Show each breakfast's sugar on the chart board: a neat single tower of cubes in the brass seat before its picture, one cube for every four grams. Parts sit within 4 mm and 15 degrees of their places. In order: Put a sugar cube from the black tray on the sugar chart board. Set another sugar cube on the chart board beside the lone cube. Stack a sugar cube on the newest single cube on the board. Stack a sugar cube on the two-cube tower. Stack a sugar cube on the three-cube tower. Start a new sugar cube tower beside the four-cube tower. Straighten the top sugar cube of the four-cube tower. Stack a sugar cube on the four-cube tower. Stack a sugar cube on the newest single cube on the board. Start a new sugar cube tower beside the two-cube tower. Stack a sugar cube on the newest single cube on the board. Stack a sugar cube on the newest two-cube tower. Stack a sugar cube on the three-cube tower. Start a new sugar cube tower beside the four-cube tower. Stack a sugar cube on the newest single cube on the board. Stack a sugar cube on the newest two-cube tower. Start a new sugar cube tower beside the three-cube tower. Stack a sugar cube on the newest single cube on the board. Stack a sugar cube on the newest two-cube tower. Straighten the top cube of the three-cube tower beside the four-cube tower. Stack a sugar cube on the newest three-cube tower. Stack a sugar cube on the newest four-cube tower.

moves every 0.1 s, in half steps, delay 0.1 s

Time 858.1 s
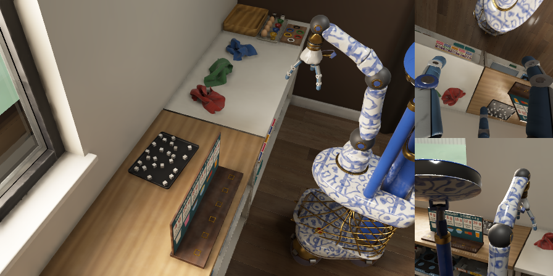C545 R618742590499600501449500414142t500418647i571541647m429541647e683722564

hold
R500496500
R500488500e500488500
R500478500e503476499
R500468500e503466499
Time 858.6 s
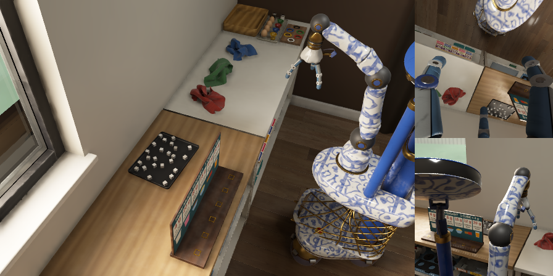C545 R618739590499600501449500414142t500418647i571541647m429541647e683719564

R500460500e497462501
R500450500e495460502
R500448500e497458501
R500450500e500456500
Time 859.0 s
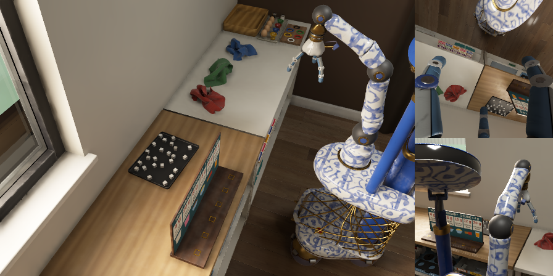C545 R618729590499600501449500414142t500418647i571541647m429541647e682710564

R500456500e502456501
R500456500e500456500
R500456500e500456500
R500456500e500456500
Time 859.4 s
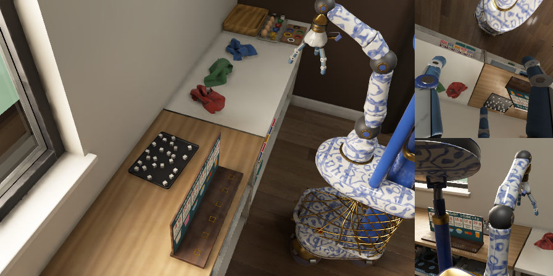C545 R618719590499600501449500414142t500418647i571541647m429541647e682700564

R500456500e500456500
R500454500e503456499
R502454501e503456499
R502454501e500456500
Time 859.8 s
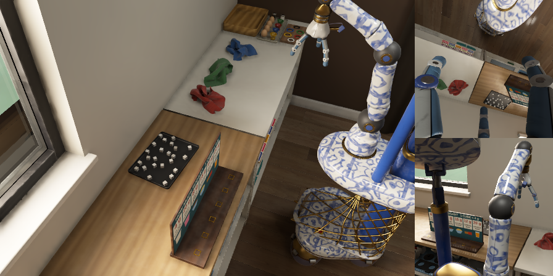C545 R618709590499600501449500414142t500418647i571541647m429541647e682690564

R500456500e500456500
R500454500e500456500
R500456500e500456500
R500456500e500458500
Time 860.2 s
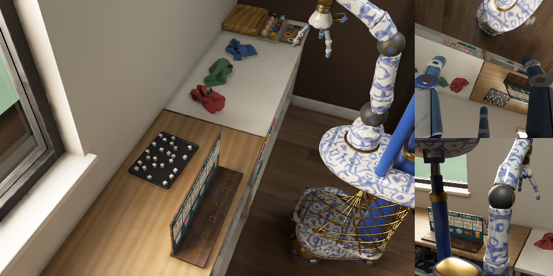C545 R618699590499600501449500414142t500418647i571541647m429541647e682680564

R499460502e500458500
R499468502e505458498
R500480500e505470498
R501490498e503486499
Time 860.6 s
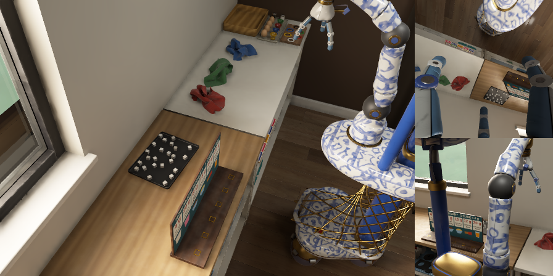C545 R618692590499600501449500414142t500418647i571541647m429541647e683672564

R500496500
hold
hold
hold
B501501500
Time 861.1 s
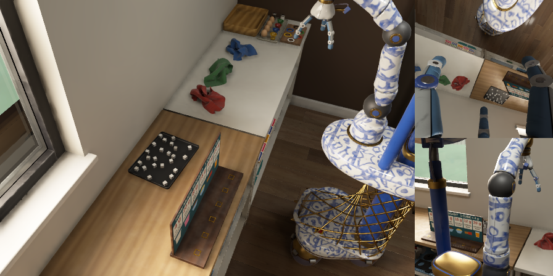C545 R618692590499600501449500414142t500418647i571541647m429541647e683672564

B503506501
B507514503
B512523506
B516530508
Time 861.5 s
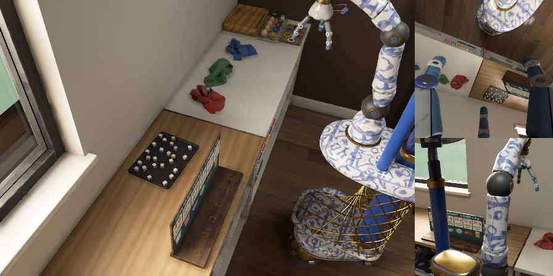C545 R612692586499600500450500413142t500418647i571541647m429541647e677672560

B519537509
B522543510
B525549511
B528554513
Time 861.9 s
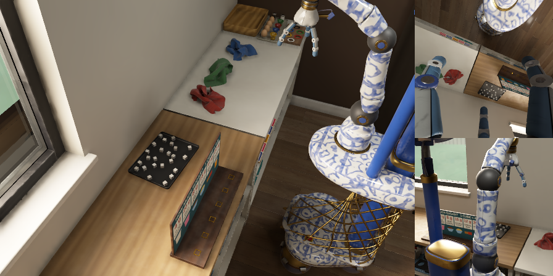C545 R594692572499600500453500412142t500418647i571541647m429541647e660672548

B530557514
B531559514
B531561514
B531561514
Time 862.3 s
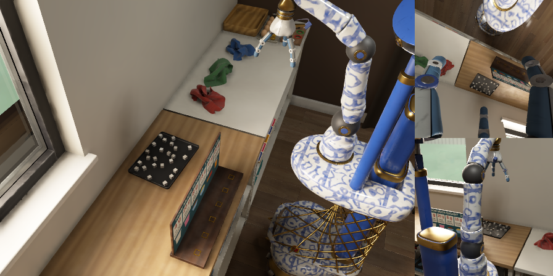C545 R568692552499600500456500410142t500418647i571541647m429541647e635672530

B531560514
B530557514
B528554513
B526550512
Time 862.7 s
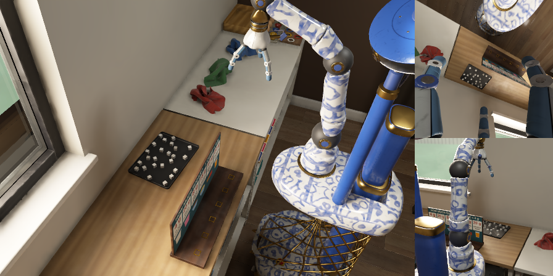C545 R544692530499600501460500408142t500418647i571541647m429541647e612672512

B523545511
B519538509
B516531507
B513524506
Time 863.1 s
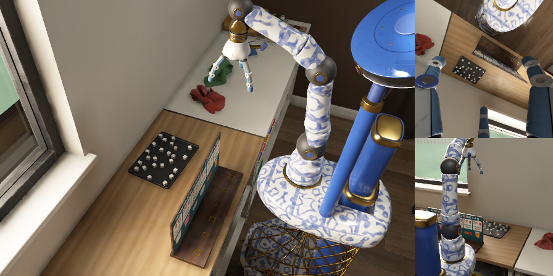C545 R529692515499600501463500407142t500418647i571541647m429541647e597672499

B509516504
B504508502
hold
hold
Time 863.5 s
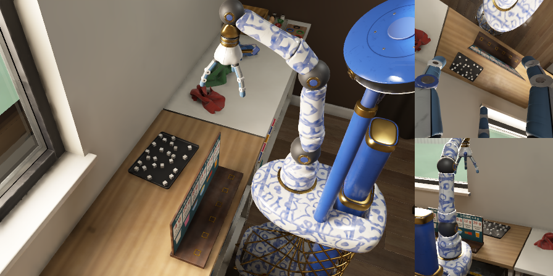C545 R525692511499600501464500407142t500418647i571541647m429541647e593672495

hold
hold
hold
R492514505t500501500i499500500m501500500
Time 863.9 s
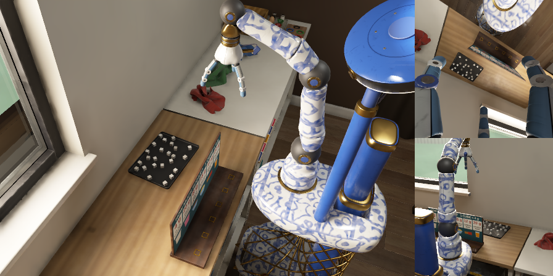C545 R525692511499600500464500407142t500418647i571541647m429541647e593672496

R480530512t500507500i494497500m506497500
R469548520500506500500t500512500i490494500m510494500
R459562527500512500500t500511500i491494500m509494500
R452574531500516500500t500509499i491495499m509495499
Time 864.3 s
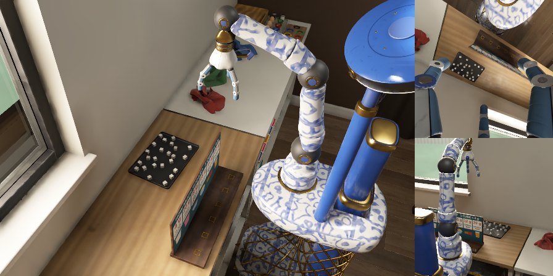C545 R519702515500600500460500409126t500429647i561535647m439535647e591672496

R448582534500518500500t500506500i491495500m509495500
R447584533501518503500t500505500i490495500m510495500
R447584533501518503500t500505500i496498500m504498500
R446584535500518500500t500507500i496498500m504498500
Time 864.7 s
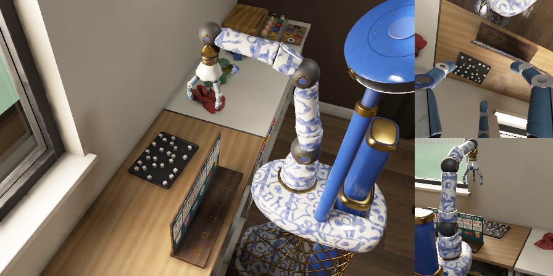C545 R507720522500600500448500415106t500437647i551530647m449530647e584674499

R445584537500518500500t500508500i497498500m503498500
R446584535501518503500t500500501i494496500m506496500
R447584533501518503500t500510500i480488498m520488498
R444584534502518501500t500501500i499499500m501499500
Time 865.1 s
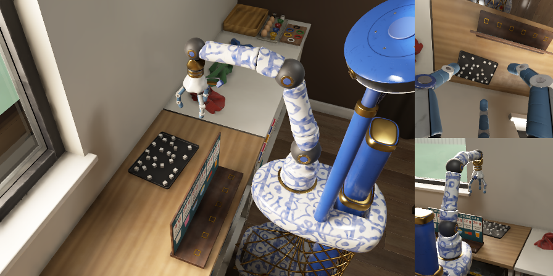C545 R495739530500600500437500423091t500442647i544525647m456525647e572678504

R444584534500518500500i501500500m499500500
R446584535499518502500t500498499i509505500m491505500
R446582535501518503500i505503500m495503500
R452572531501514503500
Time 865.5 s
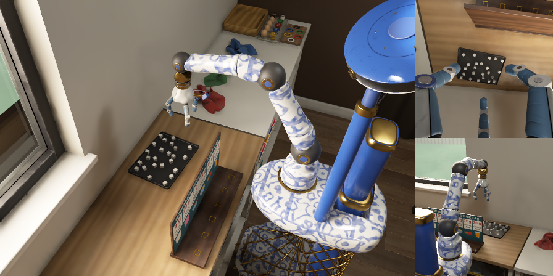C545 R483758537501600500427500432093t500445646i546527647m454527647e559686509

R461558523501512503500
R476540517502508501500
R486522509502504501500
R492510503
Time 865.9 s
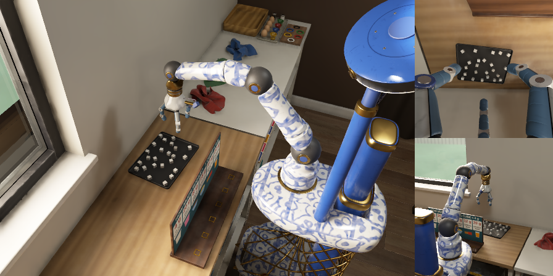C545 R477767541501600500423501437095t500445646i548527647m452527647e552691512

hold
R500500500499500502500
hold
hold
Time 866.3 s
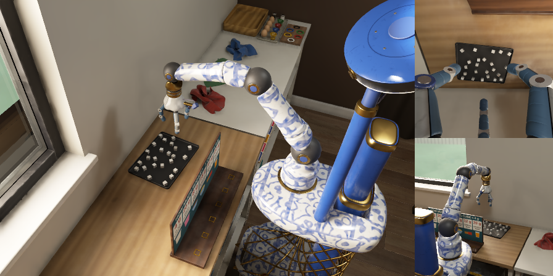C545 R477768541500600500422500437095t500445646i548527647m452527647e552691512

hold
R492514499t500507501i495497500m505497500
R486530497500502500500t500512501i491495500m509495500
R479542494500514500500t500512500i490494500m510494500
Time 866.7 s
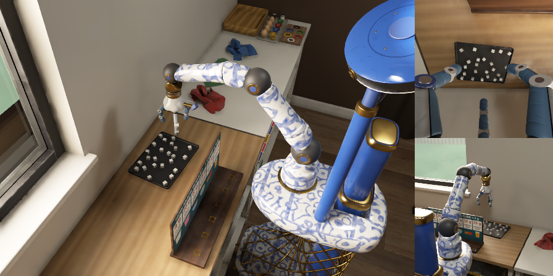C545 R475771541500600500422500437085t500451647i544525647m456525647e550693512

R477550493500526500500t500511500i490494500m510494500
R477554493500532500500t500512500i490494500m511494500
R477554493500534500500t500512500i489494500m511494500
R475552492502536501500t500513500i489494500m511494500
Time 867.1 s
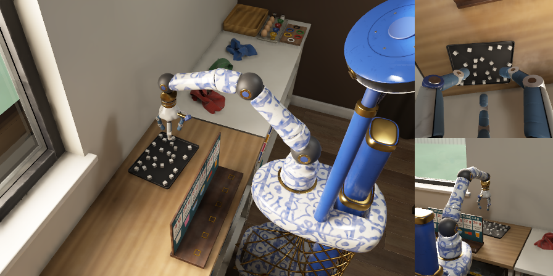C545 R470782540500600500410500456056t500466647i532518647m468518647e544699512

R475552492502536501500t500513500i489494500m511494500
R475554492500534500500t500506500i490494500m510494500
R477554493500534500500t500505500i495497500m505497500
R477554493499536502500t500502499i498499499m502499499
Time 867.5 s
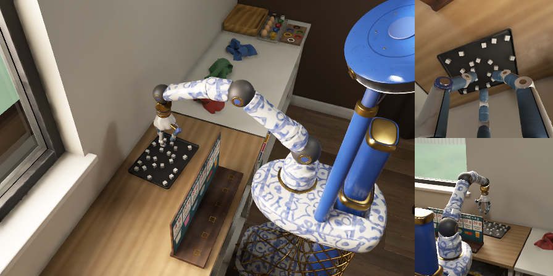C545 R465794538501600500402501482032t500477647i521512647m480512647e537706511

R479554494501536503500t500507498i494497497m506497497
R480554497502534501500t500501500i498499500m502499500
R481554495500534500500t500503499i495497498m505497498
R482556495500534500500t500506497i491495496m509495496
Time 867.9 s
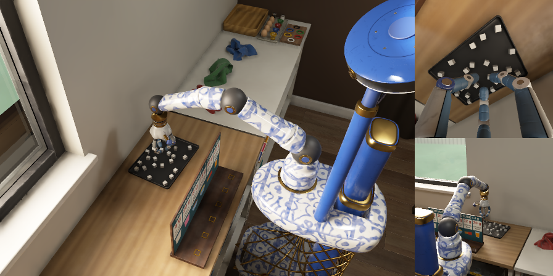C545 R460806537501600500400501509024t500480646i517510646m483510646e531715510

R486556497499534502500t500499501i501500501m499500501
R490556498501534503500
R493554497502532501500t500495502
R494542498500524500500
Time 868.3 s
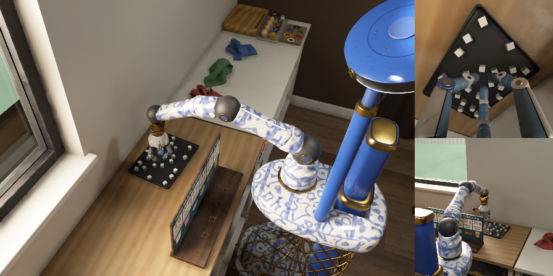C545 R458819536500600500406500534024t500480647i517510646m483510646e527723509

R498526499500514500500m499501500
R502512501
R500504500
R500500500499500502500
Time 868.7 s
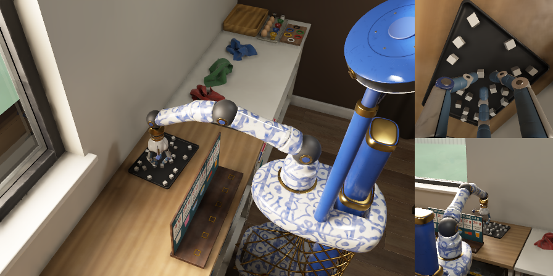C545 R457823536500600500408500540026t500479646i518510647m482510646e526725509

hold
R500498500500500500500
hold
hold
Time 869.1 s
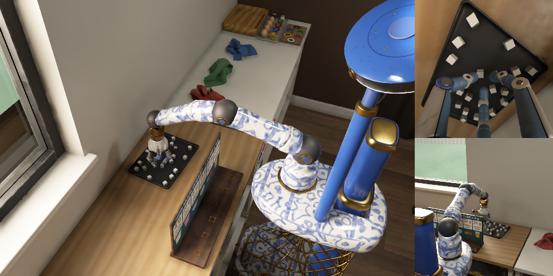C545 R457823536500600500408500540026t500479646i518510647m482510646e526725509

hold
R506516502
R509532504500498500500
R506534502
R502526501
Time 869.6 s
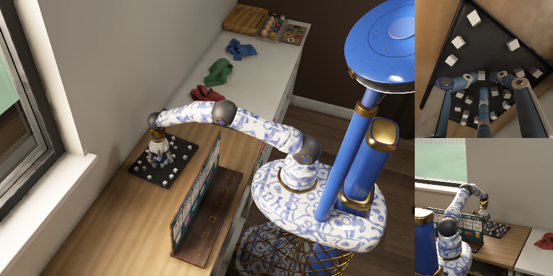C545 R458827536500600500408500539026t500479646i518510647m482511646e526727510

R500514500
R500504500
hold
hold
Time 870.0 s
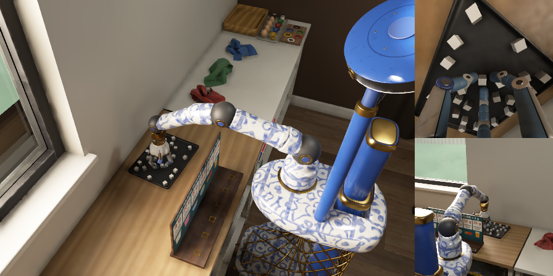C545 R459830536500600500408500539026t500479646i518510647m482511646e525728510

Rt500502500i497499500m502499500
Rt500505500i495498500m504498500
hold
Rt500505500i495497500m504498500
Rt500505500i495497500m504497500
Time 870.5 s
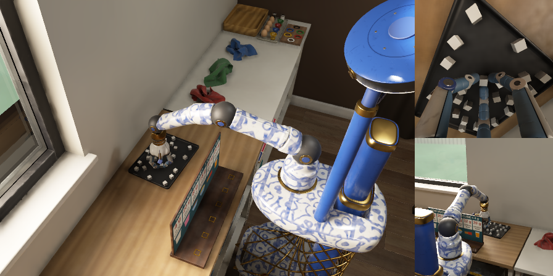C545 R459830536500600500408500539018t500483647i514509647m485509647e525728510

Rt500501499i498498499m502499499
Rt500504498i494496496m506497497
Rt500506496i491495494m509495495
R500496500m508495496
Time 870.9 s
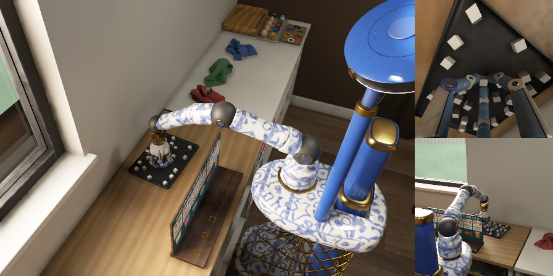C545 R459830536500600500408500539016t500484647i513508647m486508647e525728510

R500482500m507496496
R501464498500498500500i493495496
R504442491500494500500e510464485
R507428477500488500500t500504499i495497498m505498498
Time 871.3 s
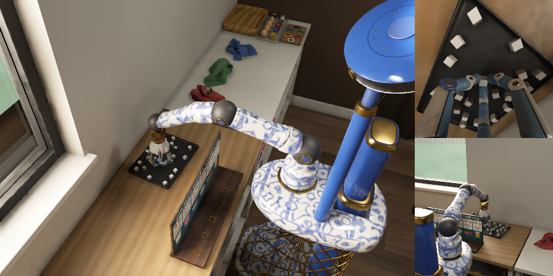C545 R459824536500600500408500538015t500485646i513508646m486508646e527723508

R512424451500484500500
R516428431501482498500
R520432422501482498500t500505498i494496497
R518434419498482499500i493495496m507497497
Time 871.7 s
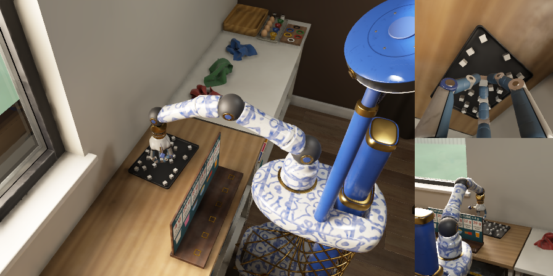C545 R461808524500600501404499527016t500484646i513508647m486508646e533709500

R520434420498482499500t500506497i492495495m508496496
R520434420501482498500
R518434419501484498500i492495496
R518434419499484497500
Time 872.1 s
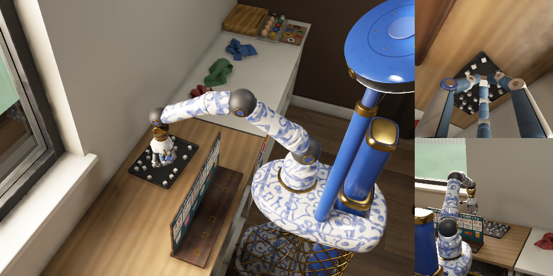C545 R466794506499600501401499513015t500485646i513508646m486508646e541698492

R521436418498482499500
R521436418500482500500
R524438417501482498500t500504498i494495497m506497497
R526442416499482497500t500505498i493495496m507497497
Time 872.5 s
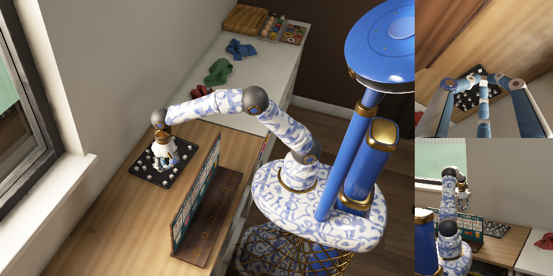C545 R470779488499600501400499500015t500485646i513508646m486508646e549691485

R529446415498482499500i492495496
R533448414498482499500
R538454412501482498500
R543464411501482498500
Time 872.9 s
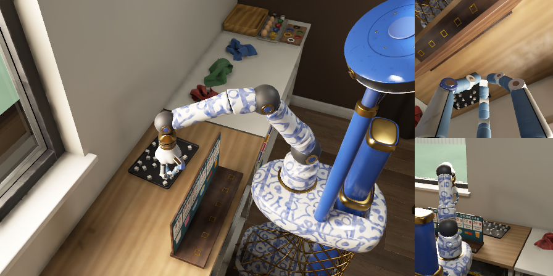C545 R477768469500600500401500486015t500485646i513508646m486508646e557686480

R547474411498482499500
R555486414498482499500
R561504419500482500500
R564520422500482500500
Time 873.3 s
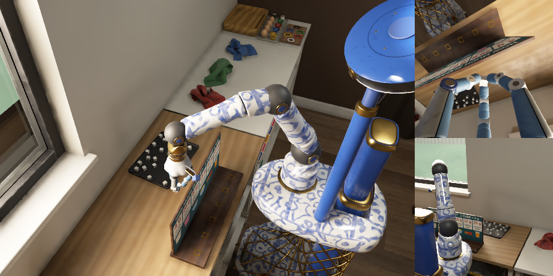C545 R489763450500600500404500473015t500485646i513508646m486508646e565682476

R560538427498482499500
R556554434499482497500
R541572443501482498500
R527586453500482500500
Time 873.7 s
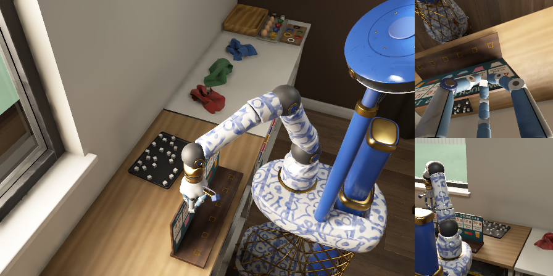C545 R502773435500600500409500460015t500485646i513508646m486508646e567682472

R511596466498482499500e474524466
R500600477498482499500
R491602484499484502500
R489602489499484502500
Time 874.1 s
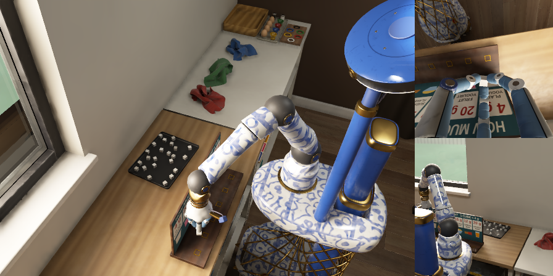C545 R504795428501600501415501448015t500485646i513508646m486508646e560689464

R490590492498484499500
R491574495498486499500
R494552498499490502500
R498532499
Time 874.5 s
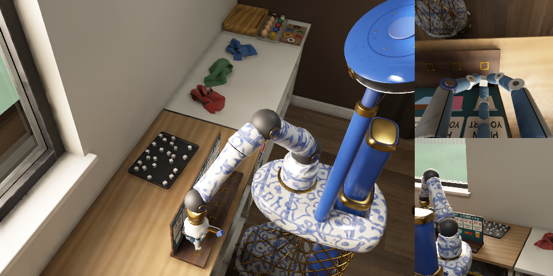C545 R502813426501600500421501439015t500485646i513508646m486508646e552697460

R500516500499498502500
R500506500
R500500500
hold
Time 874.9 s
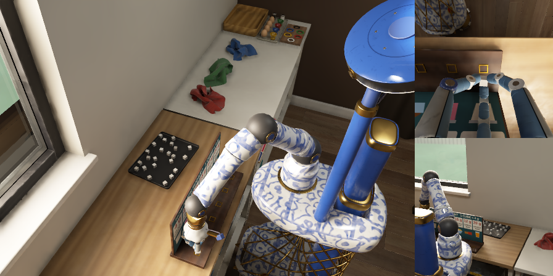C545 R501816426500600500422500437015t500485646i513508646m486508646e551698460

R500500500
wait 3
R504516500500492500500
R509532499501484498500
R507536498500488500500
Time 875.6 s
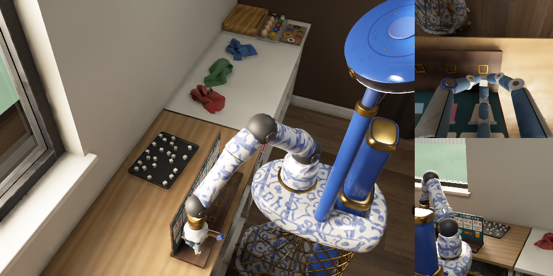C545 R502819426500600500425500434015t500485646i513508646m486508646e550700459

R503532499500494500500
R500522500
R500516500
R500508500
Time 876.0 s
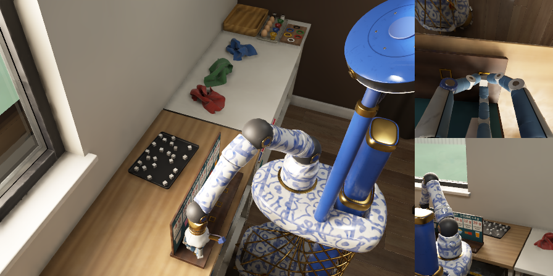C545 R503825425500600501428501431015t500485646i513508646m486508646e547703458

R500506500
hold
Rt500506497m506497497
hold
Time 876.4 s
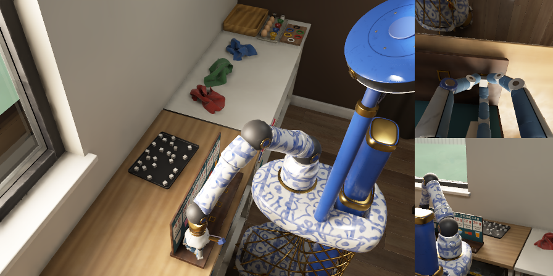C545 R503826425500600500428500431015t500484646i513507646m487508646e547703458

hold
Rt500504498i494496497m505497498
Rt500501499i498499499m502499499
Rt500499500i501500500m500501500
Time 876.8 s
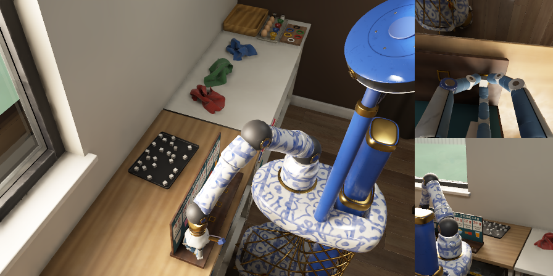C545 R503826425500600500428500431015t500485646i513508646m486507646e547703458

Rt500499500i501501500m499501500
Rt500498500i502501500m499501500
Rt500497500i502501500m498501500
Ri502501500m498501500
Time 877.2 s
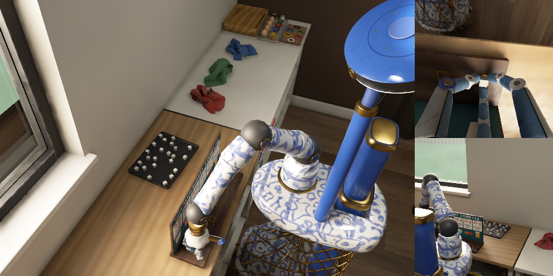C545 R503826425500600500428501431019t500482646i515509647m485509646e547703458

Rt500498500i503501500
R502496501m498501500
R502482501t500499500i502501500
R501462503
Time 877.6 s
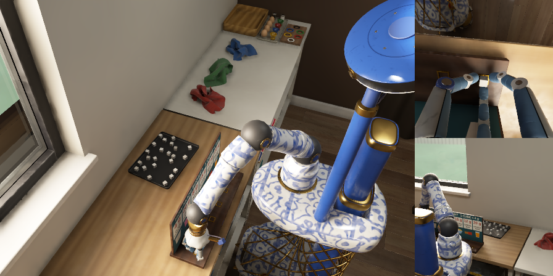C545 R503826425500600500428501431024t500480646i518510646m483510646e548702458

R503438508500498500500
R509422514
R518410524500498500500
R523402530500496500500
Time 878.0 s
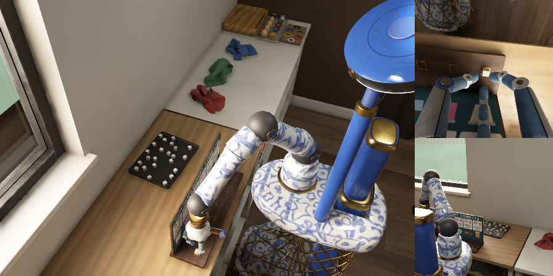C545 R504811428500600500428500430026t500480646i518510647m482510646e555692464

R524398533
R522400537501498498500
R517402545501496498500
R507406554501496498500
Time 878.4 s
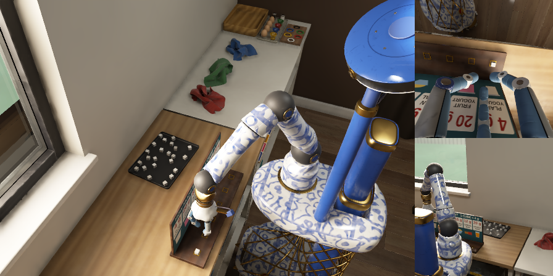C545 R509789435499600500430499429026t500480646i518510647m482510646e568681475

R497412563501496498500
R487422572
R473434582501496498500
R462446586
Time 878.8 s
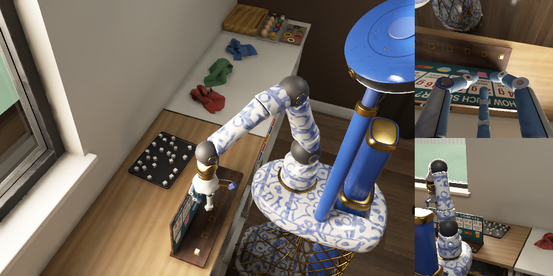C545 R508771450500600499432499427026t500480646i518510647m482510646e576676483

R456462590501496498500
R455474594
R456490597502498501500
R457504599502496501500
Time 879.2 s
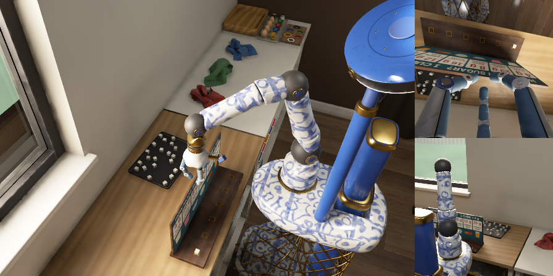C545 R498763470500600499434500425026t500480646i518510647m482510646e573677488

R462518599
R466530598500498500500
R469538597502496501500
R472546594502496501500
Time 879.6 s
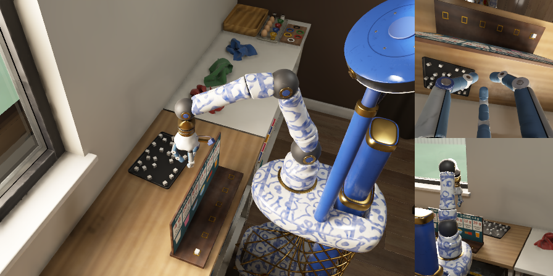C545 R490768492501600499436500423026t500480646i518510647m482510646e566680493

R475550593e462522522
R477554592499498502500e461526523
R479556588501496503500
R481560589502496501500
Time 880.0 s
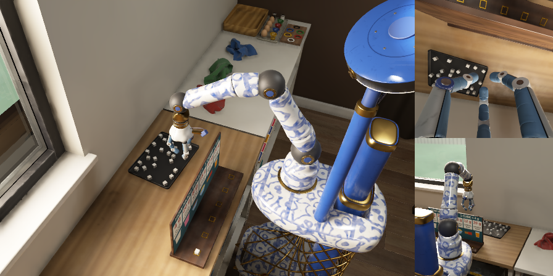C545 R484780512501600499438500422026t500480646i518510647m482510646e556686499

R481562587
R481564587501498503500
R482564585501496503500
R482562585500496500500
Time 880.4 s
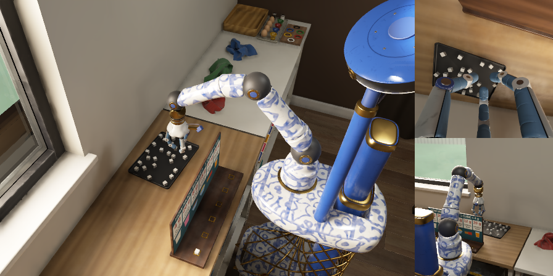C545 R480794532500600500440500420026t500480646i518510647m482510646e547695508

R482564585500496500500
R482564585
R482564585501498503500
R483564582501496503500
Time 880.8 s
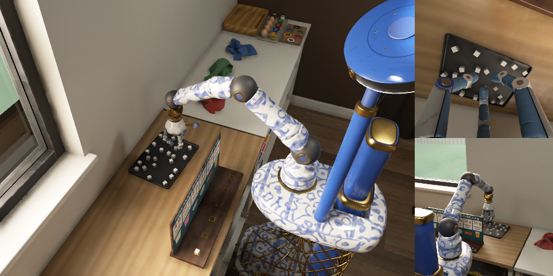C545 R476808550501600499442500419026t500480646i518510647m482510646e539708520

R487560568
R489552551502498501500
R491538529
R495526513
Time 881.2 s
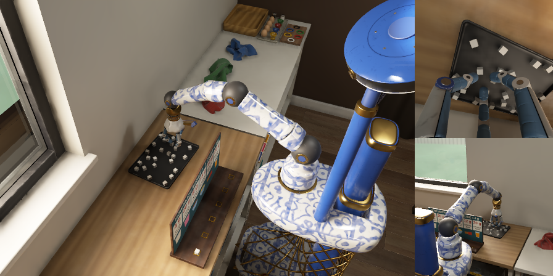C545 R473820564501600499444500417026t500480646i518510647m482510646e535721528

R499512504
hold
R501500498
hold
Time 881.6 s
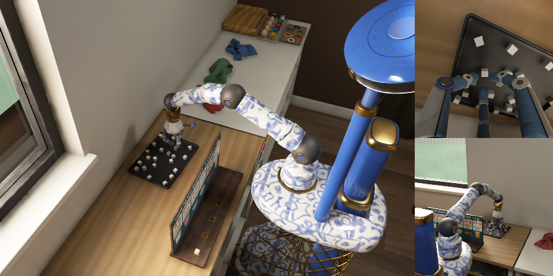C545 R473823565501600500443500417026t500480646i518510647m482510646e535722528

hold
R501516498500498500500
R502532494
R501534496
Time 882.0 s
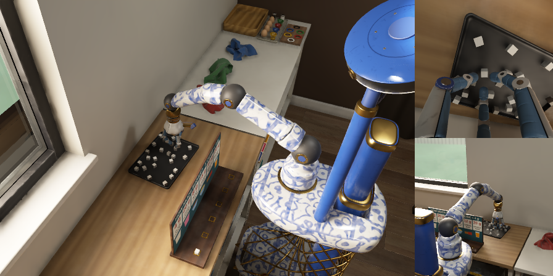C545 R473825565501600500444500417026t500480646i518510647m482510646e534723529

R501524498
R500514500501500503500
hold
hold
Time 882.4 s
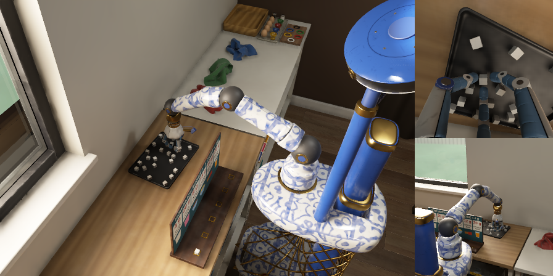C545 R473830564500600500444500417026t500480646i518510647m482510646e533725529

hold
Rt500502501i498499500m501499501
Rt500504501i496498500m503498501
Rt500504500m504498500
Rt500506500i496498500m505497500
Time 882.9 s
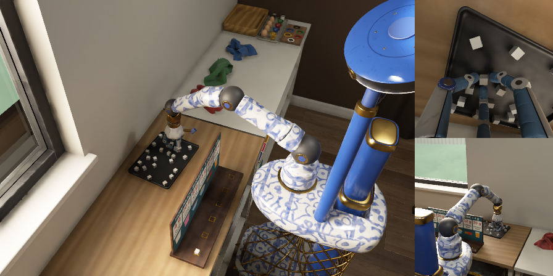C545 R473830564500600500444500417020t500483647i516509647m484509647e533725529

Rt500506500i496497500m505497500
Rt500500499i500499500m505498500
Rt500502499i498498499m502499499
Rt500506497i494496496m505497496
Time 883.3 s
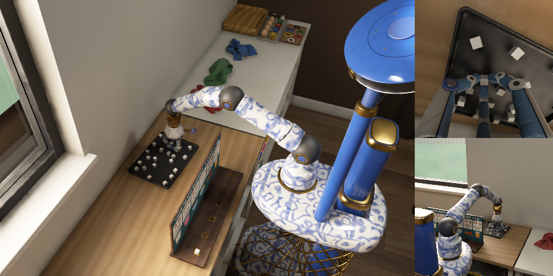C545 R473830564500600500444500417016t500484647i515509647m488507647e533725529

Rt500509496i489494494m508496495
Ri490494495
R502496501t500508497
R502482501t500505498i494495497m504497498
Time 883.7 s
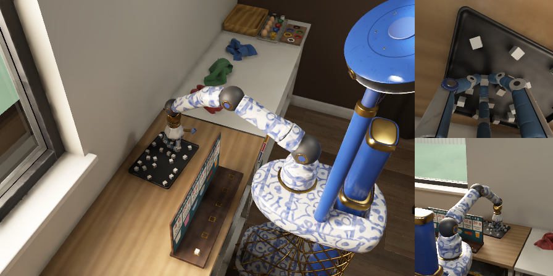C545 R473830564500600500444500417014t500486646i514509647m489507646e534724529

R503462499
R516444498
R538436495498502499500m505497498
R569446494498504499500
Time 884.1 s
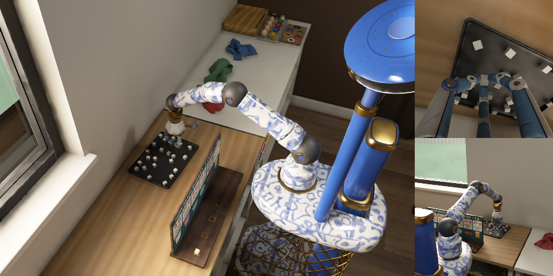C545 R477819564499600500444500417014t500486647i514509647m488507646e538715528

R593460493501506498500e550418483
R605468494501506498500t500506498i492493496m506497497e555422480
R606470492498504499500t500507497m507496496
R606470492498504499500i491493495
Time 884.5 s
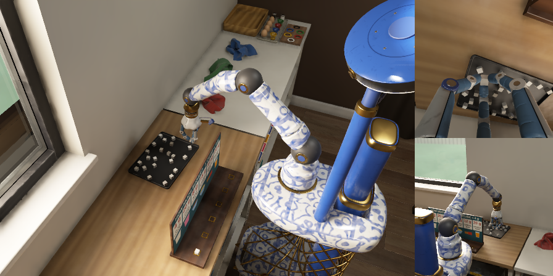C545 R498811563499600500441500419014t500486647i514509647m488507646e550698524

R605470489499506497500
R605468483499506497500
R603466478499504497500
R600464470499504497500
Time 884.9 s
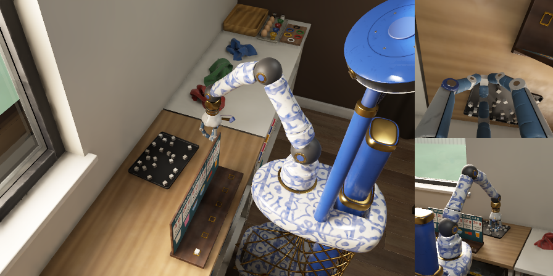C545 R521804559499600500438500422014t500486647i514509647m489506646e566685520

R596464462499506497500
R590462451499506497500
R581460441499504497500
R565460426499504497500
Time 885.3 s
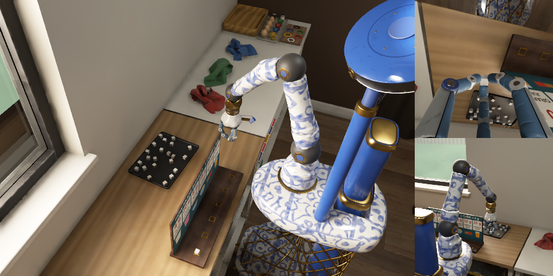C545 R541796549499600501435500424014t500486647i514509647m489506646e583675509

R548466414499506497500
R525478402
R504492394499504497500
R488502392498506499500
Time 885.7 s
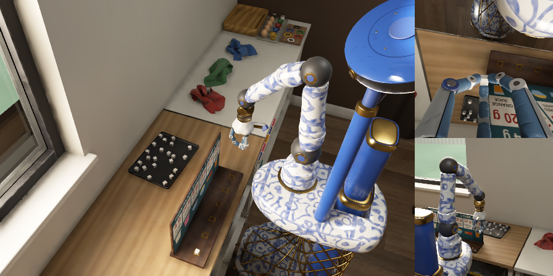C545 R547791528500600501432501427014t500486647i514509647m489506646e597671497

R476510394498506499500
R469516398498504499500
R462522399498504499500
R457524402498506499500
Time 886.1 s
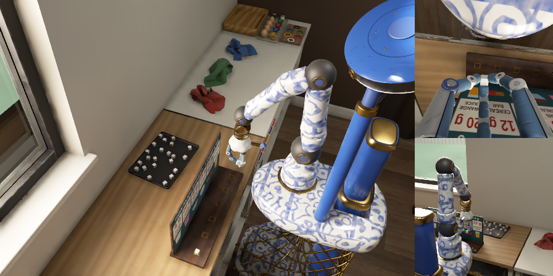C545 R541794506500600501429501429014t500486647i514509647m489506646e595672494

R452526402
R449526403497504501500
R449528405497506501500
R449530403497506501500i491492495m506496497
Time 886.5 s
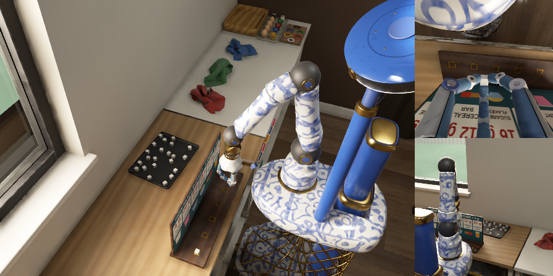C545 R531800485501600501426501432014t500486647i514509647m489506646e581674493

R449530405497504501500
R447530404499504502500
R447530404499504502500
R449530405497506501500
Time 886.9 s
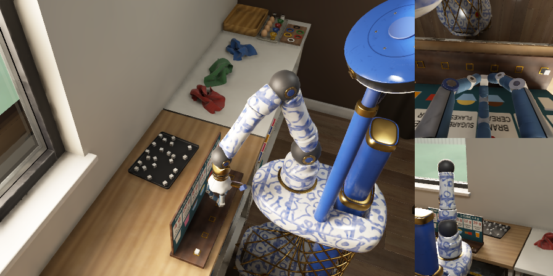C545 R520806464501600501424501435014t500486647i514508647m489506646e566680487

R450530408497506501500e443538448
R456532419
R464532432499502502500
R476528456499504502500t501508496m505497497
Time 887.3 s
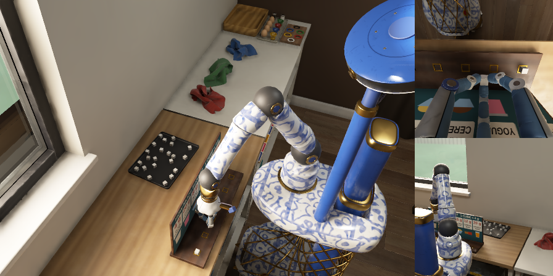C545 R511813447501600501422501437014t500486647i514508647m489506646e555689477

R487524478
R495514492
R499506497
hold
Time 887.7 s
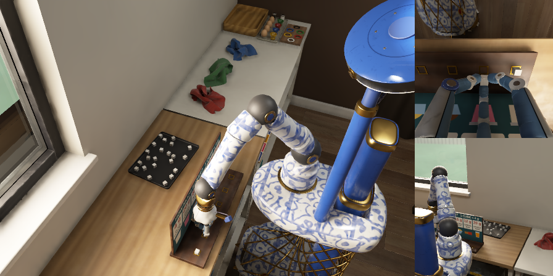C545 R509817444500600501421501438014t500486647i514508647m489507646e552691474

R500500500
hold
R500500500
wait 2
R502516501499496502500
R503532503499494502500t501508497m504497498
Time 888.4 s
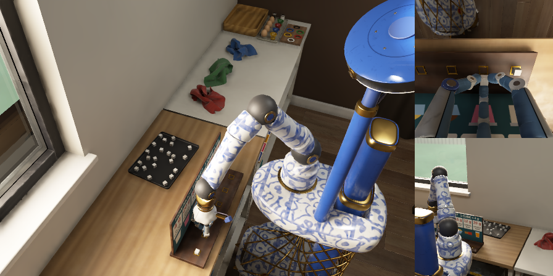C545 R509818444500600500422500437014t500486647i514509647m489507646e551692474

R501534503500494500500
R499530502
R501522503
R502514501
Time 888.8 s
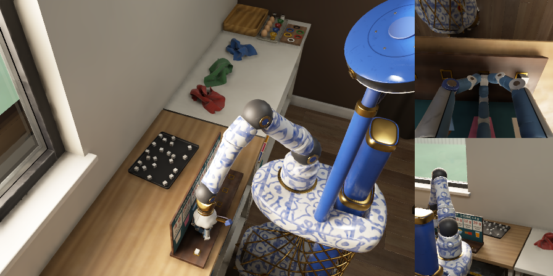C545 R510825444500600500424500435014t500486647i514509647m488507646e548695472

R500508500
R500506500
hold
hold
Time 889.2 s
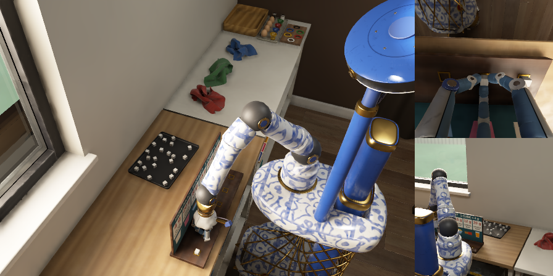C545 R510826444500600500424500435014t500486647i514509647m488507646e547696472

R500502500t501506497i493494496m503498498
Rt500502499i498498499m501499500
Rt500499500i501500500m499500500
Rt500499500i501500500m499501500
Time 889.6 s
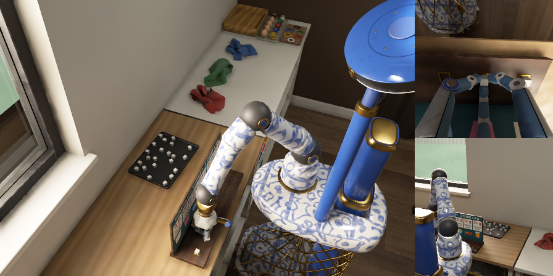C545 R510826444500600500424500435015t500485647i515509647m488507646e547696472

Rt500498500i502501500m498501500
Rt500498500i502501500m498502500
Rt500494500i505502500m496503500
Ri504501500m496502500
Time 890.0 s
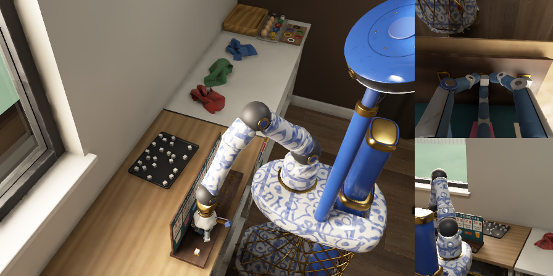C545 R510826444500600500424500435021t500482647i517511647m485509646e547696472

Rt500497500i501500500
hold
R500496500
R500480500
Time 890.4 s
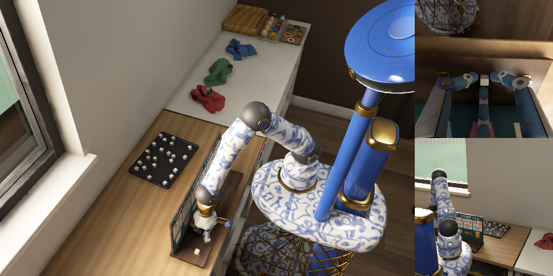C545 R510826444500600500424500435026t500479647i519511647m482510646e547696472

R502462501
R503438503
R505418504500498500500
R510402506501496503500
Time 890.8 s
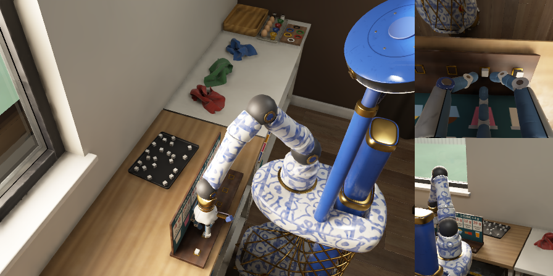C545 R510813445499600500424499435026t500479647i518511647m482510646e554689476

R514392508501496503500
R514388508501496503500
R511390511502496501500
R504392519502496501500
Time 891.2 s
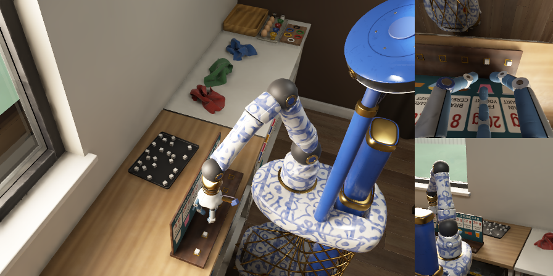C545 R513789447496600501426498432026t500479647i518511647m482510646e571678482

R491396529502496501500
R471406542502496501500
R451420554502496501500
R436442565501496503500
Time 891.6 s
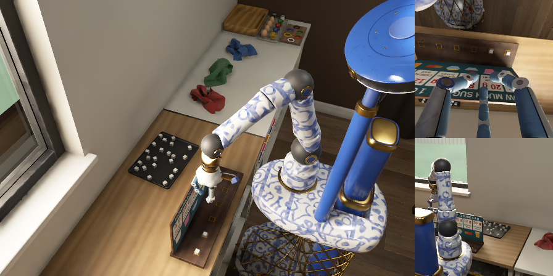C545 R507769455495600501429497430026t500479647i518511647m482510646e579675487

R425462572501496503500
R419480576502496501500
R418494578501496503500
R422508579502496505500
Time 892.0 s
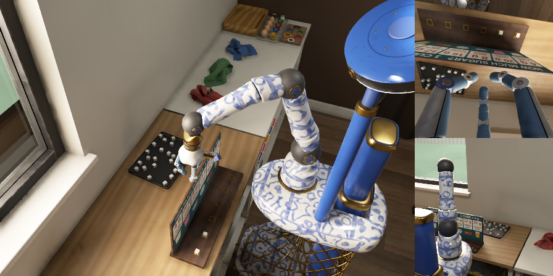C545 R490763472494600502431497428026t500479647i518511647m482510646e570678490

R426518581503496503500
R430530582501496503500
R434538582500496504500
R440546582502496505500
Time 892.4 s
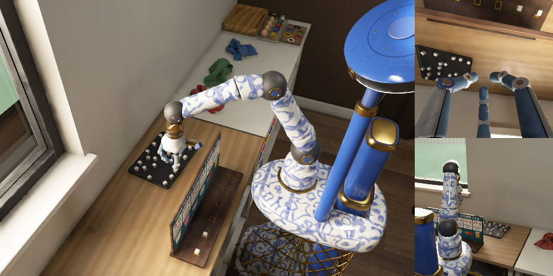C545 R474769490492600502433496426026t500479647i518511647m482510646e558684495

R445552582502496505500
R447560580
R452562580502496505500
R455566577502496505500
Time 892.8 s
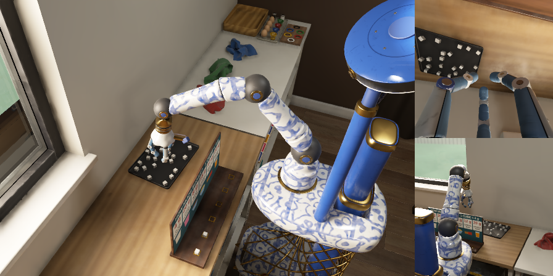C545 R463782508490599503436496424026t500479647i518511647m482510646e547693503

R456568575502496505500
R458572576502496505500
R460574577500496504500
R460574575500496504500
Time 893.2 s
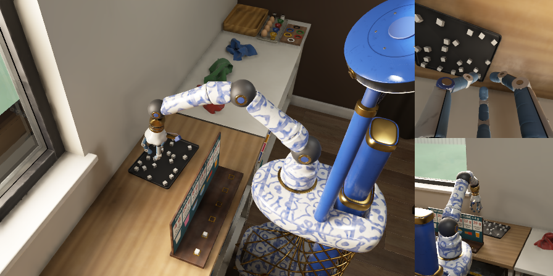C545 R454797524488599503438495422026t500479647i518511647m482510646e537706511

R458572576502496505500
R460572577502496505500
R461574573
R467568558503498503500
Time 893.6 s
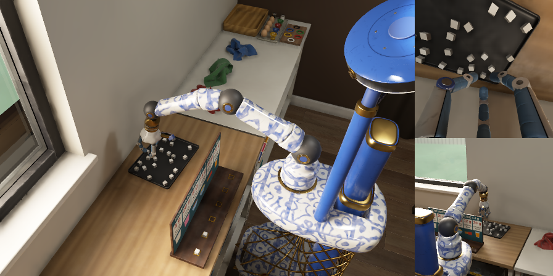C545 R445813541486599504440494420026t500479647i518511647m482510646e529725520

R475558544503496503500
R484542526
R491528512
R497514503501500503500
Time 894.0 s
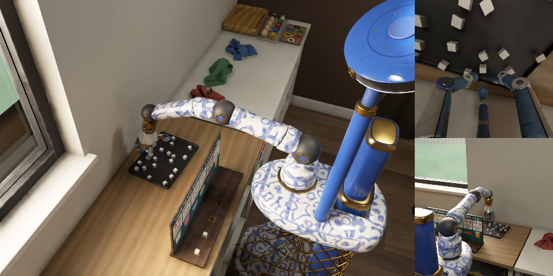C545 R441822548485599504442495419026t500479647i518511647m482510646e526738523

hold
R500500500
hold
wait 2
R504516500498500499500
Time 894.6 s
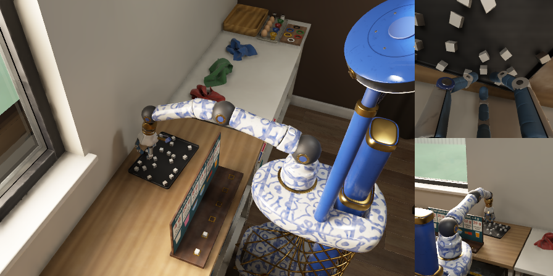C545 R441823548484599505442494419026t500479647i518511647m482510646e526738523

R506532500499500497500
R504534500
R503526499
R502514501
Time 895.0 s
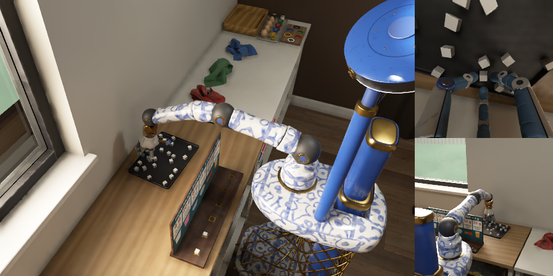C545 R442829548485599504442495419026t500479647i518511647m482510646e526742523

hold
hold
hold
Rt500506500i495497500m504498501
Rm504498501
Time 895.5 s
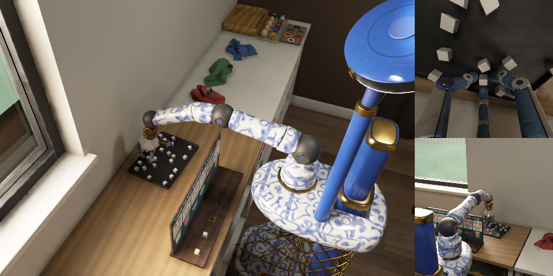C545 R442830548485599504442495419024t500480647i518510647m483510647e526742523

Rt500506500i495497500m505498500
Rt500506499i495497499m506497499
Rt500501499i499499499m506497499
Rt500503498i496497498m503498498
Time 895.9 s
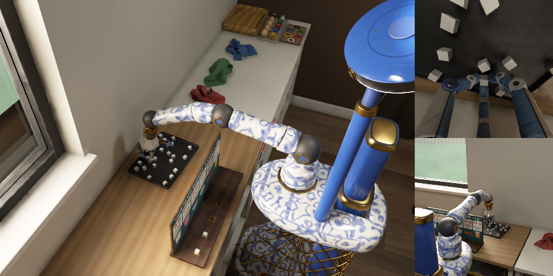C545 R442830548485599504442495419016t500485647i514509648m487508647e526742523

Rt500507497i492495496m506496496
Rm505497497
R500490500
R500474500t500506498i492494496
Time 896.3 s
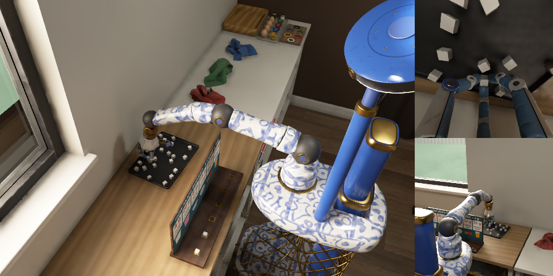C545 R442830548485599504442495419014t500486647i514509647m488507647e526741523

R504452495500502500500
R510432485
R520422465500504500500
R531426441
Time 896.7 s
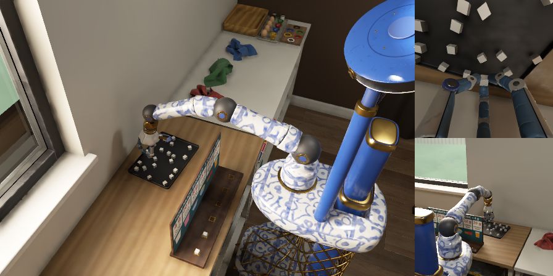C545 R444816544485599505440494420014t500486647i514509647m488507647e529728521

R537430426498504499500
R541432422499506497500t500507497i492493496m507497497
R541434422499506497500t500507496i491493495m507496496
R541434422500504500500i490492495m508496496
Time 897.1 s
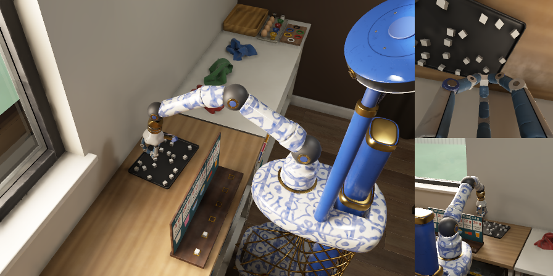C545 R453801528485599505438494422014t500486647i514509647m488507646e537708512

R541434422500504500500m507496496
R541434422499506497500i491493495
R541436422
R542436420499504497500
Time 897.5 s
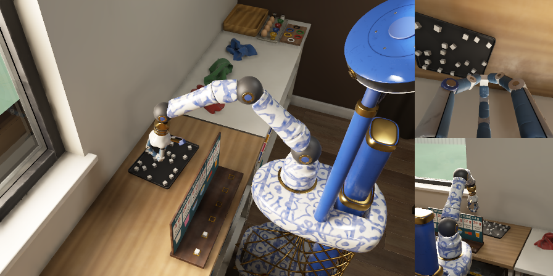C545 R462787511485599506435494424014t500485647i514508647m489507646e547694503

R543436418499506497500
R544438419
R546442419500504500500
R549446418500506500500
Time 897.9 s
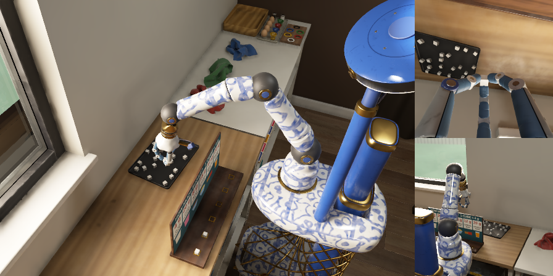C545 R472774493485599506432494427014t500485647i514508647m489507646e558684495

R551452417
R555456418499504497500
R560464418499506497500
R565474416
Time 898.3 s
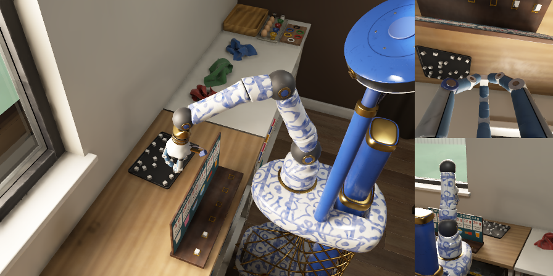C545 R484764475485599507429494429014t500485647i514508647m489507646e569678490

R570488420500504500500
R575504424500506500500i490492494m506497497
R573524427499504497500
R569542432499504497500
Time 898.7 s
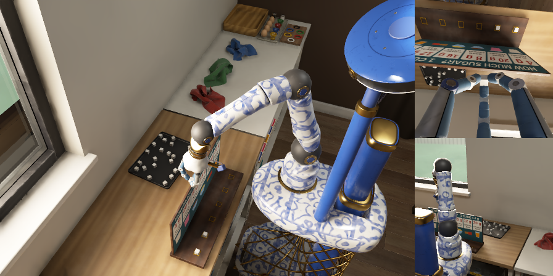C545 R500765458485599507427494432014t500485647i514508647m489507646e579675486

R559560441499504497500
R547578450500504500500i491493495m505497498
R530592462500504500500
R512600475498506499500t501508497
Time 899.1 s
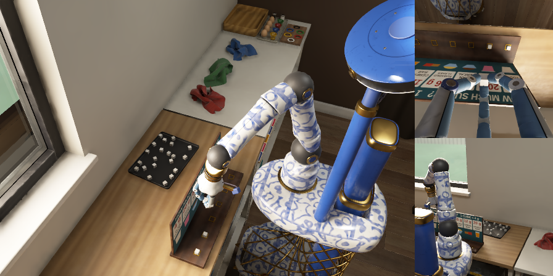C545 R511782447486599508425495434014t500485647i514508647m488507646e576676482

R498606484498506499500t501508497m506497497
R491608490t501508497
R491598495500504500500
R493584497e456536464
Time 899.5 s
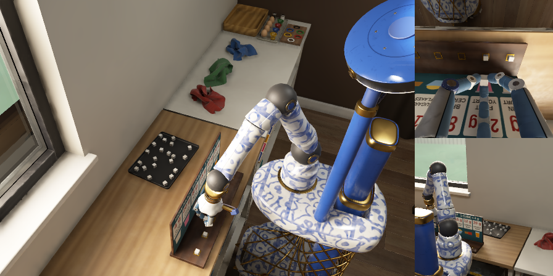C545 R510805444487599508422495437014t500485647i514508647m488507646e562684474

R494562498499502502500
R496538499
R499520502
Rt501506498i493494496m503498499
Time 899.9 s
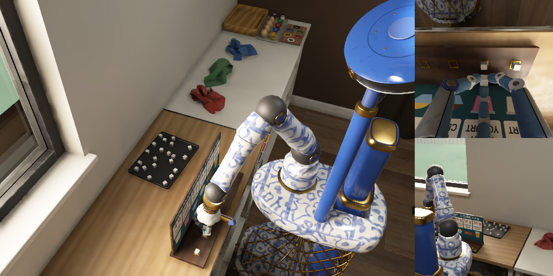C545 R509815444487599508422495438014t500485647i514508647m488507646e558689470

R500502500
hold
Rt501506497i492493495
hold
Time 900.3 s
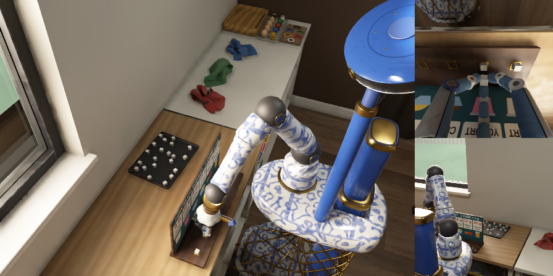C545 R509815444487599508422495438014t500485647i514508647m488507647e558689469

hold
R504514501498496499500
R506528502498490499500i493493496
R504530500500492500500
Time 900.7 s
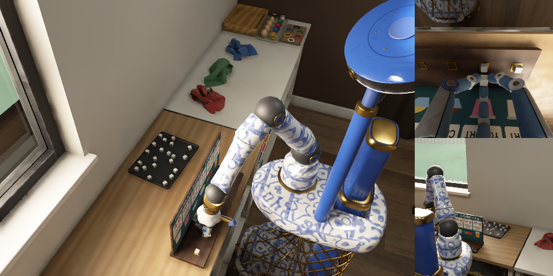C545 R510818444487599507424495435014t500485647i514508647m488507647e556690469

R503524499500496500500
R500516500500498500500
R499510502
hold
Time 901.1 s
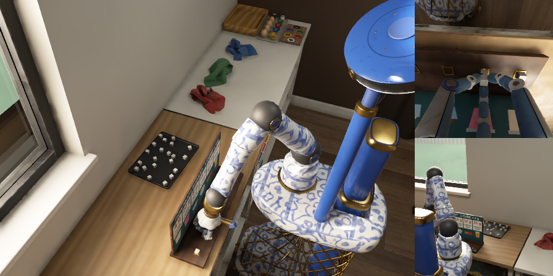C545 R510822444487599507425495434014t500485647i514508647m488507647e554692467

hold
hold
hold
Rt500503499i496497498m502499499
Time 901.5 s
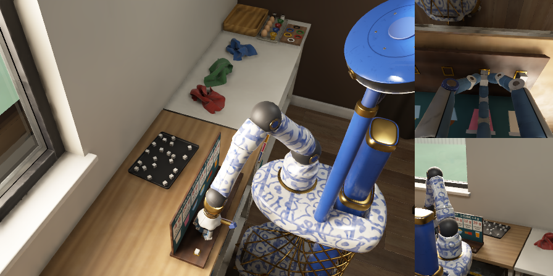C545 R510822444487599507425495434014t500485647i514508647m488507647e554692467

Rt500499500i499500500m501500500
Ri501500500m499501500
Rt500498500i502501500m498501500
Rt500498500m498501500
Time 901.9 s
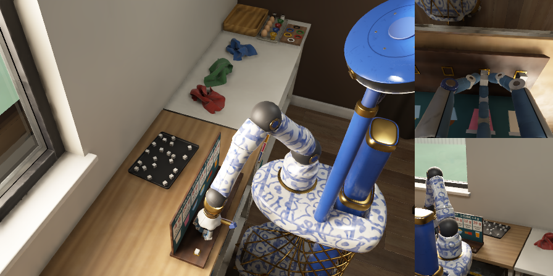C545 R510822444487599507425495434018t500483647i515509647m487508647e554692467

Rt500497500i502501500m497502500
Rt500496500i504502500m495503500
Rt500497499i502501499
hold
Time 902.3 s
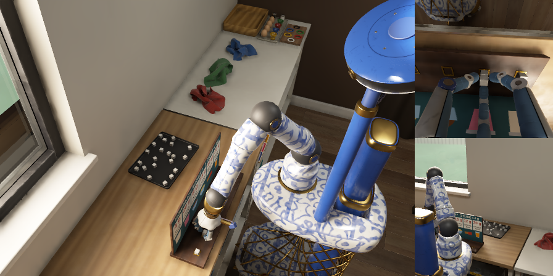C545 R510822444487599507425495434026t500479647i518511647m483510647e554692467

hold
R500490500
R500472500
R502450501500498500500
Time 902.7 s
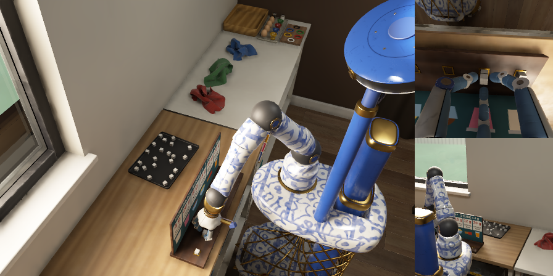C545 R510820444487599507425494434027t500479647i518511646m481511647e556691468

R504430501501494498500
R506412502501490498500
R507400503501490498500
R509394504500490496500
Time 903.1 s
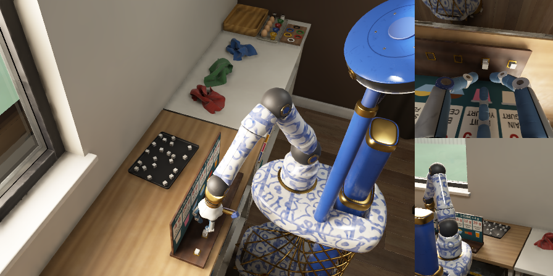C545 R511801444487599506429495429027t500479647i518511646m481511647e566682477

R509392505500488496500
R502394511501488496500
R489398522501488496500
R470410538500488496500
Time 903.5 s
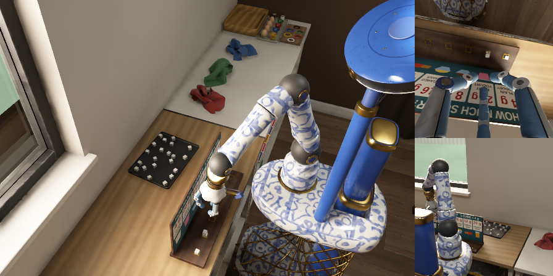C545 R511778447488599505436497423027t500479647i518511646m481511647e578676484

R454422553500488496500
R439440562501488496500
R430458570501488498500
R426474574501488498500
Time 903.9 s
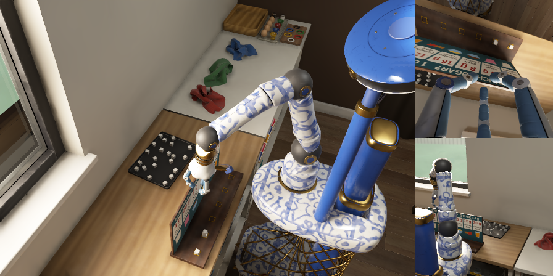C545 R499764460490599504443498418027t500479647i518511646m481511647e576676488

R427486579501488498500
R430502582501488498500
R433516584501488498500
R440526584501490498500
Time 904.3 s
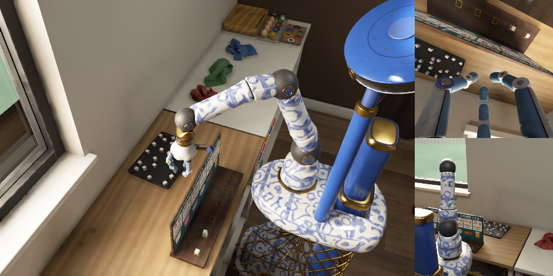C545 R483764478492600503451499413027t500479647i518511646m481511647e565680492

R444536583501490498500
R449546583500488500500
R454552581502488501500
R458556580503488499500
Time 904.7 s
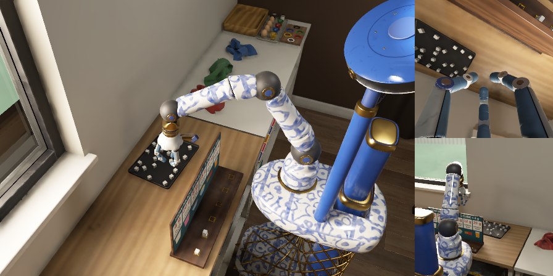C545 R472774496494600503459500409027t500479647i518511646m481511647e554687499

R461560579501488498500
R463564578500488500500
R468568578500488500500
R470570576501488498500
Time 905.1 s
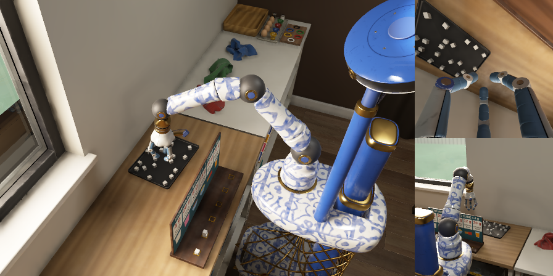C545 R464788513495600503468501405027t500479647i518511646m481511647e544698508

R469570576501488498500
R469568574500488500500
R469570574502488501500
R469570576503488499500
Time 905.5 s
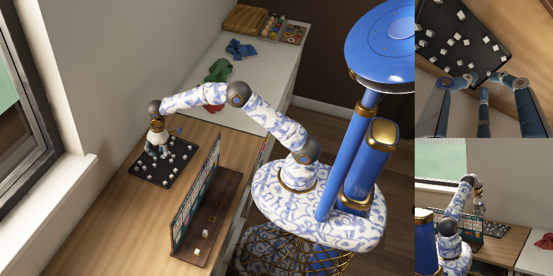C545 R457803530497600502477502403027t500479647i518511646m481511647e535712517

R469572576501490498500
R472568566500490500500
R478562552502490501500
R485548533502492501500
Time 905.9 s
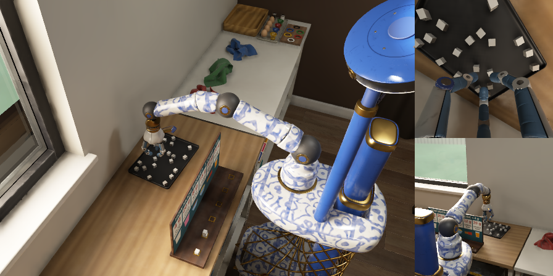C545 R451818545498600502485502401027t500479647i518511646m481511647e528732523

R492532516
R495518507
hold
hold
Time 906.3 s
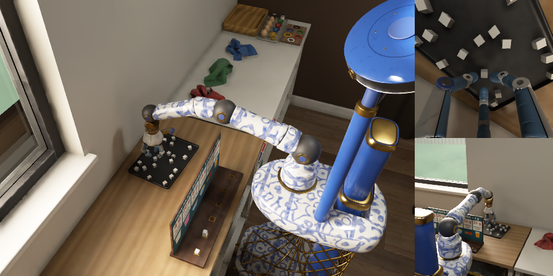C545 R450823547498600503486502401027t500479647i518511646m481511647e527738524

hold
hold
hold
R500516500496498500500
R500532500493498502500
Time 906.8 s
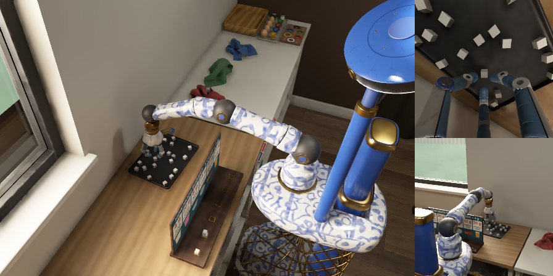C545 R450823547498600502486502401027t500479647i518511646m481511647e527739525

R499534502493498502500
R502526501
R502514501
R500504500
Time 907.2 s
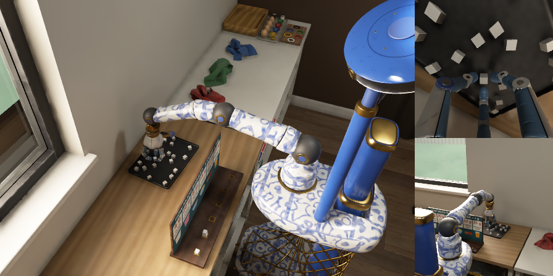C545 R450830547497600498488498401027t500479647i518511646m481511647e527743526

hold
hold
Rt500503500i498499500m503498499
Rt500505500i497498500m505497499
Ri497498500m505497500
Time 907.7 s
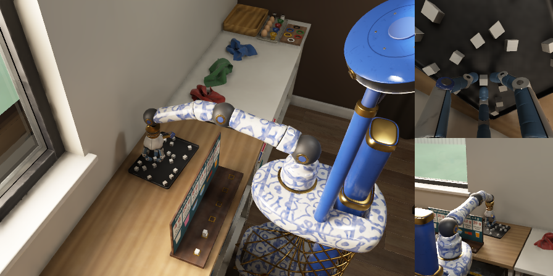C545 R450830547497600498488498401023t500481647i517510646m483510646e527743526

Rt500505500i496497500m504498500
Rt500505500i496497500m504498500
Rt500500499i501500500m505497500
Rt500501500i499499500m501500500
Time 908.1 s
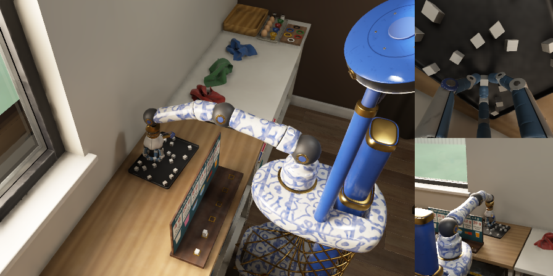C545 R450830547497600498488498401016t500484647i515509647m487507647e527743526

Rt500505498i494496497m504498497
R500498500t500507498i492495496m504498497
R500482500
R501464498t500505498
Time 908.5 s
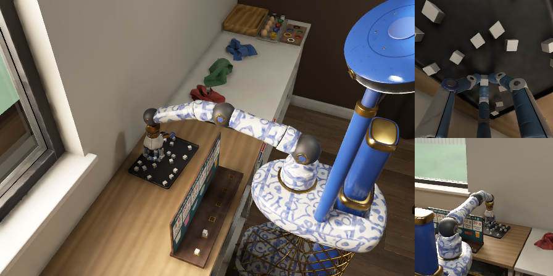C545 R450829547497600499488498401014t500486647i514509647m488507646e527742526

R504442491500504500500
R508424479500510500500
R515420456500512500500
R519420439500512500500
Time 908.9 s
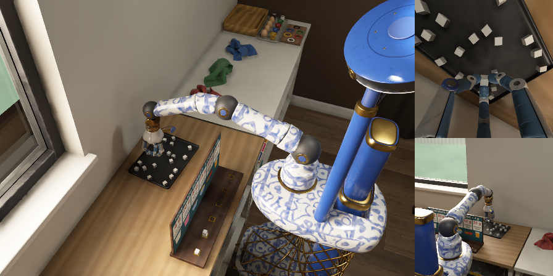C545 R452814542496600499482498402014t500486647i514509647m488507646e530728524

R523422430500512500500t500506497i493494496m506497497
R524424426498514499500i492493496
R524426426499514497500t500507497m507496497
R524426428499512497500i491493495
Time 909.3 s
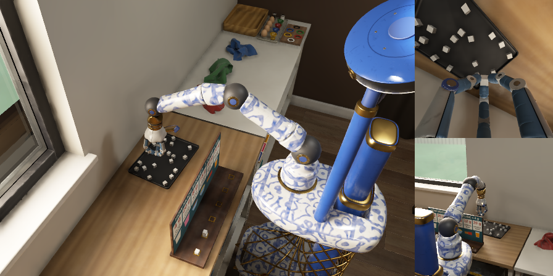C545 R457797526496600499472498404014t500486647i514509647m489507646e536710516

R524426428499512497500
R527426425500514500500m506497497
R530430424500514500500
R531432424499512497500
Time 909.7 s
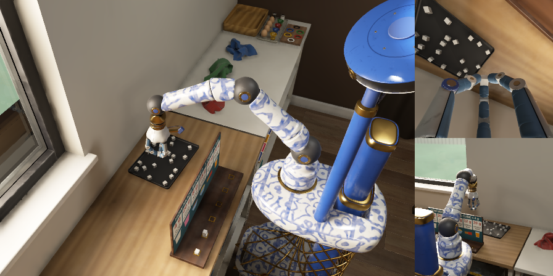C545 R463781510496600500463498407014t500486647i514509647m489507646e544697507

R537438422499512497500
R542444420500514500500
R550450421500514500500
R554456420499512497500
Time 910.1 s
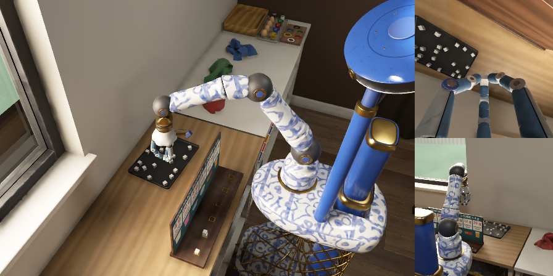C545 R472769492496600500453498412014t500486647i514509647m489507646e554687499

R559464420499512497500
R563474419498514499500
R569484422498514499500
R572492425501512498500
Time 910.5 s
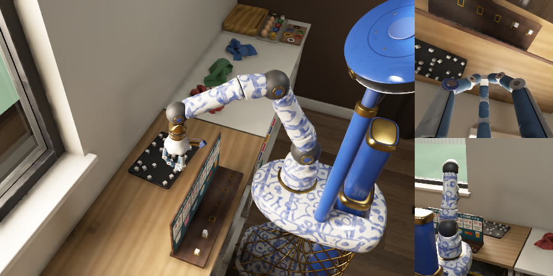C545 R486763475496600500445498417014t500486647i514509647m489507646e566680493

R573500427501512498500
R576510426498512499500
R573524427498512499500
R565538431501514498500
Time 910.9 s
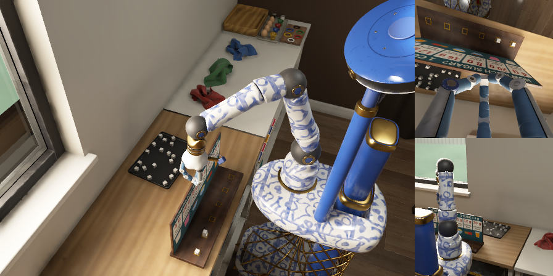C545 R503765459496600500437498422014t500486647i514509647m489507646e576676488

R554558439501514498500
R540576447498512499500
R521590463498512499500
R502600477500512500500
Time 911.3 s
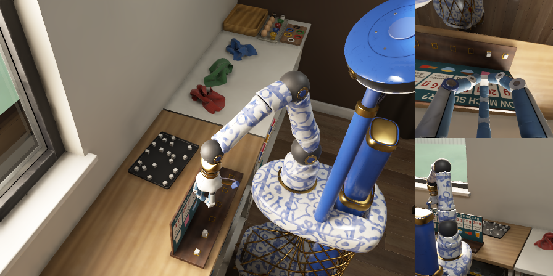C545 R512781447497600501430498429014t500486647i514509647m489507646e573677484

R492604486500514500500i492492495m505497497
R491602490498512499500
R492590493498510499500
R493572495499510502500
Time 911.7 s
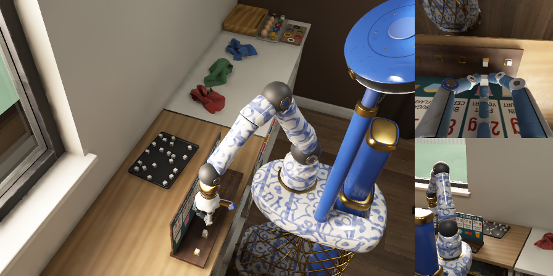C545 R510803444498600501423499436014t500486647i515508647m489507646e560685479

R497548497
R498528499499502502500
R500512500t501506497i493494496m502498499
R500504500t501505498i494495497
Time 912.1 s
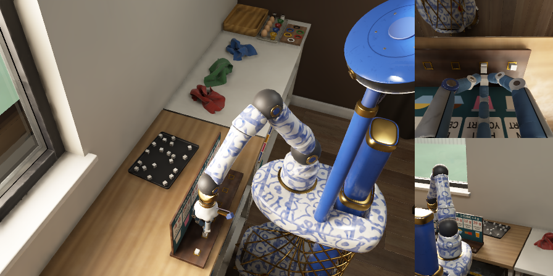C545 R510811444497600501421498438014t500486647i515508647m489507646e556688476

hold
Rt501506497i493494496m502499499
hold
hold
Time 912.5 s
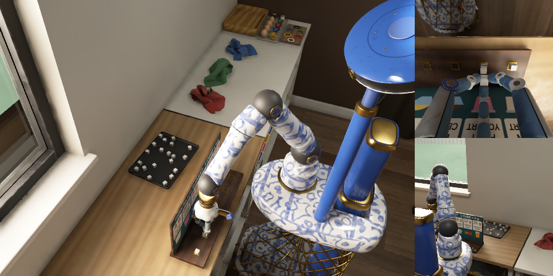C545 R510811444497600501422498438014t500486647i514508647m488507646e556688476

R499514502501500496500
R499528504503498493500
R499530502502496494500
R502524501
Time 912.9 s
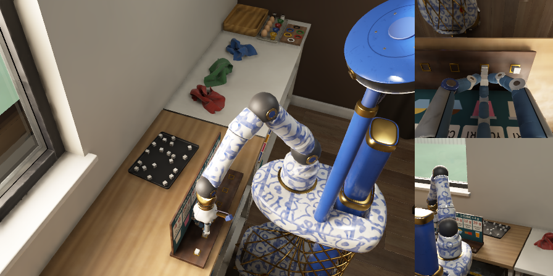C545 R509816444500600502422502437014t500486647i514509647m488507646e552691475

R502516501501500498500m503498498
R500510500
R498504499500500500500t501506497
R500500500i492493496
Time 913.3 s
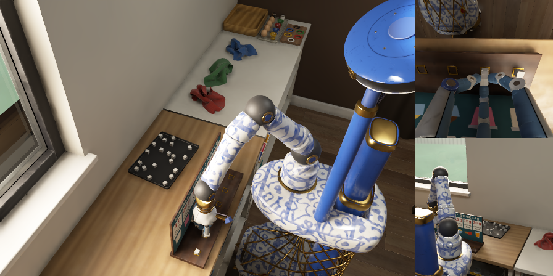C545 R509818444501600503422503437014t500486646i514509647m488507646e550693475

Rt501507497
Rt501507497
Rt500505498i494495497m503498499
Rt500502499i498498499m501499500
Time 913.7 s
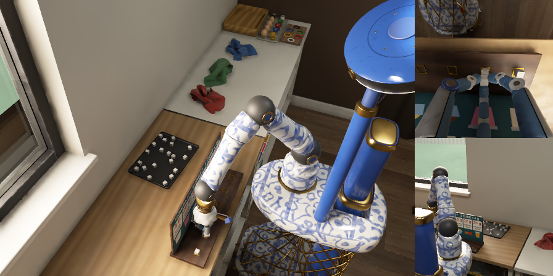C545 R510818444501600503422502437014t500486646i514509647m488507646e550693475

Rt500499500i501500500m499500500
Rt500499500i501500500m499501500
Rt500498500i502501500m498501500
Rt500498500i502501500m498502500
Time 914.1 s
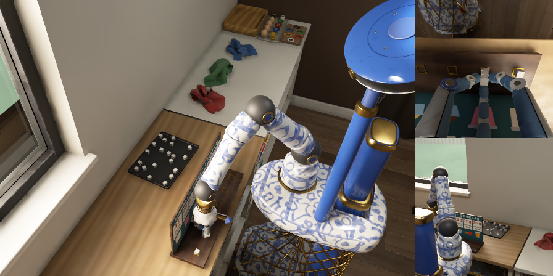C545 R510818444501600503422502437018t500484647i516510647m487508646e550693475

Rt500496500i504502500m497502500
Ri502501500m497502500
Rm497502500
Rt500499500
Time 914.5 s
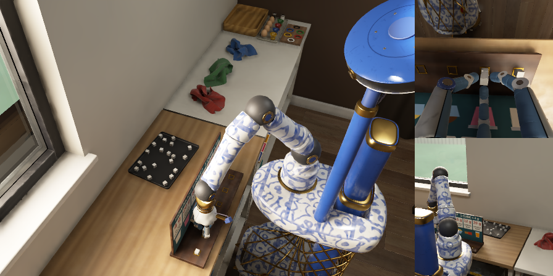C545 R510818444501600503422502437025t500480647i518511647m484510646e550693475

R500498500
R500482500
R501462503m499500501
R506442511500498500500
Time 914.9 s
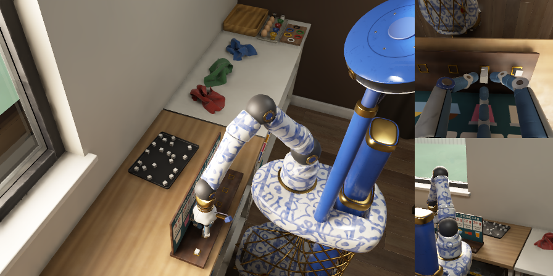C545 R510814445501600503422502437026t500480647i518511647m482510646e553690476

R514426520500494500500
R521416534500492500500
R527412547502492501500
R530410550502492501500
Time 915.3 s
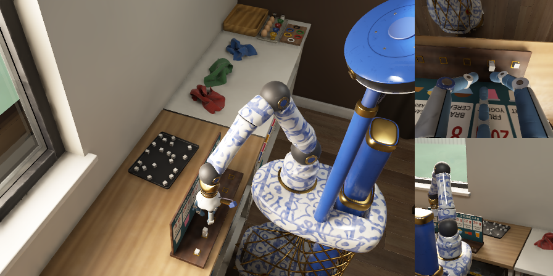C545 R514797452499600503426501433026t500480647i518511647m482510647e566681483

R529410552502492501500
R525412557500492500500
R518416565501492498500
R506424573503492499500
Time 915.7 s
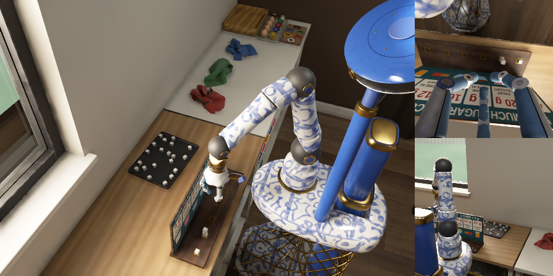C545 R519777464498600503430501428026t500479647i518511647m482510647e585673489

R492434581503492499500
R477444588503492499500
R467458592502492501500
R456472592502492501500
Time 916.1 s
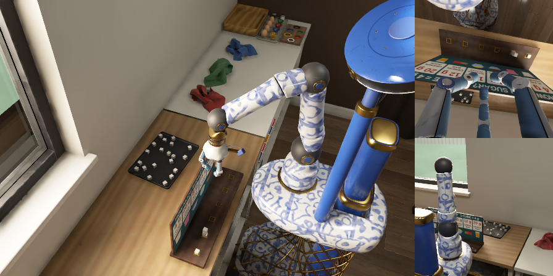C545 R514765483497600504435501424026t500479647i518511647m482510647e591672492

R449484592502492501500
R445498592502492501500
R445508592502492501500
R446518591501492503500
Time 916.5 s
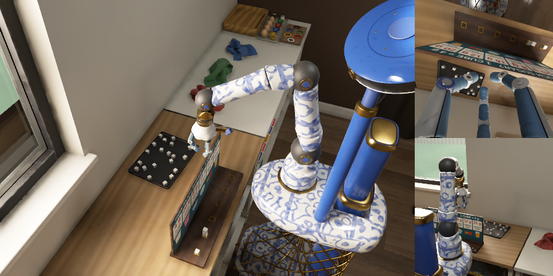C545 R503764503497600504440501420026t500479647i518511647m482510647e582674496

R446528589501492503500
R448538585503492503500
R448544585503492503500
R451550582501492503500
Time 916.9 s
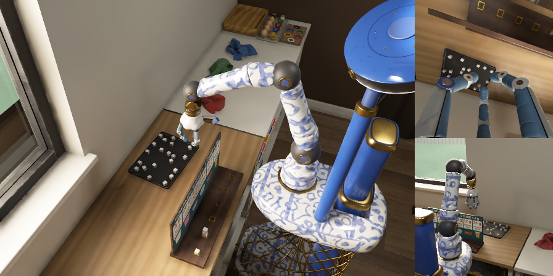C545 R491771522496600504445501417026t500479647i518511647m482510647e569679504

R452554580501492503500
R453558578503492503500e439540534
R453562576503492503500
R455564573503492503500
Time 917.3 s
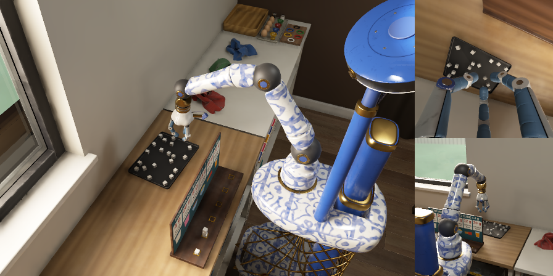C545 R481784539495600505450502413026t500479647i518511647m482510647e555689512

R457566573501492503500
R455566573501492503500
R455568573503492503500
R457568571502492505500
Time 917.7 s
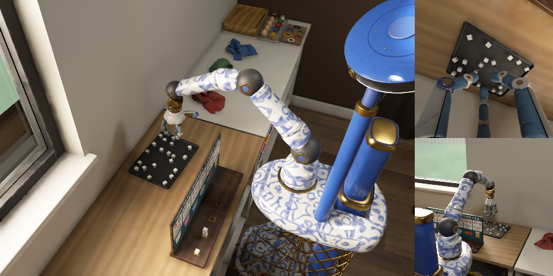C545 R471798556494600505456502410026t500479647i518511647m482510647e544703523

R457568571502492505500
R455568573501492503500
R456568569501492503500
R463564557503494503500
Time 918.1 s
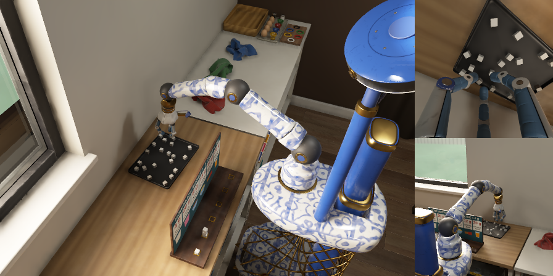C545 R462813572493600505461501408026t500479647i518511647m482510647e536724533

R473556543503494503500
R482542525
R492528510501498503500
R495514502
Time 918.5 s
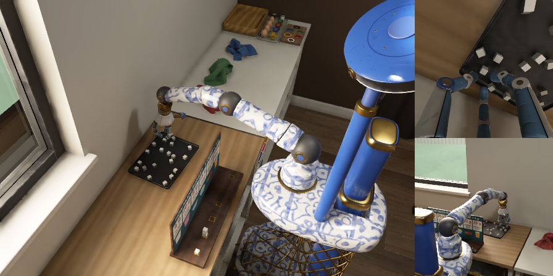C545 R459822578491599505464502407026t500479647i518511647m482510647e533738536

hold
hold
hold
hold
R500518500
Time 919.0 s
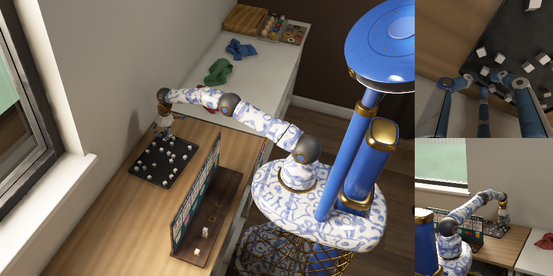C545 R458823578491599506464502407026t500479647i518511647m482510647e533739536

R498534499501500503500
R498536499
R501526498
R500514500
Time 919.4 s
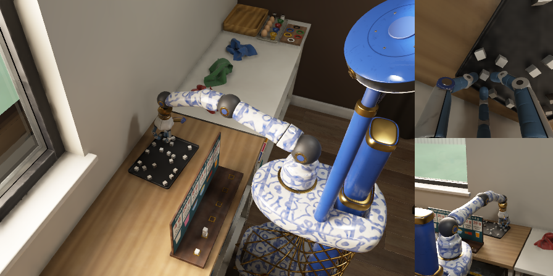C545 R458829578490599506464502407026t500479647i518511647m482510647e532742537

hold
hold
hold
Rt500506500i495497500m505497500
hold
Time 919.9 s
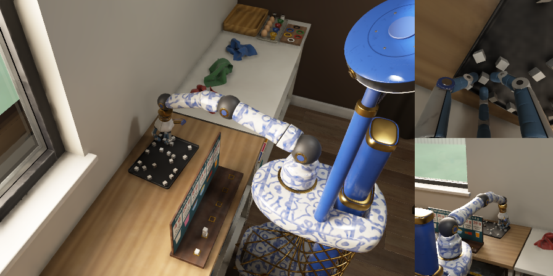C545 R458830578490599506464502407025t500481647i518511647m482510647e532742537

Rt500506500i495497500m506497500
Rt500501499i499499499m506497499
Rt500500499m506497499
Rt500503499i496497498m502498499
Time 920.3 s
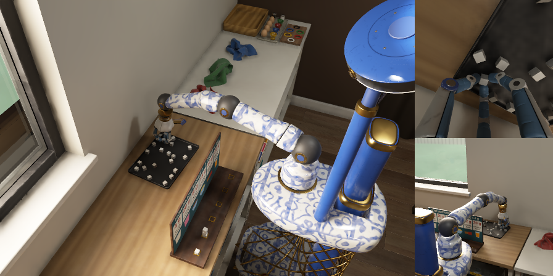C545 R458830578490599506464502407016t500484647i516509647m488507647e532742537

Rt500507498i491495497m505497497
hold
R500490500i493495497
R500474500i494494496
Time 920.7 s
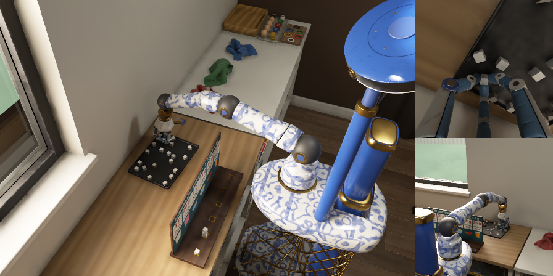C545 R458829578490599506464502407013t500485647i513509647m490506646e532742537

R503454493t500506497
R505434482
R513426462
R520430437
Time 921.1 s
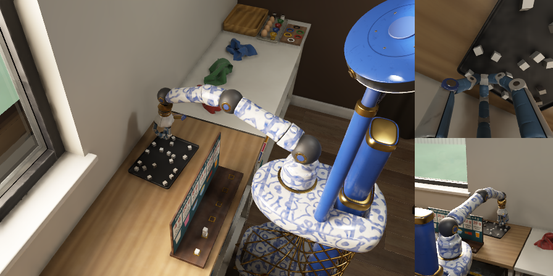C545 R459817574489599506464502407013t500485647i514509647m490506646e535728534

R526436422
R528438416t500507497i493492496m504497497
R528438416i492492496m505496497
R526440416t500508497i492492495
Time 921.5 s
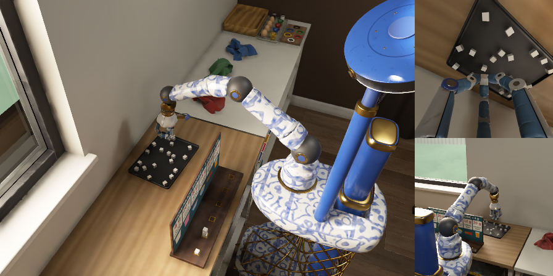C545 R465803556489599507464502407013t500486647i514509647m490506646e541708524

R526440416499502497500
R526440416i492492495
R526440416
R526440416
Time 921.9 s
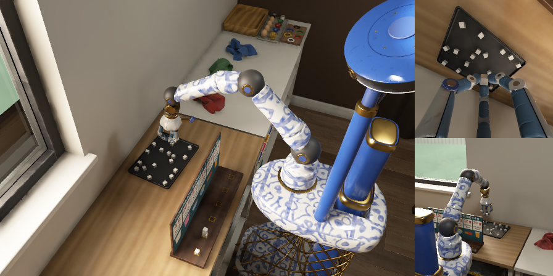C545 R471790538489599507463502407012t500486647i514509647m490506646e549694514

R527442414
R529444413
R529446413
R531448413i492491495m504497498
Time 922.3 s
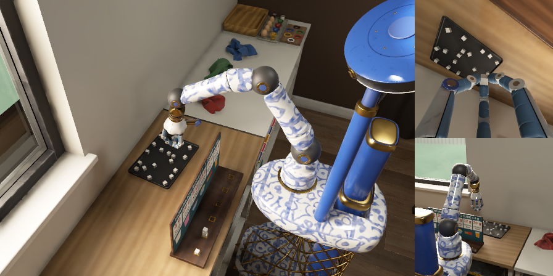C545 R477778519489599507463502407012t500486647i514509647m490506646e559685504

R534450412
R535452410
R539458410
R544464410
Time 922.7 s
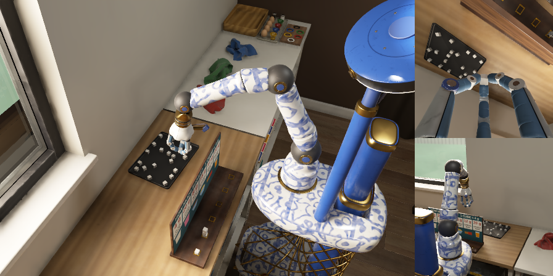C545 R485767500490599506463502407012t500485647i514508647m490506646e569678497

R547470411
R550478410500502500500t501508496m503497498
R554488411
R559500414
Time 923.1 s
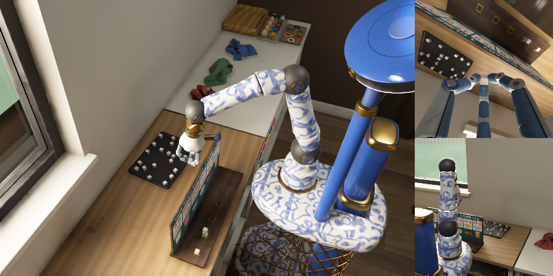C545 R497763480489599507463502407012t500485647i514508647m490506646e579674492

R560514418
R557526419
R550542421
R540558425i493492496m501498499
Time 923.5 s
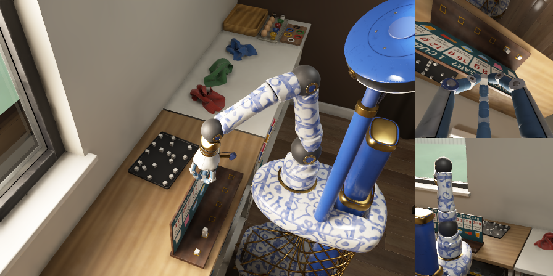C545 R509768462489599507462502407012t500485647i514508647m490506646e584673488

R523572434i492491495m502497499
R506584446
R495594457
R488598463e435532464
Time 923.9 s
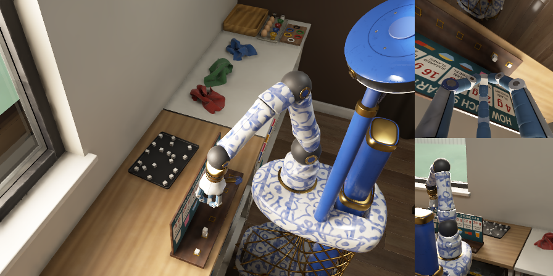C545 R512787450490599507462503407013t500486647i514508647m490505646e573677483

R486592471
R486578480
R490558487
R494536493
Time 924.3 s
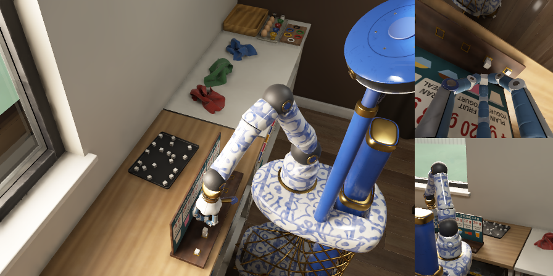C545 R509804444490599506463502407013t500486647i514508647m490505646e562684476

R498518499i493492496m502499499
R500508500t500506497i494493496m501499499
R500502500
hold
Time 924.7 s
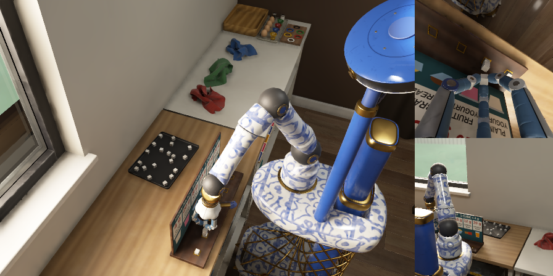C545 R509807444490599506463502407013t500485647i514508647m489506646e560685475

hold
hold
R500502500500514500500
R500506500498528499500
R500508500496534499500
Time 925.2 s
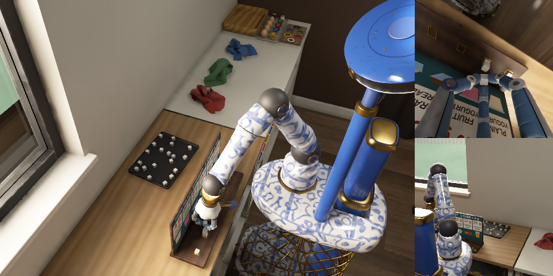C545 R509807444491599507456502410013t500485647i514508647m489506646e560686474

R501510503496534499500
R502512501496534499500
R501516498496534499500
R500522500498526499500
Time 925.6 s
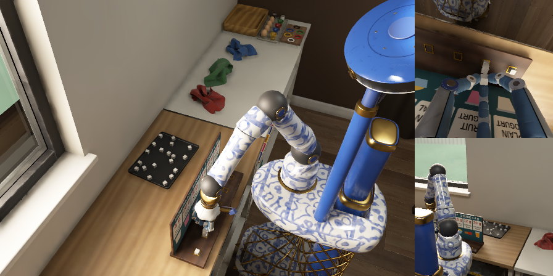C545 R509810444493600506434500425013t500485647i514508647m489506646e558687473

R500524500498520499500
R500516500
R500510500
R500504500500500500500
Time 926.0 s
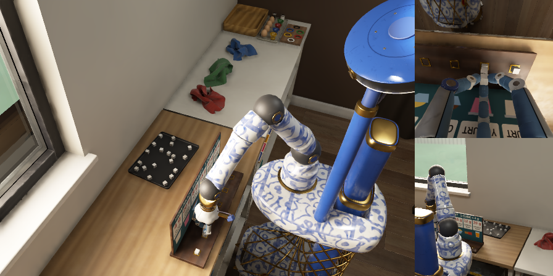C545 R509814444495600505426500433013t500485647i514508647m489506646e556689471

hold
hold
R502500501t500505498i495495498m501499500
Rt500502499i498498499m501500500
Rt500499500i501500500m499500500
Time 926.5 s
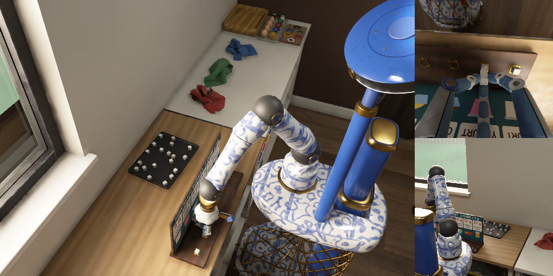C545 R510814444495600505426500433013t500485647i514509647m489506646e556689471

Rt500498500i501500500m499501500
Rt500498500i502501500m498501500
Rt500498500m497502500
Rt500496500i504502499m494503500
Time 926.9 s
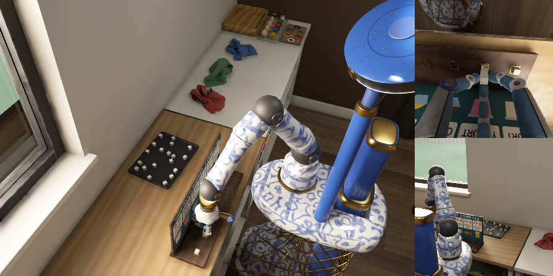C545 R510814444495600505426500433017t500483647i516510647m488507646e556689471

Ri503501499m495503500
Ri502500499
Rm498502500
R500496500
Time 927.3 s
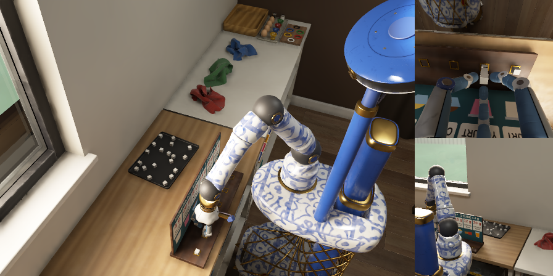C545 R510814444495600505426500433026t500479647i518511646m483510646e556689471

R500482500
R499464502
R505442504
R510422508
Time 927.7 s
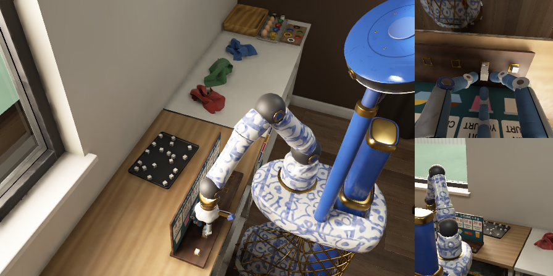C545 R510809444495600505426500433026t500479647i518510646m482511646e560686474

R516410515
R518402520498498499500
R513400527
R506402534
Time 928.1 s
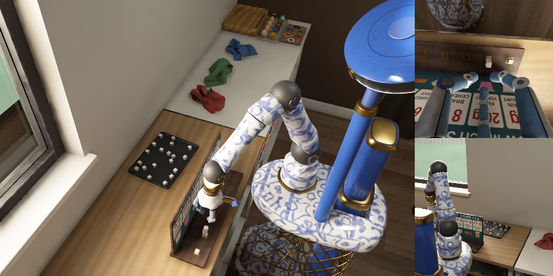C545 R513788448494600504426498433026t500479647i518510646m482511646e574677481

R491412546
R475422559501500498500
R459434568
R448446572499498497500
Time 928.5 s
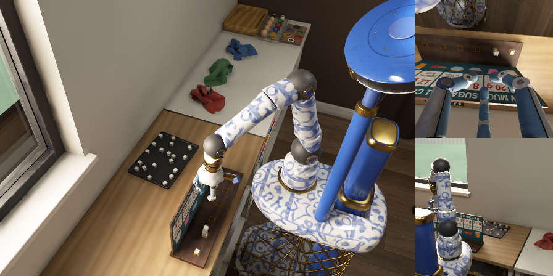C545 R509770459494600504426499432026t500479647i519510646m482511646e581674487

R444464579
R440480584
R443498587
R447516587
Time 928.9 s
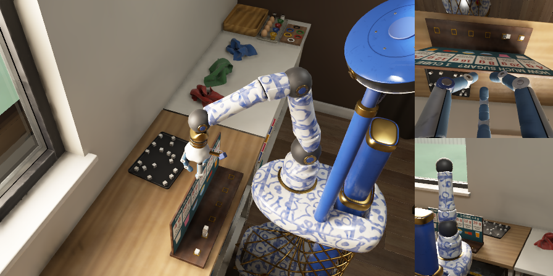C545 R497763476496600503427499432026t500479647i518510646m482511646e575676490

R449528588500500500500
R453536589500498500500
R456542586
R459546583
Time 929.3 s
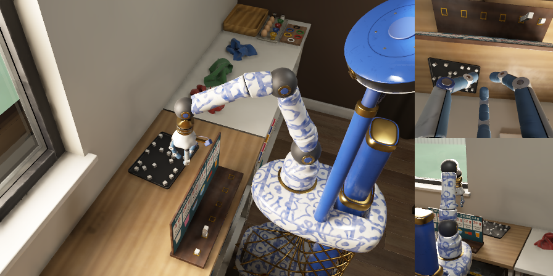C545 R486769496497600503428499431026t500479647i519510646m482511646e564681495

R460552581499500502500
R462554582
R465556581
R465560579500498500500
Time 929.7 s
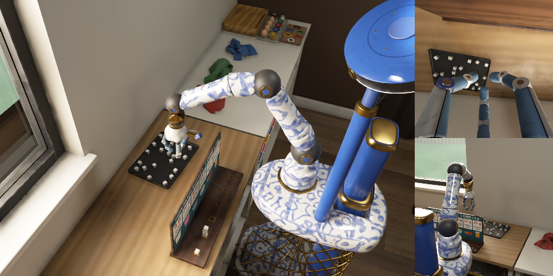C545 R477781514496600502428499431026t500479647i518510646m482511646e553688503

R465562579
R466562577
R466560577
R466562577
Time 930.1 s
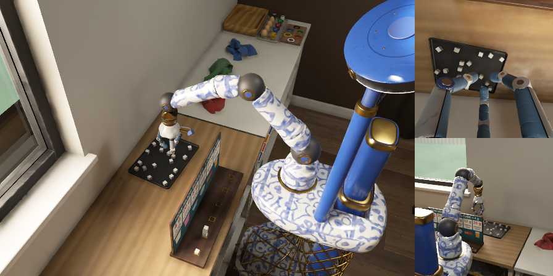C545 R470794531497600502428499430026t500479647i518510646m482511646e542700512

R465562579499498502500
R465562579
R466562577
R466562572
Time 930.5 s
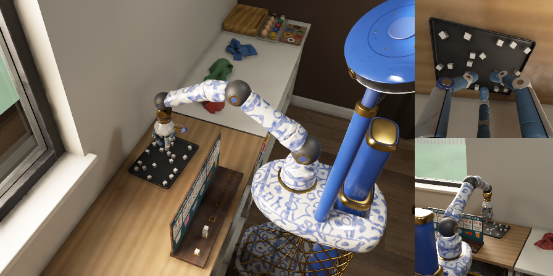C545 R462808548497600501429499430026t500479647i519510646m482511646e534717522

R472558562
R479552548
R485538527
R492524510
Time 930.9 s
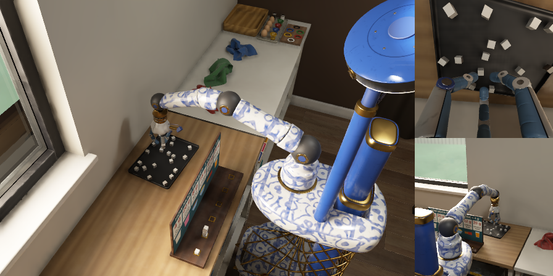C545 R457820561497600501429499430026t500479647i518510646m482511646e530734528

R497510503
R500504500
hold
hold
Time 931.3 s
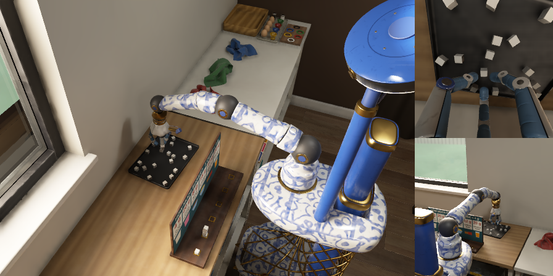C545 R456823561496600501429498430026t500479647i519510646m482511646e529735529

hold
R500516500497498497500
R500532500497498492500
R500536500
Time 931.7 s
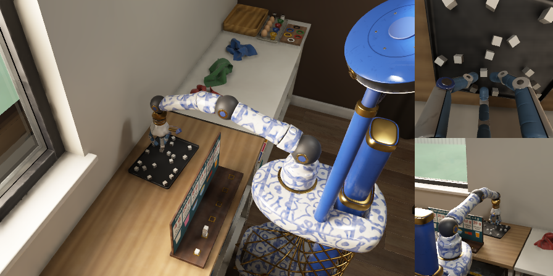C545 R456825561498600500429499429026t500479647i519510646m482511646e528741529

R500528500501498498500
R500514500
R500504500
hold
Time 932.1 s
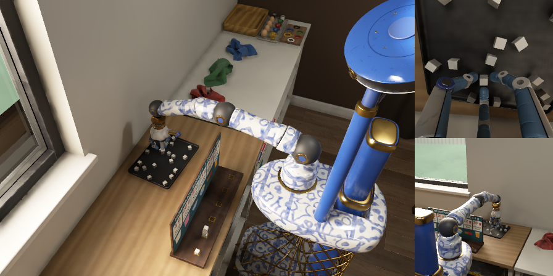C545 R456830561500600500430500429026t500479647i519510646m482511646e528744529

hold
Rt500504499i498499500m502499500
Rt500506499i496498500m504498500
Rt500506500
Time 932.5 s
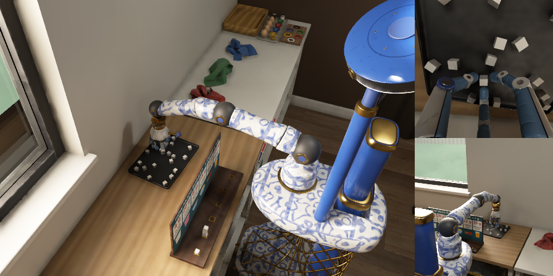C545 R456830561500600500430500429022t500482646i517510646m483510646e528744529

Rt500504500i496498500m504497500
Rt500504500i496498500m504497500
Rt500501500i499500500m500499500
Rt500504498i496498497m504497497
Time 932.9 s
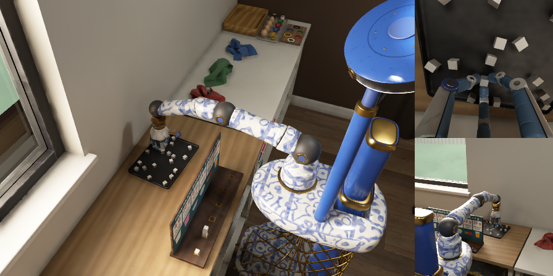C545 R456830561500600500430500429016t500486647i515508647m486508647e528744529

Rt500506496i492495495m508495495
R500496500t500506497
R500482500m508497497
R501462498i493496497
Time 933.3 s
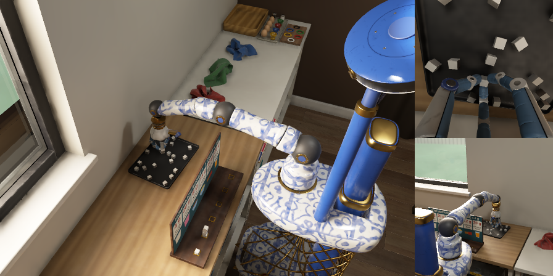C545 R456829561500600500430500429015t500487646i514508646m486507646e528743529

R505440487
R513426473500502500500m508497496
R524426449
R532432429498502499500
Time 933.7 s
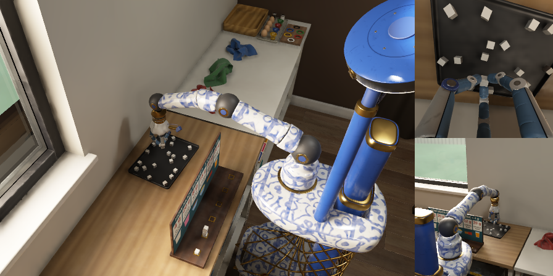C545 R459814555499600501429500429014t500487646i514508646m487508646e531726525

R535434419498504499500
R536436417
R539436416e536420445
R537436416499502497500e538428446
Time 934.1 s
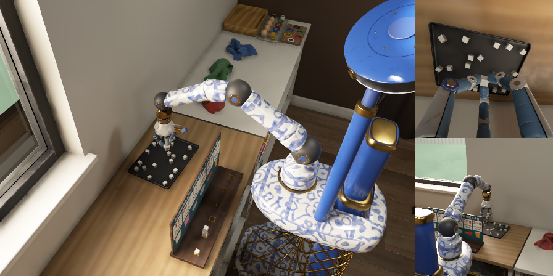C545 R467800538499600500428499430014t500487646i514508646m487508646e539705515

R537436416
R536436417499502497500
R537436416
R537438416501504498500
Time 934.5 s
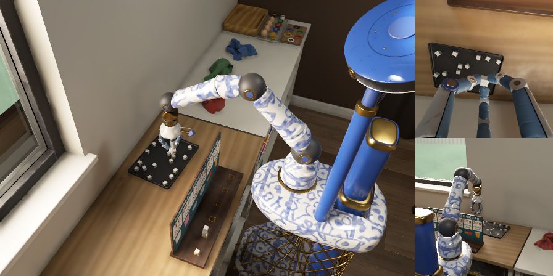C545 R475786519499600500427500431014t500487646i514508646m487508646e549691505

R537440416
R539442416498502499500
R541444415498502499500
R542446413
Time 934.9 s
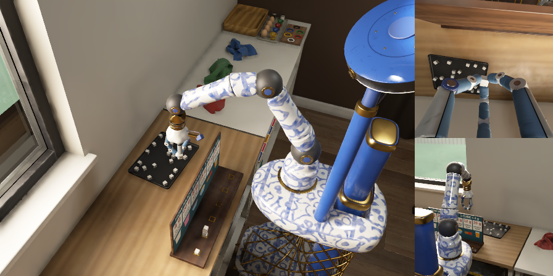C545 R484773501499600500426499433014t500487646i514508646m487508646e561682497

R545450412499502497500
R547456411499504497500
R552464411
R556474410
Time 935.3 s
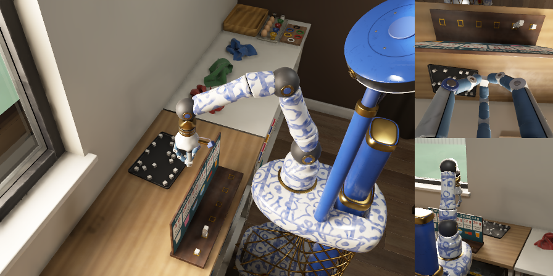C545 R495764481499600500424500435014t500487646i514508646m487508646e572677491

R563496415498502499500
R566518418
R560538422501504498500
R550556427
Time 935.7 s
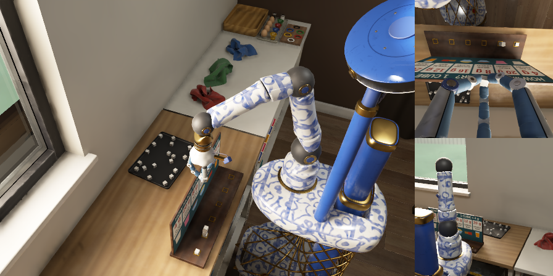C545 R509767463499600501423500436014t500487646i514508646m487508646e581674488

R530574432
R514584441498502499500
R496592449
R484594457497502501500
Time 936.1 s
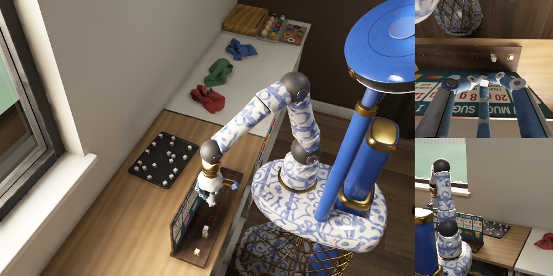C545 R513785450500600501422501437014t500487646i514508646m487508646e572678483

R483586468499502502500
R485570477
R491548486m508498496
R496528494
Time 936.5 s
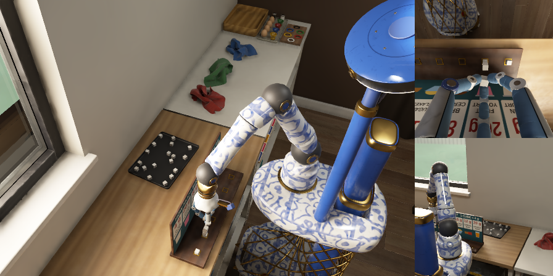C545 R510801444500600501422500438014t500487646i514508646m487508646e561684477

R500512500
R499504502
hold
hold
hold
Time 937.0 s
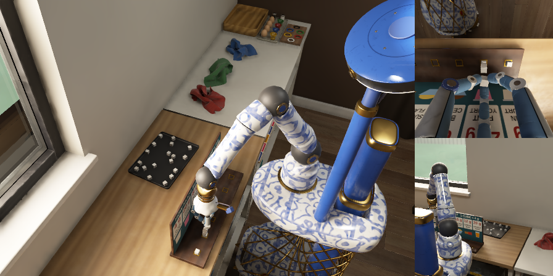C545 R510803444500600500422500438015t500487646i515508646m487508646e560685477

R506500513
R511500528
R517500545
R523504558
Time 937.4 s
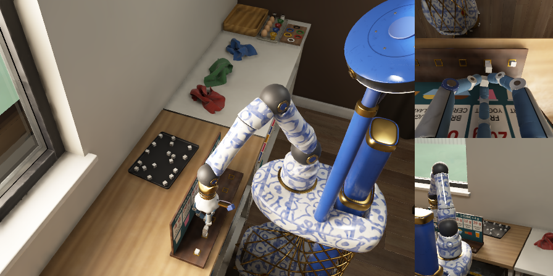C545 R512803450500600500422500438015t500487646i515508646m487508646e562683479

R525518563501502498500
R524534561
R516546543
R508550523500500500500
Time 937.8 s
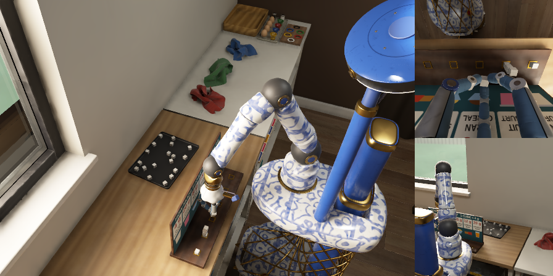C545 R516809462500600500421500439015t500487646i515508646m487508646e562683483

R503542508
R500528500
R501512498
R500504500t500504498i491496496m507497497
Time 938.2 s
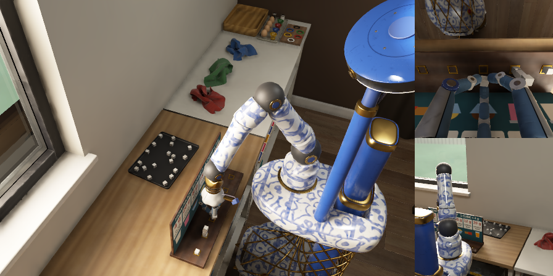C545 R517816463500600500421500439015t500487646i515508646m487509646e557685482

hold
hold
hold
hold
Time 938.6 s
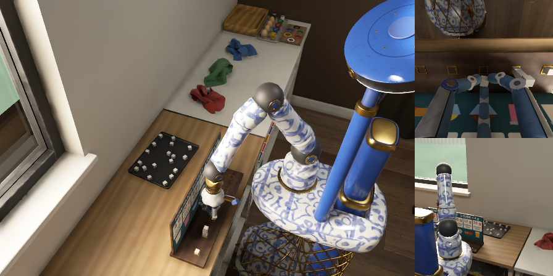C545 R517816463500600500421500439015t500487646i514508646m487508646e557686482

R500500500
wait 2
R502506501500490500500
R504514501500480500500
R504520501500478500500
R504522501500480500500
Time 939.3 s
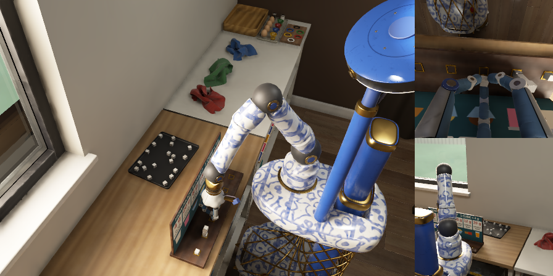C545 R517819463500600500429500430015t500487646i514508646m487508646e555687482

R504526501500484500500
R502528501498490499500
R499522502
R499514502500498500500
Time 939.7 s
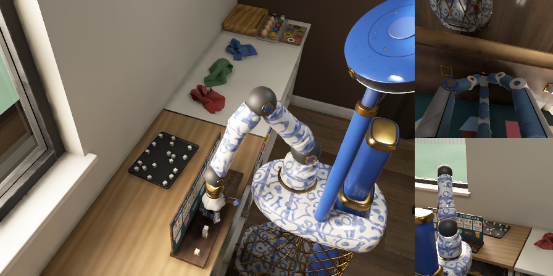C545 R517825463501600500435500424015t500487646i514508646m487508646e551690482

R502508501
R500506500
hold
R500500500
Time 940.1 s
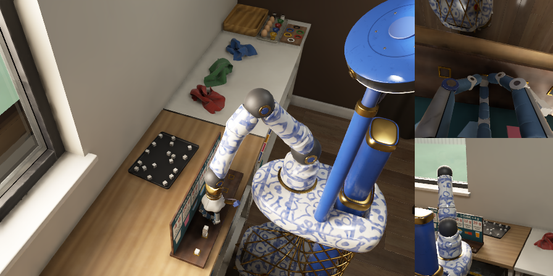C545 R517826463500600500435500424015t500487646i514508646m487508646e550691482

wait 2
Rt500502499i496497498m504499498
Rt500501500i499500500m501500500
Rt500499500i501501500m499500500
Rt500498500i501501500m499501500
Rt500497500i502501500m498501500
Rt500497500i502501500m498502500
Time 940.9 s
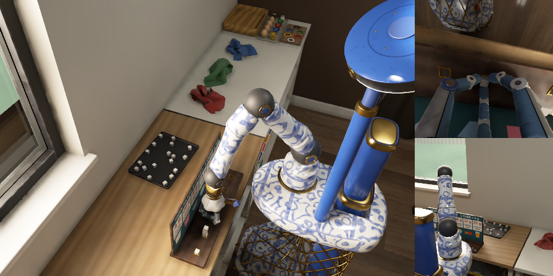C545 R517826463500600500435500424019t500484646i516509646m485509646e550691482

Ri502501500m498502500
Rt500497500m498501500
Rt500497500
hold
R500492500t500498500
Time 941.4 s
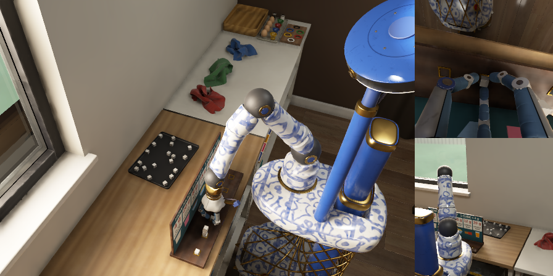C545 R517826463500600500435500424025t500480646i518510646m483511646e550691482

R500476500
R498458493500504500500
R493442480500510500500
R483438461500514500500
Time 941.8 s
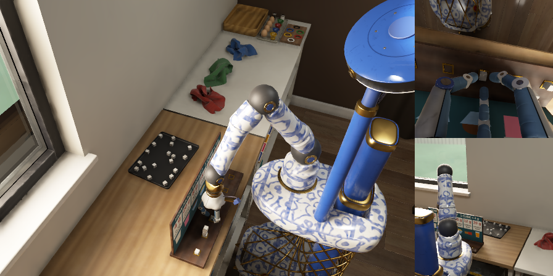C545 R517818461500600500433500426026t500479646i518510646m482511646e556686483

R473440442500518500500
R470450433500520500500
R473464438500518500500
R479480453500512500500e499506474
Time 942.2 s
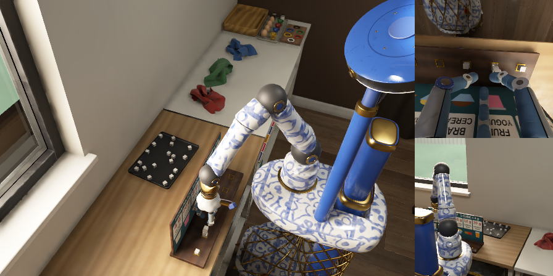C545 R511807448500600500423500436026t500479646i518510646m482511646e559685478

R489498474500506500500e497508480
R495506490
R497506497
hold
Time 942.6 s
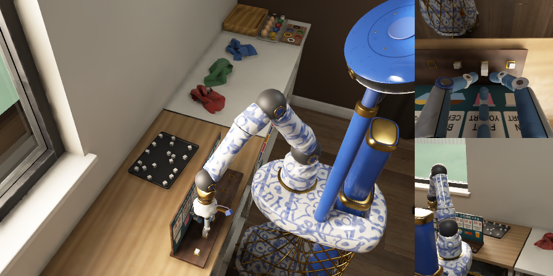C545 R509807444500600500421500438026t500479646i518510646m482511646e558687475

hold
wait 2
R505514498500504500500
R509528493500506500500
R507530494
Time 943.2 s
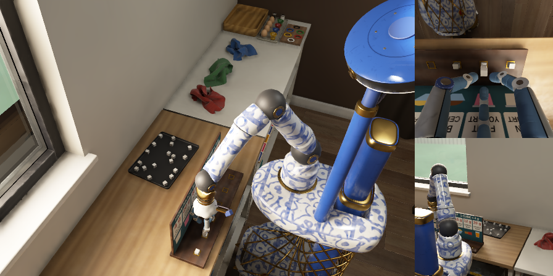C545 R510809444500600500420500440026t500479646i518510646m482511646e557688474

R503524499
R502514501
hold
hold
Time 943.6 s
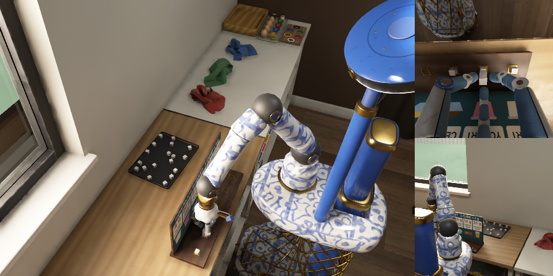C545 R511814443500600500420500440026t500479646i518510646m482511646e555689473

hold
Rt500504500i496498500m503498500
hold
Rt500504500m503498500
Rt500504500i496498500m504498500
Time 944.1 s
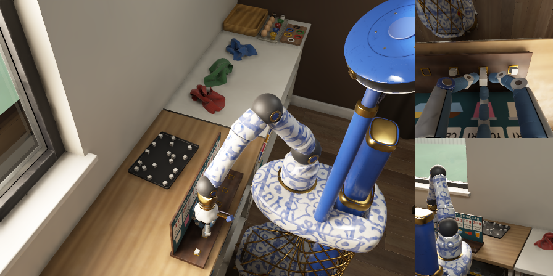C545 R511814443500600500420500440020t500482646i515509646m485509646e555689473

Rt500504500i496498500m504498500
Rt500500501i498499500m499500500
Rt500502499i496498498m503498498
Rt500506496i492495495m508495495
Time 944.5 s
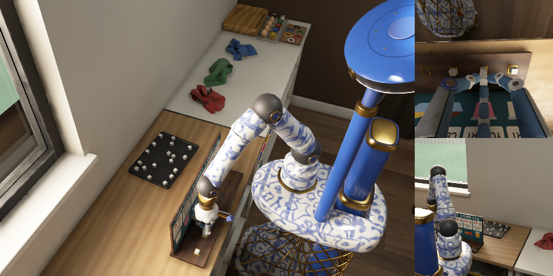C545 R511813443500600500420500440017t500484647i513508647m485508647e555689473

R497492501t500505497i494496496m507496496
R497476503500498500500t500504498i496497497m505497497
R494468504m503498499
R492474505500498500500t500501500i499499500m502499500
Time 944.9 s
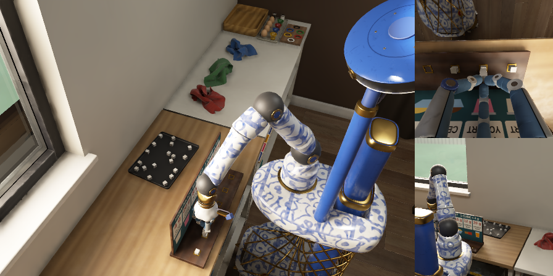C545 R510809444500600500420500440005t500488644i508505643m491505643e557687474

R494484504500498500500t500498502i503502503m496502503
R497492503t500501502i501501503m499501503
Ri500500503m500500503
Rt500504501i497498501m503499501
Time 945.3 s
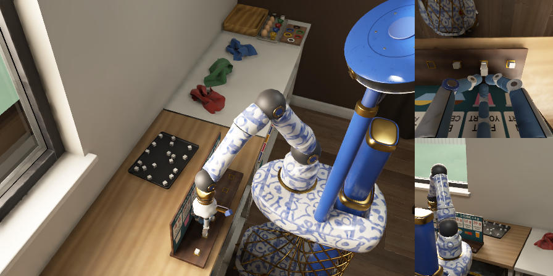C545 R509807444500600500421500439008t500489646i510506647m489506647e558687475

Rt500505500i496497500m504497500
Rt500505500i495497500m505497500
Rt500505500i496498500m505497500
Rt500502499i496498498m503498498
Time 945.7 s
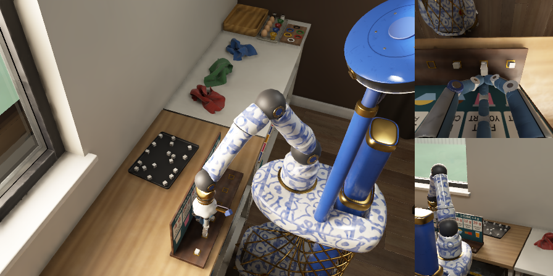C545 R509807444500600500421500439000t500492648i507504648m493504648e558687475

Rt500499499i499500498m500500498
Rt500493499i505503499m494503499
Rt500488499i510506499m490506499
Rt500489500i511506500m490506500
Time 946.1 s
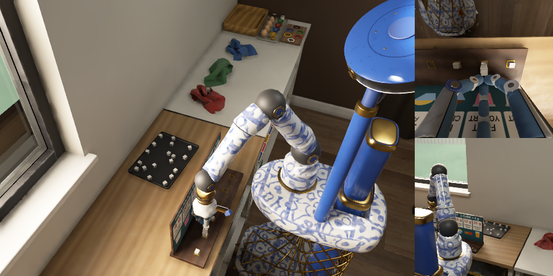C545 R509807444500600500421500439010t500486647i510506647m489506646e558687475

hold
Rt500497500
hold
R500500500
R503512497
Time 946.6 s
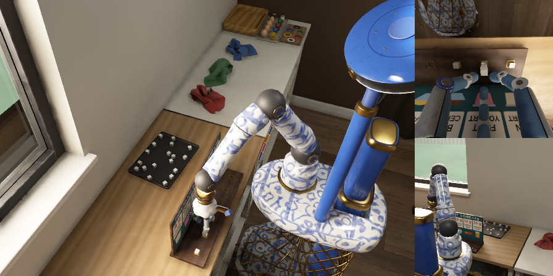C545 R509807444500600500421500439026t500479647i518510647m482510647e558687475

R507528494500498500500
R504534495
R503530499
R502518501
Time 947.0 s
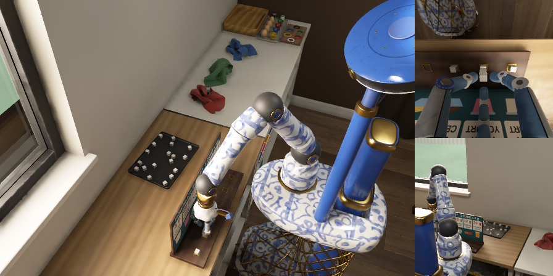C545 R510813443500600500421500438026t500479646i518510647m482510647e555689473

hold
hold
Rt500501500i498499500m502499500
Rt500505500i495497500m504497500
Rm504497500
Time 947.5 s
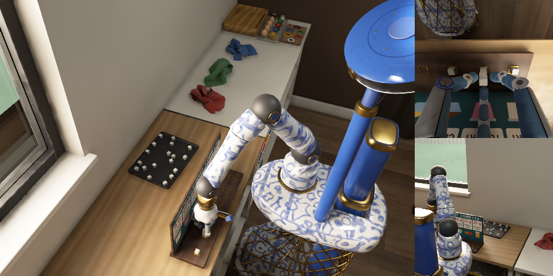C545 R510814444500600500421500438025t500480646i518510647m482510647e554690473

Rt500505500i495497500m505497500
Rt500505500i495497500m505498500
Rt500499500i499500499m505498500
Rt500503498i495497497m504498498
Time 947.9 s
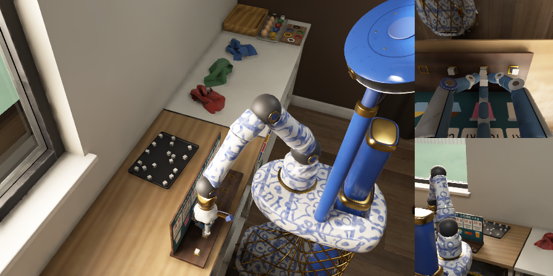C545 R510814444500600500421500438016t500484647i514508648m487508647e554690473

Rt500506496i491494494m507496495
Rt500506497i493495496m504497496
R499484502i494495497m503498498
R497468501
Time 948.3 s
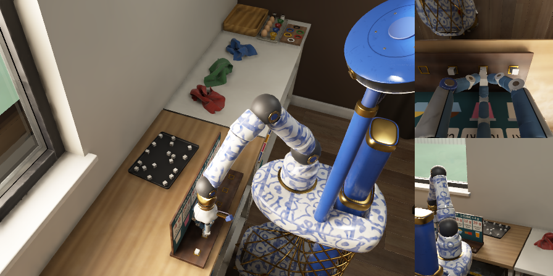C545 R510814444500600500421500438014t500484646i513508646m488506646e555689474

R497464503
R495474502
R497484503
hold
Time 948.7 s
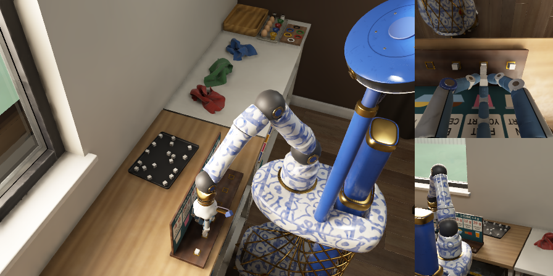C545 R509808444500600500421500438014t500484646i513508647m488507646e558687475

R500498500
hold
Ri495494497
hold
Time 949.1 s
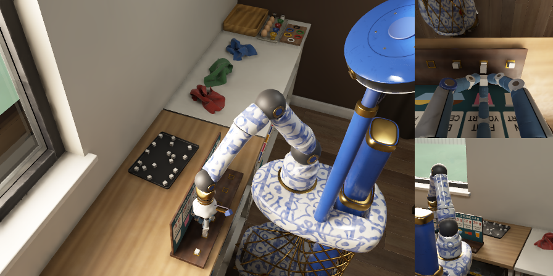C545 R509807444500600500421500438014t500484646i513508647m488507646e558687475

hold
R502514501500498500500
R503528499
R503532499500498500500
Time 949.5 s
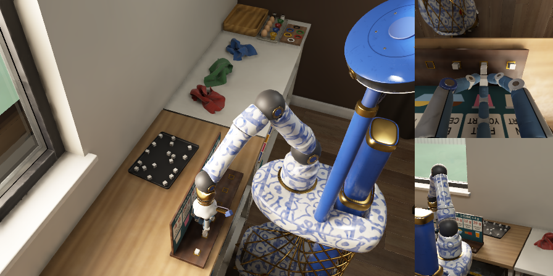C545 R509810444500600500422500438014t500484646i513508647m488507646e556688475

R502526501
R500516500
R500510500
hold
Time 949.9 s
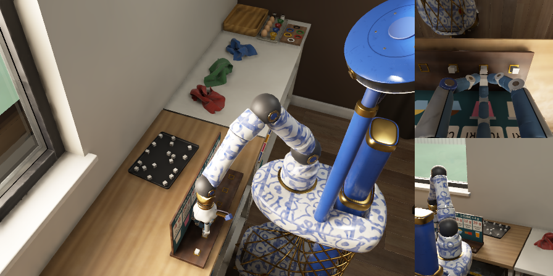C545 R509815444500600500422500437014t500484646i513508647m488507646e554690474

hold
hold
Ri496495498m502498499
Rt500501500i499498500m501499500
Rt500499500i501500500m499500500
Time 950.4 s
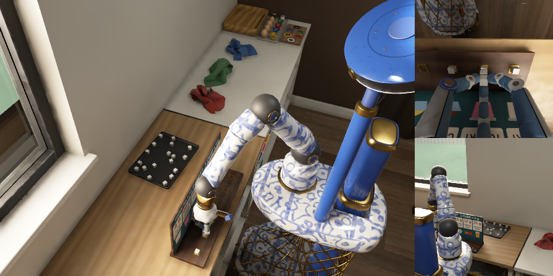C545 R509815444500600500422500437014t500484646i513508647m488507646e554690474

Rt500499500i501501500m499501500
Rt500498500i502501500m498501500
Rt500498500i502501500m497502500
Rt500497500i503501500m497502500
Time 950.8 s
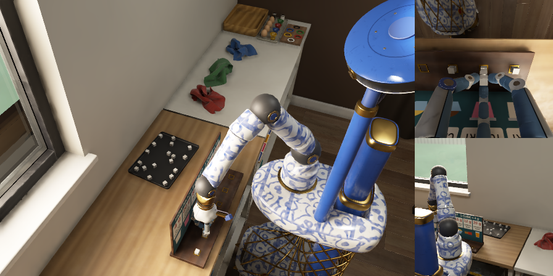C545 R509815444500600500422500437018t500482647i515509647m487507646e554690474

Rm496502500
Ri502501500m497502500
hold
R500496500
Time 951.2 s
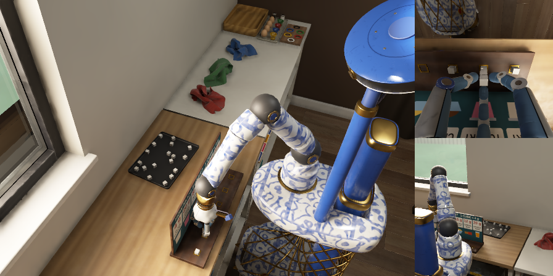C545 R509815444500600500422500437025t500479647i517510647m483510646e554690473

R500482500
R500464500500498500500
R502440501500494500500
R504420501502488501500
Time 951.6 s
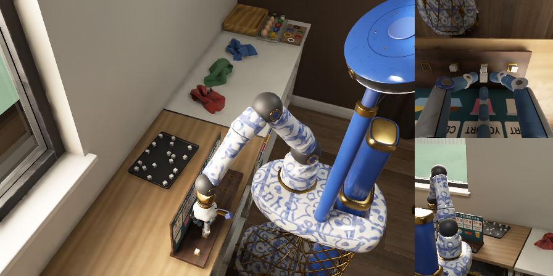C545 R509809444500600500423500436026t500479647i518511647m482510646e558686476

R507404505502486501500
R509396505502484501500
R503394508502482501500
R494396517502482501500
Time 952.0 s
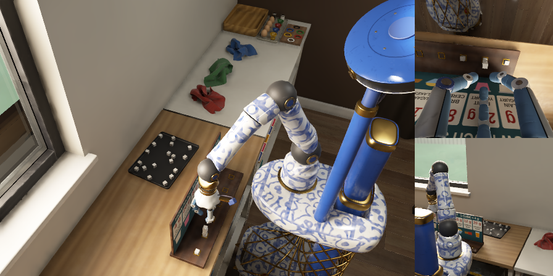C545 R511788445498600501431500428026t500479647i518511647m482510646e571679481

R474406529502484501500
R456418543502484501500
R439436553502482501500
R427450562502482501500
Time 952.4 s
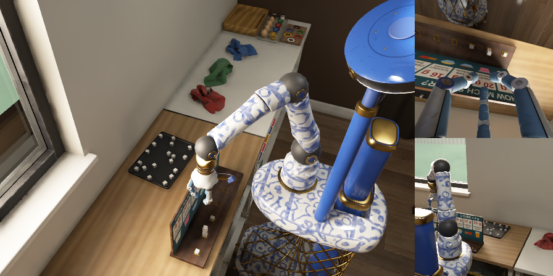C545 R504768452497600502441499420026t500479647i518511647m482510646e574677485

R419468565502482501500
R418484569503482503500
R422500573503484503500
R425514576501484503500
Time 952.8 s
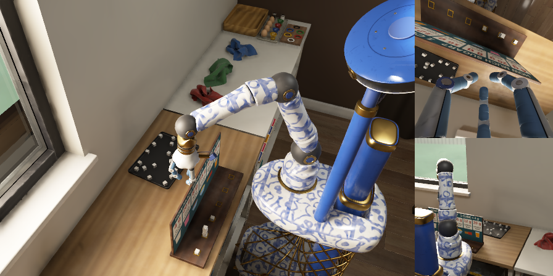C545 R486762467496600503452500412026t500479647i518511647m482510646e564681489

R430530576501484503500
R434540575503482503500
R441550574503482503500
R446556573503484503500
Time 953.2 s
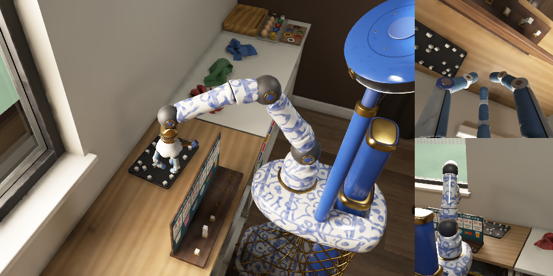C545 R471769483494600503464501407026t500479647i518511647m482510646e552688494

R448560572503484503500
R451564571501482503500
R454568570500482504500
R454570568502484505500
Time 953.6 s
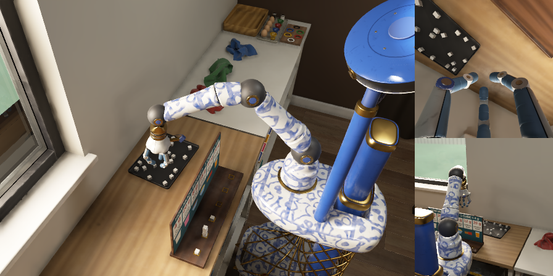C545 R460782499493600503476502403026t500479647i518511647m482510646e542698502

R457570567503484503500
R456572569503482503500
R456574569500482504500
R457572567500484504500
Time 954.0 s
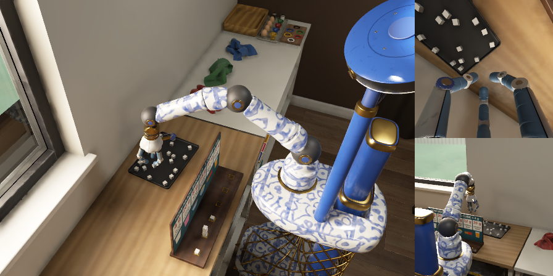C545 R450798514491599504489503401026t500479647i518511647m482510646e533712509

R457574567503484503500
R461574562503484503500
R469572548503484503500
R477564532501488503500
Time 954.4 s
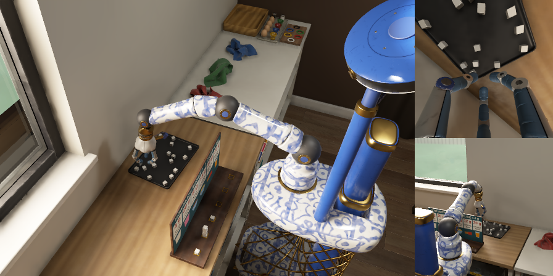C545 R442814529489599503501504400026t500479647i518511647m482510646e526731516

R488546515501492503500
R495528507
R499512502501498503500
R500506500
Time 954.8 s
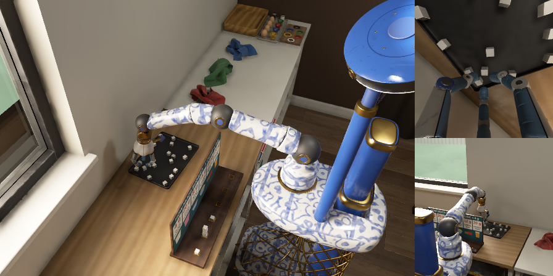C545 R439823532488599503507504400026t500479647i518511647m482510646e524738517

hold
hold
hold
R501516498499498497500
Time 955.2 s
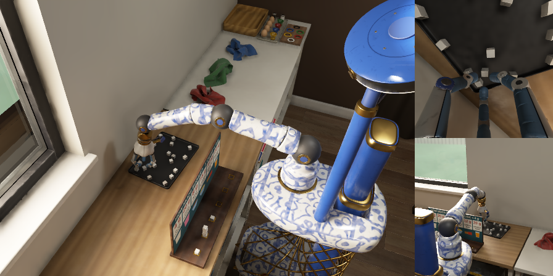C545 R439823532487599504507505400026t500479647i518511647m482510646e524737517

R503532499500496496500
R503534499
R502526501
R502514501498500499500
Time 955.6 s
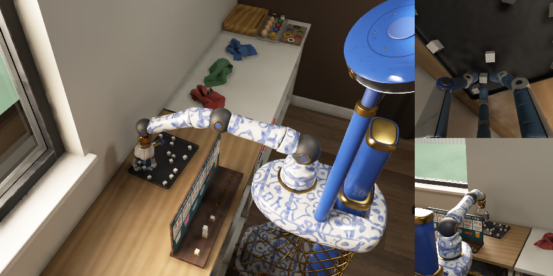C545 R440830532489599503509504400026t500479647i518511647m482510646e523743517

hold
hold
hold
hold
Rt500503500i497498499m502499500
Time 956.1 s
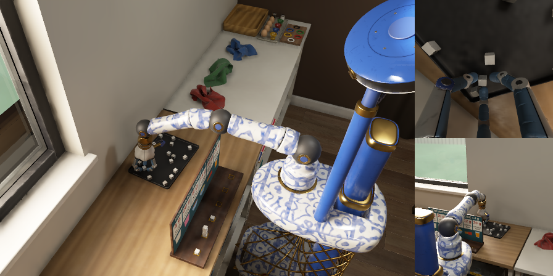C545 R440830532490599502509503400026t500479647i518511647m482510646e523744517

Rt500505500i495497499m504498500
Rt500505500i495497500
Rt500505500i496497500m504498500
Rt500501500i500499500m501499500
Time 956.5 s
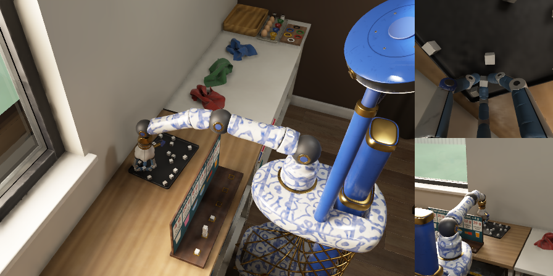C545 R440830532490599502509503400017t500484647i514508647m485509647e523743517

Rt500503498i496497497m504498498
Rt500506497i492495495m508495496
Rt500507497
R500496500
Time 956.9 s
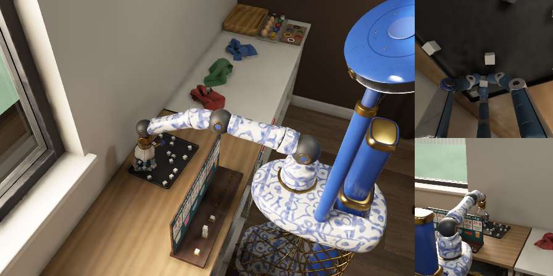C545 R440830532490599502509503400015t500485646i513508646m486508646e523743517

R500482500
R501462498
R505438493500506500500
R510422485500512500500
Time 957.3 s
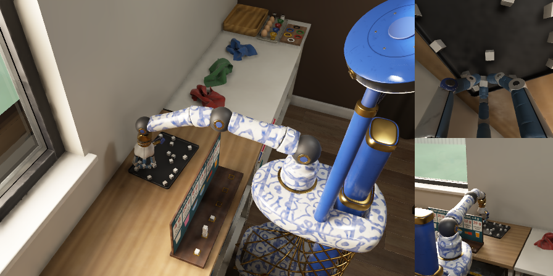C545 R440822531489599503507503400015t500485646i513508646m486508646e524738517

R524416464500516500500
R537420443501518498500
R546424432501520498500
R547428428501520498500
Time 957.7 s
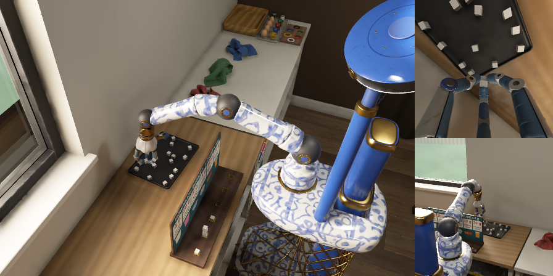C545 R447805520490599505494504400015t500485646i513508646m486508646e531716511

R547428428498520499500
R547428428498520499500
R547428428499518497500
R548428426499518497500
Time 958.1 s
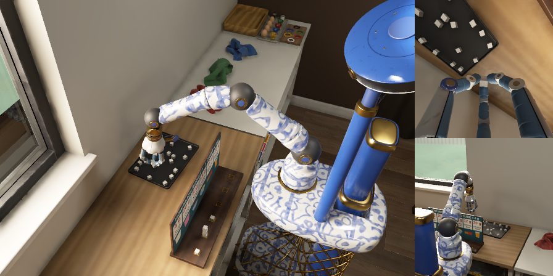C545 R458789505490599506479504402015t500485646i513508646m486508646e541700503

R550430425501520498500
R553432424501520498500
R555436425499520497500
R557440425499520497500
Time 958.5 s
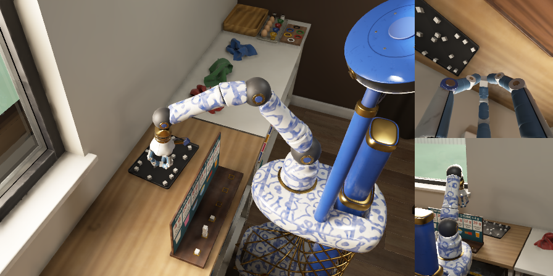C545 R469774489491599507465504406015t500485646i513508646m486508646e552688494

R561446425499518497500
R567454425500518500500
R574464426500520500500
R579474428499520497500
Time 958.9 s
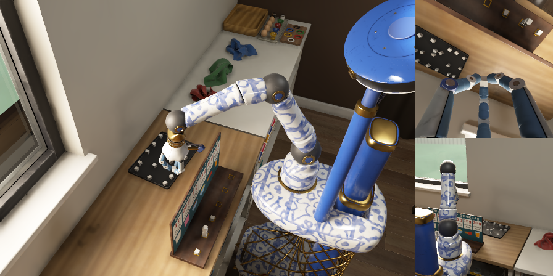C545 R484764473492599509452503413015t500485646i513508646m486508646e565680489

R584492432499518497500
R587510435499518497500
R585530436501520498500
R575548439501520498500
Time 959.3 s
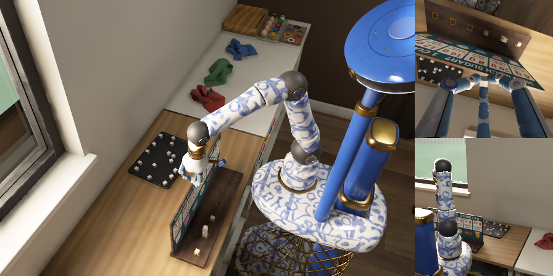C545 R503766459494599510439504421015t500485646i513508646m486508646e576676485

R553570446498518499500
R530588451498518499500
R507600460500520500500e451524462
R493602469500518500500
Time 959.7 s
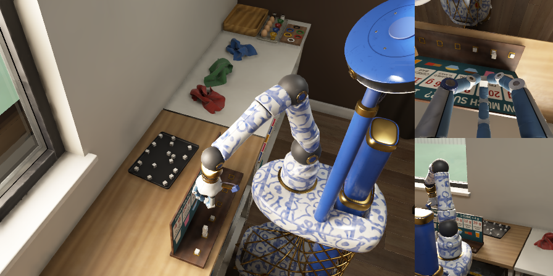C545 R510785448495599510428504430015t500485646i513508646m486508646e571679479

R491590479498516499500
R491574486498514499500
R493550491499508502500m507497496
R498528495499504502500
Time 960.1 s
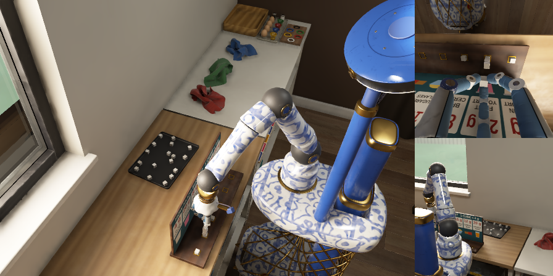C545 R509801444497599511422504438015t500485646i513508646m486508646e561685473

R500512500
R499504502
hold
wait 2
R504516500500496500500
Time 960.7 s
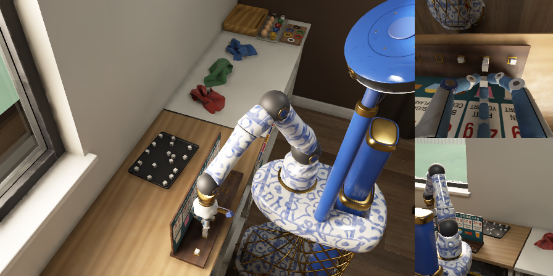C545 R509803444497599510421504438015t500485646i513508646m486508646e560686473

R509532499500492500500
R505534498500492500500
R503526499
R502518501
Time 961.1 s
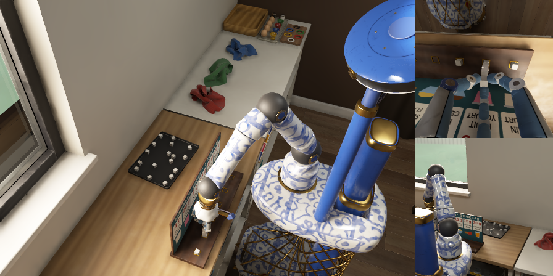C545 R510809444496599510424504435015t500485646i513508646m486508646e558688471

R502510501
R500506500
R500502500
hold
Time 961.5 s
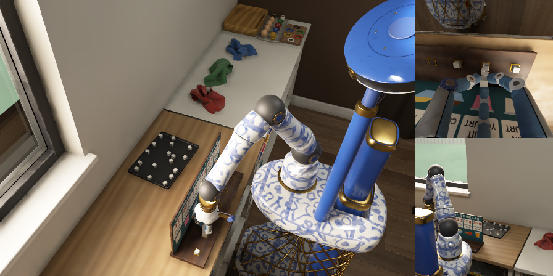C545 R510811444496599510424504435015t500485646i513508646m486508645e557689470

hold
Rt500504498i494497498m505497498
Rt500502499i498499499m502499499
Rt500499500i501500500m499500500
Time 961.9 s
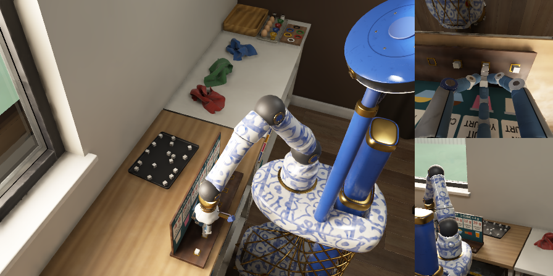C545 R510811444496599510424504435016t500485646i513508646m486508646e557689470

Rt500499500i501500500m499501500
Rt500498500i502501500m499501500
Rt500498500i502501500m498501500
Rt500497500i502501500m498501500
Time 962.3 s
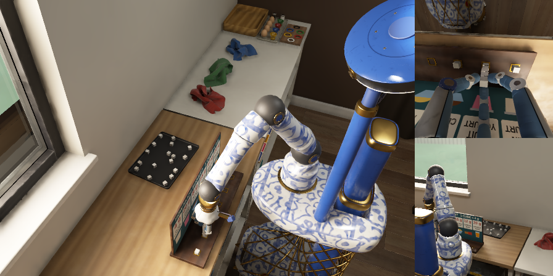C545 R510811444496599510424504435020t500482647i515509646m484509646e557689470

Rt500497500i502501500
Ri502501500
hold
R500496500m499500500
R500482500m499500501
R501464503
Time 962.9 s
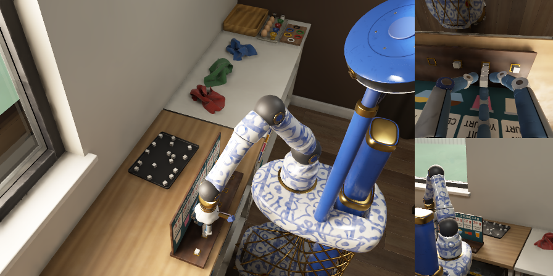C545 R510810444496599510424504435025t500479647i518510646m483510646e558688471

R505440508499500502500
R512424520
R520414531499500502500
R525410542501502503500
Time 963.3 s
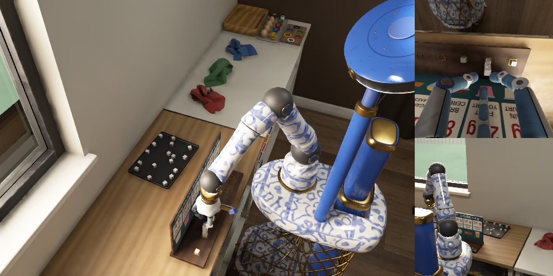C545 R512796447495599510424502435026t500479647i518510646m482510647e568680478

R524408550501502503500
R514412557499502502500
R497420568499502502500
R479430576
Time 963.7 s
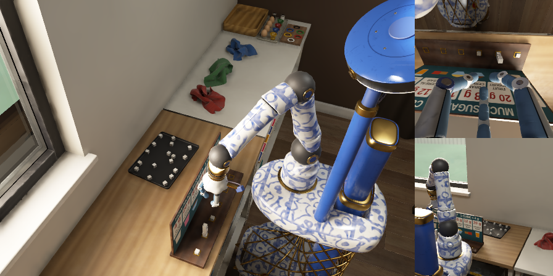C545 R515777458492599509423500436026t500479647i518510646m482510647e584674486

R465442579501500503500
R453454583501502503500
R444466583501502503500
R438478583
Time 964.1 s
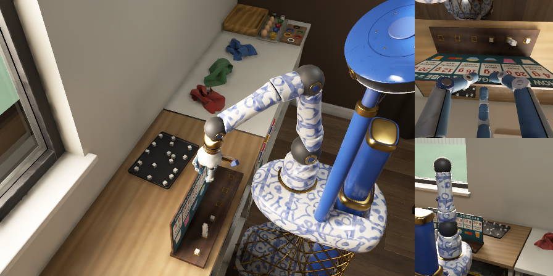C545 R507765476490599509423498436026t500479647i518510646m482510647e585673490

R437492585503502503500
R435506584502502505500
R434520582500500506500
R435530580
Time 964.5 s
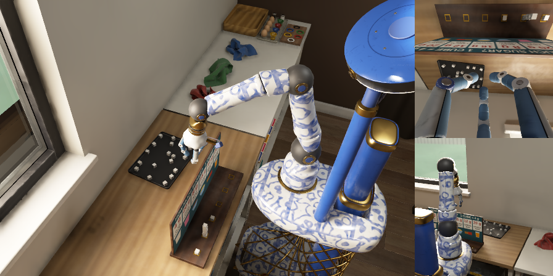C545 R492764494488599510422497437026t500479647i518510646m482510647e575676493

R437538579500502504500
R439546575502502505500
R440550573502502507500
R440554571
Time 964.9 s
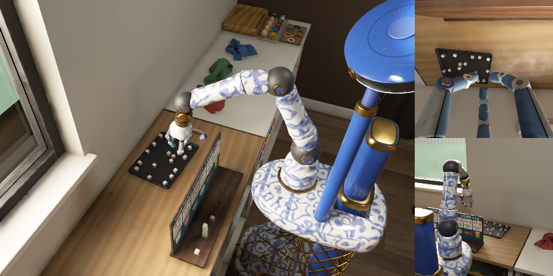C545 R479773511486599510422495438026t500479647i518510646m482510647e561682498

R444558568500502504500
R442562566500502506500
R442564566
R444564566500500504500
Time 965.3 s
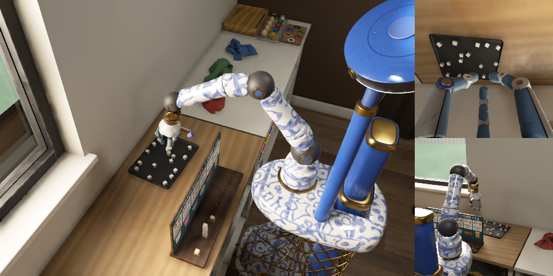C545 R466786527484598509421493439026t500479647i518510646m482510647e548693506

R445566565500500506500
R445566565500502506500
R443566564502502505500
R443566564502500505500
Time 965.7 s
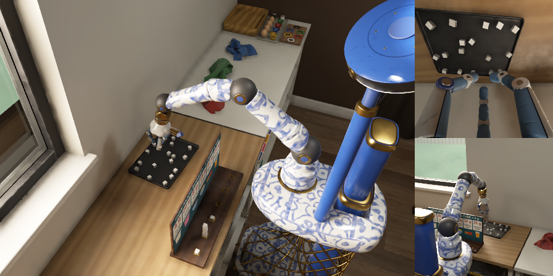C545 R454800541482598509421491439026t500479647i518510646m482510647e536709514

R446568563500502506500
R447570559500502506500
R457568545
R471562530500500504500
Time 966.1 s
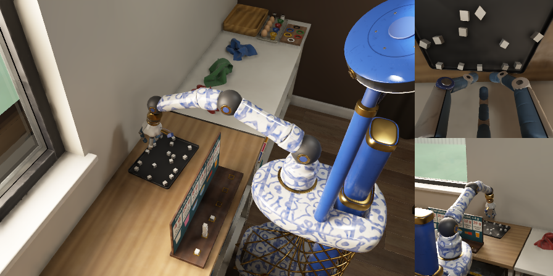C545 R443814555479597510421489440026t500479647i518510646m482510647e528731522

R483544515
R492528505500502504500
R497514501
R500504500
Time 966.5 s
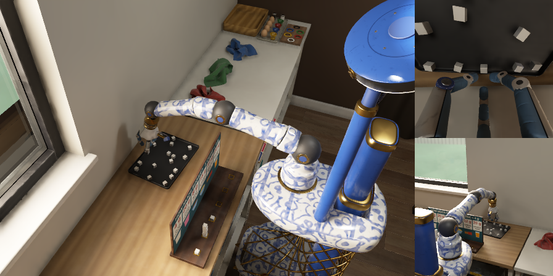C545 R440823558478597510421488440026t500479647i518510646m482510647e527738524

hold
R499500497
hold
hold
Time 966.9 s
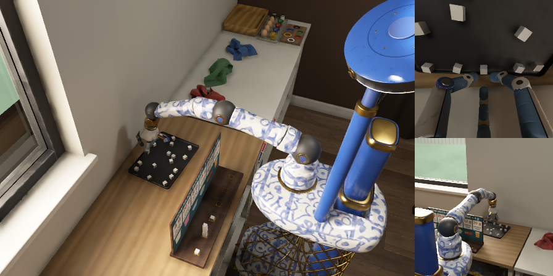C545 R439823558477597510421487440026t500479647i518510646m482510647e527738524

hold
R500516500500498500500
R501532498
R501532498
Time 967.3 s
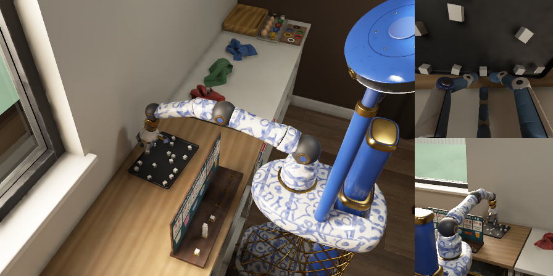C545 R439827558477597510421487440026t500479647i518510646m482510647e526740524

R501520498501500498500
R505508498500500496500
R515502495498500495500
R523498492497500492500
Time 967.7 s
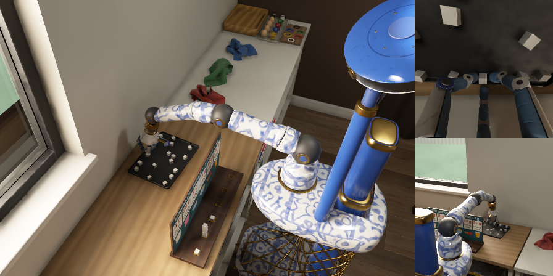C545 R441830557480597509421489440026t500479647i518510646m482510647e526742524

R526496489495500490500
R527496487495500490500
R526496489495500490500
R521498491497500492500
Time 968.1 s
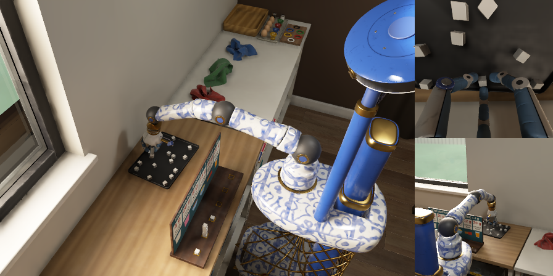C545 R447829554487599506420493440026t500479647i518510646m482510647e526738524

R512498496498500495500
R500500500
R492500503
R492500503
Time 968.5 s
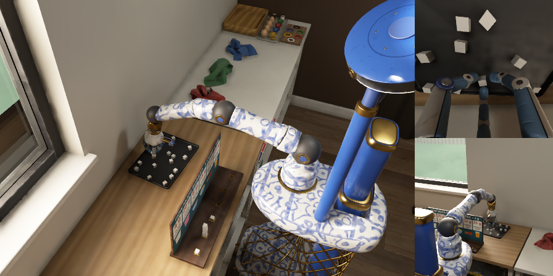C545 R447829554489599505420494440026t500479647i518510646m482510647e526739524

R495500502
hold
hold
hold
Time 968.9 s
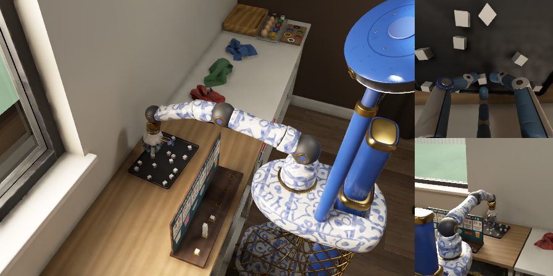C545 R447829554489599505420494440026t500479647i518510646m482510647e526741524

R499500502500488500500
R499500504500478500500
R500502504499474502500
R500502504499474502500
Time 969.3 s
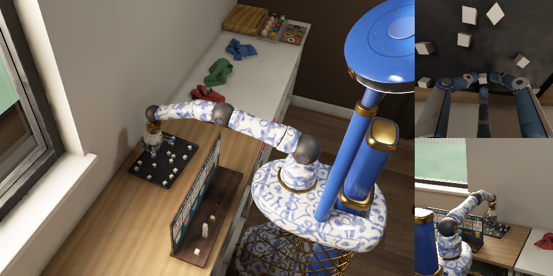C545 R446829555488599503429494430026t500479647i518510646m482510647e526742525

R499504502
R498508499500496500500
hold
hold
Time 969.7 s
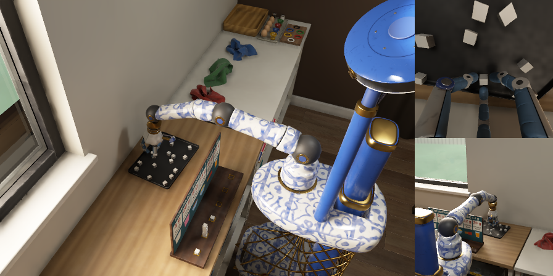C545 R446830555488599503434494425026t500479647i518510646m482510647e527743526

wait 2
Rt500503500i498499500m503498500
Rt500505500i496498500m505497500
Rt500505500m505497500
Rt500505500i496498500m505497499
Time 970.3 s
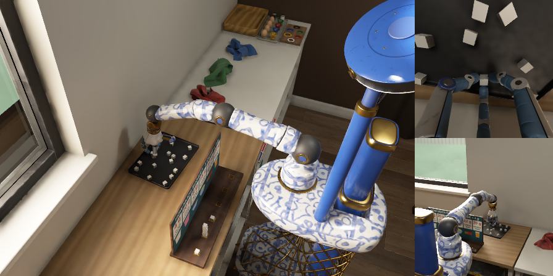C545 R446830555488599503434494425018t500483647i515509647m486508647e527743526

Rt500500499i500499500m505497500
Rt500499500i501500500m505497500
Rt500504499i496497498m504498498
Rt500508497i491495496m506497496
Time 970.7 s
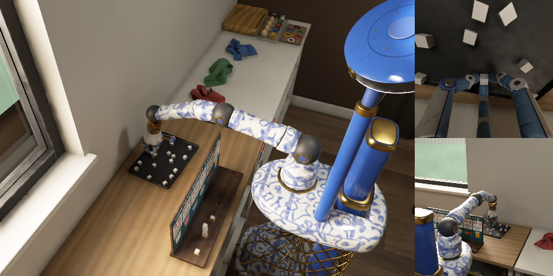C545 R446830555488599503434494425015t500484647i515509647m490505647e527743526

R502498501t500506498i493496497m504498497
R502482501t500505498i493495497
R501464498i494495497
R507442492
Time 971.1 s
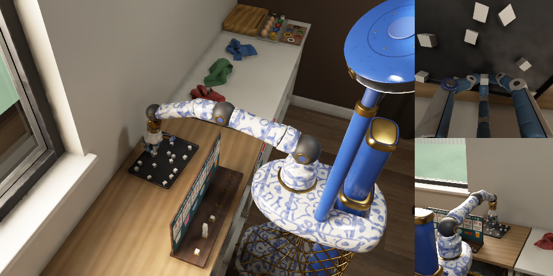C545 R446827555487599503434494425013t500485647i514509647m490505646e527740526

R515426484
R531418469500502500500e525398475
R546420453500504500500t500506497i493495496m504498497
R553422447i492494496m505497497
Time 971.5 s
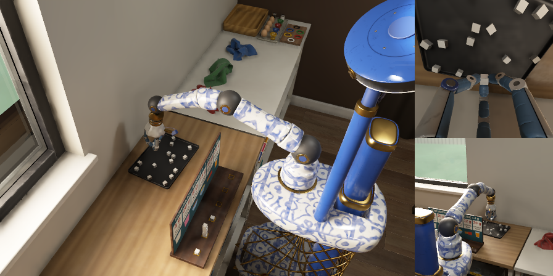C545 R452810549487599503433493426012t500485647i514509647m490505646e533719521

R553424446499502497500t500507497m506497497
R553426446499504497500i492493496
R553426446
R553426446501502498500
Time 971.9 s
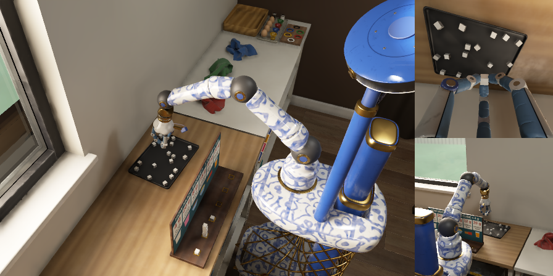C545 R464794537487599503431493428012t500486646i514509647m491505646e544699513

R554426444499504497500
R555430442
R557434441499502497500
R560438440501502498500
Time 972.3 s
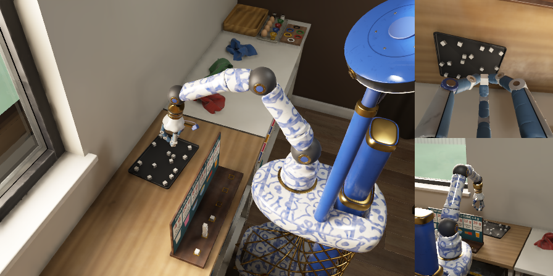C545 R476778525487599504429493429012t500486646i514509647m491505646e558685505

R563442437500504500500
R565448433
R567456432499502497500
R570466430499502497500
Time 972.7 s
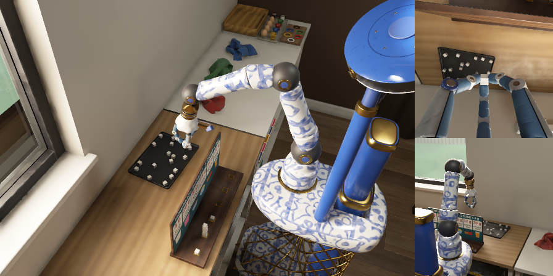C545 R491767510486599504428493431012t500486646i514509647m491505646e575676498

R572474429499504497500t500507497i491493495m505498498
R576484426
R574496426499502497500
R572510425499502497500
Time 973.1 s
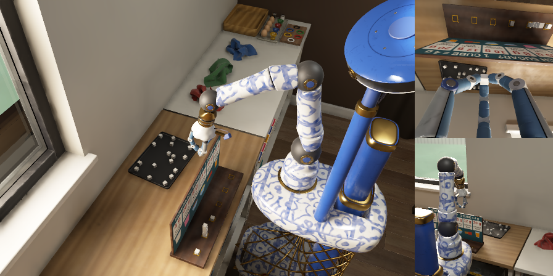C545 R507763495487599504426493433012t500486646i514509647m491506646e592672493

R568522423499504497500
R557540425
R544558429501502498500
R526574437500502500500
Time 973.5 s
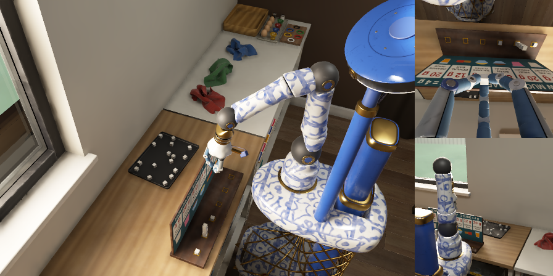C545 R520772478487599505425494434012t500486646i514509647m491506646e598671491

R512586447498504499500
R497594458
R485598466498502499500
R481598471
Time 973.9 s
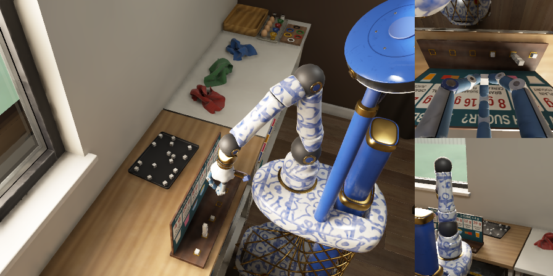C545 R520792468488599505423494436012t500486646i514509647m491506646e582674489

R481596471499502502500
R483586476499504502500
R487570484
R492546493
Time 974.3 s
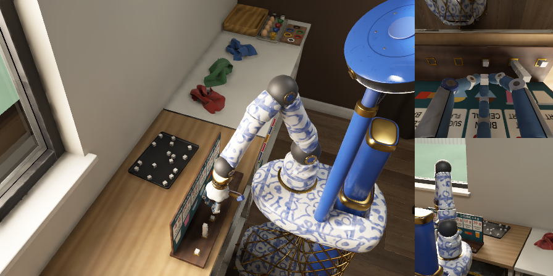C545 R517811463488599505422494438012t500486646i514509647m491506646e564681483

R497526497
R498512499
hold
hold
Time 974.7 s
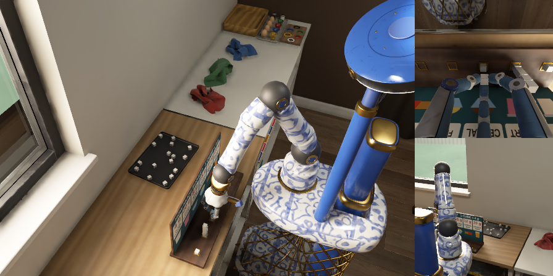C545 R516815463488599505422493438012t500486646i514509647m491506646e561683481

R500500500
hold
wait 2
R501514503498500493500
R500528504498498489500
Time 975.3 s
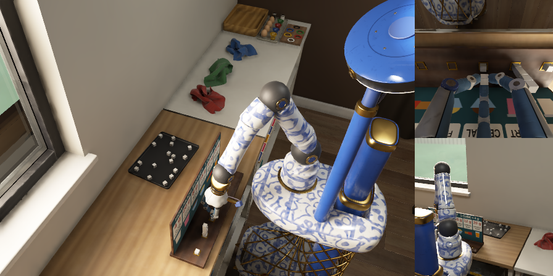C545 R517815463488599504422494438012t500486646i514509647m491506646e560684482

R499532504
R500526500499498497500
R500516500499500497500
R499510502
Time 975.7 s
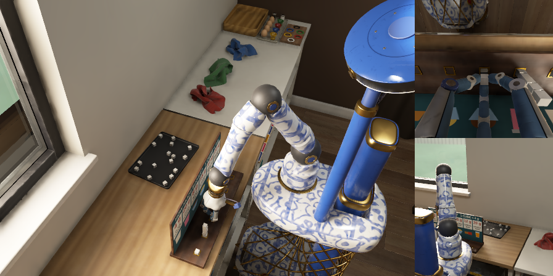C545 R517822463494600503423497437012t500486646i514509647m491506646e554688482

hold
hold
Rt499508496i490493494m504497497
hold
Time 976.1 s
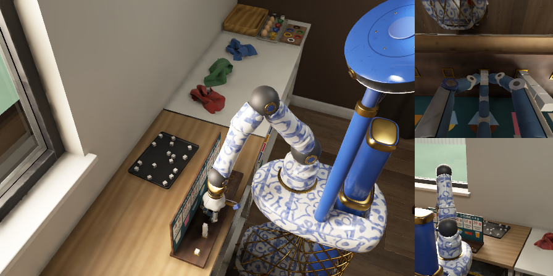C545 R517822463494600503422498437012t500486646i513509647m491506646e554688482

Rt500506497i493495496m503498498
Rt500502499i498498499m502499500
Rt500499500i501500500m500501500
Rt500498500i502500500m499501500
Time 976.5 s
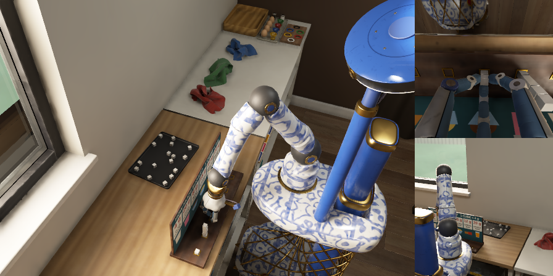C545 R517823463494600503422498437013t500485646i513510646m490506646e554688482

Rt500498500i502500500
Rt500498500i502501500m498501500
Rt500496500i504502500m494503500
Rt500496500i504501500m494504500
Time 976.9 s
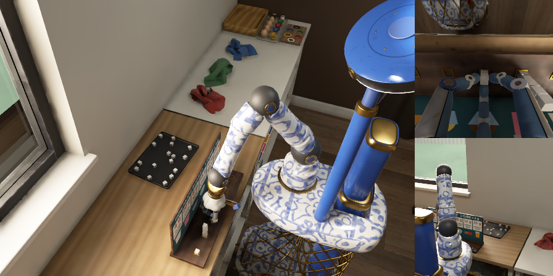C545 R517823463494600503422498437018t500483646i516511647m488507646e554688482

Ri502500500m494503501
hold
R500498500
R500482500
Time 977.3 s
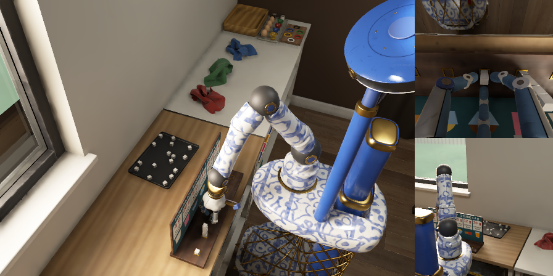C545 R517822463494600503422498437026t500479646i519511647m482510647e554688482

R502462501
R504438500500502500500
R506416500500506500500
R508402501498508499500
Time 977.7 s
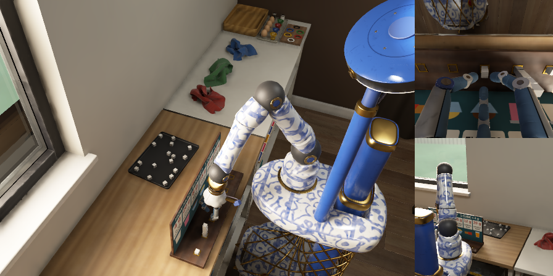C545 R517812463494600503422497438026t500479646i518511647m482510647e564681486

R510392502499510497500
R508388501499510497500
R505388504499510497500
R492392514499510497500
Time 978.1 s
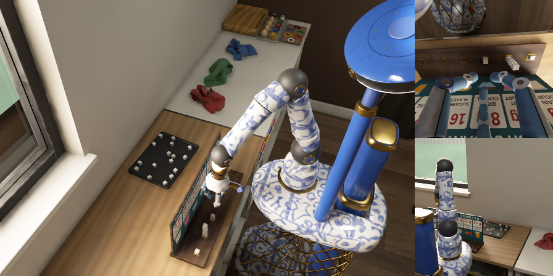C545 R519789464495600503417497444026t500479646i518511647m482510647e582674489

R475398527499512497500
R452412541499512497500
R434430554501510498500
R422456564501510498500
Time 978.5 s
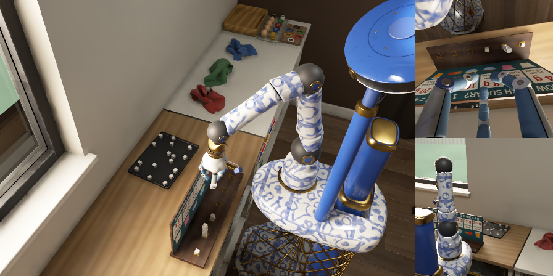C545 R512768470496600502413498451026t500479646i518511647m482510647e585673491

R416478568500510500500
R415502575500510500500
R421524577500510500500
R425542576500510500500
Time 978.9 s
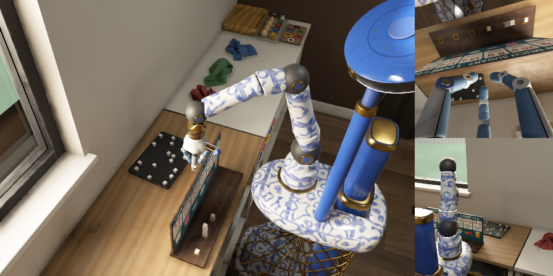C545 R494765485497600502410499457026t500479646i518511647m482510647e571678496

R429552573500510500500
R434560571500510500500
R438568571499510502500
R441574569499510502500
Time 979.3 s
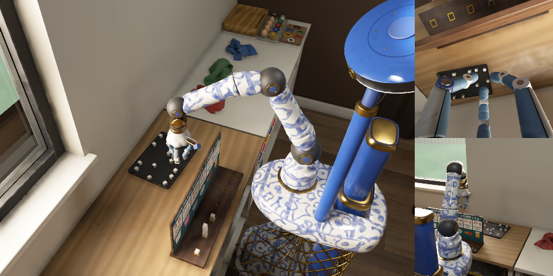C545 R479776501499600501407500464026t500479646i518511647m482510647e555687502

R444576566500510500500
R445578565500510500500
R447580565501510503500
R447580565501510503500
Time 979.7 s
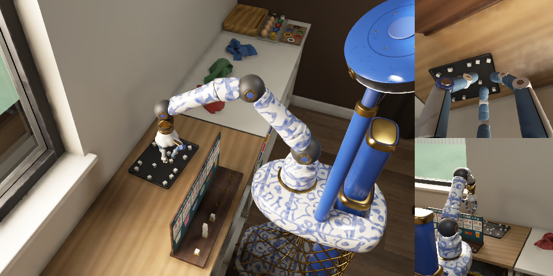C545 R467793515500600501404500471026t500479646i518511647m482510647e541700508

R447580565499510502500
R448582563500510500500
R451580560500510500500
R458574552499510502500
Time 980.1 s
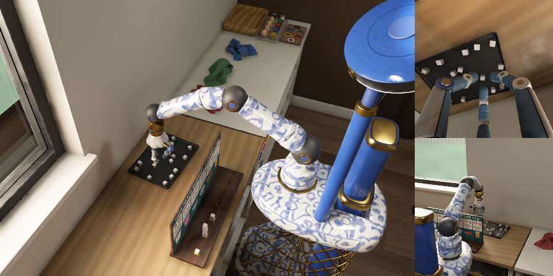C545 R456810529501600500402501478026t500479646i518511647m482510647e529721515

R470564540501508503500
R481546523
R490530509501502503500
R496516505
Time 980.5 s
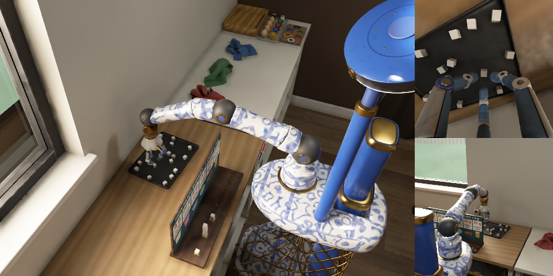C545 R450822536500600500401500483026t500479646i518511647m482510647e525734518

hold
R500502500500500500500
hold
hold
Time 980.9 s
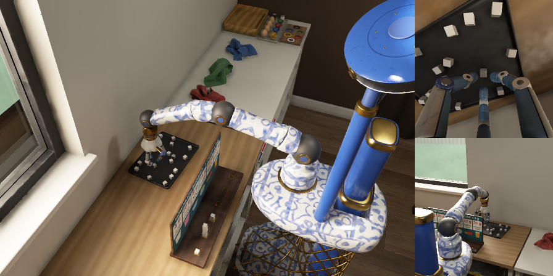C545 R450823536500600500401500483026t500479646i518511647m482510647e525735518

hold
R500516500
R503530499
R501532498
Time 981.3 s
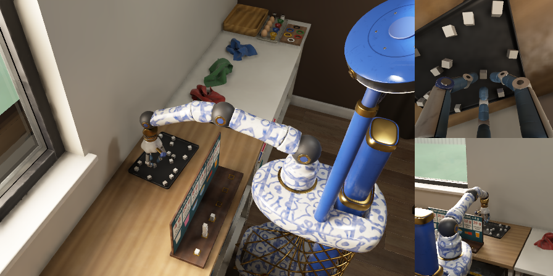C545 R450826536500600500401500483026t500479646i518511647m482510647e525736518

R500524500
R500514500
hold
hold
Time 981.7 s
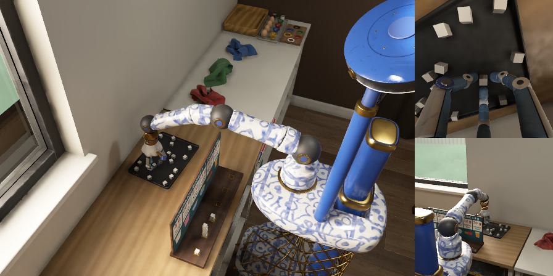C545 R450830536500600500401500483026t500479646i518511647m482510647e524738518

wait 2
Rt500505500i496497500m505498500
hold
Rt500505500i496497500m505497500
Rt500505500i495498500m505497500
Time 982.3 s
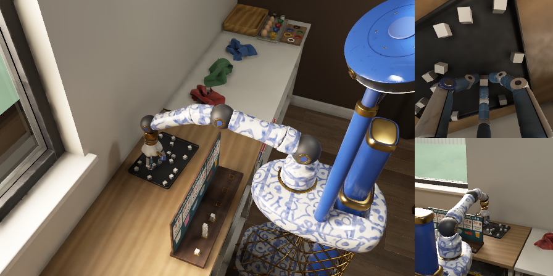C545 R450830536500600500401500483018t500484647i515509647m486508647e524738518

Rt500503500i499500500m501499500
Rt500503498i495498497m505497497
Rt500505497i491495495m509495495
Rt500505497i491494495m509495495
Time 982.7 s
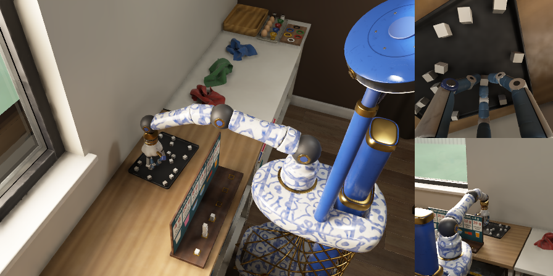C545 R450830536500600500401500483015t500485646i514509646m487507647e524738518

R500490500
R500474500i492495496
R505450498500498500500m508497496
R512430492501496498500
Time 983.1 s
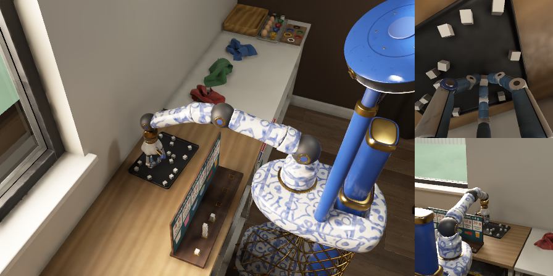C545 R450824536500600500401500483015t500485646i514508646m488507646e525734518

R525416480501492498500
R539414466500490500500
R551412457500492500500
R555414453498492499500
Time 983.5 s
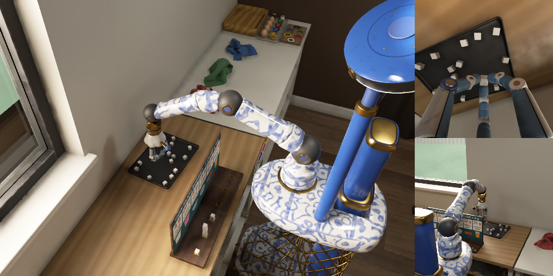C545 R458806530499600501403499477015t500485646i514508646m488507646e533713514

R555414453499490497500
R555414453499490497500
R556416451499490497500
R557418451499490497500
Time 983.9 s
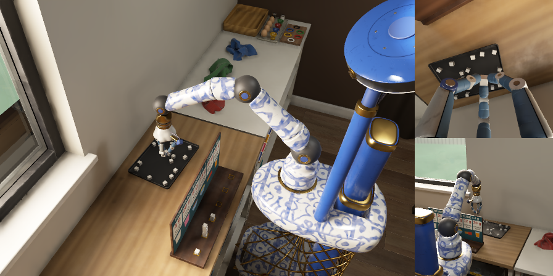C545 R470787519499600500405499470015t500485646i514508646m488507646e546695509

R560420450499492497500
R563424449501492498500
R568432447501490498500
R573440445499490497500
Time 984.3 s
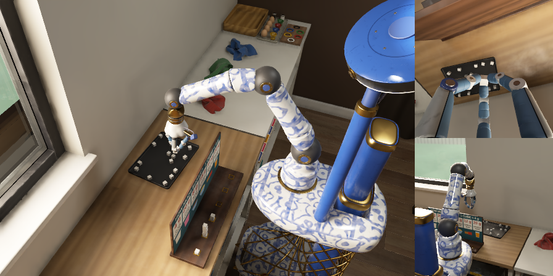C545 R484771508499600501407500463015t500485646i514508646m488507646e562683503

R581450441499490497500
R585464441499490497500
R590482440499490497500i492494496m508498497
R591500441499492497500
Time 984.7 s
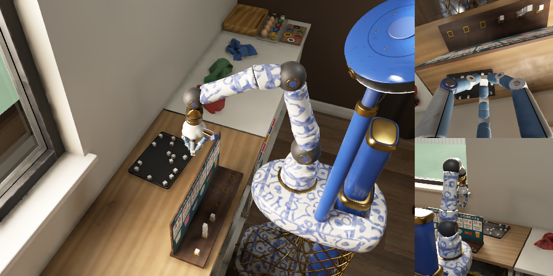C545 R502763496499600501410500456015t500485646i514508646m488507646e580674497

R591520443498492499500
R587538446499490497500
R574558453499490497500
R555580463499490497500
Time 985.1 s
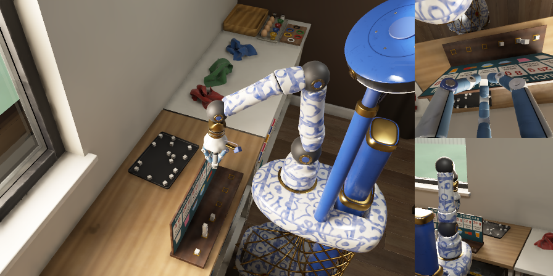C545 R521771484500600500413500450015t500485646i515507646m488508646e593672492

R537596478501490498500
R517604489500490500500
R503606497498492499500
R496608500498492499500
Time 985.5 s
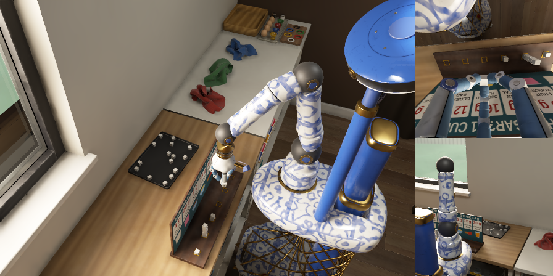C545 R526793481501600500417501444015t500485646i515507646m488508646e582674493

R493600502499490502500
R493586502499492502500
R495566502499494502500t500506497m506497496
R497544501
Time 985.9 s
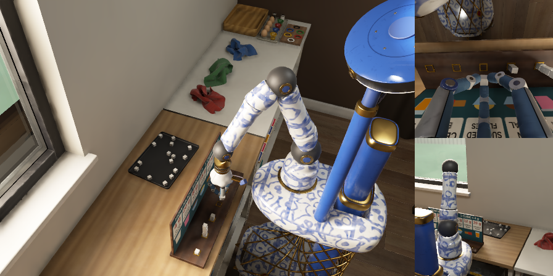C545 R524813481500600500421500439015t500485646i515507646m488507646e565680495

R499526502
hold
R500502500
hold
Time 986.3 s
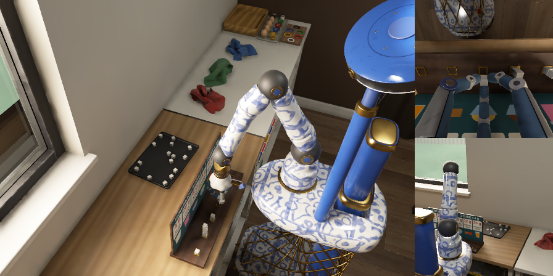C545 R524816481500600500421500439015t500485646i515508646m488507646e562682494

hold
hold
R500500500
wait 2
R501516503500494500500
R500532504501490498500t501505498i491495496m506497498
R500536504
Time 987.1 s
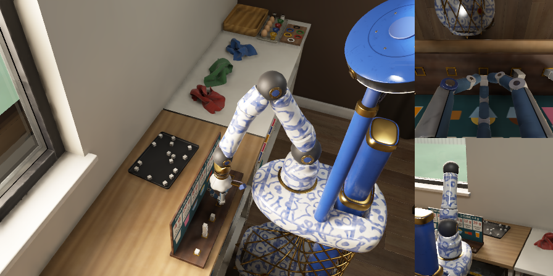C545 R524820482501600500423500436015t500485646i515508646m488508646e558684494

R502530501500496500500
R500522500i491495495
R500514500
R500508500
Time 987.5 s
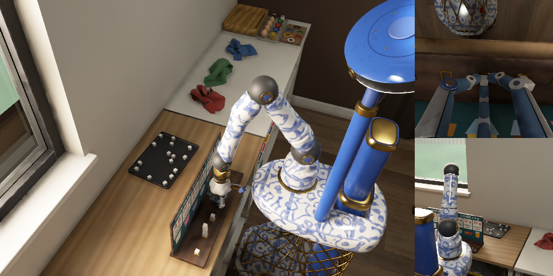C545 R524825482501600500424500435015t500485646i514508646m488507647e554687493

R500506500
hold
R500500500
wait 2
Rt500503499i496497498m503499499
Rt500501500i499500500m501500500
Rt500499500i501500500m499500500
Rt500498500i501501500m498501500
Rt500497500i502501500m498501500
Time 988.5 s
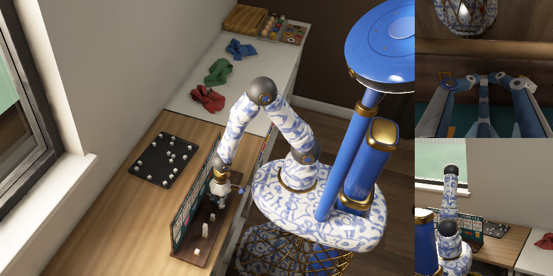C545 R524826482501600500424500435017t500484646i515509647m487508647e553688493

Rt500497500i502501500m497502500
Rt500497500i502501500m497502500
Rm497502500
hold
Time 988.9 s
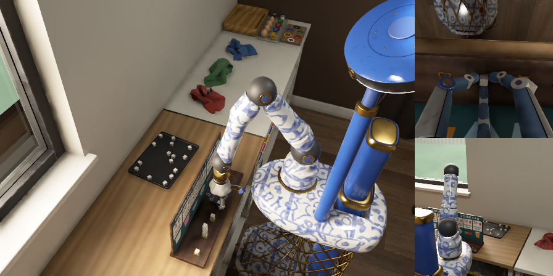C545 R524826482501600500424500435023t500480646i517510646m484509647e553688493

Rt500499500
R500490500
R500474500
R506458511500502500500
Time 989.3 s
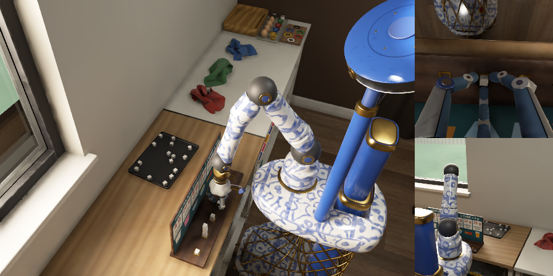C545 R524824482500600500424500435025t500479646i518510646m482510647e555686493

R515444527
R526442549500502500500
R537450570500504500500
R544456581
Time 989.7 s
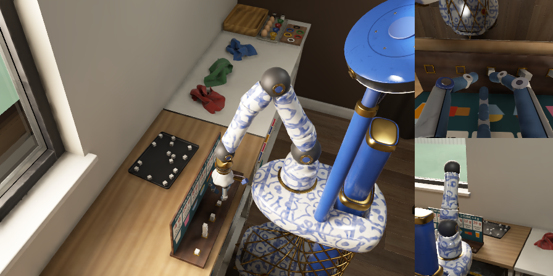C545 R528813490500600500423500436026t500479646i518510647m482510647e570678499

R545456584501504498500
R545456584501504498500
R545456584501504498500
R541456587501504498500
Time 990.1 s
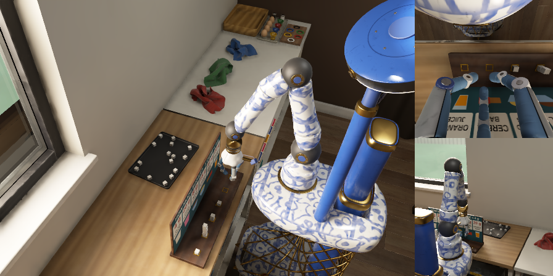C545 R538803508500600500421500438026t500479646i518510646m482510647e586673501

R538458590500504500500
R530462593500504500500
R523466597501504498500
R506476601
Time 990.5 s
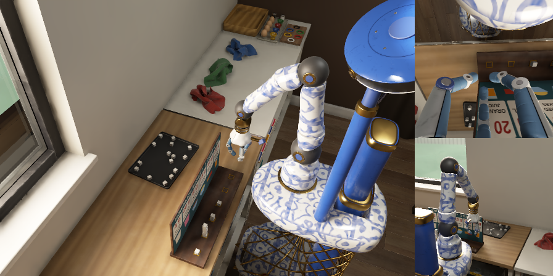C545 R546794528499600499419499441026t500479646i518510646m482510647e594672500

R486486602503504499500
R465502596503504499500
R443516585503504499500
R427528573503504499500
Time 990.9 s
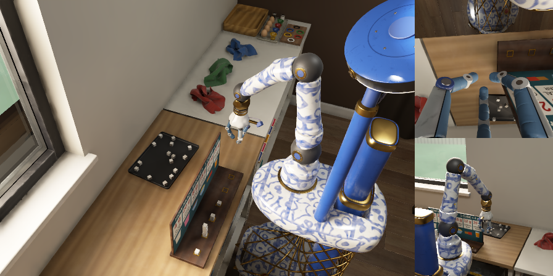C545 R541793549500600499418500443026t500479646i518510646m482510647e585675512

R416536557502504501500
R411542547502504501500
R408542539502504501500
R402542531502504501500
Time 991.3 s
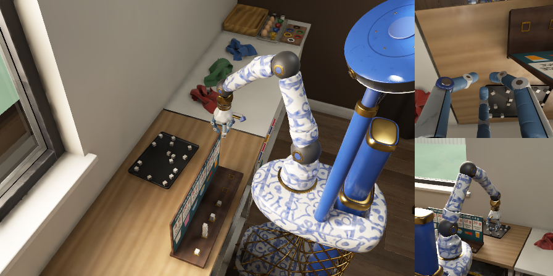C545 R524800561501600499416500445026t500479646i518510646m482510647e570685525

R401542524
R400540515503504503500e427558517
R397538505503504503500
R394534491502504501500
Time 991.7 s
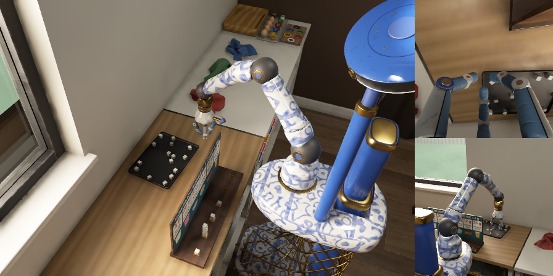C545 R503809566501600500415500448026t500479646i518510646m482510647e554698530

R396532481502504501500
R398530471
R398528465501504503500
R406528466
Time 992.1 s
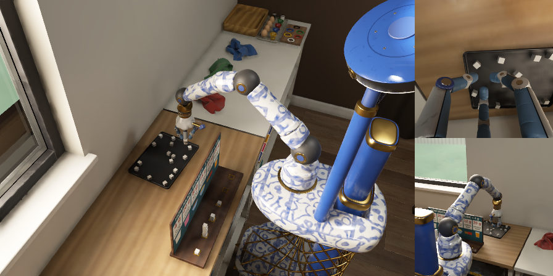C545 R481815561501600500413501450026t500479646i518510646m482510647e541712529

R423532472502504501500
R446530479
R470526488
R489516496
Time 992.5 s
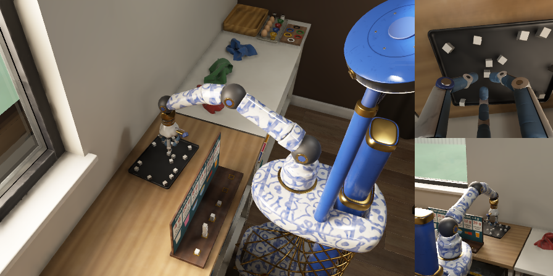C545 R466821556501600500412501452026t500479646i518510646m482510647e533723527

R496508499
hold
hold
hold
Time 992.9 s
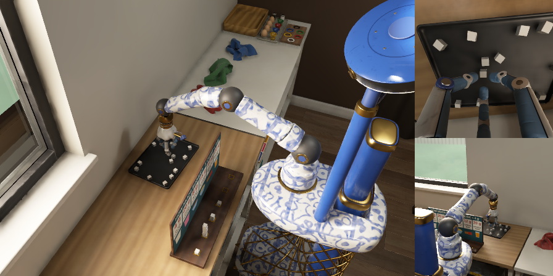C545 R466823556501600500412501452026t500479646i518510646m482510647e533724527

hold
R500518500
R499534502499500502500
R499536502
R500526500
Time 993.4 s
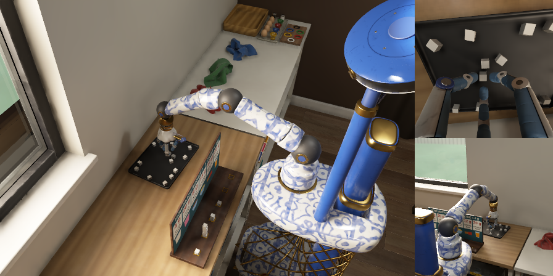C545 R465828556500600500412500452026t500479646i518510646m482510647e532727528

R500514500
R500504500
hold
hold
Rt500503500i498499500m503498500
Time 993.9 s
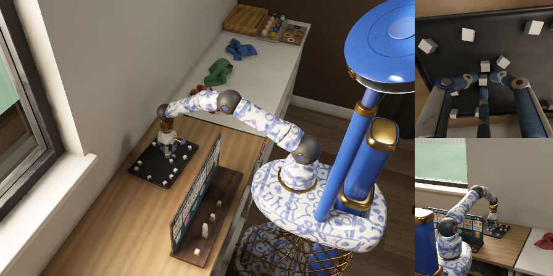C545 R465830556500600500412500452026t500479646i518510646m482510647e531728528

Rt500505500i496498500m505497500
Ri496498500
Rt500505500i496498500m505497499
Rt500501500i499500500m505497500
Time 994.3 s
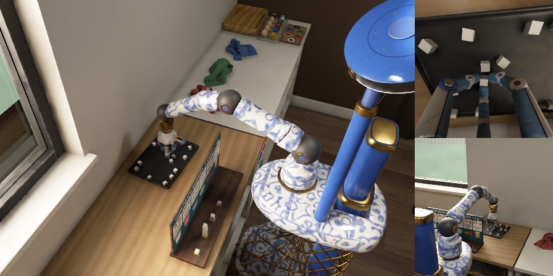C545 R465830556500600500412500452017t500484647i515509647m487508647e531728528

Ri499499500m501499500
Rt500504498i495496497m505497497
Rt500507497i491495496m507496496
R500498500t500505498i493496497m505497497
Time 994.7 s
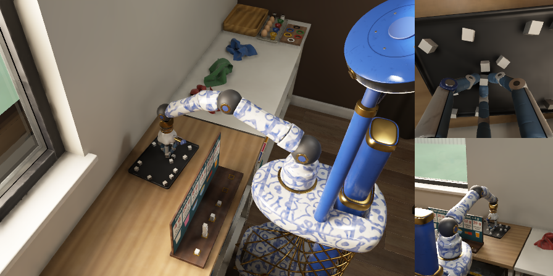C545 R465830556500600500412500452015t500484647i514508647m488506646e531728528

R500482500i494496497
R504462501m503498498
R520446503t500505498m503499498
R542438508i496495497
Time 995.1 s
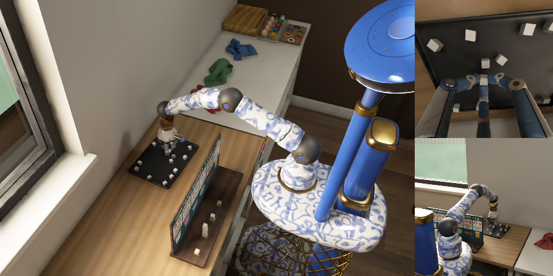C545 R467823556500600500412500452013t500484647i513509646m489506646e534722527

R571450515500498500500
R597468520501496498500
R607476524499496497500t500506497i494494496m504498498
R609478523498496499500i493493496m505497498
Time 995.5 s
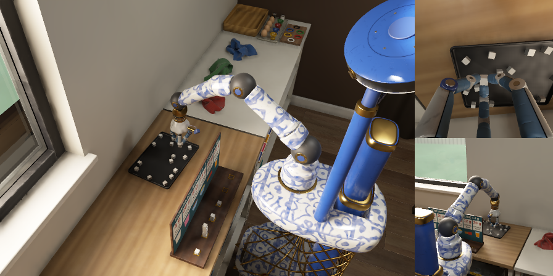C545 R486815560499600501413500450013t500485646i513508646m489506646e546705529

R609478518t500507497
R609476512499496497500
R608472503i493493496
R605468494499496497500
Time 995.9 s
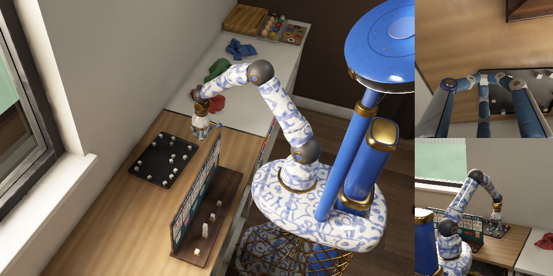C545 R510809563499600500415499448013t500485646i513508646m490506646e561692529

R602466480
R600464468501498498500
R596460456501496498500
R588460444
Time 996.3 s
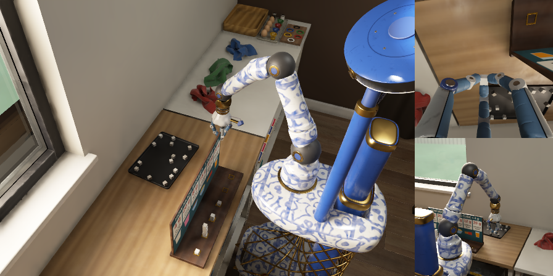C545 R532801557499600501416500446013t500485646i513508646m490506646e577680520

R576464431497498497500
R563468419497496497500
R543480405
R520494394498496499500i493492496m503497498
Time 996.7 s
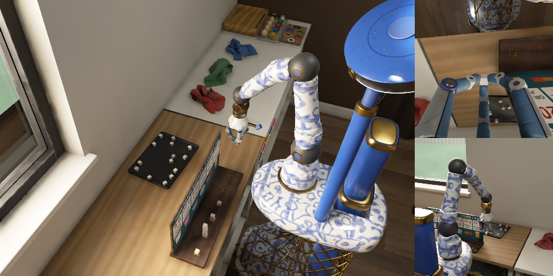C545 R546795540499600501417500444013t500485646i513508646m490506646e590673505

R497508392498496499500
R478518395
R464526398498496499500
R455530401498496499500
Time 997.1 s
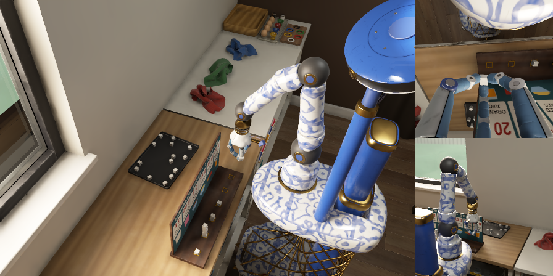C545 R542798517500600501419500442013t500485646i513508646m490506646e591672499

R449534403498496499500
R444534406
R444536406497496501500
R446536406i494492496m502498499
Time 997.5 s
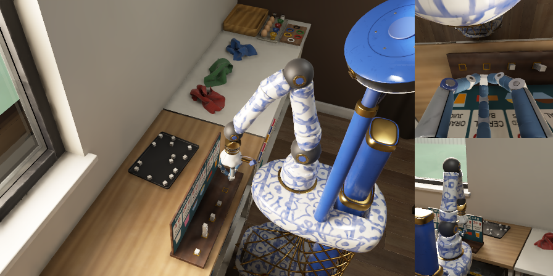C545 R532806496500600501420501440013t500485646i513508646m490506646e578675500

R454538420499498502500
R464538439499498502500
R477530461
R488520480
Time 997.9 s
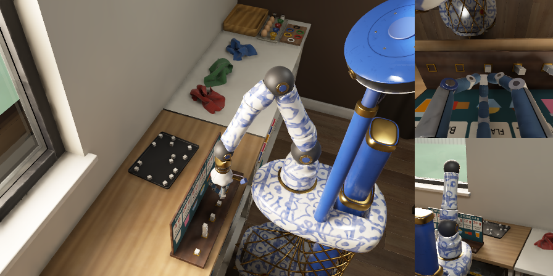C545 R524813482500600501421501439013t500484647i513508646m489506646e564681496

R497512492
hold
R500502500500498500500
hold
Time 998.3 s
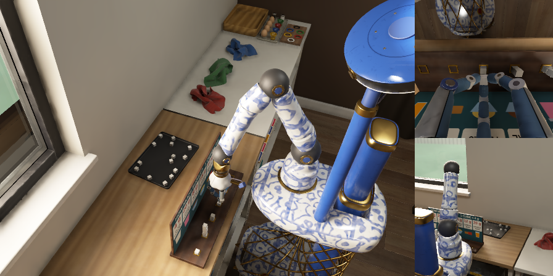C545 R524815482500600500421500438013t500484647i513508646m489506646e563682496

hold
hold
R502512501500496500500
R502526501500494500500
R500528500
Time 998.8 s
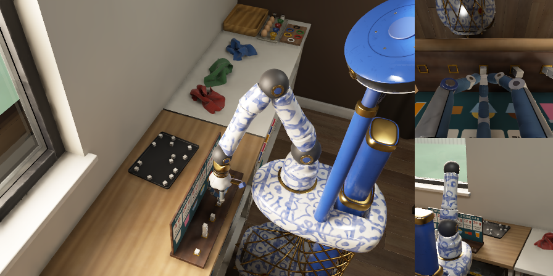C545 R524817482500600500423500437013t500484647i513508646m489506646e560683495

R501524503500498500500
R501516503
R500508500
hold
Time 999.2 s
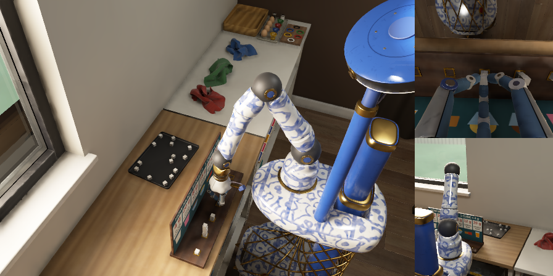C545 R524822482500600500423500436013t500484647i513508646m489506646e557685495

R500502500
hold
hold
Rt500506497i495494497m501499499
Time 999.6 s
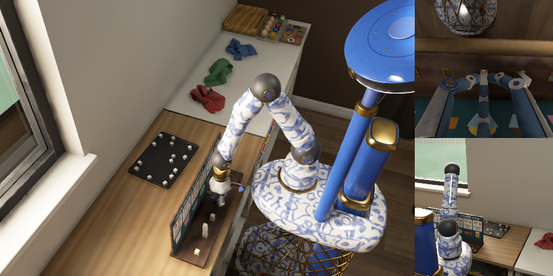C545 R524822482500600500423500436013t500484646i513508646m489506646e556685495

Rt500502499i498498499m501500500
Rt500499500i501500500m499500500
Rt500499500i501501500m499501500
Rt500498500i502501500m498501500
Rt500498500i502501500m497501500
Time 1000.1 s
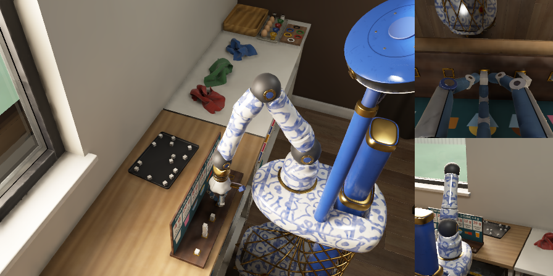C545 R524822482500600500423500436017t500482647i515509647m488507646e556685495

Rt500496500i503501500m496502500
Rt500497500m495503500
hold
hold
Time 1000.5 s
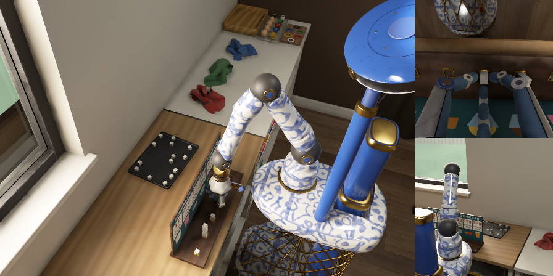C545 R524822482500600500423500436024t500479647i518510647m484509646e556685495

R500496500
R500482500
R502464501
R503440499
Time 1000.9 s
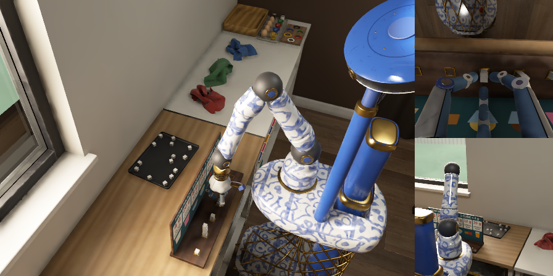C545 R524818482500600500424500436026t500479647i518510647m482510646e560683496

R504422500498504499500
R508408501498506499500
R510398502500504500500
R510396502500504500500
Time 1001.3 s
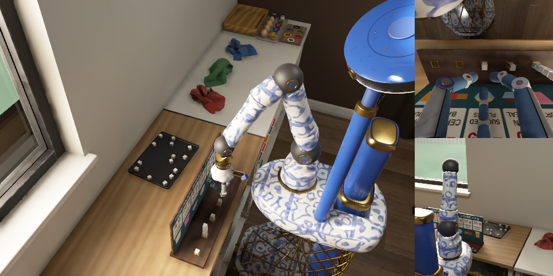C545 R526798482499600500422500438026t500479647i518510647m482510646e579675496

R507396503501506498500
R497398514499506497500
R484400524498506499500
R466412538500506500500
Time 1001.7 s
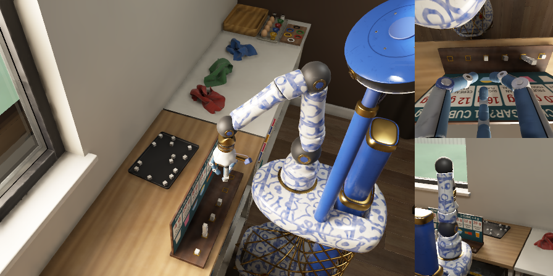C545 R525776485499600500419499441026t500479647i518510647m482510646e595672492

R449426549501506498500
R434444560501506498500
R425462565
R424484569500504500500
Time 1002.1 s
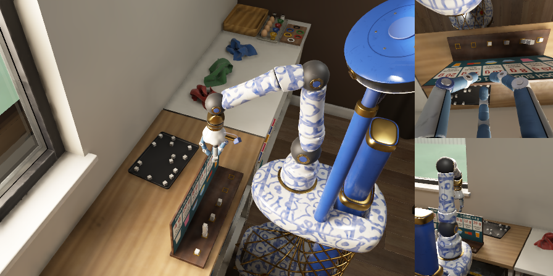C545 R512763497500600500417500444026t500479647i518510647m482510646e589672496

R423504571500506500500
R426524570502506501500
R431542568501506503500
R437556563501506503500
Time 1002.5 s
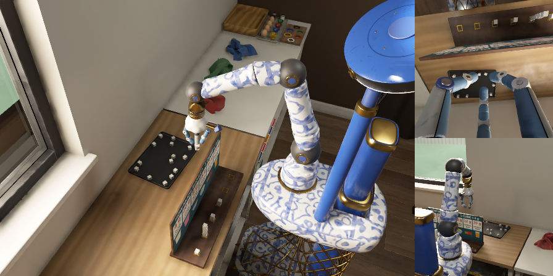C545 R496768512501600500415500448026t500479647i518510647m482510646e572678504

R442566561501506503500
R448576557502506501500
R454582553502506501500
R457584550501506503500
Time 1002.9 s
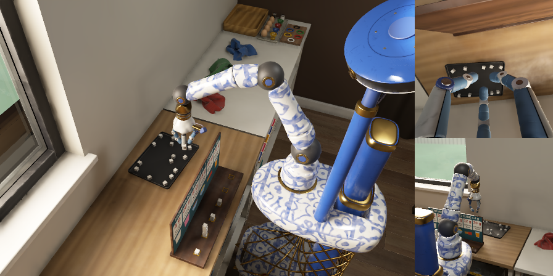C545 R485784524501600500413501452026t500479647i518510647m482510646e558687512

R460586549501506503500
R460588547
R459588546501504503500
R460588547501506503500
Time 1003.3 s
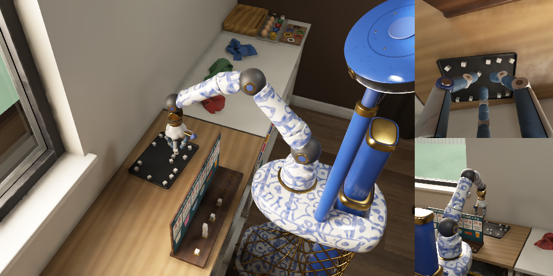C545 R476802534501600500411501455026t500479647i518510647m482510646e545700519

R463588546501506503500
R468580537501506503500
R477566527
R488546515502502501500
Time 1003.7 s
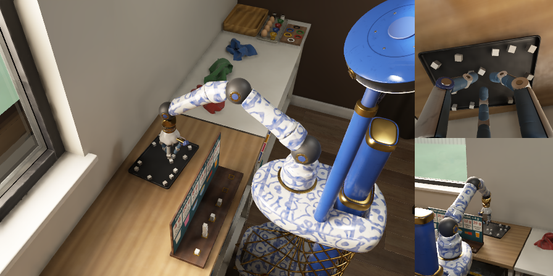C545 R469819542500600500409500458026t500479647i518510647m482510646e537714524

R495528507
R497514501
hold
hold
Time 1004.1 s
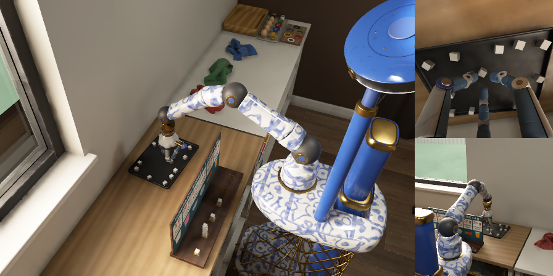C545 R468823543500600500409500458026t500479647i518510647m482510646e535717525

hold
hold
R502518501
R501534503497502501500
R499534502
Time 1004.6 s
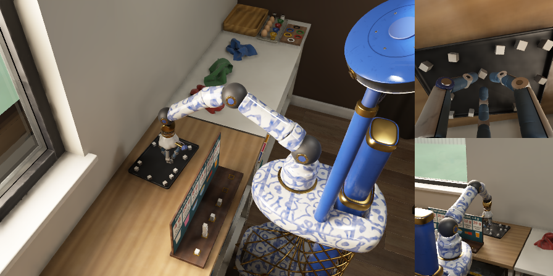C545 R468827543500600500409500459026t500479647i518510647m482510646e534719526

R500526500500500500500
R501514498
R500504500
hold
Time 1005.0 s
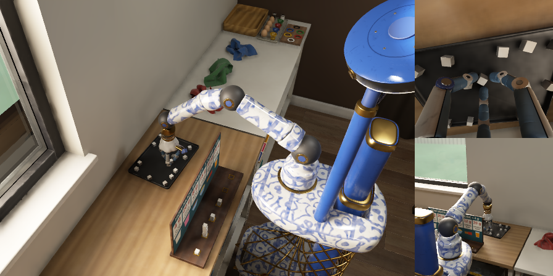C545 R468830544500600500409500459026t500479647i518510647m482510646e533722526

hold
Rt500503500i497499500m502499501
Rt500505500i495498500m503498501
Rt500505500m504498500
Rt500505500i495497500m505497500
Rt500505500i495497500m505497500
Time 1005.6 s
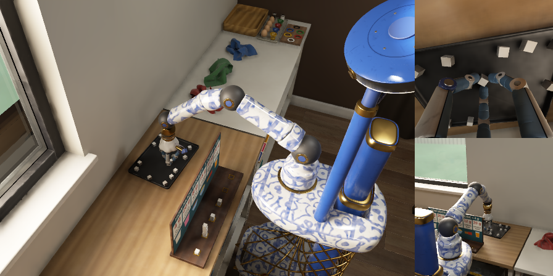C545 R468830544500600500409500459018t500483647i514509647m485508647e533722526

Rt500502499i497498498m504498498
Rt500505497i493496495m508496495
Rt500507496i491495494m509495494
R500496500
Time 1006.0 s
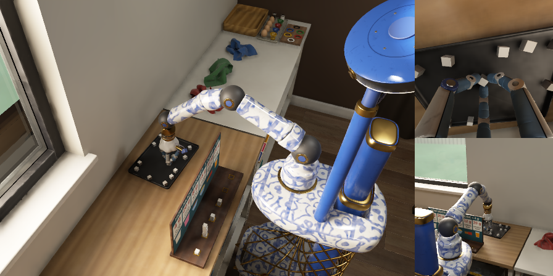C545 R468830544500600500409500459015t500485647i513508646m486508647e533722526

R500482500t500506497i492496496
R502466501m508496496
R516448508500496500500
R533440519500490500500
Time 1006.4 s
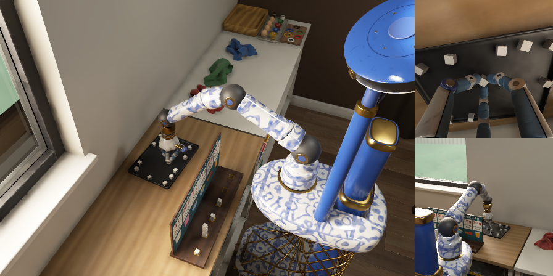C545 R469825544500600500409500459015t500485646i513508646m486507646e536717526

R558452533500488500500
R579472546500486500500
R590482550498486499500
R592484551499486497500
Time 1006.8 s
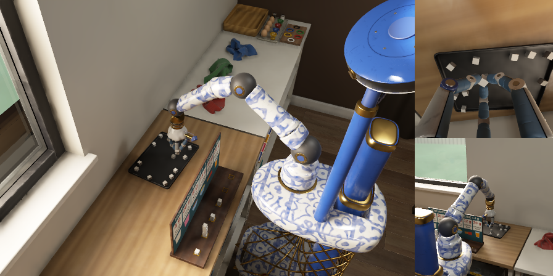C545 R483816552499600500413499450015t500485646i513508646m486508646e547705531

R593484549501486498500
R595482543501486498500
R597480533498486499500
R596478522498486499500
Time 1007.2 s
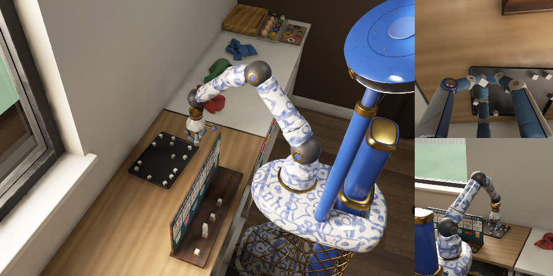C545 R503813562499600500419500441015t500485646i513508646m486508646e561695534

R600474509501488498500
R599470493501488498500
R595470477499486497500
R592470463499486497500
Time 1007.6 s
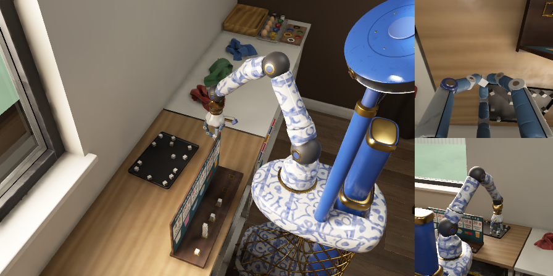C545 R525807563499600500426500433015t500485646i513508646m486508646e576685530

R584468449498486499500
R577470435498486499500
R560476422499486497500
R544482410499486497500
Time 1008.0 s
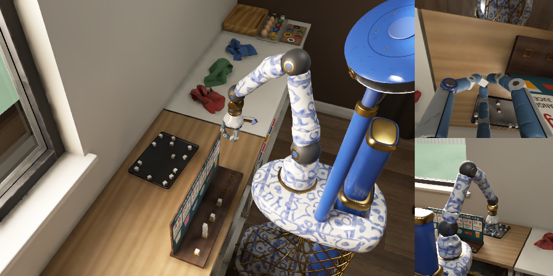C545 R543800551499600500433500426015t500485646i513508646m486508646e588676516

R519490400498486499500
R499498397498486499500
R481504398499486497500
R470510400498486499500
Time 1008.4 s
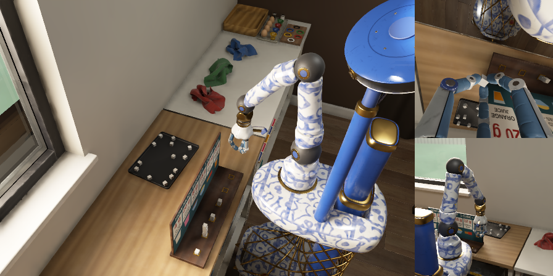C545 R546799529500600501442500419015t500485646i513508646m486508646e591673503

R460514403498486499500
R453516405498486499500
R447516404497486501500
R446518406497488501500
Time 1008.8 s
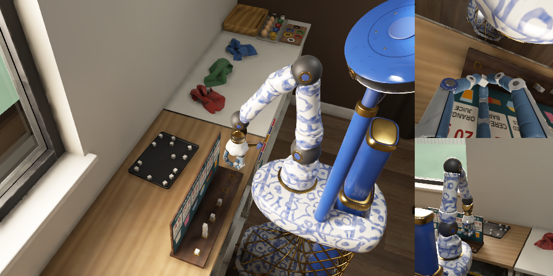C545 R538802508501600501451501413015t500485646i513508646m486508646e585674503

R446518406497488501500
R447520409497486501500
R456522421499488502500
R466526438499490502500
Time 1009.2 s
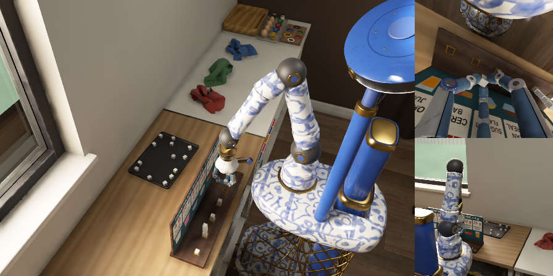C545 R528806489501600500459500409015t500485646i513508646m486508646e572678503

R481524460
R490518481497496501500
R496510494
R498504499
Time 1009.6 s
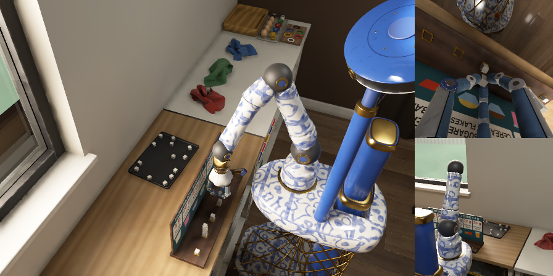C545 R524811482500600500463500407015t500485646i513508646m486508646e565681502

Ri492497496
hold
hold
R501516498500496500500
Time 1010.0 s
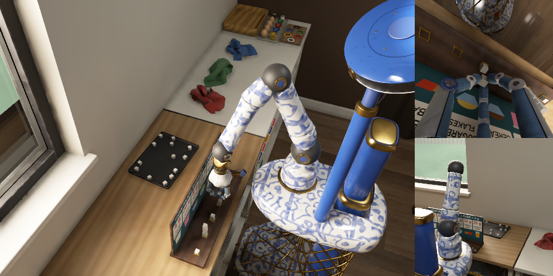C545 R524811482500600499463499407015t500485646i513508646m486508646e565681502

R503530497503492499500
R503532499503492499500
R503526499500496500500
R500516500
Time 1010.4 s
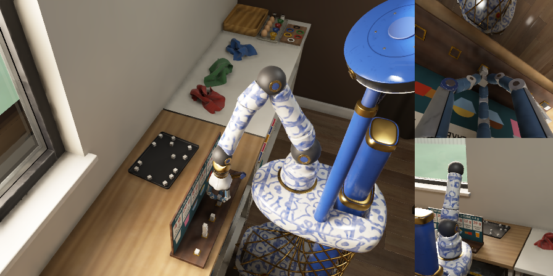C545 R524817481500600500468501405015t500485646i513508646m486508646e559684501

R500510500
hold
hold
R500500500
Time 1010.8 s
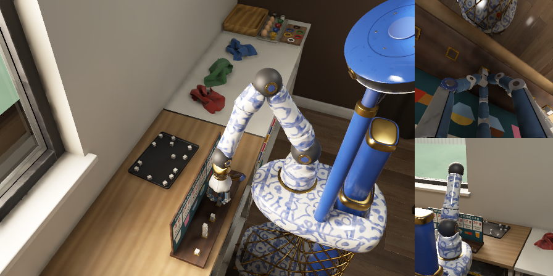C545 R524819481500600500468500405015t500485646i513508646m486508646e558685501

hold
Rt500504498i494497497m507497496
Rt500501499i498499499m502499499
Rt500499500i501500500m499500500
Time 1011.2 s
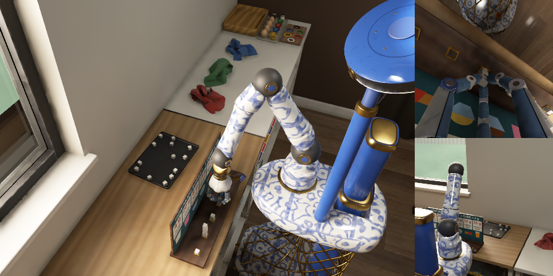C545 R524819481500600500468500405015t500485646i513508646m486508646e558685501

Rt500499500i501501500m499501500
Rt500498500i502501500m498501500
Rt500498500i502501500m498501500
Rt500497500i503502500m497502500
Rt500497500
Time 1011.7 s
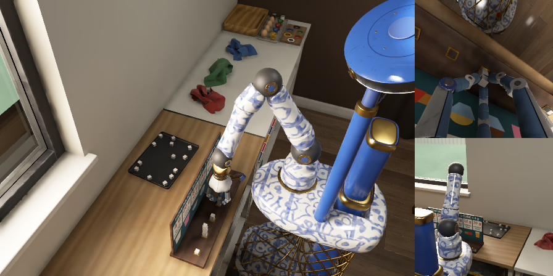C545 R524819481500600500468500405021t500482646i515509646m483509647e558685501

Ri502501500m499501500
hold
R500496500t500499500
R500482500
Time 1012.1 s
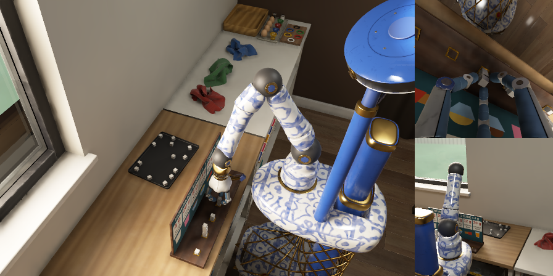C545 R524819481500600500468500405026t500480646i518511646m482510647e559684501

R502464501
R507444505500504500500
R511426511500508500500
R518412520500512500500
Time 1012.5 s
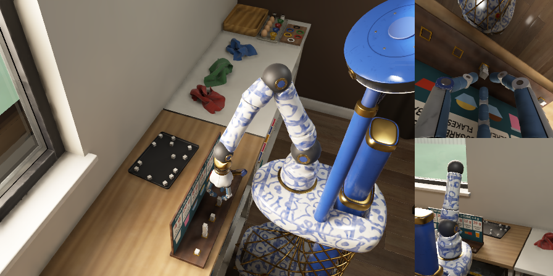C545 R525807482500600500465500406026t500479646i518511646m482510647e570678502

R524404526501514498500
R525404529499514497500
R520404531498512499500
R506408539498512499500
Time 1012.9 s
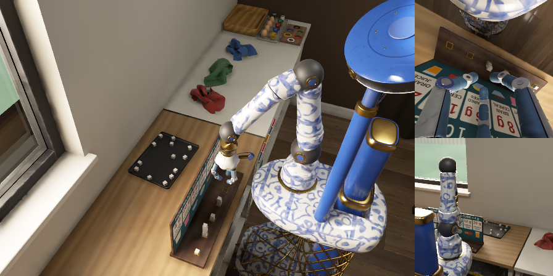C545 R530786489499600500456500410026t500479646i518511646m482510647e594672493

R492412548501514498500
R471422558501514498500
R454432564501514498500
R441448569501514498500
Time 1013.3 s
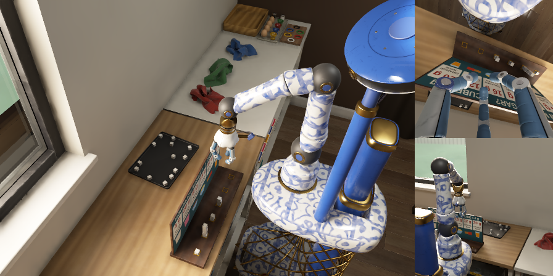C545 R525768500500600500447500415026t500479646i518511646m482510647e598671491

R431462572500514500500
R425482572500512500500
R423500571502512501500
R426522570502514501500
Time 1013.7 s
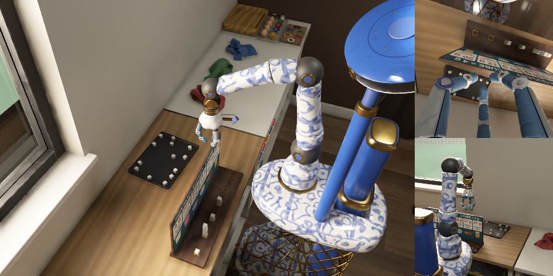C545 R509764515501600500439500421026t500479646i518511646m482510647e585674503

R429540567502514501500
R435554563502514501500
R440566556501514503500
R446574552501514503500
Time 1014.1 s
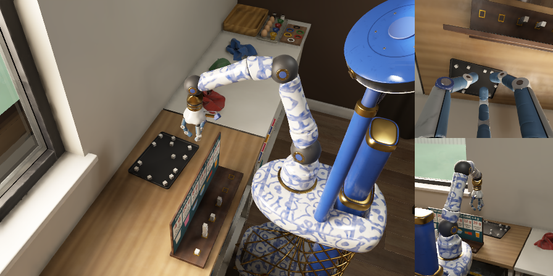C545 R495775529501600499431500428026t500479646i518511646m482510647e569682516

R450580547501512503500
R453586544501512503500
R456588543502514501500
R456586541502514501500
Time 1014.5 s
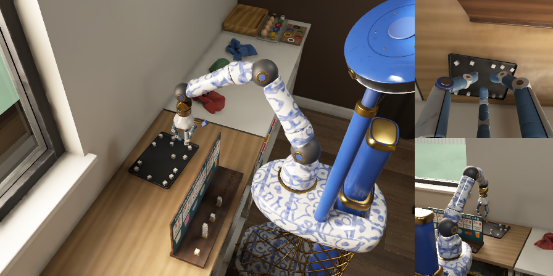C545 R484793539501600499424500435026t500479646i518511646m482510647e555694525

R458588542501514503500
R459588540501514503500
R459588540501512503500
R465580534504510501500
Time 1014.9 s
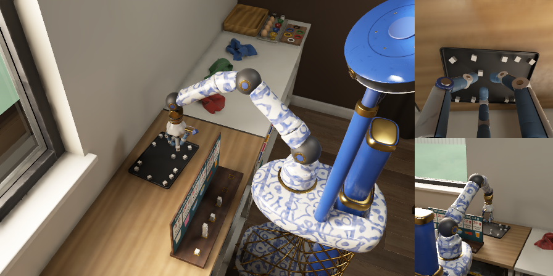C545 R475812548501600499418500443026t500479646i518511646m482510647e544709531

R476566523504510501500
R485546511501506503500
R493530506
R499514502502502501500
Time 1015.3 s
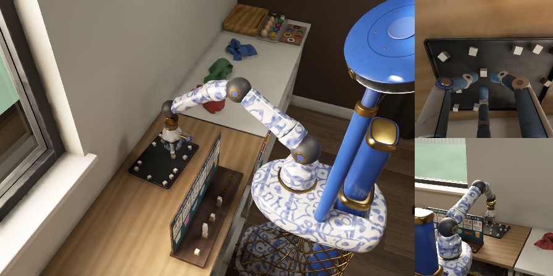C545 R472822551500600500416500446026t500479646i518511646m482510647e539718533

R500504500
hold
hold
R500500500
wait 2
R500516500
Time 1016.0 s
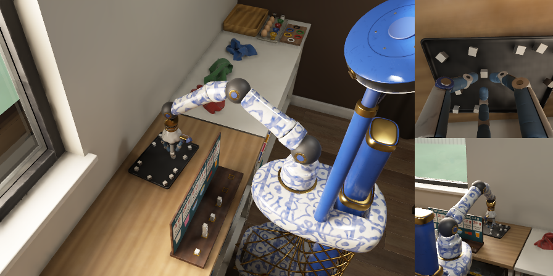C545 R471823551500600501415501447026t500479646i518511646m482510647e539718532

R500532500497500501500
R500534500
R500526500
R500514500
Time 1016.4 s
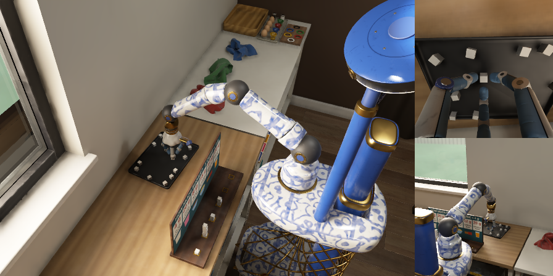C545 R471829551500600499415500447026t500479646i518511646m482510647e537722533

R500504500
hold
hold
Rt500502500i498498500m502499500
Rt500504500i496497500m504498500
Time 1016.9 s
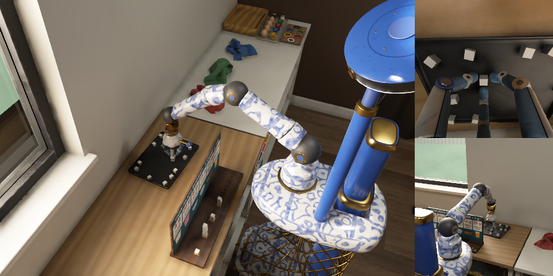C545 R471830551500600500415500447025t500479646i517510646m482510647e537722533

Rm504498500
Rt500504500i496498500m504498500
Rt500504500i496498500m504498500
Rt500499500i501500500m504498500
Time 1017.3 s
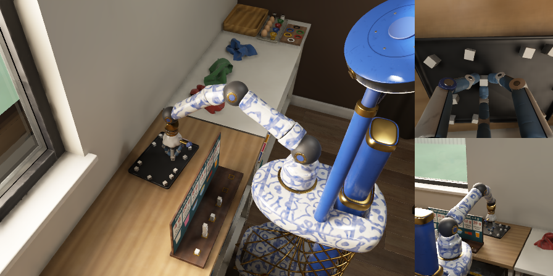C545 R471830551500600500415500447017t500483647i514509647m486508647e537722533

Rt500501500i499499500m501499500
Rt500504498i494496497m504497497
Rt500507497i491495495m506496496
Ri493496496m505497497
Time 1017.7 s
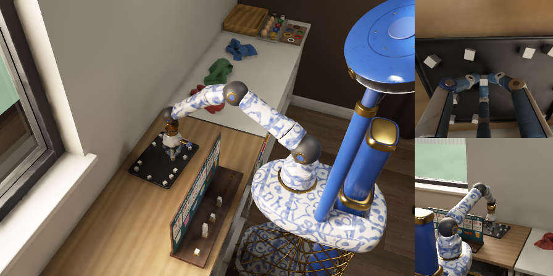C545 R471830551500600500415500447015t500484646i513508647m488507646e537722533

R500498500t500505498i494496497m504498498
R500482500
R504464501
R518446505
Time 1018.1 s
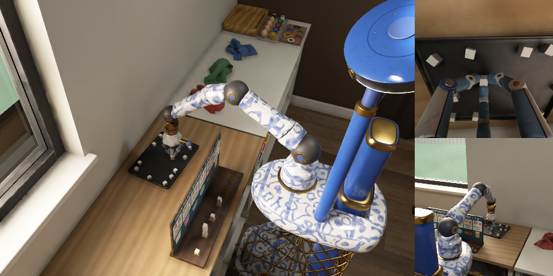C545 R472826551500600500415500447015t500484646i513508646m488507646e538720533

R536438512500498500500
R562450522e553440514
R587468529501498498500t500506498i494494497m506497498e561442519
R598476534t500506497i493493496m506497497
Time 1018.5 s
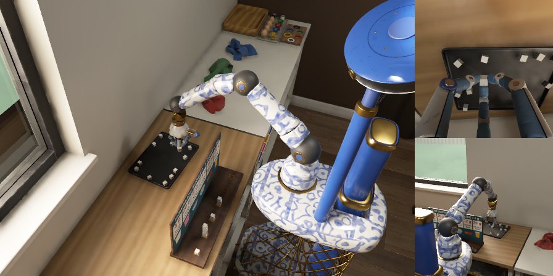C545 R484816556499600500416500446014t500484646i513508647m488507646e549707535

R600478530498498499500t500507497i492493496m507497497
R601478526
R603478523499498497500
R603476510m506496497
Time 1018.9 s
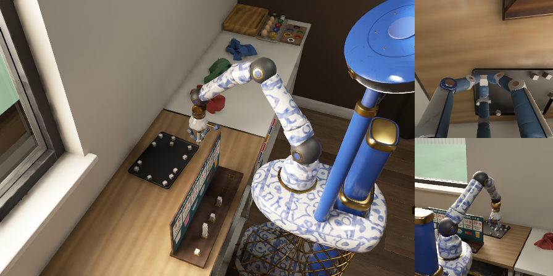C545 R507811562499600500416499445014t500484646i513508647m489507646e564695537

R602474497499498497500
R599470483501496498500
R595470470
R590470456498498499500
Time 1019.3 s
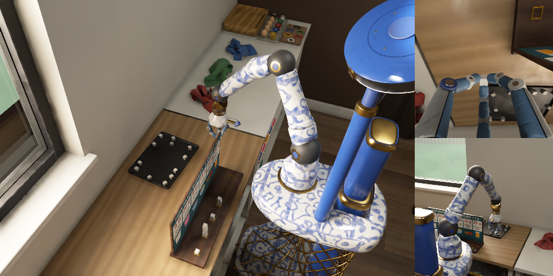C545 R528805559499600501418500443014t500484646i513508647m489507646e578684530

R584470443
R572474429499498497500
R558478417499498497500
R536484407
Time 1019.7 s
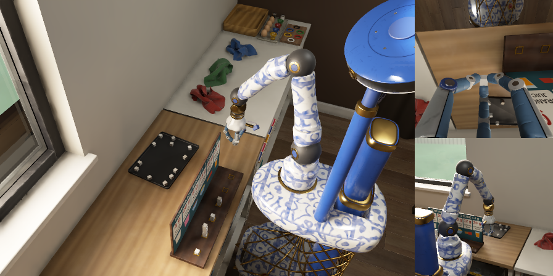C545 R544799544499600501418500442014t500484646i513508647m489507646e589675514

R516488399498498499500
R494496395
R478502397498498499500
R464506400498496499500
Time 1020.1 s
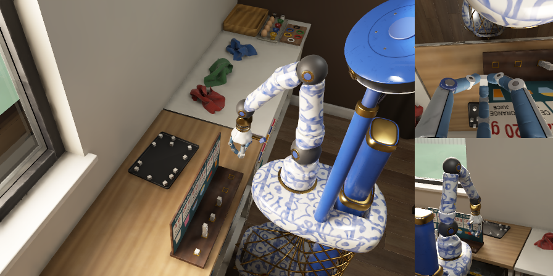C545 R545798522500600501419500441014t500484646i513508647m489507646e593672501

R454510403
R447512404498498499500
R444512406
R444512406497498501500
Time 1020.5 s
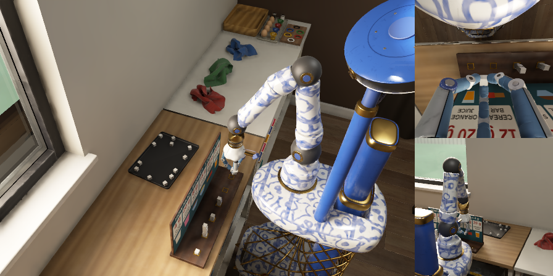C545 R535800501501600501420501440014t500484646i513508647m489507646e585674502

R445514408i492493495m505497497
R454518420497498501500
R462522436
R477522461499498502500
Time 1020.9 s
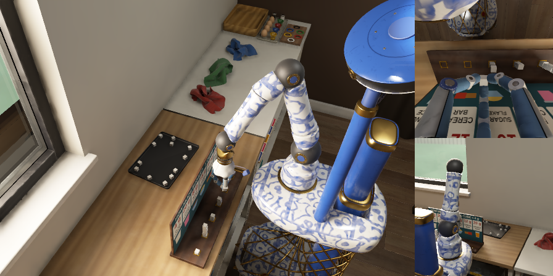C545 R525804484501600500421501439014t500484646i513508647m488507646e572678503

R488520480t500506498i494494496m503498499
R495510492t500505498m502498499
Rm502499499
R500500500
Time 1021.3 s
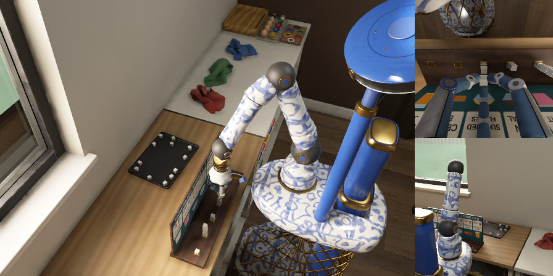C545 R524807481500600500421500439014t500484647i513508646m488507646e568679503

hold
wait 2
R503514499500498500500
R503530499500494500500
R501532498
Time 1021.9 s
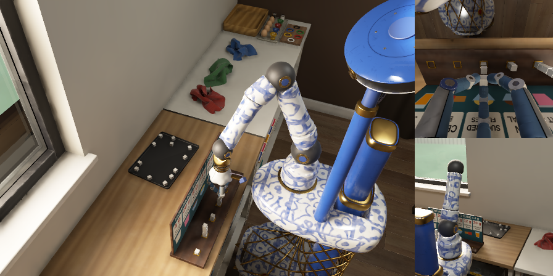C545 R524809481500600500422500438015t500484647i513508646m488507646e566681503

R500524500
R502516501
R500510500
R500504500
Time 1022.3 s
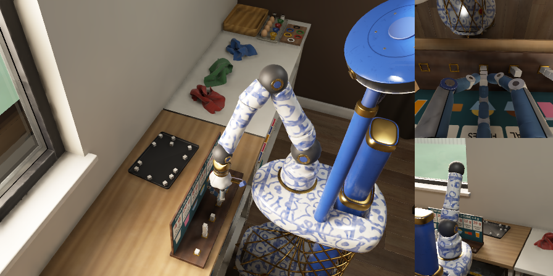C545 R524814481500600500423500436015t500484647i513508646m488507646e562683503

hold
hold
hold
Rt500503499i497497499m501499500
Rt500499500i499500500m501500500
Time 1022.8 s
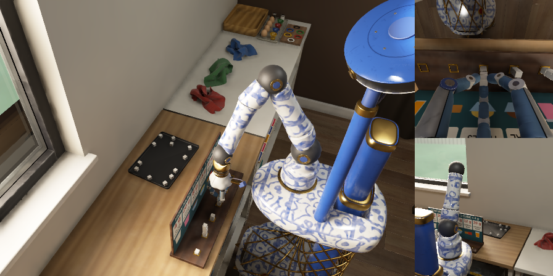C545 R524814481500600500423500437015t500484647i513508646m488507646e562683503

Ri501500500m499501500
Rt500498500i502500500m498501500
Rt500498500i502501500
Rt500497500i503501500m497502500
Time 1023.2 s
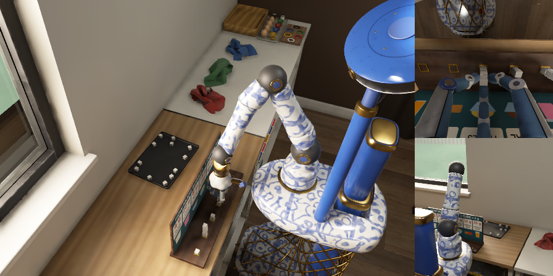C545 R524814481500600500423500437018t500482647i515509647m486508646e562683503

Rt500497500i503502500m497502500
Rt500498500m497502500
hold
Rm498501500
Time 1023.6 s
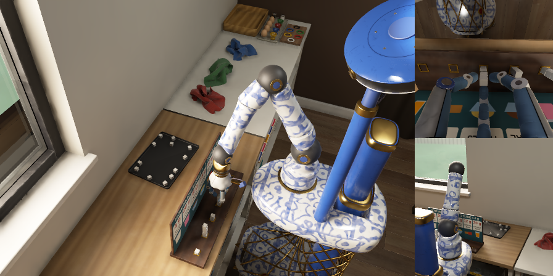C545 R524815481500600500423500437025t500479647i518510647m483510646e562683502

R500490500
R500474500
R506460511
R517452532
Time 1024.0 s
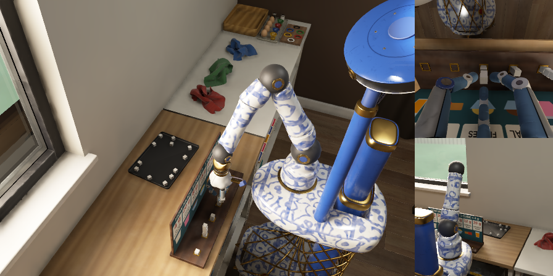C545 R524811481500600500423500437026t500479647i518511647m482510646e567680503

R532456555498498499500
R543468577
R549478590
R552480593
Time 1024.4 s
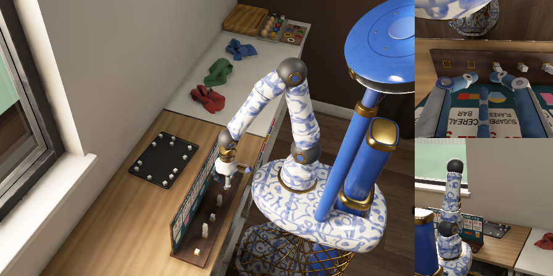C545 R532802495500600499423499436026t500479647i518511647m482510646e583674504

R552480593
R550480592501498498500
R545482595
R537486598
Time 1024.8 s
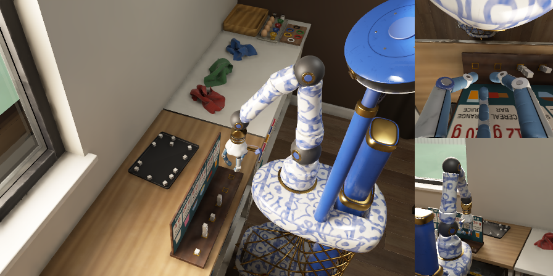C545 R542798516500600499424499435026t500479647i518511647m482510646e592672501

R524490604
R508496608
R487506605503498499500e483516577
R464518598
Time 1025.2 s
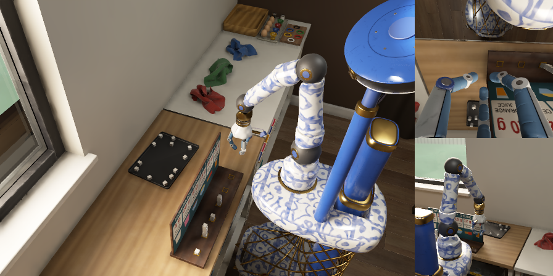C545 R546797538500600499424499435026t500479647i518511647m482510646e591674511

R443526587
R424532574
R414534561502498501500
R408534555
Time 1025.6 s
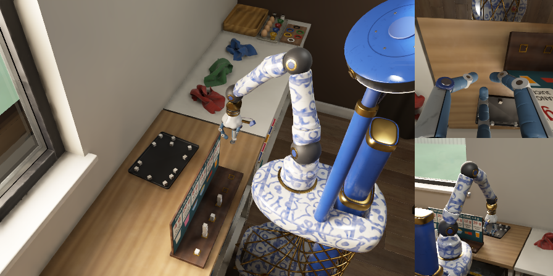C545 R533802556500600499424500434026t500479647i518511647m482510646e581683530

R405534547
R401534539
R399530534
R397528529502498501500
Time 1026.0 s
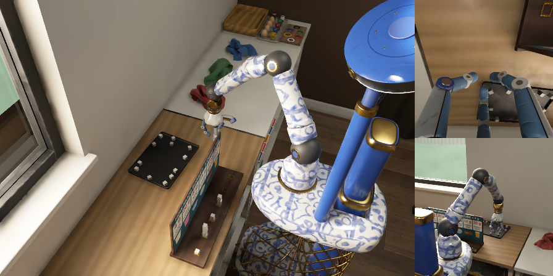C545 R513809566500600499425499434026t500479647i518511647m482510646e567696541

R393526523
R389526515
R389524511
R389524509
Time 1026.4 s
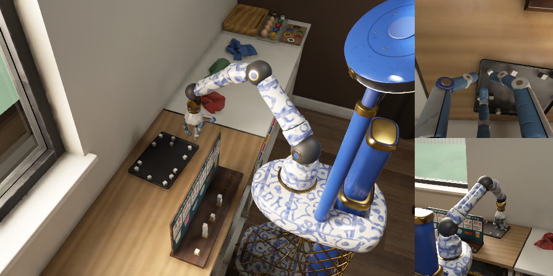C545 R490815570501600498425500433026t500479647i518511647m482510646e552712544

R399526506503498503500
R416530506
R441530503
R466526500502500501500
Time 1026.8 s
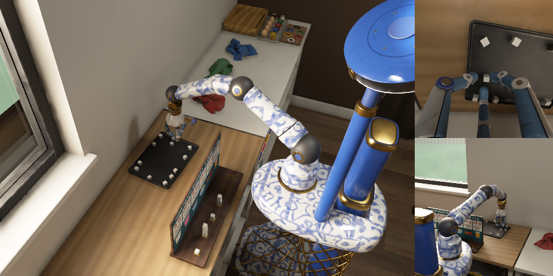C545 R471820572500600499426499433026t500479647i518511647m482510646e540729543

R484518498
hold
R498504499
hold
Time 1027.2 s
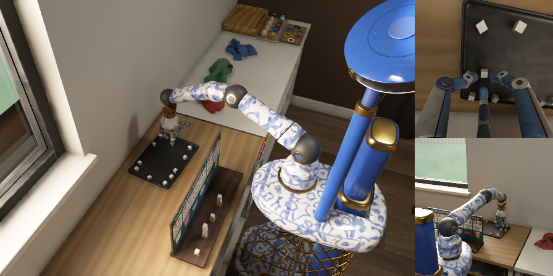C545 R468823572500600499426500433026t500479647i518511647m482510646e538733542

hold
hold
R501516498500504500500
R499530497500506500500
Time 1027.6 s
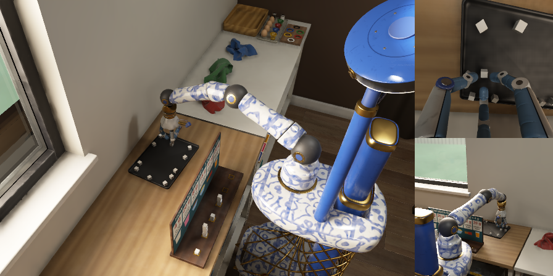C545 R468825572500600500425500434026t500479647i518511647m482510646e538733542

R499532497
R500526500
R502514501
hold
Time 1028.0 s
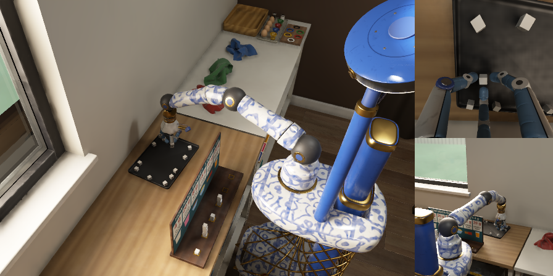C545 R468830572500600500424500435026t500479647i518511647m482510646e537736542

R500500500
hold
Rt500503500i497498500m502499500
Rt500505500i495497500m504498500
Rt500505500
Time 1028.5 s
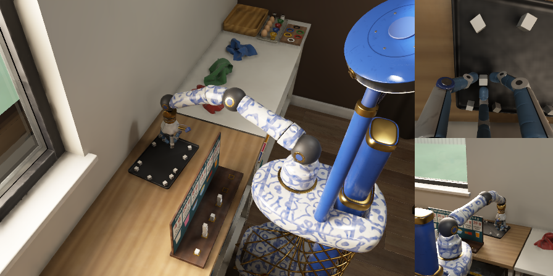C545 R468830572500600500424500435022t500481647i516509647m483510647e537736542

Rt500505500i495497500m504498500
Rt500501500i499499500m504498500
Rm504498500
Ri500499499m502499500
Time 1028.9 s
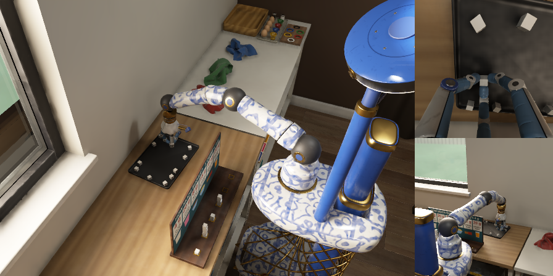C545 R468830572500600500424500435017t500483647i514509648m487508647e537736542

Rt500506498i493495497m503498498
Rt500508497i491495496m505497497
Rt500507497
R500496500
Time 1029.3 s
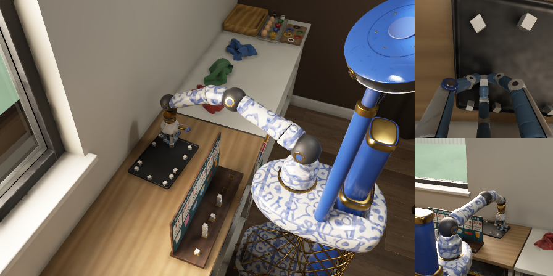C545 R468830572500600500424500435015t500485647i513509647m488507646e537736542

R500482500i493494496
R504464500
R520446497500502500500
R541440494
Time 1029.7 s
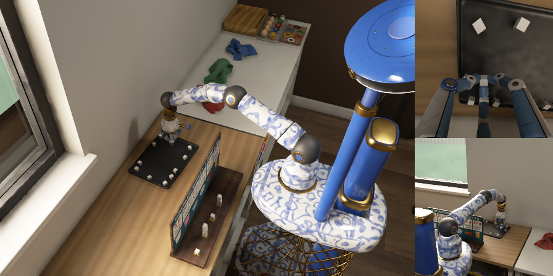C545 R469823572500600500424500435014t500485647i513509647m488507646e540730542

R570454491
R595474487t500506497i492493495m506497496
R606484485t500507497i491492495m507496496
R609486484499502497500
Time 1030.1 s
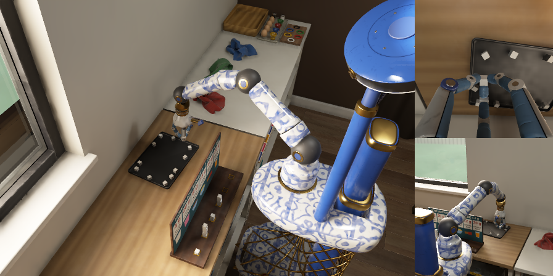C545 R488816569499600500424499435014t500484647i513508647m488507646e553710543

R608486482t500508497
R607486479
R604486474
R602484469
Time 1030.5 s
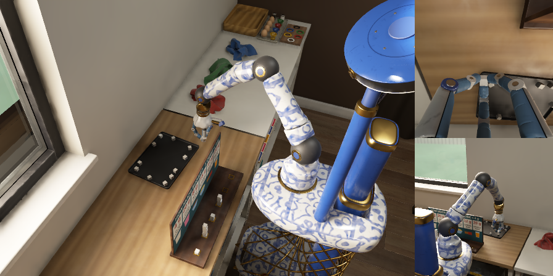C545 R511813565499600500423500436014t500485647i513508647m488507646e566695539

R601484462498502499500
R598484457
R594482451
R588482444499500497500
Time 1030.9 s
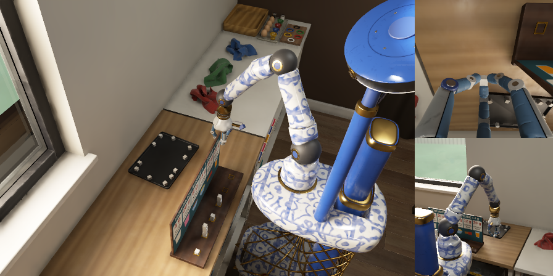C545 R533809555499600500423499437014t500485647i513508647m488507646e580684530

R577486429
R558490415499502497500
R530496405
R503504398
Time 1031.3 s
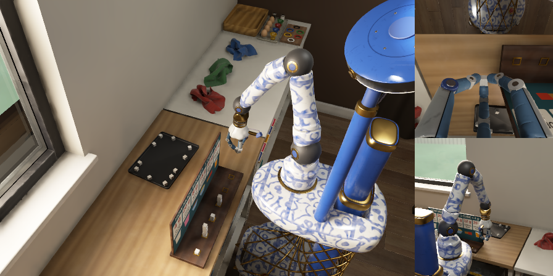C545 R546807538500600501422500438014t500485647i513508647m488507646e586676517

R478510397
R462514399
R452516402
R451518406500502500500
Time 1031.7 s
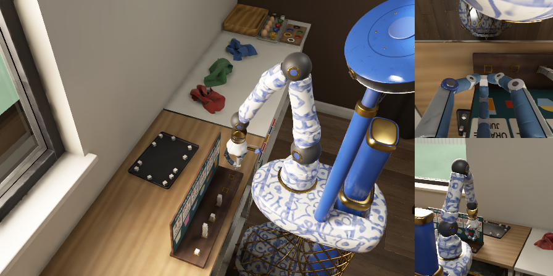C545 R539810516500600500422501438014t500485647i513508647m488507646e580676511

R454520418499502502500
R463522434
R476522456
R488520476
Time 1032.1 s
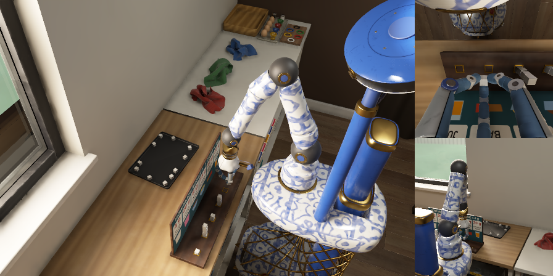C545 R532814501500600500421500439014t500485647i513508647m488507646e570679507

R493514491t500507497i493493496m505497498
Rt500506498i494494497m503498499
Rt500506497
R500500500i493493496
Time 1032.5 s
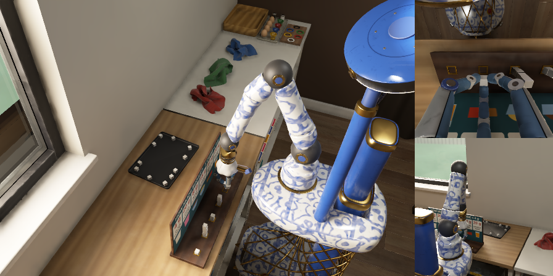C545 R531816500500600500421500438015t500485647i513508647m488507646e567681507

hold
R500500500
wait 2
R502516501500496500500
R504532501500494500500
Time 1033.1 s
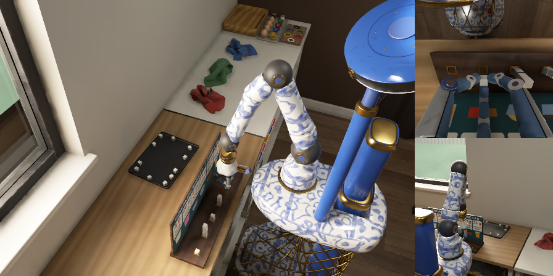C545 R531817500500600500421500438015t500485647i513508647m488507646e566681507

R502536501500496500500
R500530500
R500522500
R500514500
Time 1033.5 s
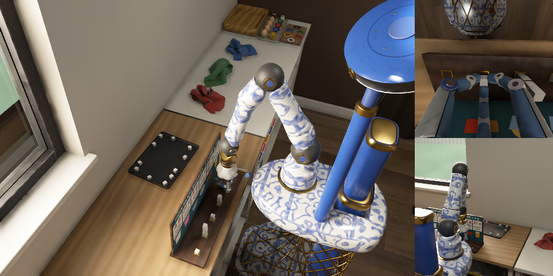C545 R532824500500600500423500436015t500485647i513508647m488507646e559685507

R500508500
R500506500
hold
hold
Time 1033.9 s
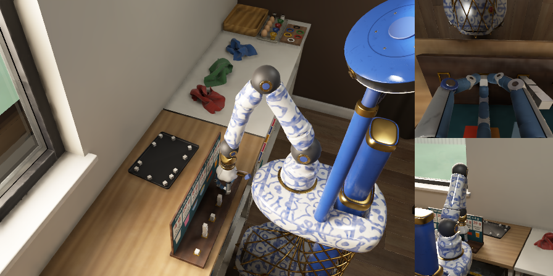C545 R531826500500600500423500436014t500484647i513508647m488507646e557686507

hold
Rt500505498i495495497m503499499
Rt500502499i498498499m501500499
Rt500499500i501500500m499500500
Rt500499500i501501500m499501500
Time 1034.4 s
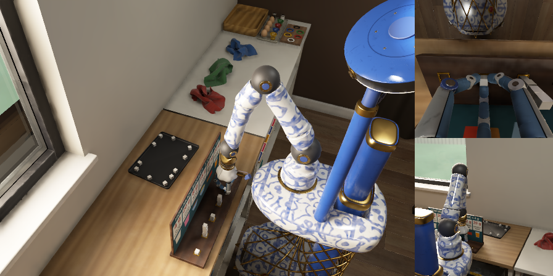C545 R531826500500600500423500436016t500484647i514509647m487508646e557686507

Rt500498500i502501500m498501500
Rt500498500i502501500m497501500
Rt500495500i505502500m496502500
Rt500497499i504501499
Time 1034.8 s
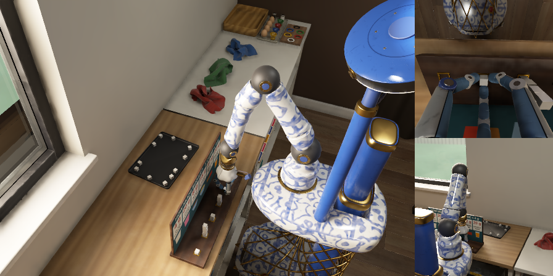C545 R531826500500600500423500436022t500481647i516510647m484509646e557686507

Ri502501499
hold
R500496500m499501500
R500482500
R503466503
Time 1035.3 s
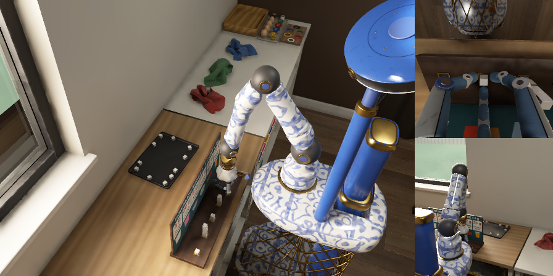C545 R531825500500600500423500436026t500479646i518511647m482510646e559685507

R512450520500502500500
R522442538501506498500
R534446562501510498500
R541454578498512499500
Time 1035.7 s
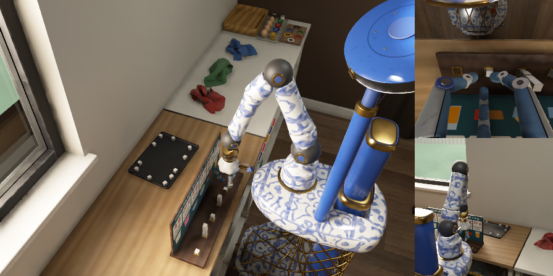C545 R535814506500600500421500438026t500479646i518511647m482510646e574678510

R544456586498512499500
R546456586500512500500
R543458588501512498500
R535462593501512498500
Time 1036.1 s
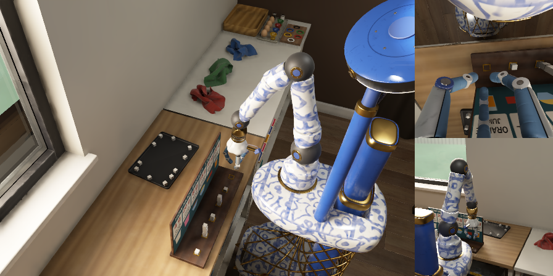C545 R544804525499600500416499446027t500479646i518511647m482510646e589674509

R516470598501512498500
R498480600501512498500
R470500595501512498500e484522569
R445516586502512501500
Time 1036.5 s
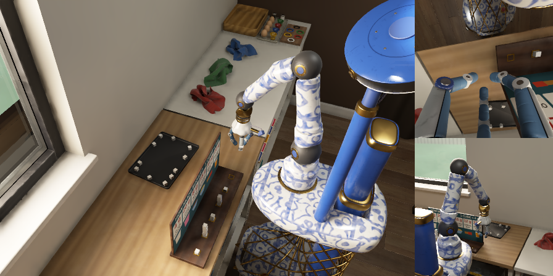C545 R546799546500600499411500454027t500479646i518511646m482510646e589676518

R426530570502512501500
R413538552503512499500
R406542543503512499500
R403540535504512501500
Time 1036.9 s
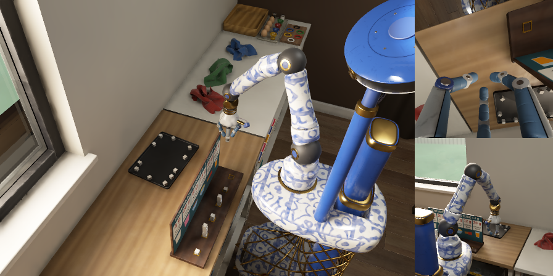C545 R530806560501600499407500462027t500479646i518511646m482511646e577686533

R400538526503512503500
R398538519502512501500
R393536510502512501500
R397534501503512503500
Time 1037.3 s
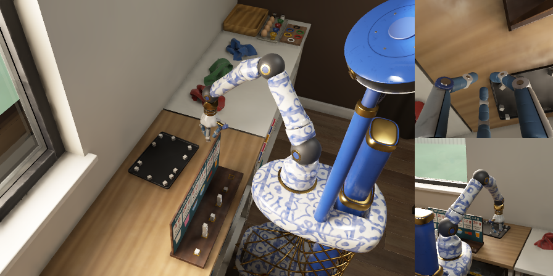C545 R509814566501600499404501471027t500479646i518511646m482511646e561699540

R410534495503510503500
R429534494502508501500
R455530495502506501500
R478522496
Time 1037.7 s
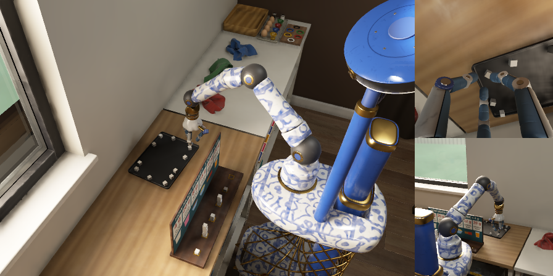C545 R491821566501600499402501478027t500479646i518511646m482511646e550710540

R493510497
R498504499
hold
hold
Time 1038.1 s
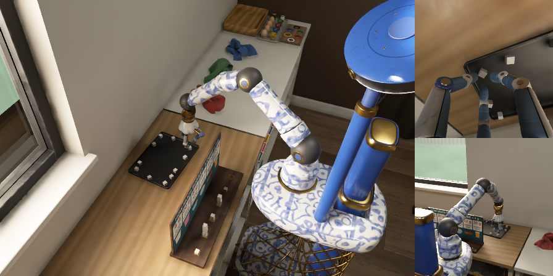C545 R490823566500600500402500478027t500479646i518511646m482511646e549711540

hold
R498516499
R497534501
R497536501
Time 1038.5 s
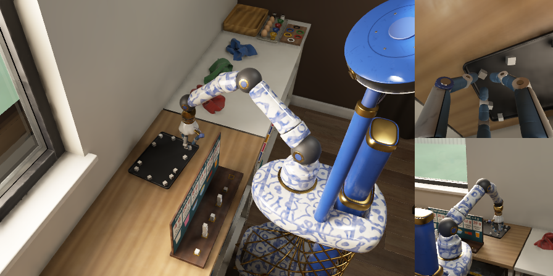C545 R489827566500600500402500478027t500479646i518511646m482511646e548713541

R500526500
R500514500
hold
hold
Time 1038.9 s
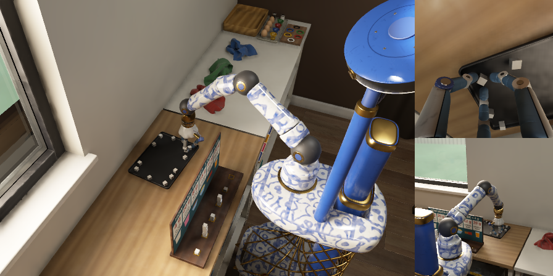C545 R489830566500600500402500478027t500479646i518511646m482511646e547715541

hold
Rt500504500i496497500m504498500
hold
Ri496497500m504498500
Rt500504500i496497500m504498500
Ri496497500m504498500
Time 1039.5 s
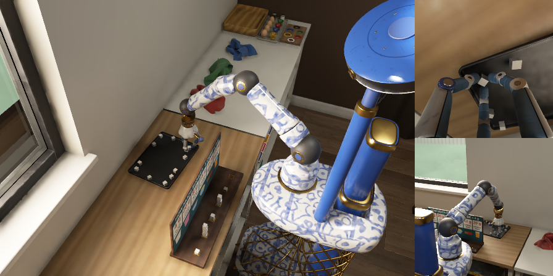C545 R489830566500600500402500478018t500483646i514508647m486509647e547715541

Rt500499500i499499499m501499499
Rt500502498i495497497m505497497
Rt500506497i491495495m508495495
R500490500i492496496m508496496
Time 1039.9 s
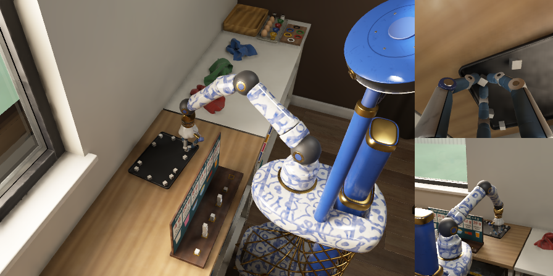C545 R489830566500600500402500478016t500483646i513507646m486507646e547715541

R500474500
R509454499500496500500
R524438499500488500500
R546436496500482500500
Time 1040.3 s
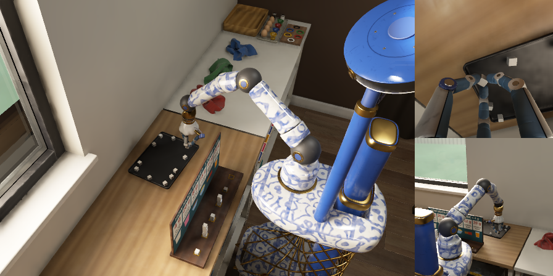C545 R492821566500600501403500474015t500484646i513507646m487508646e551709540

R575446495498478499500
R593456493498476499500
R600460491498476499500
R599464487498476499500
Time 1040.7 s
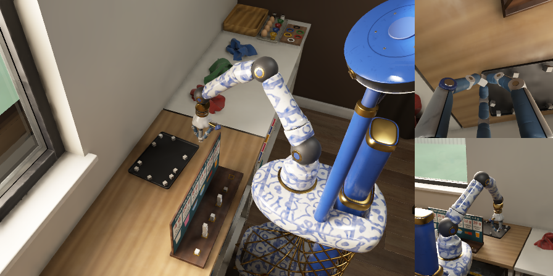C545 R510811564499600500409499458015t500484646i513507646m487508646e566694538

R600468481498476499500
R599472472499476497500
R596474462499476497500
R592480452499476497500
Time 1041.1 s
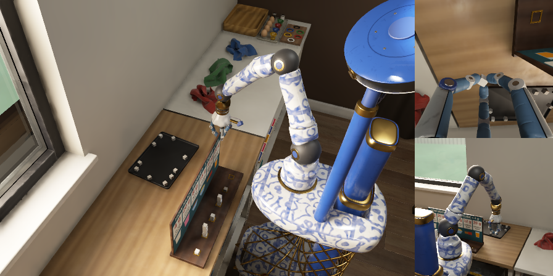C545 R531804559499600500418500442015t500484646i513507646m487508646e581683530

R587486441498476499500
R571494427498476499500
R549500412499476497500
R520506403499476497500
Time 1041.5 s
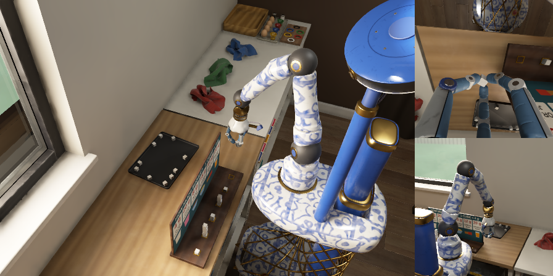C545 R547803543499600501430500429015t500484646i513507646m487508646e590676516

R493514401498476499500
R474518402498476499500
R460520405498476499500
R452520408498476499500
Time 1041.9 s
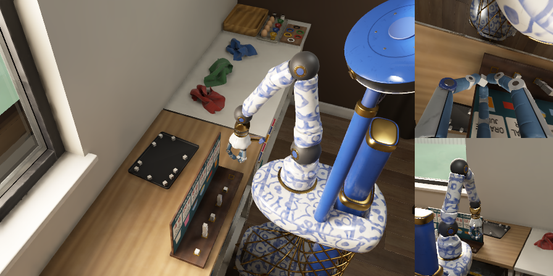C545 R543806522500600501444501417015t500484646i513507646m487508646e586675511

R449522410498476499500
R453524417499478502500
R460528431499480502500
R474526451497486501500
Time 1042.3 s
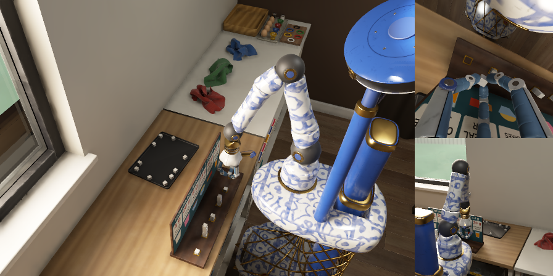C545 R533811504500600501459501409015t500484646i513507646m487508646e574679511

R484522475497492501500
R495514492499496502500
R499508497
hold
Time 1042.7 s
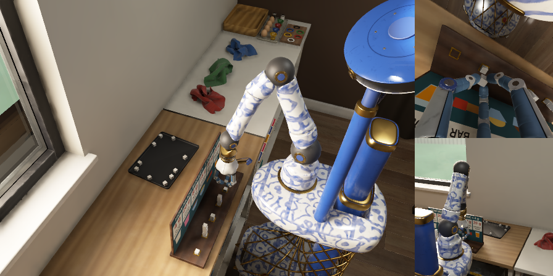C545 R531815500500600500462500407015t500484646i513507646m487508646e569681511

hold
hold
hold
R500514500500496500500
R501530498500494500500
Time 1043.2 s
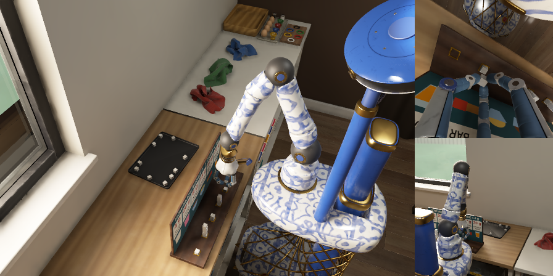C545 R531816500500600500463500407015t500484646i513507646m487508646e568681511

R501532498501494498500
R501524498
R501516498
R500510500
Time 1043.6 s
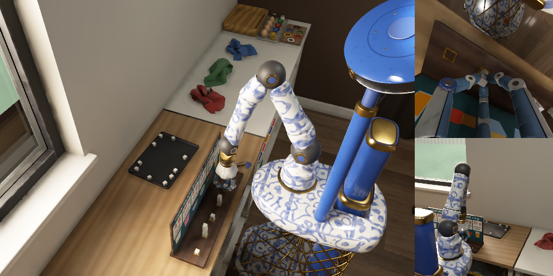C545 R531822500501600500466500406015t500484646i513507646m487508646e562684511

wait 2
R500500500
hold
Rt500504498i494498497m505497497
Rt500501499i498499499m502499499
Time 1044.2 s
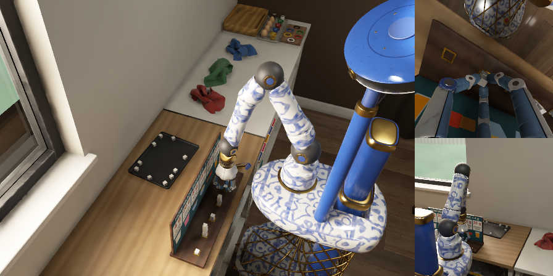C545 R531823500500600500466500406015t500484646i513507646m486508646e561685511

Rt500499500i501500500m499500500
Rt500499500i501500500m499501500
Rt500498500i502501500m499501500
Rt500497500i502501500m498501500
Ri502501500m498501500
Rt500499500i503502500m498501500
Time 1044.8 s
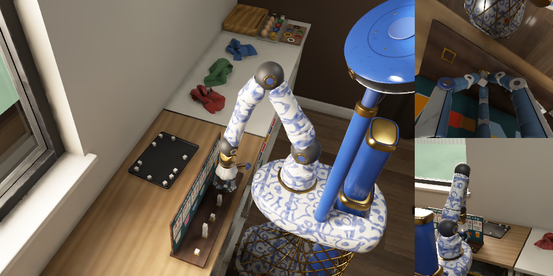C545 R531823500500600500466500406021t500481646i515508646m484509646e561685511

R500496500t500499500m498501500
R500482500
R503464503
R514452520500504500500
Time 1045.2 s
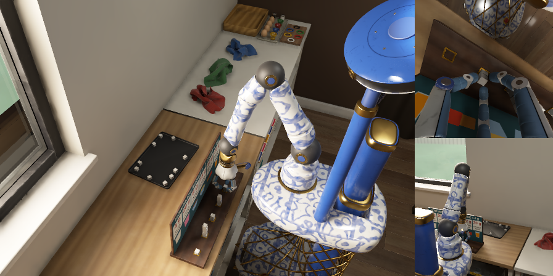C545 R531820500500600500466500406025t500479646i518510646m482510646e565683511

R525446542498506499500e575470516
R537452566498508499500e582472515
R547460585500508500500t500500501e578476504
R549464590500510500500
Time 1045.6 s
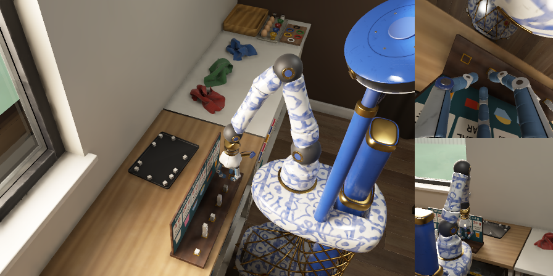C545 R537809511500600500461500408026t500479646i518510646m482510646e583676513

R548464592498510499500
R540468597501508498500
R529472601501508498500
R505482605501510498500
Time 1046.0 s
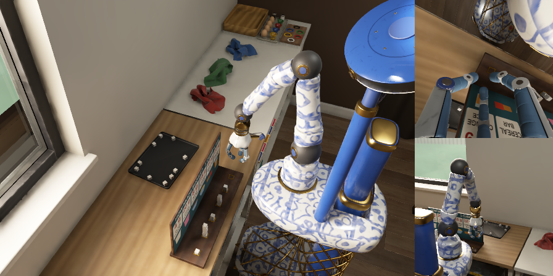C545 R546802532500600500455500411026t500479647i518510646m482510646e592674513

R479494603501510498500
R451508593503508499500
R428520580503510499500
R410530560502510501500
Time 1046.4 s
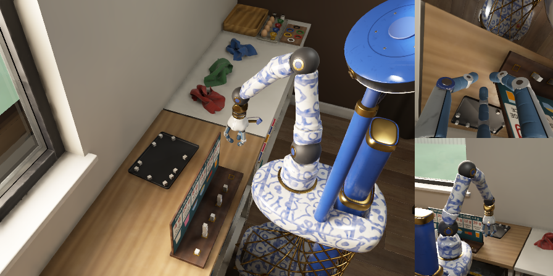C545 R540801553500600499449499414026t500479647i518510646m482510646e588681529

R402534543502508501500
R394534524504508501500
R393534506504510501500
R392534486504510501500
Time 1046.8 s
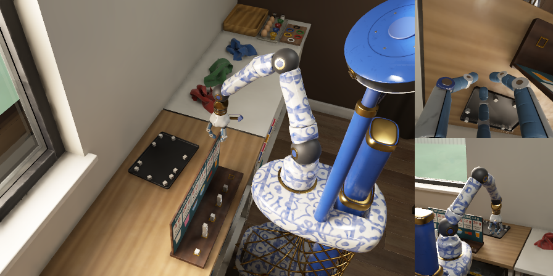C545 R519808561500600499443499418026t500479647i518510646m482510646e573692539

R392534473502510501500
R395534466502510501500
R399534463502508501500
R412534466502506501500
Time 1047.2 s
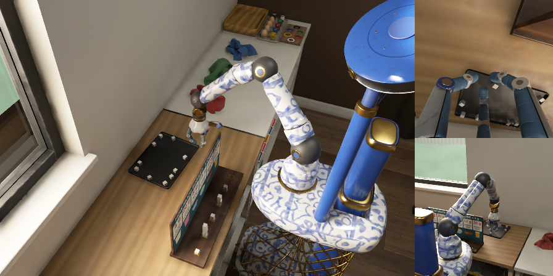C545 R497815555501600499437500422026t500479647i518510646m482510646e556703539

R431536473501506503500
R458530482501504503500
R482522491502502501500
R493512497502502501500
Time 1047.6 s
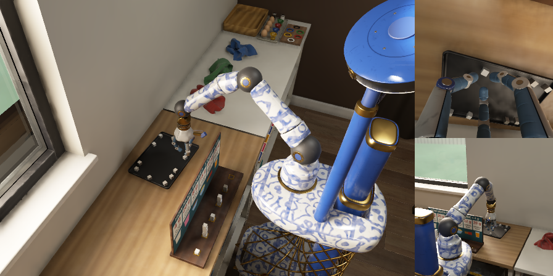C545 R484822550501600499434500425026t500479647i518510646m482510646e548710538

R498506499
hold
hold
hold
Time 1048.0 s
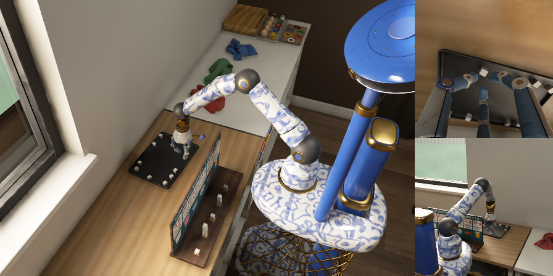C545 R484823550500600500434500425026t500479647i518510646m482510646e547711538

R500516500
R501530498
R501532498
R500526500
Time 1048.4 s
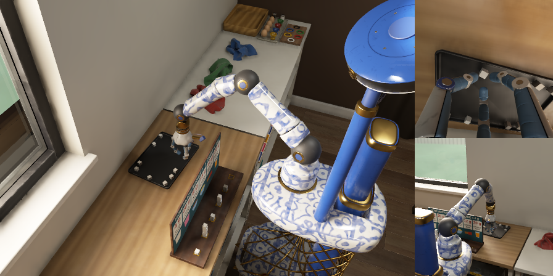C545 R484827550500600500434500425026t500479647i518510646m482510646e546713538

R500514500
hold
R502500501
hold
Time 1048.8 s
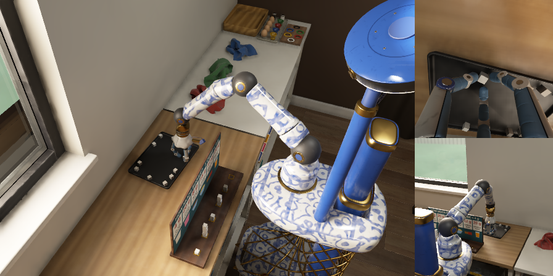C545 R484830550500600500434500425026t500479647i518510646m482510646e545715538

Rt500503500i498499500m502499500
Rt500506500i496498500m504498500
Ri496498500
Rt500506500i496498500m504498500
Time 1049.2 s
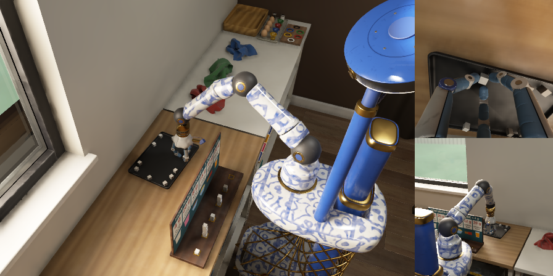C545 R484830550500600500434500425019t500484647i516509647m485509646e545715538

Rt500500499i500500499m504498500
Ri500500499m504498500
Rm504498500
Ri500499500m504498500
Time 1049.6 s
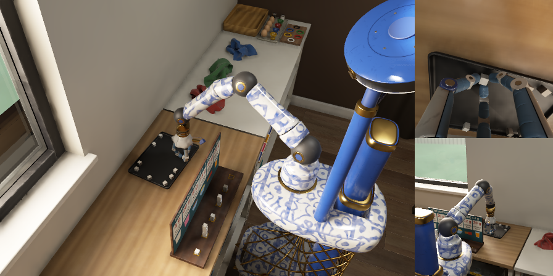C545 R484830550500600500434500425017t500483646i516510646m488507647e545715538

Rt500502499i498498499m502499499
Rt500505498i494496497m505497496
R500496500t500503499i496498498m502499498
R500482500t500503499i496498499m502499499
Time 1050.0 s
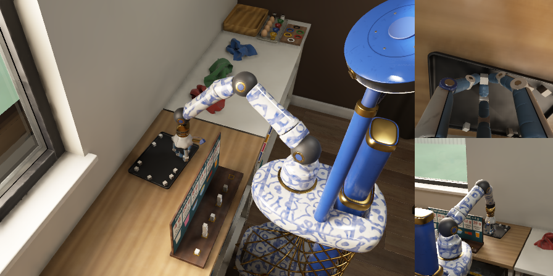C545 R484830550500600500434500425012t500484646i514509646m492505645e545714538

R504464501t500504499i497497499
R517446506499498502500i496496498m502498499
R535438514499496502500m503498499
R563448525500494500500t500505498i495496497m503498498
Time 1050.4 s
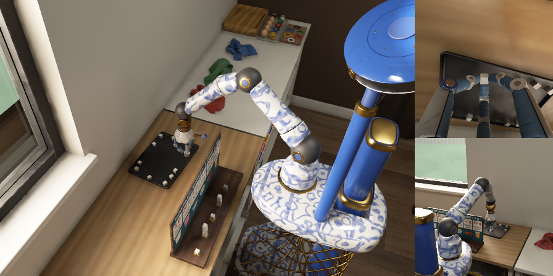C545 R488819552499600500435499424012t500485646i514509646m491505645e551706538

R588466532501492498500i495495497m504498498
R598474536499492497500t500506497i494495497m505497497
R601476533498492499500m504497498
R603478523498490499500
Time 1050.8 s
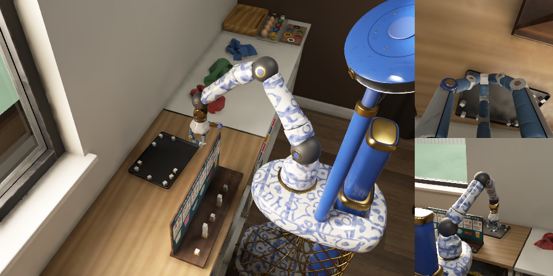C545 R508813559499600500440500420011t500485646i514509646m492505645e566696540

R603478510499492497500i494494497
R604480493501492498500e569456482
R601482477501492498500e567456470
R596482458498492499500
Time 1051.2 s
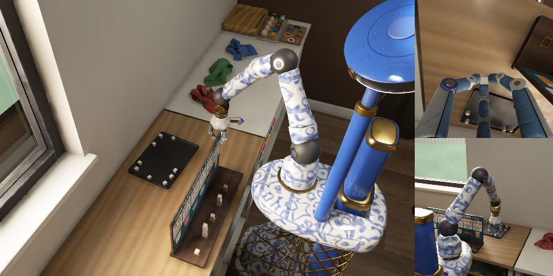C545 R531808558499600501445500417011t500485646i514509646m492505645e582686535

R587484441498492499500
R570488424499492497500
R549492412499490497500
R519494402499490497500
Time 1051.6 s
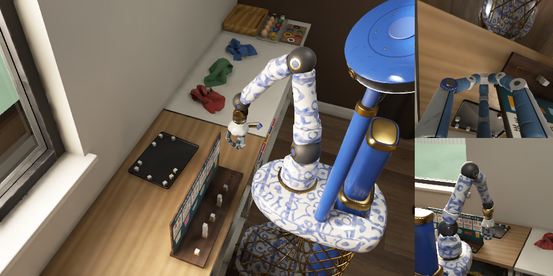C545 R546806543499600501451500413011t500485646i514509646m492505645e590677521

R493498396498492499500
R471500397498492499500
R457502402498492499500
R446504402498492499500
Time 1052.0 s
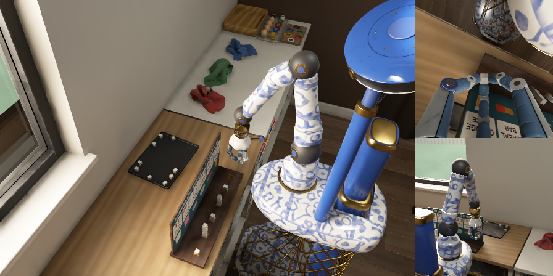C545 R542805521500600501456501410011t500485646i514509646m492505645e587675512

R444508406497492501500
R450512418497492501500
R459516433497494501500t500506497m503498498
R475518458497496501500
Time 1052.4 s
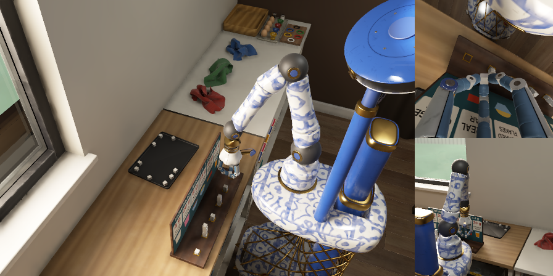C545 R532808503500600500461500408011t500485646i514509646m492505645e577677511

R488518480
hold
R497504497500500500500
hold
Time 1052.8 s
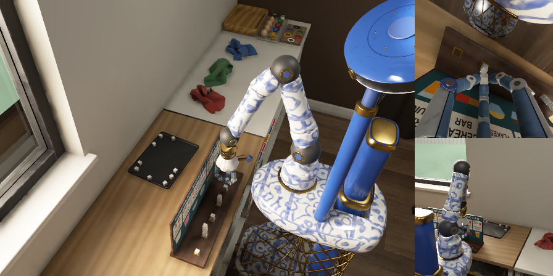C545 R531810500500600500462500408011t500485646i514509646m492505645e573679512

R500500500
hold
hold
hold
R499500502500512500500i494493496m502498499
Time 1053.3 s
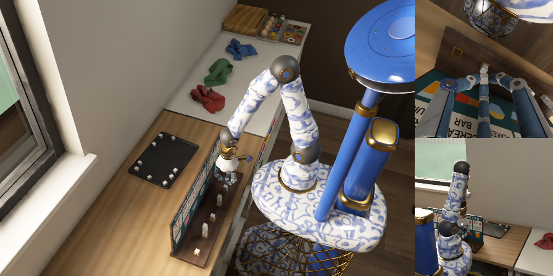C545 R531811500500600500462500408011t500485646i514509646m492505645e573679512

R499500502500526500500
R498500499500530500500
R498502499500530500500
R499502502502532501500
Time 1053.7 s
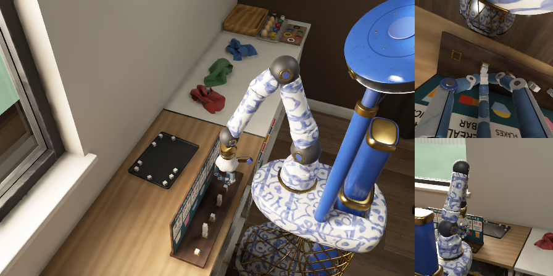C545 R531811500500600500446500416011t500485646i514508646m492505645e573679511

R499500502502532501500
R500500500500530500500
R499502502500528500500
R499500502500518500500
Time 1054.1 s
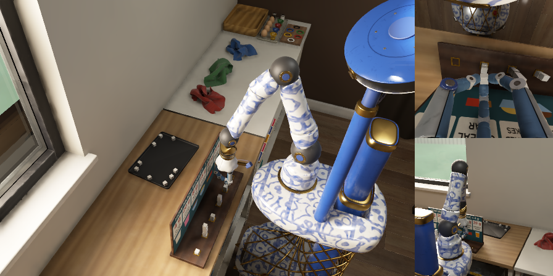C545 R531811501500600500428500431011t500485646i514508646m492505645e572679509

hold
hold
hold
hold
R498516499497504497500
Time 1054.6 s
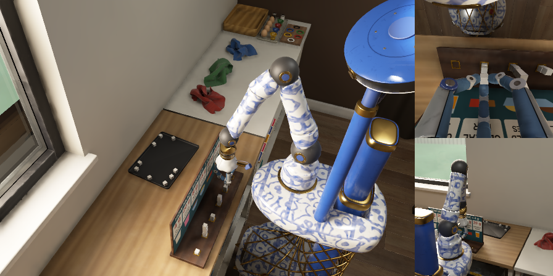C545 R530811501500600500424500435011t500485646i514508646m492505645e572679509

R498528499494506493500
R497530501
R500524500499500497500
R502516501t500507497i495493497
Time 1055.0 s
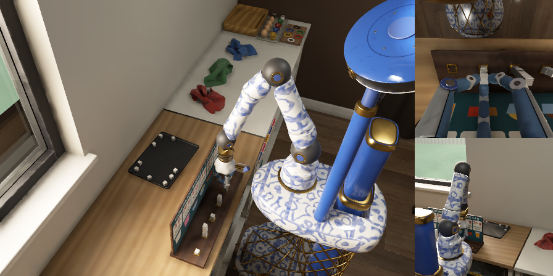C545 R530817501504600497423501437011t500485646i514508646m492505645e566683512

R499510502
hold
R500500500
hold
hold
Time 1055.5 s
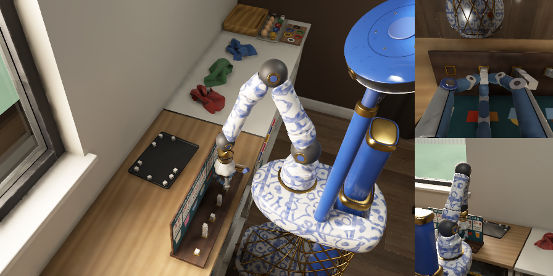C545 R530818501504600497423501437011t500485646i514508646m492505645e564683512

Rt500505497i496495497
Rt500502499i498498499m501500500
Rt500499500i501500500m499500500
Rt500499500i501501500m499501500
Rt500498500i502501500m498501500
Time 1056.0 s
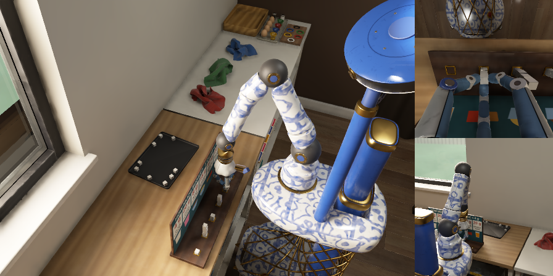C545 R530818501504600498423501437014t500484646i515509646m491505645e564683512

Rt500498500i502501500m497502500
Rt500497500i503501500m496502500
Rm494503500
Rt500498500i501500500m494503501
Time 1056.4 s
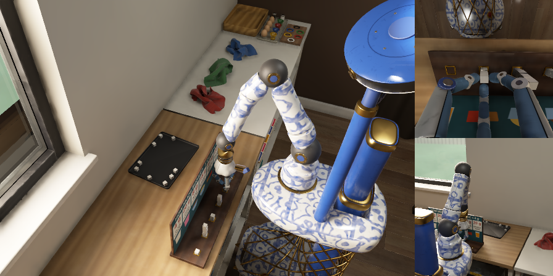C545 R530818501504600498423501437020t500481646i518510646m488507645e564683512

Rm495503501
R500496500
R500482500
R503468503500502500500t500499500
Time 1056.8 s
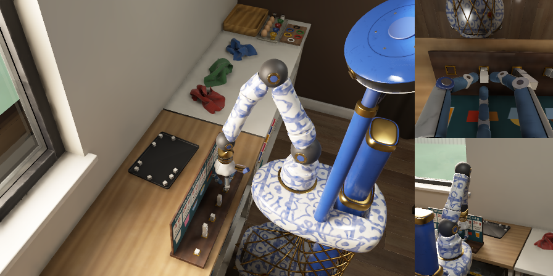C545 R530818501504600498423501437025t500480646i518510646m483510646e566682512

R513462522500506500500
R525466546500510500500
R539484571500514500500
R545500588500514500500
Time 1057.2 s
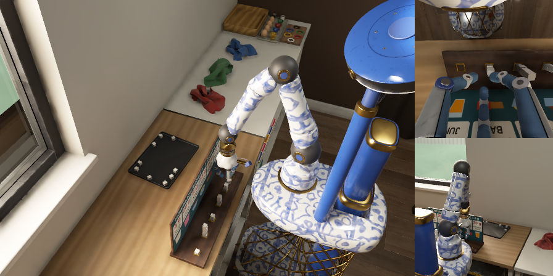C545 R534810508503600498419501441026t500479646i518510646m483510646e576678513

R547508595500514500500
R544510596502516501500
R532510600502516501500
R513510604503516499500
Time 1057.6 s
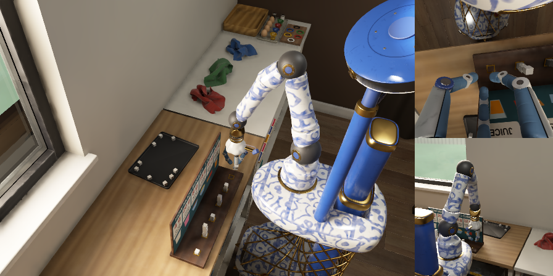C545 R543812529502600497413500451026t500479646i518510646m483510646e582679521

R490510603503516499500
R466510598503514499500
R443510587502514501500e476536555
R427510579504516501500e468540550
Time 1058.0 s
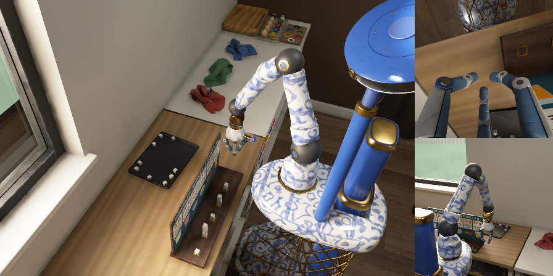C545 R540814551502600497408501461026t500479646i518510646m483510646e579685533

R415508570504516501500
R408508561504516501500
R404508553504516501500
R403508551502514501500
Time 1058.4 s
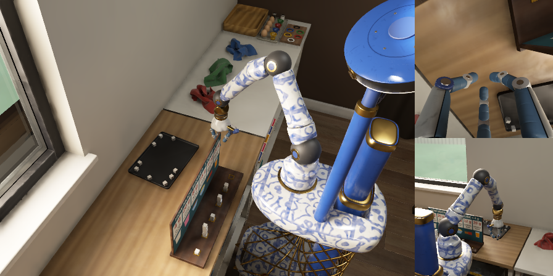C545 R521816565502600498404501473026t500479646i518510646m482510646e569696541

R399506545502514501500
R397506539503516503500
R395506532503516503500
R393506527504514501500
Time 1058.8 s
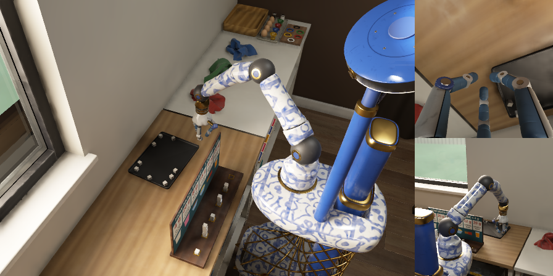C545 R500818575501600498401501484026t500479646i518510646m482510646e556709545

R391506522504514501500
R392506518503516503500
R406512515503514503500
R425518510501510503500
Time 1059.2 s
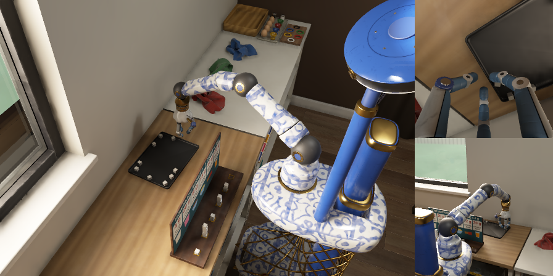C545 R477819580501600499400500495026t500479646i518510646m482510646e542728544

R453520505502506501500
R476518501502504501500
R490510498
hold
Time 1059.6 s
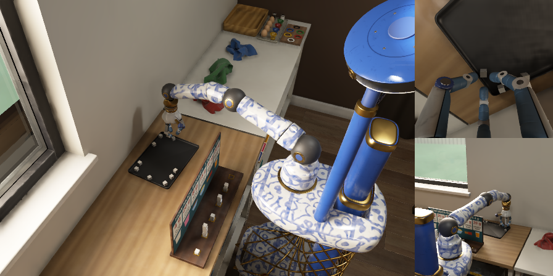C545 R469823581500600500400500499026t500479646i518510646m482510646e537739543

R500500500
hold
hold
R501514503
R503526503500498500500
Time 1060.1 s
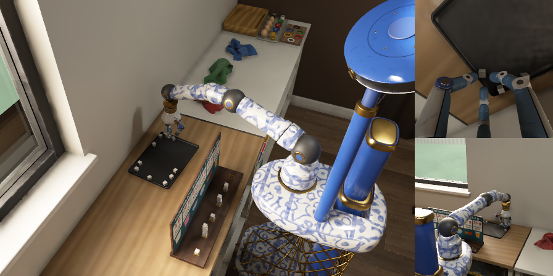C545 R469823581500600500400500499026t500479646i518510646m482510646e537740543

R503526503
R502516501
R505508493
R508502484
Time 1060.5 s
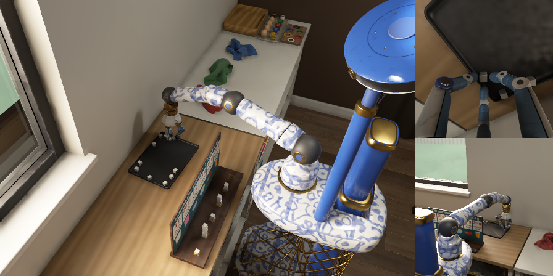C545 R469828582500600500400500499026t500479646i518510646m482510646e537741543

R514498475
R517498472
R516498474
R512500479
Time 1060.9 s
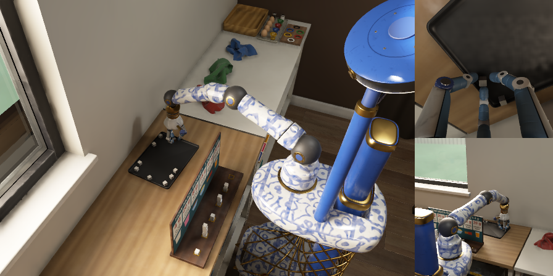C545 R472828577500600500400500499026t500479646i518510646m482510646e539732543

R508500486
R505500493
R499500502m499500500
R495500509
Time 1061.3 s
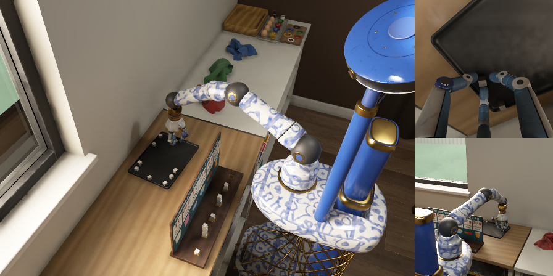C545 R474828574500600500400500499026t500479646i518510646m482510646e540730542

R495500507
R497498503
hold
hold
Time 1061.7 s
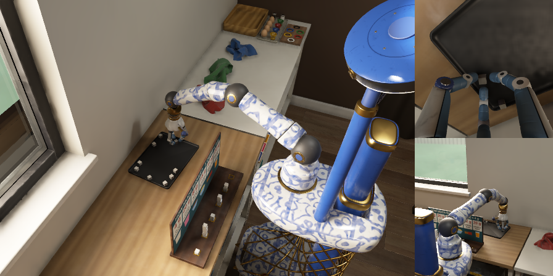C545 R473828575500600500400500499026t500479646i518510646m482510646e539731542

hold
R501502503500488500500
R500504504500476500500
R500506504500482500500
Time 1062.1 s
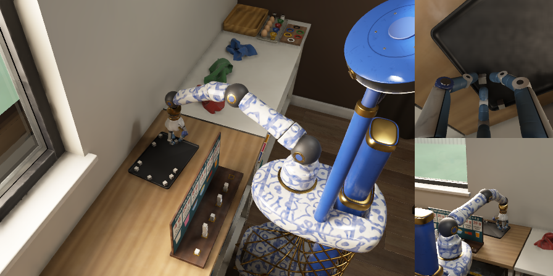C545 R473829576500600500401500490026t500479646i518510646m482510646e539732543

R499506502
R500504500
hold
hold
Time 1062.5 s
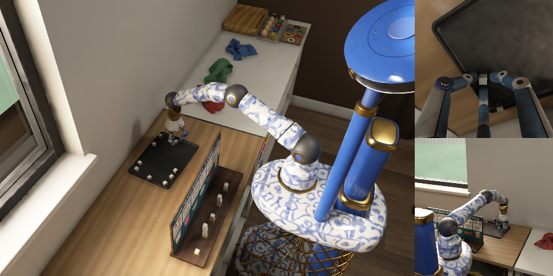C545 R473830576500600500401500487026t500479646i518510646m482510646e539733543

Rt500502500i498499500m502499500
Rt500504500i496498500m504498500
hold
Rt500504500i496498500m504498500
Rt500504500i496498500m504498500
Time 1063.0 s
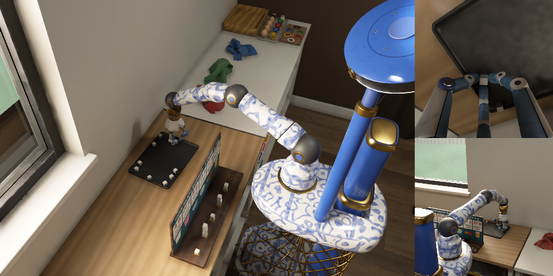C545 R473830576500600500401500487019t500483646i515509646m485508646e539733543

Rt500499500i501500500m504498500
Ri501500500m504498500
Rt500503499i496497498m502499499
Rt500507497i491495496m506497496
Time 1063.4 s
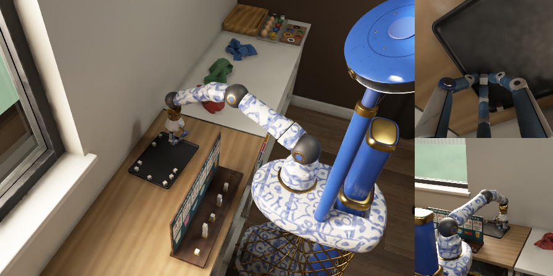C545 R473830576500600500401500487016t500482646i515509647m489506647e539733543

Rt500505499i494497498m503499498
R500496500i495496498m503498498
R500482500t500504498m503498498
R503464499
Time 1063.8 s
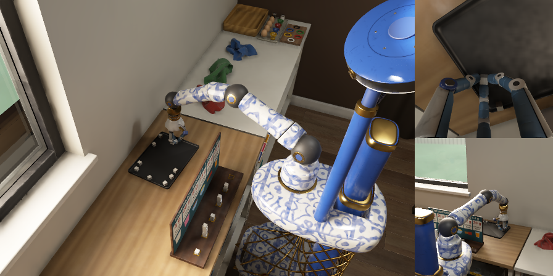C545 R473828576500600500401500487014t500484646i513508647m489506645e539732543

R519448496500494500500i495496497
R540440492500490500500
R567452487500488500500
R591472481500486500500t500505498i494495497m504498498e566414506
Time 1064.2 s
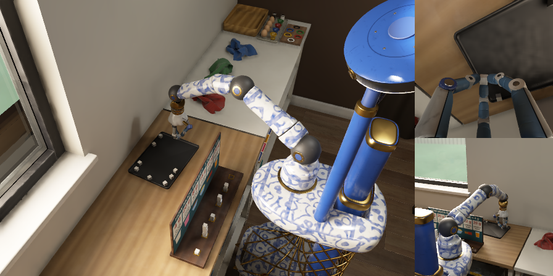C545 R481817574499600500402500481014t500484646i513508646m489506645e547717543

R604482480498486499500t500506498m505498498e571420504
R604484480498486499500t500507498i492494496e568428496
R603486478499486497500
R604486474499486497500m505497497
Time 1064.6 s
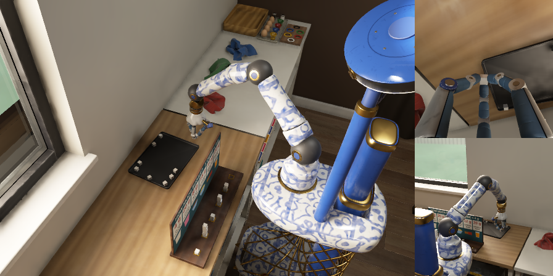C545 R503814570499600501404499471013t500485646i513508646m489506645e562701542

R602488469498486499500
R600490464498486499500
R596492456499486497500
R591494447499486497500
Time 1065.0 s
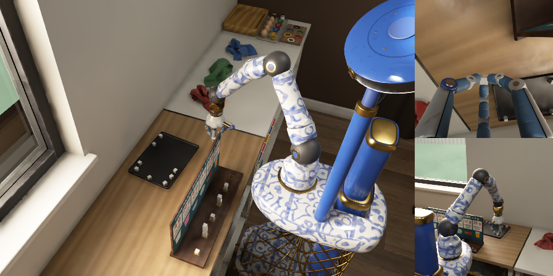C545 R525811562499600501408499461013t500485647i513508646m489506645e575689536

R583498436499486497500
R572502425499484497500
R557506415498484499500
R541506404498486499500
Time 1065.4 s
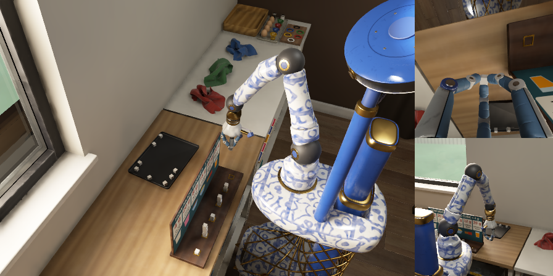C545 R541812546499600501413499450013t500485647i513508646m489506645e582681526

R517504401499486497500
R493506401499486497500m505498498
R477510414498488499500
R475512432498490499500
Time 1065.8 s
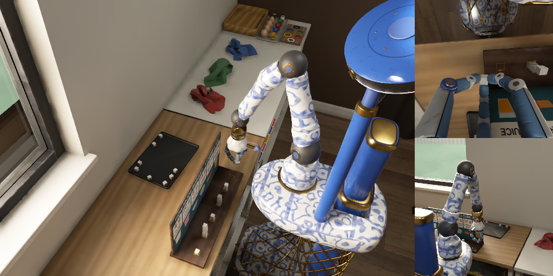C545 R541813525500600501419500442013t500485646i513508646m489506645e579678517

R481516456498492499500
R488518476
R495514492499498502500
R499506497
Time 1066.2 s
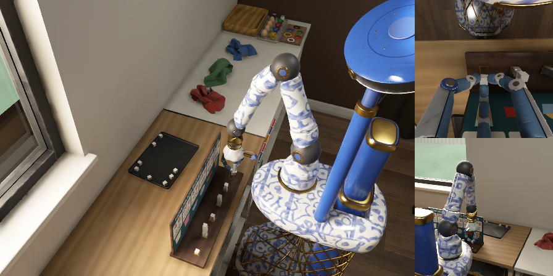C545 R538816519500600500421500439013t500485646i513508646m489506645e574680516

hold
R500500500
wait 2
Rt499507496m504498498
hold
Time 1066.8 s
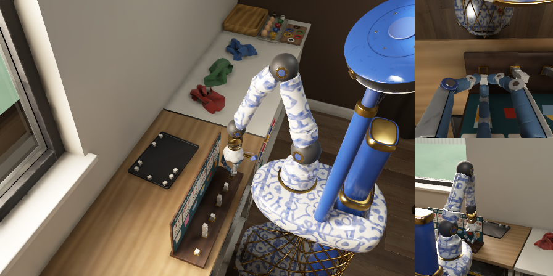C545 R538817519500600500421500439013t500485646i513508646m489506645e574680516

hold
R497516503499494491500
R496532505500490483500
R494536504501492487500
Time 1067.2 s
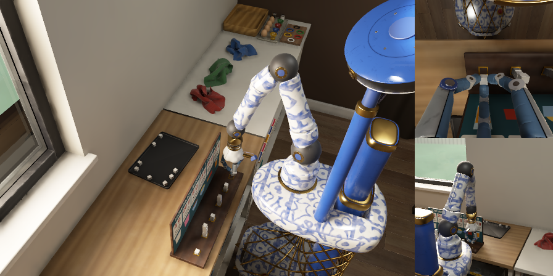C545 R538819519504600500423503436013t500485646i513509646m489507645e568683519

R497528501500496494500
R500520500
R500514500
R500508500
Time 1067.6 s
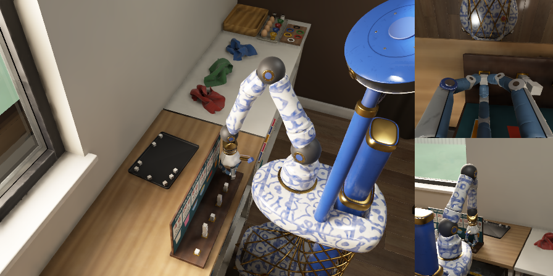C545 R538825519509600500425507434013t500485646i513509646m489507645e563687521

R501506498
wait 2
Rt499505498i494495497m503499499
Rt500502499i498498499m501500500
Rt500499500i501500500m499500500
Rt500499500i501501500m499501500
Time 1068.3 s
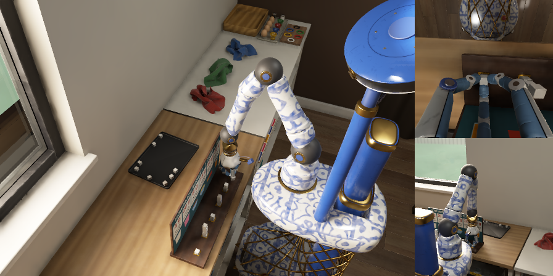C545 R538826519509600500425507434015t500483646i513509647m488507646e562687521

Rt500498500i502501500m498501500
Rt500498500i502501500m498502500
Rt500497500i503501500m497502500
Ri503501500m496502500
Rm496502501
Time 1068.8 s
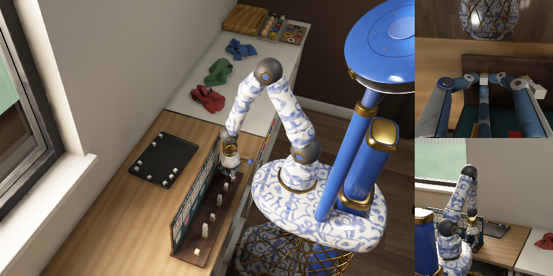C545 R538826519509600500425507434022t500480646i516510646m486509645e562687521

Ri502500500
R499496502m498501501
R500482500
R503466503
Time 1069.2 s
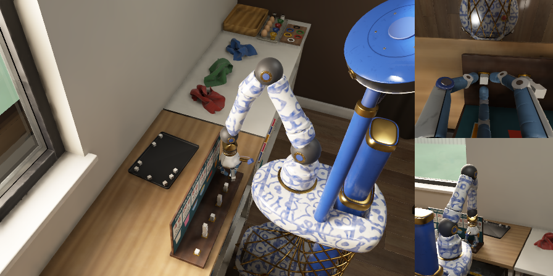C545 R538824519509600500425507434025t500480646i518510647m483510646e564686520

R510460523500502500500t500499500
R520464548500506500500
R528480573499508502500
R530496589499508502500
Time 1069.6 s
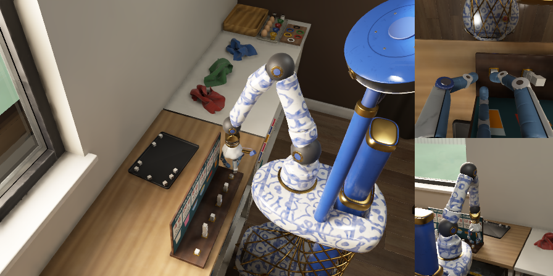C545 R542817529508600500423506437026t500479646i518510647m483510647e574682523

R514502598501508503500
R490502599501508503500
R457502589502508501500e497528552
R432502577502508501500e482534547
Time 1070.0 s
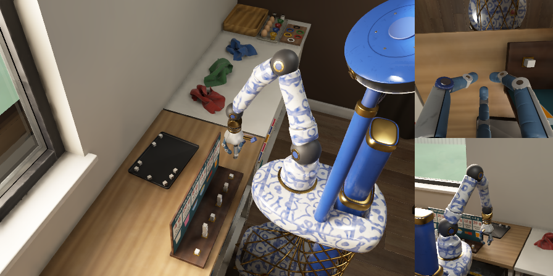C545 R539818550506600499419505442026t500479646i518510647m483510647e576687534

R415500564501508503500
R408500550501508503500
R405500540503506503500
R399500529503508503500
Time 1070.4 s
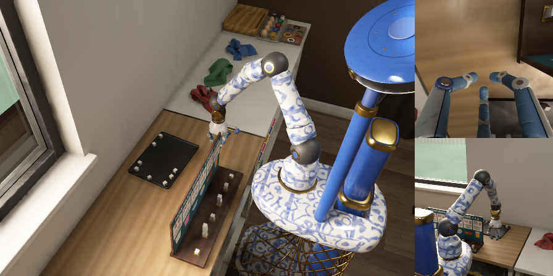C545 R520818562505600499416504447026t500479646i518510647m483510647e568696541

R396500513502508505500
R396500496500508504500
R402500471501508503500
R409500448503508503500
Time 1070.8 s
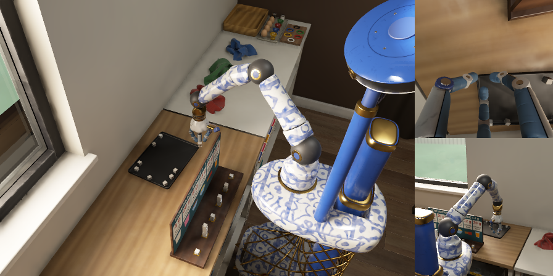C545 R498818561504600499412503452026t500479646i518510647m483510647e556705541

R422500429502508505500
R435502419500508504500
R441502413501508503500
R446504413501508503500
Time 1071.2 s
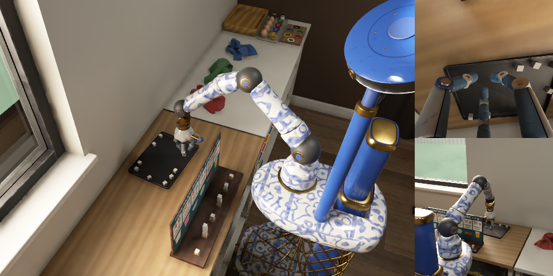C545 R483819544502600500409502458026t500479646i518510647m483510647e546707532

R455508423500506504500
R466514439499504504500
R478516463499504502500
R489516483
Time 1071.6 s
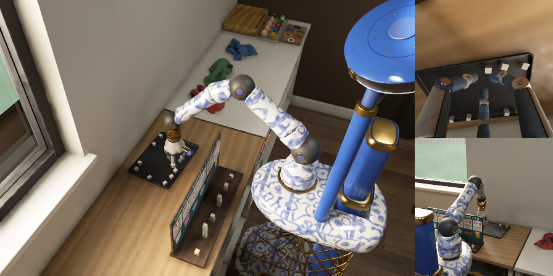C545 R475821530500600500408500461026t500479646i518510647m483510647e540710525

R498510495
R501504498
R500500500
hold
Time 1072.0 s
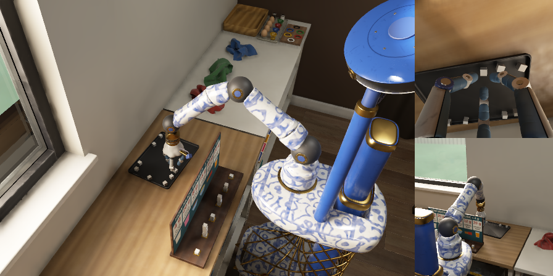C545 R474823530500600500408500462026t500479646i518510647m483510647e539711525

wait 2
R503516499
R503532499
R500534500
R500526500
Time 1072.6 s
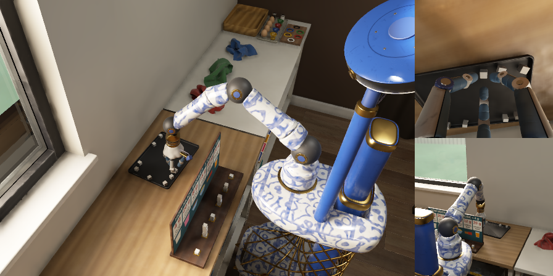C545 R474827529500600500408500462026t500479646i518510647m483510647e538714525

R500514500
hold
hold
hold
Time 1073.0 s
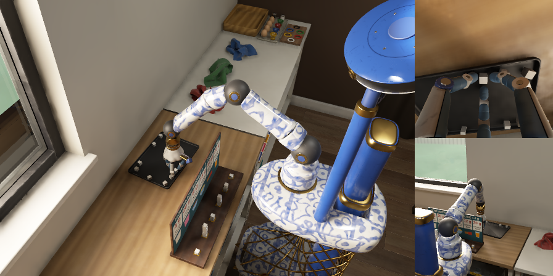C545 R474830530500600500408500462026t500479646i518510647m483510647e537715526

Rt500504500i496498500m504498500
hold
Rt500504500i496497500m504497500
Rt500504500i496497500m504497500
Rt500502500i498499500m504497500
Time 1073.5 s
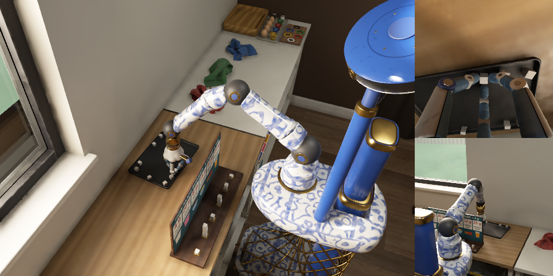C545 R474830530500600500408500462018t500483646i515509647m486508647e537715526

Rt500499500i500500499m505498500
Rm505498500
Rm505497500
Rm505497500
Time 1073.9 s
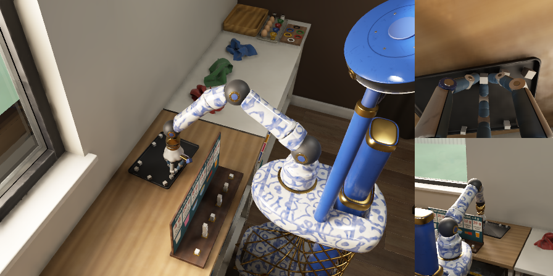C545 R474830530500600500408500462015t500482647i514509646m491505647e537715526

Rt500501500m502499499
Rt500505498i495497498m505497496
Rt500504498i496497498m503498497
R502490501
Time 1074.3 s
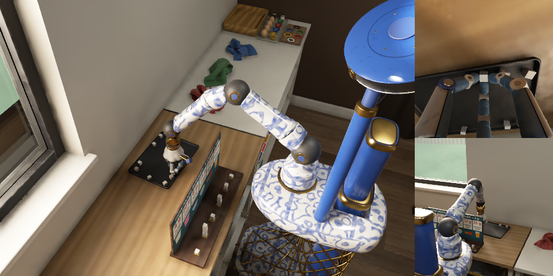C545 R474830530500600500408500462010t500483646i514508646m495503646e537715526

R502472501t500503499i496497498
R507456509t500504499i495497498m504498498
R516444525500498500500
R532454551500494500500
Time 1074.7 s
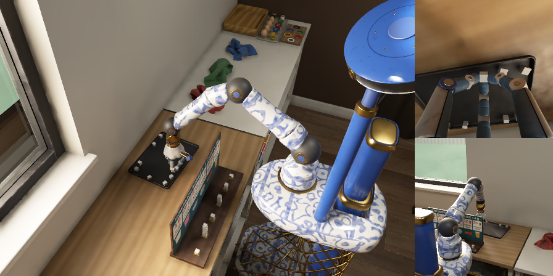C545 R476823531500600500408500461009t500483646i513508646m495503645e541709526

R548476576500494500500t500504498i495496498
R555494590498494499500
R558498593498492499500t500505498i494496497e544494553
R562500588501494498500m505498497e545494550
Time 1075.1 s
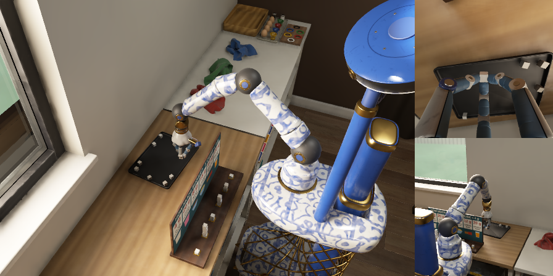C545 R486818548499600500410499457009t500484646i513508646m495503645e551705536

R571500583501494498500i494495497e547490540
R583498568500494500500m505497497e552480531
R595498548500494500500e559470520
R603498521501494498500
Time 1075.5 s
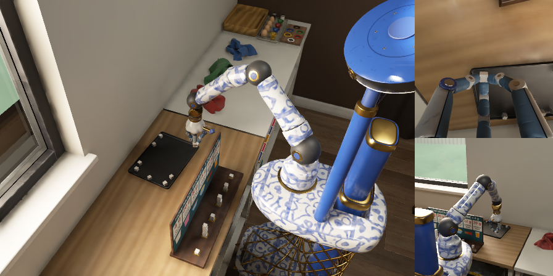C545 R502818565499600500412499453009t500484646i513508646m495503645e562701543

R605496495501492498500t500506498i493495496
R603496471501492498500
R600496453500494500500
R591496441498494499500
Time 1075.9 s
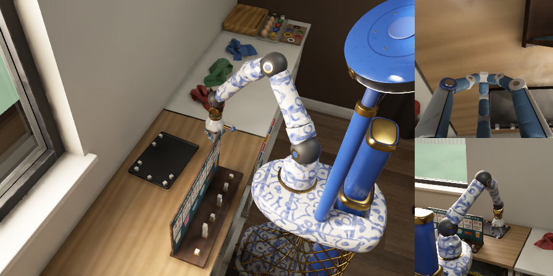C545 R525817562499600501415500448009t500484646i512508646m495503645e575691539

R586494433499494497500
R572490420499494497500
R552488409499494497500
R524486400498494499500
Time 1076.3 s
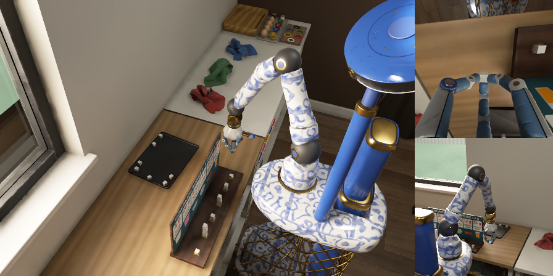C545 R543816547499600501417500444009t500484646i512508646m495503645e581682528

R492482398498492499500
R472484406499492497500
R466494421
R473504442498496499500
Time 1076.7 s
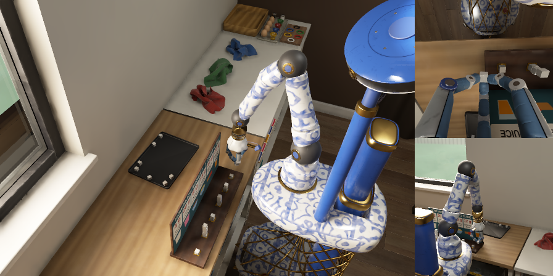C545 R541813526500600501420501440009t500484646i512508646m495503645e579678517

R485512466
R493512484
Rt500506497i494494496m505498498
R497502501
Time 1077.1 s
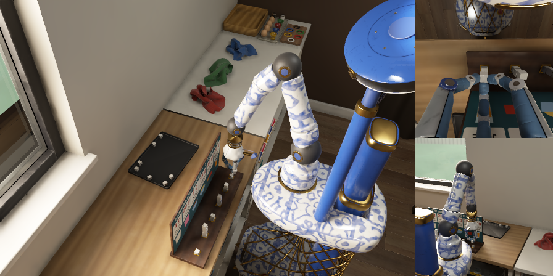C545 R538815519500600500421500439009t500484646i512508646m495503645e575679516

hold
hold
hold
R493514502498496493500
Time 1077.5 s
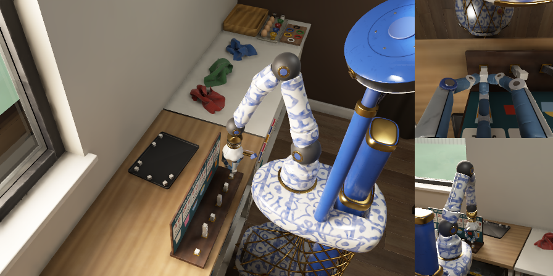C545 R538815519500600500421500439009t500484646i513508646m495503646e575679517

R488530504496492488500
R487532506496494488500
R495524502
R500516500501498498500
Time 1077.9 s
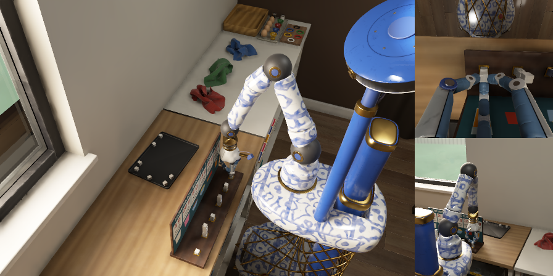C545 R536820520508600498424505436009t500484646i513508646m495503646e567685522

R500510500
hold
hold
R500500500
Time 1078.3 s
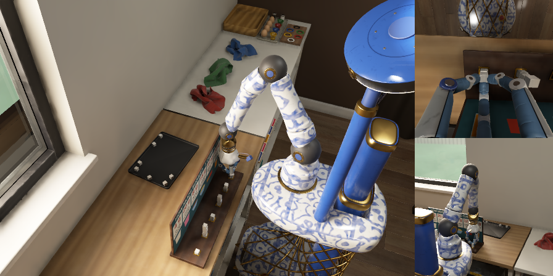C545 R536822520508600498424505435009t500484646i513508646m496503646e566686522

hold
Rt500504498i495495497m503499498
Rt500501499i498498499m501500499
Rt500499500i501500500m499500500
Rt500499500i501501500m499501500
Rt500498500i502501500m498501500
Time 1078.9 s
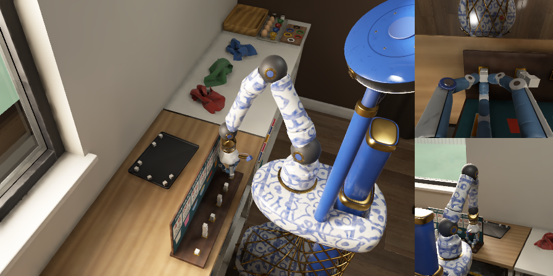C545 R536822520508600498424505435012t500482646i514509646m494503646e566686522

Rt500498500i502501500m498502500
Rt500495500i505502500m494504500
Rt500496500m489506501
R500500500t500499500i502501501
Rm493504501
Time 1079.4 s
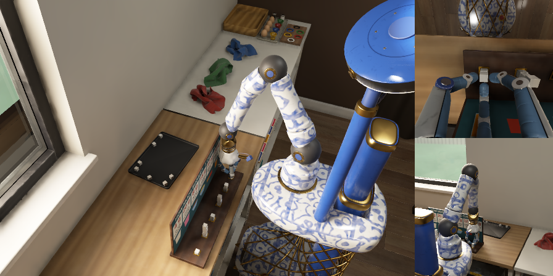C545 R536822520508600498424505435023t500478646i518511646m487508646e566686522

R500498500
R500482500m498501500
R503466503
R514462525500494500500
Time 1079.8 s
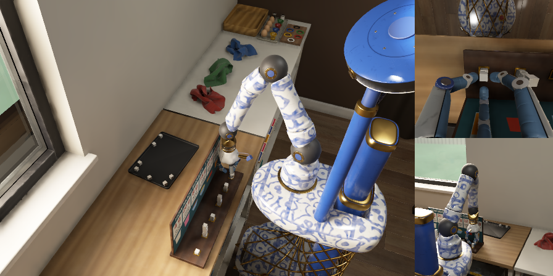C545 R536820520508600498424505435026t500479646i518511647m482510647e569684521

R523466552499486502500
R531484581497480501500
R529500597497478501500
R503508602499478502500e520522559
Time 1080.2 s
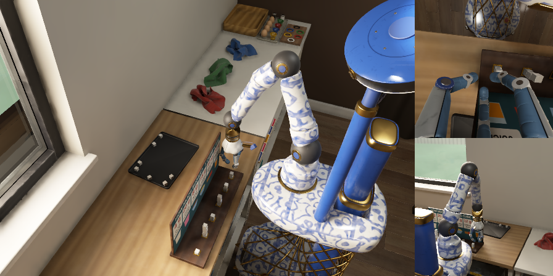C545 R541815533507600498432503427026t500479646i518511647m482511646e579682527

R471508598501478503500
R439508586502478501500
R418508569502478501500
R400506547501478503500
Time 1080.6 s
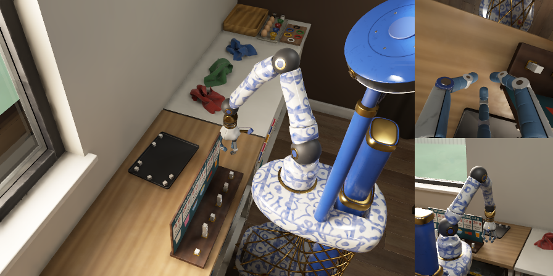C545 R533816553506600499445502416026t500479646i518511647m482511646e576691540

R391506527501478503500
R388504506501478503500
R387504486500478504500
R390502468500478504500
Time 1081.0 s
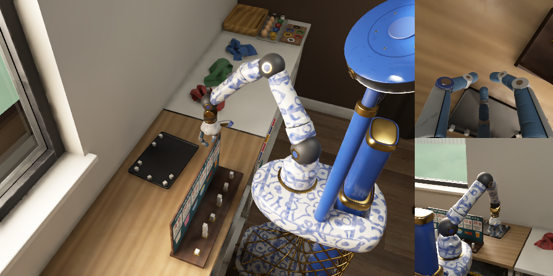C545 R510817558505600499460501408026t500479646i518511647m482511646e564701544

R393502454501478503500
R396502447501478503500
R400502442500478504500
R406502438500478504500
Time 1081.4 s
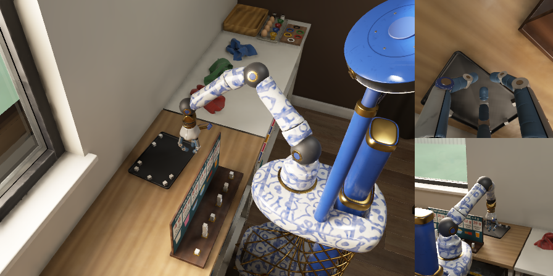C545 R487818548504600500476501403026t500479646i518511647m482511646e550710541

R408502434500478504500
R408502434500478504500
R409502435500478504500
R410502433500478504500
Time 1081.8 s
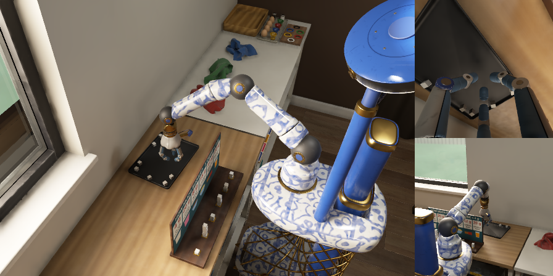C545 R467818534502600500492500400026t500479646i518511647m482511646e537720532

R412502434499480504500
R423508444499482502500
R437514457501484503500
R461516472501490503500
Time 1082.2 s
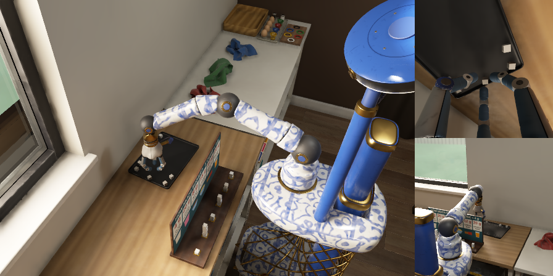C545 R449820521501600500507500400026t500479646i518511647m482511646e526735521

R482516486499494502500
R494510498
R498504499
hold
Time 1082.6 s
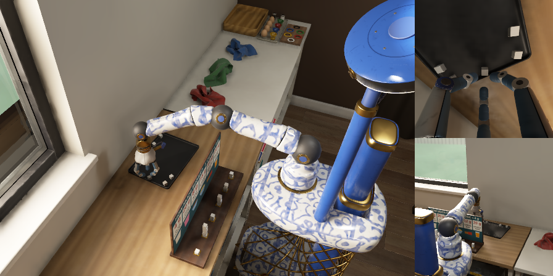C545 R446823518500600500511500401026t500479646i518511647m482511646e524739518

R500500500
hold
hold
R504514501
R506528500502498501500
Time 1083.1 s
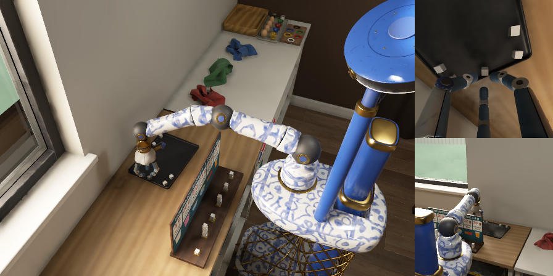C545 R446824518500600500511500401026t500479646i518511647m482511646e524740519

R504526500
R502518501499498502500
R507508505
R513502510500500500500
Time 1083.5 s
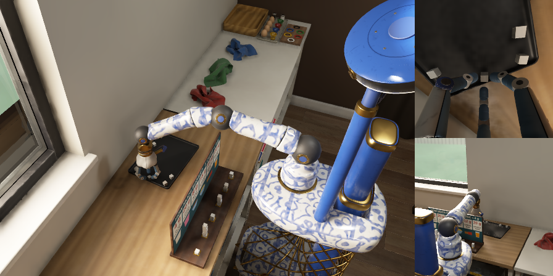C545 R447828518499600500513500401026t500479646i518511647m482511646e525740520

R520500514
R521500517
R519498516
R516498513
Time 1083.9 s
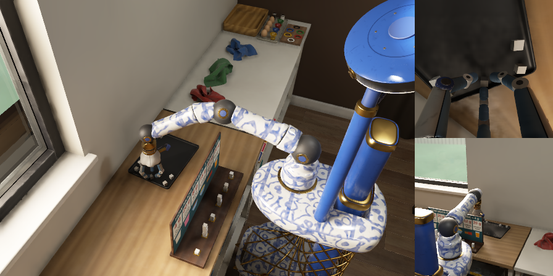C545 R451828522499600500512500401026t500479646i518511647m482511646e527735524

R512500507
R507500505
R496500499
R492500493
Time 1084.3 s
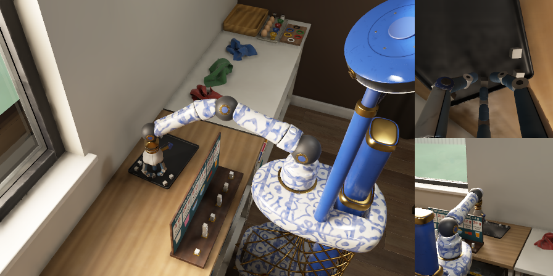C545 R452828523499600500512500401026t500479646i518511647m482511646e528734525

R492498493
hold
R498500499
hold
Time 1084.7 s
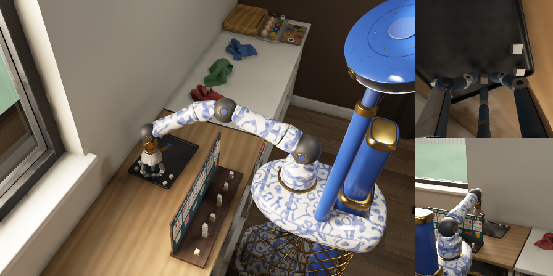C545 R451828522500600500512500401026t500479646i518511647m482511646e527735524

hold
hold
R498502499500504500500
R496504499500508500500
R496508499
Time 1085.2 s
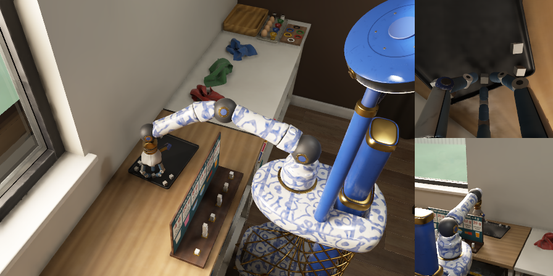C545 R451829522500600500511500401026t500479646i518511647m482511646e527736523

R498510499500502500500
R500506500
hold
hold
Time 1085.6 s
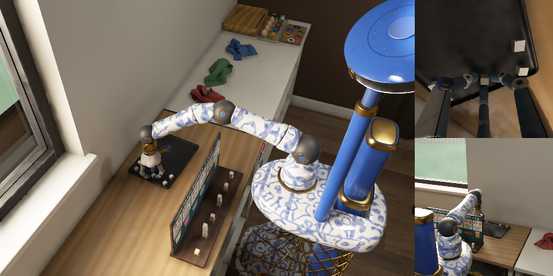C545 R450830521500600500509500400026t500479646i518511647m482511646e526737523

Rt500502500i497498500m502499500
Rt500504500i495497500m504498500
Rt500504500
Rt500504500i495497500m504498500
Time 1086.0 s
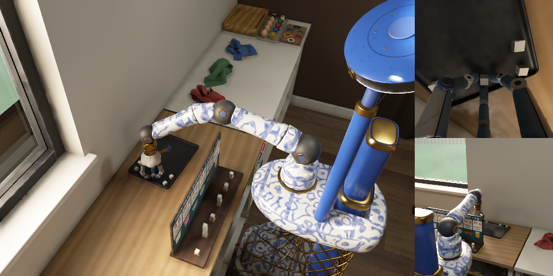C545 R450830521500600500509500400019t500482646i515509647m485509647e527737523

Rt500502500i497498499m504497500
Rt500499500i500499499m504497500
Rm504497500
Rt500503499i497497498m502499499
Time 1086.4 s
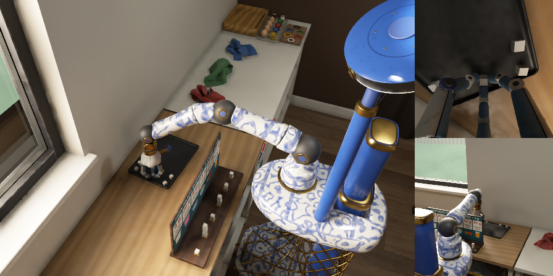C545 R450830521500600500509500400017t500482647i514508647m488507647e527737523

Rt500507498i492495497m504498497
Ri492496497
R500496500
R500482500i494495497e504494506
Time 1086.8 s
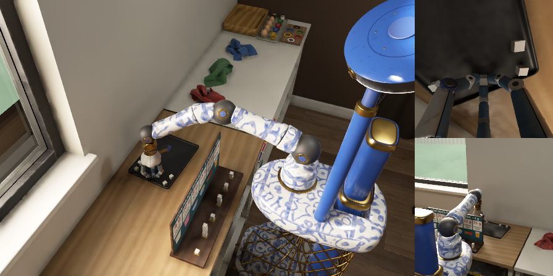C545 R450830521500600500509500400014t500484647i512509647m489506646e527737523

R500464500m504498498
R502440501500506500500
R504424501500514500500
R517414511500518500500
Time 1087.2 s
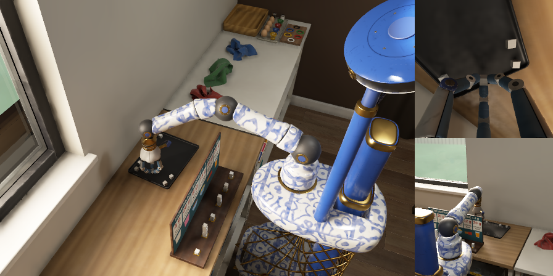C545 R451818522499600500504500400014t500484647i512508647m489506646e529730524

R535418526500518500500
R557436541498518499500i494493497m505498498
R573456554499520497500t500506497i493493496
R579466561499520497500t500507496i492492495m506497497
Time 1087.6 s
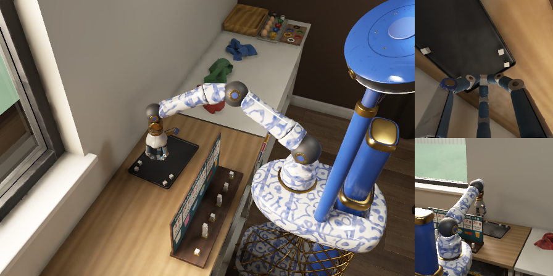C545 R462804530499600500489500401013t500484647i512508647m489506646e540714530

R581468563500518500500
R581468561500518500500t500507497
R583468562499520497500e567454526
R582468560499520497500e567458522
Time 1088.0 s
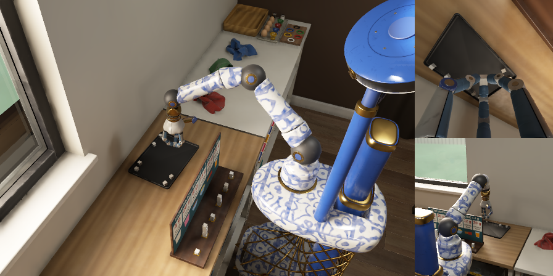C545 R479797544499600500475500403013t500484646i512508647m489506646e555701536

R585470558499518497500
R587472553499518497500
R589476547499520497500
R594480539501520498500
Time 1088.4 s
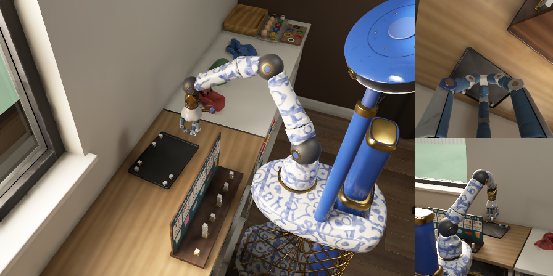C545 R498791556499600500461500408013t500484646i512508647m489506646e570692537

R599486527500518500500
R603494512498518499500
R602504497499520497500
R596516475501520498500
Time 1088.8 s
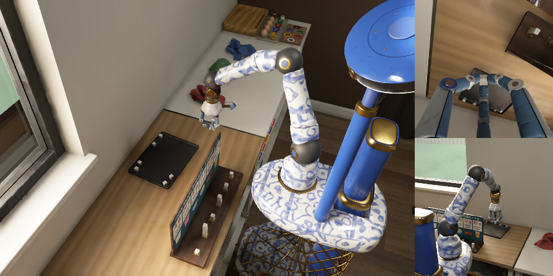C545 R520789559499600500448500414013t500484646i512508647m489506646e584683531

R588526455501518498500
R581532441499518497500
R573536434498520499500
R557538424498520499500i493492496m505498498
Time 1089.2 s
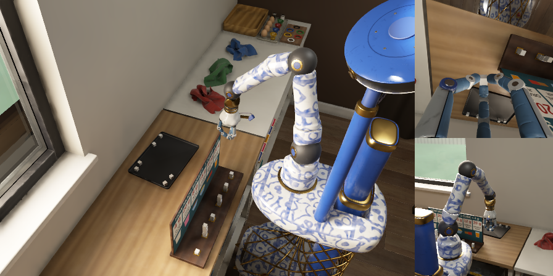C545 R538796547499600501436500423013t500484646i512508647m489506646e591676519

R541538417499518497500
R510536412499518497500
R485534411500518500500
R474534423500516500500
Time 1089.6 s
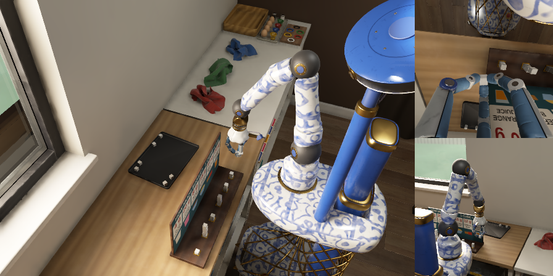C545 R542804528499600501426500433013t500484646i513507647m489506646e588675513

R475534443498514499500
R483530466497510501500
R491522484
R498510495500502500500
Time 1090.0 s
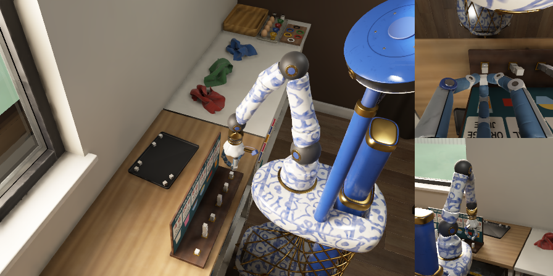C545 R538811519499600500421500438013t500484646i513507647m489506646e580678516

hold
R499500502
Ri492492495m504498498
R500500500
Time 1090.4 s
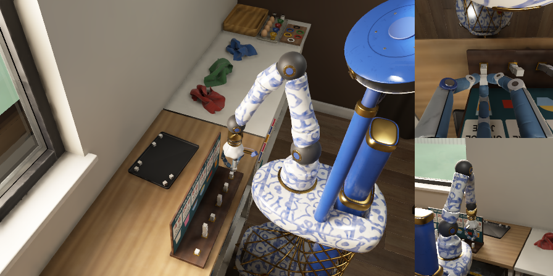C545 R538811519500600500421500439013t500484646i513507647m489506646e579678516

hold
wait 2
R500514500497502497500
R498528499497506492500
R497530501497504492500m503499499
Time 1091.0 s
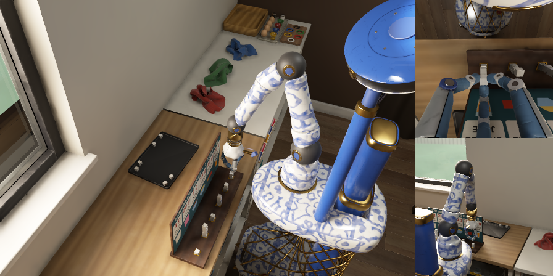C545 R538813519502600499420501440013t500484646i513507647m489506646e576680519

R498524499
R501516498
R500510500
hold
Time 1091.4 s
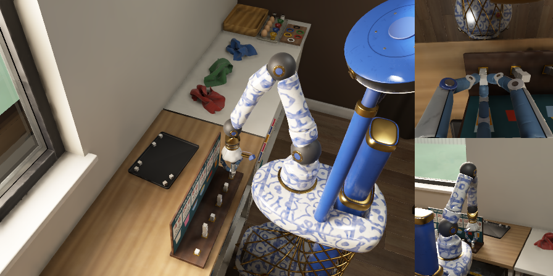C545 R538818519504600498420502441013t500484646i513507647m489506646e572682521

hold
R500500500500502500500t500506498i494494497m502499499
Rt500502499i498498499m501500500
Rt500499500i501500500m499500500
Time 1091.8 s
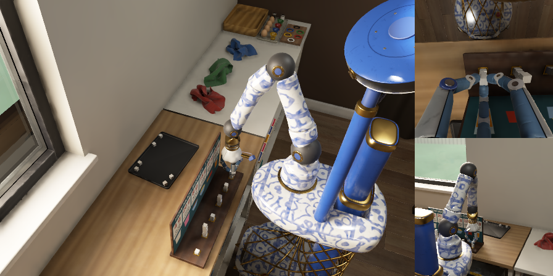C545 R538818519504600498419502441013t500484647i513508647m489506646e572682521

Rt500499500i501501500m499501500
Rt500498500i502501500m498501500
Rt500498500m497502500
Rt500496500i503502500m496502500
Ri504502500m495503500
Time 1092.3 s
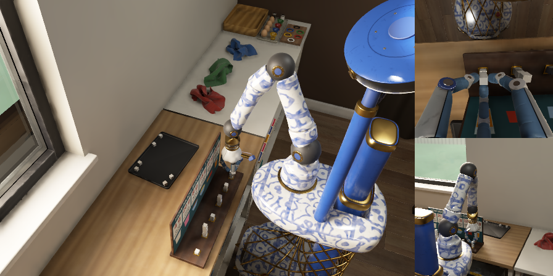C545 R538818519504600498419502441019t500481647i515509647m487508646e572683521

Rt500499500
hold
R500498500
R500486500
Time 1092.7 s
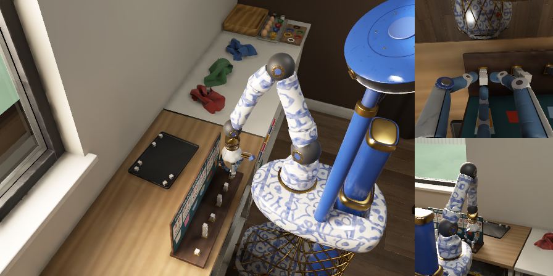C545 R538818519504600498419502441026t500479647i518511647m483510646e572682521

R499472497
R497458486501498503500
R490454470
R481466450501498503500
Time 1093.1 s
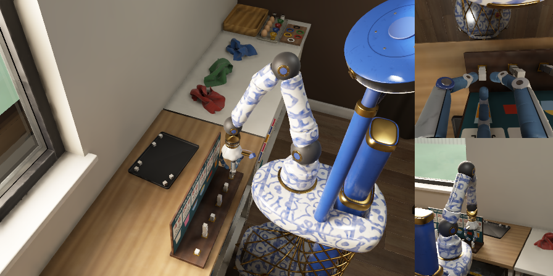C545 R537811517503600499420502441026t500479647i518511647m482510646e578678515

R472484433500498504500
R475498432500498504500
R479508445501498503500
R487514467501498503500
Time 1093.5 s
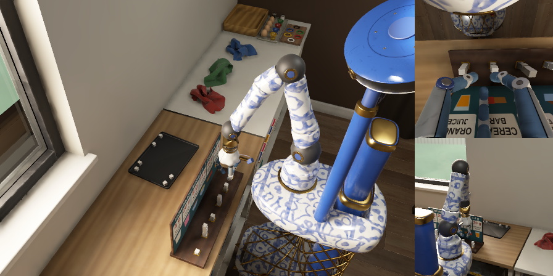C545 R532808503501600500420500440026t500479647i518511647m482510646e575678509

R492514486
R499508497
hold
R500500500
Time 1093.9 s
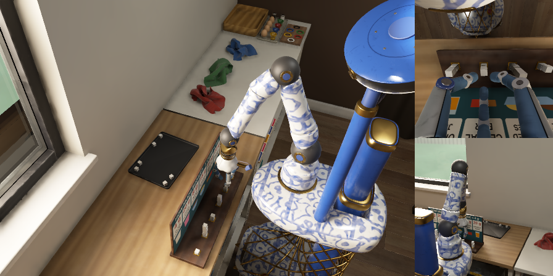C545 R531811500500600500421500439026t500479647i518511647m482510646e573679509

hold
hold
R503518499500496500500
R506532496500494500500
R505534498
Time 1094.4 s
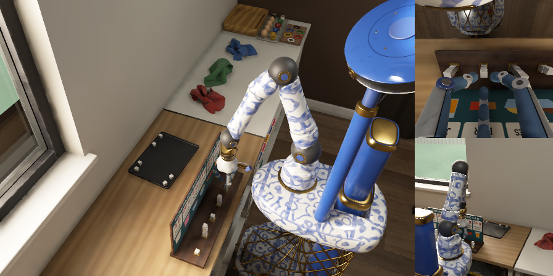C545 R531814500500600500422500437026t500479647i518511647m482510646e570680510

R503526499500498500500
R500514500
hold
hold
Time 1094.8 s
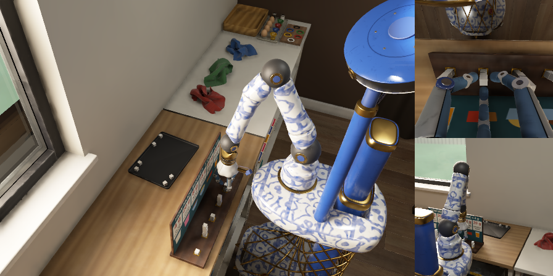C545 R532818500500600500423500437026t500479647i518511647m482510646e566682510

Rt500503500i497498500m502499501
Rt500506500i495497500m504498501
Rm504498500
Rt500506500i495497500m505497500
Rt500501499i499499499m505497499
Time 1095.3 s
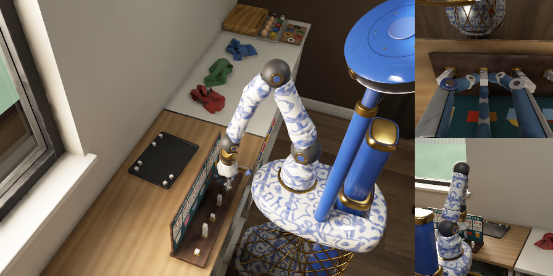C545 R532818500500600500423500437017t500484647i515509648m486508647e566682510

Rm505497500
Rt500504498i495496497m503498498
Rt500508498i490494496m505497497
R500496500i491494497
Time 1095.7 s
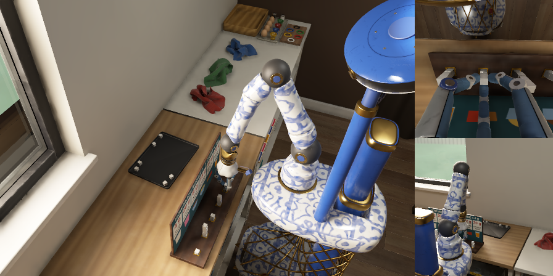C545 R532818500500600500423500437014t500485647i514509647m489506646e566682510

R500482500500502500500i493494497
R497468501
R497468503500502500500t500506497i493493496e530488505
R497476503
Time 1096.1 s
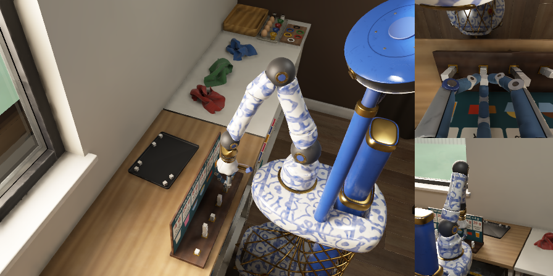C545 R531813500500600500422500438013t500485647i513509647m489506646e571679510

R497488501500502500500
hold
hold
hold
R500498500
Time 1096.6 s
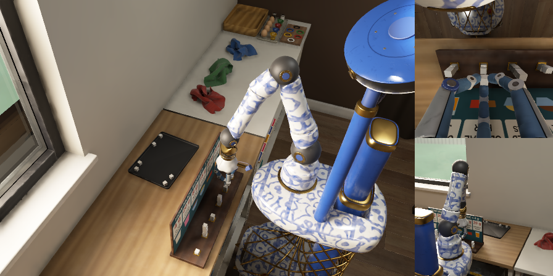C545 R531811500499600500421500438013t500485647i513509647m489506646e573679510

hold
Ri493492496
hold
R500502500499500497500
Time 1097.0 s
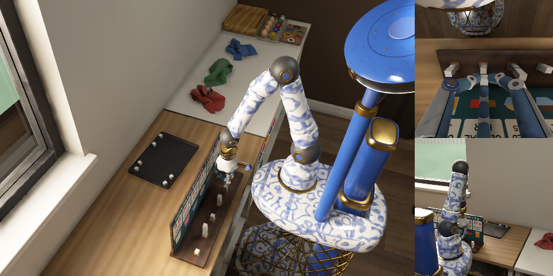C545 R531811500499600500421500438013t500485647i513509647m489506646e573679510

R499514502498496493500
R499526504497494490500
R499528502498496493500
R502524501500498496500
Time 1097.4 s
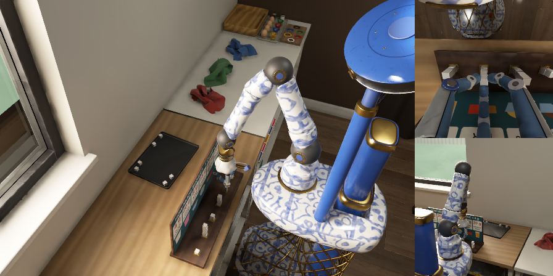C545 R531816501505600499423503436013t500485647i514509647m489506646e567682514

R500516500
R499510502
hold
Ri493492495m503498498
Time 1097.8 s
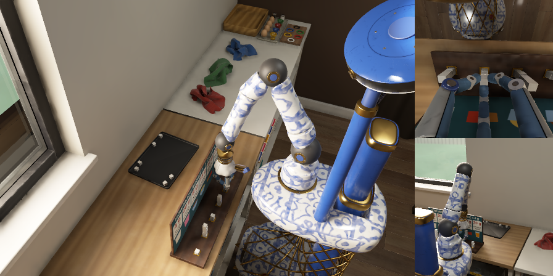C545 R531818501506600499423504436013t500485647i513509647m489506646e564684514

hold
hold
Rt500503498i497496498m502499499
Rt500501500i500500501m500500501
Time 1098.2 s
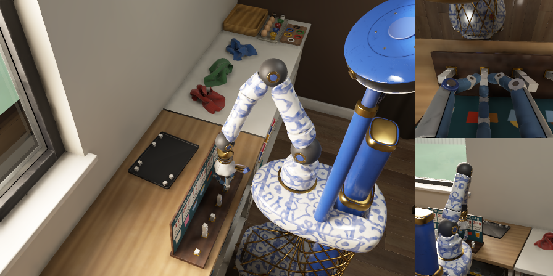C545 R531818501506600499423504436014t500485647i514508647m489506646e564684514

Rt500499500i501501500m499501500
Rt500498500i501501500m498501500
Rt500498500i502501500
Rt500497500i503501500m497502500
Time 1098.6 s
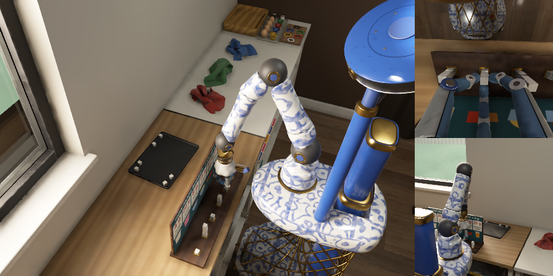C545 R531818501506600499423504436018t500483647i515510648m487507646e564684514

Rt500496499i504502499m495503500
Ri503501499
Ri501500499
hold
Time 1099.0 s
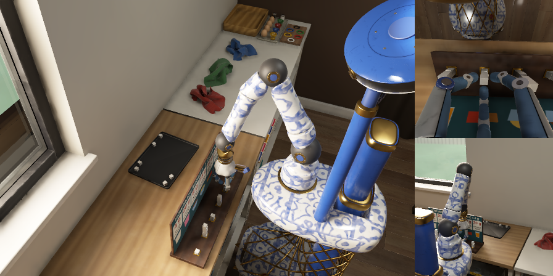C545 R531818501506600499423504436026t500479646i518511647m483510646e564684514

R500490500
R500474500
R501454498500498500500
R500432494500494500500
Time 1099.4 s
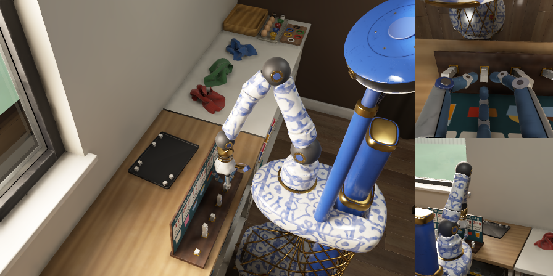C545 R531813500506600499424504435026t500479646i518511647m482510646e569681513

R501416487500492500500
R501406481500490500500
R498400478498490499500
R496398477497490501500
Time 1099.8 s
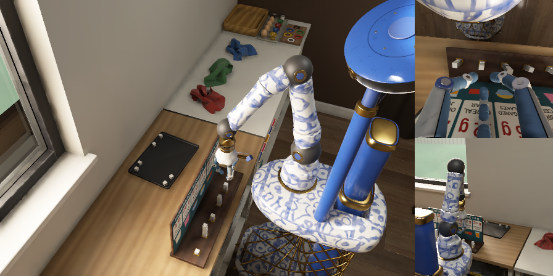C545 R531792497505600500428503430026t500479646i518511647m482510646e586673502

R487400478497490501500
R472404483500490500500
R449414493500490500500
R430426503498490499500
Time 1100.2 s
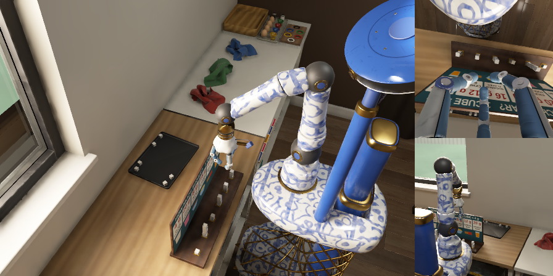C545 R525772493504600500434502425026t500479646i518511647m482510646e595672493

R414444512498490499500
R403464518499490502500
R400486521501490503500
R401508524501490503500
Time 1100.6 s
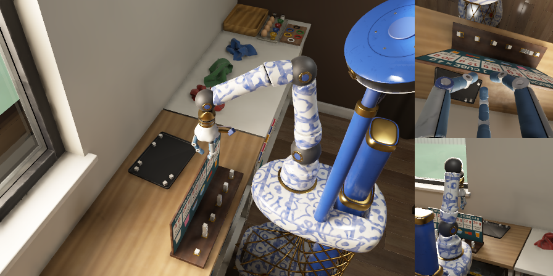C545 R505763496504600500440502420026t500479646i518511647m482510646e580676506

R404532525499490502500e407548563
R413554526499490502500e413554552
R422570524501490503500e421554538
R434582522500490504500
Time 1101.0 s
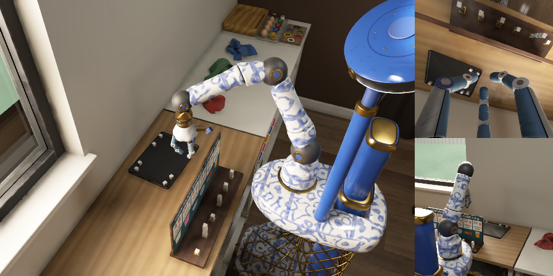C545 R486773501504600499446501416026t500479646i518511647m482510646e561687518

R445590521500490504500
R452594520500490504500
R454596519501488503500
R459598518501490503500
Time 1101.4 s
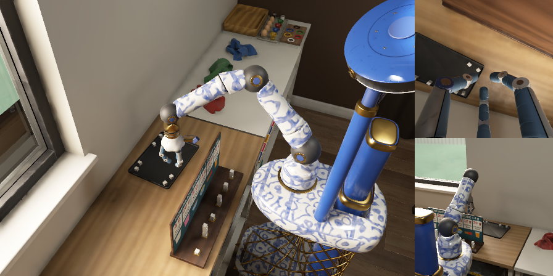C545 R475793506503600499453501412026t500479646i518511647m482510646e548699522

R460600519501490503500
R461600517500490504500
R465594514500490504500
R472580513501492503500
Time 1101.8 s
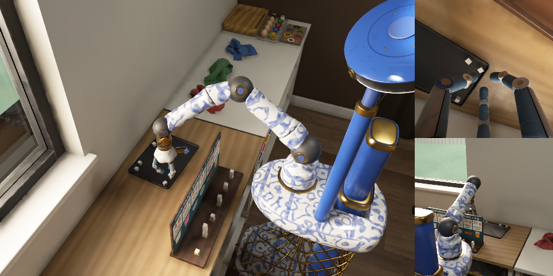C545 R467813509501600499460500408026t500479646i518511647m482510646e537713524

R482560508501494503500
R492540503501496503500
R497522501
hold
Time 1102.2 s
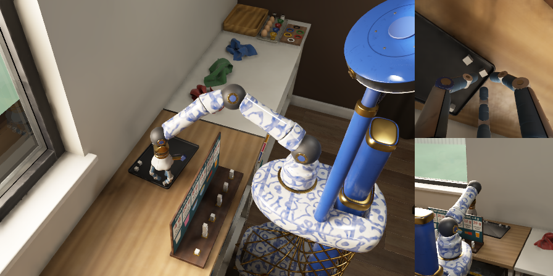C545 R464823510501600500463500407026t500479646i518511647m482510646e534720524

R500502500
hold
hold
hold
R501514503500502500500
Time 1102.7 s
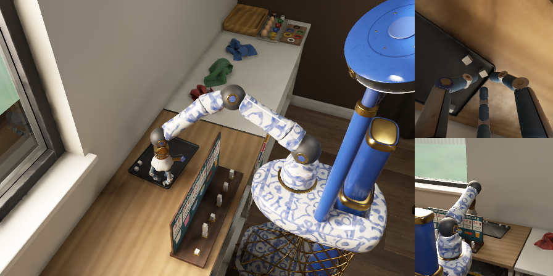C545 R464823510500600500463500407026t500479646i518511647m482510646e534720524

R501528503
R499526502500502500500
R497516501
R496506505
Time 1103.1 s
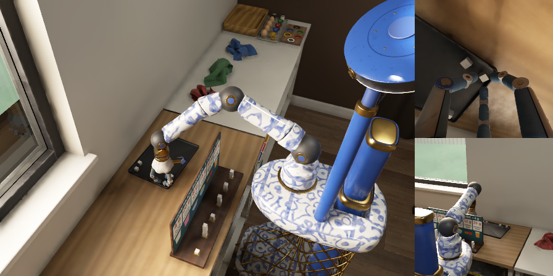C545 R464828511500600500461500408026t500479646i518511647m482510646e532722524

R494502510
R490500515
R486500518e498516510
R487500516
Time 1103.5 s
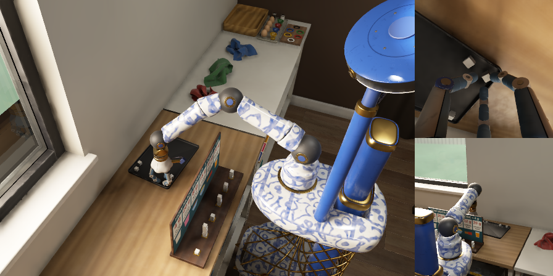C545 R462828513500600500461500408026t500479646i518511647m482510646e532725526

R490500513
R493500508
R496498505
R503498497
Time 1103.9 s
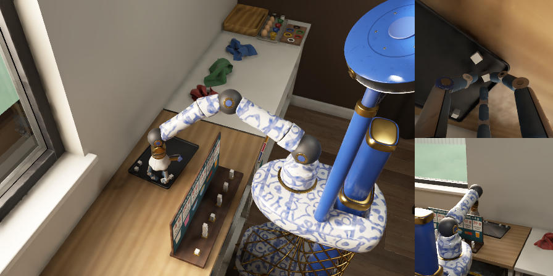C545 R460828516500600500461500408026t500479646i518511647m482510646e531727526

R508498490
R505500491
hold
hold
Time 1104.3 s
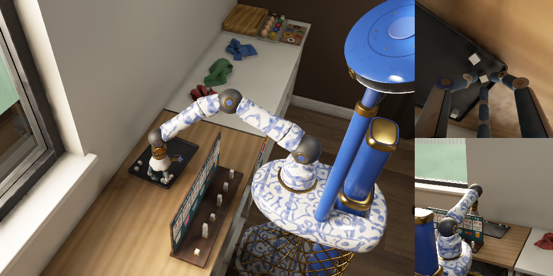C545 R461828514500600500461500408026t500479646i518511647m482510646e531726526

R503500499
hold
hold
hold
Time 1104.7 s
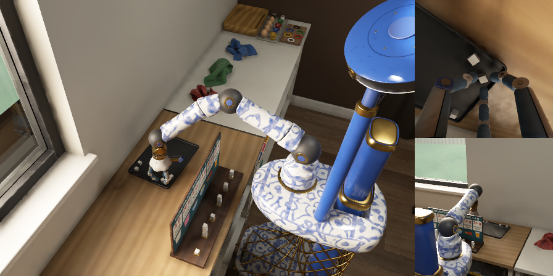C545 R462828514500600500461500408026t500479646i518511647m482510646e532725526

R499500502500516500500
R500504504500528500500
R501508503500520500500
R500510500
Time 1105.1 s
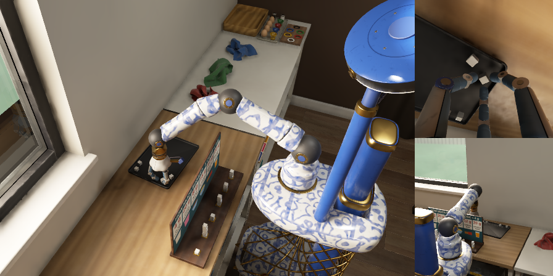C545 R462829515500600500449500414026t500479646i518511647m482510646e531725525

R500506500
hold
hold
Rt500502500i498498500m502499500
Rt500504500i496497500m504498500
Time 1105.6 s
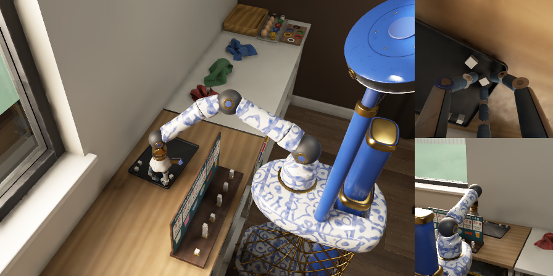C545 R462830515500600500449500414026t500479646i518511647m482510646e531726525

Rt500504500
Rt500504500i496498500m504498500
Rt500504500i495498500m504498500
Rt500502500i495498500m502499500
Rt500502499i496498498m504498498
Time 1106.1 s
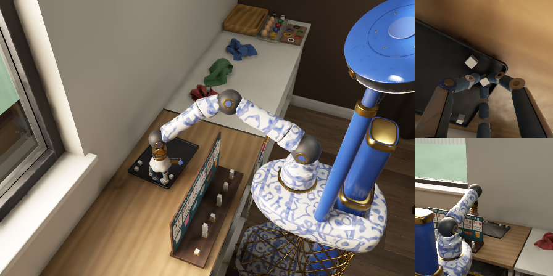C545 R462830515500600500449500414017t500484647i514508648m486508647e531726525

Rt500505497i492495495m508495495
R500498500i493496495
R500482500t500504498i497497498m504497498
R500462500t500505498
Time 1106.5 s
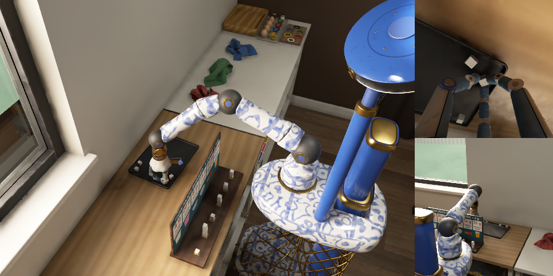C545 R461829515500600500449500414013t500483646i510506645m488508646e531725525

R502438501500506500500i500499500m502495498
R502418501500512500500
R509404499500516500500
R519396496500518500500t500506498i498499499m504494498
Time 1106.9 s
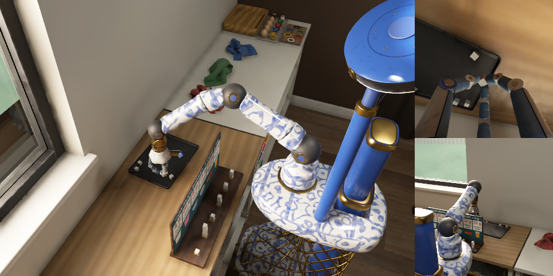C545 R462812515500600500443500418014t500483646i511506645m488508646e536715524

R533396493500520500500t500506497i497498498m504493497
R543400493500520500500t500507497m505493497e553432497
R550402493501518498500
R552404494499518497500i498498499m505492496
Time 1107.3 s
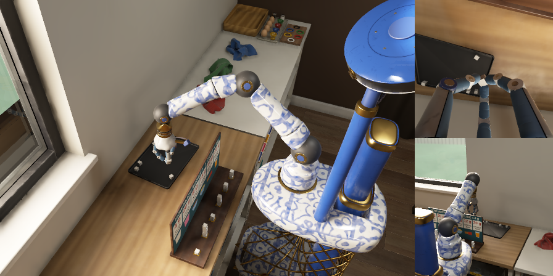C545 R471790513499600500431500427013t500484646i510506645m488508646e548699523

R557406490499518497500
R564412490501518498500
R575420488501520498500
R587434486499520497500i499499499
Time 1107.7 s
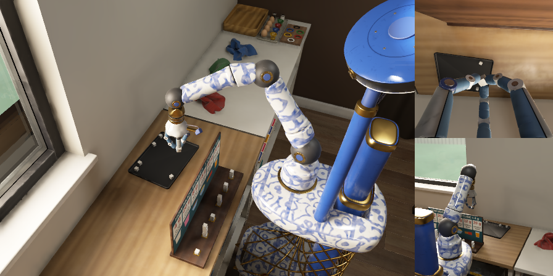C545 R485771511499600501422500438013t500484646i510506645m488508646e564685517

R598452486499518497500
R602468486499518497500
R606484485499518497500
R609500484499518497500
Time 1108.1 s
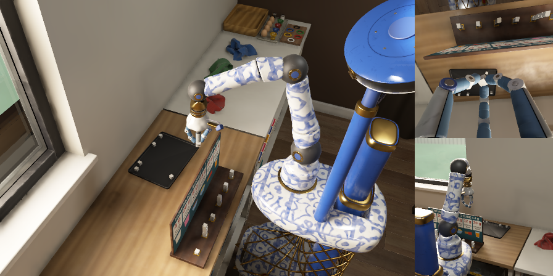C545 R507763508499600500414500449013t500484646i511506645m488508646e584674505

R608516488498518499500i500499500
R604530493498520499500
R595548503499520497500
R581566512499518497500
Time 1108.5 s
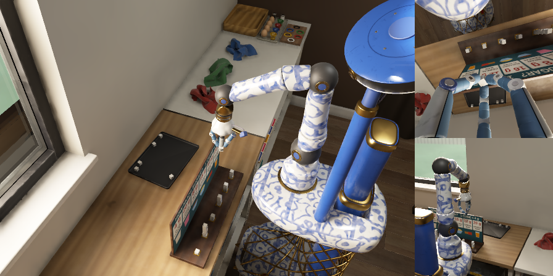C545 R529769507499600500408499462013t500484646i511506645m488508646e600671487

R555582524501518498500
R535594533501518498500
R517600539501518498500
R508598540500518500500
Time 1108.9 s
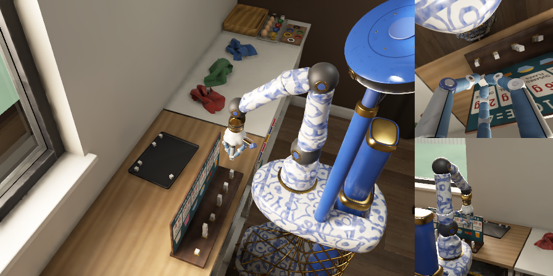C545 R538790514500600500403500475013t500484646i511506645m488508646e595672495

R502586533500516500500
R502570522502514501500
R500550511502508501500
R498530506502504501500e480512531
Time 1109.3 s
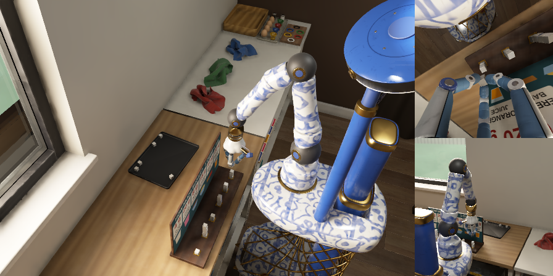C545 R538805519500600499401500485013t500484646i511506645m488508646e584675511

R499512504e492506516
hold
R500500500
hold
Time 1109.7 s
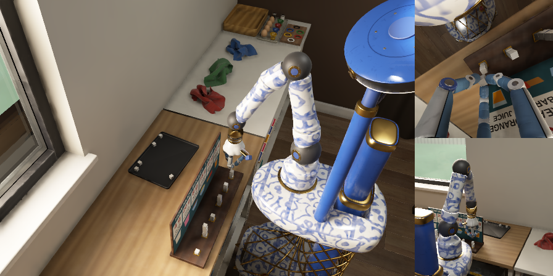C545 R538807519500600500401500486013t500484646i511506645m488508646e583676513

hold
hold
R499514497510502497500
R498528495519502495500
R498530495515502495500
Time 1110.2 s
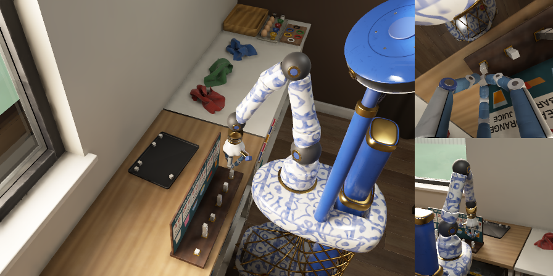C545 R538809519501600505401502486013t500484646i511506645m488508646e578677512

R499522497507502498500
R502516501
R500510500503500499500
R500504500
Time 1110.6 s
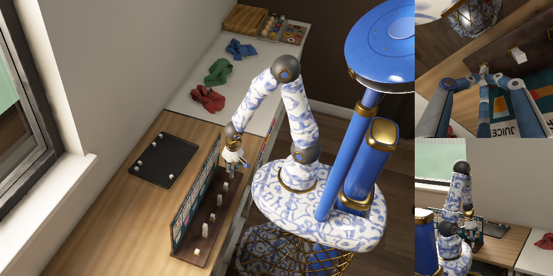C545 R538814518503599510401504488013t500484646i511506645m488508646e573679512

hold
hold
Rt500504498m502496498
Rt500501500i499500500m501500500
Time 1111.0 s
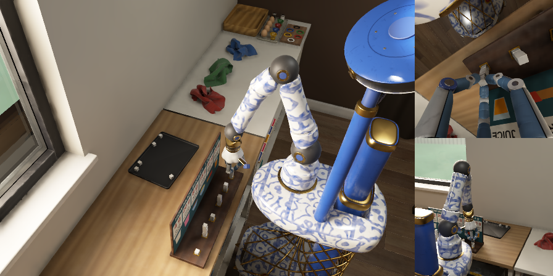C545 R538814518504599510401505488013t500484646i511506645m488508646e573679512

Rt500499500i501501500m499500500
Rt500498500i502501500m499500500
Rt500498500i503501500m498500500
Rt500497500i503502500m497501500
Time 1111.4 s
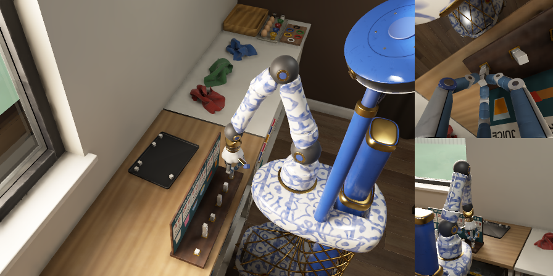C545 R538814518504599510401505488017t500482647i512506645m486509646e573679512

hold
Rt500499500i503502501m497501500
Ri503502501m498501500
Ri503502501
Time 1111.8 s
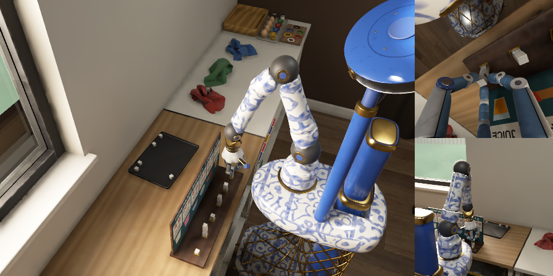C545 R538814518504599510401505488023t500479647i516509646m483510646e573679512

R500490500
R500474500m499500500
R501452496500496500500
R503432493498488499500t500499500
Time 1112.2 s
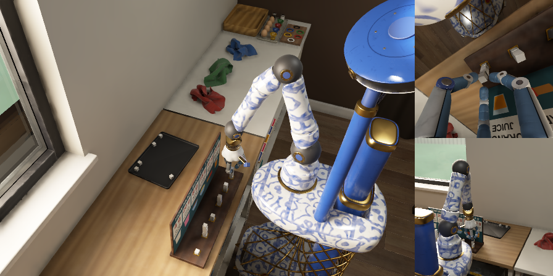C545 R538809518503599511401505486025t500479647i517510646m482510646e579677509

R504418484496482499500
R505408476496478499500
R505402472496476499500
R501400470496476499500
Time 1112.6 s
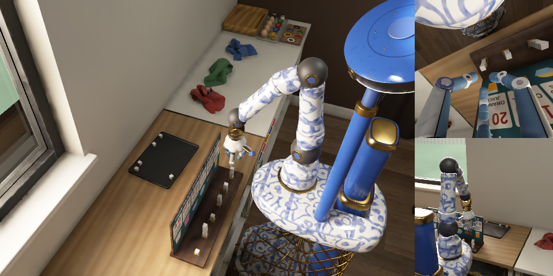C545 R539789514502600510404505471026t500479647i518510646m482510646e596672493

R484402475496476499500
R462408481496476499500
R439422491496476499500
R419440503496478499500
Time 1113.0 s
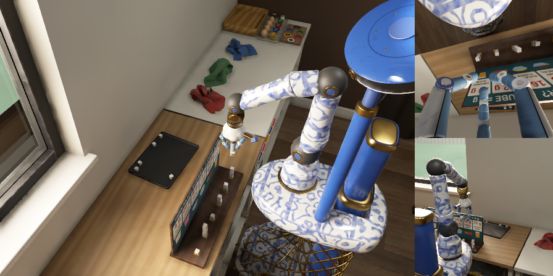C545 R532769509501600508411504454026t500479647i518510646m482510646e603671486

R406460511496478499500
R397476516498476499500
R397492518498476499500
R396508520497476501500
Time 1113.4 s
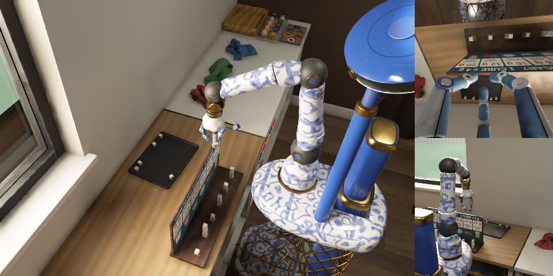C545 R511763512501600506421505439026t500479647i518510646m482510646e587673501

R400528521497476501500
R407546520499476502500
R416562517499476502500
R428576515497476501500
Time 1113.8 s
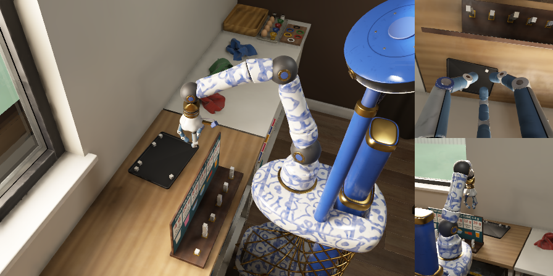C545 R491772516501600504433504426026t500479647i518510646m482510646e567682514

R439588513497476501500e431554544
R448594512499476502500e437556540
R453596512499476502500
R455598511499476502500
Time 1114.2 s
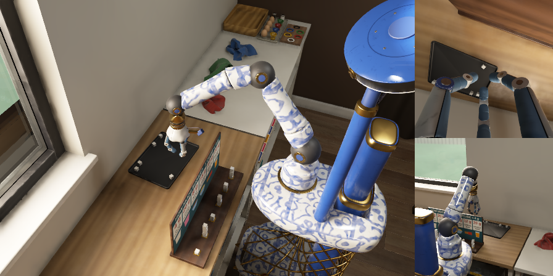C545 R479791518501600502448502415026t500479647i518510646m482510646e553695523

R460602508497478501500
R467604509497478501500
R476598506499478502500
R488584504499480502500
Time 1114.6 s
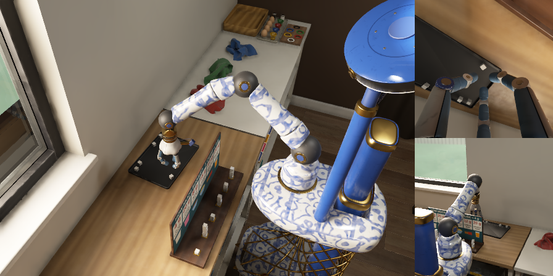C545 R472813520501600500463501407026t500479647i518510646m482510646e542709527

R495564502499486502500
R497540501499492502500
R501522498499496502500
hold
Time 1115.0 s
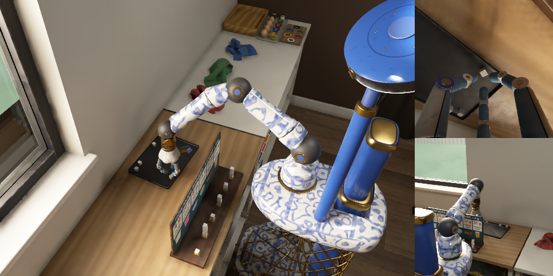C545 R471823520500600500469500405026t500479647i518510646m482510646e538715528

R500502500
hold
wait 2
R497514501
R497526503
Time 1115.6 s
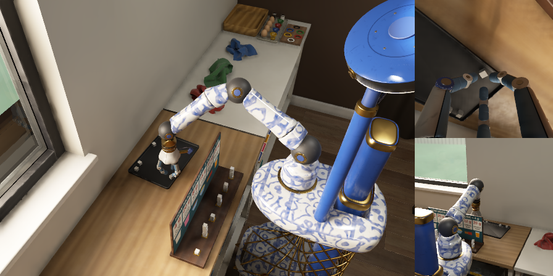C545 R471823520500600500470500405026t500479647i518510646m482510646e538715529

R497526501
R499518502
R496508505
R492502510
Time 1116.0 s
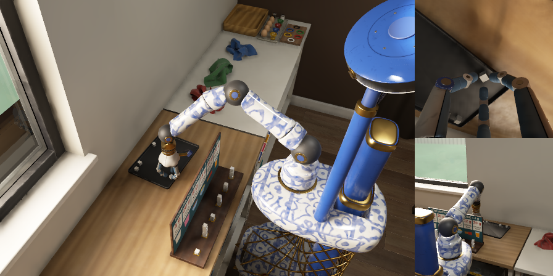C545 R470828520500600500470500405026t500479647i518510646m482510646e536718529

R488500515
R487498516
R485498516
R489500513
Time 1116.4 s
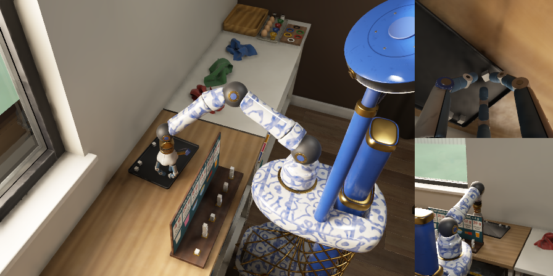C545 R468828523500600500470500405026t500479647i518510646m482510646e536721530

R493500508
R496500505i501501501
R501500498
R507500492
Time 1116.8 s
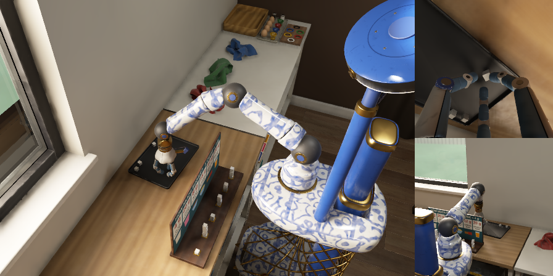C545 R466828525500600500470500405026t500479647i518510646m482510646e535722530

R507500492
hold
hold
hold
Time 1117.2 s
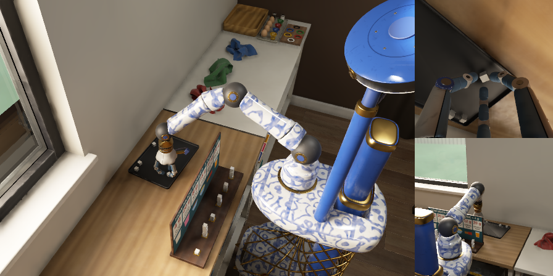C545 R467828524500600500470500405027t500479647i518511647m482510646e536721530

hold
R502502501500508500500
R504504501500516500500
R502506501
R500508500500504500500
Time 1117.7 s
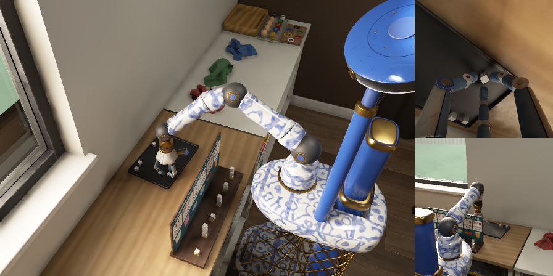C545 R468829524500600500463500407027t500479647i518511647m482510646e535721529

R500508500
hold
hold
hold
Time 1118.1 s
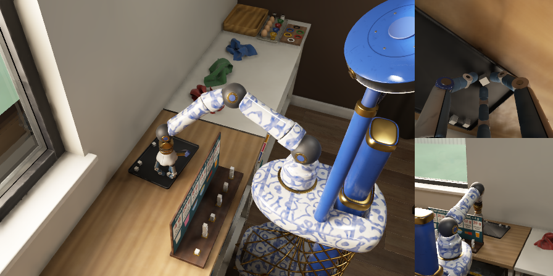C545 R468830524500600500462500407027t500479647i518511647m482510646e535721529

Rt500505500i495497500m504498500
hold
Rt500505500i495497499m504498500
Rt500505500i495497499m504498500
Rt500505500i497498500m504498500
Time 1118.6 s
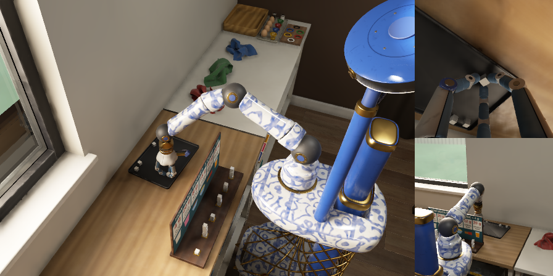C545 R468830524500600500462500407017t500484647i514508647m485508647e535721529

Rt500503498i496498498m503498498
Rt500505496i492495495m507495495
Rt500506496i490495494m508495495
R500490500i492496496
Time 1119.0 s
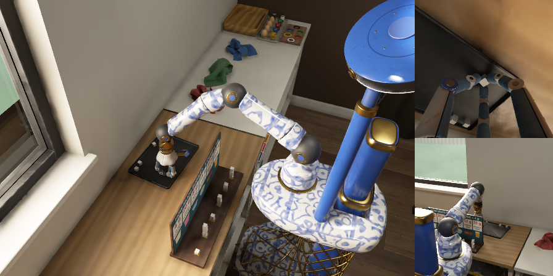C545 R468830524500600500462500407015t500485646i512507646m486508646e535721529

R500472500t500505498i493497497
R508456507500504500500
R519442522500512500500
R535448542500518500500
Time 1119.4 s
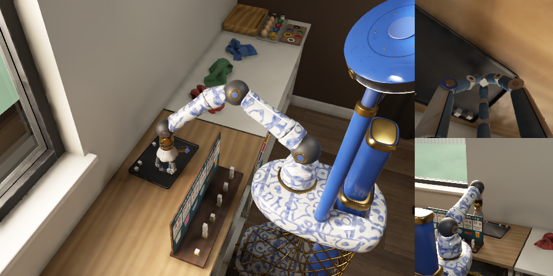C545 R469821526500600500459500409014t500485646i512507646m486508646e539715530

R552470565500522500500
R563488580501522498500
R568492584501522498500e551476539
R569492582500524500500
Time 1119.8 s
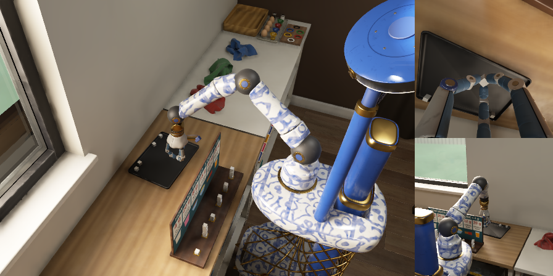C545 R482817542500600500444500417014t500485646i512506646m486508646e549707537

R569492582500524500500
R571492577499524497500i492498497m509495496
R577490573499524497500
R583488562500522500500
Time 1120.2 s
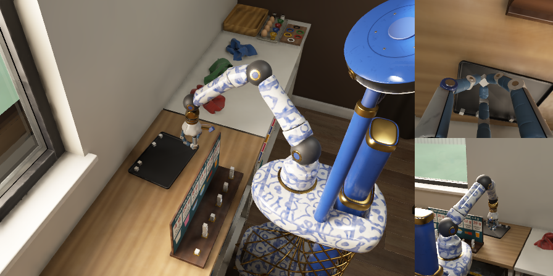C545 R498815560500600500430500429014t500485646i512507646m486508646e561702543

R592486546500522500500
R599484526501524498500
R603484501501524498500
R597484475501524498500
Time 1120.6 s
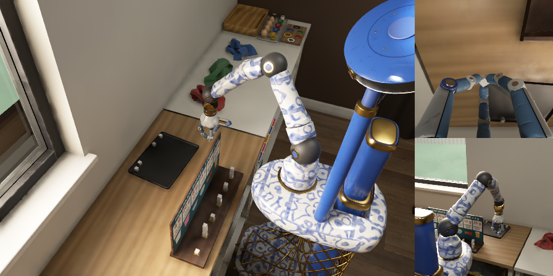C545 R519812566499600501418500442014t500485646i512507646m486508646e574693541

R591482454498524499500
R582482437498522499500
R576480426499522497500
R560478416499524497500
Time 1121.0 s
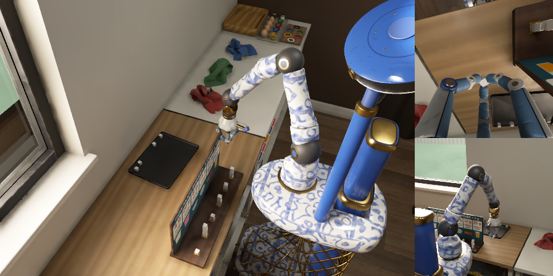C545 R538808553499600501409500458014t500485646i512507646m486508646e584682529

R544476408498524499500
R520476403498522499500
R491476400499522497500
R474480406499522497500
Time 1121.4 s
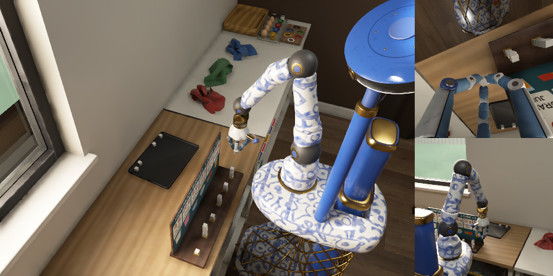C545 R543803533500600501403500475014t500485646i512507646m486508646e588675512

R469488419498518499500i493499497m509494495
R476500441497512501500
R484510468497508501500
R491510486t500503499i495499498m508495496
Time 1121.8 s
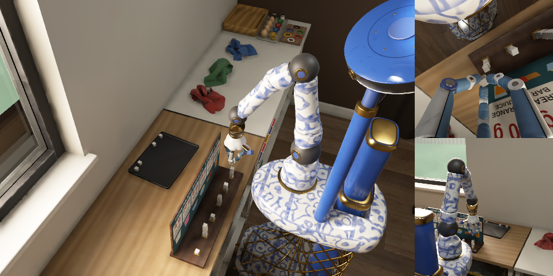C545 R539802520500600501401500485014t500485646i512507646m485508646e587674508

R496506494t500502499i496500498m507496496
hold
Rm508496496
hold
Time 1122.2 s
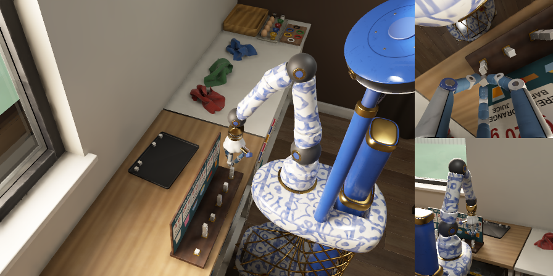C545 R538803519500600500401500485015t500485646i512508646m486508646e586675508

hold
R500516500500512500500
R502530501500522500500
R500530500500518500500
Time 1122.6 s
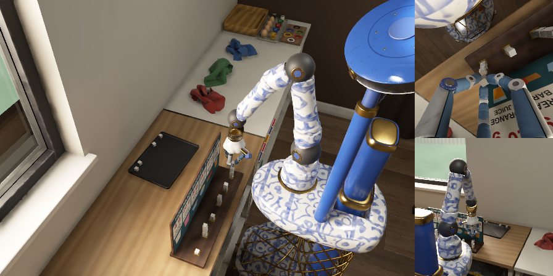C545 R538806519500600500400500494015t500485646i512508646m486508646e583676511

R501524498500510500500i497498499
R503518499
R500510500
hold
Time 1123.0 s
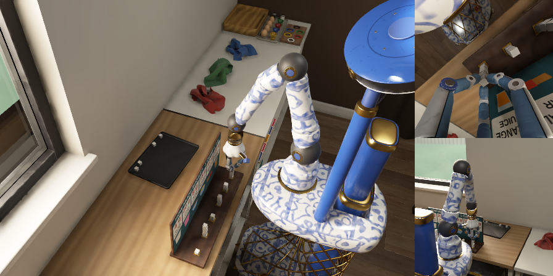C545 R538810519500600500400500498015t500484646i513507646m486508646e579677513

R500500500
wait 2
Rt500502499i498500499m504498498
Rt500501500i499500500m501500500
Rt500499500i501501500m499500500
Rt500498500i502501500m498501500
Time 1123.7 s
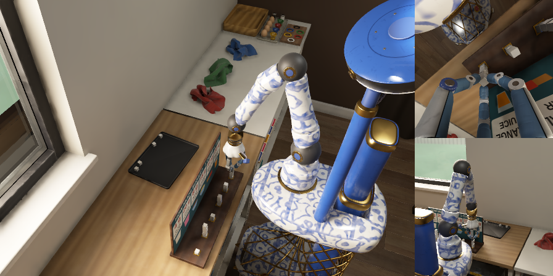C545 R538811519500600500400500498016t500484646i513507647m486509646e579677513

Rt500497500i502501500
Rt500497500i503502500m498501500
Rt500495500i505503500m496502500
hold
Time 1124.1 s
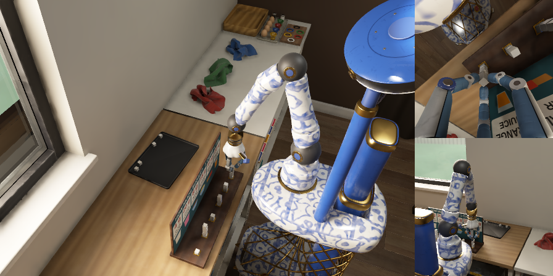C545 R538811519500600500400500498022t500481646i516509647m484510646e579677513

hold
hold
R500492500
R500478500
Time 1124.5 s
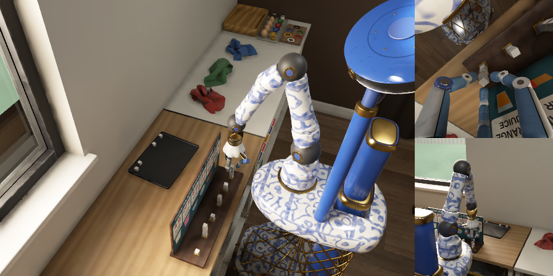C545 R538810519500600500400500498029t500477646i519511647m481511646e580677513

R502458501500492500500
R505440504500482500500
R510430513501472498500
R519428522501468498500
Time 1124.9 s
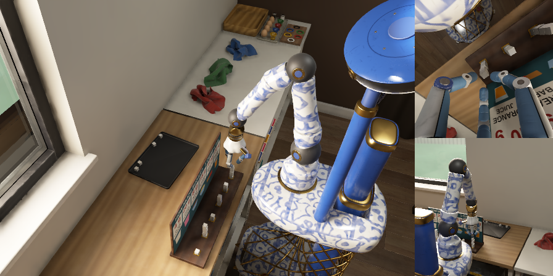C545 R539800520500600500401500489029t500477646i520511647m480511646e590673504

R526430532498466499500
R533436536498464499500
R534438539498464499500
R536440540500466500500
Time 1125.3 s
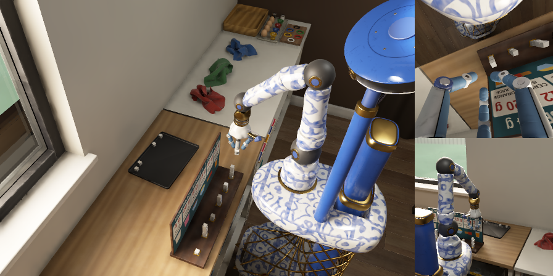C545 R545785527500600500407500463029t500477646i520511647m480511646e600671491

R534442539500468500500
R531448536501470498500e511500472
R523460528501476498500e505500481
R514476518501486498500e504502491
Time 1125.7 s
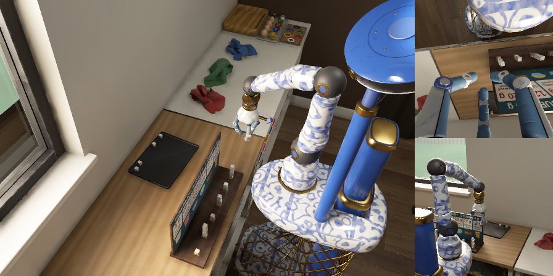C545 R552773535499600500418500443029t500477646i520511647m480511646e603672484

R507488509501494498500
hold
R502498501
hold
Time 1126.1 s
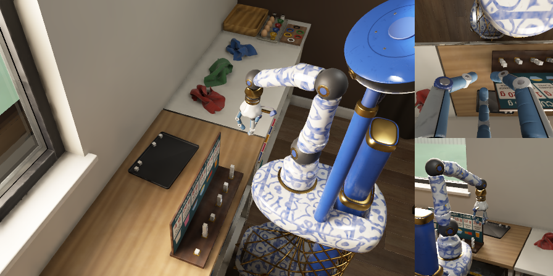C545 R554771537500600500421500439029t500477646i520511647m480511646e604672483

hold
hold
hold
hold
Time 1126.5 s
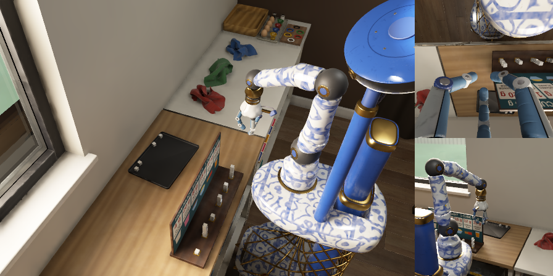C545 R554770537500600500421501439029t500477646i520511647m480511646e604672483

hold
hold
hold
hold
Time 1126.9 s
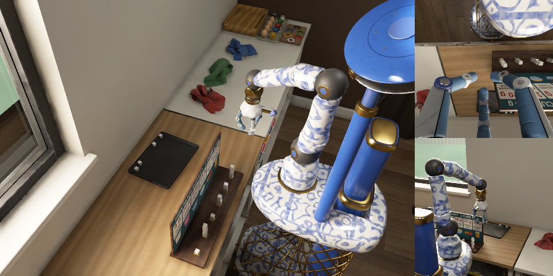C545 R554770537500600500421501439029t500477646i520511647m480511646e604672483

done
